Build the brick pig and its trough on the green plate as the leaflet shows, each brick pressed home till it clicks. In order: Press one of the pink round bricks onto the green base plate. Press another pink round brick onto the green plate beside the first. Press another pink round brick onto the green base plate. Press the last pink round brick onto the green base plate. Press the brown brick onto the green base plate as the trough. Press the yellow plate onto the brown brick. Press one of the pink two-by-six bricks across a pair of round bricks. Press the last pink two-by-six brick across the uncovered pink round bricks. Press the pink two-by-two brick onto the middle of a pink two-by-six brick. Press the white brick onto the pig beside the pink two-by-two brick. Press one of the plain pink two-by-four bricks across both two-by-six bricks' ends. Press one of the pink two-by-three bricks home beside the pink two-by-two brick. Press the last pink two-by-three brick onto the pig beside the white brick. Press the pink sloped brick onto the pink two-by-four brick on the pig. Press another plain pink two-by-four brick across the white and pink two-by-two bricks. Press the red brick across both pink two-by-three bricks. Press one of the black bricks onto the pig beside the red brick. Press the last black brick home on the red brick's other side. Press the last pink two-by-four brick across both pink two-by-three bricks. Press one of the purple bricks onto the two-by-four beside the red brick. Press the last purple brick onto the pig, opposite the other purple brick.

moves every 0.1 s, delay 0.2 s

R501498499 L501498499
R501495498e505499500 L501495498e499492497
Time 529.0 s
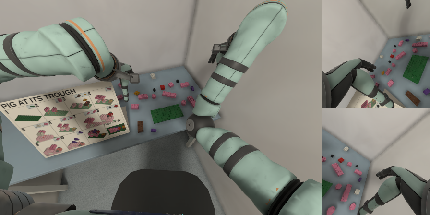C555 R551568344500600500505500600081t513490603i518589604m503590605e529583287 L470567316500600500495500400080t513510603i518411604m503410605e395534293 E503546

R501488497e508493499 L501489497501500500500e498474491
R500480497501500500500e512486497 L501481497e498462487
R501474497e514481497 L501474497e498459486
R501472497e514477498 L501471498e499462487
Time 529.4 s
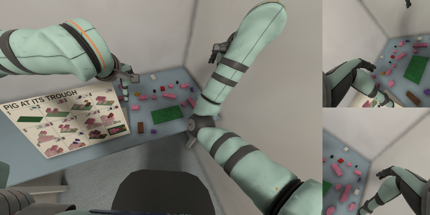C554 R551567345500600500506500600081t513490603i518589604m503590605e530584288 L470566317500600501495501400080t513510603i518411604m503410605e394531292 E503546

R501475499e515479497 L500474499e500468490
R501478500e518482497 L500478500e500472492
R501480500e519483496 L501480500e501474493
R501480499e521483496 L501479499e501474494
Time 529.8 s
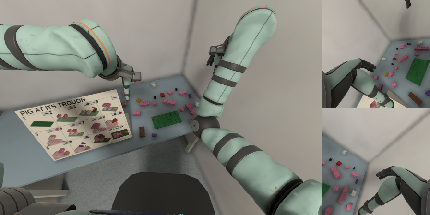C552 R551567351501600500506500600081t513490603i518589604m503590605e535585293 L470566322500600501495501400080t513510603i518411604m503410605e394525293 E503546

R501479499e523483497 L501479499e501474494
R501482499e528485496 L501482499e501476495
R501489499e528489495 L501488500e502481497
Re518496496 L501495500499500500500e501490499
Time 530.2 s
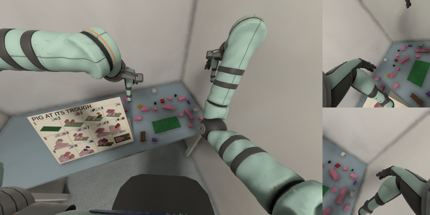C550 R551569356501600500506500600081t513490603i518589604m503590605e543588295 L470568327500600500495500400080t513510603i518411604m503410605e395523294 E503546

R501500500 Le501498500
R500500500 L500500500500500500500
hold
hold
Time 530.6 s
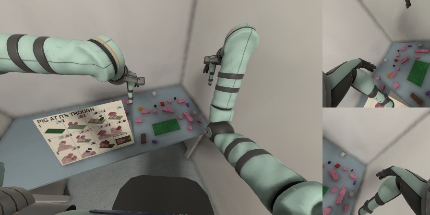C549 R552572358500600500506500600081t513490603i518589604m503590605e551589295 L471571329500600499495499400080t513510603i518411604m503410605e395522294 E503546

R504512498500499500500t500504501i500497501m500496500e520509495
R508528499500498500500t500509501i500491501m500491500e544519488
R511540500500497501500t500511501i500489501m500488500e557522481
R513547501500497501500t500512500i500488500m500488500e549522476
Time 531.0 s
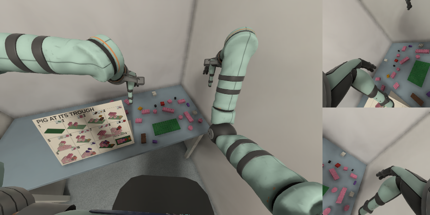C549 R553576357501600500505500600081t513491604i518588605m503588605e554591294 L471571329500600500495500400080t513510603i518411604m503410605e396522294 E503546

R513550501500497501500t500506501i500498500m500499500 L501498499
R512550501500497501500t501519500i500489501m500494500
R512549501500497501500t500502500i500498500m500497500
R511549501501497501500t500514499i500490500m500493500
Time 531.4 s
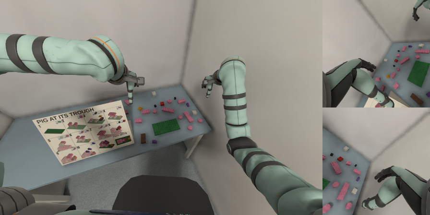C549 R557598358500600499501501600061t513503605i518577606m503578605e572601285 L470571329500600500495500400080t513510603i518411604m503410605e395522294 E503546

R512550501501497500500t499494499i500502499m500499500
R512550501501497500500
R512550501500497500500t500492500
R512550502500497500500
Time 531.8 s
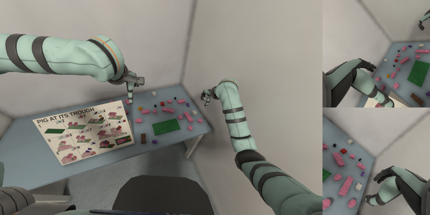C549 R562620360500600499496501600047t513512605i518570606m503573605e579608274 L470571329500600500495500400080t513510603i518411604m503410605e395522294 E503546

R512550502501497500500
R511549501501497500500
R510544501501497500500
R508538500
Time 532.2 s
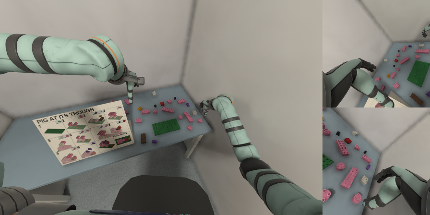C549 R567642361500600499492501600056t513505605i518573605m503574605e582612268 L470571329500600500495500400080t513510603i518411604m503410605e395522294 E503546

R505530499501499500500
R502521499
R500510499
hold
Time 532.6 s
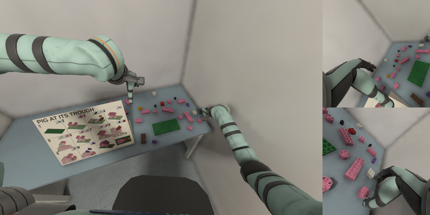C549 R570658361500600499489501599056t513505605i518573605m503574605e583613266 L470571329500600500495500400080t513510603i518411604m503410605e395522294 E503546

R500499499
hold
hold
hold
hold
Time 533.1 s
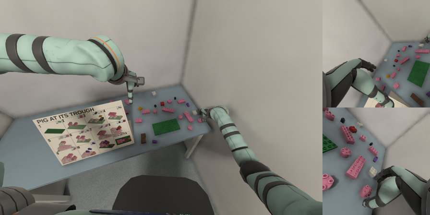C549 R570660361500600500489500599056t513505605i518573605m503574605e582613265 L470571329500600500495500400080t513510603i518411604m503410605e395522294 E503546

hold
R499496499
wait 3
R500509500t500504500i500495500m500495500
R501518501500499500500
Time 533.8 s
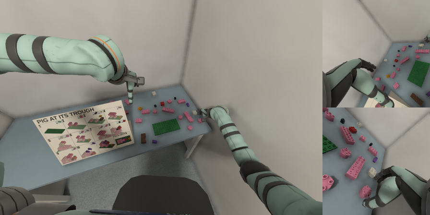C549 R570660361500600500489500599056t513505605i518573605m503574605e582613265 L470571329500600500495500400080t513510603i518411604m503410605e395522294 E503546

R500518501t500504500i500495500m500495500
R500514500t500504500i500495500m500495500
R500508499t500504500i500495500m500495500
Rt500504500i500495500m500495500
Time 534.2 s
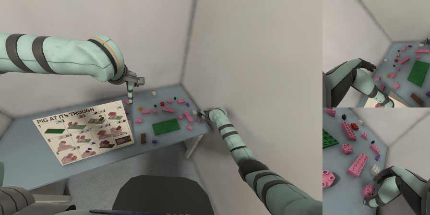C549 R570666362500600500488500599048t513508605i518569605m503569605e581613267 L470571329500600500495500400080t513510603i518411604m503410605e395522294 E503546

Rt500504500i500495500m500495500
Rt500504500i500495500m500495500
Rt500504500i500495500m500495500
Rt500505500i500495500m500495500
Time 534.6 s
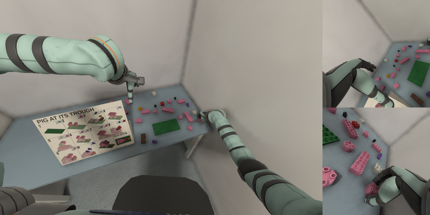C549 R570669362500600500488500599038t513513605i518563605m504564605e581613267 L470571329500600500495500400080t513510603i518411604m503410605e395522294 E503546

Rt500505500i500495500m500495500
Rt500505500i500495500m500495500
Rt500500499i500495500m500499500
Rt500508498i500496499m500498499
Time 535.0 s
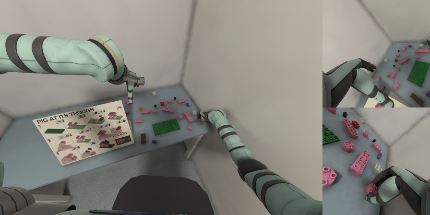C549 R570669362500600500488500599028t513517605i518558605m504558606e581613267 L470571329500600500495500400080t513510603i518411604m503410605e395522294 E503546

Rt501516496i500492497m500495498
Rt501520495i499491497m500494498
Rt501515497i499492498m500495498
Rt501515497i499492498m500494498
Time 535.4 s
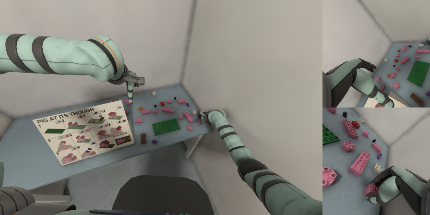C549 R570669362500600500488500599026t513518604i518555605m503557605e581613267 L470571329500600500495500400080t513510603i518411604m503410605e395522294 E503546

hold
Ri500491497
hold
hold
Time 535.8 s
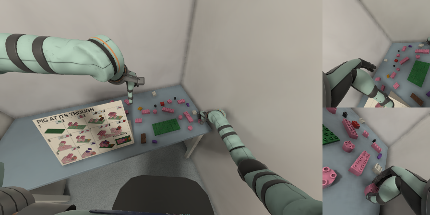C549 R570669362500600500488500599025t513519604i517556605m503557605e581613267 L470571329500600500495500400080t513510603i518411604m503410605e395522294 E503546

R500488499
R500478499
R500473499
R500472499
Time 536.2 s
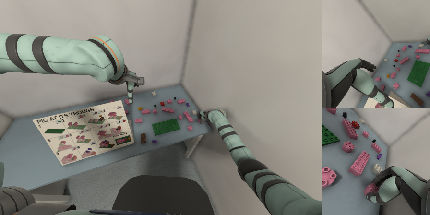C549 R570667362500600500488500599025t513519604i518555605m503557605e581613267 L470571329500600500495500400080t513510603i518411604m503410605e395522294 E503546

R500476499t501516496m501494498
R499481500t501515497
R500489500
R500495499
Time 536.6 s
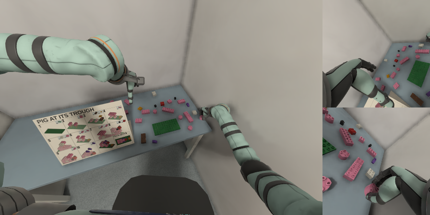C549 R570656362500600500488500599025t513519604i518555605m503557605e583612266 L470571329500600500495500400080t513510603i518411604m503410605e395522294 E503546

R500498499
hold
B501500501
B504503509
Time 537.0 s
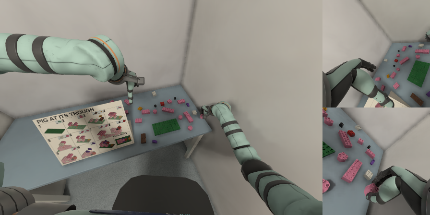C549 R570654362500600500488500599025t513519605i518555605m504557605e583612266 L470571329500600500495500400080t513510603i518411604m503410605e395522294 E503546

B511509524
B519516540
B525521553
B529524562
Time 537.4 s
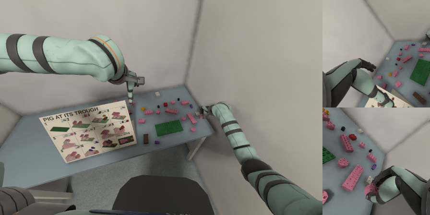C549 R569654363499600500488500599025t513519605i518555605m504557605e583612266 L470570330499600500495500400080t513510603i518411604m503410605e395522297 E503546

B531526566
B530525564
B526522557
B521518546
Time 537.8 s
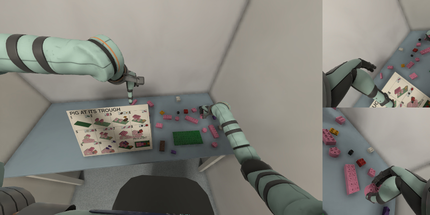C549 R570654362500600499488501599025t513519605i518555605m504557605e586612262 L470571329500600499495499400080t513510603i518411604m503410605e398522294 E503546

B515512531
B507505514
hold
hold
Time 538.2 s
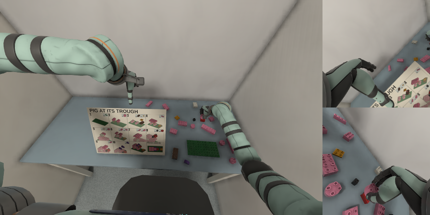C549 R571653361500600500488500599025t513519605i518555605m504557605e585612264 L471571328501600500495500400080t513510603i518411604m503410605e397522293 E503546

hold
hold
hold
hold
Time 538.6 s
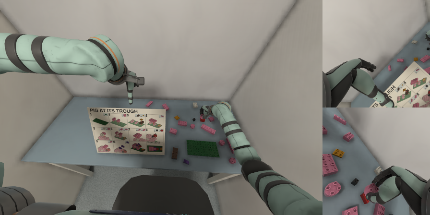C549 R570654362500600500488500599025t513519605i518555605m504557605e583612267 L470570329500600500495500400080t513510603i518411604m503410605e394522295 E503546

hold
hold
E499500
E485500
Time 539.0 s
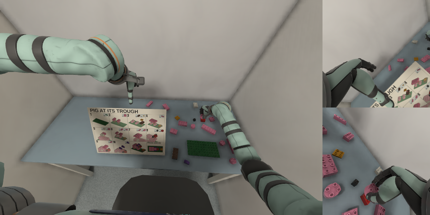C549 R570654362500600500488500599025t513519605i518555605m504557605e584612266 L471571329500600500495500400080t513510603i518411604m503410605e395522294 E503546

E457500
E423500
E394500
E377500
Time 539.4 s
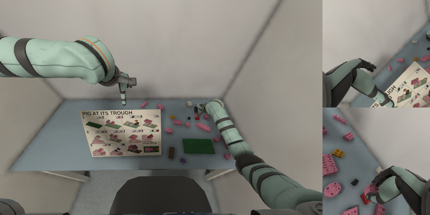C549 R556654369500600500478500598025t513519605i518555605m504557605e579612275 L461571326500600500505500400080t513510603i518411604m503410605e389522284 E497546

E376500
E390500
E419500
hold
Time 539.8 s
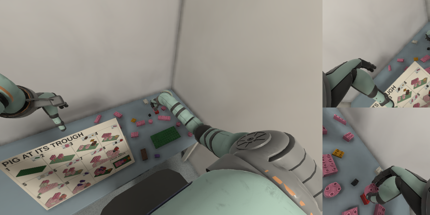C549 R480654380500600500433500574025t513519605i518555605m504557605e546612309 L418571295500600500553500415080t513510603i518411604m503410605e376522223 E468546

hold
hold
hold
hold
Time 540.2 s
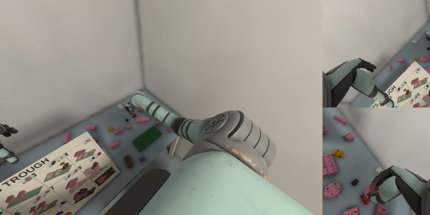C548 R448654372500600500419500558025t513519605i518555605m504557605e528613318 L406571277500600500570500429080t513510603i518411604m503410605e380522197 E455546

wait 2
R512500492500501500500
R525502484500503500500
R534503478500504500500t502516496
R539504475500505500500t502518495i499490497m500493497
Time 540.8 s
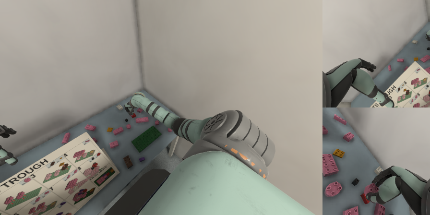C548 R450655371500600500419500559025t513519605i518555605m504557605e530614317 L405571276500600500570500429080t513510603i518411604m503410605e380522197 E455546

R541505474500505500500t502520494i499489497m500492497
R541506474500505500500t502521494i499488496
R541506474500505500500
R541505475500505500500
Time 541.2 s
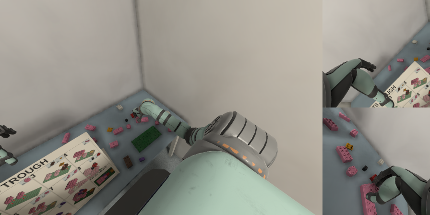C548 R466657361500600500423500564024t514519605i518555605m503557605e545620307 L405571276500600500570500429080t513510603i518411604m503410605e380522197 E455546

R538506476500505500500
R532507479500504500500
R522510486
R511513493499501500500t500517495i500490497m501493498
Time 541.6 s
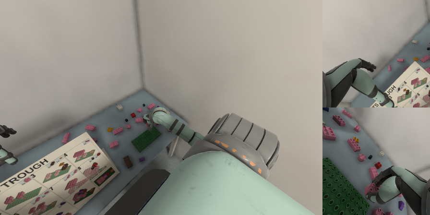C548 R483660350500600501428499570024t514519605i518555605m503557605e561622293 L405571276500600500570500429080t513510603i518411604m503410605e380523197 E455546

R504509497t500514496i500492498m501494498
hold
Ri499492498
hold
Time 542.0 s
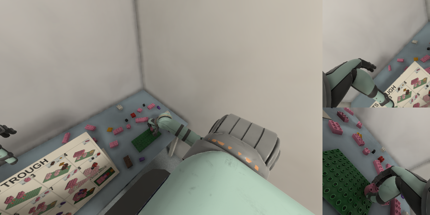C548 R489664346499600500430499571025t514519604i518555605m504557605e566622288 L405571277500600500570500429080t513510603i518411604m503410605e380523197 E455546

hold
hold
hold
hold
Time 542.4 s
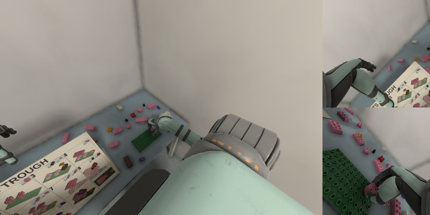C548 R489664346500600500430500571025t514519604i518556605m504557605e566622288 L405571276500600500570500429080t513510603i518411604m503410605e380523197 E455546

hold
R500501499
R500503499501500499500
R500503499
R500502499
R501502499
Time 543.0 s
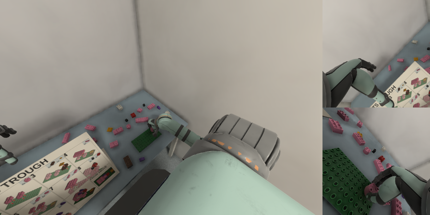C548 R489665346500600501430500571025t514519604i518556605m504557605e566622288 L405571276500600500570500429080t513510603i518411604m503410605e380523197 E455546

R501502500
R500501500
Rt500516496i500491497
R501500499
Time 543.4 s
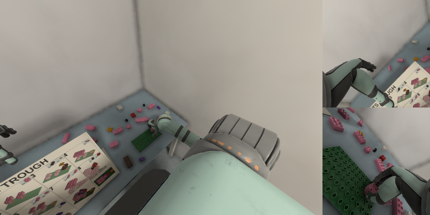C548 R489667346500600501430500571025t514519604i518555605m504557605e566622288 L405571276500600500570500429080t513510603i518411604m503410605e380523197 E455546

Rt500518496i499490497m500493498
Rt500520495i499489497
Rt500521494m500492497
Ri499488496
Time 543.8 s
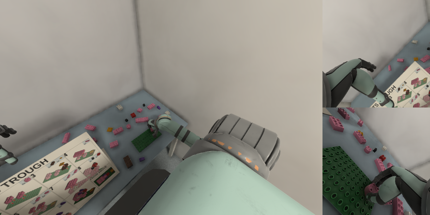C548 R489667346500600501430500571025t513519604i518555605m503557605e566622288 L405571277500600500570500429080t513510603i518411604m503410605e380523198 E455546

hold
Rt501524493i499486496m501491497
R501503500500501500500t502526491i500485494m501490496
R501505500t502527491i500484494
R502507499499501500500
R502509499i499485495
hold
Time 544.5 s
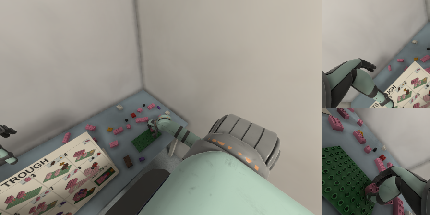C548 R489668347500600501431499572024t513519604i518554605m504556605e565622288 L405571277500600500570500429080t513510603i518411604m503410605e380523198 E455546

R502506499500500500500
hold
hold
hold
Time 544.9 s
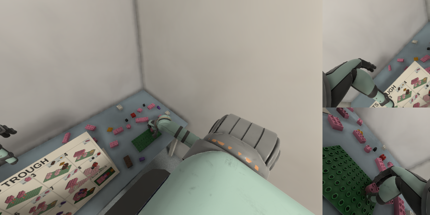C548 R489668347500600501431499572024t513520604i518554605m504557605e565622288 L405571277500600500570500429080t513510603i518411604m503410605e380523198 E455546

R502503499t501514497i499492498m500495499
R502500499t500501500i500499500m500499500
R501500500t500499500i500501500m500501500
R501499499t500498500i500501500m500501500
R501497499t500499500i500502500m500502500
R501496499t500498500i500502500m500503500
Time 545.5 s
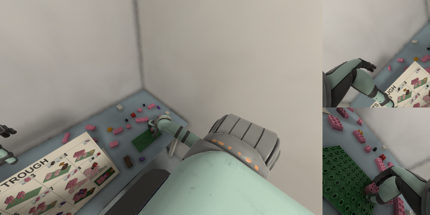C548 R489668346500600501431500572027t513518605i518556605m504558605e565622287 L405571277500600500570500429080t513510603i518411604m503410605e380523198 E455546

R501496499t500493500i500510500m500509500
Rt500494500m500508500
Rt500496500
Ri499503500m500502500
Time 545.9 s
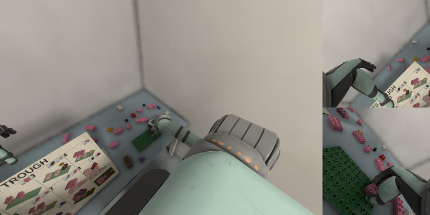C548 R489667346500600501431500572033t513515605i518559605m504562605e565622287 L405571276500600500570500429080t513510603i518411604m503410605e380523197 E455546

hold
hold
R500487499t500495500i500505500m500505500
R501476499t500494500i500507500m500506500
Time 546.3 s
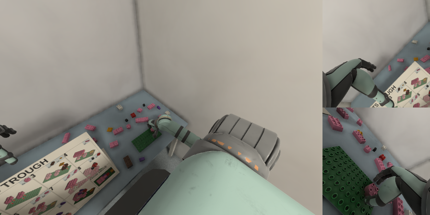C548 R489667346500600501431500572044t513511604i518567605m504567605e566622287 L405571276500600500570500429080t513510603i518411604m503410605e380523197 E455546

R506472500500501500500i500506500m500506500
R513475501
R527485501500503500500
R540494502500505500500
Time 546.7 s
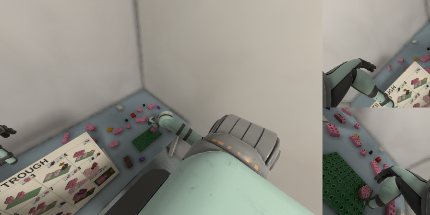C548 R491658346500600500432500573055t513506605i518573605m504573605e567621287 L405571276500600500570500429080t513510603i518411604m503410605e380523197 E455546

R546497503500505500500
R547499503500505500500
R542502502500504500500
R534505502500504499500e517490487
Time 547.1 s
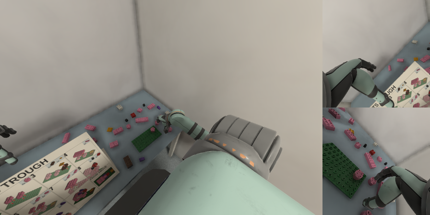C548 R508655348500600500436499577056t513505605i518573605m504574605e578617284 L405571276500600500570500429080t513510603i518411604m503410605e380523197 E455546

R521510501
R510513500500501500500
R504509500
R501502499
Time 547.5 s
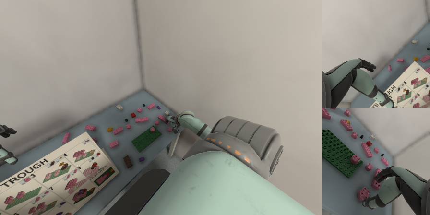C548 R520659348500600500440500580056t513505604i518573605m504574605e586612278 L405571277500600500570500429080t513510603i518411604m503410605e380523197 E455546

hold
hold
hold
R499510499t500506500i500495500m500495500
R499520499
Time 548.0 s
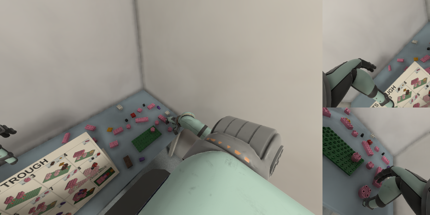C548 R521661348500600500440500580056t513505604i518573605m504574605e586612278 L405571277500600500570500429080t513510603i518411604m503410605e380523197 E455546

R500519499i500495500m500495500
R500514499t500505500i500495500m500495500
R500507499i500495500m500495500
Rt500504500i500495500m500495500
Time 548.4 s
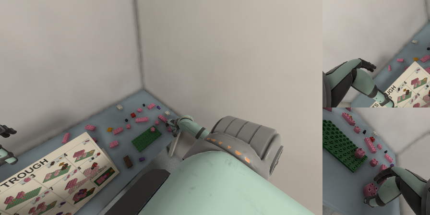C548 R520668348500600500440500580046t513511605i518569605m504569605e584613277 L405571277500600500570500429080t513510603i518411604m503410605e380523197 E455546

R501499499t500504500i500495500m500495500
R501499499t500504500i500495500m500495500
Rt499504500i500495500m500495500
Rt499504500i500495500m500495500
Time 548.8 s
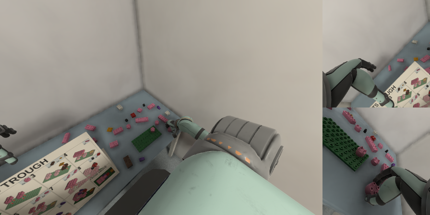C548 R520670348500600500440500580035t513515605i518563605m504563605e584614277 L405571277500600500570500429080t513510603i518411604m503410605e380523197 E455546

Rt500504500i500495500m500495500
Rt500499500i500495500m500495500
Rt500504499i500497499m500499499
Rt501513497i500494498m500498499
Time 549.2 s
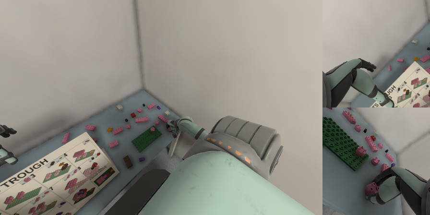C548 R520670348500600500440500580028t513518605i518558606m504558605e584614277 L405571277500600500570500429080t513510603i518411604m503410605e380523197 E455546

Rt502522494i500490497m500496498
Rt502522494i500489497m500494498
Rt501518496
Rt501513497i499490497m500494498
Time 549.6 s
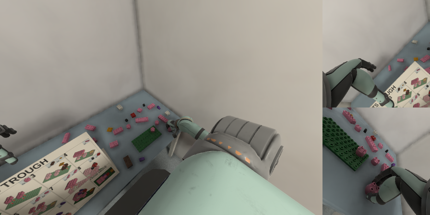C548 R520670348500600500440500580025t513520604i518557605m503558605e584614277 L405571277500600500570500429080t513510603i518411604m503410605e380523197 E455546

hold
Rt501514497
Ri499491498
hold
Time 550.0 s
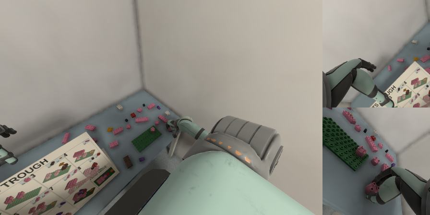C548 R520670348500600500440500580025t513519604i518557605m503558605e584614277 L405571277500600500570500429080t513510603i518411604m503410605e380523197 E455546

hold
R500485499
R500472499
R499468498
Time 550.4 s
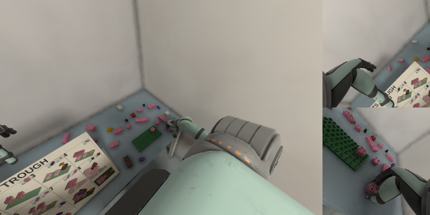C548 R520669348500600500440500580025t513519605i517557605m503557605e584614277 L405571277500600500570500429080t513510603i518411604m503410605e380523197 E455546

R497470498500499500500t501517496i500489497
R495479498500494500500t501519495i500488496m501494498
R494489498500488500500t501516496i500489497
R494494497500484500500t500514496i499491497m501495498
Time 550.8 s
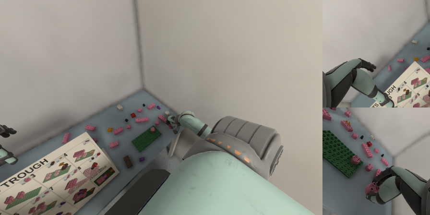C548 R519657348500600500439500579025t513520605i518557605m503558605e587612278 L405571277500600500570500429080t513510603i518411604m503410605e380523198 E455546

R493496497500482500500t501515496i499491497e509487519
R492498496500481500500e507488519
R492499496500481500500t501518495i499489497m500494498
R492499496500482500500t501516496i500491498m500495499
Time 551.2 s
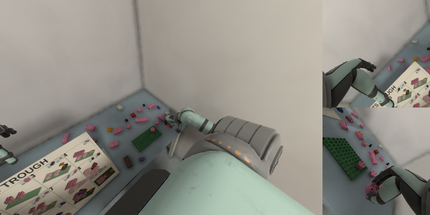C548 R516655347501600501421500562025t512519604i518556605m504558605e591607286 L405571277500600500570500429080t513510603i518411604m503410605e380523197 E455546

R491499496500482501500t501518495i500489497m500494498
R491499496500482501500t501515496i500490497
R491499496500482500500t501517495i499489497
R491499496500481500500t502519495i499488497m500493498e495493520
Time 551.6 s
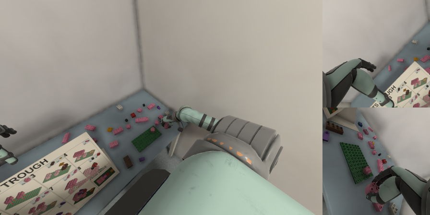C548 R512655345500600501407500537025t512520604i518556605m504558605e593601295 L405571277500600500570500429080t513510603i518411604m503410605e380523197 E455546

R491499496500481500500t502517495i499489497m500494498e494495518
R491499496500482500500t501515496i499490497e493496518
R491499496499482500500e491497517
R490498496499482500500t501514497i499491498m501495499
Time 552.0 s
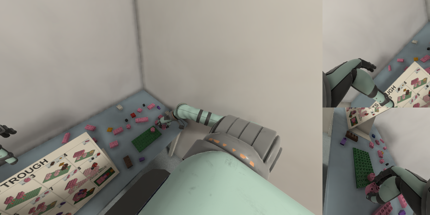C548 R508656344500600501400500510025t512520604i518556605m503558605e591598303 L405571276500600500570500429080t513510603i518411604m503410605e380523197 E455546

R490499496500482500500
R491499496500482501500
R491499496500481501500
R491499495500481500500
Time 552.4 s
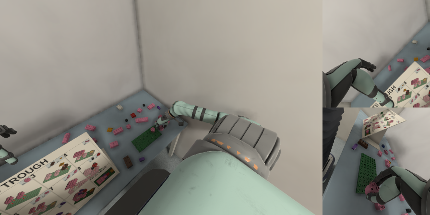C548 R504656343500600501402500482025t512519604i518557606m504558605e587597310 L405571276500600500570500429080t513510603i518411604m503410605e380523197 E455546

R491499495500482500500
R491499496500482500500
R492500496500482500500
R493502497500482500500
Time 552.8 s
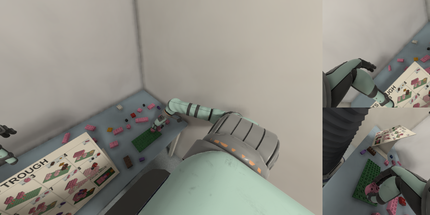C548 R500657341499600501411499455025t512519604i518557606m504558605e581597316 L405571276500600500570500429080t513510603i518411604m503410605e380523197 E455546

R494503497500483500500
R495507497500489500500
R495511497t502514496
R497507498
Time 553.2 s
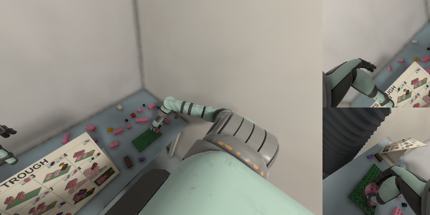C548 R497658340499600500425499434025t512519604i518557606m504558605e574598321 L405571276500600500570500429080t513510603i518411604m503410605e380523197 E455546

hold
R500499499t501514497
hold
hold
hold
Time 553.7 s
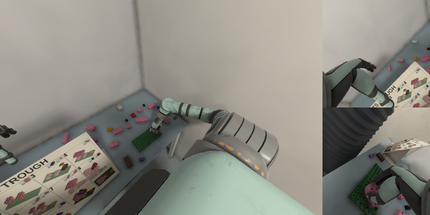C548 R496662340499600500426499433025t513519604i518557606m504558605e572600321 L405571276500600500570500429080t513510603i518411604m503410605e380523197 E455546

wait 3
R501499499
R501501500499500499500
R501504500
R500507499
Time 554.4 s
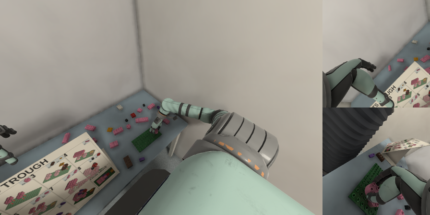C548 R496662340499600500426499433025t513519604i518557606m504558605e572600321 L405571276500600500570500429080t513510603i518411604m503410605e380523197 E455546

R500508499
R500508499
R500505499
R499503500
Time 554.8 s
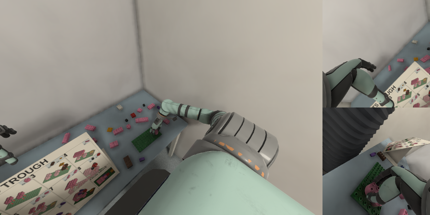C548 R496665340500600499426499433025t513519604i518557606m504558605e570601321 L405571276500600500570500429080t513510603i518411604m503410605e380523197 E455546

R500502500
R500502499
R500501499
Rt501515496i500490497m500494498
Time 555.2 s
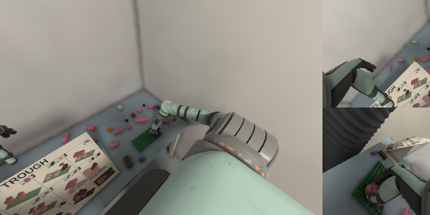C548 R496668340500600499426499433025t513519604i518557606m504558605e569603320 L405571276500600500570500429080t513510603i518411604m503410605e380523197 E455546

Rt501518495i500489496
Rt501520495i499488496m500493498
Rt502521494i499487496m500493497
hold
hold
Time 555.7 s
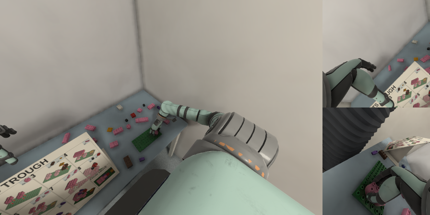C548 R496668340500600499426499433025t513519604i518556605m504557605e569603320 L405571276500600500570500429080t513510603i518411604m503410605e380523197 E455546

R501502499t502525492i499485495m500492497
R501505499t502527491i499484494
R501507499m501491497
R501508500
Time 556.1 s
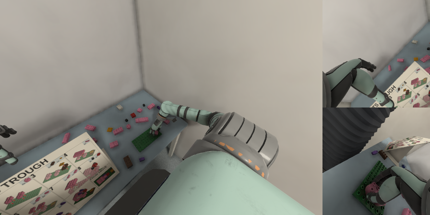C548 R496668340500600499426499433024t513520604i518556605m503557605e569603320 L405571277500600500570500429080t513510603i518411604m503410605e380523197 E455546

hold
hold
R501506500500500500500
hold
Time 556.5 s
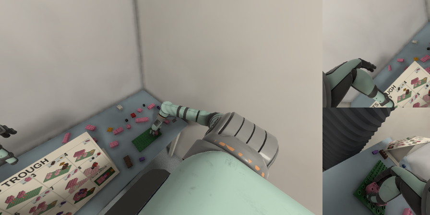C548 R496669341499600499426499433024t513520604i518555605m504557604e568604321 L405571277500600500570500429080t513510603i518411604m503410605e380523198 E455546

hold
R501503499t501514497i499492498m500496499
R501501499t500499500i500499500m500499500
R501500500i500501500m500501500
R501499500t500499500i500502500m500502500
R501497499t500499500i500502500m500502500
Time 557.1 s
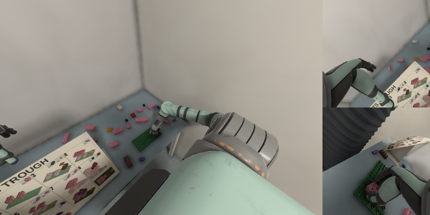C548 R496669341499600500426499433025t513519604i518556605m504557605e568603320 L405571277500600500570500429080t513510603i518411604m503410605e380523198 E455546

R501496499t500498500i500502500m500503500
R501496499t500492500i500508500m500508500
Rt500494500i500508500
Rt500496500
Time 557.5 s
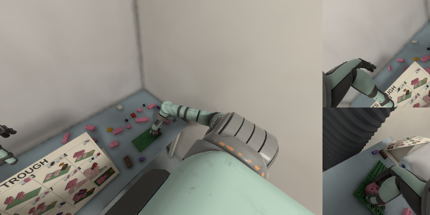C548 R496669340499600499426499433030t513517604i518559605m504560605e569603320 L405571276500600500570500429080t513510603i518411604m503410605e380523197 E455546

hold
R500497499t500499500i500502500m500502500
R500486499t500498500i500503500m500503500
R500475500e507492504
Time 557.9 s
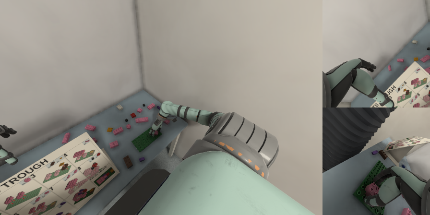C548 R496668340499600499426499433043t513511604i518566605m504567605e569603320 L405571276500600500570500429080t513510603i518411604m503410605e380523197 E455546

R501472504500501500500
R501474511
R501483526500502500500
R502493539500503500500
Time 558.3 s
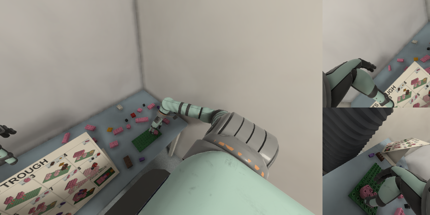C548 R496660341499600500426499433047t513510605i518569605m504570605e572599322 L405571276500600500570500429080t513510603i518411604m503410605e380523197 E455546

R503500541501503499500
R502504535501503499500
R501509522
R501513509
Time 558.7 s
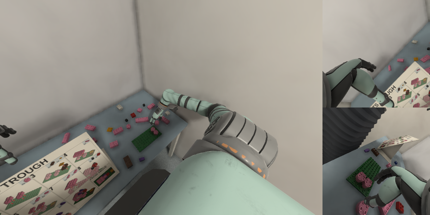C548 R497656356500600500423500436047t513510605i518569605m504570605e567596327 L405571276500600500570500429080t513510603i518411604m503410605e380523197 E455546

R501509502
hold
hold
hold
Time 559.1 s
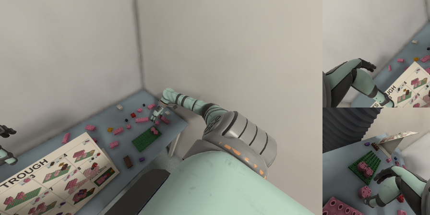C548 R498661362500600500422500437047t513510605i518569605m504570605e562598329 L405571276500600500570500429080t513510603i518411604m503410605e380522197 E455546

hold
R500509499
R500519499
R500519499
R500515499
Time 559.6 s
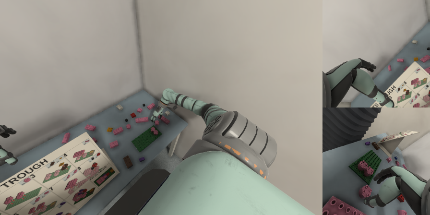C548 R497663362500600500422500437047t513510605i518569605m504570605e561598328 L405571276500600500570500429080t513510603i518411604m503410605e380522197 E455546

R500508498
hold
R500498499
hold
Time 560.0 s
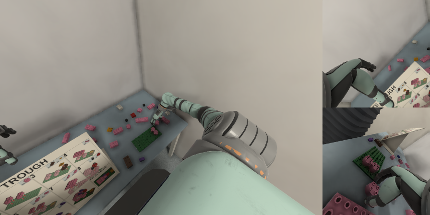C548 R497670362500600500422500437047t513510605i518569605m504570605e557601327 L405571276500600500570500429080t513510603i518411604m503410605e380522197 E455546

Rt500503500i500497500m500498500
Rt500506500i500495500m500495500
hold
Rt500505500i500495500m500496500
Rt500504500i500495500m500496500
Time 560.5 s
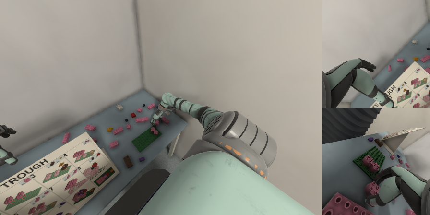C548 R497670362500600500422500437041t513513605i518566605m504567605e557601327 L405571276500600500570500429080t513510603i518411604m503410605e380522197 E455546

Rt500504500m500496500
Rt500504500i500496500m500496500
Rt500504500i500496500m500496500
Rt500504500i500496500m500496500
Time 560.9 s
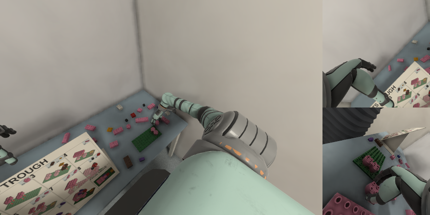C548 R497670362500600500422500437032t513517605i518561605m504562605e557601327 L405571276500600500570500429080t513510603i518411604m503410605e380522197 E455546

Rt500499500i500501500m500496500
Rt500501500i499500500m500501500
Rt501509498i499495499m500499500
Rt501517496i499490498m500497499
hold
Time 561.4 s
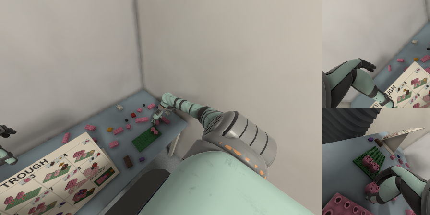C548 R497670362500600500422500437029t513518605i518560605m504559605e557601327 L405571276500600500570500429080t513510603i518411604m503410605e380522197 E455546

Ri500490497m500495498
Rt501515496i500489497m500494498
hold
Rt501516496
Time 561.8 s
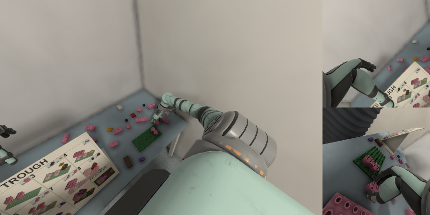C548 R497670362500600500422500437026t513521604i518558605m504559605e557601327 L405571276500600500570500429080t513510603i518411604m503410605e380522197 E455546

hold
Rt502517495i499489497
hold
Rt502518495i499488497
Rm500494498
hold
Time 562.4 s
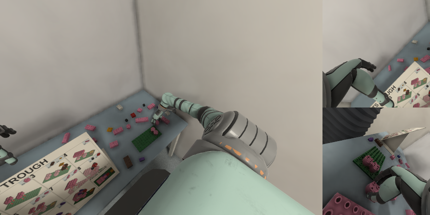C548 R497670362500600500422500437025t513521604i518558605m503559605e557601327 L405571276500600500570500429080t513510603i518411604m503410605e380522197 E455546

hold
R500486499t502519494i499487496
R500474499m501493498
R500469497t502520494
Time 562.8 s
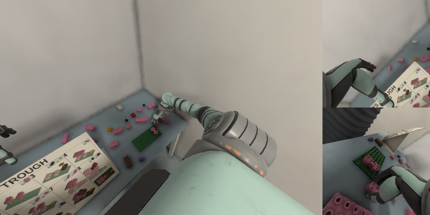C548 R497669362500600500422500437025t513521604i518558605m503559605e557601327 L405571276500600500570500429080t513510603i518411604m503410605e380522197 E455546

R498470495i500486496
R492477487500499500500
R485487477
R478495467499499500500
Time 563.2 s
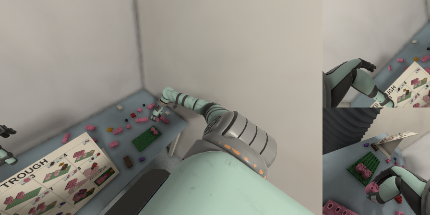C548 R496657361500600501422501437025t513521604i518558605m504559605e563597329 L405571276500600500570500429080t513510603i518411604m503410605e380522197 E455546

R474500461499498500500
R473502460500498501500
R475503463
R481509471
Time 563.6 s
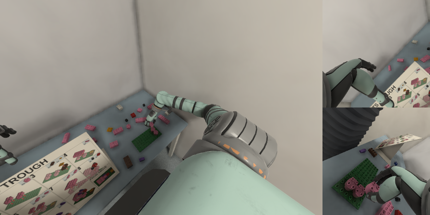C548 R486656346501600501424501435025t513521604i518558605m504559605e564598328 L405571276500600500570500429080t513510603i518411604m503410605e380522197 E455546

R488516481499499500500
R495519491
R499517497
R500510499
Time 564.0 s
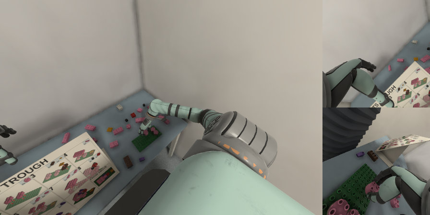C548 R479662336500600500425500434025t513521604i518558605m504559605e560603325 L405571276500600500570500429080t513510603i518411604m503410605e380522197 E455546

R501502499
hold
hold
hold
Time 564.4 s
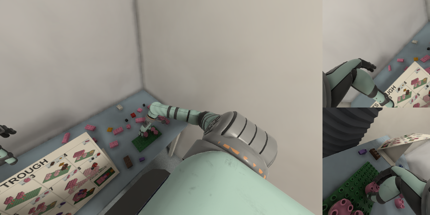C548 R479666336500600500425500434025t513521604i518558605m504559605e558606323 L405571276500600500570500429080t513510603i518411604m503410605e380522197 E455546

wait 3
R500500500
R500502500
R500502500
R500501499
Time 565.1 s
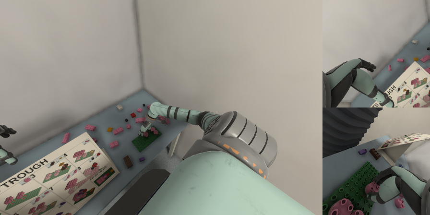C548 R479666336500600500425500434025t513521604i518558605m504559605e558606323 L405571276500600500570500429080t513510603i518411604m503410605e380522197 E455546

R500502499
R501503499
hold
hold
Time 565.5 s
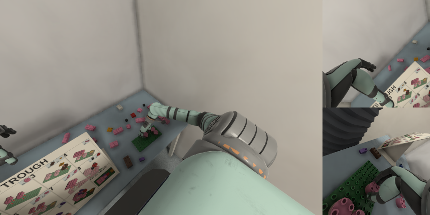C548 R479668336500600500425500434025t513521604i518558605m504559605e557606322 L405571276500600500570500429080t513510603i518411604m503410605e380522197 E455546

hold
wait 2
R500503500t503525491i499484495m500491497
R500506500t503526491i499483495
R501507499
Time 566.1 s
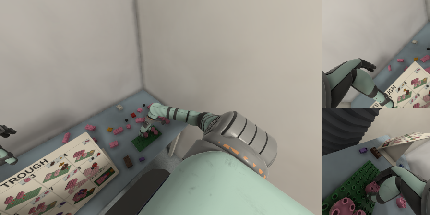C548 R479668336500600500425500434025t513521604i518558605m504559605e557606322 L405571276500600500570500429080t513510603i518411604m503410605e380523197 E455546

R500507499500500499500i498483494
R500507499
hold
hold
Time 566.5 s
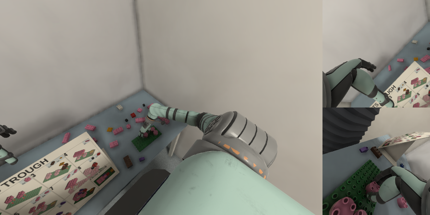C548 R478669337501600500425500434024t513521604i518557605m504558604e556607323 L405571277500600500570500429080t513510603i518411604m503410605e380523198 E455546

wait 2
R501503500t501514496i500492498m500496499
R501501500t499500500i500499500m500499500
R501500500t500499500i500501500m500501500e500503497
R501499500t500499500i500501500m500502500
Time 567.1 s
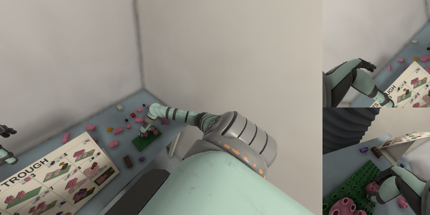C548 R478669336501600500425501434025t513520604i518557605m503558604e556607323 L405571277500600500570500429080t513510603i518411604m503410605e380523198 E455546

R501497499t500499500i500502500m500502500
R501496499t500498500i500502500m500503500
Rt500492499i500509500m500507500
Rt500493500m500507501
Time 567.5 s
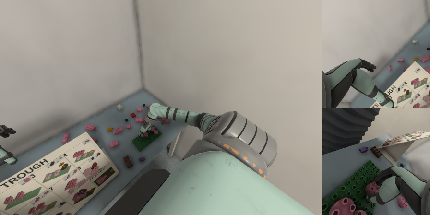C548 R479668336501600500425501434030t513518605i518560605m503560604e557607322 L405571276500600500570500429080t513510603i518411604m503410605e380522197 E455546

R500498499t500495500i500505500m500505501
hold
R500496499t500498500i500502500m500502500
R501486499m500503500
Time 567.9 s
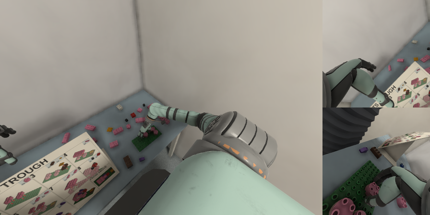C548 R479668336501600500425501434043t512511604i518567605m503567605e557607322 L405571276500600500570500429080t513510603i518411604m503410605e380522197 E455546

R500475500
R495471502
R487474505500499500500
R473483513500497500500
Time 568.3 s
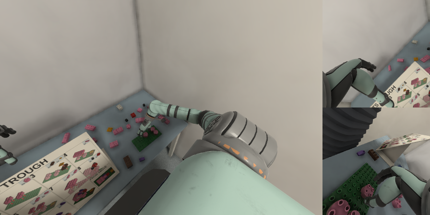C548 R478661336501600500425501434047t512510604i518569605m503569605e558605324 L405571276500600500570500429080t513510603i518411604m503410605e380522197 E455546

R461493520500496501500
R455497523500496501500
R454499523501496500500
R457500521501496501500
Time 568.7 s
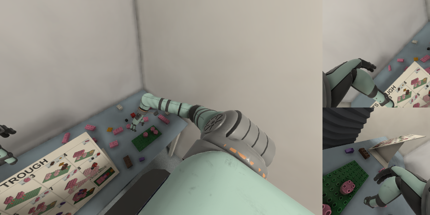C548 R465656343500600500428500431047t512510604i518569605m503570605e547602330 L405571276500600500570500429080t513510603i518411604m503410605e380522197 E455546

R464503517501497501500
R478509510
R490513504
R497509501
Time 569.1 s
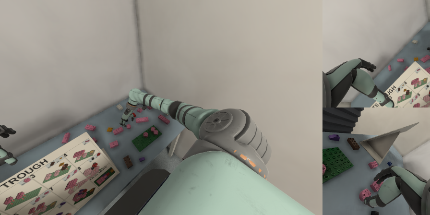C548 R448657352500600499432499427047t512510604i518569605m503570605e523598332 L406571276500600500570500429080t513510603i518411604m503410605e380522197 E455546

hold
R501499499501499500500
hold
hold
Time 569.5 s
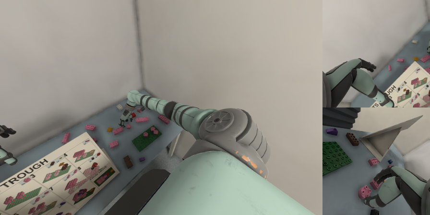C548 R446661353500600500432500427047t512510604i518569605m503570605e517598330 L405571276500600500570500429080t513510603i518411604m503410605e380522197 E455546

R501509499
R501519499500499500500
R501520499
R501515499
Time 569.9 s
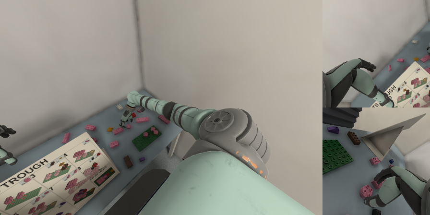C548 R446664353500600500432500426047t512510604i518569605m503570605e515598330 L405571276500600500570500429080t513510603i518411604m503410605e380522197 E455546

R501507499
hold
hold
hold
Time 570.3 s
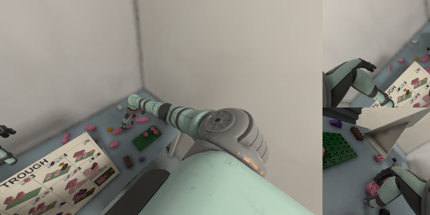C548 R447670353500600500433500426047t512510604i518569605m503570605e510598328 L406571276500600500570500429080t513510603i518411604m503410605e380522197 E455546

Rt500504500i500497500m500497500
Rt500506500i500495500m500495500
hold
Rt500505500i500495500m500495500
Rt500504500i500496500m500495500
Rt500504500i500496500m500495500
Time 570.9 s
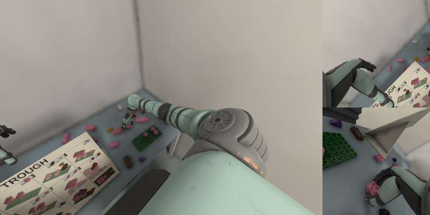C548 R447670353500600500433500426039t513514604i518565605m503566605e510598327 L405571276500600500570500429080t513510603i518411604m503410605e380522197 E455546

Rt500504500i500496500m500495500
Rt500504500i500496500m500495500
Rt500504500i500496500m500495500
Rt500502500i500499500m500499500
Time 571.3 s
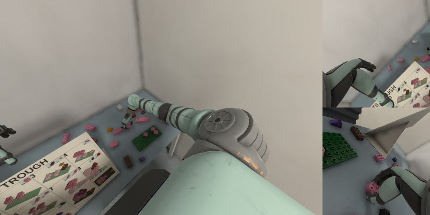C548 R447670353500600500433500426030t513518604i518560605m503560605e510598328 L405571276500600500570500429080t513510603i518411604m503410605e380522197 E455546

Rt501510498i500495499m500498499
Rt502518495i499491498m500495498
Rt502521494i499489497m500494498
Rt501520494i499487497m500492498
Rm501491497
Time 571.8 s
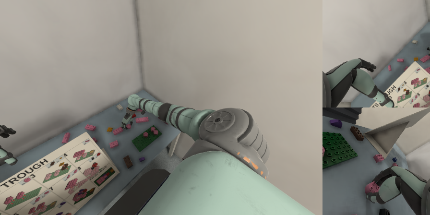C548 R447670353500600500433500426026t513520604i518559605m503559605e510598328 L405571276500600500570500429080t513510603i518411604m503410605e380522197 E455546

hold
Ri500487496m501492497
hold
hold
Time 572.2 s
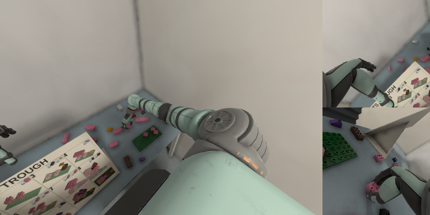C548 R447670353500600500433500426025t513521604i517558605m503558605e510598328 L405571276500600500570500429080t513510603i518411604m503410605e380522197 E455546

hold
hold
R500485499
R501472499
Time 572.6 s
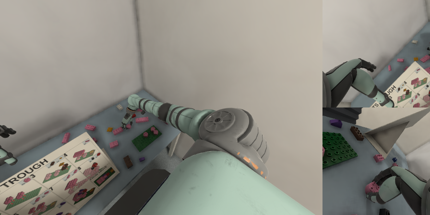C548 R447670353500600500433500426025t513520604i518558605m503558605e510598327 L405571276500600500570500429080t513510603i518411604m503410605e380522197 E455546

R503467498
R507468496
R518478489500501500500
R530489482499502500500
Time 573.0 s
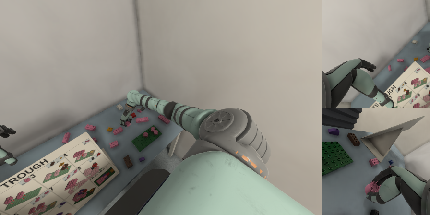C548 R447659352500600501433501426025t513520604i518557605m503558605e517598330 L406571276500600500570500429080t513510603i518411604m503410605e380522197 E455546

R540497476499503501500
R545500473499503500500
R546501472499503500500
R546502472498503500500
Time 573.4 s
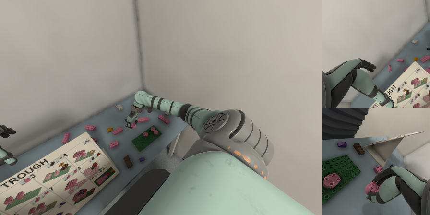C548 R461655344500600501430501429025t513520604i518557605m503558605e536601331 L405571276500600500570500429080t513510603i518411604m503410605e380522197 E455546

R543503474498502500500
R537505477499502500500
R525511484
R513514492 L500499499
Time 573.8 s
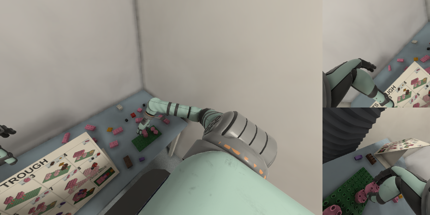C548 R479657333499600501427500432025t513520604i518557605m503558605e559603325 L405571276500600500570500429080t513510603i518411604m503410605e380522197 E455546

R504509497499500499500
R501502498
hold
hold
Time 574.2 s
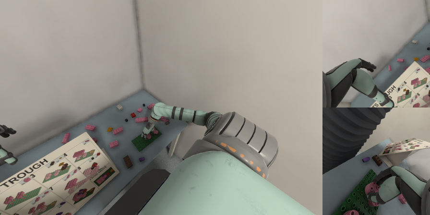C548 R484661330500600500426500432025t513520604i518557605m503558605e565604321 L405571276500600500570500429080t513510603i518411604m503410605e380523197 E455546

hold
hold
hold
R500499500
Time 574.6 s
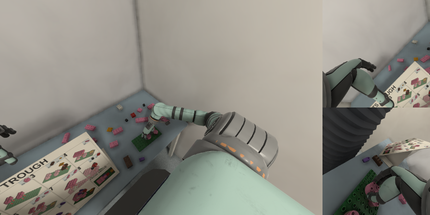C548 R484661330500600500426500432025t513520604i518557605m503558605e565604321 L405571276500600500570500429080t513510603i518411604m503410605e380522197 E455546

Rt503520494
hold
hold
R500500499t501517495i499490497m500494498
R500502500501501500500t501514496i499492498
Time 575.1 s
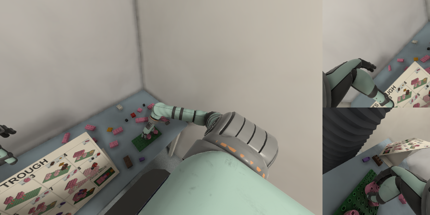C548 R484662330500600500426500432025t513520604i518557605m503558605e565604321 L405571276500600500570500429080t513510603i518411604m503410605e380522197 E455546

R500505500
R500507499
R500508499m501495499
R500507499
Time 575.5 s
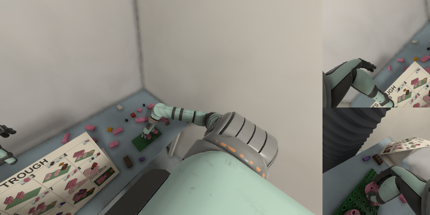C548 R484663330500600500426500433025t513520604i518558605m503558605e565605321 L405571276500600500570500429080t513510603i518411604m503410605e380522197 E455546

R500505500
R500503500
R500503500
R500503499
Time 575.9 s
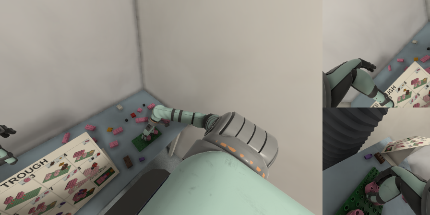C548 R484667330500600500426500433025t513520604i518558605m504558606e564606320 L405571276500600500570500429080t513510603i518411604m503410605e380522197 E455546

hold
Rt501516496i499490498m500494498
Rt501519495i499489497m500493497
Rt501521494i499488496m500492497
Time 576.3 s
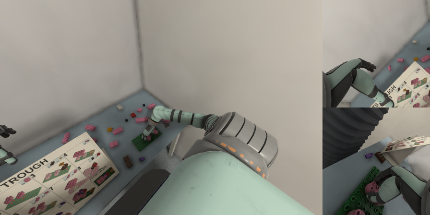C548 R484668331500600500426500433025t513520604i518558605m504558606e563607320 L405571276500600500570500429080t513510603i518411604m503410605e380523197 E455546

hold
Rm500493498
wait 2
R501503500t502526492i500485496m500491497
R501506500t502527491
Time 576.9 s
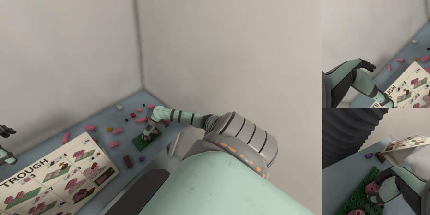C548 R484668331500600500426501433025t513520604i517557605m503557605e563607320 L405571276500600500570500429080t513510603i518411604m503410605e380523197 E455546

R501508499500501501500
R501508499i499484495
hold
R501507500
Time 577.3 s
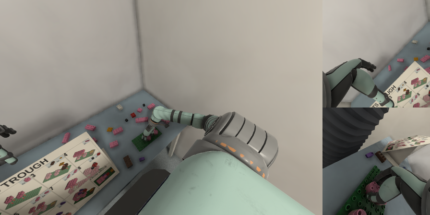C548 R484669331499600500426500433024t513521604i519557605m503557605e563607319 L405571277500600500570500429080t513510603i518411604m503410605e380523198 E455546

hold
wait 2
R501504500t501514497i499492498m501495499
R501501499t500499500i500499500m500499500
R501500500i500501500m500501500
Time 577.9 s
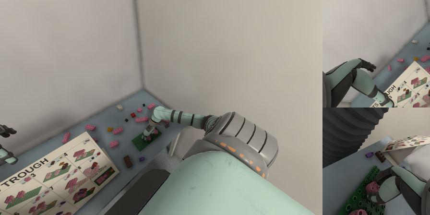C548 R484669331499600501425500434024t512521604i519557605m503557605e563607319 L405571277500600500570500429080t513510603i518411604m503410605e380523198 E455546

R501500500t500499500i500502500m500502500
R501498499t500499500i500502500m500502500
R501496499t500498500i500502500m500503500
R500496499t500492500i500508500m500508500
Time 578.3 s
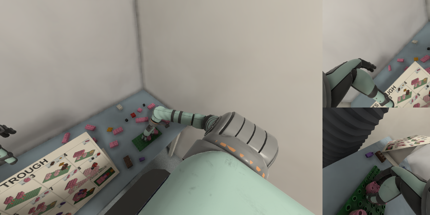C548 R484669330499600500425500433029t512518605i519559605m503559605e564607319 L405571276500600500570500429080t513510603i518411604m503410605e380523197 E455546

Rt500493500i499508500
R500498499t500495500i499505500m501505500
Ri499502500
R500497499t500499500i500501500m501502500
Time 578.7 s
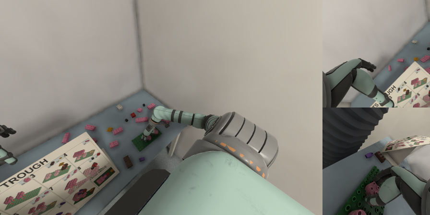C548 R484668331499600500425500434042t512512605i518566605m503566605e564607319 L405571276500600500570500429080t513510603i518411604m503410605e380522197 E455546

R501486499t500493500i500507500m500507500e502497501
R500475499
R497471495
R493474488500501500500
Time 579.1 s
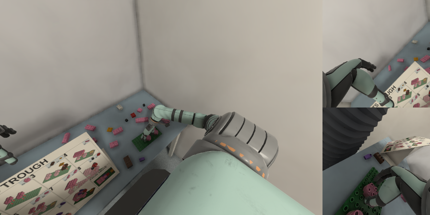C548 R484665330499600501425500434049t512509605i518570605m504570605e565606319 L405571276500600500570500429080t513510603i518411604m503410605e380523197 E455546

R484483477500502500500
R475493466500503500500
R471497461500503500500e481517492
R469498459499503500500e478519489
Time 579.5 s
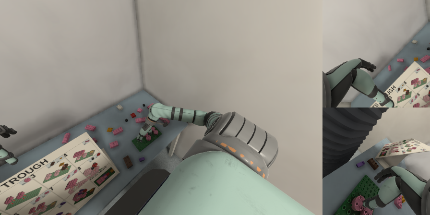C548 R479656323499600501424500435056t512505605i518574605m503574605e565604321 L405571276500600500570500429080t513510603i518411604m503410605e380523197 E455546

R469499457499504500500e475519488
R470499458500504500500e475518486
R473500463500504501500e476516485
R478503469500503501500e480514484
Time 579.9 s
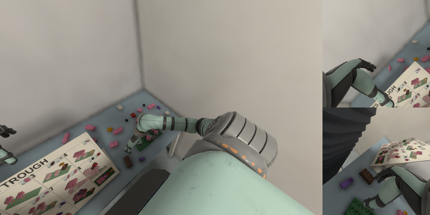C548 R465656305500600500420501440056t512505605i518574605m503574605e556611317 L405571276500600500570500429080t513510603i518411604m503410605e380522197 E455546

R487510480
R494514490
R499509496
R501502499
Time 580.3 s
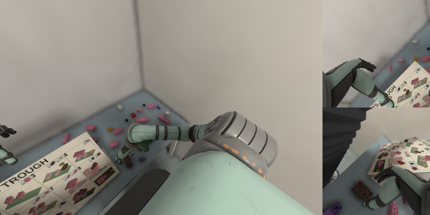C548 R457659295500600501418500442057t512505605i518574605m503574605e547617311 L405571276500600500570500429080t513510603i518411604m503410605e380523197 E455546

hold
hold
hold
R501509499500501500500t500505500i500494500m500495500
R501519499
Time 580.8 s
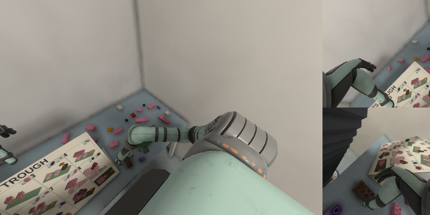C548 R457661294500600501418500442057t512505605i518574605m503574605e547618310 L405571276500600500570500429080t513510603i518411604m503410605e380523197 E455546

R501519499i500494500m500495500
R501515500500500500500t500504500i500495500m500495500
R501508500t500504500i500495500m500495500
Rt500504500i500495500m500495500
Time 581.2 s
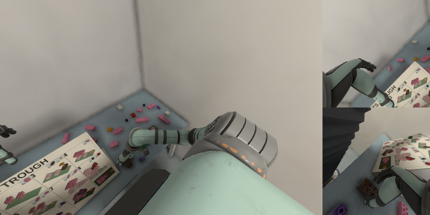C548 R457668294500600500418500443047t512509605i518568605m503569605e547619307 L405571276500600500570500429080t513510603i518411604m503410605e380523197 E455546

Rt500504500i500495500m500495500
Rt500504500i500496500m500495500
Rt500504500i500496500m500495500
Rt500504500i500496500m500495500
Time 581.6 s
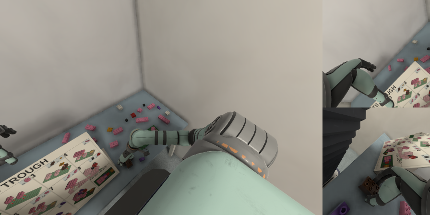C548 R457670294500600500418500443037t512513605i518562605m503563605e547620307 L405571276500600500570500429080t513510603i518411604m503410605e380523197 E455546

Rt500505500i500496500m500495500
Rt500505500i500496500m500495500
Rt500504500i500499500m500499500
Rt501512497i500494498m500497498
Rt502520494i499489496m500494497
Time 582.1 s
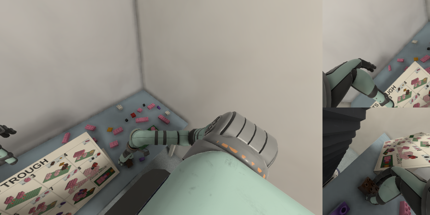C548 R457670294500600500418500443029t512516605i518558605m503558606e547620307 L405571276500600500570500429080t513510603i518411604m503410605e380523197 E455546

Rt502522493i499487496m500493497
Rt502522494i499486496m500491497
hold
Rt501521494
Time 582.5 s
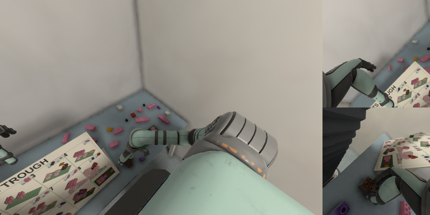C548 R457670294500600500418500443026t513519604i517558605m503558605e547620307 L405571276500600500570500429080t513510603i518411604m503410605e380523197 E455546

hold
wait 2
R501486500
R501472500
R501467501e500494510
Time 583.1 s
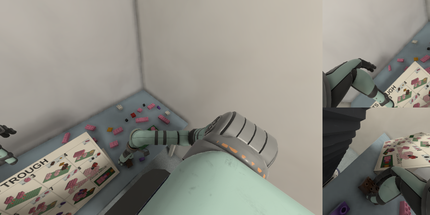C548 R457670294500600500418500443026t513518604i517557605m503557605e547620307 L405571276500600500570500429080t513510603i518411604m503410605e380523197 E455546

R502469506e500493512
R508480520499497500500e504489518
R513492534499494500500e507485521
R516499543500492500500e507483521
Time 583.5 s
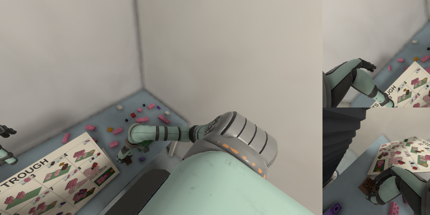C548 R457658295500600501418500443026t513518604i517557605m503557605e548617311 L405571276500600500570500429080t513510603i518411604m503410605e380523197 E455546

R517502545500492500500e506484519
R514509537500494499500e502490512
R510515525500496499500
R505519512
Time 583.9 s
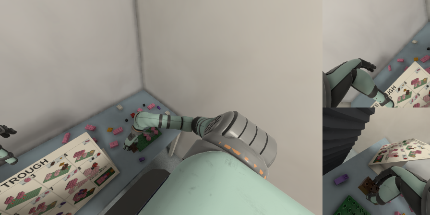C548 R464657313500600500424500434026t513518604i517557605m503557605e551610320 L405571276500600500570500429080t513510603i518411604m503410605e380523197 E455546

R502519503500499500500
R501511500
hold
R500499498501500500500
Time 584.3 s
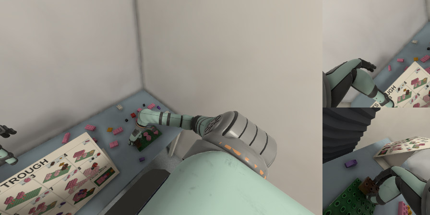C548 R466665320500600499427500431026t513518604i517557605m503557605e550611320 L405571276500600500570500429080t513510603i518411604m503410605e380523197 E455546

hold
hold
hold
Rt500521494m501492498
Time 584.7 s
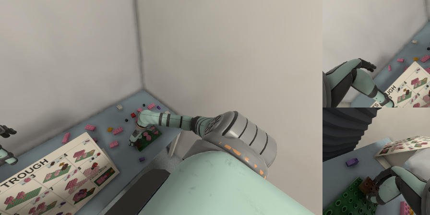C548 R466666320501600500427500431026t513518604i517557605m503557605e550611319 L405571276500600500570500429080t513510603i518411604m503410605e380523197 E455546

hold
hold
R501500500
R501502500
R501502500
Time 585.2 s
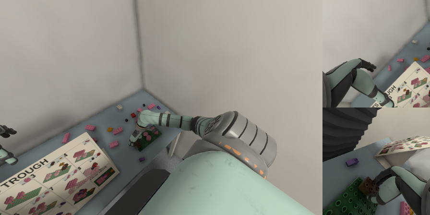C548 R466666320501600500427500431026t511519604i517557605m503558606e550611319 L405571276500600500570500429080t513510603i518411604m503410605e380523197 E455546

R500502500
R500502499
R501503499
hold
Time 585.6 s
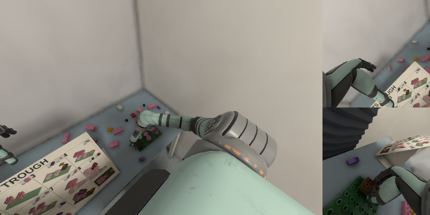C548 R466667320500600500427500431026t511519604i517557605m503558606e550611319 L405571276500600500570500429080t513510603i518411604m503410605e380523197 E455546

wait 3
Rt503521494
hold
hold
R501499500
R501497500500501499500
R501497499500503500500
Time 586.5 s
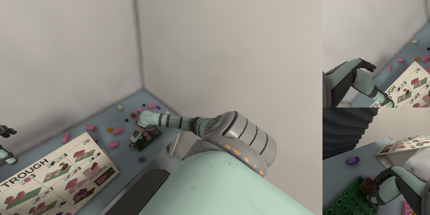C548 R466668320500600500427500431026t511518604i517557605m503558605e550612319 L405571276500600500570500429080t513510603i518411604m503410605e380523197 E455546

R501497499500504501500
R501498499500503500500
R501500499
R500502499
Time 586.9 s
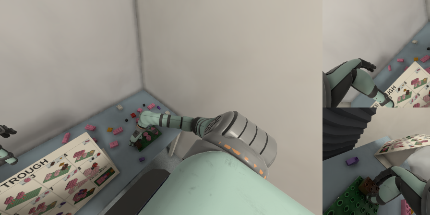C548 R466667320500600500425500434026t512518604i517557605m503557605e551611318 L405571276500600500570500429080t513510603i518411604m503410605e380523197 E455546

R500502499
R501502499
hold
hold
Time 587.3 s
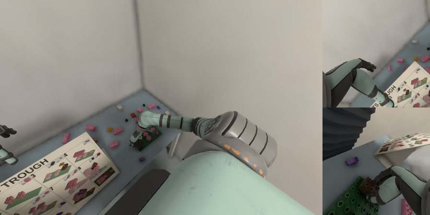C548 R466668320501600500424500435026t512518604i517557605m503557605e551612318 L405571276500600500570500429080t513510603i518411604m503410605e380523197 E455546

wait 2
R501499499
R500497499
R500497500
R500497500501499499500
R500498499
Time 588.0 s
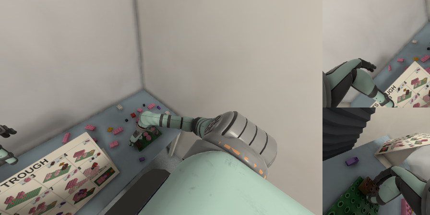C548 R466667320501600500424500435026t512518604i517557605m503557605e551612318 L405571276500600500570500429080t513510603i518411604m503410605e380523197 E455546

R500500499
R500502499
R500502499
R501502499
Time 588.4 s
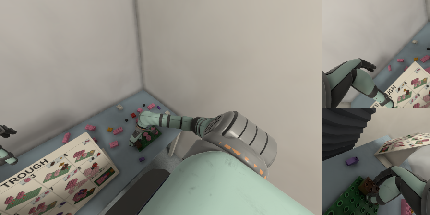C548 R466667320502600500425502434026t512518604i517557605m503557605e550611319 L405571276500600500570500429080t513510603i518411604m503410605e380523197 E455546

hold
hold
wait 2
R501504500t504532488i500481493m500488495
R501506500t505539483i499476490m500486494
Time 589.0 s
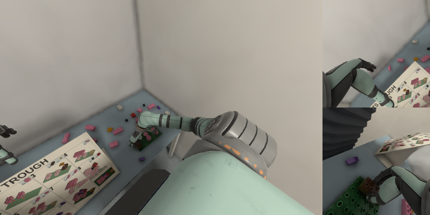C548 R466668320502600500425501434026t512518604i517557605m504557605e550612319 L405571276500600500570500429080t513510603i518411604m503410605e380523197 E455546

R501508500499500500500t506540482i499475490m500485494
R502510499
R502510499t504541481i493478491
R502511500i497476490
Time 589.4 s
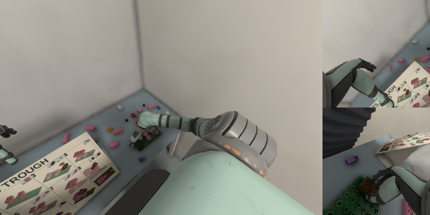C548 R466669321501600500425501434025t513518605i521555605m503556604e549612319 L405571277500600500570500429080t513510603i518411604m503410605e380523198 E455546

hold
hold
hold
hold
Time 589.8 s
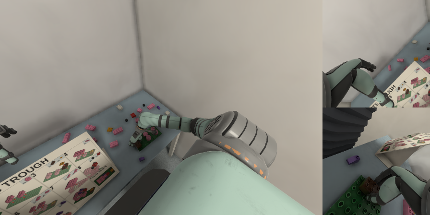C548 R465670321501600500425501434025t512518604i516555604m502556604e549612319 L405571277500600500570500429080t513510603i518411604m503410605e379523199 E455546

hold
R502505500t504532488i500481493m501490497
R502501500t501512498i500493498m501496499
R501501500t500499500i500501500m500500499
R501500500t500499500m500501500
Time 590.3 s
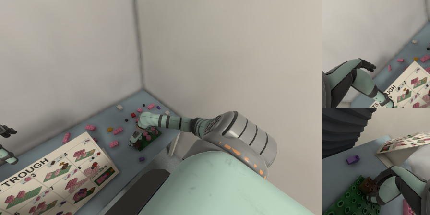C548 R466669321501600500425501434025t512518604i517555605m502556604e549612319 L405571277500600500570500429080t513510603i518411604m503410605e379523198 E455546

R502498500t500499500i500502500m499502500
R502495500t500498500i500502500m500502500
R501487499t500495499i500506500m500506500
R501479499t500493499i500509500m500509500
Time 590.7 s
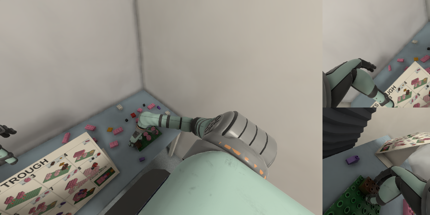C548 R466669320501600499425501434030t512515605i517557605m502558604e550612318 L405571276500600500570500429080t513510603i518411604m503410605e380523197 E455546

R501477499t500496500m501507501e503495505
R500478499t501499500
R500486499m501502501
Rt501502500i501500500
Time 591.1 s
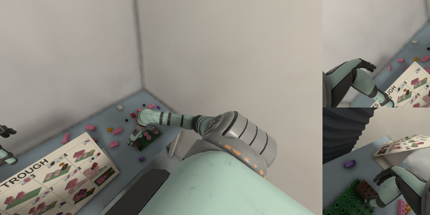C548 R466662320501600500425501434043t512510604i517565605m502565604e552610321 L405571276500600500570500429080t513510603i518411604m503410605e380523197 E455546

hold
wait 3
Rt500498501i499504501m500496498
Rt500491501i498511501m500482490
Rt500484500i496517500m501472474
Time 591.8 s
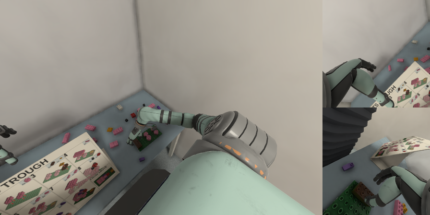C548 R466659320501600499425501434043t513511604i518567605m503567605e552609322 L405571276500600500570500429080t513510603i518411604m503410605e380523197 E455546

Rt500481498i496517498m502474466
Rt500485498i497512498m502485470
hold
hold
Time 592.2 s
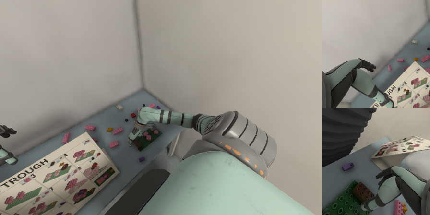C548 R466659320501600499425501434054t513495604i514585605m505538577e552609322 L405571276500600500570500429080t513510603i518411604m503410605e380523197 E455546

Rm500500496
R500497500500501500500t500507502i500498501m500501496
R497494501500504500500t500511499i499492501
R494491503499508500500t500514493i499489496
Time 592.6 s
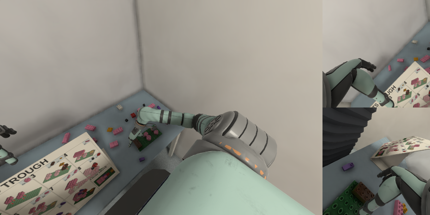C548 R466659320501600499425501434061t513489603i513589604m505536565e552609322 L405571276500600500570500429080t513510603i518411604m503410605e380523197 E455546

R490492505499513499500t500512489i500488492
R487495506499517498500t500510487i500488486
R486497506499518498500t500505493i501490490
R486498506498518499500t500505495i500497494
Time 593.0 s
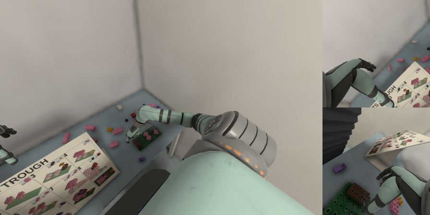C548 R463656322503600498415501447038t513505597i513575600m505537562e551609322 L405571276500600500570500429080t513510603i518411604m503410605e380523197 E455546

R486499507498519499500t500502499i500500499
R486499507498519499500t500503499i500498499
R486498507498518499500i500498500
R486498507499518500500t500504499i500497499e490508492
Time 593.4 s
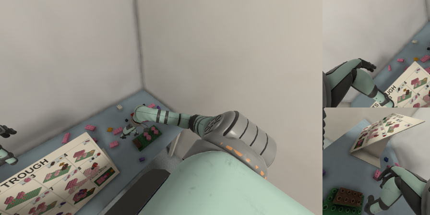C548 R456656325504600493404502472030t513510591i513569592m505537562e548610321 L405571276500600500570500429080t513510603i518411604m503410605e380523197 E455546

R486498507499518500500t500501500i500499500
R487499507498519499500
R487499507498519499500t500499500
R486498507498518500500
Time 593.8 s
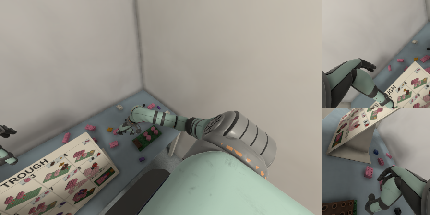C548 R450656329503599489400503500026t513513591i513566591m505537562e543613319 L405571276500600500570500429080t513510603i518411604m503410605e380523197 E455546

R486498507498518500500
R487499506499519500500
R487499506499519501500
R487498506498518501500
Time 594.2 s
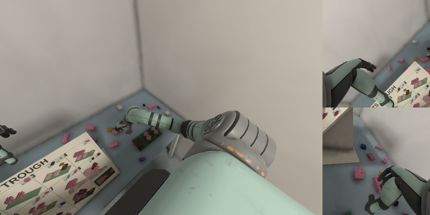C548 R444656332500599485404505528027t513512591i513566591m505537562e538615316 L405571276500600500570500429080t513510603i518411604m503410605e380523197 E455546

R487498507498518501500
R486499507498519501500
R486499506498519501500
R487498506499518501500
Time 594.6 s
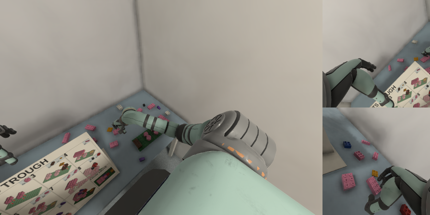C548 R437656335495598482416505553027t513512591i513566591m505537562e532617312 L405571276500600500570500429080t513510603i518411604m503410605e380523197 E455546

R487498507499518501500
R487499507499519501500
R487499506499519501500e482498496
R487498506499519502500e485493505
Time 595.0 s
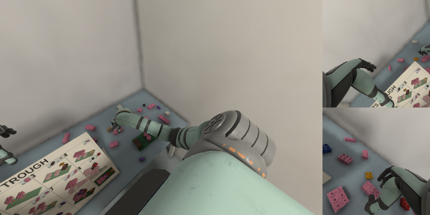C548 R431656338488597481434506575027t513512591i513566591m505537562e524619307 L405571276500600500570500429080t513510603i518411604m503410605e380523197 E455546

R487498507499518502500e486491509
R488499507499518502500e484489510
R488499506499519502500e483489510
R487498506499519502500e481488509
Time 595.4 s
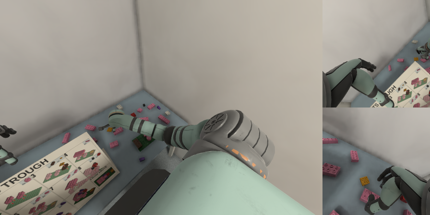C548 R425656342481597483457507590027t513512591i513566591m505537562e517616308 L405571276500600500570500429080t513510603i518411604m503410605e380522197 E455546

R487498506499518502500e479488505
R487498506499518503500e477490498
R489500506499519503500
R491503504499518502500
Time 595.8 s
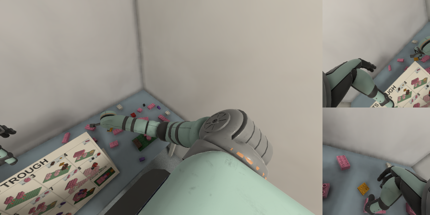C548 R418656345474596488484508598027t513512591i513566591m505537562e509611311 L405571276500600500570500429080t513510603i518411604m503410605e380523197 E455546

R492509503500512502500
R494516502501506501500
R498520501
R501519501
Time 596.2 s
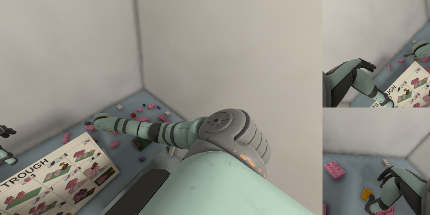C548 R414660347469595494506509599027t513512591i513566591m505537562e500608308 L405571276500600500570500429080t513510603i518411604m503410605e380522197 E455546

R502511500
hold
hold
hold
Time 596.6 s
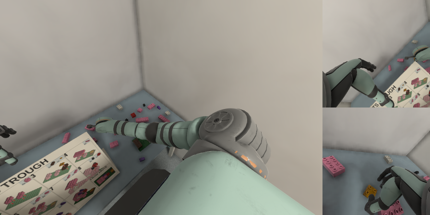C548 R413667347469595494507508599027t513512591i513566591m505537562e497607306 L405571276500600500570500429080t513510603i518411604m503410605e380522197 E455546

hold
R501509500
R501518499
R500517499
R501512500
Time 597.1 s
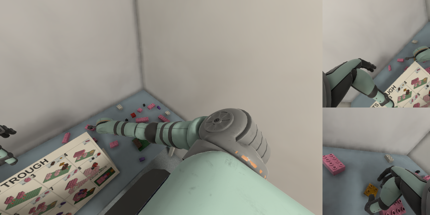C548 R413670347469595494507508599027t513512591i513566591m505537562e496606306 L405571276500600500570500429080t513510603i518411604m503410605e380522197 E455546

R502508500
R502505500
Ri500501500
R502501499499501500500
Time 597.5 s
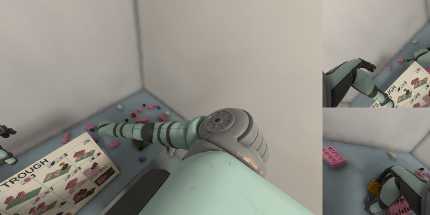C548 R413675347469595495507508599027t513512591i513566591m505537562e492604305 L405571276500600500570500429080t513510603i518411604m503410605e380522197 E455546

hold
Ri499501502
Rt500503500i499498502
Rt501505500i500496502
hold
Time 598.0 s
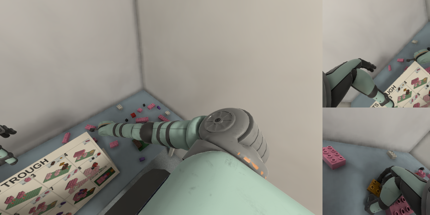C548 R413676348469595495507508599027t513512591i514566590m505537562e491604305 L405571276500600500570500429080t513510603i518411604m503410605e380523197 E455546

Ri501496501
Ri500496501
Rt500501500i500496501
Rt500502500i500496501
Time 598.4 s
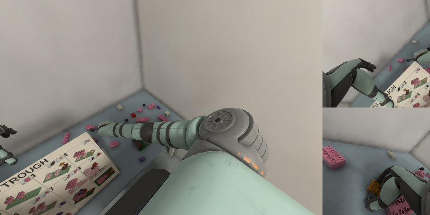C548 R413676348469595495507508599020t514517591i514562591m505537562e491604305 L405571276500600500570500429080t513510603i518411604m503410605e380523197 E455546

Rt500503500i500496501
Rt500499500i500500501
Rt500502499i500498500m500500499
Rt500505498i501495498m500500497
Rt500508498i501493498
Rt500506498m500500497
Rt501507498i501492498m500500497
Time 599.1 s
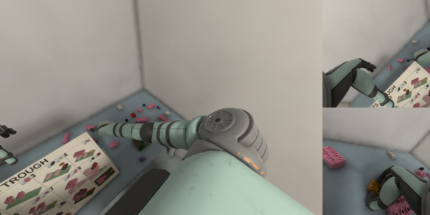C548 R413676348469595495507508599017t514519590i514559590m505537560e491604305 L405571276500600500570500429080t513510603i518411604m503410605e380523197 E455546

hold
Rm500500497
hold
hold
Rt500507498m500500498
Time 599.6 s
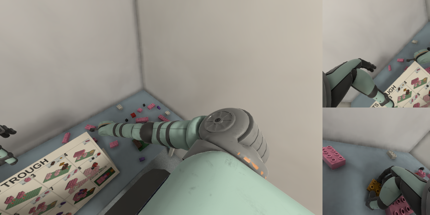C548 R413676348469595494507508599016t514519590i514559591m505537556e491604305 L405571276500600500570500429080t513510603i518411604m503410605e380523197 E455546

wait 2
R501487499m500501498
R501473499
R502465499t500506498i501493498e515507507
R503463499t500507498i501492498
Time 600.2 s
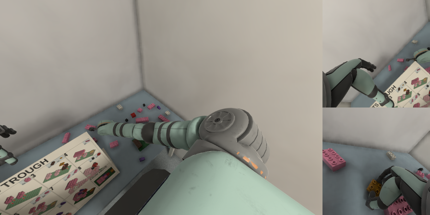C548 R413672347469595494508509599017t514519591i514559591m505538553e493605305 L405571276500600500570500429080t513510603i518411604m503410605e380523197 E455546

R504467498500499500500
R506474497500497500500i501492497
R509483497500490500500
R511491496500484500500
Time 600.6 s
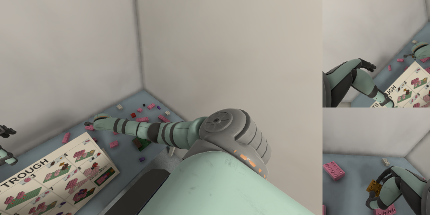C548 R414658347468595494506509599017t514519591i514558592m505538553e499608307 L405571276500600500570500429080t513510603i518411604m503410605e380522197 E455546

R513496495500482500500e525503517
R515498494500481500500e527501519
R516500493500481500500
R515499493499481500500
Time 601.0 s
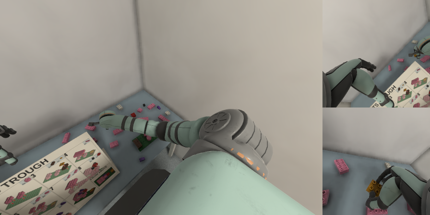C548 R419655345471595487483508598017t514519591i514558591m505538553e508611311 L405571276500600500570500429080t513510603i518411604m503410605e380523197 E455546

R516499493499481500500
R516499493499481500500
R515500493500481500500
R515499493500481500500
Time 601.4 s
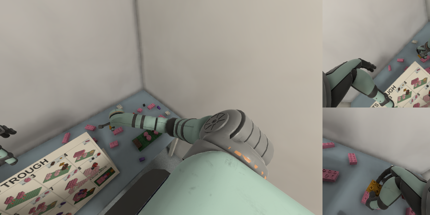C548 R425655341476595479456508589017t514519591i514558591m505538553e519612317 L405571276500600500570500429080t513510603i518411604m503410605e380523197 E455546

R515499493499481500500
R515499493499481500500
R515499493499481500500
R515499493499481500500
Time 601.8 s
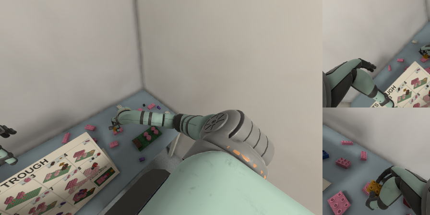C548 R432656338483595474433508573017t514519591i514558591m505538553e528610322 L405571276500600500570500429080t513510603i518411604m503410605e380523197 E455546

R515499493500481500500
R515499493500481500500
R514499493499481500500
R514499492499481500500
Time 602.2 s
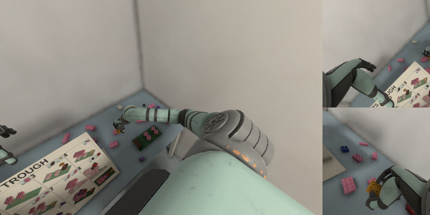C548 R438656335491595470414508551017t514519591i514558591m505538553e535606327 L405571276500600500570500429080t513510603i518411604m503410605e380523197 E455546

R514499493500481500500
R515499493500480500500
R515499492499481500500
R514498492499481500500
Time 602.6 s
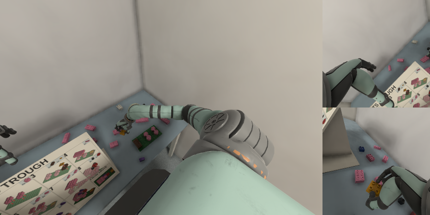C548 R445656331500595469403508524017t514519591i514558591m505538553e539602330 L405571276500600500570500429080t513510603i518411604m503410605e380523197 E455546

R514499492500481499500
R514499492500481499500
R515499492500481500500
R515499492500481500500
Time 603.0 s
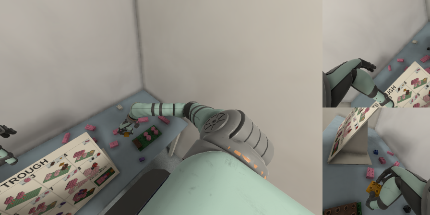C548 R451656328509595470400509496017t514519591i514558591m505538553e541599333 L405571276500600500570500429080t513510603i518411604m503410605e380523197 E455546

R514499492500481500500
R514499492499481500500
R514499491500481499500t499506498i501494498
R514499491500481499500i501495498
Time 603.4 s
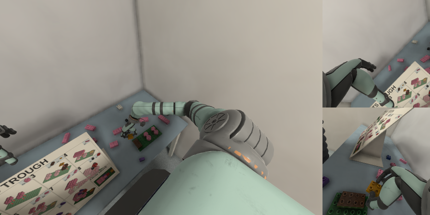C548 R458657325517595474406508467017t514519591i514558591m505538553e541598334 L405571276500600500570500429080t513510603i518411604m503410605e380523197 E455546

R514501492500481500500i501494498
R513503493500482500500t500507497i501493497
R510507494500487499500t500504498i501495498
R508513495500492499500t500503499i500497499
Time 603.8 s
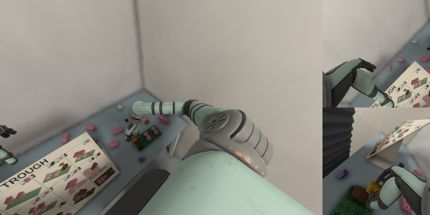C548 R464657322524595480419508442017t513519591i514558591m505538553e541597334 L405571276500600500570500429080t513510603i518411604m503410605e380523197 E455546

R505518496500496500500m500500501
R502519498
R501511499i501496498m500499502
Rt501504498i501495498m500500501
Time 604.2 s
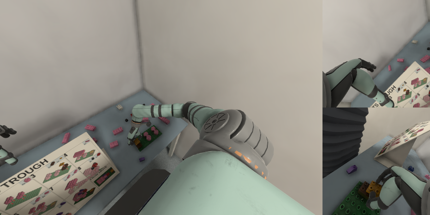C548 R467664320526595483426508433017t513519591i514558591m505538553e539599333 L405571276500600500570500429080t513510603i518411604m503410605e380523197 E455546

Rt501503499i501497499
Rt500503499
hold
Rm500499500
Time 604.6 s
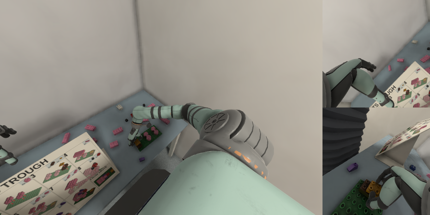C548 R467666320526595483426508433017t514519591i515558591m505538554e538601331 L405571276500600500570500429080t513510603i518411604m503410605e380523197 E455546

hold
hold
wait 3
R500498500496500498500
R500497500491501496500
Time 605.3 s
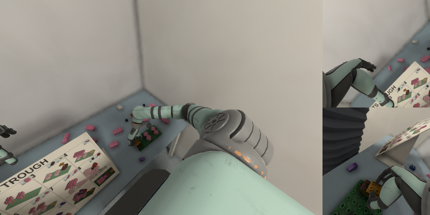C548 R467666320526595483426508433016t513519591i515558591m505537554e538601331 L405571276500600500570500429080t513510603i518411604m503410605e380523197 E455546

R500497500489502495500t501504499i500495499m500500501
R500497501490501496500
R500497500495501498500
hold
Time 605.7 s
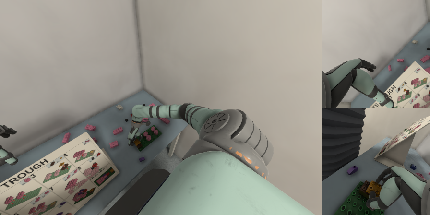C548 R467666320530591472425505434016t513519591i515558591m505537554e535601332 L405571276500600500570500429080t513510603i518411604m503410605e380523197 E455546

R501498499500500500500
hold
hold
hold
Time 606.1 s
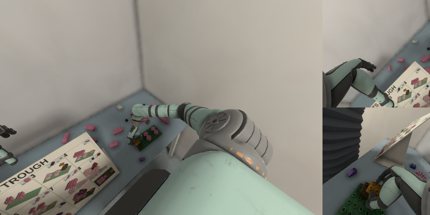C548 R467665320532589468425503434016t514519591i514558592m505537555e533601331 L405571276500600500570500429080t513510603i518411604m503410605e380522197 E455546

hold
R501499499
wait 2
R501500500499499500500
R501502500499498500500
R501503499500498500500
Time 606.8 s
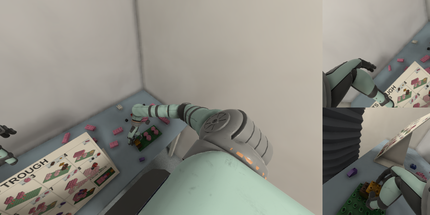C548 R467665320532589468425503434016t514519591i514558592m505537555e533601331 L405571276500600500570500429080t513510603i518411604m503410605e380523197 E455546

R500502499500499500500
R500502499
R501503499
R501502499
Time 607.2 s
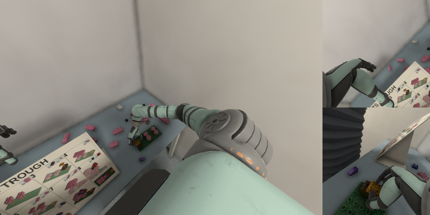C548 R467667320533589467427502432016t514519591i514558592m505537555e532601331 L405571276500600500570500429080t513510603i518411604m503410605e380523197 E455546

Ri501495498m500500499
Rt500506498i501494497
Rt500507498i501493497m500501498
Rt500508498
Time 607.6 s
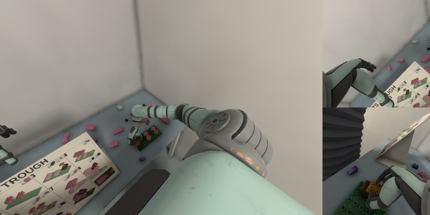C548 R467668320533589467427502432016t514519591i514558591m505537555e531602331 L405571276500600500570500429080t513510603i518411604m503410605e380523197 E455546

Ri501492497
Rt500509497
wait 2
R501502499
R501505499
R501506500
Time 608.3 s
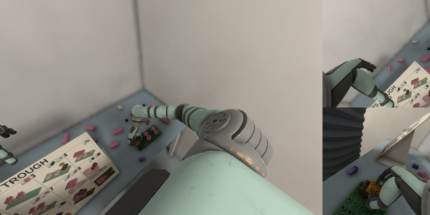C548 R467668320533589468427502432017t514519591i514558591m505538553e531602331 L405571276500600500570500429080t513510603i518411604m503410605e380523197 E455546

R501506500500499500500
hold
hold
hold
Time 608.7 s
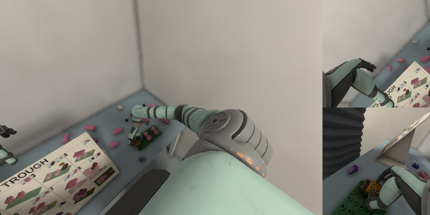C548 R466669321533589468427502432017t515519591i514558591m505538553e530602330 L405571276500600500570500429080t513510603i518411604m503410605e380523198 E455546

R502503499
hold
hold
R501501499t498506498i501493498
R501500499t499502500i500498500
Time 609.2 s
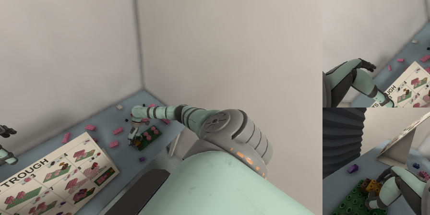C548 R467669321533589468427502431017t516519591i514558591m505538553e530602330 L405571276500600500570500429080t513510603i518411604m503410605e380523197 E455546

Rt500499500i500501500
R501499499t500498500
R501497499t500497500i500502500
R501494499t500497500i500502500
R501485499t499496500i499504500
R501477499t499498500m500499503
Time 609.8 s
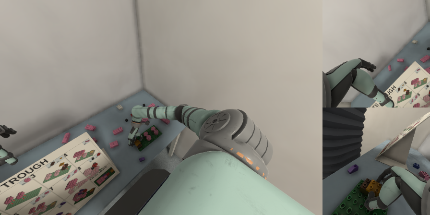C548 R467669320533589468427502431020t516516591i514560591m505538553e530602330 L405571276500600500570500429080t513510603i518411604m503410605e380523197 E455546

R501474499t498499500m500500505
R501475499m500500505
R501484499i500501501m500500505
Rt499500500m500499504
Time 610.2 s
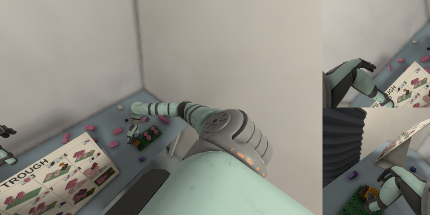C548 R467660320533589468427502431024t515514591i514564591m505537556e534599333 L405571276500600500570500429080t513510603i518411604m503410605e380522197 E455546

Rm500499504
hold
hold
hold
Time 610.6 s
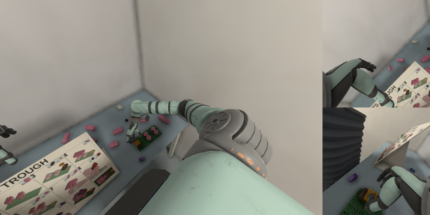C548 R467657320533589468427502431024t513514591i513564592m505536562e535597334 L405571276500600500570500429080t513510603i518411604m503410605e380523197 E455546

Rt500499501i500502501m500500501
Rt500492508i499513504m499503510
Rt501479511i501529504m498523530
Rt500466506i503538499m498555533
Rt499463493i505533494m499568519
Rt497473489i504520493
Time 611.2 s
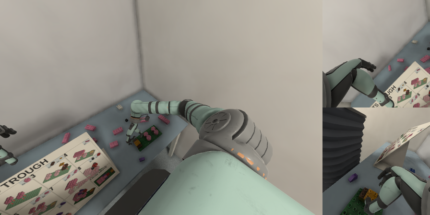C548 R467657320533589468427502431049t514502600i513583597m504545582e535597334 L405571276500600500570500429080t513510603i518411604m503410605e380522197 E455546

hold
Rt500494494m500512494
Rt501498496m500506497
R501497505502502501500t501504502i500494504m500498503
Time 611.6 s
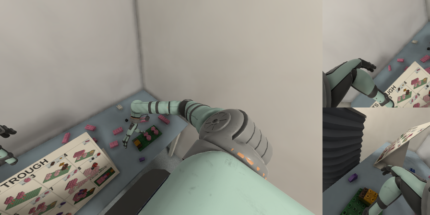C548 R467657320533589468427502431081t511470592i517610590m503606593e535597334 L405571276500600500570500429080t513510603i518411604m503410605e380523197 E455546

R501494516504506503500m500496504
R502494527506509505500t500504504i500495504m500495504
R503496533507511507500t500501501i500501500m500499500
R503498537509512507500t500502501i500499500m500499500
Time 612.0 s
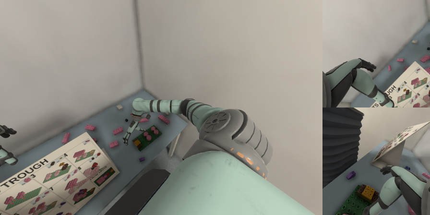C548 R467656325528591469423502436081t512472592i517605593m503607594e537596335 L405571276500600500570500429080t513510603i518411604m503410605e380523197 E455546

R503499538510513507500t500501501i500499501m500499501
R502498539510513507500t500500499m500499501
R502498538510513506500t500502501i500497502m500498501
R502498538511513505500t500499500i501500500m500501500
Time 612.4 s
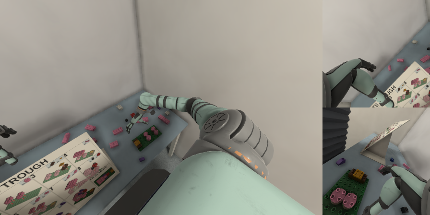C548 R467656342514597478412501452081t512474594i517604594m503605595e543595335 L405571276500600500570500429080t513510603i518411604m503410605e380523197 E455546

R502498537511514505500t500502502i500499501m500499501
R502501535511513504500t500504503i500497501m500498501
R502505531510511503500t500499499i499500500m500499500
R501510522508508502500t500499499i500501499
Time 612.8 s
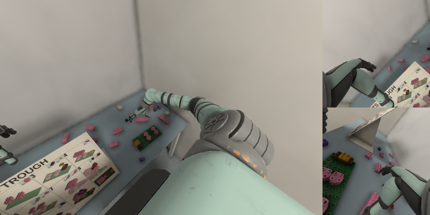C548 R468656360503600491404500471081t513475594i518603595m503605596e547594335 L405571276500600500570500429080t513510603i518411604m503410605e380523197 E455546

R500515510504504501500m500502500
R500514502m500501500
hold
hold
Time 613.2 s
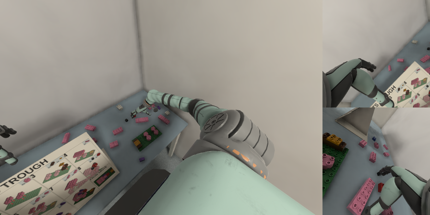C548 R468662368500600499402500480081t512475594i518604595m503605596e546596334 L405571276500600500570500429080t513510603i518411604m503410605e380523197 E455546

hold
hold
hold
R500509499t500503503i500497503m500495504
R500519499501501500500
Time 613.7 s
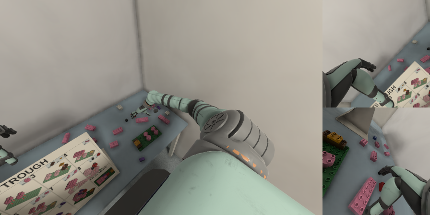C548 R468663368500600500402500480081t512475594i518604594m503605596e546597334 L405571276500600500570500429080t513510603i518411604m503410605e380522197 E455546

R500519499i500496503m500495503
R500514498t500502502i500494504m500494504
R501507499t500502501i500494504m500494503
R501501499t500503501i500495503m500495503
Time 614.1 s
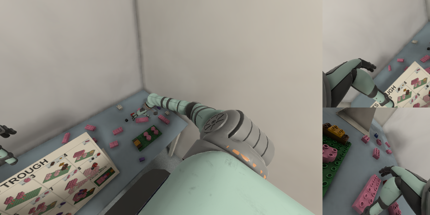C548 R468669368500600500402500480081t512477597i518601597m503600599e543600332 L405571276500600500570500429080t513510603i518411604m503410605e380523197 E455546

Rt500503501i500494503m500494503
Rt500504502i500494504m500495503
Rt500504502m500495502
Rt500503502i500496502m500495501
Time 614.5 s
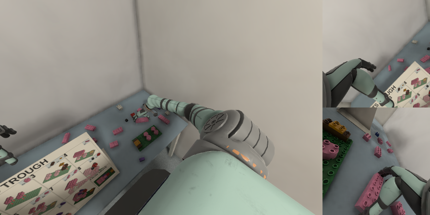C548 R468672368500600500402500480081t512480598i518595601m503594603e542601331 L405571276500600500570500429080t513510603i518411604m503410605e380522197 E455546

Rt501500500i501500500m500495500
Ri500499500m500501500
Rt500504501i500497501m500500501
Rt499509503i500494502m500499501
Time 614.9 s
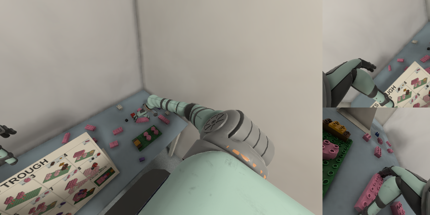C548 R468671368500600500402500480081t513483600i518591603m504589605e542601331 L405571276500600500570500429080t513510603i518411604m503410605e380523197 E455546

Rt499511504i500493503m500496501
hold
Ri500491503m500495500
Ri500490503
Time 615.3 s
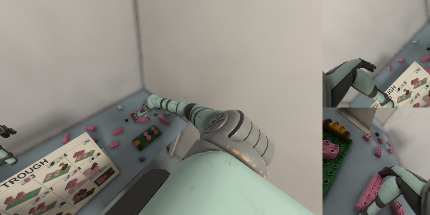C548 R468671368500600500402500481081t513485601i518591603m504590605e542601331 L405571276500600500570500429080t513510603i518411604m503410605e380523197 E455546

Rt500508502m500495501
hold
hold
R500499499500500501500
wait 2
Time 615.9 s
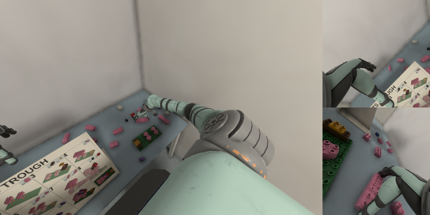C548 R468671368501600500402501480081t513486601i518591603m504590605e542600331 L405571276500600500570500429080t513510603i518411604m503410605e380523197 E455546

R500486499
R500473499
R501466498
R503466495500499500500
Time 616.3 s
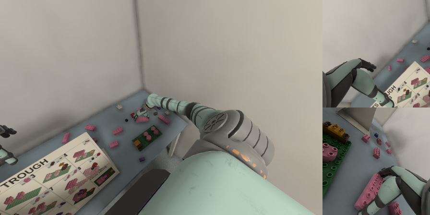C548 R468667368500600500402500481081t513486601i518591603m504590605e543600332 L405571276500600500570500429080t513510603i518411604m503410605e380523197 E455546

R508475487500493500500t498506501i499490503
R513486478499487500500
R517494472499483500500
R520497469499482500500e517496498
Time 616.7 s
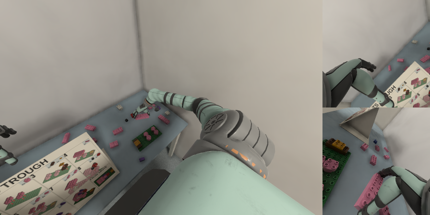C548 R470656364500600501404501474081t513486601i518591603m504590605e551594335 L405571276500600500570500429080t513510603i518411604m503410605e380522197 E455546

R521499467499482500500e517495498
R520501467499481500500e514498497
R519504470499482499500
R516507474499484499500
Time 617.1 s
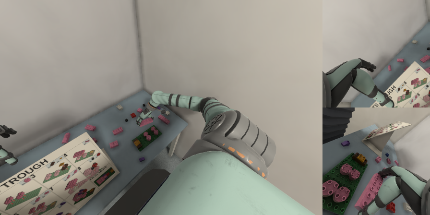C548 R479655351500600501414500449081t512486601i518591603m503590605e559592334 L405571276500600500570500429080t513510603i518411604m503410605e380523197 E455546

R510513483499490500500
R505517492
R502511497
hold
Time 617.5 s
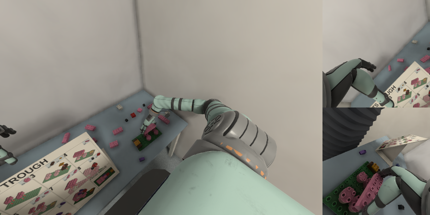C548 R484660342500600500425500434081t512486601i518591603m503590605e563593332 L405571276500600500570500429080t513510603i518411604m503410605e380522197 E455546

hold
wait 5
R500500499500500499500t499505501i500489504m500494501
R500502498
R500502498
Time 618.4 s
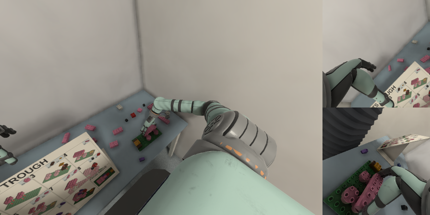C548 R485662342501600500425500434081t512486601i518591603m503590605e562595331 L405571276500600500570500429080t513510603i518411604m503410605e380522197 E455546

R500501499
R501502499
R501503499
hold
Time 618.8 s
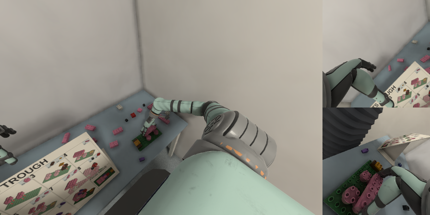C548 R485663342501600500425501434081t512485601i518591604m503589606e562595330 L405571276500600500570500429080t513510603i518411604m503410605e380522197 E455546

hold
hold
hold
hold
R501503499t500516504i499482504m500491501
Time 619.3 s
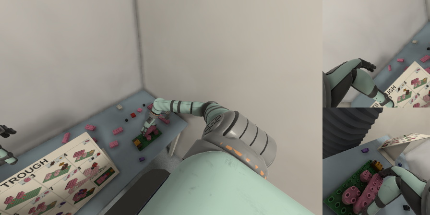C548 R485664342501600500425501434081t512485601i518591604m503589606e561596330 L405571276500600500570500429080t513510603i518411604m503410605e380523197 E455546

R501506499500500499500t500531504i499472504m500486500
R501507500t501539503i499468504m500483501
R501509500499500499500t501540503
R501511500
R501511500t502543502i499471504m500484501
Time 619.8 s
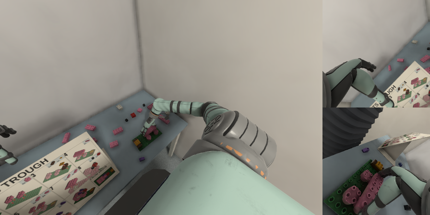C548 R484665343502600499425501434081t512485601i518589604m503588605e561596331 L405571277500600500570500429080t513510603i518411604m503410605e380523198 E455546

R501511499
hold
R501511499499500500500
hold
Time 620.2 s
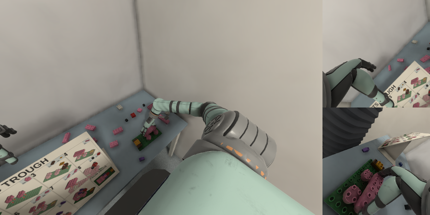C548 R484665343502600499425501434081t512485602i518590604m504589605e559597331 L405571277500600500570500429080t513510603i518411604m503410605e379523198 E455546

hold
R501506498t500522504i499485504m500491501
R501501498t500501500i500499500m500499500
R500501499t500499499i500500499m500501499
R500500498t500498499i500501499m500501499
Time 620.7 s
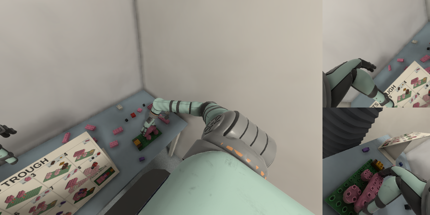C548 R484665343503600499425502434081t512486602i518591603m503590605e560596332 L405571277500600500570500429080t513510603i518411604m503410605e379523198 E455546

R501497498t500498499i500502499m500502499
R500493498t500498499i500503499m500503499
R500486499t502494496i500506496m500507495
R500479499t498497498m500507496
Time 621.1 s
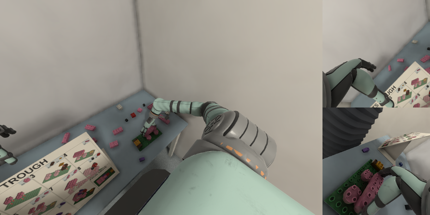C548 R485665342502600498425501434081t512483600i518593602m504592604e561596330 L405571276500600500570500429080t513510603i518411604m503410605e380522197 E455546

R500476499t500499498
R500477499t500501500
R500485499
hold
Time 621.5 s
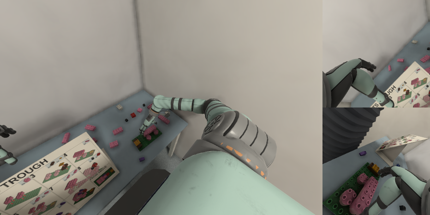C548 R485657342502600498425500434081t512479598i518598599m504598600e563592332 L405571276500600500570500429080t513510603i518411604m503410605e380522197 E455546

hold
hold
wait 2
R500499499
hold
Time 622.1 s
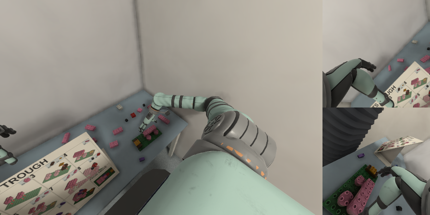C548 R485654342502600498425500434081t513480598i518599598m504599600e564590333 L405571276500600500570500429080t513510603i518411604m503410605e380522197 E455546

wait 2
Re498516490
Re495531479
Re491536474
Re487536472
Re482534471
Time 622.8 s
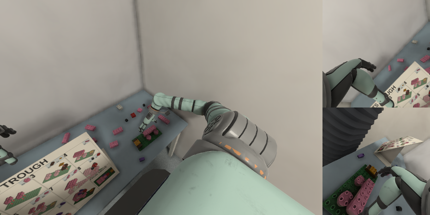C548 R484654342502600498425500434081t513480598i518599598m504599600e563597328 L405571276500600500570500429080t513510603i518411604m503410605e380522197 E455546

R500499499e477532471
Re473529471
Re473523475
R500499499
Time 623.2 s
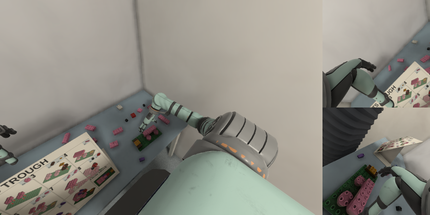C548 R484654342501600498425499434081t513480598i518599598m504599600e556612316 L405571276500600500570500429080t513510603i518411604m503410605e380523197 E455546

Re493504496
hold
hold
R501498500500501499500m500501499
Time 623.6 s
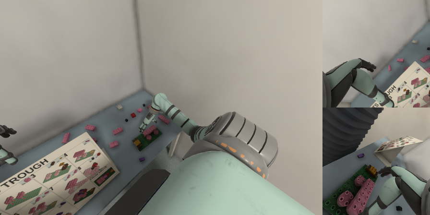C548 R485654342502600498424500434081t513480598i518599598m504599600e550618309 L405571276500600500570500429080t513510603i518411604m503410605e380523197 E455546

R505498504500507500500t497495497i500505497m500506496
R509498509501514500500
R511498511501517500500t498495497
R512498512500518501500t501498498
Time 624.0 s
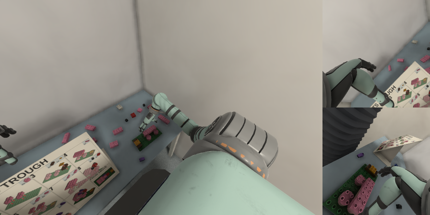C548 R485654343502600498422500438081t513479598i518600598m504601599e550618309 L405571276500600500570500429080t513510603i518411604m503410605e380522197 E455546

R512499512500518501500t502499499m500500499e505504489
R511498512501518500500e503504489
R511498511501517500500e504504490
R511498511501517500500e504503491
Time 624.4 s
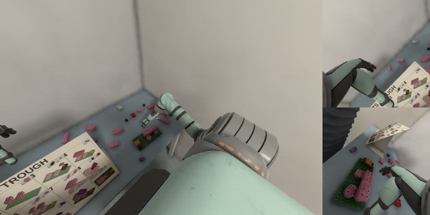C548 R490654348501600497408500461081t512475595i518604595m503605596e554619305 L405571276500600500570500429080t513510603i518411604m503410605e380523197 E455546

R512499512501518500500e504503491
R511498512501518500500e502503491
R512498512501517500500
R512498513501517500500
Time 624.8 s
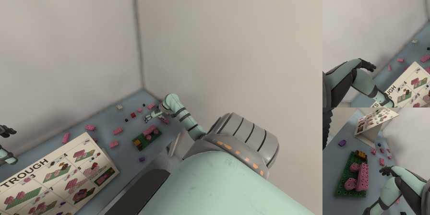C548 R495654354500600498401500487081t512474595i518604595m503605596e556621300 L405571276500600500570500429080t513510603i518411604m503410605e380523197 E455546

R513498514501517500500
R513499514501518500500
R512500513501518500500
R511500511501518500500e495504492
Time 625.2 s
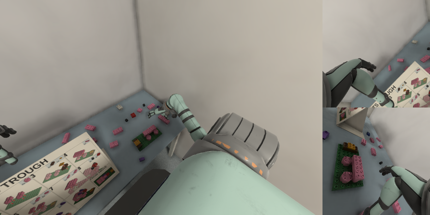C548 R500653360500600499401500513081t512474595i518604595m503605596e557622297 L405571276500600500570500429080t513510603i518411604m503410605e380523197 E455546

R510500510501517500500e494504492
R509500509501517499500e494504492
R508501508501518499500
R507503508501517500500
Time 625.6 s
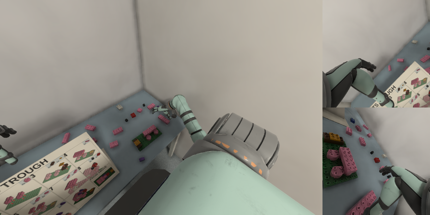C548 R505654366499600499408500540081t512474595i518604595m503605596e556623294 L405571276500600500570500429080t513510603i518411604m503410605e380523197 E455546

R507507507500514500500
R506511505500511500500
R504514504501506499500
R503516502501502499500
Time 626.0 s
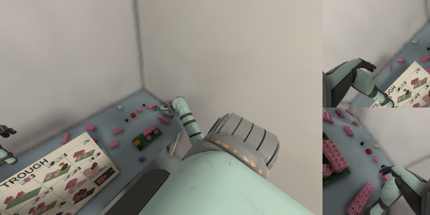C548 R508656370500600500421500561081t512474595i518604595m503605596e553625291 L405571276500600500570500429080t513510603i518411604m503410605e380523197 E455546

R501510500
hold
hold
hold
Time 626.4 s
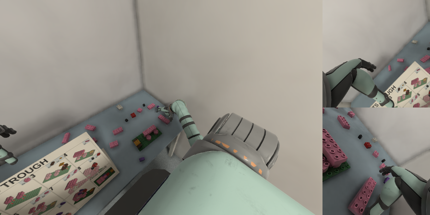C548 R510663371500600500424500566081t512474595i518604595m503605596e552625289 L405571276500600500570500429080t513510603i518411604m503410605e380523197 E455546

hold
R501509499t501505503i499494504m500495504
R501518499
R500519499i500494504
R500515499i500494504m500495504
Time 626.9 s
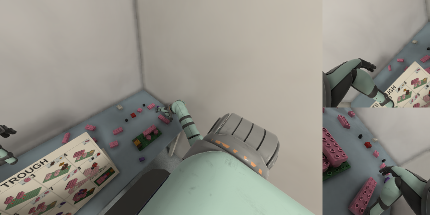C548 R510665371500600500424500566081t512475595i518603596m503604596e552625289 L405571276500600500570500429080t513510603i518411604m503410605e380523197 E455546

R500508499i500494503m500495503
Rt500501501i500494503m500494503
Rt500503502i500494503m500494503
Rt500504502m500495503
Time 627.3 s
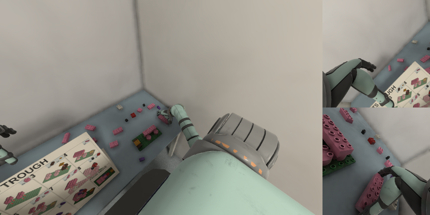C548 R510672371500600500424500566081t513480598i518595601m504598601e552625288 L405571276500600500570500429080t513510603i518411604m503410605e380523197 E455546

Rt500504502i500496502m500495502
Rt500499500i500501500m500495502
Rt500498499m500495501
hold
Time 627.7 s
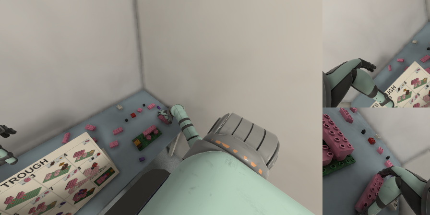C548 R509672371500600500424500566081t513482599i518591603m504591605e552625289 L405571276500600500570500429080t513510603i518411604m503410605e380523197 E455546

Rt500506502i500496501m500499500
Rt499512504i500493502m500499500
Rt499515505i500492503m500498501
Ri500492503m500495501
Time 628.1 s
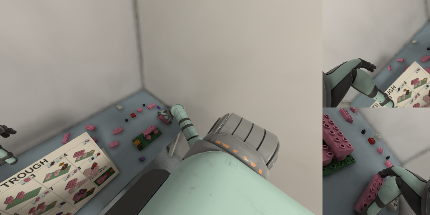C548 R509672371500600500424500566081t513482599i518591603m504588605e552625288 L405571276500600500570500429080t513510603i518411604m503410605e380523197 E455546

Rt500509503m500493501
R501499500500500501500i500489503
Ri500490503
hold
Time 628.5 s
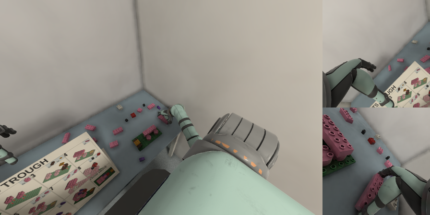C548 R509671371500600500424500565081t513485601i518592603m504590605e552625289 L405571277500600500570500429080t513510603i518411604m503410605e380523197 E455546

hold
R500487499e497500499
R500474499e499500500
R500467499e502499502
R500467498
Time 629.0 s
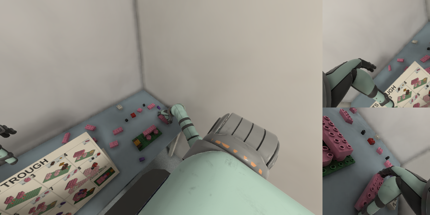C548 R510669371500600500424500565081t513485601i518591603m504590605e551626289 L405571276500600500570500429080t513510603i518411604m503410605e380523197 E455546

R498473495500496500500
R496481492500491500500
R495487490500486500500
R495491489500483500500
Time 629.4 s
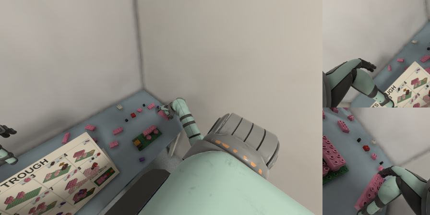C548 R509657370500600500423500564081t514485601i518591603m504590605e553625290 L405571276500600500570500429080t513510603i518411604m503410605e380523197 E455546

R494494488499482500500t498508502
R494495487499482500500e505497507
R494496486500482501500
R492496484500482501500
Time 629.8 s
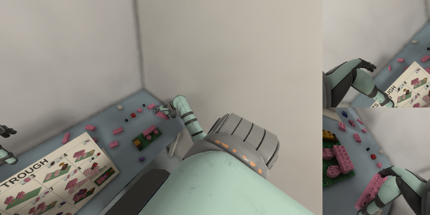C548 R506653366500600500410500544081t514485601i518591603m504590605e557623292 L405571276500600500570500429080t513510603i518411604m503410605e380523197 E455546

R491497482499482500500
R491498481499482500500
R491499482500482500500
R491499482500482500500e499499504
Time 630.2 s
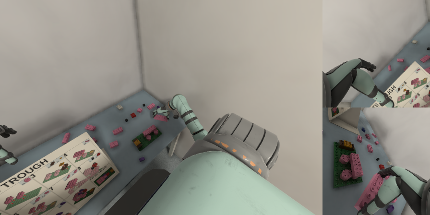C548 R503652359500600500402500518081t513485601i518591603m504590605e559622294 L405571276500600500570500429080t513510603i518411604m503410605e380523197 E455546

R491499483500482500500e497499505
R491499483499482500500
R491499483499482500500i499490503
R492499484500482500500
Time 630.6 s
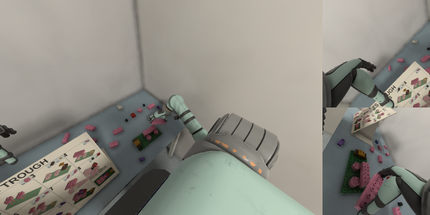C548 R499652351500600501401500490081t513485601i518591603m504590605e560621296 L405571276500600500570500429080t513510603i518411604m503410605e380523197 E455546

R492499484500482500500
R492499484499482500500
R492499484499482500500e494499507
R492499484500483501500t499507501
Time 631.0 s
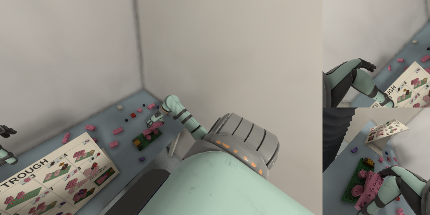C548 R495652344501600501407501463081t513485601i518591603m504590605e560620300 L405571276500600500570500429080t513510603i518411604m503410605e380523197 E455546

R493501486500483501500
R495505489500485500500
R497511492500492500500
R498514495500497500500
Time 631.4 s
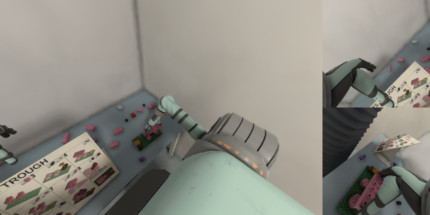C548 R491653338500600501420500440081t513485601i518591603m503590605e558619303 L405571276500600500570500429080t513510603i518411604m503410605e380523197 E455546

R499509497
hold
hold
hold
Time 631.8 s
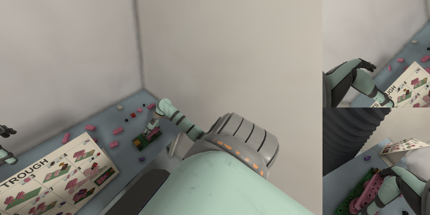C548 R490658336500600500425500433081t513486601i518591603m503590605e556620302 L405571276500600500570500429080t513510603i518411604m503410605e380523197 E455546

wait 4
R500500499
R501502499
R501504499
R500506499
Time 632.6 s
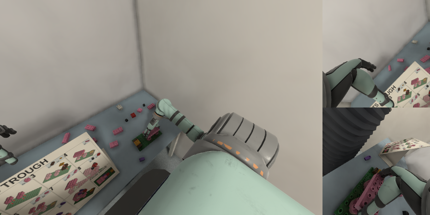C548 R490659336500600500425500434081t513486601i518591603m503590605e556620302 L405571276500600500570500429080t513510603i518411604m503410605e380523197 E455546

R500508499
R500508500e494504495
R500505500
R500503500
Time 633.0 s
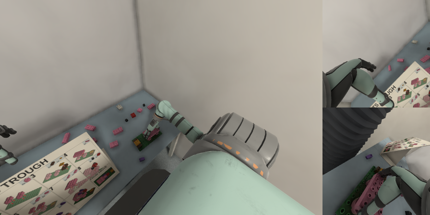C548 R490662336500600500425500434081t513486601i518591603m503590605e555621300 L405571276500600500570500429080t513510603i518411604m503410605e380523197 E455546

R500503500
R500502499
R500501499
Rt498507501i500489503m501492501
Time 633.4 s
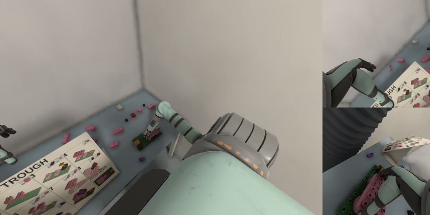C548 R490664336500600500425500434081t513486601i518591603m504590605e553622299 L405571276500600500570500429080t513510603i518411604m503410605e380522197 E455546

hold
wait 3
R501502499t498517504i500483504m500489501
R501505499t498532504i499473504m500483501
R501507499t499540503i499468504m500481501
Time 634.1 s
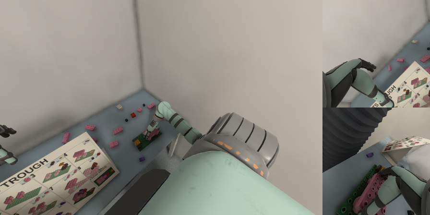C548 R490664336500600500425500434081t513485601i518590603m504589605e553622299 L405571276500600500570500429080t513510603i518411604m503410605e380523197 E455546

R501509500500500499500
R500511500
R500512500t501544502i499471504m500484501
hold
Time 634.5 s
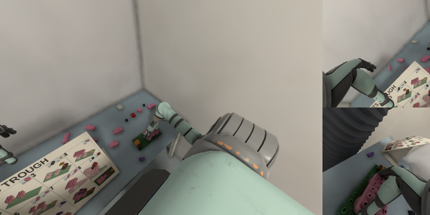C548 R490665337500600501425500434081t513485601i518589604m504588605e552622300 L405571277500600500570500429080t513510603i518411604m503410605e380523198 E455546

R501512499
hold
R500500502500500500500
hold
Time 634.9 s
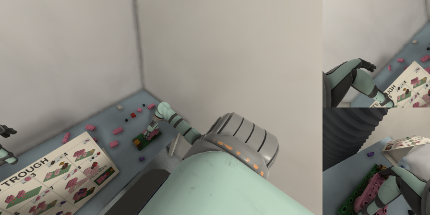C548 R489666337500600501425501434081t513485601i518590604m504589605e552622301 L405571277500600500570500429080t513510603i518411604m503410605e379523199 E455546

hold
R500502499
hold
hold
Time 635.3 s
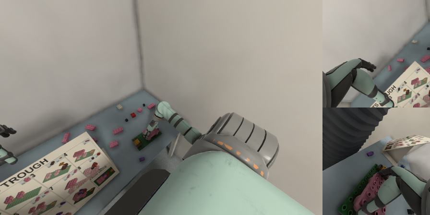C548 R490665337501600502425502434081t515487602i518592603m504590605e553622300 L405571277500600500570500429080t513510603i518411604m503410605e380523198 E455546

R501501499
R501500499
R501500499t498542501m500481501
Rt498524504i499482505m500489501 L501499499
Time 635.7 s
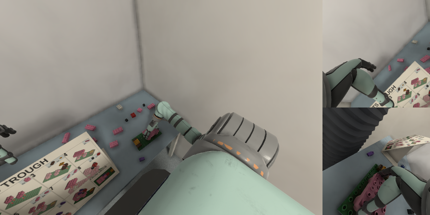C548 R490665337501600502425502434081t515487602i518592603m504590605e553622300 L405571277500600500570500429080t513510603i518411604m503410605e380523198 E455546

Rt500502501i500498501m500499500
Rt500499500i500500499m500501500
Rt500499499i500500499m500502499
Rt500500499i500501499m500503499
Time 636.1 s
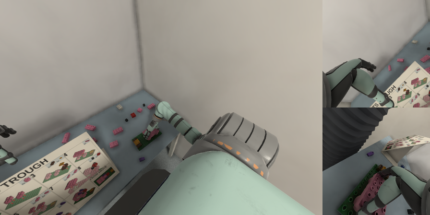C548 R490665337501600502425502434081t514484601i518593603m504591605e553622300 L405571276500600500570500429080t513510603i518411604m503410605e380523197 E455546

Rt500500499i500502498m500503498
Rt498496497i500508494m500507495
Ri500509492
Rt499497498i500507494
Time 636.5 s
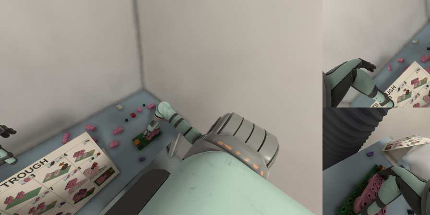C548 R490665337500600501425501434081t514482600i518594602m504594604e553622300 L405571276500600500570500429080t513510603i518411604m503410605e380523197 E455546

Ri500501499
R500498499t500501500
R500497499
R501496499i500498501
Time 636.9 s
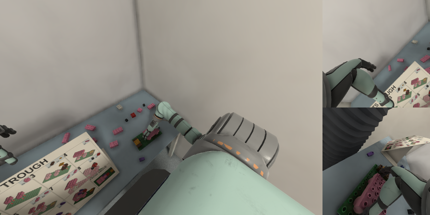C548 R490665337500600501425501434081t513479598i518601597m504599600e553622300 L405571276500600500570500429080t513510603i518411604m503410605e380523197 E455546

R501496499
R500496499
R500497500
hold
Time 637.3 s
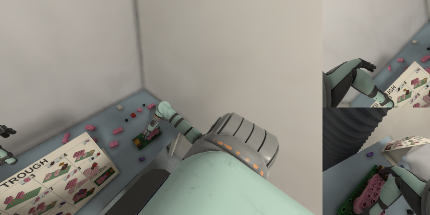C548 R490664336500600501425501434081t513480598i518598598m504599600e553622300 L405571276500600500570500429080t513510603i518411604m503410605e380523197 E455546

hold
R500486499t500501501i500500501m500498502
R500474501500501500500t500507504i500494504m500492505
R497475508500505500500t500511506i500489506m500488505
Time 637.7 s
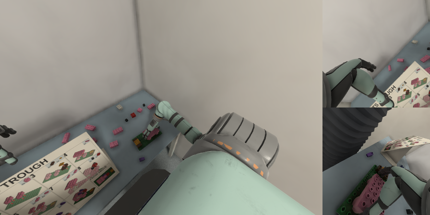C548 R490663337500600501425501434081t513480598i518598598m504599600e553621300 L405571276500600500570500429080t513510603i518411604m503410605e380523197 E455546

R492483516499510500500i500487506m500487504e492497509
R488491522499514500500i500488504m500488502e485500507
R486496526500517500500t500508502i500491502m500489501e483500507
R485497528500518500500t500511501i500490501m500488500e482500507
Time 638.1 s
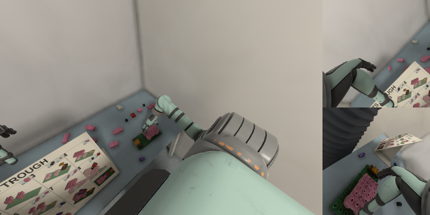C548 R487654342500600500418500442081t512489603i518588604m504587605e554619305 L405571276500600500570500429080t513510603i518411604m503410605e380523197 E455546

R485498528500519500500t500509501i500495500m500496500
R485498528500519500500t500508500i500496500m500495500
R486498528501518501500i500496500
R485499528501518501500t500504500
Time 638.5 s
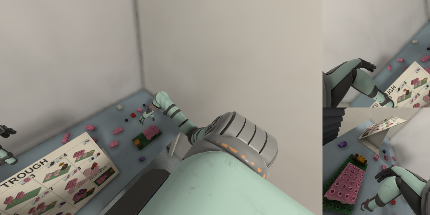C548 R481654354501600499406500467065t513500605i518578606m504576606e546619308 L405571276500600500570500429080t513510603i518411604m503410605e380523197 E455546

R485500528501519500500t500501500i500499500m500499500
R485501529501519500500t500506500i500497500m500498499
R485501529501518500500t500501500i500501500m499500500
R485501528501518500500t500505500i500497500m500498500
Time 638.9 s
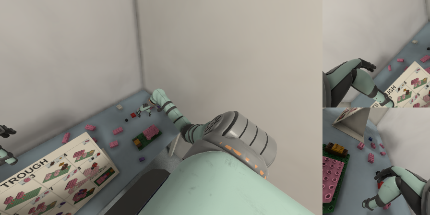C548 R474654367500600498400500494058t512503605i518575606m504574606e539617312 L405571276500600500570500429080t513510603i518411604m503410605e380523197 E455546

R485501527501519500500t500499500i500500499m500501500
R486501527501519500500i500499500e478492508
R486501528501518500500i500501500
R486503526501518500500
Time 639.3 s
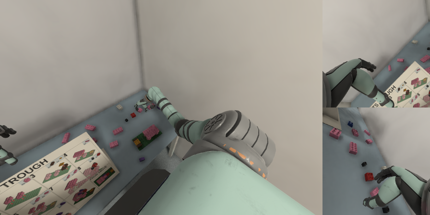C548 R468655380500600498402500521054t512507605i518573605m504573605e531614317 L405571276500600500570500429080t513510603i518411604m503410605e380522197 E455546

R488506523501518500500
R492511515501511500500
R496514507501504500500
R499510502
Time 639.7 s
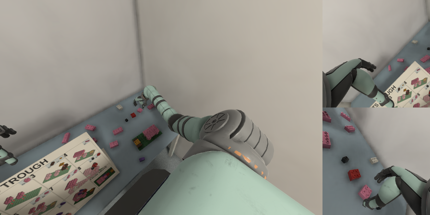C548 R462658391499600497411500545056t512505605i518574605m504574605e523609321 L405571276500600500570500429080t513510603i518411604m503410605e380523197 E455546

hold
R501499499501500500500
hold
hold
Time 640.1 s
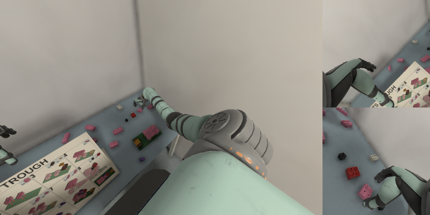C548 R461662392499600498412500547056t512505605i518574605m504574605e520607322 L405571276500600500570500429080t513510603i518411604m503410605e380522197 E455546

R500508499501500500500t500502500i500498500m500497500
R500517499t500504500i500496500m500495500
R500517499i500496500
R500513499t500504500i500495500m500495500
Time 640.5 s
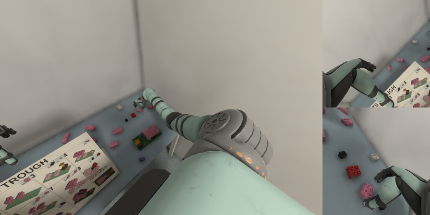C548 R461665392499600499412500547054t512506605i518573605m504573605e520607322 L405571276500600500570500429080t513510603i518411604m503410605e380522197 E455546

R500507499t500504500i500495500m500495500
Rt500504500i500495500m500495500
Rt500504500i500495500m500495500
Rt500504500i500495500m500495500
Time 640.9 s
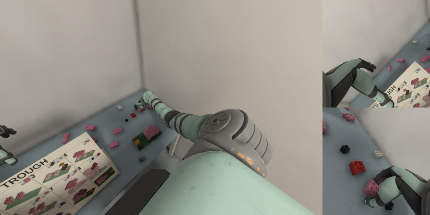C548 R461670392499600499412500547044t513510605i518567605m504566605e518606323 L405571276500600500570500429080t513510603i518411604m503410605e380522197 E455546

Rt500504500i500495500m500495500
Rt500504500i500494500m500495500
Rt500505500i500495500m500495500
Rt500505500i500494500m500495500
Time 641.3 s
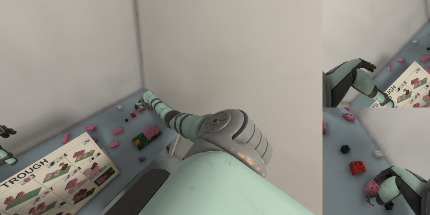C548 R461670392499600499412500547034t513515605i517561605m504561605e518606323 L405571276500600500570500429080t513510603i518411604m503410605e380522197 E455546

Rt500500499i500494500m500497500
Rt500508499i500495499m500498499
Rt501517496i500491497m500496498
Rt502525493i500488495m500494497
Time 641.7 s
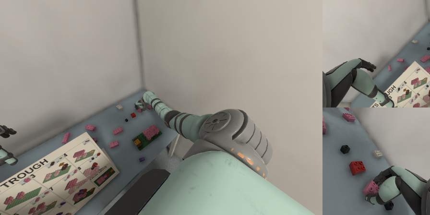C548 R461670392499600499412500547029t513515605i518557606m504557606e518606323 L405571276500600500570500429080t513510603i518411604m503410605e380522197 E455546

hold
Ri499486495m500492497
Rt502522494i499485496
hold
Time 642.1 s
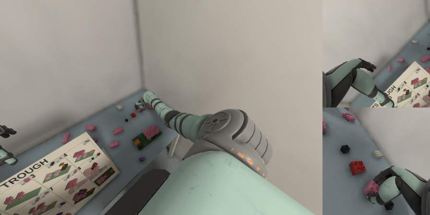C548 R461670392499600499412500547026t513519604i518557605m504558605e518606323 L405571276500600500570500429080t513510603i518411604m503410605e380522197 E455546

R501497499
R502497499
hold
hold
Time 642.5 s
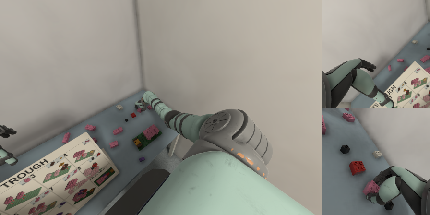C548 R461670392499600499412500547026t513518604i518557605m504557605e518606323 L405571276500600500570500429080t513510603i518411604m503410605e380522197 E455546

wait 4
R501484499
R501471498
R502466496
R505467491500501500500
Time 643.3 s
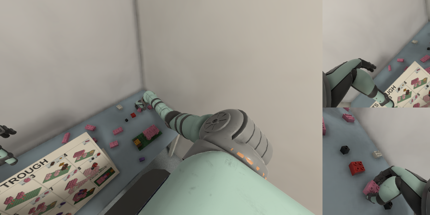C548 R461668392499600499412500547026t513518604i518557606m504557605e519607323 L405571276500600500570500429080t513510603i518411604m503410605e380522197 E455546

R512475477500504500500
R519485463499507500500
R524491454499509500500e522529456
R526493451499510501500e522526452
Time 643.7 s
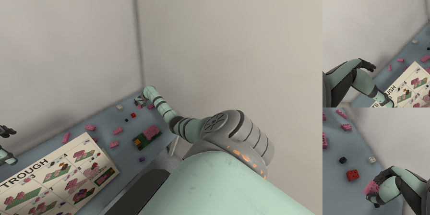C548 R464655387499600500413499549026t513518604i518557606m504557605e526613317 L405571276500600500570500429080t513510603i518411604m503410605e380522197 E455546

R527494450499510501500e531520458
R527496450499509500500e539513463
R527498449498509500500e539508464
R526500449498509500500e540504464
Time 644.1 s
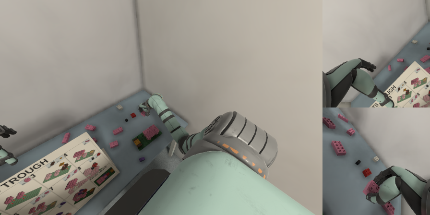C548 R474652367498600500421498561026t513518604i518557606m504557605e537624298 L405571276500600500570500429080t513510603i518411604m503410605e380523197 E455546

R525502452498509500500e535501463
R522503457499508501500e533497468
R515508470499505501500e525496477
R509513483499503500500e513497485
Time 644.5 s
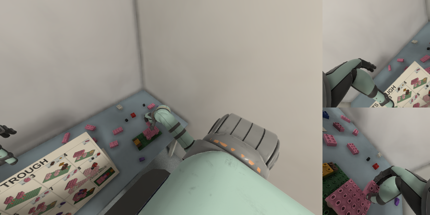C548 R485652346498600499431499572026t513518604i518557606m504557605e554626281 L405571276500600500570500429080t513510603i518411604m503410605e380523197 E455546

R504509493
R501503497
R501500499
hold
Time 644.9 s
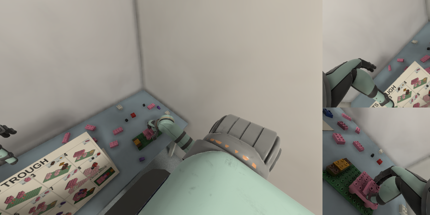C548 R489656337497600499435499576026t513518604i518557606m504557605e561625274 L405571277500600500570500429080t513510603i518411604m503410605e380523198 E455546

hold
hold
hold
Rt503522494i499485495m500492498
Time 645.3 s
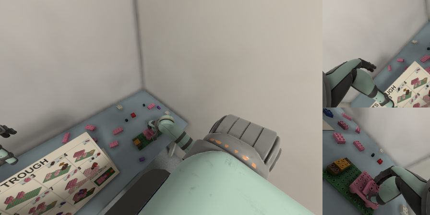C548 R490656337497600499435499576026t513518604i518557606m504557605e561625273 L405571276500600500570500429080t513510603i518411604m503410605e380523197 E455546

hold
hold
hold
hold
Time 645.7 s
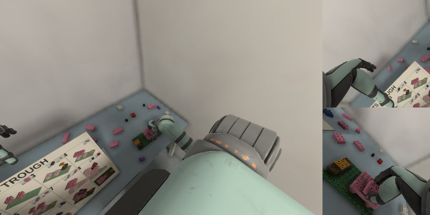C548 R490656337497600498435499576026t513518604i517557605m504557605e561625273 L405571277500600500570500429080t513510603i518411604m503410605e380523197 E455546

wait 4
R500501501501499499500
R500503501501498498500
R501503500
R501502500
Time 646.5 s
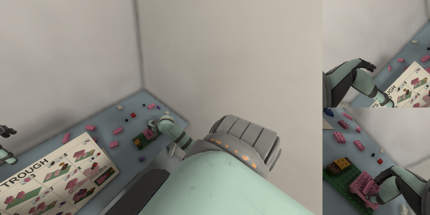C548 R489657338498600499434499575026t513518604i517557605m504557605e561625274 L405571277500600500570500429080t513510603i518411604m503410605e380523197 E455546

R500503500501500500500
R500503500
hold
hold
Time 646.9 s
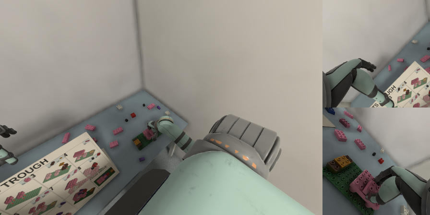C548 R489659338499600500433499574026t513518604i517556605m504557605e561625274 L405571277500600500570500429080t513510603i518411604m503410605e380523197 E455546

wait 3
R501503499t502528491i500482494m500491497
R501506499t502529490m500490496
R501508499i499481493
R501508499
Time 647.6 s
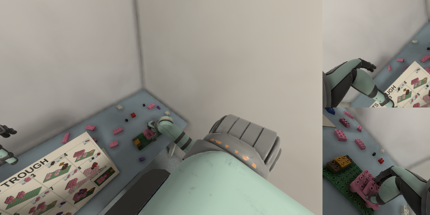C548 R489659338499600500433499574026t513518604i517556605m504557605e561625274 L405571277500600500570500429080t513510603i518411604m503410605e380523198 E455546

R501508499
R501507500499500500500
R502507500
hold
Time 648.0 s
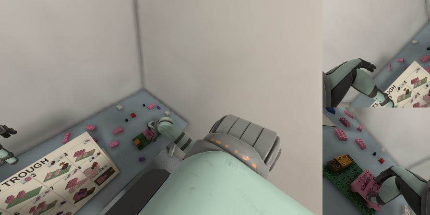C548 R489660338499600501433499574026t512518604i516556605m503556605e561625275 L405571277500600500570500429080t513510603i518411604m503410605e380523198 E455546

hold
R502504500t502515497i501491498m500495499
R502501500t500501500i500499500m500499500
R501501500t500499500i500501500m500501500
R501500500t500498500i499501500m500501500
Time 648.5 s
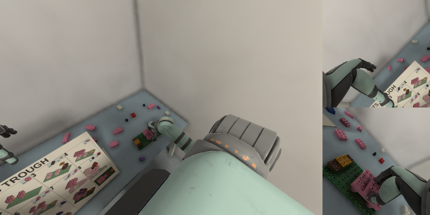C548 R489660338498600500433499574026t512518604i516556605m503557605e562625275 L405572277500600500570500429080t513510603i518411604m503410605e380523198 E455546

R502498499t500499500i499502500m500502500
R502497499t500498500i499503500m500503500
R501497499t500494500i500510500m500509500
Rt500495500i501508500
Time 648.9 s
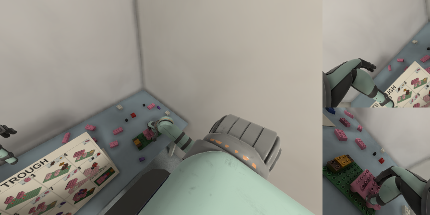C548 R489660338499600500433499574031t512515604i516558605m503558605e562625274 L405571277500600500570500429080t513510603i518411604m503410605e380523197 E455546

Rt501497500i502506500
Rt501500500
R501497500t501499500i501502500m500502500
R501487500t500494500i501507500m500507500
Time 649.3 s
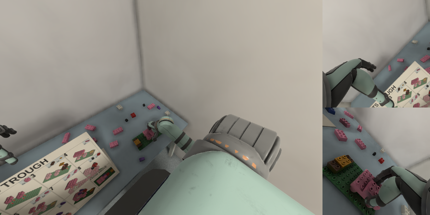C548 R489659338499600500433499574043t512511605i516566605m503566605e562625274 L405571277500600500570500429080t513510603i518411604m503410605e380523197 E455546

R501476501
R505475508i500505500
R510480517
R517488529500501500500
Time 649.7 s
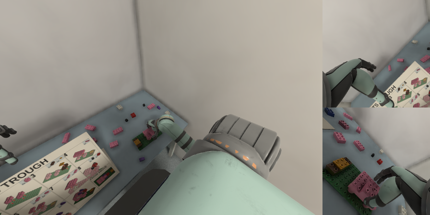C548 R490654338499600500433499575052t513507605i518572605m503572605e561625275 L405571277500600500570500429080t513510603i518411604m503410605e380523197 E455546

R523495539
R525498542500502500500
R526499542
R525502542
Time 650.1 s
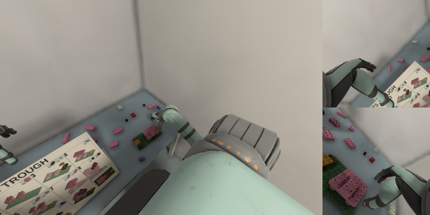C548 R497649350499600499434500575056t512505605i518573605m503574605e564623284 L405571277500600500570500429080t513510603i518411604m503410605e380523198 E455546

R525505542501502499500e504492523
R525508541e500493521
R524512540
R520514535500502500500
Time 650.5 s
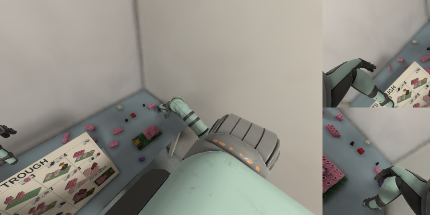C548 R507650369499600499436500577056t512505605i518573605m503574605e568619295 L405571276500600500570500429080t513510603i518411604m503410605e380523197 E455546

R517515528
R511516516501501499500
R504516506
R501510500
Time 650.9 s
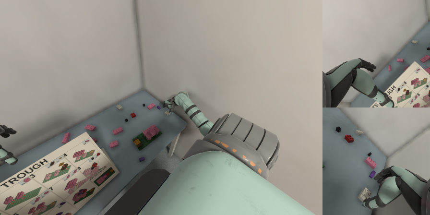C548 R517657385499600499437501578056t512505605i518573605m503574605e567615304 L405571276500600500570500429080t513510603i518411604m503410605e380523197 E455546

hold
hold
hold
hold
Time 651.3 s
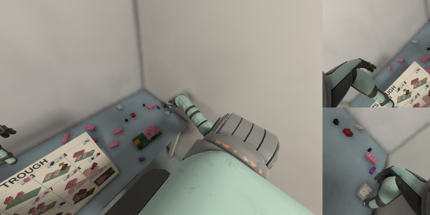C548 R518662387500600499438500578056t512505605i518573605m503574605e566615304 L405571276500600500570500429080t513510603i518411604m503410605e380523197 E455546

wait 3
R499498499
hold
R500498499
hold
R500500499t500503500i500497500m500497500
R500508498t500506500i500495500m500495500
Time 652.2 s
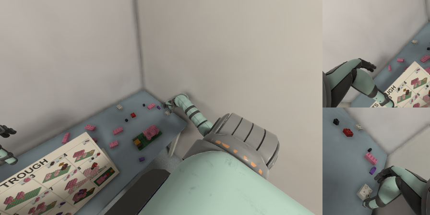C548 R518662387500600499438500578056t512505605i518573605m503574605e566615304 L405571276500600500570500429080t513510603i518411604m503410605e380523197 E455546

R500516498
R500517499501500500500t500505500i500495500m500495500
R500514499t500504500i500495500m500495500
R500507499t500504500i500495500m500495500
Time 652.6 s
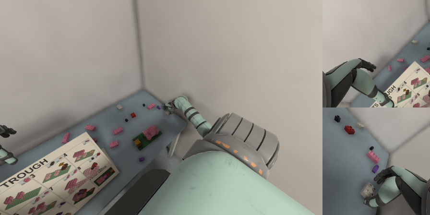C548 R517667386500600499438500578047t512510605i518569605m503569605e565616304 L405571276500600500570500429080t513510603i518411604m503410605e380523197 E455546

R500501499t500504500i500495500m500495500
Rt500504500i500495500m500495500
Rt500504500i500495500m500495500
Rt500504500i500495500m500495500
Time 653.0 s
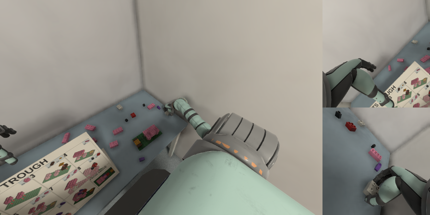C548 R517670386500600500438500578037t513514605i517563605m503564605e564617304 L405571276500600500570500429080t513510603i518411604m503410605e380523197 E455546

Rt500504500i500495500m500495500
Rt500505500i500495500m500495500
Rt500503500i500498500m500499500
Rt501512497i500493498m501498499
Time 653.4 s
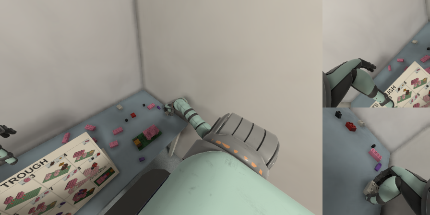C548 R517670386500600500438500578029t513517605i517558606m503558605e564617304 L405571276500600500570500429080t513510603i518411604m503410605e380523197 E455546

Rt502520494i500488496m501495498
Rt502523493i500486495m501493497
Ri499485495m500491497
hold
Rt502522494
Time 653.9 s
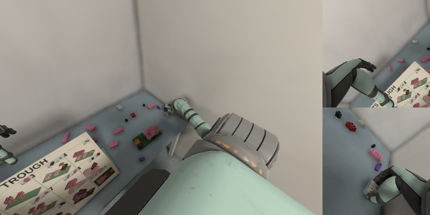C548 R517670386500600500438500578026t513519604i518558605m504558605e564617304 L405571276500600500570500429080t513510603i518411604m503410605e380523197 E455546

Rm500492498
hold
hold
hold
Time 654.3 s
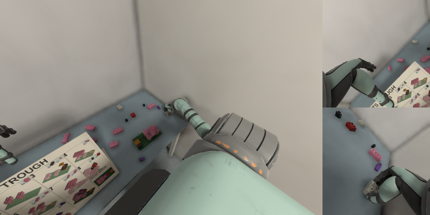C548 R517670386500600500438500578026t513519604i517557605m503558605e564617304 L405571276500600500570500429080t513510603i518411604m503410605e380523197 E455546

R500486499
R500473499
R500467498e506497501
R499468496500499500500
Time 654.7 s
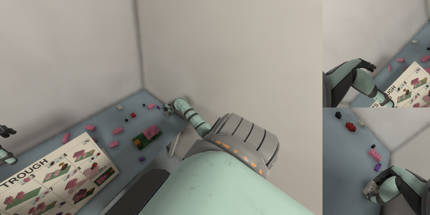C548 R517668386500600500438500578026t513519604i517557605m503558605e564616304 L405571276500600500570500429080t513510603i518411604m503410605e380523197 E455546

R495475493500494500500
R493483490499488500500
R491488486499484500500
R489490484500483501500
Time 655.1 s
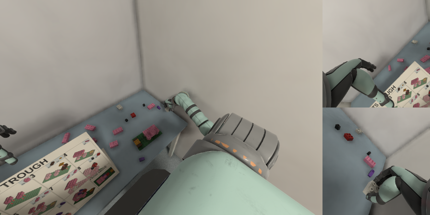C548 R516656385500600501435500576026t513519604i517557605m503558605e568615304 L405571276500600500570500429080t513510603i518411604m503410605e380523197 E455546

R488491484500482501500
R488491483500482500500
R488491483500482500500
R488492482500482501500e500497505
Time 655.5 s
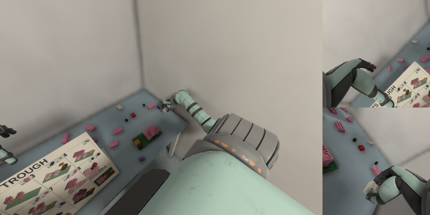C548 R512652379500600500418500557026t513519604i517557605m503558605e571612306 L405571276500600500570500429080t513510603i518411604m503410605e380523197 E455546

R488493482499482500500e499497505
R488493483499482500500e499496507
R488494483500482500500e498496507
R487495483500482501500e497497507
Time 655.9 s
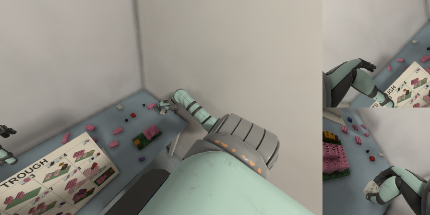C548 R506649371500600500406500533026t513519604i517557605m503558605e572610308 L405571276500600500570500429080t513510603i518411604m503410605e380523197 E455546

R487495482500482501500e496497508
R488496482500482500500e495498508
R488497482499482500500e494499508
R487498482499482500500e492499508
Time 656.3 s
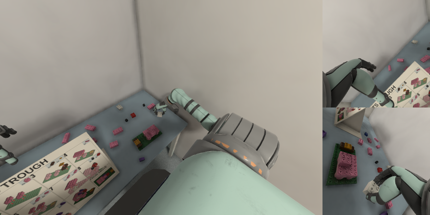C548 R501647364500600501400499506026t513519604i517557605m503558605e571609310 L405571276500600500570500429080t513510603i518411604m503410605e380523197 E455546

R487499482500482500500
R488499482500482500500
R488499482500483500500
R487498482500483500500
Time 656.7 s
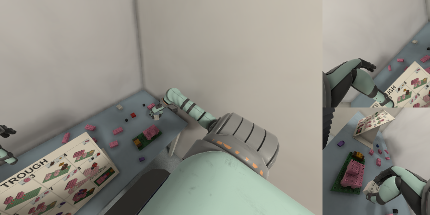C548 R495647357500600500402500478026t513519604i517557605m503558605e569608313 L405571276500600500570500429080t513510603i518411604m503410605e380523197 E455546

R488499482499482500500
R488500483499482500500t501522494i500486496m500492497
R489501484500483500500
R490503486500484501500
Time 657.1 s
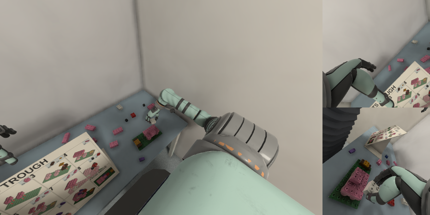C548 R490647349500600500412500453026t513519604i517557605m503558605e565608317 L405571276500600500570500429080t513510603i518411604m503410605e380523197 E455546

R493508490500490501500
R496512493500496500500e491508495
R498508496e493506495
hold
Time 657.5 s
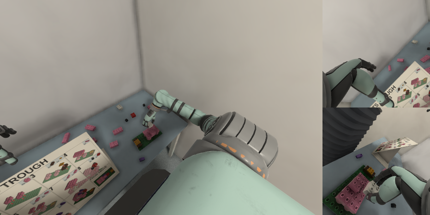C548 R485650343499600500424500435026t513519604i517557605m503557605e560608319 L405571276500600500570500429080t513510603i518411604m503410605e380523197 E455546

hold
hold
hold
hold
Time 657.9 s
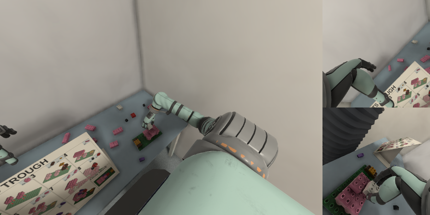C548 R485652343500600500425500434026t513519604i517557605m503557605e559610318 L405571276500600500570500429080t513510603i518411604m503410605e380523197 E455546

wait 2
R501499499
R501501499
R501504499
R500507499
R500508499501500500500
R501508499
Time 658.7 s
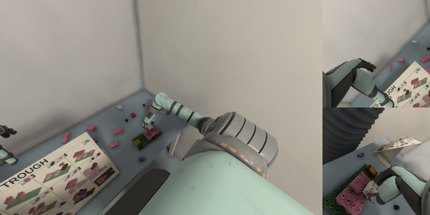C548 R485654343500600500425500434026t513519604i517557605m503557605e559610317 L405571276500600500570500429080t513510603i518411604m503410605e380523197 E455546

R501505499
R501503499
R501503499
R501503499
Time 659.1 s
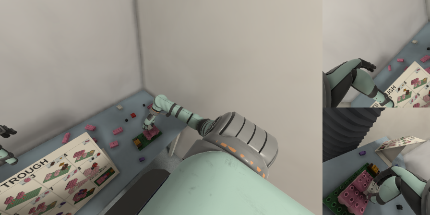C548 R485657343499600501425500434026t513519604i517557605m503557605e558611316 L405571276500600500570500429080t513510603i518411604m503410605e380523197 E455546

hold
hold
R500500499
hold
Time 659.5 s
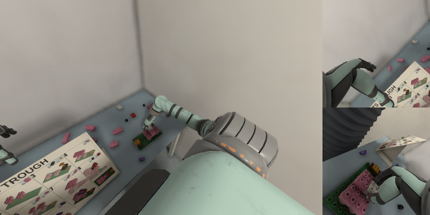C548 R485659343500600501425500434026t513518605i517557605m503557605e558612316 L405571276500600500570500429080t513510603i518411604m503410605e380523197 E455546

hold
R501503499t501527491i500483495m501491496
R501506499t501529490m501490496
R501507499i500483494
R501507499
R501507499
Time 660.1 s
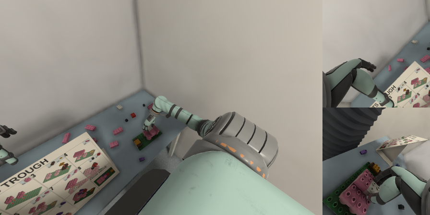C548 R485660343499600501425500434026t512518604i518556605m503557604e557612316 L405571277500600500570500429080t513510603i518411604m503410605e380523198 E455546

Rt503529490i499482494m500492498
hold
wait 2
R501503499t501515497i499491498m500496499
R501501499t499500500i500499500m500499500
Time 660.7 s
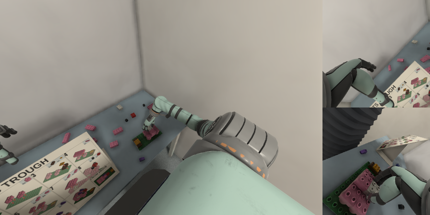C548 R485660343499600501425500434026t513518604i518556605m503557604e557612316 L405572277500600500570500429080t513510603i518411604m503410605e380523198 E455546

R501500499t500499500i500501500m500501500
R501499499t500499500i500502500m500502500
R501498499t500499500i500502500m500502500
R501496499t500498500i500502500m500503500
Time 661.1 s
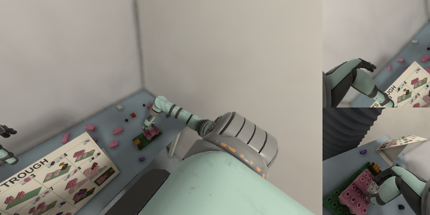C548 R485660343500600501425500434029t512516605i518557605m503558605e557612315 L405571277500600500570500429080t513510603i518411604m503410605e380523197 E455546

R501496499t500493500i500508500m500508500
Rt500495500
Rt500497500
hold
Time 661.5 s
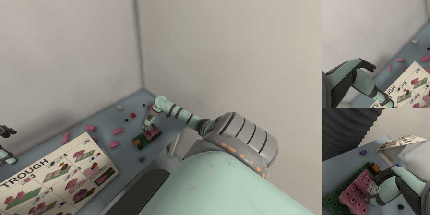C548 R485659343500600501425500434038t512512605i518562605m503563605e558612315 L405571276500600500570500429080t513510603i518411604m503410605e380523197 E455546

R500496499i499503500m501502501
R500485499t500494500i499508500m501508501
R497474500500501500500t500488500i500513500m500513500e502494508
R484475500t500483500i500516500m500517500e490496510
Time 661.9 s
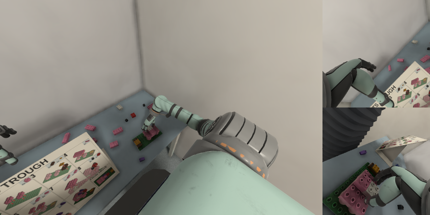C548 R485658343500600501425500434044t512511605i518567605m503567605e558612316 L405571276500600500570500429080t513510603i518411604m503410605e380523197 E455546

R470483500500501500500t500483499i500516499m500517500
R456491500499502500500
R447495499499503500500
R445499499500503500500
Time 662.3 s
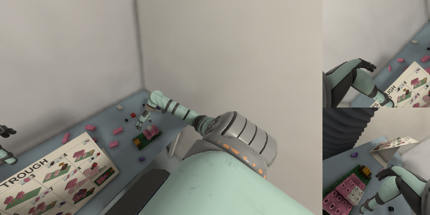C548 R475649343500600501424500435081t512492604i518587605m503586606e554610320 L405571276500600500570500429080t513510603i518411604m503410605e380523197 E455546

R445502500501503501500
R445507500501503501500
R446510499501503501500
R451513499501503500500
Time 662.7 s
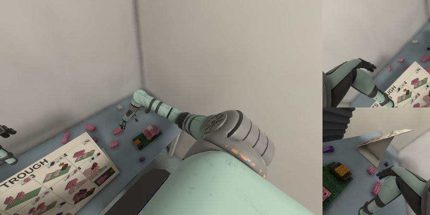C548 R452650343500600499421500439081t512490603i518589604m504590606e533609323 L405571276500600500570500429080t513510603i518411604m503410605e380522197 E455546

R458515499501503500500
R473517499
R488518499
R497511499
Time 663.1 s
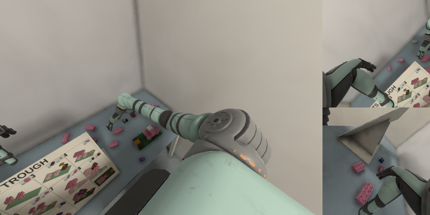C548 R432657344501600499419500442081t512490603i518589604m504590606e511604322 L405571276500600500570500429080t513510603i518411604m503410605e380522197 E455546

hold
hold
R501499500
hold
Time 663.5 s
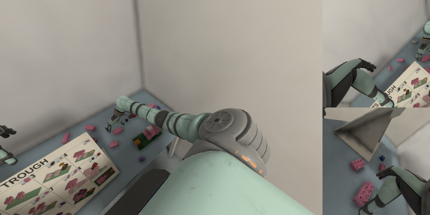C548 R430661344500600500419500442081t512490603i518589604m504590606e506603320 L405571276500600500570500429080t513510603i518411604m503410605e380522197 E455546

hold
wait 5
R502498500
hold
hold
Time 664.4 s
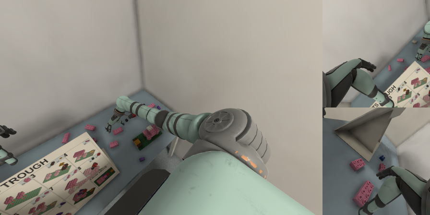C548 R430661344500600500418500442081t512490603i518589604m504590606e506603320 L405571276500600500570500429080t513510603i518411604m503410605e380522197 E455546

hold
R501509499t500510501i500495501m500495499
R500518499
R500518499t500509501m500496500
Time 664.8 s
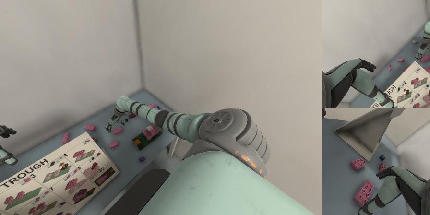C548 R430662344500600500419500442081t512490603i518589604m504590606e507603321 L405571276500600500570500429080t513510603i518411604m503410605e380522197 E455546

R501515499t500507500i500495500m500495500
R501507499t500507500i500495500m500494500
Rt500507500i500495500
R502498499t500507500i500495500m500495500
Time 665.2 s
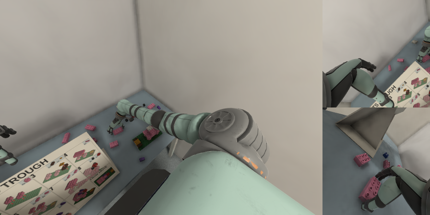C548 R430670344500600500418500442069t513501604i518582605m504583605e502601319 L405571276500600500570500429080t513510603i518411604m503410605e380522197 E455546

Rt500507500i500495500m500495500
Rt500502500i501500500m500495500
Rt501510500i500495500m500498500
Rt501519499i500490501m500496500
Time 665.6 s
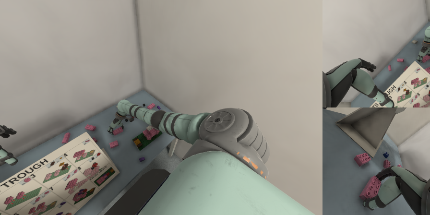C548 R430670344500600500418500442060t512505604i518578605m504578605e502601319 L405571276500600500570500429080t513510603i518411604m503410605e380522197 E455546

Rt501526497i499484501m500493500
hold
Ri499484500m500491500
hold
hold
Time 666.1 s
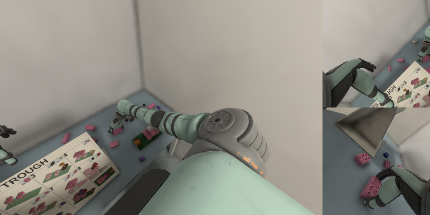C548 R430670344500600500418500442058t512507605i517578606m504578605e502601319 L405571276500600500570500429080t513510603i518411604m503410605e380522197 E455546

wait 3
R501485500
R501471500
R504466499
R508467499500502500500
R514474500500508501500
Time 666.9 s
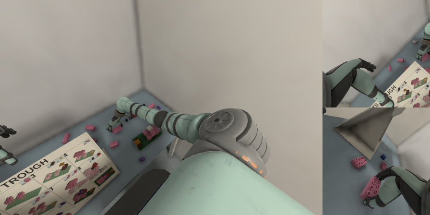C548 R430662344500600500418500442058t512507605i517578605m504578605e505603320 L405571276500600500570500429080t513510603i518411604m503410605e380522197 E455546

R521482500499515501500
R526487500499519500500e536517494
R529490500499519500500
R529491499499519500500
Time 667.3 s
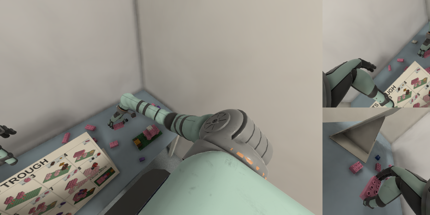C548 R437653344500600501410500456058t512507605i517578605m504578605e518607321 L405571276500600500570500429080t513510603i518411604m503410605e380523197 E455546

R529491500499519500500
R529491500500519500500
R529492500500519500500
R530494500499519500500
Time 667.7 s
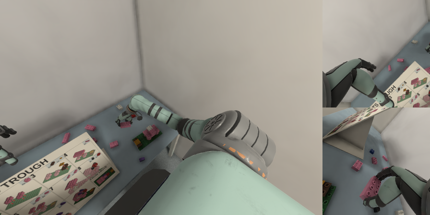C548 R449649344500600500401500483058t512507605i517578605m504578605e534614317 L405571276500600500570500429080t513510603i518411604m503410605e380523197 E455546

R529495500499519500500
R529496500500519499500e523508481
R530498500500519499500
R530499500500519500500
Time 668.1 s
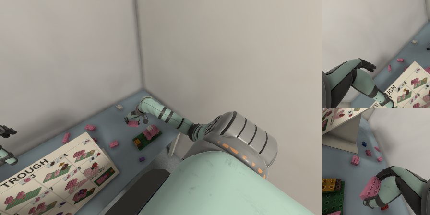C548 R461647345499600500401499513058t512507605i517578605m504578605e547617312 L405571276500600500570500429080t513510603i518411604m503410605e380523197 E455546

R529500500500519500500
R529500499500519500500
R530500499500519500500
R530499500500519499500
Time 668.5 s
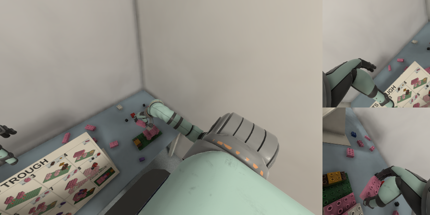C548 R474647345499600500409499541058t512507605i517578605m504578605e557620302 L405571276500600500570500429080t513510603i518411604m503410605e380523197 E455546

R530500500500519499500
R528502500500518500500
R525503500500517500500
R518508500500512499500
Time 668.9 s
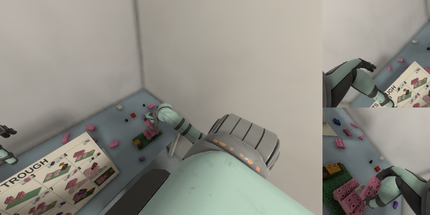C548 R487647345499600500424500565058t512507605i517578605m504578605e564621292 L405571276500600500570500429080t513510603i518411604m503410605e380523197 E455546

R510512499500506499500
R505509499
hold
hold
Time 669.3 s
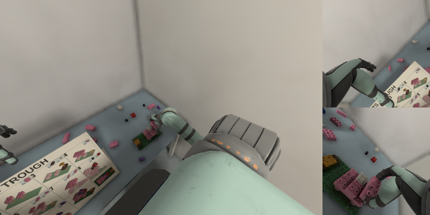C548 R494652345499600499435500576058t512507605i517578605m504578605e566622284 L405571277500600500570500429080t513510603i518411604m503410605e380523197 E455546

hold
hold
hold
hold
R500499499
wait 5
R500499499
R500501499
R500504499
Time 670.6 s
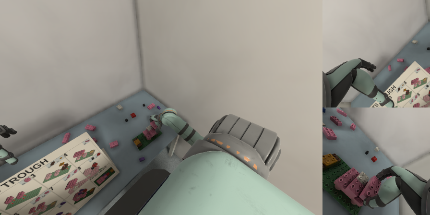C548 R494652345500600499435500576058t512507605i517578605m504578605e567622284 L405571277500600500570500429080t513510603i518411604m503410605e380523197 E455546

R500506499501501500500
R501508500
R501508499500500500500
R500506499
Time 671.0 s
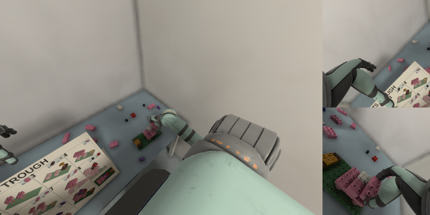C548 R494654345500600500435500576058t512507605i517578605m504578605e566622283 L405571277500600500570500429080t513510603i518411604m503410605e380523197 E455546

R500503499
R500502499
R500503499
hold
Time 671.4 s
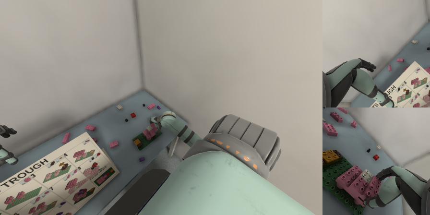C548 R494658345500600500435500576058t512507605i517578605m504578605e566623282 L405571277500600500570500429080t513510603i518411604m503410605e380523197 E455546

hold
hold
hold
hold
R501503499t503535492i500477499m500488499
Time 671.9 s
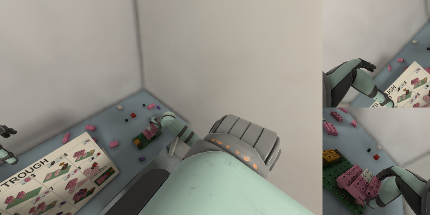C548 R494658345500600500435500576058t512507605i517577605m504578605e566623282 L405571277500600500570500429080t513510603i518411604m503410605e380523198 E455546

R501506499t504542487i500471497m500485498
R500508499t505543486i500470496m500484498
R500510499t505543486i500469496m500483498
R500511500499500500500
R501511500
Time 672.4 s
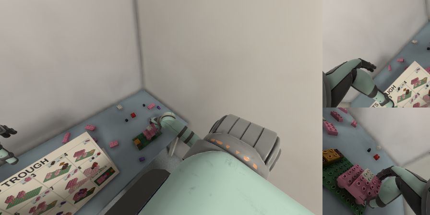C548 R493659346500600500435499576057t512508604i517577605m503578605e566623283 L405572277500600500570500429080t513510603i518411604m503410605e380523198 E455546

R501511499499500500500
hold
hold
hold
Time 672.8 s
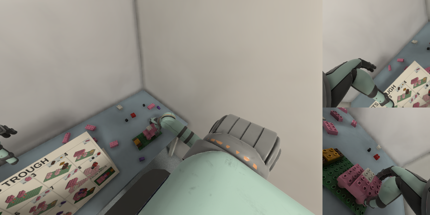C548 R493660346499600501436499577057t512508604i518577605m503578605e566623283 L405572277500600500570500429080t513510603i518411604m503410605e379523199 E455546

hold
R500506500t502524497i500485500m500492500
R500501500t500499500i500499500m500499500
R501500499i500501500m500501500
R501500499t500499500i500502500m500502500
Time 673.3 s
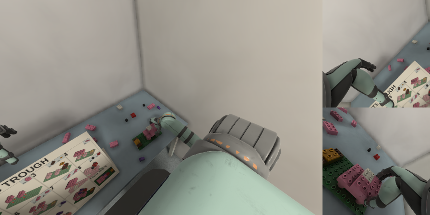C548 R493659346499600500436499577058t511507604i518577605m503578605e566623283 L405571277500600500570500429080t513510603i518411604m503410605e379523198 E455546

R501498499t500499500i500502500m500502500
R501495499t500499500i500502500m500503500
Rt501490499i500507500m500508500
Rt501489500i500509499m500509500
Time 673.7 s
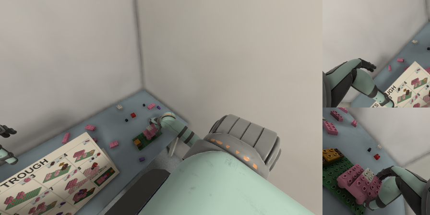C548 R494659345499600499436500576063t511504604i518580605m503580605e566623282 L405571276500600500570500429080t513510603i518411604m503410605e380523197 E455546

Rt501491500i500506499m500506500
Rt501497500i500501500m501500500
R500497499t501501500i500498500m501497500
R500488499i500498500m500496500e497502499
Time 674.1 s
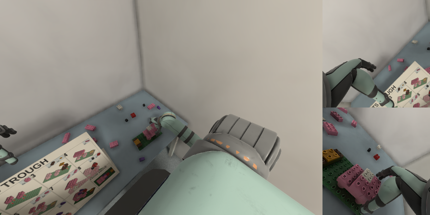C548 R494659345499600499436500576081t512494604i518587605m503588605e566623282 L405571277500600500570500429080t513510603i518411604m503410605e380523197 E455546

R501479499i500497500m500496500
R501477499
R500481499
R500489500
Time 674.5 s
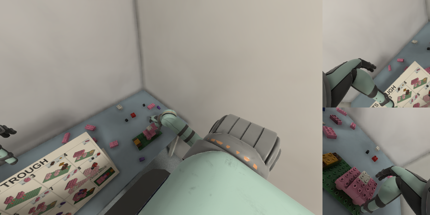C548 R494653345499600500436500576076t513495604i518584605m503584605e566623282 L405571276500600500570500429080t513510603i518411604m503410605e380523197 E455546

hold
hold
hold
R501498499 B499500496
B498499485
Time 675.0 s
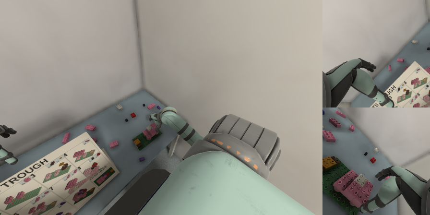C548 R494649345499600499436500576076t513495604i518583605m504583605e565623283 L405571276500600500570500429080t513510603i518411604m503410605e380523197 E455546

B496498470
B494497455
B493497444
B492496436
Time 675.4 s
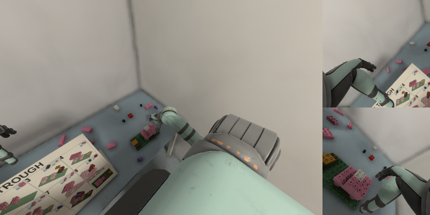C548 R494649345500600500436500576076t513495604i518583605m504583605e566623283 L405571276500600500570500429080t513510603i518411604m503410605e380523197 E455546

B491496432
B491496431
B492497436
B493497444
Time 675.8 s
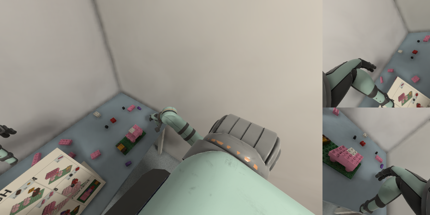C548 R494649345499600499436500576076t513495604i518583605m504583605e565623283 L405571276500600500570500429080t513510603i518411604m503410605e380523197 E455546

B494497456
B496498470
B498499485
B500500490
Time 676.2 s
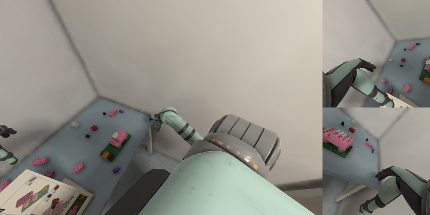C548 R494649345499600499436500576076t513495604i518583605m504583605e565623283 L405571277500600500570500429080t513510603i518411604m503410605e380523197 E455546

B502501481
B503501466
B504501452
R501499500 B505501441
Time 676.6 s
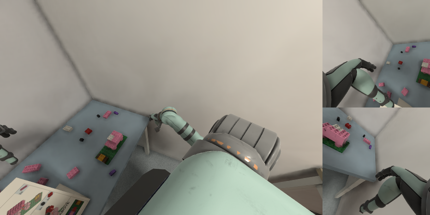C548 R494649345499600499436500576076t513495604i518583605m504583605e565623284 L405571277500600500570500429080t513510603i518411604m503410605e380523198 E455546

B506502434
B506502432
B506502433
B505501439
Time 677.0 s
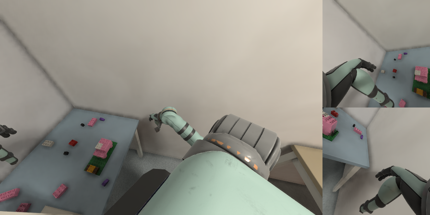C548 R494649345499600499436500576076t513495604i518583605m504583605e565623283 L405571277500600500570500429080t513510603i518411604m503410605e380523197 E455546

B504501449
B503501462
B502501478
hold
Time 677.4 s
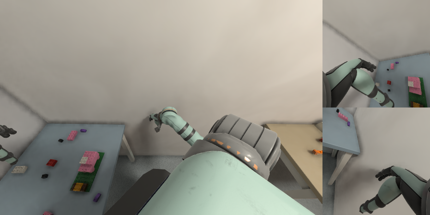C548 R494649345499600499436500576076t513495604i518583605m504583605e566623283 L405571276500600500570500429080t513510603i518411604m503410605e380523197 E455546

hold
hold
hold
hold
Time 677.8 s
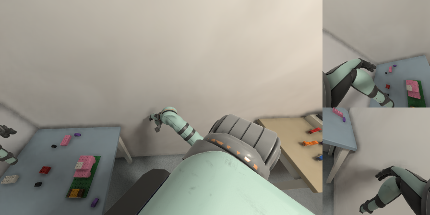C548 R494649345499600499436500576076t513495604i518583605m504583605e565623283 L405571276500600500570500429080t513510603i518411604m503410605e380523197 E455546

hold
E511500
E532500
E562500
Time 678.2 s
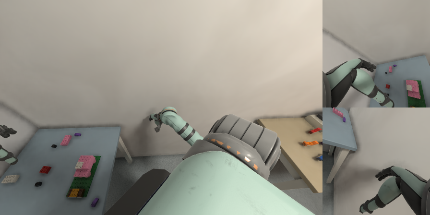C548 R494649345499600499436500576076t513495604i518583605m504583605e565623283 L405571276500600500570500429080t513510603i518411604m503410605e380523197 E455546

E593500
E620500
E641500
E654500
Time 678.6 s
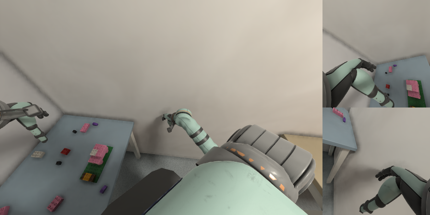C548 R519649343499600500454500589076t513495604i518583605m504583605e576623267 L418571295500600500553500415080t513510603i518411604m503410605e376522224 E468546

E658500
E653500
E640500
E618500
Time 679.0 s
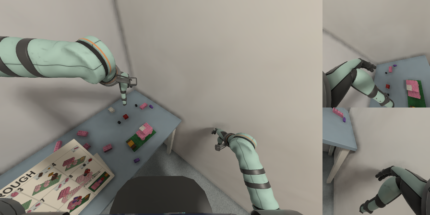C549 R583649307499600500516500599076t513495604i518583605m504583605e583622213 L473571330500600500492500400080t513510603i518411604m503410605e397522297 E505546

E590500
E557500
hold
hold
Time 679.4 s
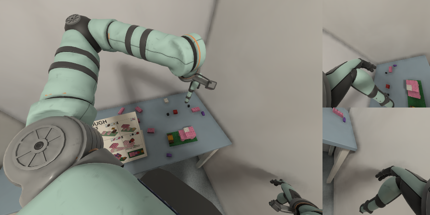C548 R611649251499600501565500576076t513495604i518583605m504583605e562622170 L530571327500600500441500419080t513510603i518411604m503410605e448522340 E536546

hold
hold
hold
hold
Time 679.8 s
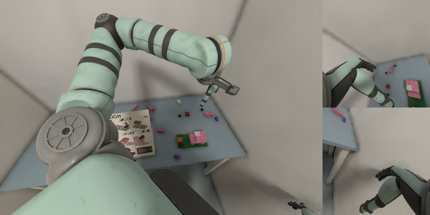C548 R613649239499600501573500569076t513495604i518583605m504583605e555623164 L540571324500600500433500426080t513510603i518411604m503410605e459522344 E542546

L491508505500507500500t500499500i500501500m500501500
L482518511500514500500t500494501i500506501m500507500
L477523514500518500500t500489501i500512501m500512500
L475524514500519500500t500486501i500513501m500512500
L476525514500519499500t500497500i500503500m500499500
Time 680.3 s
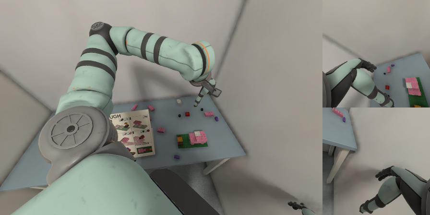C548 R613649239499600501573500569076t513495604i518583605m504583605e555623164 L535577327500600500423500436080t513507604i518415605m503414605e452527346 E542546

L477524514500519500500t500488500i500507500m500503500
L478524514500519500500t500498500i500501500m500503500
L478525514500519500500t500497500i500503500m500505500
L477525514500519500500m500505500
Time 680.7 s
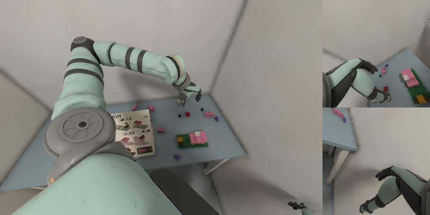C548 R613649239499600501573500569076t513495604i518583605m504583605e556623164 L525588333500600500408500461061t513496605i518425606m503420605e434535343 E542546

L477524514500519500500t500486499i500509500
L477524514500519500500t499500500i500501500m500502500
L477524515500519500500t500502500
L477524514501519500500
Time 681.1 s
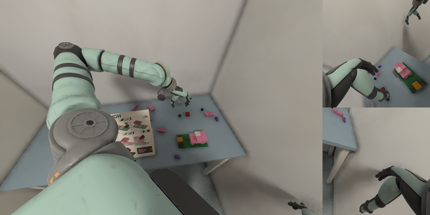C548 R613649239499600501573500569076t513495604i518583605m504583605e556623164 L515599340500600500401500489049t513490605i518429606m503426605e422537339 E542546

L478524514501520500500
L478524514500520500500
L477524514500519500500
L477524514501519500500
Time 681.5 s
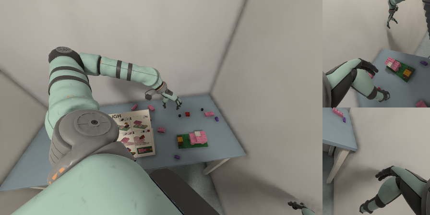C548 R613649239499600501573500569076t513495604i518583605m504583605e556623164 L505611347500600500402500518055t513495605i518427606m503426605e418539336 E542546

L478524513501520500500
L478524513501520500500
L477523514501519501500
L477524514500519501500
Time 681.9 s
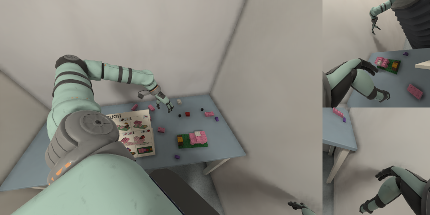C548 R613649239499600501573500569076t513495604i518583605m504583605e556623164 L496622353501600500411501545055t513495605i518427606m503426605e418546337 E542546

L478524513500519500500
L478524513501519500500e512517506
L478524514501519501500
L478524514501519501500
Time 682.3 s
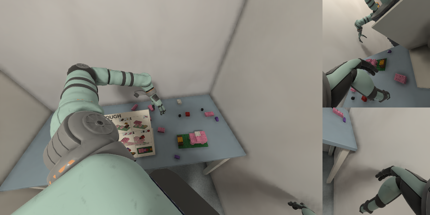C548 R613649239499600501573500569076t513495604i518583605m504583605e556623164 L486634360501600499428501569056t513495605i518427606m503426605e420554339 E542546

L478524514501519501500
L478524514501519501500
L478524514501519501500
L479525513502519501500e520527501
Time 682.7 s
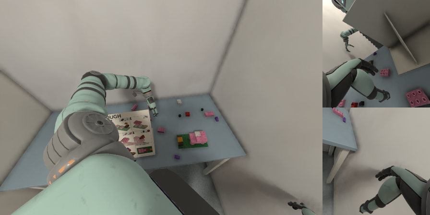C548 R613649239499600501573500569076t513495604i518583605m504583605e556623164 L476645367501600499451501587056t513495605i518427606m503426605e427563341 E542546

L482525512502518501500e521529499
L488523507501511501500e519527497
L494520503e514522496
L498511501e508512497
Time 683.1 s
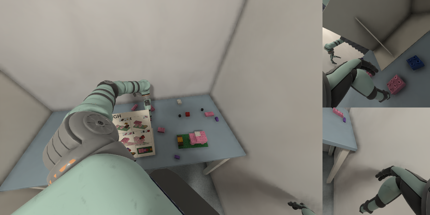C548 R613649239499600501573500569076t513495604i518583605m504583605e556622164 L467657372501600499475501597056t513495605i518427606m503426605e435575341 E542546

hold
hold
hold
hold
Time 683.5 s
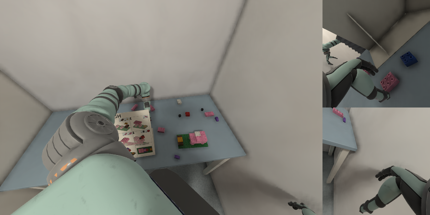C548 R613649239500600501573500569076t513495604i518583605m504583605e556623164 L466661373501600499476501597056t513495605i518427606m503426605e439581340 E542546

hold
hold
L501497499
hold
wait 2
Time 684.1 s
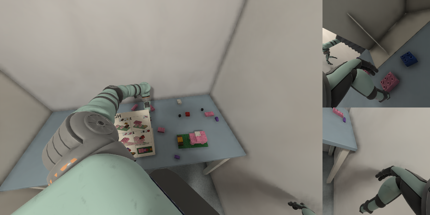C548 R613649239499600501573500569076t513495604i518583605m504583605e556623164 L467661373500600500476500597056t513495605i518427606m503426605e439580340 E542546

L500508497t500496500i500504500m500505500
L500518496
L500518497m500505500
L500514498t500496500i500504500m500505500
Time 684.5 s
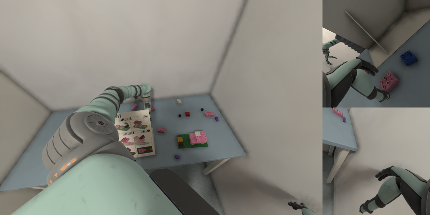C548 R613649239500600501573500569076t513495604i518583605m504583605e556623164 L467664372500600500476500597053t513494605i518428606m503428605e440582340 E542546

L500507499t500496500i500504500m500505500
L500501499t500496500i500505500m500505500
Lt500496500i500505500m500505500
Lt500496500i500506500m500505500
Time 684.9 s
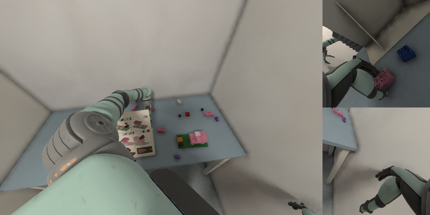C548 R613649239499600501573500569076t513495604i518583605m504583605e556623164 L467669372500600500476501597043t513489605i518433606m504434605e445587338 E542546

Lt500496500i500506500m500505500
Lt500496500i500506500m500505500
Lt500495500i500506500m500505500
Lt500495500i500506500m500505500
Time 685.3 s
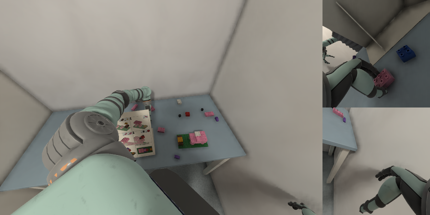C548 R613649239499600501573500569076t513495604i518583605m504583605e556623164 L467669372500600500476500597032t513485605i518440606m504440605e445587338 E542546

Lt500499500i500502500m500501500
Lt500491498i500506498m500503499
Lt501482495i500511496m500505497
Lt502476493i499514495m500507497
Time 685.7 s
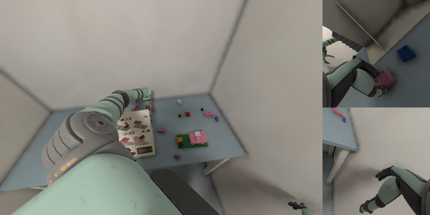C548 R613649239499600501573500569076t513495604i518583605m504583605e556623164 L467669372500600500476500597029t513484605i518443606m504443606e445587338 E542546

hold
Lt502477494i499515496m500508498
hold
Li500515495
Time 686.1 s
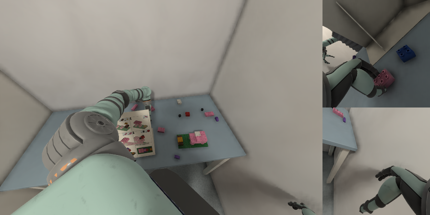C548 R613649239499600501573500569076t513495604i518583605m504583605e556623164 L467669372500600500476500597026t513482604i517444605m503443605e445587338 E542546

hold
hold
L500486499
L500473499e477486502
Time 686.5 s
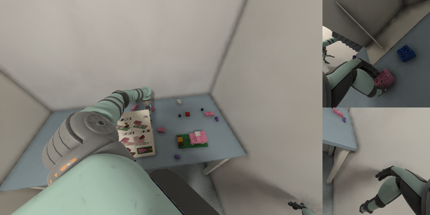C548 R613649239499600501573500569076t513495604i518583605m504583605e556623164 L467669372500600500476500597026t513482605i518444605m503444605e445587338 E542546

L501467498
L504467495
L517473488500501500500
L529480480499503500500
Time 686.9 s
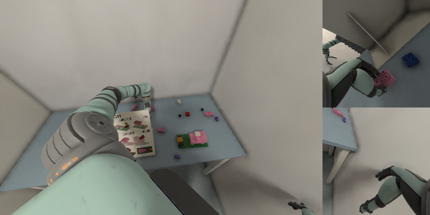C548 R613649239500600501573500569076t513495604i518583605m504583605e556623164 L467659372500600500476500597026t513482605i518444605m503444605e437581339 E542546

L537486474499503500500
L542488472499503499500
L543488471499503499500
L543489470499504500500
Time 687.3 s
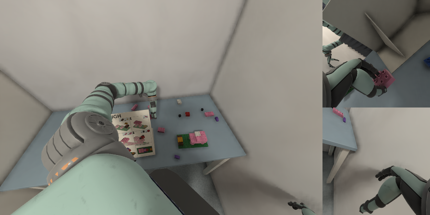C548 R613649239499600501573500569076t513495604i518583605m504583605e556623164 L480651363499600500480499598026t513482605i518444605m503444605e433576340 E542546

L543490470500504500500e519501505
L543491470500503499500e522502505
L544493470499503499500
L543496471499503500500
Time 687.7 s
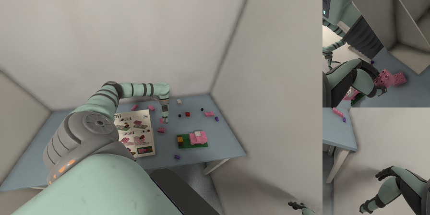C548 R613649239499600501573500569076t513495604i518583605m504583605e556622164 L499647350499600501486499599026t513482605i518444605m503444605e439576342 E542546

L543498470500503500500
L543499470500504499500
L543499470500504499500
L543499471500503500500
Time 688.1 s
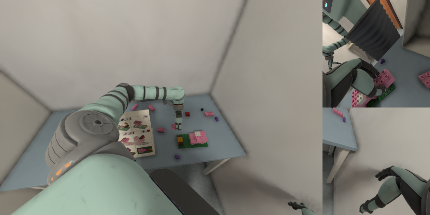C548 R613649239499600501573500569076t513495604i518583605m504583605e556623164 L518646338499600500491500600026t513482605i518444605m503444605e452580342 E542546

L540500473500503500500
L534502476500503499500
L522507484
L511511491
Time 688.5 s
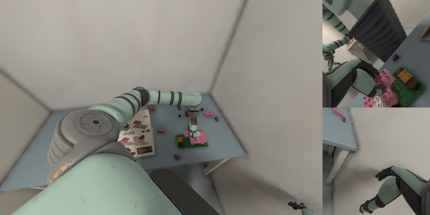C548 R613649239499600501573500569076t513495604i518583605m504583605e555623164 L536647326499600500496500600026t513482605i518444605m503444605e468584340 E542546

L503508496
hold
hold
hold
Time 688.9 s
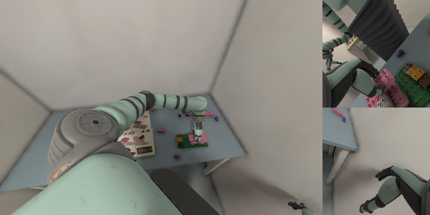C548 R613649239499600501573500569076t513495604i518583605m504583605e555622164 L541651322500600499497501600026t513482605i518444605m503444605e475587337 E542546

hold
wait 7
L498501500
L498503500500500499500
L499505499
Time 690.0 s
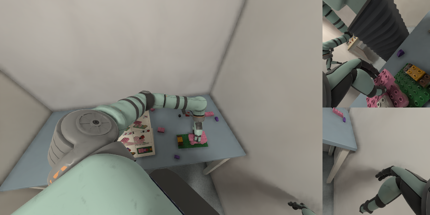C548 R613649239499600501573500569076t513495604i518583605m504583605e555623164 L541651322500600500497500600026t513482605i518444605m503444605e475587337 E542546

L499507499
L499508499
L500508500
L500505500
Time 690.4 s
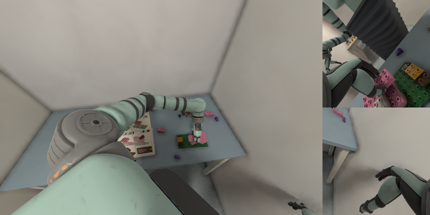C548 R613649239499600501573500569076t513495604i518583605m504583605e555623164 L541655322501600499497501600026t513482605i518444605m503444605e475589336 E542546

L500503499
L500502499
L500502499
L499502500
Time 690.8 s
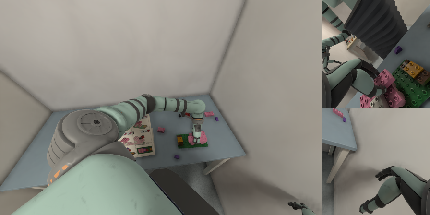C548 R613649239499600501573500569076t513495604i518583605m504583605e555623164 L541657322501600499497501600026t513482605i518444605m503444605e476590335 E542546

L499501500
hold
hold
hold
L499499500
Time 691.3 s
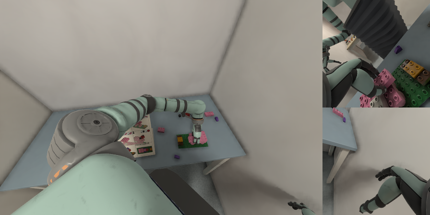C548 R613649239499600501573500569076t513495604i518583605m504583605e556623164 L541658322501600499497501600026t513483605i518444605m503444605e476590335 E542546

L499497500
L499497500
hold
hold
L500499499m501508497
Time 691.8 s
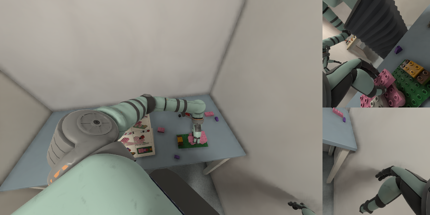C548 R613649239499600501573500569076t513495604i518583605m504583605e555623164 L541657322501600499497501600026t513483605i518444605m503444605e476590334 E542546

L500501499
L499503499
hold
hold
hold
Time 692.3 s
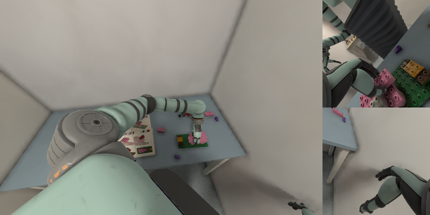C548 R613649239499600501573500569076t513495604i518583605m504583605e555623164 L542658322501600500497500600026t513483605i518444605m504444605e476590334 E542546

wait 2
L499499500
L499497500
L499497500
L499497500499499500500
L499498499
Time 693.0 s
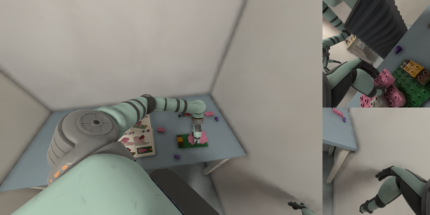C548 R613649239499600501573500569076t513495604i518583605m504583605e555623164 L541657322501600500497500600026t513483605i518444605m504444605e476590334 E542546

L499500499
L499502499
L499503499
hold
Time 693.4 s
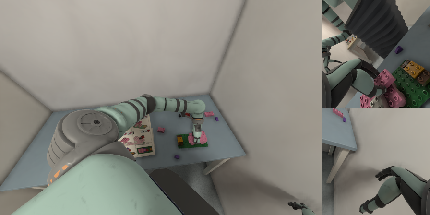C548 R613649239499600501573500569076t513495604i518583605m504583605e555623164 L541657322501600499496501600026t513483605i518444605m504444605e476590334 E542546

hold
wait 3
L499499500
L499497500
L499497500
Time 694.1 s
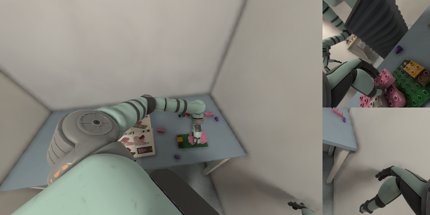C548 R613649239499600501573500569076t513495604i518583605m504583605e556623164 L542658322501600499496501600026t513483605i518444605m504444605e476591334 E542546

hold
hold
L499499499
L499502499t503477493i499514496m500508497
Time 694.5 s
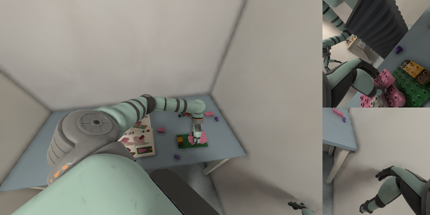C548 R613649239499600501573500569076t513495604i518583605m504583605e555623164 L541657322501600499496501600026t513483605i518444605m504444605e476590334 E542546

L499503499
hold
hold
hold
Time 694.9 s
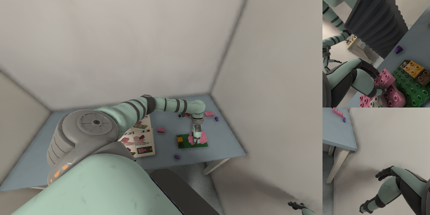C548 R613649239499600501573500569076t513495604i518583605m504583605e555623164 L541658322501600499496501600026t513483604i518444605m504444605e476591334 E542546

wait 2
L499499500
L499497500
L500497500499500500500
L500497500499501501500
L499498499
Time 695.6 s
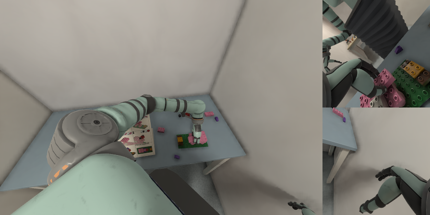C548 R613649239499600501573500569076t513495604i518583605m504583605e555623164 L541657322501600499496501600026t514483604i518444606m504444605e476590334 E542546

L499500499
L499502499
L499502499
L499502499
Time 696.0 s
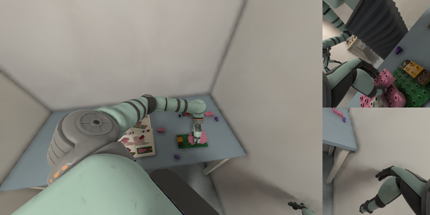C548 R613649239499600501573500569076t513495604i518583605m504583605e555623164 L541657322500600498497502600026t514483604i518444606m504444605e477590334 E542546

hold
hold
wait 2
L499495499
L499488499t501477494e498492506
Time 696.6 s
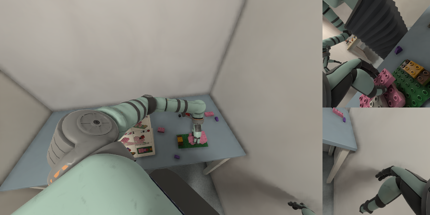C548 R613649239499600501573500569076t513495604i518583605m504583605e556623164 L542658322500600498497502600026t514482604i518444606m504444605e477591334 E542546

L500483500
L500484500
L499490499
hold
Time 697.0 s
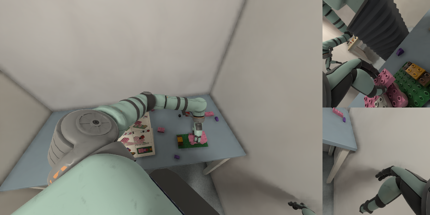C548 R613649239499600501573500569076t513495604i518583605m504583605e555622164 L541653322500600498497502600026t514483604i518444606m504444605e476588336 E542546

L499498500
hold
hold
hold
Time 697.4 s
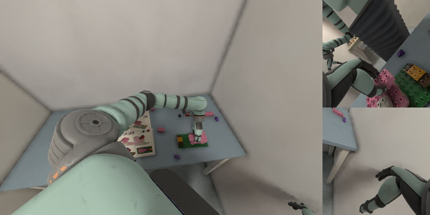C548 R613649239499600501573500569076t513495604i518583605m504583605e555622164 L541651322500600498497502600026t514483605i518444606m504444605e476587337 E542546

hold
Lt500477493
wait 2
L499500499501501500500
L499502499501503501500
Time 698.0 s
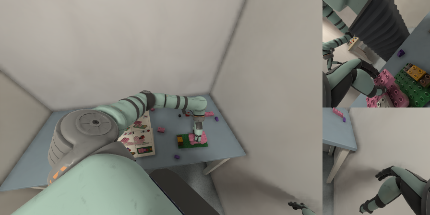C548 R613649239499600501573500569076t513495604i518583605m504583605e555622164 L541651322500600498497502600026t513482604i518444606m504444605e476587337 E542546

L499505499501502501500
L499507500
L499508500
L499508499
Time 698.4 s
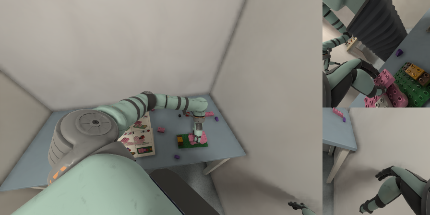C548 R613649239499600501573500569076t513495604i518583605m504583605e555622164 L541653322499600499499501600026t513482604i518444606m504444605e477587336 E542546

L500505499
L500503500
L500503500
L500503499
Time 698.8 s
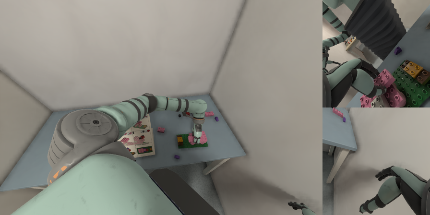C548 R613649239499600501573500569076t513495604i518583605m504583605e555623164 L541657322499600499499501600026t513482604i518444606m504444605e478589335 E542546

hold
hold
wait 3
L499503499t501472491i499518494m500510496
L499506499499500499500t502471490i499518493
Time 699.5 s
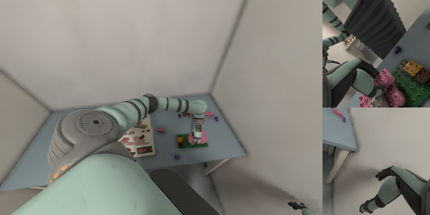C548 R613649239499600501573500569076t513495604i518583605m504583605e555623164 L542658322499600499499501600026t513482604i518444606m504444605e479590334 E542546

L499508499i499519493
L499508499
L499508499i500518494
hold
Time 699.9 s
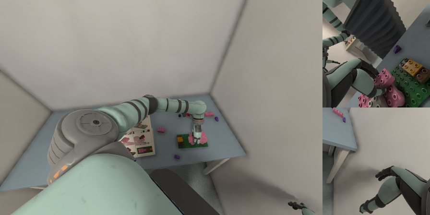C548 R613649239500600501573500569076t513495604i518583605m504583605e556623164 L542659323500600499499501600025t514483604i517445605m504445604e479590334 E542546

hold
hold
hold
L499504500t501484497i499509497m500504499
L499501500499500500500t499500500i500501500m500501500
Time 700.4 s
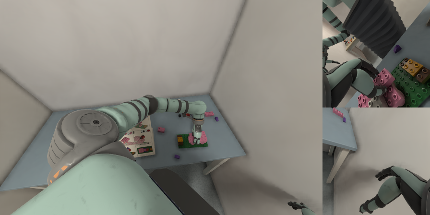C548 R613649239499600501573500569076t513495604i518583605m504583605e556623165 L542659323500600499499501600025t514483604i518445605m504445604e479591334 E542546

L499500500t500501500i500499500m500499500
L499500500t500502500i500499500m500499500
L499498500t500501500i500498500m500498500
L499494499t500502500i500498500m500497500
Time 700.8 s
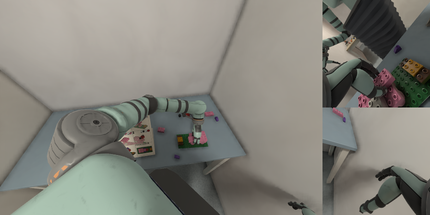C548 R613649239499600501573500569076t513495604i518583605m504583605e555623164 L542659322500600498499502600029t514485604i518443605m504444605e478590334 E542546

L499487499t500507500i500489500m500490500
L499480499t499505500i500491500
L499478499t499503500
L499479499t499499500
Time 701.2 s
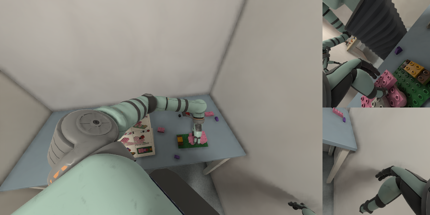C548 R613649239499600501573500569076t513495604i518583605m504583605e555623164 L542655322500600498499502600039t514489604i518437606m504438605e477589334 E542546

L499486500500500500500
hold
Lt500499500
hold
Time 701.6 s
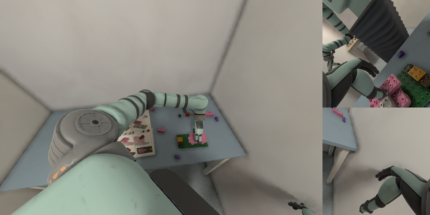C548 R613649239499600501573500569076t513495604i518583605m504583605e555622164 L542649322500600498499502600044t513489604i518433605m504433605e476586337 E542546

hold
Lt500502501i499497501m500504499
Lt500509501i498489501m500514491
Lt500516500i496483500m501526477
Lt500519498i496482497m501526464
Lm502515469
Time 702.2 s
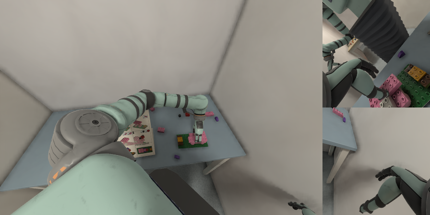C548 R613649239499600501573500569076t513495604i518583605m504583605e555622164 L542649322500600498499502600047t513494605i517426607m504442600e476586337 E542546

Lm501506480
hold
Lm500501496
hold
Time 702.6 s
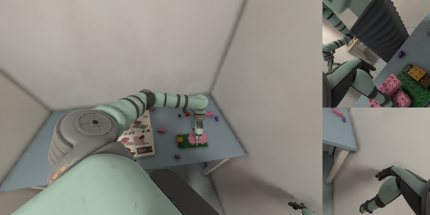C548 R613649239499600501573500569076t513495604i518583605m504583605e555622164 L542649322500600498499502600058t513509603i513414605m505462565e476586337 E542546

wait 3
B500500497
B502503486
B504506469
B505509453
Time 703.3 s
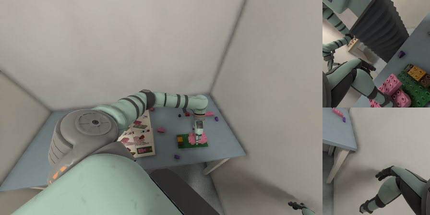C548 R613649239499600501573500569076t513495604i518583605m504583605e555622164 L542649322500600498499502600058t513510603i513415605m505463563e476586337 E542546

B506511445
B507511445
B506509452
B504506466
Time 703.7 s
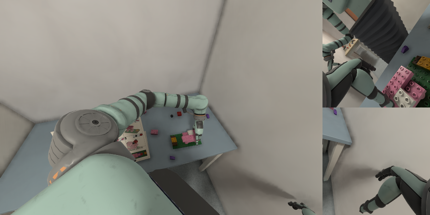C548 R613649239499600501573500569076t513495604i518583605m504583605e555623164 L542649322500600498499502600059t513510603i513414605m505463563e476586337 E542546

B502503484
hold
hold
hold
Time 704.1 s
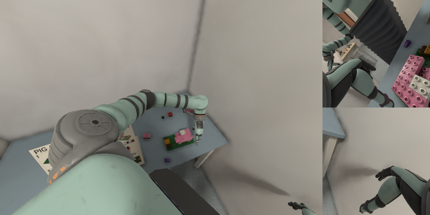C548 R613649239499600501573500569076t513495604i518583605m504583605e555622163 L541649322500600498499502600059t513510603i513414605m505463563e476586337 E542546

hold
hold
hold
hold
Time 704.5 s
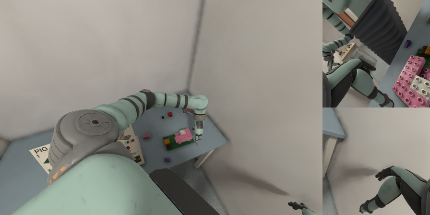C548 R613649239499600501573500569076t513495604i518583605m504583605e555623164 L542649322500600498499502600059t513510603i513414605m505463563e476586337 E542546

hold
hold
hold
hold
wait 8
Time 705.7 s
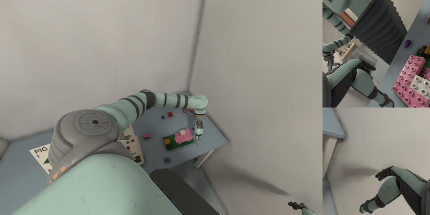C548 R613649239499600501573500569076t513495604i518583605m504583605e555622164 L542649322500600498499502600059t513510603i513413604m505463563e476586337 E542546

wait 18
L496499500t500498500i500501500
L482498503499500502500t500491500i499506501
L467498506498500503500t500487496i499511494
L454499508498499504500t500485489i500510491
L447499510498499505500t500488488i500508489
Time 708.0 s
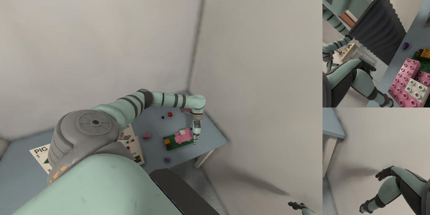C548 R613649239499600501573500569076t513495604i518583605m504583605e555622164 L536649323498600497499503600052t513505604i513418606m505463563e473585338 E542546

L444498510497500506500t500491490i501507489
L444498510497500506500t500499499i500501499
L445499510497500506500t500497500i500504500m500500498
L444499510496500506500t500498499i500502498m500501500
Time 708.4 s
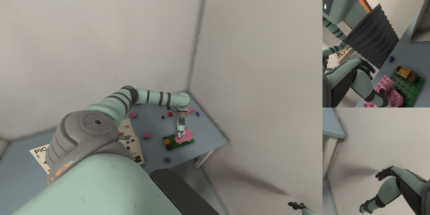C548 R613649239499600501573500569076t513495604i518583605m504583605e556622164 L514648327491599494497506600030t513490592i513430594m505463563e456583341 E542546

L444499510496500506500i500502496
L445500509497500506500i500501496m500500501
L446506509497500506500t500500499
L449512509497500506500i500501500
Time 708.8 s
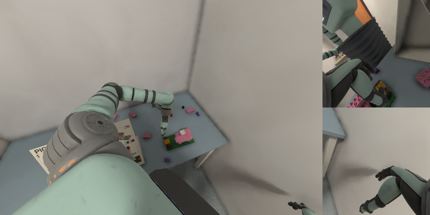C548 R613649239499600501573500569076t513495604i518583605m504583605e556622164 L490648332484598489496510599027t513488591i513432592m505464562e439577341 E542546

L459519507498500506500i500501500
L472525505499500504500
L485525502499501502500
L495521500500501501500
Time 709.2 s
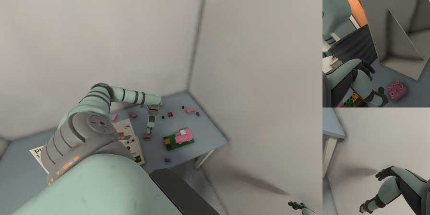C548 R613649239499600501573500569076t513495604i518583605m504583605e556623164 L470655336476596486495514599027t513488591i513433591m505463562e429576339 E542546

L499511499
hold
hold
L500499499
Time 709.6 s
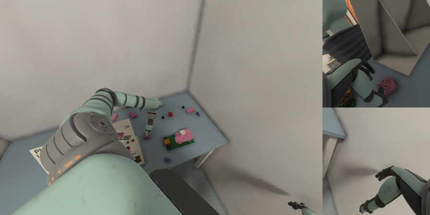C548 R613649239499600501573500569076t513495604i518583605m504583605e556623164 L467663336475596485495514599027t513488591i513433591m505463562e431582337 E542546

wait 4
L500498499
L501498499
hold
hold
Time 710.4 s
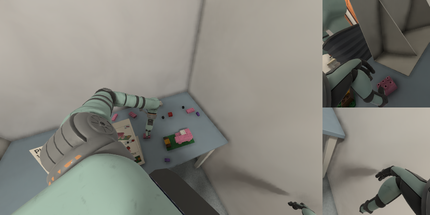C548 R613649239499600501573500569076t513495604i518583605m504583605e556623164 L467663336475596485495514599027t513488591i513433591m505463562e431582337 E542546

hold
L500509499500499500500
L500518498
L500517498
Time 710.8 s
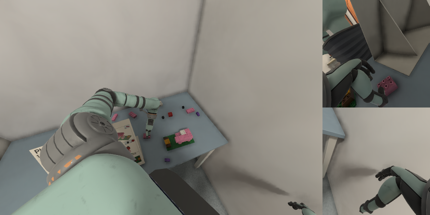C548 R613649239499600501573500569076t513495604i518583605m504583605e556623164 L467664336475596485495514599027t513488591i513433591m505463562e431582337 E542546

L500512499
L500507499
L500503499
hold
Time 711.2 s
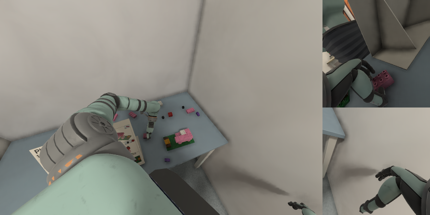C548 R613649239499600501573500569076t513495604i518583605m504583605e556623164 L467671336475596485495514599027t513488591i513433591m505463562e434587335 E542546

hold
hold
Lt501495500i501505500
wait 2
Li500505500
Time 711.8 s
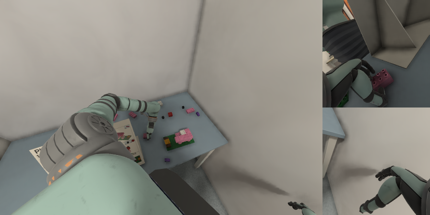C548 R613649239499600501573500569076t513495604i518583605m504583605e556623164 L467672336475596485495514599026t513488591i513434591m505463562e434588335 E542546

Lt500499500i500505500
Lt499500500i500505500
Lt499504500i501505500
Lt500500499i500501500
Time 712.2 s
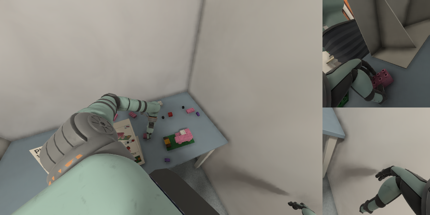C548 R613649239499600501573500569076t513495604i518583605m504583605e556623164 L467672336475596485495514599018t514483591i514441591m505463562e434588335 E542546

Lt500496499i500502499m500500499
Lt500494499i500502498m500500497
Lt500497500i500502499
Lt500497499i501505498m500500497
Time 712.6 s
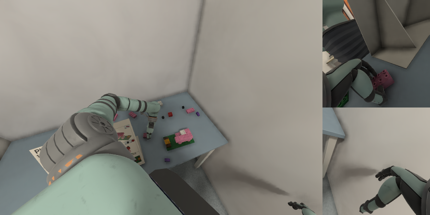C548 R613649239499600501573500569076t513495604i518583605m504583605e556623164 L467672336475596485495514599018t514484590i514443592m505463562e434588335 E542546

Lm500500497
hold
Lm500500497
hold
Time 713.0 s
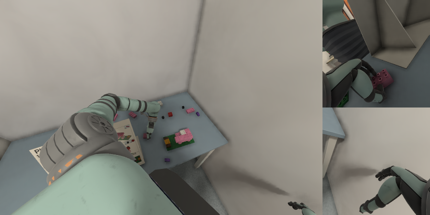C548 R613649239499600501573500569076t513495604i518583605m504583605e556623164 L468672336475596485495514599017t514482591i514442591m505463558e434588335 E542546

Lt500497499m500500497
Li501506498
hold
Lm500499498
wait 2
L499486500t500496498i501507498
L500472500
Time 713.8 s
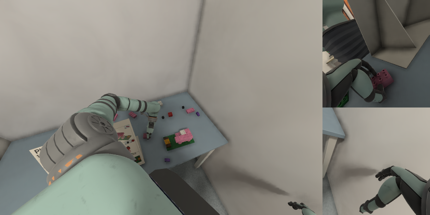C548 R613649239499600501573500569076t513495604i518583605m504583605e556623164 L468672336475596485495514599017t514482591i514442591m505462553e434588335 E542546

L500466499
L502464498t500495498i501508497
L512464498500497500500e498477509
L524466498500495500500i501507497
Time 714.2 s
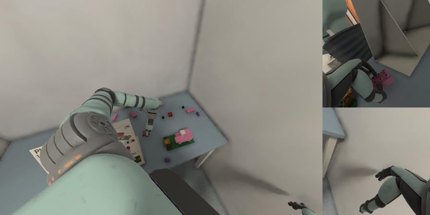C548 R613649239499600501573500569076t513495604i518583605m504583605e556623164 L468660336475596486495513599017t514482591i514442592m505462553e430581337 E542546

L538473497499493501500
L548481496499492501500
L553490496500492500500
L554496495500492500500
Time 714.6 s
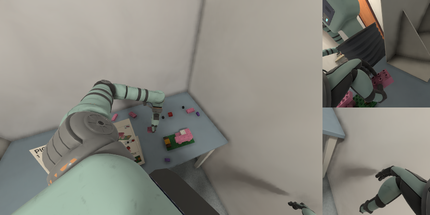C548 R613649239500600501573500569076t513495604i518583605m504583605e556623164 L481648335475596484487513598017t514482591i514442592m505462553e433574341 E542546

L553499495500492500500
L552501495501492499500
L546503495501493499500
L537506496501494499500
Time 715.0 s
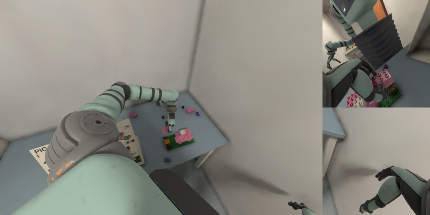C548 R613649239499600501573500569076t513495604i518583605m504583605e556623164 L504647333477595481475513596017t514482591i514442592m505462553e448578343 E542546

L523513498
L509517499
L501511499
L499503499
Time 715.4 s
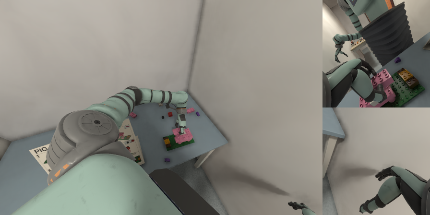C548 R613649239499600501573500569076t513495604i518583605m504583605e555622164 L518651332478596480469513594017t514482591i514442592m505462553e460583341 E542546

hold
hold
hold
hold
hold
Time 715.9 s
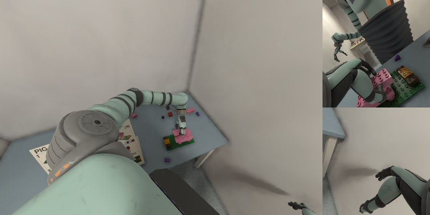C548 R613649239499600501573500569076t513495604i518583605m504583605e555623164 L518653332479596480469513594017t514482591i514442592m505462553e462585340 E542546

hold
L500500500499500502500
L500502500498500503500
L500505500t499495498
L500507499
L499508499
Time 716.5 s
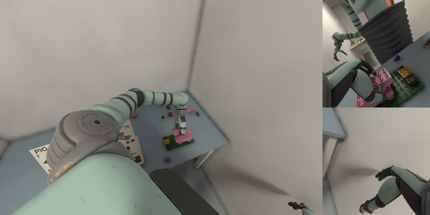C548 R613649239499600501573500569076t513495604i518583605m504583605e556623164 L518654332477595479469513594017t514482591i514442592m505462553e464586340 E542546

L499508499
L500506499
L501503499
L501502499
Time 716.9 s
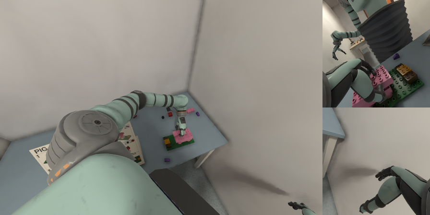C548 R613649239499600501573500569076t513495604i518583605m504583605e555622164 L518658332477595478469514594017t513482591i514442592m505462553e465588338 E542546

L500502499
L500502499
hold
hold
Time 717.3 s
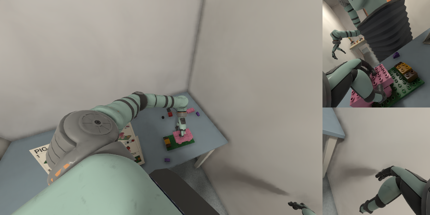C548 R613649239499600501573500569076t513495604i518583605m504583605e556623164 L519659332477595478468514594017t513482591i515442591m505462553e466589338 E542546

hold
hold
L500502499501500502500
L500504500502500503500
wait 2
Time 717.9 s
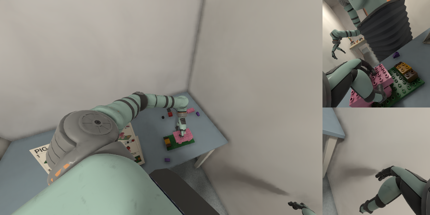C548 R613649239499600501573500569076t513495604i518583605m504583605e556623164 L519660332476595479469513594017t514482591i515442591m505462553e467589338 E542546

hold
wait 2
L500502500t500497499i500503500
L500501500500499501500t501500500i500501500
L500500499t500501500i500499500
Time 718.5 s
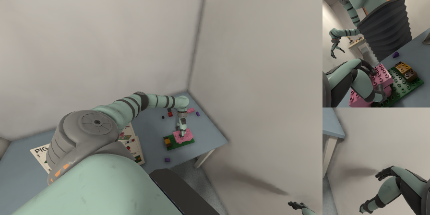C548 R613649239499600501573500569076t513495604i518583605m504583605e556623165 L519660333475595480469512594017t514482591i515442590m505462553e468589338 E542546

L499499499t500502500i500498500
L499497499t499503500i499497500
L499495499t499504500i499496500
L499492499i499496500
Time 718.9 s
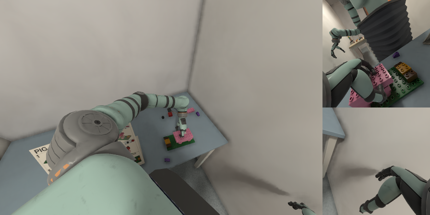C548 R613649239499600501573500569076t513495604i518583605m504583605e556622164 L519660332474594479468512594019t514483591i515441590m505462553e467589337 E542546

L499490499m500501503
L499493499i499498501m500500505
Lm500500505
L500498500m500500505
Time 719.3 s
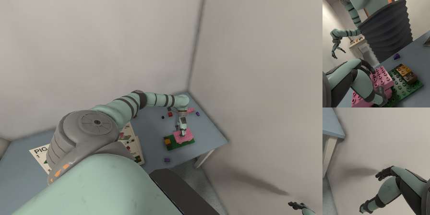C548 R613649239499600501573500569076t513495604i518583605m504583605e555622164 L519657332474594480468512594024t513486591i514437590m505463554e466587338 E542546

Lm500500504
L499499499501500500500t500497499i500503500m500501504
L499499499503500498500t501491499i501508500
L499498499505500496500t501488499i501512500
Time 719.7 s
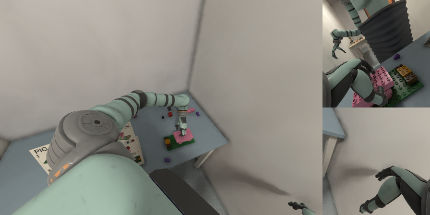C548 R613649239499600501573500569076t513495604i518583605m504583605e555622164 L519657332474594480468511594024t513487591i514436591m505463560e466587339 E542546

L499498499506499495500i501512501
L500498500506499494500t501494500i501505500e488495503
L500498499506500494500t501496500i501505500
L500499499507500495500t500496500
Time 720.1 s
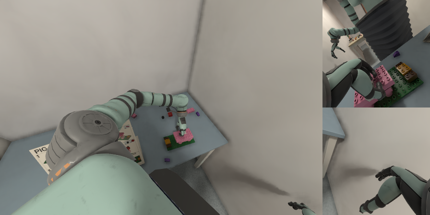C548 R613649239499600501573500569076t513495604i518583605m504583605e555623164 L519657332480597487468506594007t514476590i515447592m505464562e462586339 E542546

L499499499507500495500t499505500i500503499
L499498500506500495500t500502499i501505498m500500499
L500498499506500495500t500499500i500501500m500500501
L500499499506500495500t501497500
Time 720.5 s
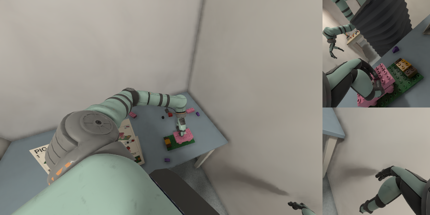C548 R613649239499600501573500569076t513495604i518583605m504583605e555623164 L519657333488599497468499595004t514474590i515451591m505464562e456585340 E542546

L500499499506500495500t500496500m500500501
L499499500506500495500t500501500
L499500499504500497500t500498499i500502499m500500499
L499502499t500498500i500499500m500499500
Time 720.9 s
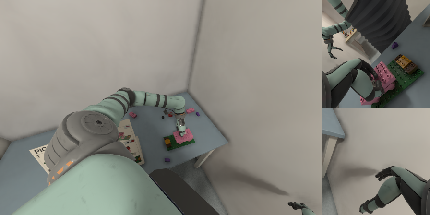C548 R613649239499600501573500569076t513495604i518583605m504583605e556623164 L520657333495600506468493594002t515472590i516452591m505464563e452585340 E542546

L500504499t500498500i500501500
L500506499t500497499i500503499m500500498
L499507500t500499500i499498501m500501500
L499509501t500500501i499497502m500500501
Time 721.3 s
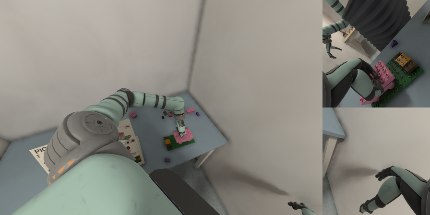C548 R613649239499600501573500569076t513495604i518583605m504583605e556623164 L520658333497600508467491594000t515471590i516453590m505463562e451585340 E542546

L499507501i499496503m500500501
hold
Lt500500501i499498502
Lt501497500i500500501m500500498
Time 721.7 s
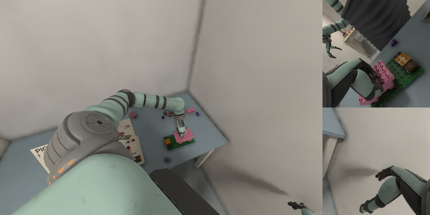C548 R613649239500600501573500569076t513495604i518583605m504583605e556623165 L521659334498600508467491594000t515469589i516454589m505464562e452586340 E542546

Lt501496499i500502501m500500497
hold
L498506501t500497499m500500497
Lt500499501m500500497
Lt500500502i499498502
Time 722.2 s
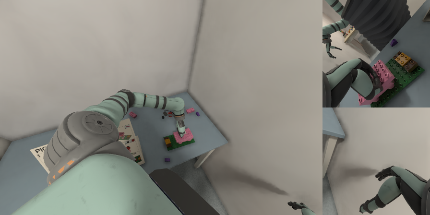C548 R613649239499600501573500569076t513495604i518583605m504583605e556623165 L520660334497600508467491594000t515466587i516456588m505464560e451586340 E542546

L499501500t500501502i499497502m500500497
L499498500t500502503i499496503m500499499
L499496499
L499494499m500500502
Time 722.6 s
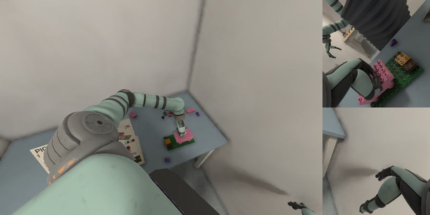C548 R613649239499600501573500569076t513495604i518583605m504583605e556623165 L520659334497600508467491594000t515466588i516456589m505463557e451586340 E542546

L497495497t500502501m500501503
L495498496t500502501i500498501m500500503
L496501497m500500502
L498503499m500500502
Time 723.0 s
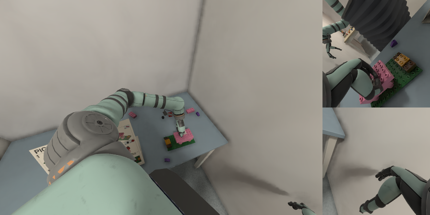C548 R613649239499600501573500569076t513495604i518583605m504583605e555623164 L519658333497600508467491594000t515468590i516453591m505463557e450585340 E542546

L498506499m500500502
L498507500i499498501
L498509500i499497502m500500502
L498511500i499497503
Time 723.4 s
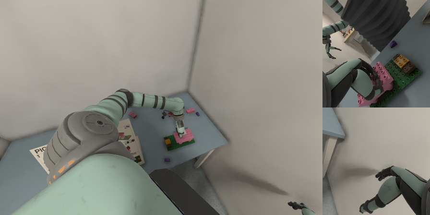C548 R613649239499600501573500569076t513495604i518583605m504583605e556623164 L519659333497600508467491594000t515469590i516453590m505464560e450586340 E542546

Li498496505
Lt500501502
Li498495506
Li498494506
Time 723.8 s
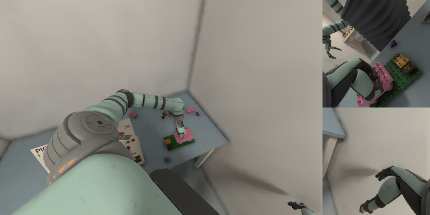C548 R613649239499600501573500569076t513495604i518583605m504583605e556623165 L519659333497600508467492594000t514470589i516454588m506464562e450586340 E542546

Li498493507
hold
Lt500501503i497492508
hold
L498509501i497490508
L498502501i497489508
L498493501i497488508
L498485500
L499478500t500499499i498492503
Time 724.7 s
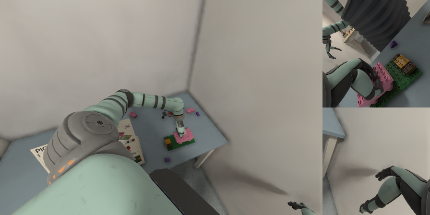C548 R613649239499600501573500569076t513495604i518583605m504583605e556623165 L519658333497600508467491594000t514470591i516453591m506464562e450586340 E542546

L500482499i500502498
Lt500499498i501507496
Li502508495
hold
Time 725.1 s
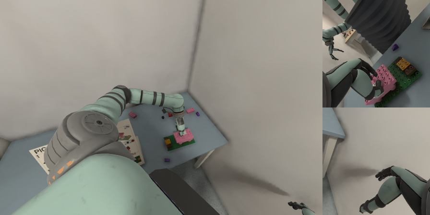C548 R613649239499600501573500569076t513495604i518583605m504583605e556623164 L518652332497600509467491594004t514470592i513443597m506464562e448581341 E542546

L500498500
L499495499i500501499
L499493499
L499493499
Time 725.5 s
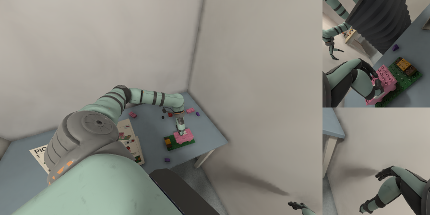C548 R613649239499600501573500569076t513495604i518583605m504583605e556623164 L518651332497600508467491594000t514470590i515450592m506464562e448581341 E542546

L499494499500501500500
hold
L500498500
hold
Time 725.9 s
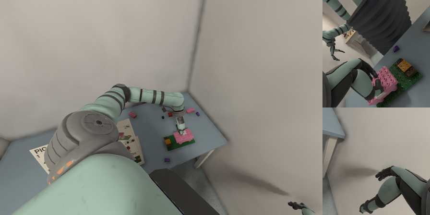C548 R613649239499600501573500569076t513495604i518583605m504583605e556623164 L518649332497600508468491594000t514470590i515451592m506464562e447580342 E542546

hold
Lt500501501i500499501m500500501
Lt500506507i499492508m499500505
Lt500518513i498479513m498493525
Lt499533513i500467512m497470540
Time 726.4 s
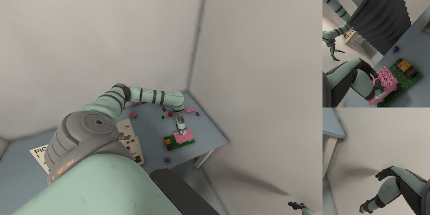C548 R613649239499600501573500569076t513495604i518583605m504583605e556623164 L518649332497600508468491594001t514470591i515450592m506464562e447580342 E542546

Lt499534507i503469504m497450536
Lt500523501i504480499m499453520
Lt499513498
Lm501488500
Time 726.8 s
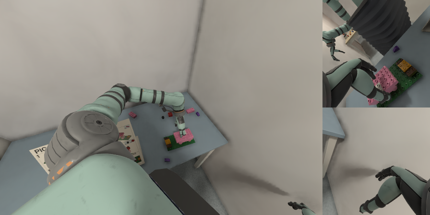C548 R613649239499600501573500569076t513495604i518583605m504583605e556623164 L518649332497600508468491594066t514502605i515416605m502431604e447580342 E542546

Li501499500
hold
hold
hold
hold
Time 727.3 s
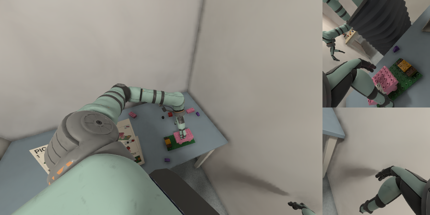C548 R613649239499600501573500569076t513495604i518583605m504583605e556623164 L518649332497600508468491594080t513511603i518411604m503411606e447580342 E542546

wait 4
L488499504500493500500
L476498508499485500500
L471498509499482501500
L470498510499482501500
L470499511498482501500
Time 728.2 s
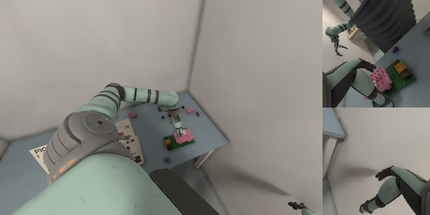C548 R613649239499600501573500569076t513495604i518583605m504583605e555622164 L512649335495600507455492589080t513511603i518411604m503411605e441578341 E542546

L471499511498482501500
L471498511498482501500
L470498511499482500500
L470499510499482500500
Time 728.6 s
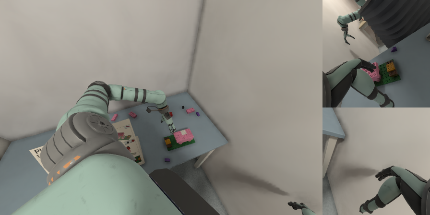C548 R613649239499600501573500569076t513495604i518583605m504583605e556623164 L499648340493600503432493573080t513511603i518411604m503411605e428574339 E542546

L470499510498482500500
L470500511498482501500
L470501511499482501500
L471501510499482500500
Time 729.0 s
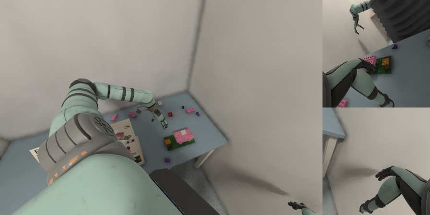C548 R613649239499600501573500569076t513495604i518583605m504583605e556623164 L486649345492600498415494552080t513511603i518411604m503411605e416567334 E542546

L471501510498482500500
L471501510498482500500
L470501510499482500500
L470501511499481500500
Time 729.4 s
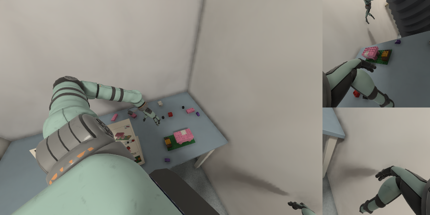C548 R613649239499600501573500569076t513495604i518583605m504583605e556623164 L473650350493600493404495527080t513511603i518411604m503411605e408561330 E542546

L470501511499481499500
L470501510499482499500
L470501510499482500500e487496487
L470501510499482500500e486500485
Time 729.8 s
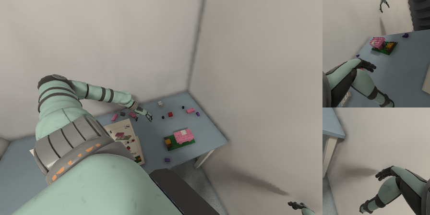C548 R613649239499600501573500569076t513495604i518583605m504583605e556623164 L460651355496599490400496498080t513511603i518411604m503411605e402556325 E542546

L471501510499482499500e486503484
L471501510499482499500e486507483
L470502510499482499500e487509483
L470501510499482499500e487509482
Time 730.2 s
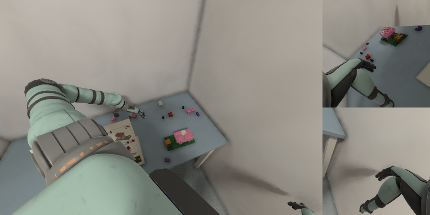C548 R613649239499600501573500569076t513495604i518583605m504583605e556623164 L447652360501599487404497471080t513511603i518411604m503411605e397556319 E542546

L471501510499482499500e488509481
L471501510500482499500e489512481
L471500510500482499500e490512481
L470502510500482499500e492513483
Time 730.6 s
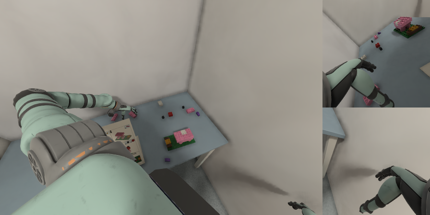C548 R613649239500600501573500569076t513495604i518583605m504583605e556623164 L434653365507599486416498446080t513511603i518411604m503411605e391561311 E542546

L471501510500482499500e493513483
L471501510499482499500e495513485
L471501510500481499500e497510490
L471501510500481499500e498506492
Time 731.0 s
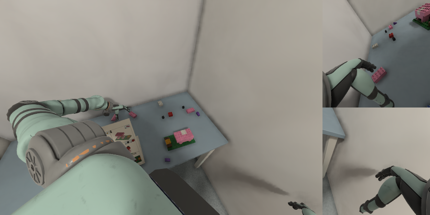C548 R613648239500600501573500569076t513495604i518583605m504583605e556623164 L421654370512598487434499425080t513511603i518411604m503411605e387566304 E542546

L471501510500482499500e499507494
L471502509500482499500e499508494
L472501510501482500500e500506496
L474504509501483500500e501505499
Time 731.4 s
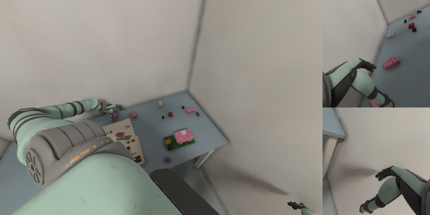C548 R613649239500600501573500569076t513495604i518583605m504583605e556622164 L408655375518598491457499409080t513511603i518411604m503411605e387570300 E542546

L478507507500484499500
L486513505500490499500
L494515503
L499510500
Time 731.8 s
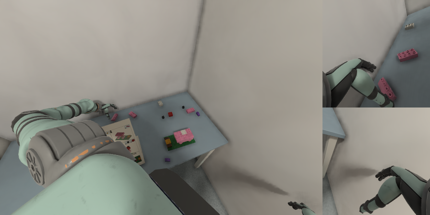C548 R613648239500600501573500569076t513495604i518583605m504583605e556623164 L397658379521598495481500402080t513511603i518411604m503411605e387573299 E542546

hold
hold
hold
hold
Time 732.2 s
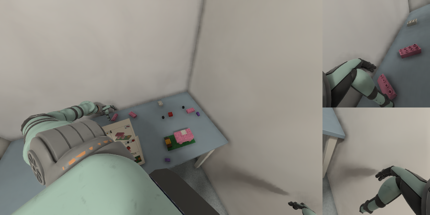C548 R613648239500600501573500569076t513495604i518583605m504583605e556623164 L396662379521598496482500402080t513511603i518411604m503411605e389578299 E542546

hold
hold
hold
hold
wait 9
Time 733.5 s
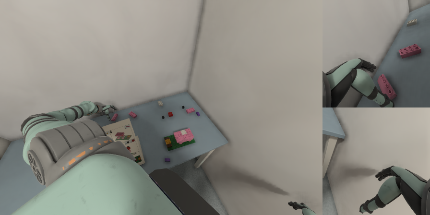C548 R613648239500600501573500569076t513495604i518583605m504583605e556623164 L396662379521598496482500402080t513511603i518411604m503411605e389578299 E542546

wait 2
L500508500t500490501i500508501m501505500
L500518499501501501500
L500519499t500491501i500507501
L500514499t500493500i500505500m500504500
L501507499500500500500t500493500i500505500m500504500
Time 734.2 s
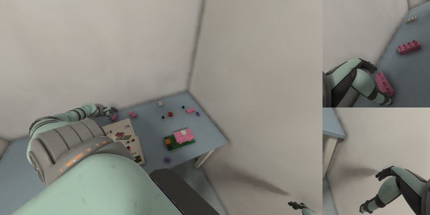C548 R613649239500600501573500569076t513495604i518583605m504583605e556623164 L396668379521598496481500402073t513502604i518418605m504415605e391582300 E542546

Lm500504500
Lt500493500i500504500m500505500
Lt500498500i500499500m500505500
Lm500505500
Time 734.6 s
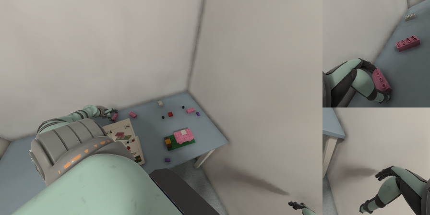C548 R613648239500600501573500569076t513495604i518583605m504583605e556623164 L396671379521598496481500402063t513496604i518422605m504419605e394587300 E542546

Lm500505500
Lt500490501i500506501m500502500
Lt500481499i500512500m500504499
Lt501474497i500516500m500506499
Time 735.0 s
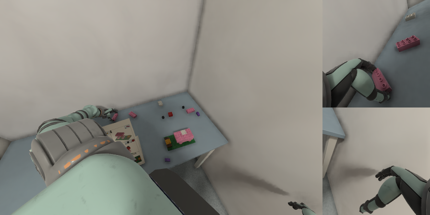C548 R613649239500600501573500569076t513495604i518583605m504583605e556623164 L396671379521598496481500402061t513496604i518422605m504423606e394587300 E542546

Lm500508500
Lm500508500
Li499516500
hold
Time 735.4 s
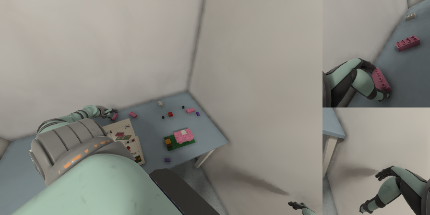C548 R613649239500600501573500569076t513495604i518583605m504583605e556623164 L396671379521598496481500402058t513493605i518423605m504422605e394587300 E542546

hold
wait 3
L500485500
L500471500
L502466499
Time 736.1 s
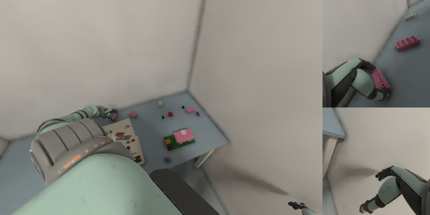C548 R613649239500600501573500569076t513495604i518583605m504583605e556623164 L396670379521598496481500402058t513493605i518423605m504422605e394587300 E542546

L505467497500501500500
L514475495500507500500e491476499
L523484493500513500500e496487500
L529491491499517500500e499496500
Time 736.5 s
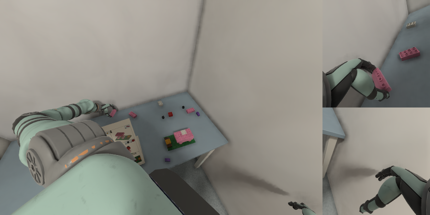C548 R613648239500600501573500569076t513495604i518583605m504583605e556623164 L397657378520598496479500402058t513493605i518423605m504422605e387574298 E542546

L533494490499518499500e500499500
L534496489500519499500e501500503
L534496489500519499500e502500504
L535495489500518500500e503502506
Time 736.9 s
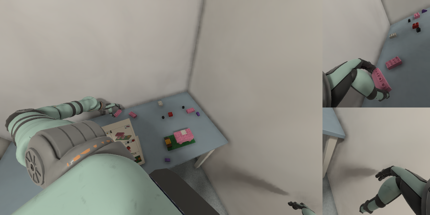C548 R613648239500600501573500569076t513495604i518583605m504583605e556622164 L410654374518598491455500411058t513493605i518423605m504422605e386570298 E542546

L535495490500518500500e504503507
L534495489500518500500e504501508
L534495489499519500500e505501510
L534495489499519499500e506502510
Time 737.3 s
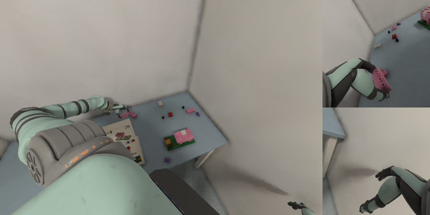C548 R613649239500600501573500569076t513495604i518583605m504583605e556623164 L425653370515598486432500426058t513493605i518423605m504422605e387571301 E542546

L534496489500518499500e507502512
L534495490500518500500e508502513
L534495489500518500500e509505513
L534495489500518500500e510504514
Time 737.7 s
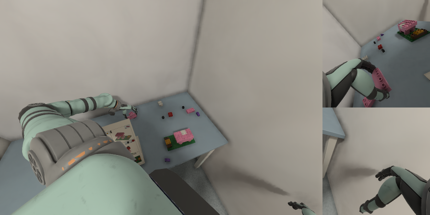C548 R613649239500600501573500569076t513495604i518583605m504583605e556623164 L440652365510598482414500448058t513493605i518423605m504422605e389571305 E542546

L534495489499518500500e512504516
L534495489499518500500e513505516
L534495489500518500500
L534495488500518499500
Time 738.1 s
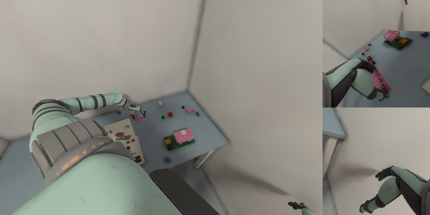C548 R613649239500600501573500569076t513495604i518583605m504583605e556623164 L454650360505598480403499474058t513493605i518423605m504422605e394572311 E542546

L534495488500518499500
L535495489500518500500
L535495489500518500500
L534495489500518500500
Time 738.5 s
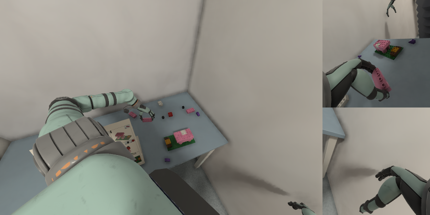C548 R613649239500600501573500569076t513495604i518583605m504583605e556623164 L469649355499598479400500501058t513493605i518423605m504422605e400576318 E542546

L534496488500518500500
L534495488500518500500
L534495488500518500500
L534496488500518500500
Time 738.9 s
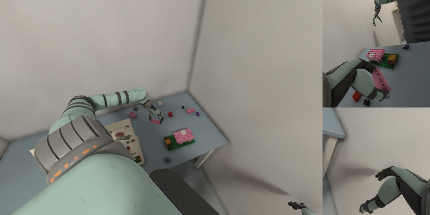C548 R613649239500600501573500569076t513495604i518583605m504583605e556623164 L484648350493598480404499529058t513493605i518423605m504422605e410581325 E542546

L533496488500518500500
L533497489500518500500
L534497488500518500500
L534498488500518500500
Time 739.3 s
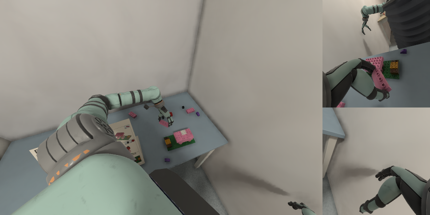C548 R613649239500600500573500569076t513495604i518583605m504583605e556623164 L498647346488598483416499554058t513493605i518423605m504422605e424586332 E542546

L534498488500518500500
L534499488500518500500
L533499488500518500500
L533499488500518500500
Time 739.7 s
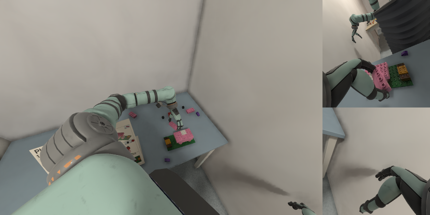C548 R613649239500600501573500569076t513495604i518583605m504583605e556623164 L513647341483598486434499575058t513493605i518423605m504422605e441590336 E542546

L533499488501518500500
L531500488501518499500
L528503489500517499500
L520508492500511500500
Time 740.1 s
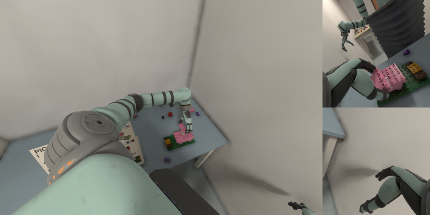C548 R613649239499600501573500569076t513495604i518583605m504583605e555623164 L528648336480598492458499591058t513493605i518423605m504422605e461591337 E542546

L511512496501505500500
L504509498
hold
hold
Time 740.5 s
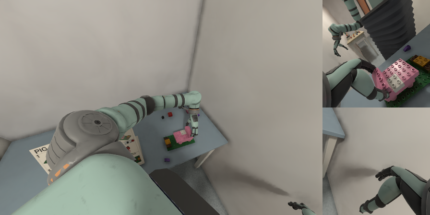C548 R613649239499600501573500569076t513495604i518583605m504583605e555623164 L535652334479598494471499596058t513493605i518423605m504422605e475592334 E542546

hold
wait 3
L498498500
hold
hold
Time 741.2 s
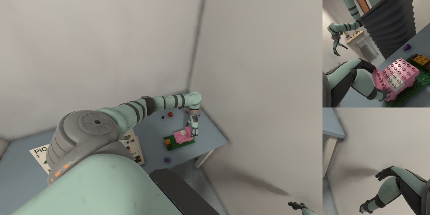C548 R613649239499600501573500569076t513495604i518583605m504583605e555623164 L535653334479598495471499596058t513493605i518423605m504422605e476592333 E542546

hold
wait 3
L500500498
L501502498
L501502499
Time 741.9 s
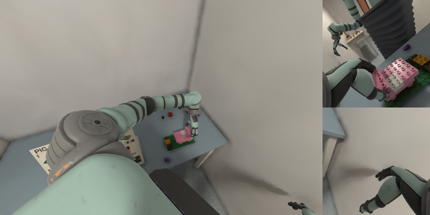C548 R613649239499600501573500569076t513495604i518583605m504583605e555623164 L535652334479598495471499596058t513493605i518423605m504422605e475592333 E542546

L500502499
L499502499
L499503500
L499502500
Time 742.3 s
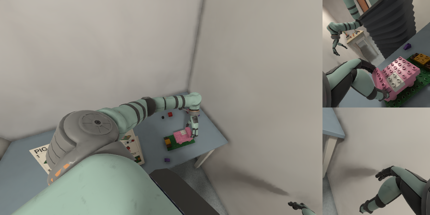C548 R613649239499600501573500569076t513495604i518583605m504583605e555622164 L536654333479598495471499596058t513493605i518423605m504422605e476593333 E542546

hold
hold
hold
hold
L499504500t503467492i499524498m500513499
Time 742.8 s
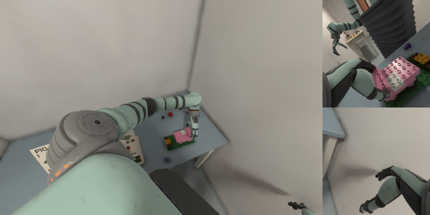C548 R613649239499600501573500569076t513495604i518583605m504583605e555623164 L536654334479598495471499596058t513493605i518423605m504422605e477593333 E542546

L499506500t504459488i499530496m500516498
L499507500t504457486i499532495m500518498
L499509500
L499510500
L498510500
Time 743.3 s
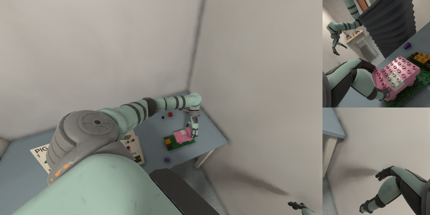C548 R613649239499600501573500569076t513495604i518583605m504583605e556623165 L536655334480598495471499596057t514493604i518423605m504423605e478593333 E542546

L498510500500500501500
hold
hold
hold
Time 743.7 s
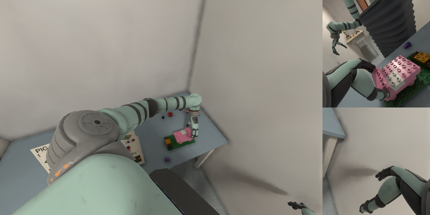C548 R613649239500600501573500569076t513495604i518583605m504583605e556623165 L537656334480598494472500596057t515494604i519424605m505424605e479593332 E542546

hold
L497506500t500476497i499515500m499508500
L497502500t501500500i500501500m500501500
L498501501t500501500i500499500m500499500
L498501501t501501500i500499500m500498500
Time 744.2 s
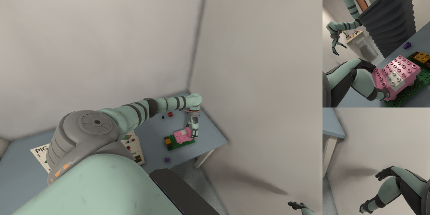C548 R613649239499600501573500569076t513495604i518583605m504583605e556623165 L537656334479598494472500596057t514494604i519424605m505424605e479593332 E542546

L498498500t500501500i500499500m500498500
L498494499t500502500i500498500m500498500
L498486499t499510499i500492500m500492500
L499478499t499511499i499493500m499491500
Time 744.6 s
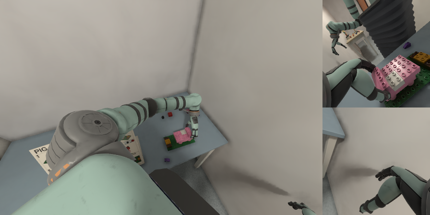C548 R613649239499600501573500569076t513495604i518583605m504583605e555622164 L536656334479598494471499596062t515496604i519422605m505421605e478593332 E542546

L500474499t499507500i499494500m499494500
L499476499t499502501i499499500m499499500
L499485500t499499501i499502500m500503500
Li500504500m500504500
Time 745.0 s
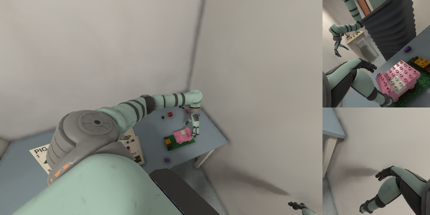C548 R613649239499600501573500569076t513495604i518583605m504583605e555623164 L536648334479598495471499596080t514506604i518414605m504413605e475590335 E542546

L499498499i500503500
Lt500499500
hold
R499497498
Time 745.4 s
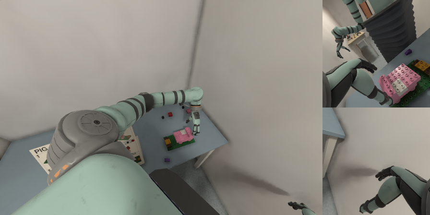C548 R613649239499600501573500569076t513495604i518583605m504583605e555623164 L536644333479598495471499596075t513505605i518417605m504417605e474589336 E542546

R498489494500498500500
R498482486500496500500
R496484472500491500500
R494489459500487500500
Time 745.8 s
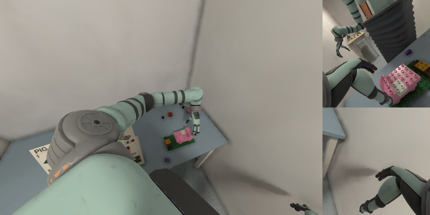C548 R613646237500600501571500570076t513495604i518583605m504583605e556622163 L536644333479598494471499596075t513504605i518417605m504417605e474589336 E542546

R494491452500485500500
R493492450500484500500e491467452
R493492451500484500500e488465457
R493492451500484500500e487463461
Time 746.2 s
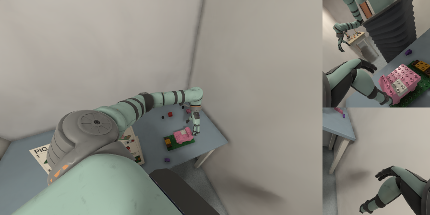C548 R610641219500600500556500583076t513495604i518583605m504583605e555613145 L536644334479598494471499596075t513504605i518417605m504417605e474589336 E542546

R494492451500484500500e486463466
R494492450500485500500e486465472
R493492450499485500500e485468477
R493493451499485501500e486472482
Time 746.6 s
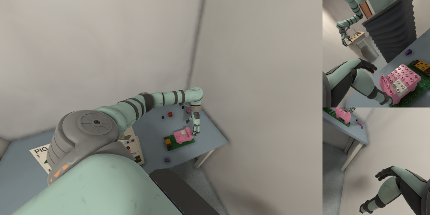C548 R608638198500600501534499594076t513495604i518583605m504583605e549597128 L536644334479598494471499596075t513504605i518417605m504417605e474589336 E542546

R493493454500485501500e489476487
R494494459500487500500e492481491
R495495467499490500500e494487494
R496496477499493500500e497491496
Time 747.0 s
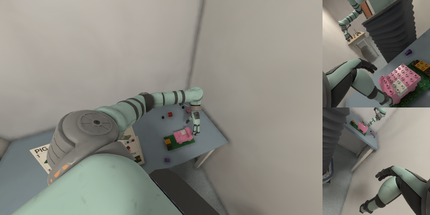C548 R605635178500600501513499599076t513495604i518583605m504583605e542584120 L536644334479598494471499596075t513504605i518417605m504417605e474589336 E542546

R498498488499496500500
hold
hold
hold
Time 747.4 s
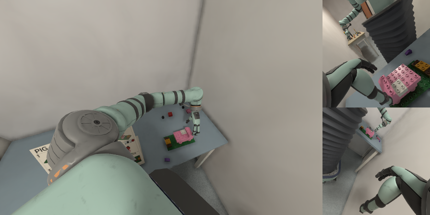C548 R604634169500600500503500600076t513495604i518583605m504583605e540580118 L536644334479598494471499596075t513504605i518417605m504417605e474589336 E542546

B504498500
B514492499
R501499500 B527484498
B537477498
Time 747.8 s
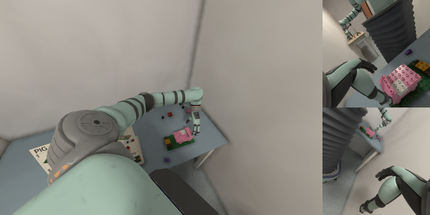C548 R605634170501600500503500600076t513495604i518583605m504583605e541580118 L536644334479598495471499596075t513504605i518417605m504417605e475589337 E542546

B542474498
B542475497
B535480497
L495497499500500499500 B522487499
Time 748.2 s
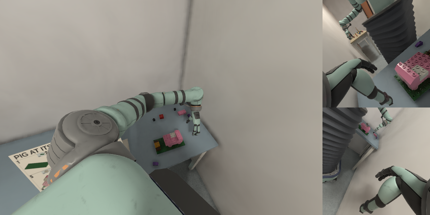C548 R604634169500600500503500600076t513495604i518583605m504583605e538580117 L536644334479598494471499596075t513504605i518417605m504417605e471589335 E542546

hold
L491496498
hold
hold
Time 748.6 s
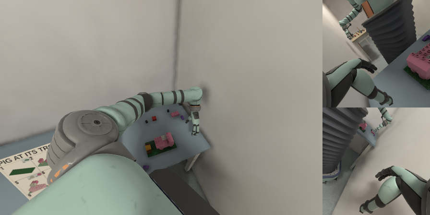C548 R602634169500600500503500600076t513495604i518583605m504583605e537579117 L534644333479598494471499596075t513504605i518417605m504417605e471589336 E542546

hold
hold
hold
hold
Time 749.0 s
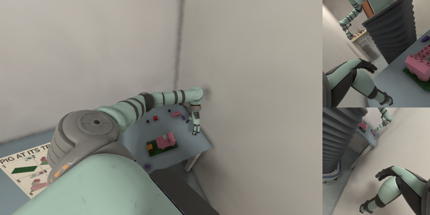C548 R604634169500600500503500600076t513495604i518583605m504583605e540580118 L536644334479598494471499596075t513504605i518417605m504417605e474589336 E542546

hold
hold
L497501508500493499500t500504500i500496500m500496500
L495502516501485498500t500506499i500494499m500494500
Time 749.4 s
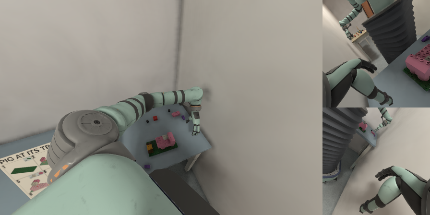C548 R604634169500600500503500600076t513495604i518583605m504583605e541580118 L536644334479598494471499596075t513504605i518417605m504417605e474589336 E542546

L493503519501482498500m500494500
L491503519501482498500
L491503518501482497500
L492503518502482497500
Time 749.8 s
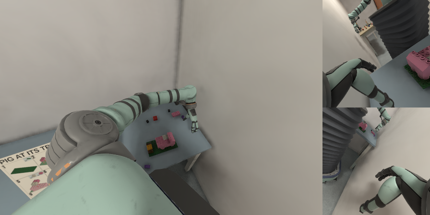C548 R604634169500600500503500600076t513495604i518583605m504583605e540580118 L534646340483598491452499588080t513510603i518413605m504411605e469589337 E542546

L493503518502482498500
L493503518502482498500
L493503518502482498500
L492503518502482498500
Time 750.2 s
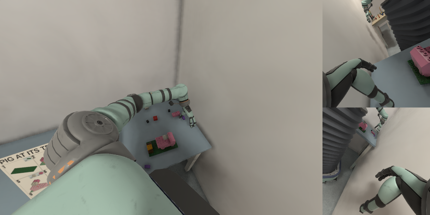C548 R604634169500600500503500600076t513495604i518583605m504583605e541580118 L531647348489599490429499571080t513510603i518413605m504411605e461591337 E542546

L492503518502482498500
L492502518502482498500
L493503518502482499500
L493503518503482499500
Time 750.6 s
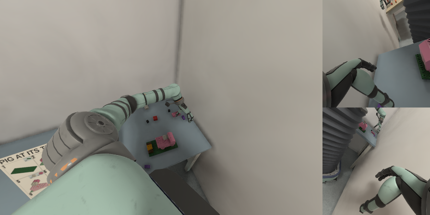C548 R604634169500600500503500600076t513495604i518583605m504583605e540580118 L528649356494599490413500549080t513510603i518413605m504411605e453592336 E542546

L493503517503482499500
L493503517503483499500
L493503518503483499500
L493503518503482499500
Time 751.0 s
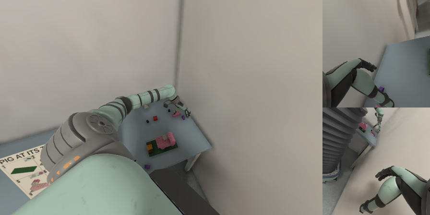C548 R604634169500600500503500600076t513495604i518583605m504583605e541580118 L526651365498600492403500523080t513510603i518413605m504411605e447593335 E542546

L493503518503482499500
L493503517503482500500
L494503517503482500500
L494503517503482500500
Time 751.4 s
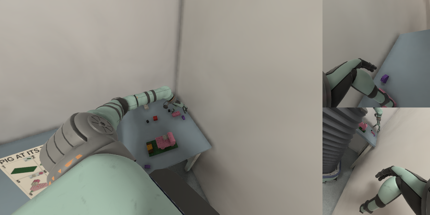C548 R604634169500600500503500600076t513495604i518583605m504583605e541580118 L523653373500600496400500496080t513510603i518413605m504411605e443593334 E542546

L494505515502483500500
L495508512502485501500
L497512508502491501500
L498515505501497500500
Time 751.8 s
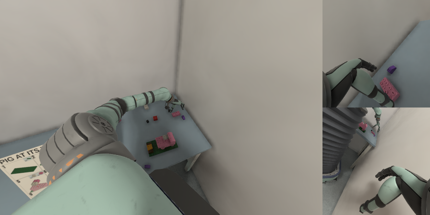C548 R604634169500600500503500600076t513495604i518583605m504583605e541580118 L520656380501600499405500470080t513510603i518413605m504411605e441593334 E542546

L499509502
L499502500
hold
hold
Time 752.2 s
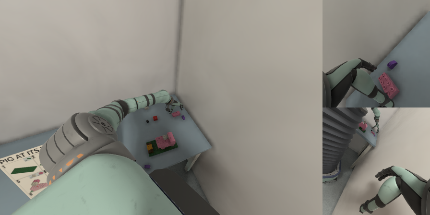C548 R604634169500600500503500600076t513495604i518583605m504583605e541580118 L520661382500600500406500465080t513510603i518413605m504411605e443596333 E542546

hold
L501509500t500496501i500504500m500505500
L502519501i500504500
L501519501t500495501i500503500m500505500
L500514500t500493500i500500499m500505500
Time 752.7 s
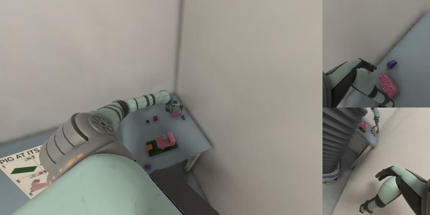C548 R604634169500600500503500600076t513495604i518583605m504583605e541580118 L520663382500600500406500465080t513510604i518414605m504411605e444596332 E542546

L500508499i500498498m500505500
Lt500495500i500496498m500505500
Lt500495500i500492498m500505500
Lt500494500m500505500
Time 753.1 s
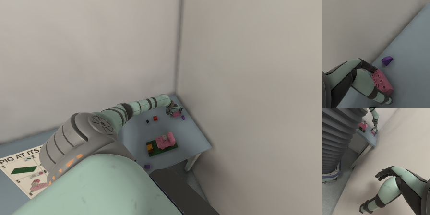C548 R604634169500600500503500600076t513495604i518583605m504583605e540580118 L520670382500600500406500465069t513502604i517421607m504418605e448599331 E542546

Lm500505500
Lt500495500m500505500
Lt500495500i500502500m500502500
Lt500487500i500508502m500504500
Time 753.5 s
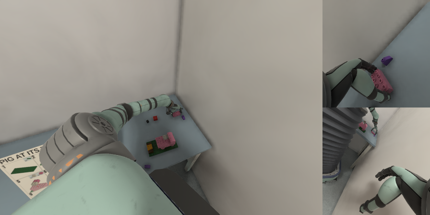C548 R604634169500600500503500600076t513495604i518583605m504583605e541580118 L520670382500600500406500465066t513497604i518414605m504423605e448599331 E542546

Lt500478499i500513503m500507500
Lt500478498i500512502m500509499
Lt500479497i500511501m500513498
L499499500t500480497
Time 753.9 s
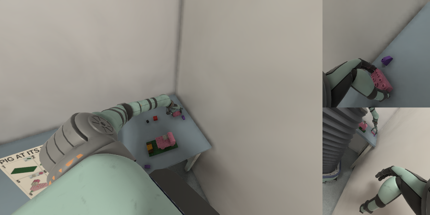C548 R604634169500600500503500600076t513495604i518583605m504583605e541580118 L520670382500600500406500465060t514493605i518419607m504422605e448599331 E542546

hold
Lt500479497
hold
hold
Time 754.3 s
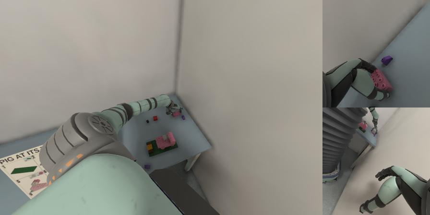C548 R604634169500600500503500600076t513495604i518583605m504583605e541580118 L520670382500600500406500465058t513493605i518422607m503423605e448599331 E542546

L500485500
L500472500
L498467498
L497468495500501500500
L496474491500507500500
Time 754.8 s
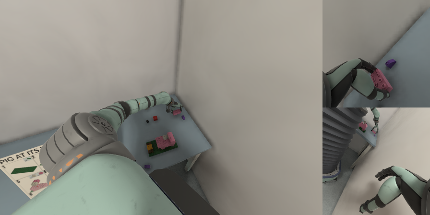C548 R604634169500600500503500600076t513495604i518583605m504583605e540580118 L520662382500600500406500465058t513493605i518422607m503423605e445597332 E542546

L495482486499513500500
L493487482499517500500
L492489479499518500500
L491490478499518500500
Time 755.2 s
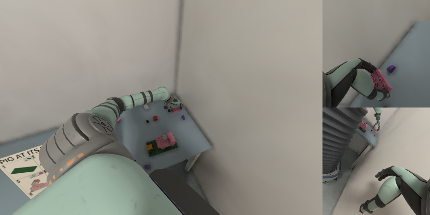C548 R604634169500600500503500600076t513495604i518583605m504583605e541580118 L519653377500600500403500478058t513493605i518422607m503423605e438592334 E542546

L491490478500519499500
L491490478499519499500
L491490478499519500500
L492491478499519500500
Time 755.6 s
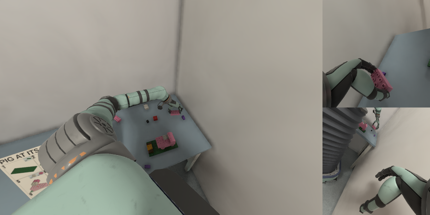C548 R604634169500600500503500600076t513495604i518583605m504583605e541580118 L515649368500600501400500505058t513493605i518422607m503423605e432590333 E542546

L492490478499518500500
L492490478499518500500
L492491478500519500500
L491493478500519500500
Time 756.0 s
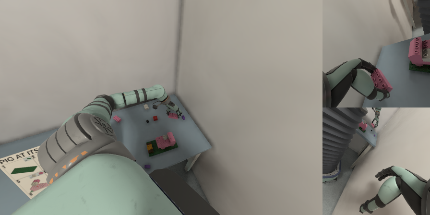C548 R604634169500600500503500600076t513495604i518583605m504583605e541580118 L511645358500600500405500532058t513493605i518422607m503423605e429587333 E542546

L491494477499519500500
L491495477499518500500
L492496477499518500500
L492498477499519501500
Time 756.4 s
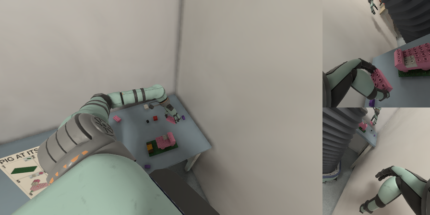C548 R604634169500600500503500600076t513495604i518583605m504583605e541580118 L507642349500600501418500557058t513493605i518422607m503423605e426585333 E542546

L491499477499519501500
L491499477499518500500
L491500476499518500500
L491500476500518500500t499479497i499508501m501512499
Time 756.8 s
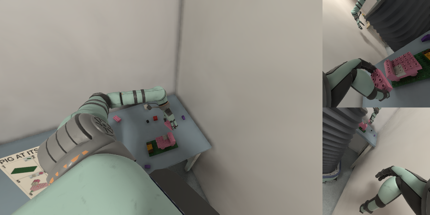C548 R604634169500600500503500600076t513495604i518583605m504583605e541580118 L503642338500600500437500577058t513493605i518422607m503423605e425585333 E542546

L492500477500518500500
L492502479499518500500
L493504482499517500500
L495508487500511501500
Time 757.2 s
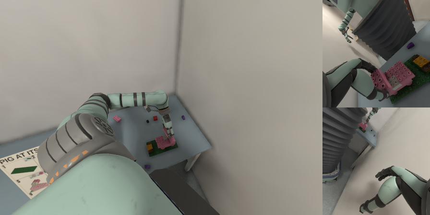C548 R604634169500600500503500600076t513495604i518583605m504583605e541580118 L500642328500600500460500592058t513493604i517421607m504422605e425585333 E542546

L497512493500504501500
L499508497
hold
L500499500
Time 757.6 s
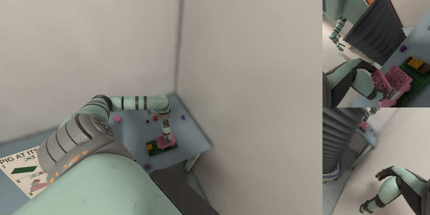C548 R604634169500600500503500600076t513495604i518583605m504583605e541580118 L498647323499600500473500596058t512493604i517421607m504422605e426587333 E542546

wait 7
L500499500
hold
hold
L500500500
L501502500499499500500
L501505500
L500507500
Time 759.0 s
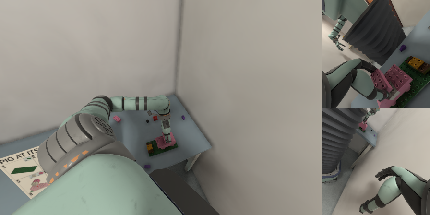C548 R604634169500600500503500600076t513495604i518583605m504583605e541580118 L498647323499600500473500596058t512493604i517421607m504422605e426587332 E542546

L499508500
L499508500
L500506500
L501503500
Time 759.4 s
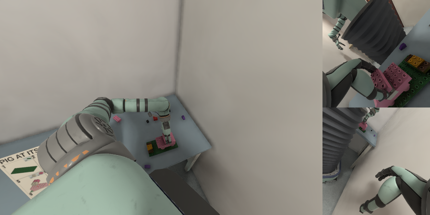C548 R604634169500600500503500600076t513495604i518583605m504583605e541580118 L498651323499600499472501596058t512493604i517421607m504422605e427589331 E542546

L501503500
L500503500
hold
hold
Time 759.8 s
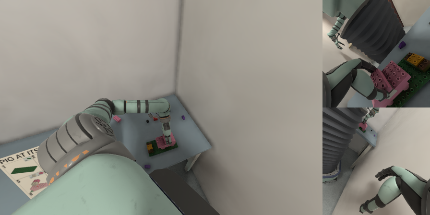C548 R604634169500600500503500600076t513495604i518583605m504583605e541580118 L499653323499600499472501596058t513493604i517421607m504422605e428591331 E542546

hold
Lt501479497i500507501
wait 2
L500499500
L500497500
L500497501
hold
L499499500
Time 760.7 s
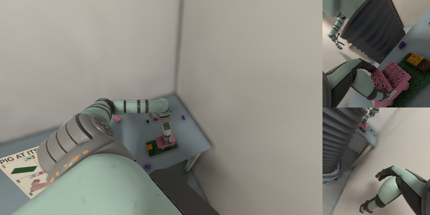C548 R604634169500600500503500600076t513495604i518583605m504583605e541580118 L499653323499600499472500596058t513493604i517421607m504422605e428591331 E542546

L499500500
L500502500
L500503500
hold
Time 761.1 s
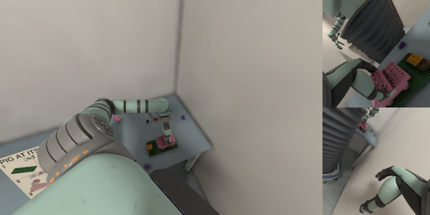C548 R604634169500600500503500600076t513495604i518583605m504583605e541580118 L499653324499600499472500596058t513493604i517421607m504422605e428591331 E542546

hold
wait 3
L500504500t502468493i499516501m500516498
L500506500t503460489i499522500m500519497
L500508500t503458487i499523500m500522497
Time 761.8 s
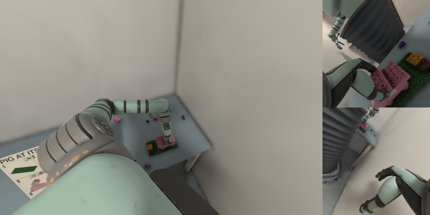C548 R604634169500600500503500600076t513495604i518583605m504583605e541580118 L499653324499600499472501596058t513493604i517421607m504422605e428591331 E542546

L500510500i500524498
L500512501t503457486i500526498m500520497
L500511501
L500511501
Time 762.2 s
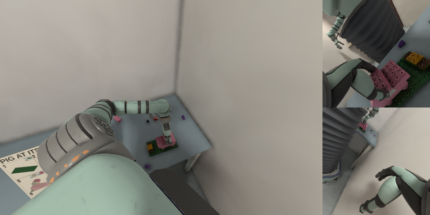C548 R604634170500600500503500600076t513495604i518583605m504583605e541580118 L499655324500600499472501596057t514493604i518423607m504423605e429592331 E542546

L500511501
hold
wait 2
L499506501t501477497i499513501m500510500
L499501501t500499500i500501500m500501500
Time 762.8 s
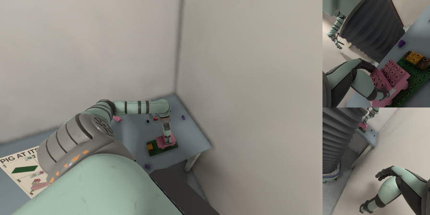C548 R604634170500600500504500600076t513495604i518583605m504583605e541580119 L499655324500600499472501596057t514493604i518423607m504423604e429592331 E542546

L500501501t500501500i500499500m500499500
L500500501500500500500t500502500i500499500m500499500
L500498500t500502500i500499501m500499500
L499495500i500498500m500498500
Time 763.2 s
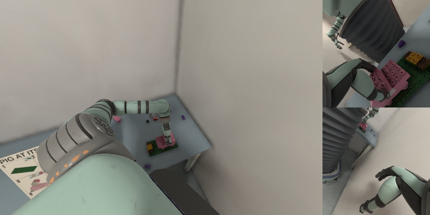C548 R604634169500600500503500600076t513495604i518583605m504583605e540580118 L499655324499600499472501596061t514495604i518421606m504421604e428592331 E542546

L499487500t500510499i500494499m500492500
L500480500t500511499i500493498
L500477500t499508500i500493498m500495501
L500478500t499502501m500500501
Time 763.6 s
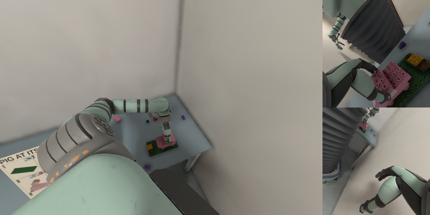C548 R604634169500600500503500600076t513495604i518583605m504583605e541580118 L499651324500600499472500596071t513500604i518417606m504417605e428590331 E542546

L500486500i500497499m500503501
Li500498499m500503500
Li500501500
hold
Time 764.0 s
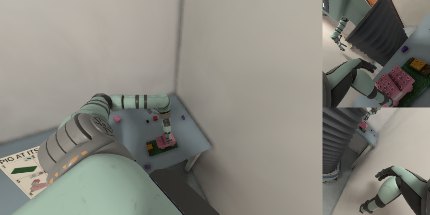C548 R604634169500600500503500600076t513495604i518583605m504583605e541580118 L499644324500600500472500596079t512505604i518412605m504416606e426586333 E542546

Li500501500
Li499498499m500505500
Lt500502500i498496499m500523494
Lt500504499i496494498m501541476
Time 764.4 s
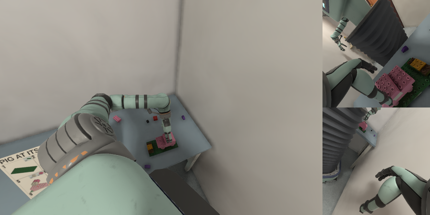C548 R604634169500600500503500600076t513495604i518583605m504583605e541580118 L499644324500600499472501596075t512505605i517418606m504417605e426586333 E542546

Lt500505499i496494498m501540462
Li497496498m503524467
Lm502508481
Lm500502494
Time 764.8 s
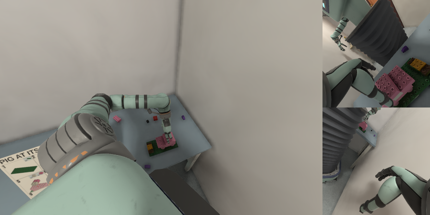C548 R604634169500600500503500600076t513495604i518583605m504583605e541580118 L499644324500600499472501596060t512509604i513413604m505460577e426586333 E542546

Lm500501495
hold
hold
hold
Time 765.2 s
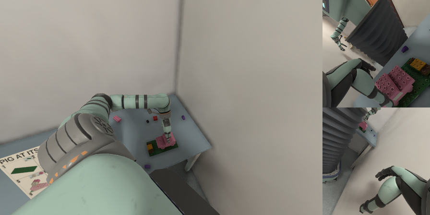C548 R604634169500600500503500600076t513495604i518583605m504583605e541580118 L499644324500600499472501596058t512510603i513415605m505463565e426586333 E542546

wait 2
B504500500
B509500500
B509501500
hold
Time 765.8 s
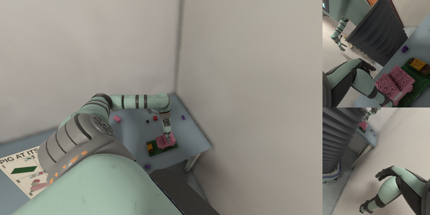C548 R604634170500600500503500600076t513495604i518583605m504583605e541580118 L499644324500600499472501596058t512510603i513415605m505464563e427586334 E542546

hold
hold
L497497497
hold
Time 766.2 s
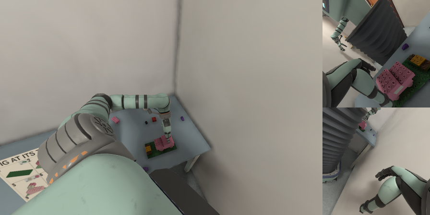C548 R604634169500600499503501600076t513495604i518583605m504583605e540580116 L498644323499600499472501596058t512510603i513415605m505464563e425586332 E542546

hold
hold
hold
hold
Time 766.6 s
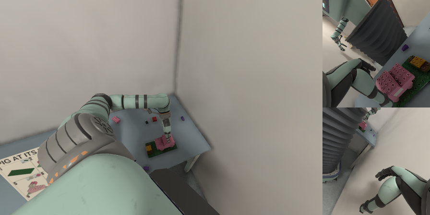C548 R604634169500600500504500600076t513495604i518583605m504583605e541580118 L499644324500600499472501596058t512510603i513415605m505464563e426586334 E542546

hold
hold
hold
hold
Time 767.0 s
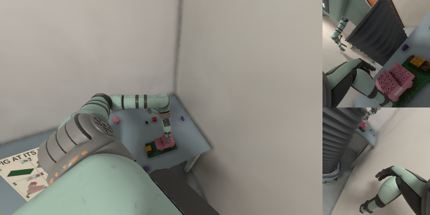C548 R604634169500600500503500600076t513495604i518583605m504583605e541580118 L499644324500600499472501596058t512510603i513415605m505464563e426586333 E542546

hold
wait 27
L494498515t500491501i500505500
L487498531500501500500t500486501i500510500
L483499541500502500500t500495502i500503501
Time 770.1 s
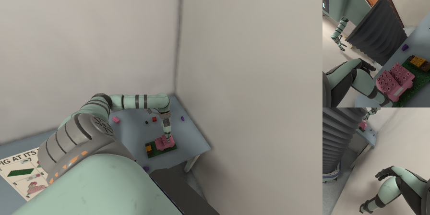C548 R604634169500600500503500600076t513495604i518583605m504583605e541580118 L499644324500600499472501596058t512510603i513415605m505464563e426586333 E542546

L481501547t500495501i500503500m500500498
L481506549501502500500t500498500i500497499m500500499
L481512549t500498499i500504499
L481516547501502500500t500499499i500500499m500500501
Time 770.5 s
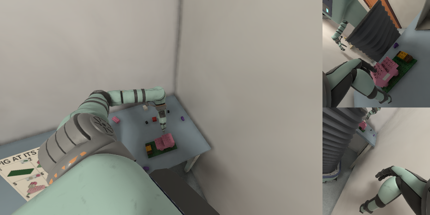C548 R604634169500600500503500600076t513495604i518583605m504583605e541580118 L492644340500600499474501596046t512501605i513421606m505464562e426582335 E542546

L481518546t500498499i500502499
L484519541502502500500t501500500i500499500
L486519534t500495500i500505500m500500499
L491519521t500498500i500502500m500499500
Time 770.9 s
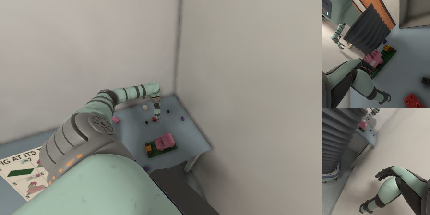C548 R604634169500600500503500600076t513495604i518583605m504583605e541580118 L484651361501600498476502597042t512498604i513423605m505464562e434584337 E542546

L496518509t500496500i500503500m500499500
L499511503t500493500i500506500m500500499
Lt500500501i500501500m500501500
Lt500501500i500499500
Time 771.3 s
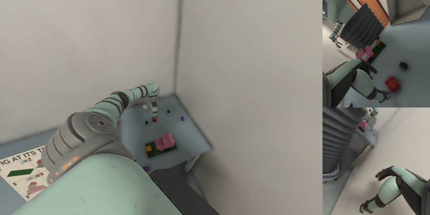C548 R604634169500600500503500600076t513495604i518583605m504583605e541580117 L479660371501600499478501597038t513495604i513426605m505463562e445588338 E542546

Lm500500501
hold
hold
L499509499t500496500i500504500
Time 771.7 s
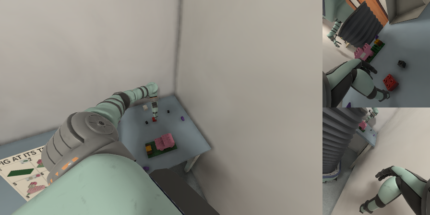C548 R604634169500600500503500600076t513495604i518583605m504583605e541580118 L480661372500600500478500597036t513494605i513427605m505464562e446588338 E542546

L499519499t500495500
L499519499t500495500i500504500
L500515500t500496500i500504500
L500508500t500496500i500505500
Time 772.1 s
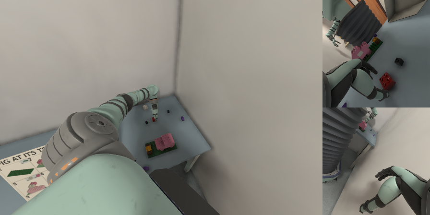C548 R604634169500600500503500600076t513495604i518583605m504583605e541580118 L479666372501600500478500597032t513491605i513430605m505463563e449590337 E542546

Li500505500
L499499499500501501500t500496500i500505500
Lt500496500i500505500
Lt500496500i500505500
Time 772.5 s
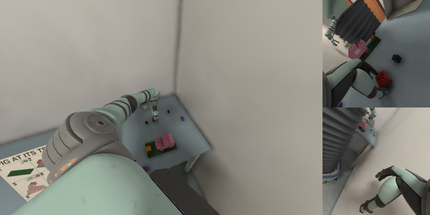C548 R604634169500600500503500600076t513495604i518583605m504583605e541580118 L479670372500600500478500598025t513487605i513435606m505463563e454592337 E542546

Lt500496500i500506500
Lt500496500i500506500
Lt500496500i500506500
Lt500498499i500504499
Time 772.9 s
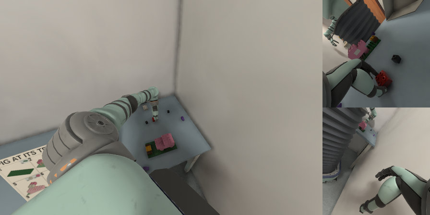C548 R604634169500600500503500600076t513495604i518583605m504583605e541580118 L479670371500600500478500598018t513483605i513440606m505463563e454592337 E542546

Lt500491498i501509497m500500498
Lt501485496i502515495m500500497
Lt501483496i502515495
Lt501483496i502515496m500500497
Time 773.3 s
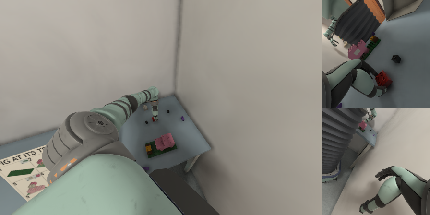C548 R604634169500600500503500600076t513495604i518583605m504583605e541580118 L479670372500600500478500598017t513483604i513443605m505463562e454592337 E542546

Lm500500497
hold
Lm500500497
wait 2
L500486501m500500498
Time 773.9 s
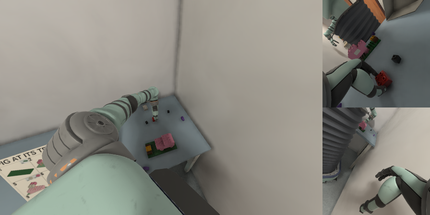C548 R604634169500600500503500600076t513495604i518583605m504583605e541580118 L479670371500600500478500598016t513482604i512443605m505463556e454592337 E542546

L500474500
L499468498
L499467495m500499498
L501469483500499499500
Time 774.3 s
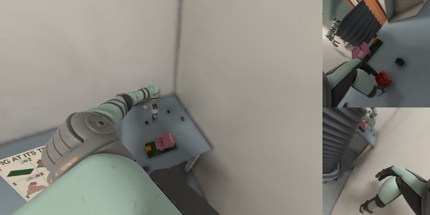C548 R604634169500600500503500600076t513495604i518583605m504583605e540580117 L479663372499600500479500598016t513482604i512443605m505463554e449590337 E542546

L502474470500498500500
L503477459499498500500
L503478453498498500500
L504480451498497500500
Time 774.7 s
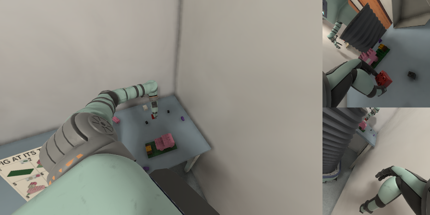C548 R604634169500600500503500600076t513495604i518583605m504583605e541580117 L480651362499600502477498597016t513482604i512443605m505462553e433584337 E542546

L504483451
L504487450498498500500
L505491450498498500500
L505496450498498500500
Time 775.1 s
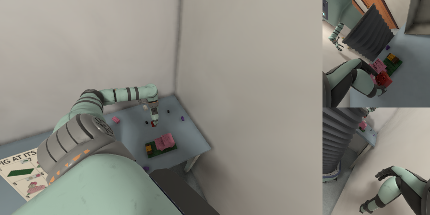C548 R604634169500600500503500600076t513495604i518583605m504583605e541580118 L482643341499600501474498597016t513482604i512443605m505462553e420579333 E542546

L504501453499498500500
L503508464499498500500
L502515476
L501519488
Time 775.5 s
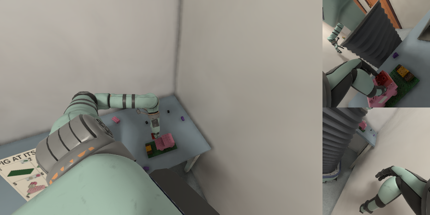C548 R604634169500600500503500600076t513495604i518583605m504583605e541580118 L484643321498600501471498596016t513482604i512443605m505462553e414579329 E542546

L500518497
L500510500
hold
L500499500
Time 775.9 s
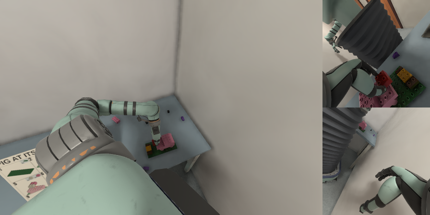C548 R604634169500600500503500600076t513495604i518583605m504583605e541580118 L484651316498600500471500596016t513482604i512443605m505462553e414585326 E542546

L500499500
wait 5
L501501500499499500500
L501503501
L500503501
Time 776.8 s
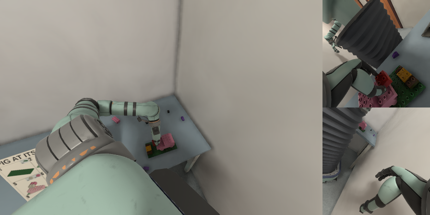C548 R604634169500600500503500600076t513495604i518583605m504583605e541580118 L484651316498600500470500596016t513482604i512443605m505462553e414585326 E542546

L500502501
L500502500
L500502500
L500501500
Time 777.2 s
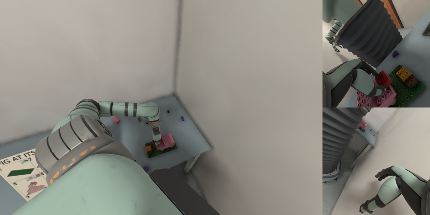C548 R604634169500600500503500600076t513495604i518583605m504583605e541580118 L484653316498600499470500595016t513482604i512443605m505462553e414586326 E542546

hold
hold
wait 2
L500502500t502481495i503519494
L500505500t502480495
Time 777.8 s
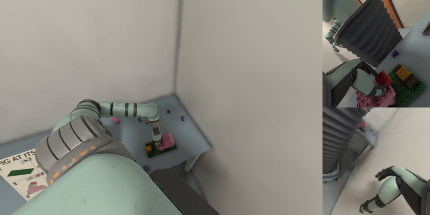C548 R604634169500600500503500600076t513495604i518583605m504583605e541580118 L484653316498600499470500595016t513482604i512443605m505462553e415587326 E542546

L500506500500500501500
L500506500
L499506500499500501500
hold
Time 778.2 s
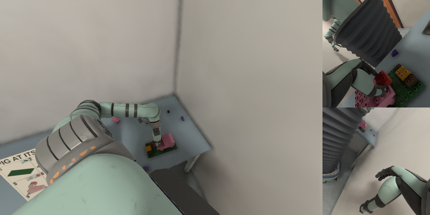C548 R604634169500600500503500600076t513495604i518583605m504583605e541580118 L485655317497600499470500595016t513482604i512443605m505462553e415588326 E542546

hold
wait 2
L499503500t501490498i502510498
L499501500t501500500i500501500
L499500500t500501500i500499500
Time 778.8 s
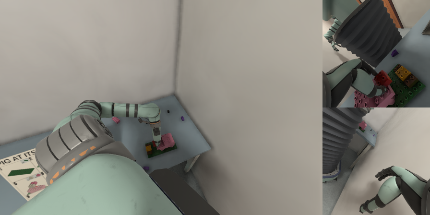C548 R604634169500600500503500600076t513495604i518583605m504583605e541580118 L485655317497600499470500595016t513482604i512443605m505462553e415588326 E542546

L499500500t500501500i500498500
L500498500t500502500i500498500
L500496500t500503500i500498500
Lt500507500i500492500m500501504
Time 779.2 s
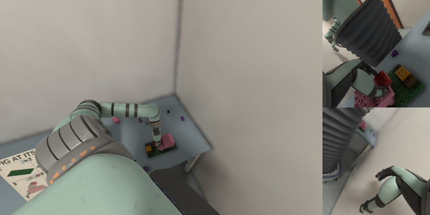C548 R604634169500600500503500600076t513495604i518583605m504583605e541580118 L484655316497600498470501595019t513484604i512441605m505462553e415587326 E542546

Lt500505500i500493500m500500505
Lt500502500m500500505
Lm500500505
L500497500t500498500i500501500m500500504
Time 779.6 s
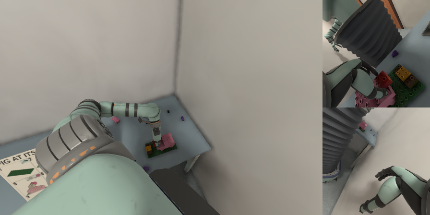C548 R604634169500600500503500600076t513495604i518583605m504583605e541580118 L484654316497600498470501595028t513489604i512434605m505463556e415587326 E542546

L500485501m500501504
L498474503
L493476514500498500500
L488483527500495499500
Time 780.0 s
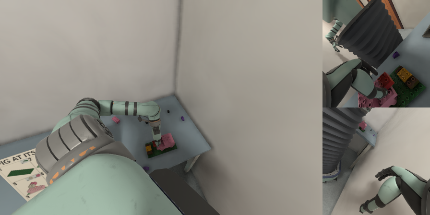C548 R604634169500600500503500600076t513495604i518583605m504583605e541580118 L484650317497600499470500595026t513487604i512434605m505463561e415585327 E542546

L483491539500492499500
L479498547500491499500
L478505550501491499500
L478511550501491500500
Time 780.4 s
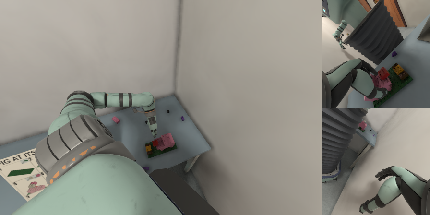C548 R604634169500600500503500600076t513495604i518583605m504583605e541580118 L478644330498600498461501592025t513487604i512435605m505464562e411577328 E542546

L478516548501491500500
L479519546502491500500
L481521542502491500500
L485521535502492500500
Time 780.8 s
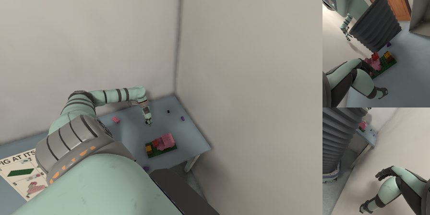C548 R604634169500600500503500600076t513495604i518583605m504583605e541580118 L469649351500600498449501586025t513487604i512435605m505464562e412577328 E542546

L490521522502495500500
L496520510
L499512502
hold
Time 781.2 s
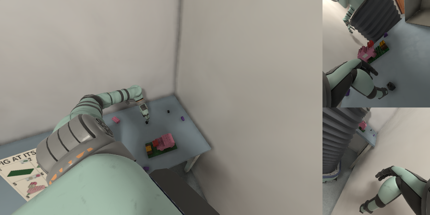C548 R604634169500600500503500600076t513495604i518583605m504583605e541580117 L463659364501600499441501581025t513487604i512435605m505464562e418583329 E542546

L500500499
hold
hold
hold
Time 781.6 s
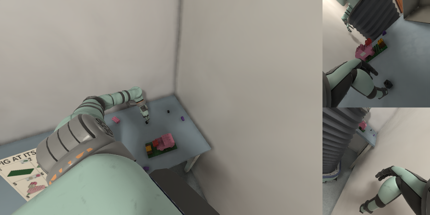C548 R604634169500600500503500600076t513495604i518583605m504583605e541580118 L463661364500600500441500581025t513487604i512435605m505464562e419586329 E542546

L501509500t500495500i500505500
L501519500
L500519500i500505500
L500515500t500496500i500505500
L500508500t500496500i500505500
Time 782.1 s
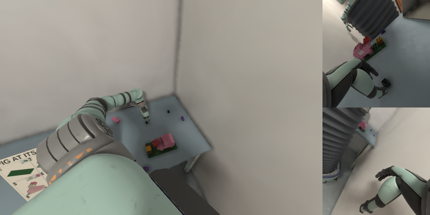C548 R604634169500600500503500600076t513495604i518583605m504583605e541580118 L463666365500600500441500581021t513484604i512438605m505464562e422589329 E542546

Li500505500
Lt499496500i500505500
Lt499496500i500505500
Lt500496500i501506500
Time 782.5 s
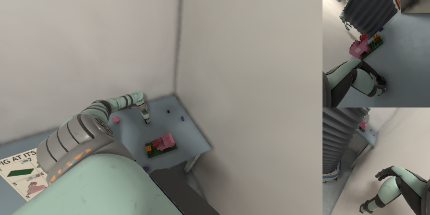C548 R604634169500600500503500600076t513495604i518583605m504583605e541580118 L463670365500600500441500581014t513480604i513443605m505464562e425591329 E542546

Lt500496500i501506500
Lt501496500i501506500
Lt500496500i500506500
Lt500497499i500505498
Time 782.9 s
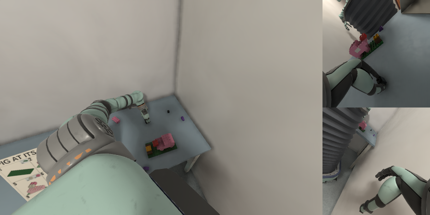C548 R604634169500600500503500600076t513495604i518583605m504583605e541580118 L463670365500600500441500581007t513476604i513449606m505464562e425591329 E542546

Lt500492497i501509496m500500498
Lt501488496i502512495m500500497
Lt501487496i502511496
Lm500500497
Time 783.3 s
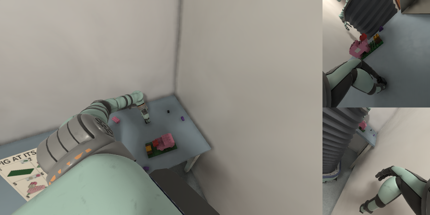C548 R604634169500600500503500600076t513495604i518583605m504583605e541580118 L463670365500600500441500581005t512476605i513452605m505464562e424591329 E542546

Li502511496m500500497
hold
hold
Lt502488497m500500497
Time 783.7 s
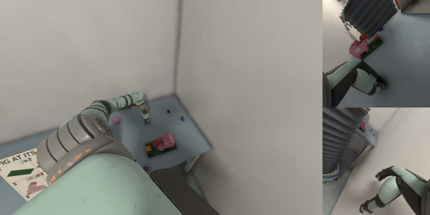C548 R604634169500600500503500600076t513495604i518583605m504583605e541580118 L463670365500600500441500581004t512475604i513452605m506463558e424591329 E542546

hold
hold
L500485500m500499498
L500471500
L501466498
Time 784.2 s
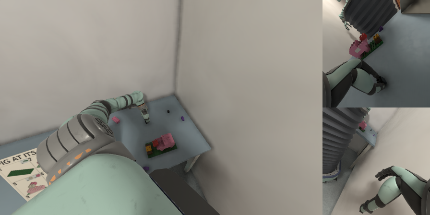C548 R604634169500600500503500600076t513495604i518583605m504583605e541580118 L463670365500600500441500581004t513475604i514452605m506463555e424591329 E542546

L502467496499498500500
L504474491499492500500
L506482486499486500500
L508486483499483499500e478484491
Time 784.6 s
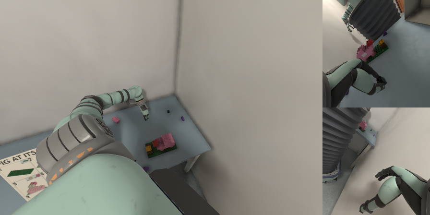C548 R604634169500600500503500600076t513495604i518583605m504583605e541580118 L464657364500600501440499580005t513475604i514452605m506462553e417583329 E542546

L509488481499481499500
L510488480500481499500
L510489479500481499500
L510489479499481499500
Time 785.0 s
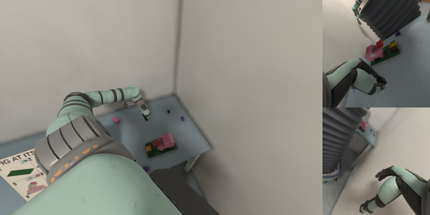C548 R604634169500600500503500600076t513495604i518583605m504583605e541580118 L467650357499600500423499563005t513475604i514452605m506462553e408576325 E542546

L510489480499481499500
L510489479500481499500
L510490479500481499500
L511491479500481499500
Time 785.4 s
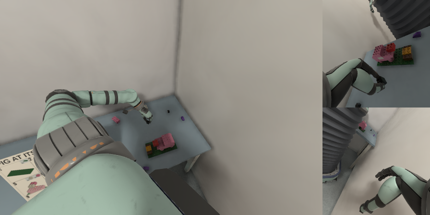C548 R604634169500600500503500600076t513495604i518583605m504583605e541580118 L471646348500600500408500539005t513475604i514452605m506462553e400568321 E542546

L511493479500481500500
L510495479500481500500
L510496478499482499500
L511497477499482498500
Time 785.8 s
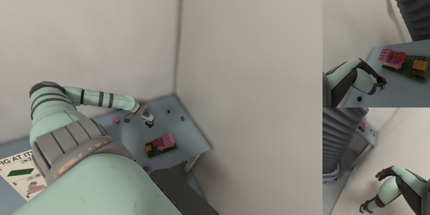C548 R604634169500600500503500600076t513495604i518583605m504583605e541580118 L476643339500600501401499510005t513475604i514452605m506462553e398558320 E542546

L511499478500481499500
L509501482501481500500
L508504485501482499500
L506510490500489500500
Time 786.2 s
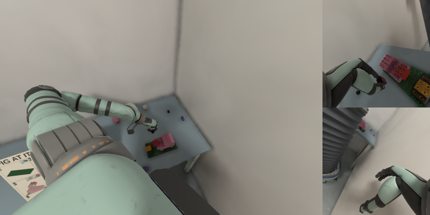C548 R604634169500600500503500600076t513495604i518583605m504583605e541580118 L480642328501600500402501483005t513475604i514452605m506462553e393564315 E542546

L504513494500496500500
L502509497500499500500
hold
hold
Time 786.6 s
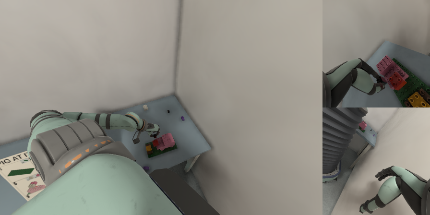C548 R604634169500600500503500600076t513495604i518583605m504583605e541580118 L483646324501600501406501466005t513475604i514452605m506462553e392580304 E542546

hold
L501499501
L501499501
hold
hold
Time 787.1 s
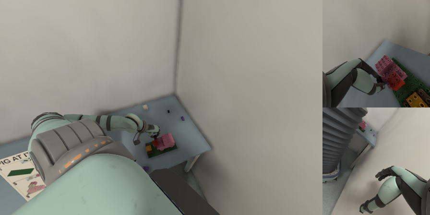C548 R604634169500600500503500600076t513495604i518583605m504583605e541580118 L483647323501600501406501466005t513475604i514452605m506462553e392581304 E542546

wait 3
L500500501501500500500
L500502501501501500500
L500505500
L500507500
L500509500
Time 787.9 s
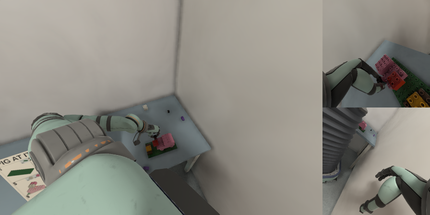C548 R604634169500600500503500600076t513495604i518583605m504583605e541580118 L483648324501600501406502466005t513475604i514452605m506462553e392581303 E542546

L500509500
L501506500
L501503500
L500502500
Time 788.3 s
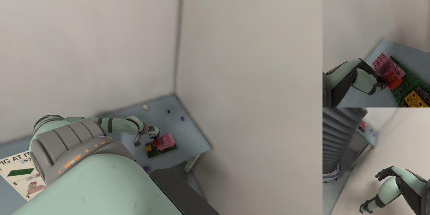C548 R604634169500600500503500600076t513495604i518583605m504583605e541580118 L483651323501600502406502467005t513475604i514452605m506462553e393583302 E542546

L500503500
hold
hold
hold
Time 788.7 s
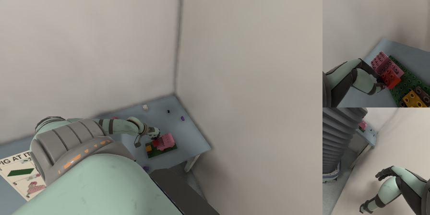C548 R604634169500600500503500600076t513495604i518583605m504583605e541580118 L483653323501600501406502466005t513475604i514452605m506462553e393585302 E542546

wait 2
L500502500t502486496i502513495
L500504500t502485495i502514494
L500505501
L500505501499500500500m500500499
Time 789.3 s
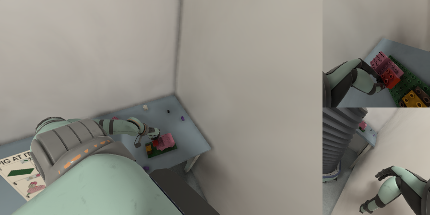C548 R604634169500600500503500600076t513495604i518583605m504583605e541580118 L483654323501600502406502467005t513474604i513452605m506462553e393585302 E542546

hold
hold
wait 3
L500502501t501493498i501507498
L500500501t500501500i500501500
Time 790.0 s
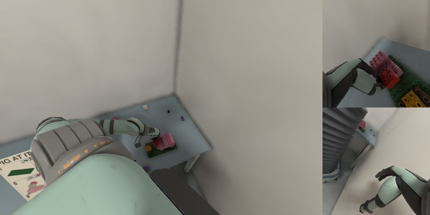C548 R604634169500600500503500600076t513495604i518583605m504583605e541580118 L483655323502600501406502467004t512474604i513452605m506462552e393585302 E542546

Li500499500
L500499501t500502500i500499500
L499497500t500502500i500498500
L500496500t500502500i500497500
Lt500505500i499491499m500501504
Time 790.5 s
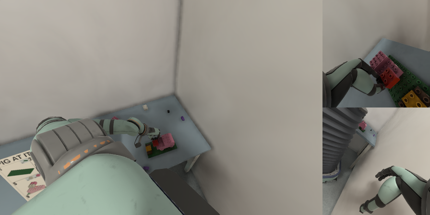C548 R604634169500600500503500600076t513495604i518583605m504583605e541580118 L483654323501600501406502467007t512476604i513450605m506462552e393585302 E542546

Lt500503501i499492500m500501503
L500499501m500501507
hold
Lm500500505
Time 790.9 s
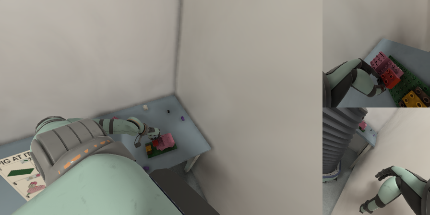C548 R604634169500600500503500600076t513495604i518583605m504583605e541580118 L483654323501600501406501467014t512480604i513443605m506463555e393585302 E542546

Lm500500502
L500492500t501504500i501496500m500500502
L500481501t501507500i501494500m499500502
L503476506
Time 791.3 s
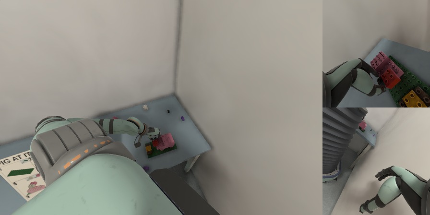C548 R604634169500600500503500600076t513495604i518583605m504583605e541580118 L483654323501600501406501467015t512480605i512441605m506464560e393584302 E542546

L506478516500501500500i500497500
L510485529e510487525
L514493541500502501500e517492530
L517499548e522496531
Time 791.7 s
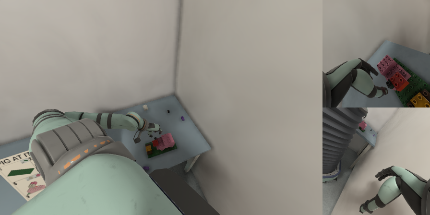C548 R604634169500600500503500600076t513495604i518583605m504583605e541580118 L484645326501600501406501467024t513487605i513435605m505464562e393578307 E542546

L517503549500502500500e524500528
L517506548500502500500e525505524
L516509547500502500500e527510521
L516510547500502500500e528513518
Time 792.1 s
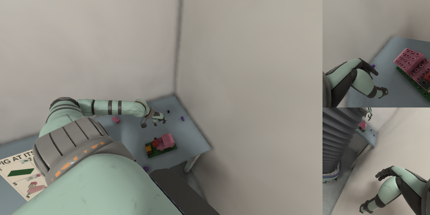C548 R604634169500600500503500600076t513495604i518583605m504583605e541580118 L490645346500600500405500470025t513487605i513435605m505464562e402576320 E542546

L516511547
L516511547501502500500
L516511547501502500500
L515512544501502500500
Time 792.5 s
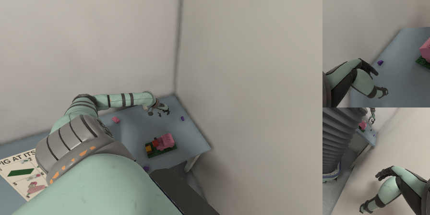C548 R604634169500600500503500600076t513495604i518583605m504583605e541580118 L498649366500600499404500472025t513487605i513435605m505464562e415582329 E542546

L513514538
L509516526501501501500
L504518513
L501514504
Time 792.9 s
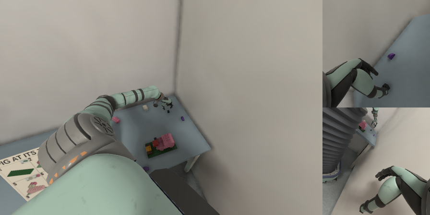C548 R604634169500600500503500600076t513495604i518583605m504583605e541580118 L504655386501600499403501476025t513487605i513435605m505464562e432589334 E542546

L499507500
L499501499
hold
hold
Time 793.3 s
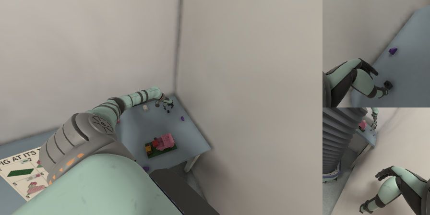C548 R604634169500600500503500600076t513495604i518583605m504583605e541580118 L506661389500600500403500476025t513487605i513435605m505464562e439592334 E542546

hold
L500509500500499500500t500493500i500505500
L499519500
L499519499500499500500t500493500i500505500
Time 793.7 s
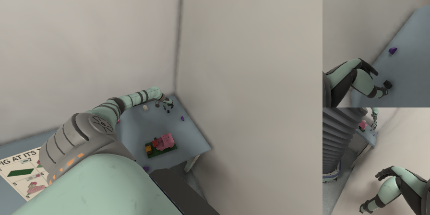C548 R604634169500600500503500600076t513495604i518583605m504583605e541580118 L506662389500600500403500476025t513487605i513435605m505464562e439593334 E542546

L500514499t500494500i500505500
L500508500t500494500i500505500
Lt500494500i500505500
Lt500495500i500505500
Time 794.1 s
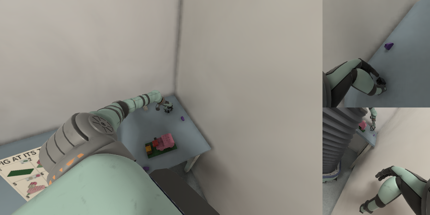C548 R604634169500600500503500600076t513495604i518583605m504583605e541580118 L505670389500600500403500475014t513479605i513441606m505464562e443596332 E542546

Lt500494500i500505500
Lt500494500i500506500
Lt499494500i500506500
Lt500496499i500504499
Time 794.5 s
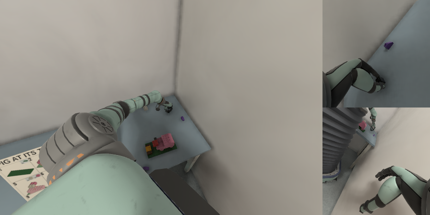C548 R604634169500600500503500600076t513495604i518583605m504583605e541580118 L505670389500600500403500475005t513473605i513446606m505464562e444597332 E542546

Lt500492497i501508497m500500499
Lt501487495i502512495m501500497
hold
Lt501486495i502513496
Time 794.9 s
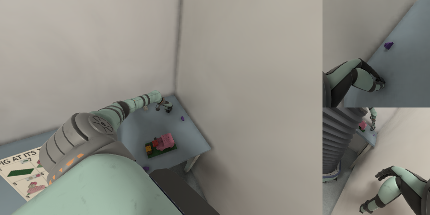C548 R604634169500600500503500600076t513495604i518583605m504583605e541580118 L505670389500600500403500475003t513472605i513448606m505464562e444597332 E542546

Lm500500497
hold
Lm500500497
hold
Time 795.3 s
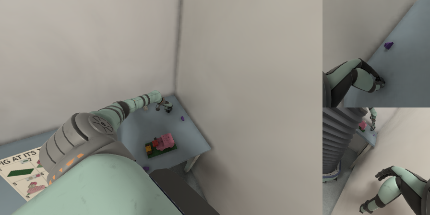C548 R604634169500600500503500600076t513495604i518583605m504583605e541580118 L505670389500600500403500475002t513470605i513448606m506464558e444597332 E542546

Lm500500497
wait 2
L500485500m500499498
L500471500
L499465499
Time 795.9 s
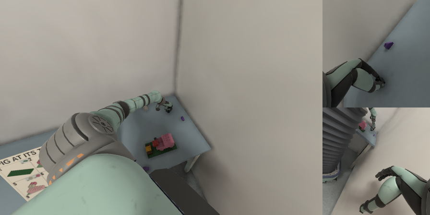C548 R604634169500600500503500600076t513495604i518583605m504583605e541580118 L505670389500600500403500475002t513470605i513448606m506463554e444597332 E542546

L499464499
L499464500
L499465500
L500469500
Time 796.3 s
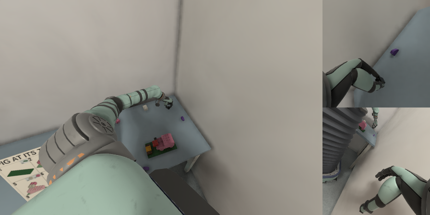C548 R604634169500600500503500600076t513495604i518583605m504583605e541580118 L506656389499600501403500475003t513470605i513448606m506462553e436590334 E542546

L500475499
L500485499
hold
hold
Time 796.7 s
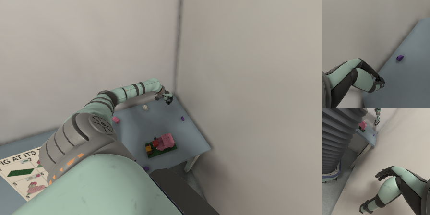C548 R604634169500600500503500600076t513495604i518583605m504583605e541580118 L505643389500600500403500475003t513470605i513448606m506462553e431584337 E542546

hold
B496499500
B484497500
B469495501
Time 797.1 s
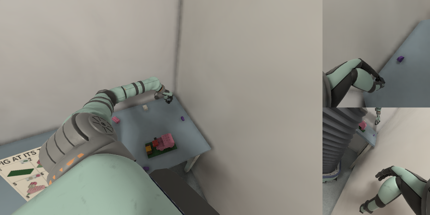C548 R604634169500600500503500600076t513495604i518583605m504583605e541580118 L505642389500600500403500475003t513470605i513448606m506462553e431583337 E542546

B460493501
L495493494501500499500 B459492501
B468494500
B483497500
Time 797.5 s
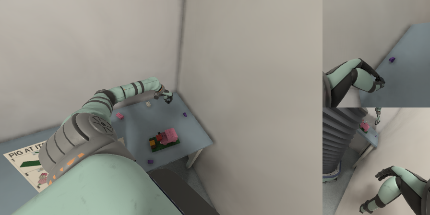C548 R604634168500600500503500600076t513495604i518583605m504583605e541580119 L505642388500600500403500475003t513470605i513448606m506462553e431583338 E542546

L506506507
hold
hold
Lt502488496i502514495
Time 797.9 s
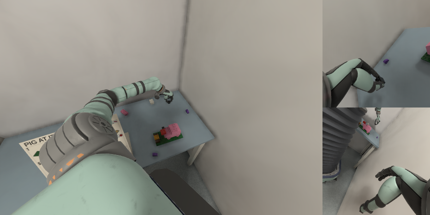C548 R605634170500600500504500600076t513495604i518583605m504583605e542580119 L506642390500600500403500475003t513470604i513448606m506462553e433584338 E542546

hold
hold
hold
hold
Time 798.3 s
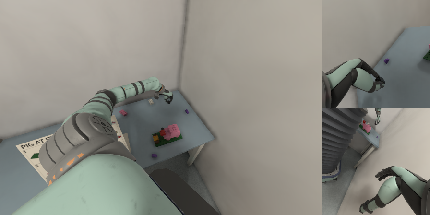C548 R604634169500600500503500600076t513495604i518583605m504583605e541580118 L506642389500600500403500475003t513471605i513448605m506462553e431583337 E542546

hold
L498499486
L495498469500499499500
L493497457500498499500
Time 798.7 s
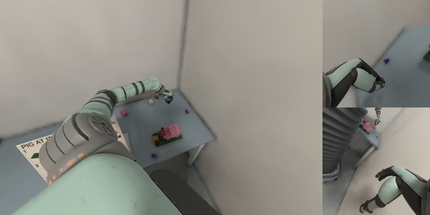C548 R604634169500600500503500600076t513495604i518583605m504583605e540580117 L505642388500600500403500475003t513471605i513448605m506462553e431583336 E542546

L492498452
L493499450499499499500
L494499449499498499500
L494499449
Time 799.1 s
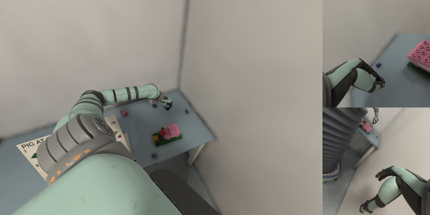C548 R604634169500600500503500600076t513495604i518583605m504583605e541580118 L503642370501600501404501473003t513471605i513448605m506462553e420580333 E542546

L493499449499499499500
L493500449499498499500e481508480
L493500451e483512478
L494501456500499499500
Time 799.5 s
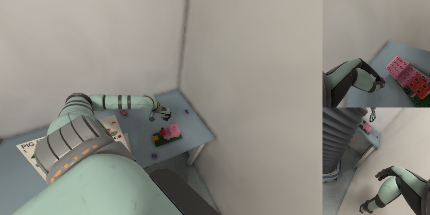C548 R604634169500600500503500600076t513495604i518583605m504583605e541580118 L500642348502600501405502470003t513471605i513448605m506462553e409578326 E542546

L495503462500499499500
L497509475499499500500
L499513489
L500509497
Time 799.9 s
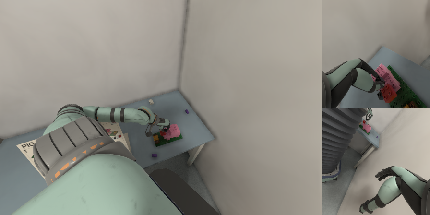C548 R604634169500600500503500600076t513495604i518583605m504583605e541580118 L497644330503600501405503468003t513471605i513448605m506462553e403584317 E542546

L500503499
L500500500
hold
hold
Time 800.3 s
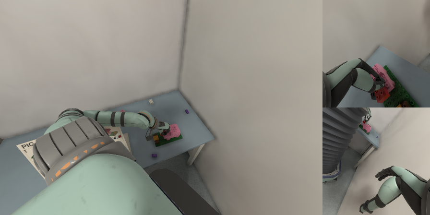C548 R604634169500600500503500600076t513495604i518583605m504583605e541580118 L497647328503600500405503468003t513471605i513448605m506462553e403588314 E542546

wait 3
L500500500501501501500
L499502500
L499504500501501501500
L500507500
L500508500
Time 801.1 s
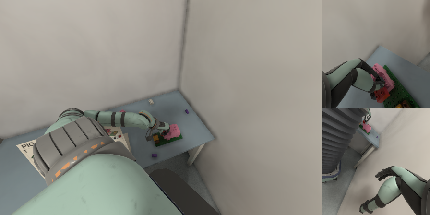C548 R604634169500600500503500600076t513495604i518583605m504583605e541580118 L497648328502600501405502469003t513471605i513448605m506462553e403588314 E542546

L500508500
L500506500
L500504501
L500503501
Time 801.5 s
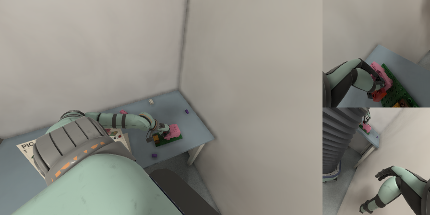C548 R604634169500600500503500600076t513495604i518583605m504583605e541580118 L497652328501600502405502469003t513471605i513448605m506462553e403590313 E542546

L500502501
hold
Lt500487496
hold
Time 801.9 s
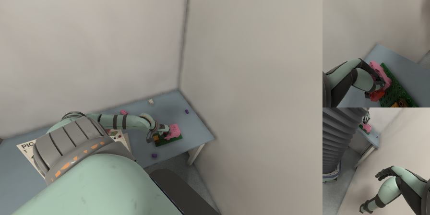C548 R604634169500600500503500600076t513495604i518583605m504583605e541580118 L497654328502600501405502469003t513471605i513448605m506462553e404591312 E542546

hold
hold
L500502500501501499500t501485495i503516494
L500504500503502497500
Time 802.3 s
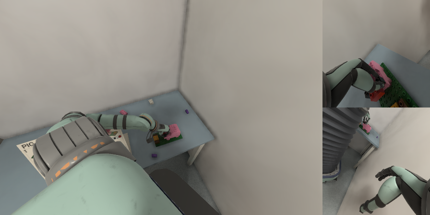C548 R604634169500600500503500600076t513495604i518583605m504583605e541580118 L497654328502600502405502469003t513471605i513448605m506462553e404591312 E542546

L499505500504502496500t501484494
L500505501503502497500
L500504501
hold
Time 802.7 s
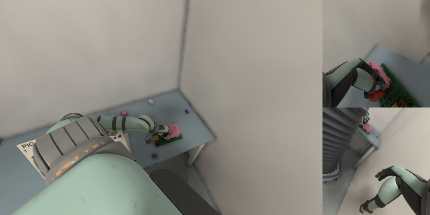C548 R604634169500600500503500600076t513495604i518583605m504583605e541580118 L497655328505600505404507471003t513471605i514448605m506462553e403592310 E542546

L500504501500500499500
hold
hold
L501502501t501489497i501513496
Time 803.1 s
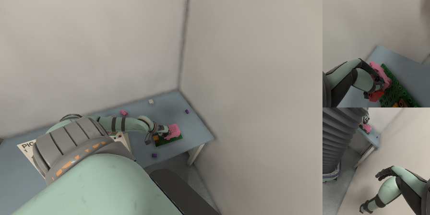C548 R604634170500600500503500600076t513495604i518583605m504583605e541580118 L497655328507600507404509473002t513470604i514448605m506462553e402592310 E542546

L501501501t500496499i500504499
L501500501t500501500i500499500
Lt500501500i501499500
L500498501t500502500i500498500
L500494501t500502500i500498500
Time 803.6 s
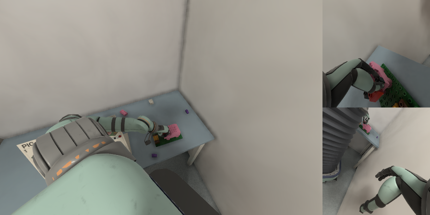C548 R604634169500600500504500600076t513495604i518583605m504583605e541580118 L497655328507600506404509472004t512472605i513447606m506462553e402592310 E542546

L501487501t500507500i500494500m500500501
L501480500t500507500m500501505
L500477500i500497500m500500505
L500479500m500500505
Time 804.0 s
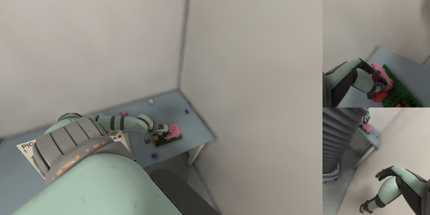C548 R604634169500600500503500600076t513495604i518583605m504583605e541580118 L497651328507600506404509472010t512476605i513443606m506463553e402590310 E542546

L500487500m500500505
hold
Lm500500503
hold
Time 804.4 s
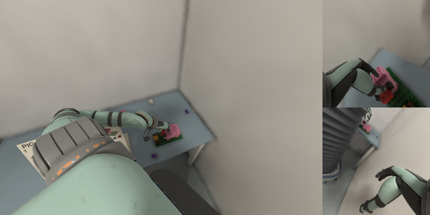C548 R604634169500600500503500600076t513495604i518583605m504583605e541580118 L497644328507600507404509472015t512480605i513441606m506463560e400586313 E542546

hold
Le504486514
Le506473525
L500499501e509471526
Le512473524
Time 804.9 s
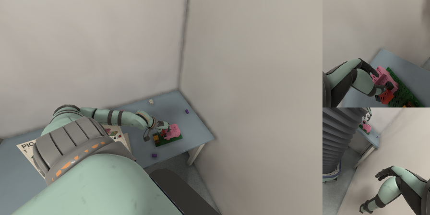C548 R604634169500600500504500600076t513495604i518583605m504583605e541580118 L497644328507600507404509472015t512480605i513441606m506463562e401583315 E542546

Le512474522
Le511478518
hold
hold
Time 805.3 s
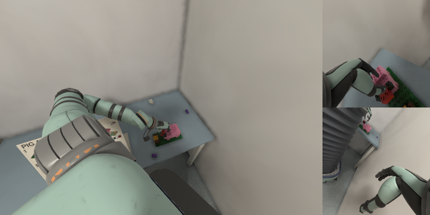C548 R604634169500600500503500600076t513495604i518583605m504583605e541580118 L497644328507600507404509472015t512480605i513441606m506463562e405571325 E542546

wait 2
Lt500504501i500495501m499500504
Lt500513501i501486501m499499518
Lt500523500i501477500m498481536
Lt501526498i502476498m497454539
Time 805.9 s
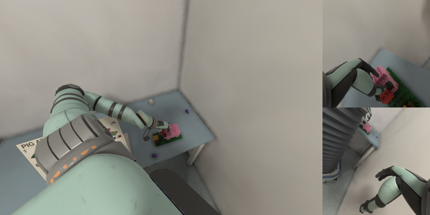C548 R604634169500600500503500600076t513495604i518583605m504583605e541580118 L497644328507600506404509472016t512481605i513440606m506463562e407568328 E542546

Lt501520497i504482497m499454526
Lm500463509
Lt500505499m501482500
hold
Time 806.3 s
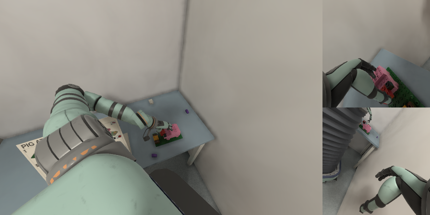C548 R604634169500600500503500600076t513495604i518583605m504583605e541580118 L497644328507600506404509472071t513506604i515414605m503429605e407568328 E542546

hold
hold
hold
L493498511500493501500
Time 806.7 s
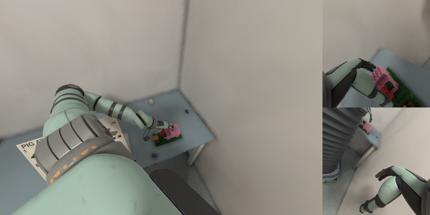C548 R604634169500600500503500600076t513495604i518583605m504583605e541580118 L497644328507600506404509472080t513511603i518411604m504411605e406568328 E542546

L485498521500486501500
L481499525499483500500
L480499526499482500500
L480498527500482501500
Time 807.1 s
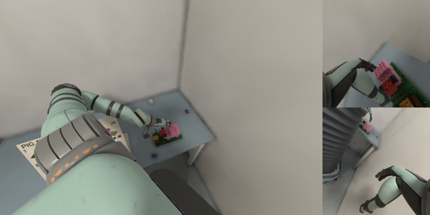C548 R604634169500600500503500600076t513495604i518583605m504583605e541580118 L493644334505600507409508460080t513511603i518411604m504411605e405566326 E542546

L481498527500482501500
L481499527500482500500
L480500528500482500500e498492499
L481500527500482501500e500496500
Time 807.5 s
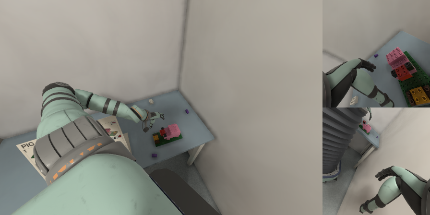C548 R604634169500600500503500600076t513495604i518583605m504583605e541580118 L484643346503600507423507436080t513511603i518411604m504411605e402563324 E542546

L481502527500482501500e499500499
L480504527499482501500e500503499
L481504527499482500500e500504499
L481504526500482500500
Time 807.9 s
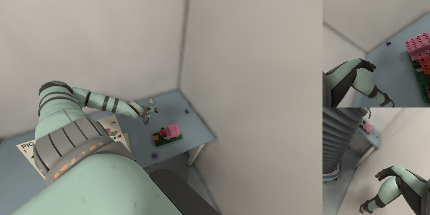C548 R604634169500600500504500600076t513495604i518583605m504583605e541580118 L475644358501600506443506418080t513511603i518411604m504411605e401561324 E542546

L481504526500482501500
L481505527500482501500
L481505527500482500500
L481505526500482500500
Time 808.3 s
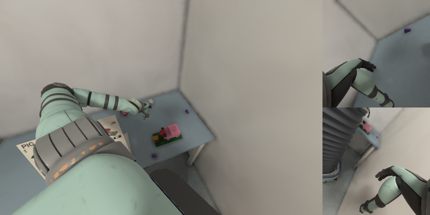C548 R604634169500600500503500600076t513495604i518583605m504583605e541580118 L467647370499600505468504405080t513511603i518411604m504411605e401563323 E542546

L481504526500482500500
L481504526500481500500
L481505525499482500500
L479504522499482500500
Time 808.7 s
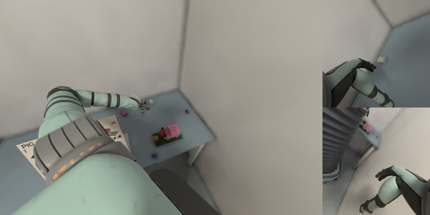C548 R604634169500600500503500600076t513495604i518583605m504583605e541580118 L458650381499600504495504400080t513511603i518411604m504411605e402567324 E542546

L476503517500482500500
L474503511500482500500e502502501
L471503506500482500500
L468502503500482500500
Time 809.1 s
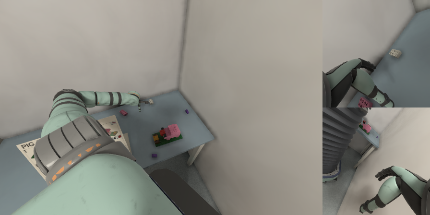C548 R604634169500600500503500600076t513495604i518583605m504583605e541580118 L448652390499600502523502403080t513511603i518411604m504411605e404571324 E542546

L467502500500482500500
L467502498500482500500
L467502499500482500500
L468502499499482500500
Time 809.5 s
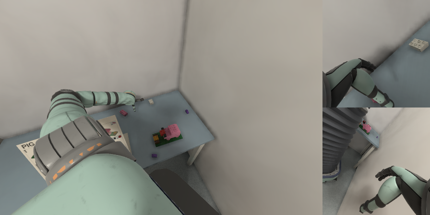C548 R604634169500600500503500600076t513495604i518583605m504583605e541580118 L434654391499600501549501413080t513511603i518411604m504411605e403571323 E542546

L468502498499482500500
L469504498500482500500
L473506499500483500500
L482511500500489500500
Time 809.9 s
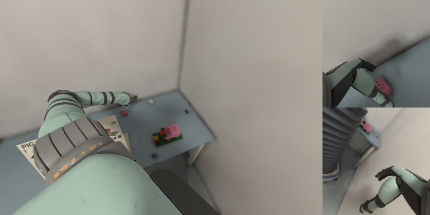C548 R604634169500600500503500600076t513495604i518583605m504583605e541580118 L419655390500600500571500429080t513511603i518411604m504411605e402570322 E542546

L491515500
L497510499
hold
hold
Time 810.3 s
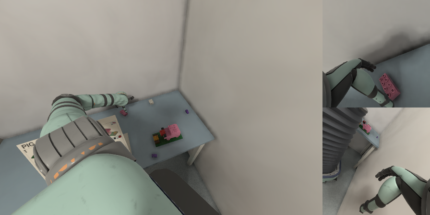C548 R604634169500600500503500600076t513495604i518583605m504583605e541580118 L412661390500600500580500440080t513511603i518411604m504411605e403575321 E542546

hold
hold
L501509501t500495501i500509501m500505500
L501519501
L501519500t500495501i500508501m500505500
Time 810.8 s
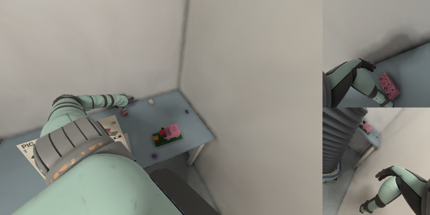C548 R604634169500600500503500600076t513495604i518583605m504583605e541580118 L412662390500600500579500439080t513511603i518411604m504411605e403575321 E542546

L501515500t500493500i500506500m500505500
L501507500t500494500i500506500m500505500
Lt500495500i500506500m500505500
L500499499t500495500i500506500m500505500
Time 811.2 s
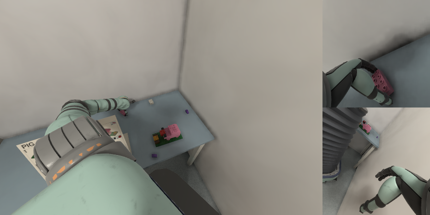C548 R604634169500600500503500600076t513495604i518583605m504583605e541580118 L413670390500600500580500439071t513503604i518422605m504417605e406582321 E542546

L500499500t500494500i500506500m500505500
Lt500499500i500501500m500505500
Lm500505500
Lm500505500
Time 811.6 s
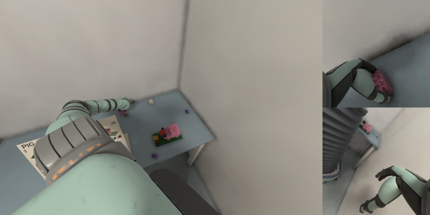C548 R604634169500600500503500600076t513495604i518583605m504583605e541580118 L413670390500600500579500439061t513499604i518426605m504423605e406583321 E542546

Lm500502500
Lt500489501i500506501
Lt501480500i500512500m500504500
Lt501473498i500516499m500507499
Lt501476498m500508499
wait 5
L500485500
L500472500
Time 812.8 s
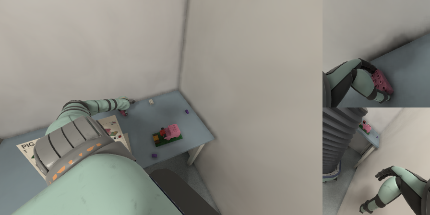C548 R604634169500600500503500600076t513495604i518583605m504583605e541580118 L413670390500600500579500439058t513497604i518427605m504426605e406583321 E542546

L501466500e489471503
L501464499
L500463500
L500464501
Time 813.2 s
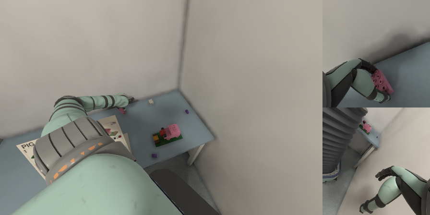C548 R604634169500600500503500600076t513495604i518583605m504583605e541580118 L413661390500600500579500439058t513497604i518427605m504426605e403575321 E542546

L501468500
L501475500
L501485500
hold
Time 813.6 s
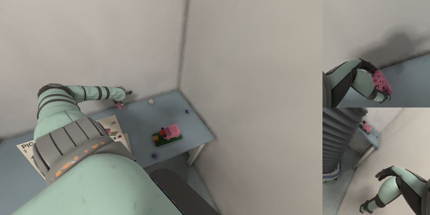C548 R604634169500600500503500600076t513495604i518583605m504583605e541580118 L413646390500600501579500439058t513497604i518427605m504426605e399561322 E542546

hold
hold
B499498495
B498492482
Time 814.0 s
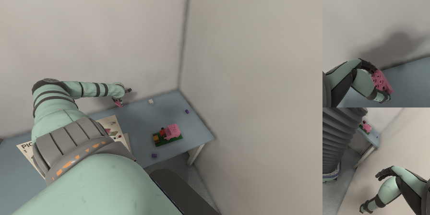C548 R604634169500600500503500600076t513495604i518583605m504583605e541580118 L413642390500600500579500439058t513497604i518427605m504426605e399558322 E542546

B496484464
L502496498500500501500 B494478450
L503495497 B493475442
B493475443
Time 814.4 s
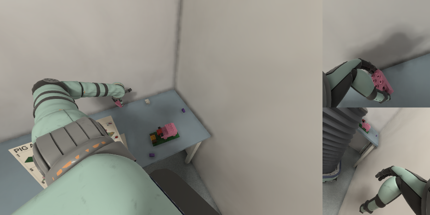C548 R605633169501600499504501600076t513495604i518583605m504583605e542580116 L414643389501600500579499439058t513497604i518427605m504426605e400558321 E542546

B494479452
B496486467
B499494485
hold
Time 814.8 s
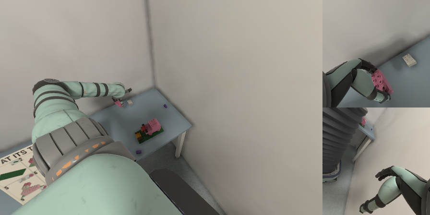C548 R604635170500600500503500600076t513495604i518583605m504583605e540580119 L412642391499600500579501439058t513497604i518427605m504426605e398559323 E542546

hold
hold
hold
hold
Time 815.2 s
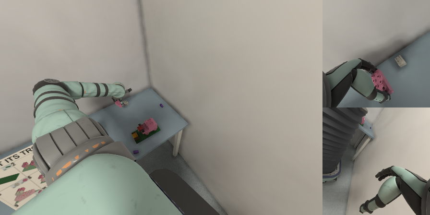C548 R604634169500600500503500600076t513495604i518583605m504583605e541580117 L413643390500600500579500439058t513497604i518427605m504426605e400558322 E542546

hold
hold
hold
L512499490500502500500
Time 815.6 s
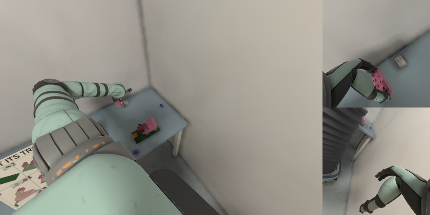C548 R604634169500600500503500600076t513495604i518583605m504583605e541580118 L413642390500600500579500439058t513497604i518427605m504426605e399558323 E542546

L526499478500505500500
L535498471500507500500
L539498467500508500500t502477498i499516498
L541498465500508500500
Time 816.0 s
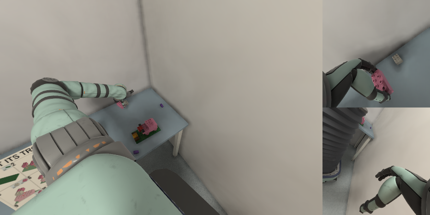C548 R604634169500600500503500600076t513495604i518583605m504583605e541580117 L418643386500600500577500436058t513497604i518427605m504426605e399557322 E542546

L542499465499508499500
L541499466499508499500
L541499465499508500500
L542499465500508500500
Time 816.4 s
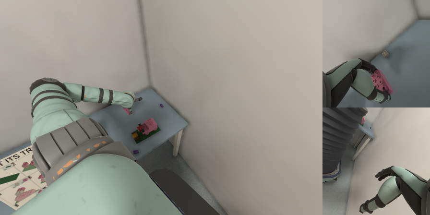C548 R604634169500600500503500600076t513495604i518583605m504583605e541580118 L435642371500600500569500428058t513497604i518427605m504426605e399558322 E542546

L541500465500508499500
L538500468499508499500
L533502473499507500500
L523509482500505500500e509532495
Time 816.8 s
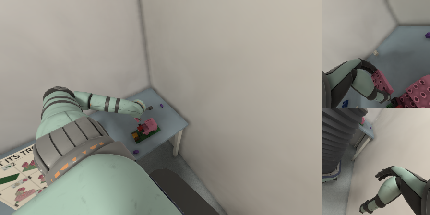C548 R604634169500600500503500600076t513495604i518583605m504583605e541580118 L453643355500600501560501420058t513497604i517427605m504426605e401568322 E542546

L512513491e504528490
L504509496e501516492
Le500505497
hold
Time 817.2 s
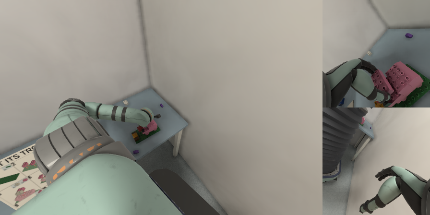C548 R604634169500600500503500600076t513495604i518583605m504583605e541580118 L463646347500600500554500416058t513497604i517427605m504426605e405582320 E542546

hold
hold
hold
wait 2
L500500501497501503500e503508497
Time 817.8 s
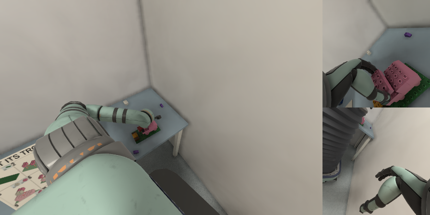C548 R604634169500600500503500600076t513495604i518583605m504583605e541580118 L464647347500600500554500416058t513497604i517427605m504426605e405583319 E542546

L500501501495501507500e506516496
L501502501495500507500
L502502502496500506500t500477498
L501502501498500504500
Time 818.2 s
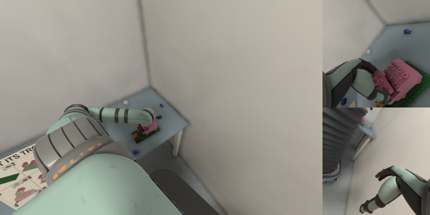C548 R604634169500600500504500600076t513495604i518583605m504583605e541580118 L463648347494600495553499415058t513497604i517427605m504426605e406586319 E542546

L501504500
L501502501
L502500501
L501501501501500497500
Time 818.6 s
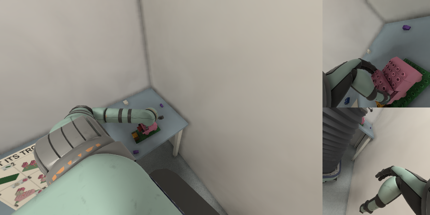C548 R604634169500600500503500600076t513495604i518583605m504583605e541580118 L464649347489599493553500415058t512498604i517427605m504426605e409589319 E542546

L499503500503500495500
L498505499504500493500e490500489
L497505498504500493500e489502486
L498503498503500496500e493504489
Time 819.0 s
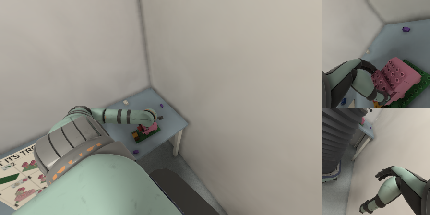C548 R604634169500600500503500600076t513495604i518583605m504583605e541580118 L464651347494600496553499415058t512498604i517427605m504426605e408589318 E542546

L499503499e497506492
L500503500e499507493
L500504500e500507493
Le500505495
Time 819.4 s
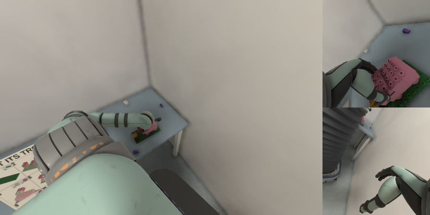C548 R604634169500600500504500600076t513495604i518583605m504583605e541580118 L463653347499600499553499415058t512498604i517427605m504426605e405591314 E542546

hold
hold
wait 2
L500503500500500499500t502465494i499523497m500511498e500504497
L500506500t503457491i499528495m500514498e500507494
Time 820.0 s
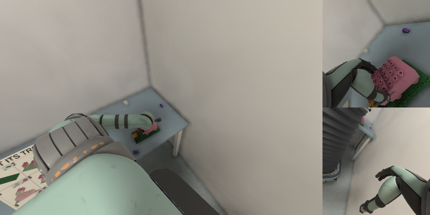C548 R604635170500600500504500600076t513495604i518583605m504583605e541580118 L463654347499600499553499415058t512498604i518427605m504426605e405593312 E542546

L500508500t504455489i500530494m500516498e501509492
L499510500i500530494e501508492
L499512500m500516497
L499513501500500499500
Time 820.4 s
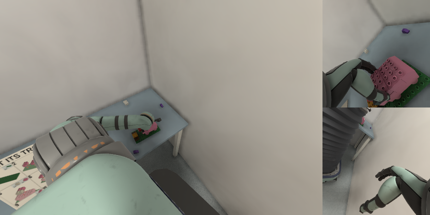C548 R604634170500600500503500600076t513495604i518583605m504583605e541580119 L463654348500600500553500415057t512497604i517427605m503427605e405595311 E542546

hold
hold
hold
L500511500
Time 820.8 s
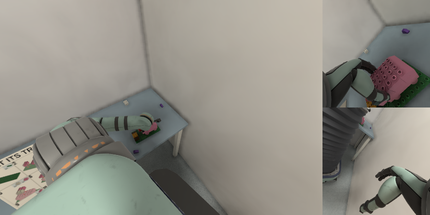C548 R604635170500600500504500600076t513495604i518583605m504583605e541580119 L463655348501600501553500415057t512497604i517428605m503427604e405596310 E542546

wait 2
L500506500498500500500t502476498i500515499m500508500
L500502500t500501500i500501500m500501500
L500501500i500499500m500499500
L500500500t500501500i500499500m500499500
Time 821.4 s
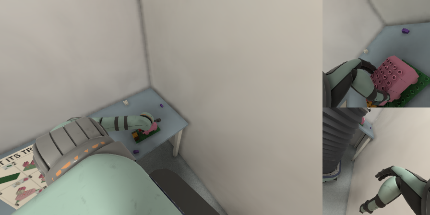C548 R604634170500600500504500600076t513495604i518583605m504583605e541580119 L463655348501600500553499415058t512497604i517427605m503427605e405596310 E542546

L500498500t500501500i500498500m500498500
L500495500t500502500i500498500m500497500
L500487500t500506500i500491500m500492500
L500480500m500492500e498501496
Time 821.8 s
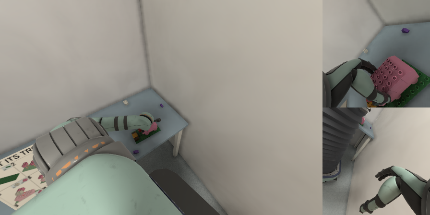C548 R604634169500600500503500600076t513495604i518583605m504583605e541580118 L463654347501600499553499415063t512501604i517425605m503425605e405595308 E542546

L500478500t501503500e499507491
L500479500m501498500e500505493
L500487501t501499500
L500495501
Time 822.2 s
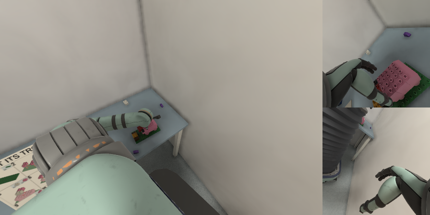C548 R604634169500600500503500600076t513495604i518583605m504583605e541580118 L463646347501600499553499415076t512506604i517417605m503417605e404596307 E542546

hold
hold
Le501504497
L501499500e506519483
Le513533468
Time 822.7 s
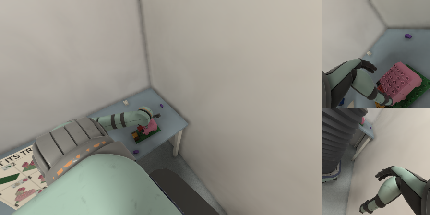C548 R604634169500600500503500600076t513495604i518583605m504583605e541580118 L463644347501600499553499415075t513505604i517417605m504417605e404596306 E542546

Le519537461
Le524535461
Li501500501e527532464
L500500501e530528466
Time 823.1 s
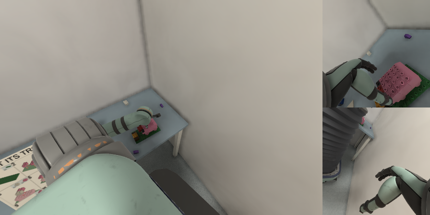C548 R604634169500600500503500600076t513495604i518583605m504583605e541580118 L464644347502600499553498415075t513505604i517417605m504417605e409608295 E542546

L500500501e533523468
Li500501500e534519470
Le527513478
hold
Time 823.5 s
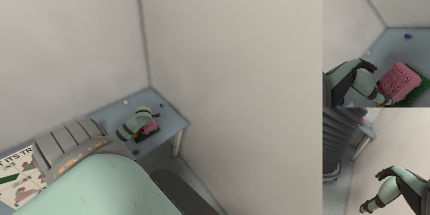C548 R604634169500600500503500600076t513495604i518583605m504583605e541580118 L463644347502600499553498415075t513505604i518416606m504417605e422620280 E542546

hold
hold
hold
Lt500501500i499498499m500511499
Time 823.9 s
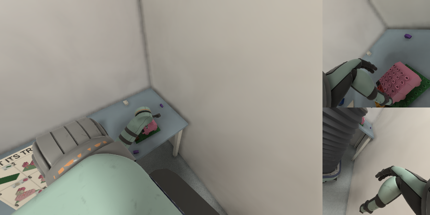C548 R604634170500600500503500600076t513495604i518583605m504583605e541580118 L463644347501600499553499415075t513505604i518417605m504417605e428624274 E542546

Lt500503500i497496499m500531489
Lt500505500i496495499m501543469
Lt500504499i496495499m501535464
Lm501518471
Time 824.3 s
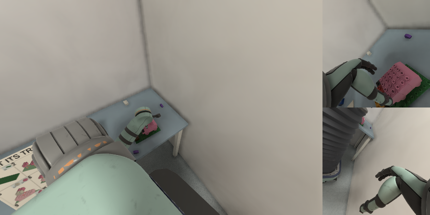C548 R604634169500600500503500600076t513495604i518583605m504583605e541580118 L463644347501600499553499415071t513506604i517416605m504429603e428624274 E542546

hold
Lt500501500m500502494
Lm500500496
L502499505500503500500t500490501i500505501
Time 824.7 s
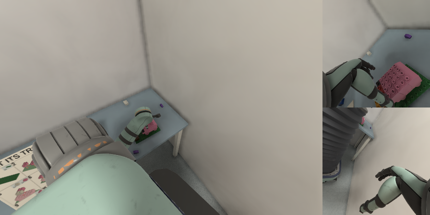C548 R604634169500600500503500600076t513495604i518583605m504583605e541580118 L463644347501600499553499415060t513510603i513411604m505463567e428624274 E542546

L506499515500510500500t500484501i500510501
L510499523500515500500t500485501i500511501
L512499527500517500500t500488500i500513500
L512499528500518500500t500494500i500514500
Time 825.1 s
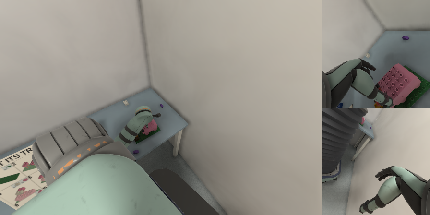C548 R604634170500600500503500600076t513495604i518583605m504583605e541580118 L465644350501600499547499412050t513502605i513416605m505463563e427623278 E542546

L512498527500519500500t500494500i500512500
L512498527500519499500t500495500i500506500e484483530
L512498527501518499500t500497500m500500499e486482530
L512498527501518499500t500493500i500505500m501500498
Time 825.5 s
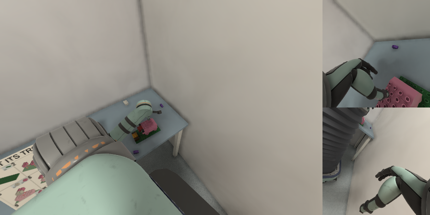C548 R604634169500600500503500600076t513495604i518583605m504583605e541580118 L470644361500600499522499402031t513491605i513432605m505463563e421618290 E542546

L512498527500519499500t500498500i500501500m501500500
L512499527500519499500t500498500i500504500m501500500
L513500527501518499500t500501500i500498500m500500501
L512501526501518499500
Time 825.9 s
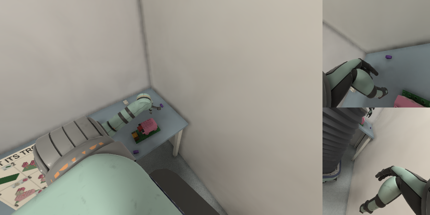C548 R604634169500600500503500600076t513495604i518583605m504583605e541580118 L475644373500600499494499400023t513486605i513436605m505463562e417610303 E542546

L512504525500519499500
L512506525500519500500t500501500
L512508525500518500500
L511509525500518499500
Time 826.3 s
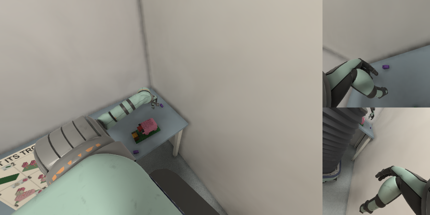C548 R604634169500600500503500600076t513495604i518583605m504583605e541580118 L481645384500600499467499406025t513486605i513435605m505463563e418604313 E542546

L511510524501518499500
L511510524501518499500
L511511524501519499500
L511512523500518500500
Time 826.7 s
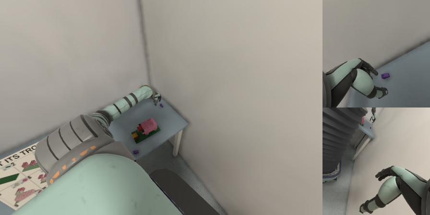C548 R604634169500600500503500600076t513495604i518583605m504583605e541580118 L486649395499600499442499418025t513487605i513434605m505463563e424600322 E542546

L510514521500517500500
L508515516501514500500
L505517509501507500500
L502514504
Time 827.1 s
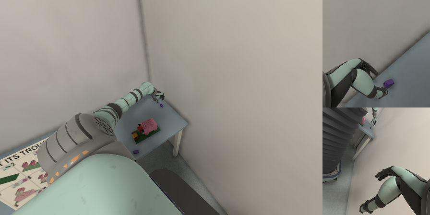C548 R604634169500600500503500600076t513495604i518583605m504583605e541580118 L490656405500600499422499437025t513487605i513434605m505463563e437597330 E542546

L500506501
hold
hold
hold
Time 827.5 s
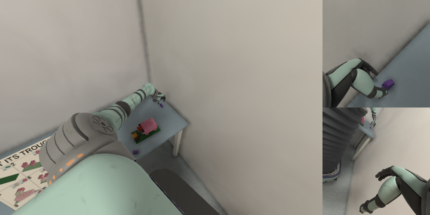C548 R604634169500600500503500600076t513495604i518583605m504583605e541580118 L491662408500600499419500442025t513487605i513434605m505463563e445597332 E542546

hold
L500509499t500495500i500505500
L499518500
L500519500t500495500
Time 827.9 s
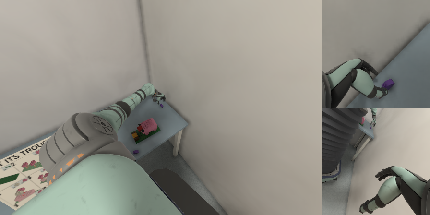C548 R604634169500600500503500600076t513495604i518583605m504583605e541580118 L491662408500600500419500442025t513487605i513434605m505463563e445597332 E542546

L500515500t500495500i500504500
L500508499t500495500i500504500
Li500504500
Lt500495500i500504500
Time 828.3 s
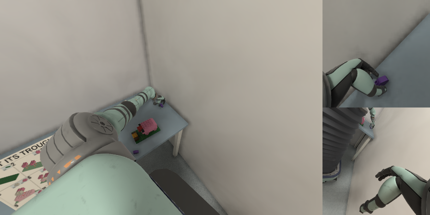C548 R604634169500600500503500600076t513495604i518583605m504583605e541580118 L491670408500600499419500442017t513481605i513440605m505463563e452598332 E542546

Lt500495500i500504500
Lt500495500i500504500
Lt500495500i500504500
Lt500495500i500504500
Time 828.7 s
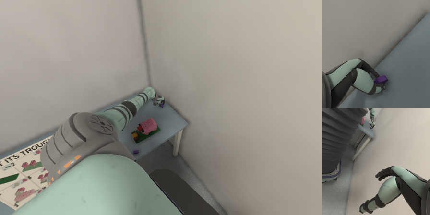C548 R604634169500600500503500600076t513495604i518583605m504583605e541580118 L491670408500600500419500442009t513476605i513445605m505463563e452598332 E542546

Lt500495500i500504500
Lt500497499i500502499
Lt500493498i501506498m500500498
Lt501489496i502510496m500500497
Lt501488495i502512496
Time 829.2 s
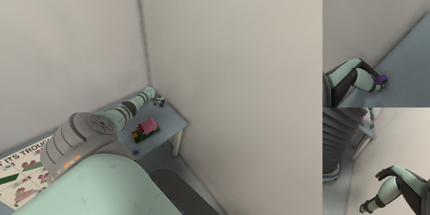C548 R604634169500600500503500600076t513495604i518583605m504583605e541580118 L491670408500600500419500442004t513472605i513447606m505463563e452598332 E542546

Lt501488496m500500497
Lm500500497
hold
Lm500500497
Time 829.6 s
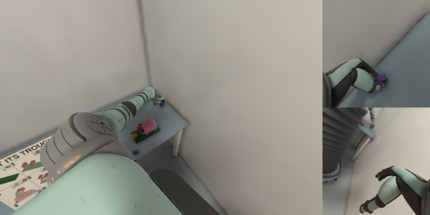C548 R604634169500600500503500600076t513495604i518583605m504583605e541580118 L491670408500600500419500442003t513471604i514448605m505463560e452598332 E542546

hold
hold
L500486500m500500498
L500473500
L498467498
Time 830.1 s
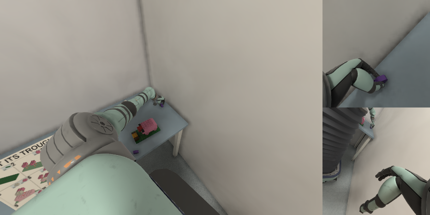C548 R604634169500600500503500600076t513495604i518583605m504583605e541580118 L491670408500600500419500442003t513471604i514448605m506463556e452598332 E542546

L497467496500501499500m500499498
L495473492500506499500
L492480487500512500500
L490485483500516500500
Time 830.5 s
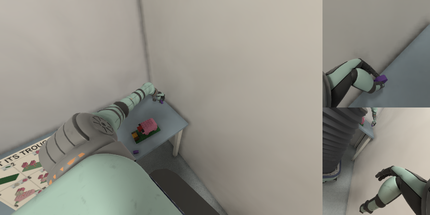C548 R604634169500600500503500600076t513495604i518583605m504583605e541580118 L491658407500600500419500442003t513471604i514448605m506463554e442597331 E542546

L489488481500518500500
L488489479499518499500
L488489479499518500500
L488489479499519500500
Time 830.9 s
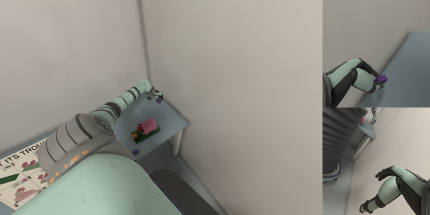C548 R604634169500600500503500600076t513495604i518583605m504583605e541580118 L487651400500600501408500461003t513471604i514448605m506462553e433596329 E542546

L488489479499519499500
L488489479499518500500
L488490480500518500500
L488491479500518499500
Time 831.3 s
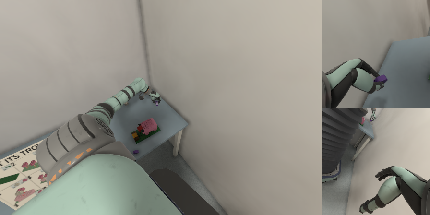C548 R604634169500600500503500600076t513495604i518583605m504583605e541580118 L482647391500600501401500487003t513471604i514448605m506462553e426594327 E542546

L487492479499518500500
L487494479499519500500
L488495479499519500500
L488497478499518500500
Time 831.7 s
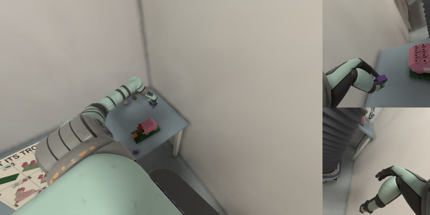C548 R604634169500600500503500600076t513495604i518583605m504583605e541580118 L477643382500600501401500514003t513471604i514448605m506462553e419592325 E542546

L488499478499518500500
L488499478500518499500
L487499477500518499500
L487500477499519500500
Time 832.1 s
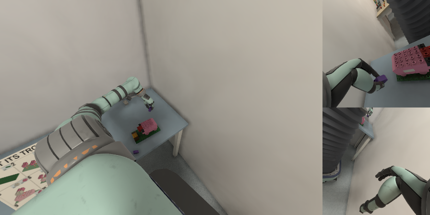C548 R604634169500600500503500600076t513495604i518583605m504583605e541580118 L472642372500600501409499541003t513471604i514448605m506462553e415590323 E542546

L487500478499519500500
L488500478499518500500
L488500478499518500500
L488501480500518500500
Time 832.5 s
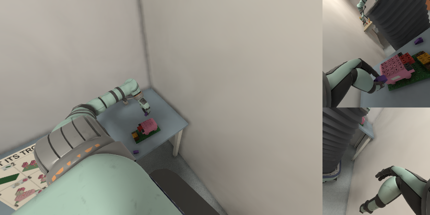C548 R604634169500600500503500600076t513495604i518583605m504583605e541580118 L466642362500600501423500564003t513471604i514448605m506462553e410589320 E542546

L490504482500517500500
L493509487499511500500
L496512493499504500500
L499508497
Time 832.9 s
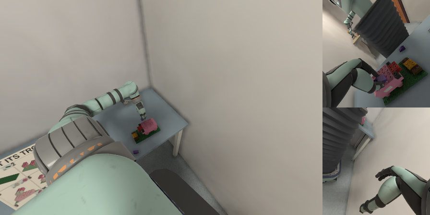C548 R604634169500600500503500600076t513495604i518583605m504583605e541580118 L461643354501600501443499582003t513471604i514448605m506462553e407587318 E542546

hold
hold
Lt502488496
hold
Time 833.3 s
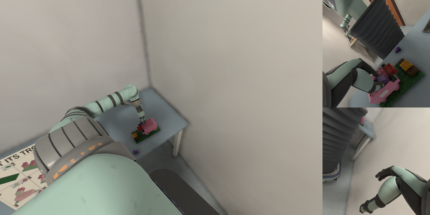C548 R604634169500600500503500600076t513495604i518583605m504583605e541580118 L460647351501600500446500584003t513471604i514448605m506462553e407589317 E542546

hold
hold
hold
hold
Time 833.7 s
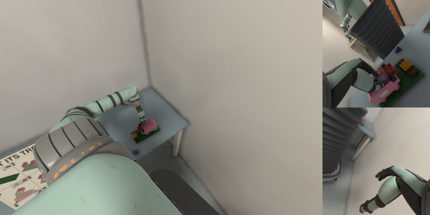C548 R604634169500600500503500600076t513495604i518583605m504583605e541580118 L460647351501600501446500584003t513471604i514448605m506462553e407589317 E542546

L500500500500501500500
L500502500499501499500
L500502500
L500502500
L500503500
L500502500
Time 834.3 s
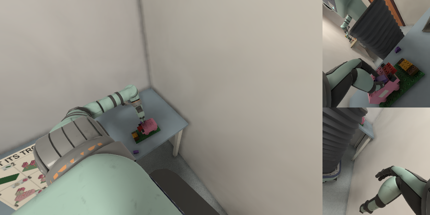C548 R604634169500600500503500600076t513495604i518583605m504583605e541580118 L460648352502600500446501584003t513471604i514448605m506462553e407589317 E542546

L500501500
hold
hold
hold
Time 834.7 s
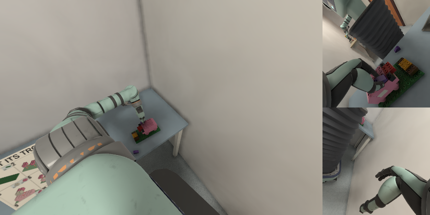C548 R604634169500600500503500600076t513495604i518583605m504583605e541580118 L460649352502600500446501584003t513471604i513448605m506462553e408590317 E542546

hold
L500502500t502485495i502515495
L500504500t502484494i502516494
L500505500501500500500
L500506500t503483494i503516494
hold
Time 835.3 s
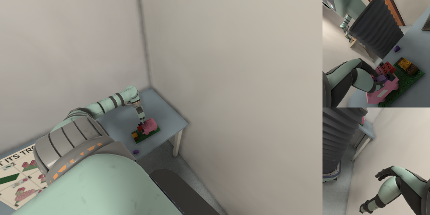C548 R604634169500600500503500600076t513495604i518583605m504583605e541580118 L460650352501600500446501584003t513471604i513448605m506462553e408591317 E542546

hold
hold
hold
hold
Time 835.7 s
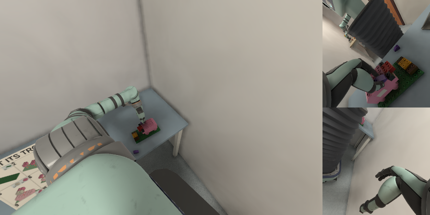C548 R604634170500600500503500600076t513495604i518583605m504583605e541580118 L460650352502600501446500584003t514471604i514448605m506462553e408591317 E542546

L499503500t501491498i500508498
L499501500t501500500i500501500
L499500500t500501500i500499500
L500500501t501501500i501498500
L500498501t500502500
L500494500500500499500t500503500i500498500
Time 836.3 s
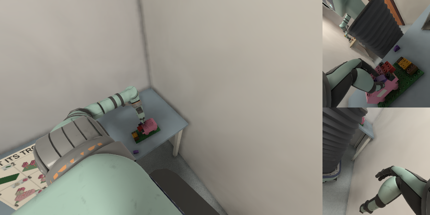C548 R604634169500600500503500600076t513495604i518583605m504583605e541580118 L460650352502600501446500584005t514472605i514447605m506462553e408591317 E542546

L500487500t499507500i499494500m500501503
L500479500i499494500m500500505e495491502
L500476500t499505500i499496500m500500506
L500478500i499500500m500500505
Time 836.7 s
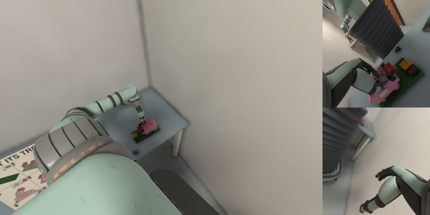C548 R604634169500600500503500600076t513495604i518583605m504583605e541580118 L460646352502600501446501584011t514477605i514443605m506463554e407589317 E542546

L500486500m500501504
Lm500501504
hold
hold
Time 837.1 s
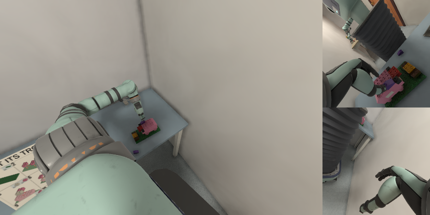C548 R604634169500600500503500600076t513495604i518583605m504583605e541580118 L460639352502600501446501584015t513480605i513441605m506463560e404585318 E542546

Le499493503
Le497480509
L501498500e496471512
Le498469513
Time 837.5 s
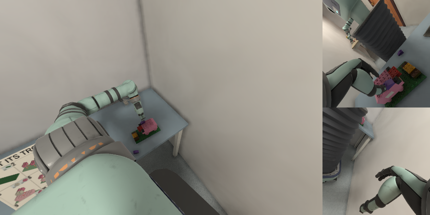C548 R604634169500600500503500600076t513495604i518583605m504583605e541580118 L460640352502600500446501584015t513480605i513441605m506464562e404583318 E542546

Le500469513
Le501478509
L500499500
hold
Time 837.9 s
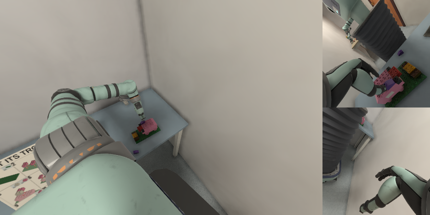C548 R604634169500600500504500600076t513495604i518583605m504583605e541580118 L460639352502600501446501584015t513480605i513441605m506464562e403570324 E542546

hold
hold
B497501500
B486503500
B471507499
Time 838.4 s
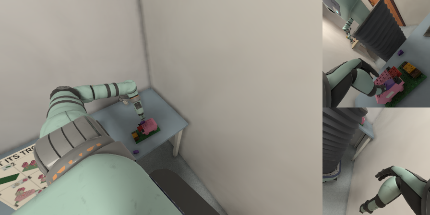C548 R604634169500600500503500600076t513495604i518583605m504583605e541580118 L460639352502600501446501584015t513480605i513441605m506464562e404568325 E542546

B458511499
B452513500
B451512500
B457511499
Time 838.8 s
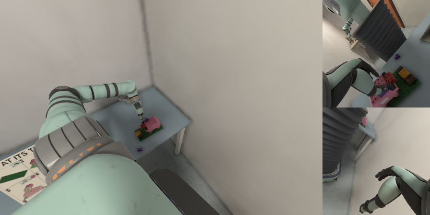C548 R603634168500600499503501600076t513495604i518583605m504583605e537579116 L458639350502600500446501584015t513480605i513441605m506464562e400567322 E542546

B470508499
B485504500
hold
hold
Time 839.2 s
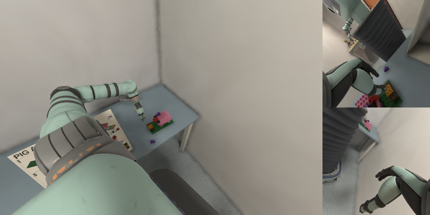C548 R606634170501600500504500600076t513495604i518583605m504583605e544580120 L461639353503600501446501584015t513480605i513441605m506464562e407569327 E542546

hold
L497498498500500500500
hold
hold
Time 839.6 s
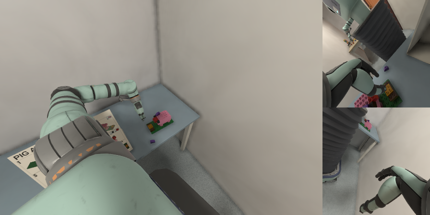C548 R604634169500600499503501600076t513495604i518583605m504583605e540580117 L460639351502600500446501584015t513480605i513441605m506464562e402568324 E542546

hold
hold
hold
L509499488500504500500t500502500i500498500
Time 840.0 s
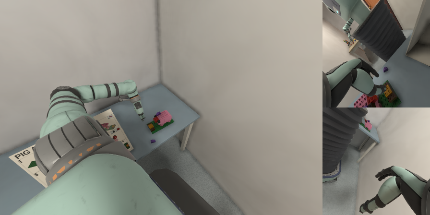C548 R604634169500600500504500600076t513495604i518583605m504583605e541580118 L460639352502600500446501584015t513480605i513441605m506464562e404568325 E542546

L517498475500508501500t500507500i500493500
L523498466500511501500
L526499462500513501500
L527499463500513501500
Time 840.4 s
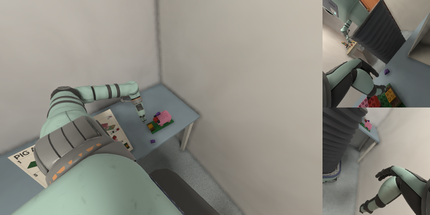C548 R604634169500600500503500600076t513495604i518583605m504583605e541580118 L464639346501600500452500587018t513482605i513439605m506464562e404569325 E542546

L524501466499512500500
L517509476499508500500
L510518486499504500500
L504524494
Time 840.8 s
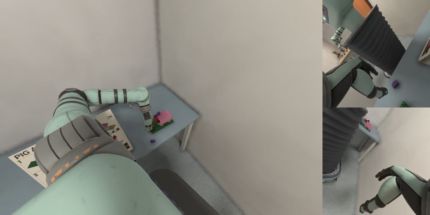C548 R604634169500600500503500600076t513495604i518583605m504583605e541580118 L474640331500600500469500595025t513487605i513434605m506464562e407573327 E542546

L500526498500501500500
L500526500
L500526500
L500523500
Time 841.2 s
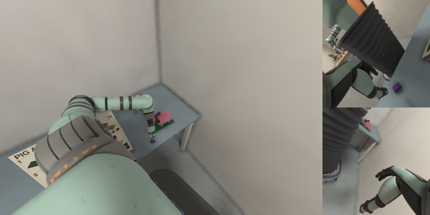C548 R604634169500600500503500600076t513495604i518583605m504583605e541580118 L477650327500600499473500596025t513487605i513434605m506464562e411582326 E542546

L500518500
L500510500
hold
hold
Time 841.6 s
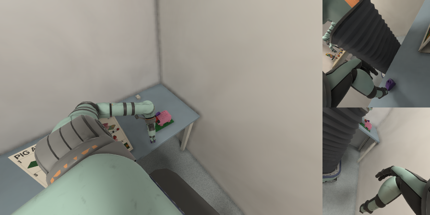C548 R604634169500600500503500600076t513495604i518583605m504583605e541580118 L477661327500600499473501596025t513487605i513434605m506464562e414589323 E542546

hold
hold
L499509500500499500500t500494500i500505500
L499518499
L499519499
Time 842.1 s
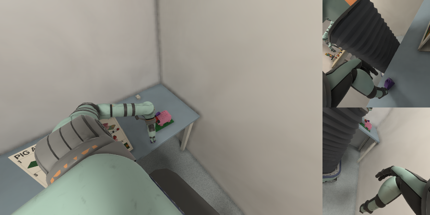C548 R604634169500600500503500600076t513495604i518583605m504583605e541580118 L477661327500600500473500596025t513487605i513434605m506464562e414589323 E542546

L500515500t500495500i500504500
L500508500t500496500i500504500
Lt500496500i500504500
Lt500495500i500504500
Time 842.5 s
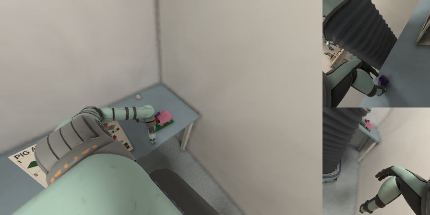C548 R604634169500600500503500600076t513495604i518583605m504583605e541580118 L477669327500600500472500596017t513481605i513439605m506464562e416594321 E542546

Lt500495500i500504500
Li500504500
Lt500495500i500504500
Lt500495500i500504500
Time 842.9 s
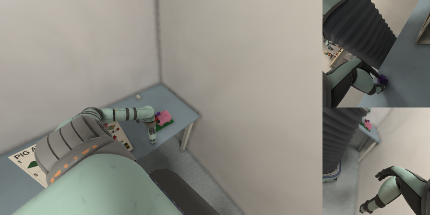C548 R604634169500600500503500600076t513495604i518583605m504583605e541580118 L477670327500600500472500596009t513476605i513444605m506464562e416594321 E542546

Lt499495500i500504500
Lt500497499i500503499
Lt500493498i501507498m500500498
Lt501489496i502511496m500500497
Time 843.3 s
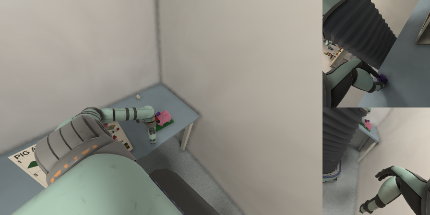C548 R604634169500600500503500600076t513495604i518583605m504583605e541580118 L477670327500600500472500596004t513472605i513447606m506464562e416594321 E542546

Lt501488495i502512496
Lt501487496i502513496m500500497
Lm500500497
hold
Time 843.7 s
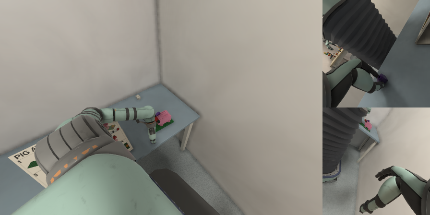C548 R604634169500600500503500600076t513495604i518583605m504583605e541580118 L477670327500600500472500596003t513471604i513448605m506463560e416594321 E542546

Lm500500497
hold
hold
L500483501m500500498
L500465501
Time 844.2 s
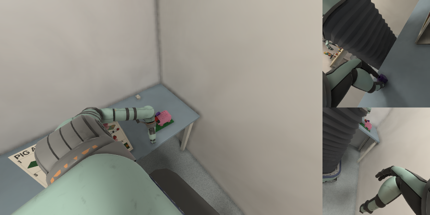C548 R604634169500600500503500600076t513495604i518583605m504583605e541580118 L477670327500600500472500596003t513471605i513448605m506463556e416594321 E542546

L500455500
L500450500m500499498
L502453504
L504460508499499500500
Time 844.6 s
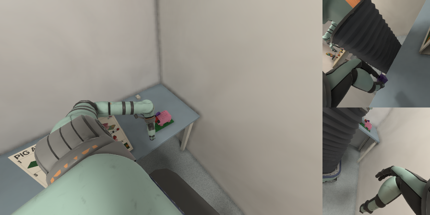C548 R604634169500600500503500600076t513495604i518583605m504583605e541580118 L477655327500600501472499596003t513471605i513448605m506463554e412586324 E542546

L504474509499494500500
L504487507499489500500
L502494505499485500500e492498494
L501495504500482499500
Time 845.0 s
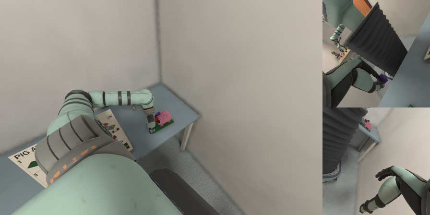C548 R604634169500600500503500600076t513495604i518583605m504583605e541580118 L478641330500600500466500594003t513471605i513448605m506462553e410575328 E542546

L501496503500481499500
L502497503500482500500
L503497504500482500500
L502497504500482500500
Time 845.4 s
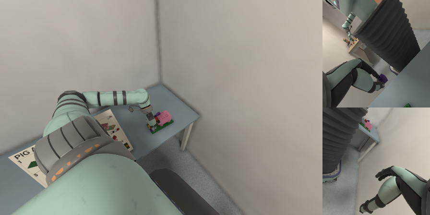C548 R604634169500600500503500600076t513495604i518583605m504583605e541580118 L479640331500600500443500582003t513471605i513448605m506462553e406574325 E542546

L502497504500482500500
L502497504500481500500
L502497505500481499500
L502497505500482499500
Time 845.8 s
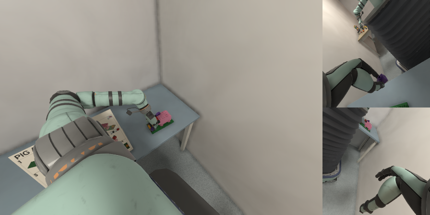C548 R604634169500600500503500600076t513495604i518583605m504583605e541580118 L480639333500600500422500563003t513471605i513448605m506462553e402571322 E542546

L502497504500482500500
L503498505500482500500
L503498505500482499500
L503498505500481499500
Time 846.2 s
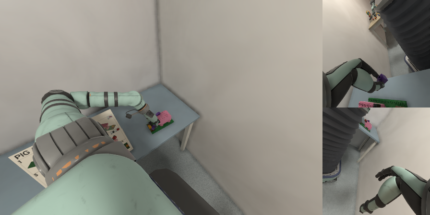C548 R604634169500600500503500600076t513495604i518583605m504583605e541580118 L481638335500600500408500538003t513471605i513448605m506462553e399568320 E542546

L502498505500481500500
L502499505500482500500
L503499506500482500500
L503499506500482500500
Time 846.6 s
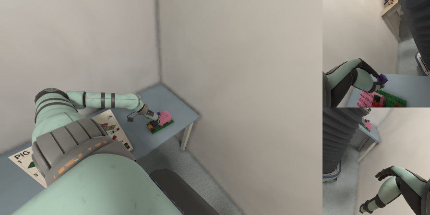C548 R604634169500600500503500600076t513495604i518583605m504583605e541580118 L482638338501600499401501511003t513471605i513448605m506462553e397566319 E542546

L503499506500481500500
L504498506500481499500e496516490
L503498506500482499500
L502499506500482500500
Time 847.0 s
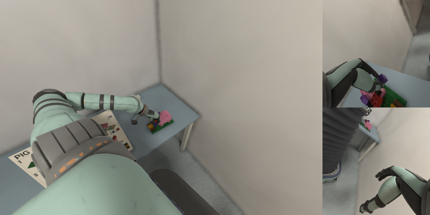C548 R604634169500600500503500600076t513495604i518583605m504583605e541580118 L483638340501600499402501483003t513471605i513448605m506462553e396565318 E542546

L503499506501481500500
L504499506501481500500
L503499506500481500500
L503499506500482500500
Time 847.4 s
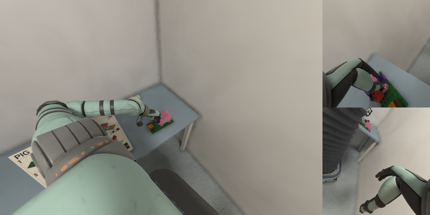C548 R604634169500600500503500600076t513495604i518583605m504583605e541580118 L485637343502600500410502456003t513471605i513448605m506462553e395575312 E542546

L503499506500482500500
L503499506500481500500
L504499506500481500500
L504499506501482500500
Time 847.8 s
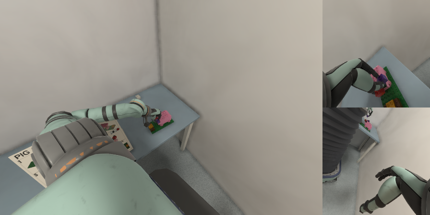C548 R604634169500600500503500600076t513495604i518583605m504583605e541580118 L486637345502600500426502433003t513471605i513448605m506462553e397585308 E542546

L503499506501482500500
L503499506500481500500
L503499506500481500500
L503499506500482500500
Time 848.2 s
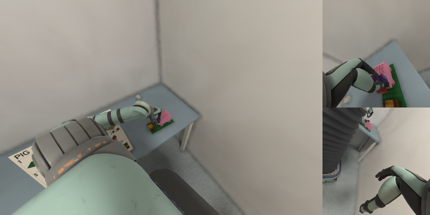C548 R604634169500600500503500600076t513495604i518583605m504583605e541580118 L487637348502600501448502415003t513471605i513448605m506462553e402595305 E542546

L503500506500482501500
L503499506500482501500
L504499506501482500500
L504499506501482500500
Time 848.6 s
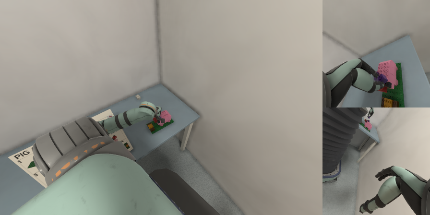C548 R604634169500600500503500600076t513495604i518583605m504583605e541580118 L488637351502600501474502403003t513471605i513448605m506462553e410605304 E542546

L503499506500481501500
L503499506500481500500
L503499506501482500500
L502500505500482501500t502488496
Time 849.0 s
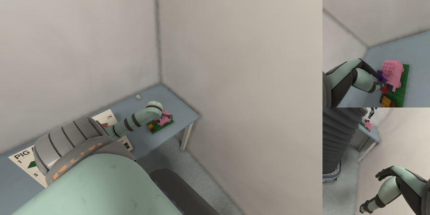C548 R604634169500600500504500600076t513495604i518583605m504583605e541580118 L490637353501600502502502400003t513471605i513448605m506462553e422614301 E542546

L502500505500482501500
L503500505501481500500
L503501504501481500500
L502503504500483501500e529507494
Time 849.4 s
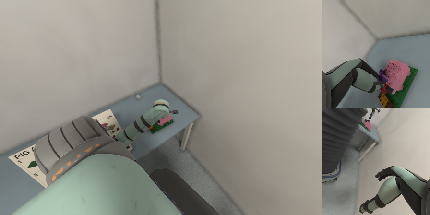C548 R604634169500600500503500600076t513495604i518583605m504583605e541580118 L491638355501600502530502404003t513471605i513448605m506462553e436621297 E542546

L502507506500486501500e519503499
L502511507500490500500
L501516504
L499518501
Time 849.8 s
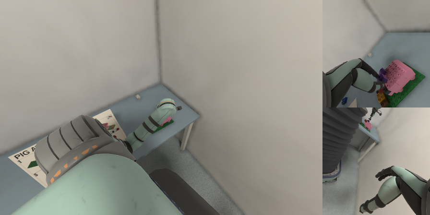C548 R604634169500600500503500600076t513495604i518583605m504583605e540580118 L492640358500600503552502414003t513471605i513448605m506462553e448624294 E542546

L499512500501500500500
hold
hold
hold
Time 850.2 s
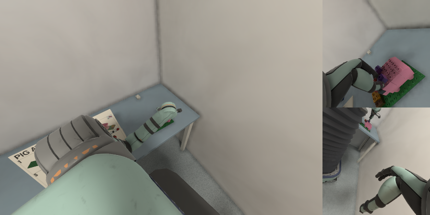C548 R604634169500600500503500600076t513495604i518583605m504583605e541580118 L492646358499600503554503416003t514471605i513448605m506462553e447624294 E542546

hold
L499499501
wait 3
L499501501499501500500
L498503501498502500500
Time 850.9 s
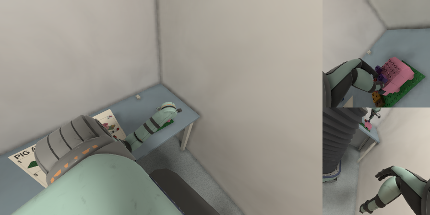C548 R604634169500600500503500600076t513495604i518583605m504583605e541580118 L492646358500600503553503416003t514471605i513448605m506462553e447624294 E542546

L499503500498502500500
L500502500
L500502501
L499503501
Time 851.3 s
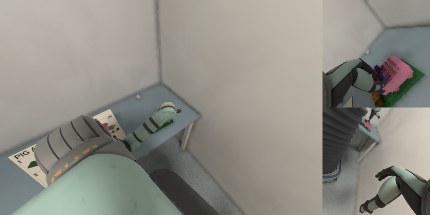C548 R604634169500600500503500600076t513495604i518583605m504583605e541580118 L492648358499600501551501414003t514471605i513448605m506462553e446624295 E542546

hold
hold
L500501500
hold
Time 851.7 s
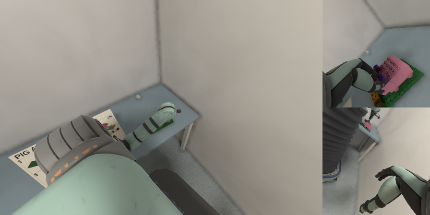C548 R604634169500600500503500600076t513495604i518583605m504583605e541580118 L491648359499600501551501414003t514471605i513448605m506462553e445624295 E542546

hold
L500499500
L500497500
L500497500501501500500
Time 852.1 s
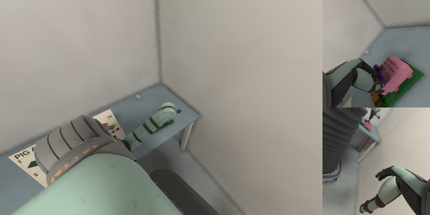C548 R604634169500600500503500600076t513495604i518583605m504583605e541580118 L492648358499600501551501414003t514471605i513448605m506462553e445624295 E542546

L500498499502502501500
hold
L499500500
L499502501501500500500
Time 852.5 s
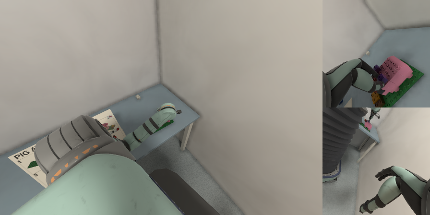C548 R604634169500600500503500600076t513495604i518583605m504583605e541580118 L492648358499600503550503413003t514471605i513448605m506462553e445624295 E542546

L500503501
hold
hold
hold
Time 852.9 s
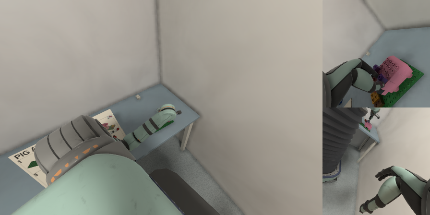C548 R604634169500600500503500600076t513495604i518583605m504583605e541580118 L492649358499600504550504413003t514471605i513448605m506462553e444624295 E542546

Lt500488496
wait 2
L499502500500500499500t501484494i503517493
L499505500500501498500t501483494i503518493e491497503
L499506501501501498500
L499505501501501498500
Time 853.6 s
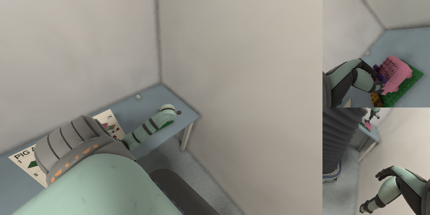C548 R604634169500600500503500600076t513495604i518583605m504583605e541580118 L492649358499600504550504413003t513471604i513448605m506462553e444624295 E542546

L499505501
hold
hold
hold
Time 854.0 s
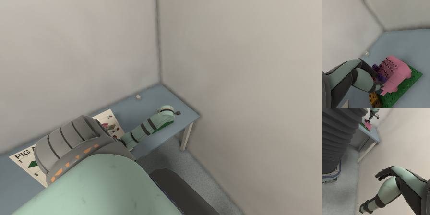C548 R604634170500600500504500600076t513495604i518583605m504583605e541580119 L492650359502600506549504413003t513471604i513448605m506462553e441623297 E542546

hold
L500502501t500487495i502513495
L500501501t500496499i501505499
L500500501t500501500i500499500
L500499501t500501500i500499500
L500498501t500502500i500498500
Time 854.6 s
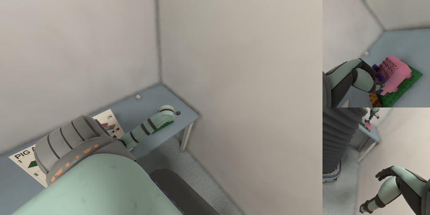C548 R604634170500600500504500600076t513495604i518583605m504583605e541580118 L492650358502600505549504413003t513471604i513448605m506462553e441623296 E542546

L500497501t500502500i500498500
L500497500t500507500i500494500m500500501
Lt500507500m500501504
Li500496500m500502506
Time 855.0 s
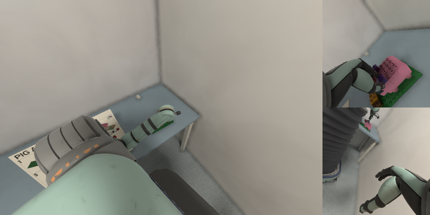C548 R604634169500600500503500600076t513495604i518583605m504583605e541580118 L492649358502600505549504413007t513474605i513446605m506462553e441623296 E542546

L499499501i500499500m500501506
Lm499500505
Lm499499504
Lm500500502
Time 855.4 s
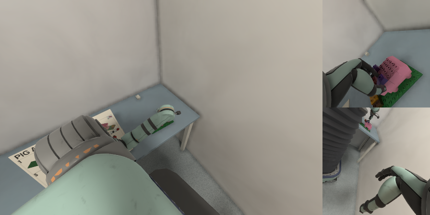C548 R604634169500600500503500600076t513495604i518583605m504583605e541580118 L492649358502600505549504413015t513480605i513441605m506464558e441623296 E542546

L499499501m500500502
hold
hold
hold
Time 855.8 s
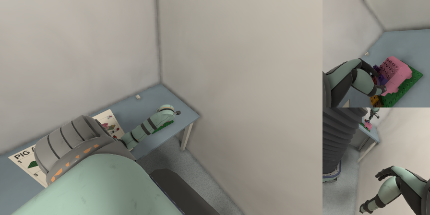C548 R604634169500600500503500600076t513495604i518583605m504583605e541580118 L492649358502600505549504413016t513481605i513441605m505464562e441623296 E542546

L500487500t500505500i500495500
L501475499t500511500i500489500
L507475497500504500500t500516500i500484500
L513482496500509500500t500518500i500482500e504499506
L519489494499514500500t500519499i500482499e499497511
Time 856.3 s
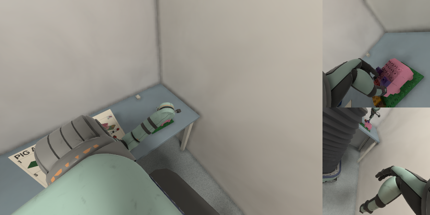C548 R604634169500600500503500600076t513495604i518583605m504583605e541580118 L492644358502600505549504413021t513484605i513437605m505464562e444624295 E542546

L523494493499517500500t500516498i500485498e498496512
L525496492499518500500e498495512
L525496492499518500500e499494513
L525496491499518500500e500494513
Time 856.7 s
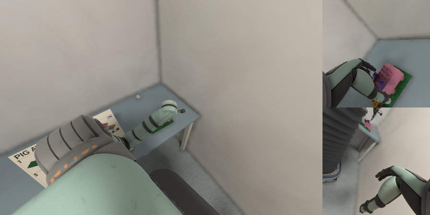C548 R604634169500600500503500600076t513495604i518583605m504583605e541580118 L500638355503600504531503405054t513506604i513415605m505464562e444622298 E542546

L525496492500518500500e501493514
L526495492500518500500e502493515
L525496492499517500500e503492516
L525496492499518500500
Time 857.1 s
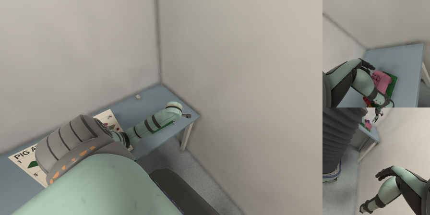C548 R604634169500600500503500600076t513495604i518583605m504583605e541580118 L511637352502600503504503400060t513510603i513411604m505464562e445620304 E542546

L525496492499518500500
L525496492499518500500
L525496492499518500500
L526495492499518500500
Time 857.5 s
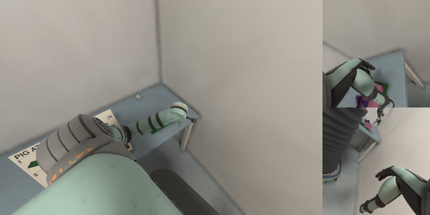C548 R604634169500600500503500600076t513495604i518583605m504583605e541580118 L523636348502600502477502403060t513511603i513411604m505464562e447617311 E542546

L526495492499518500500
L525496492500518500500
L525496491500518500500e510489515
L525495492499517500500
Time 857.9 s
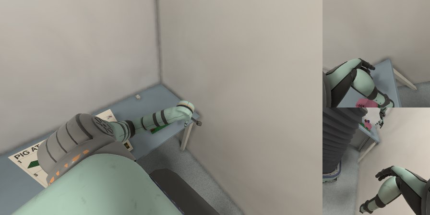C548 R604634169500600500503500600076t513495604i518583605m504583605e541580118 L534634344501600501452501412060t513511603i513411604m505464562e451613317 E542546

L525495492499517499500
L525496492499518499500
L525496492500518500500
L523495492500516500500
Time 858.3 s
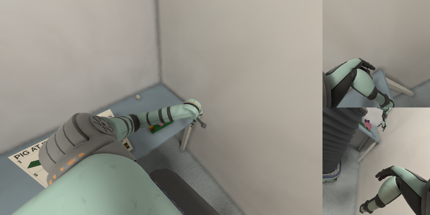C548 R604634169500600500503500600076t513495604i518583605m504583605e540580118 L546633340501600500431501428060t513511603i513411604m505464562e457609322 E542546

L519495494500514500500
L511497496
L503498499499502499500
L499498500
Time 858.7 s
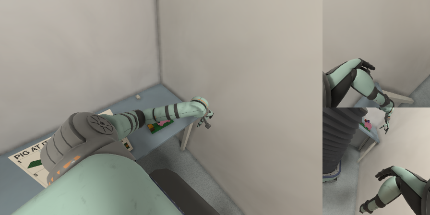C548 R604634169500600500503500600076t513495604i518583605m504583605e540580118 L556632336500600501415500447060t513511603i513411604m505464562e464605326 E542546

hold
L498499500500500500500
hold
hold
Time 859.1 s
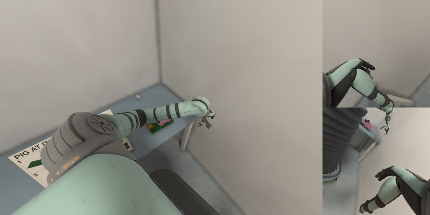C548 R604634169500600500503500600076t513495604i518583605m504583605e540580118 L557632336500600500414500449060t513511603i513411604m505464562e464605326 E542546

hold
hold
hold
hold
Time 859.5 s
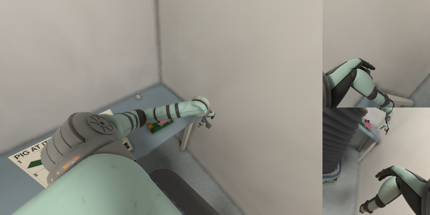C548 R604634169500600500503500600076t513495604i518583605m504583605e540580118 L556632336500600500414500449060t513511603i513411604m505464562e464605326 E542546

hold
hold
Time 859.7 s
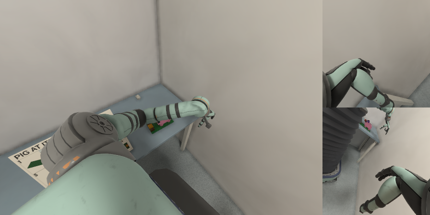C548 R604634169500600500503500600076t513495604i518583605m504583605e540580118 L556632336500600500414500449060t513511603i513411604m505464562e464605326 E542546

hold
hold
hold
hold
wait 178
done
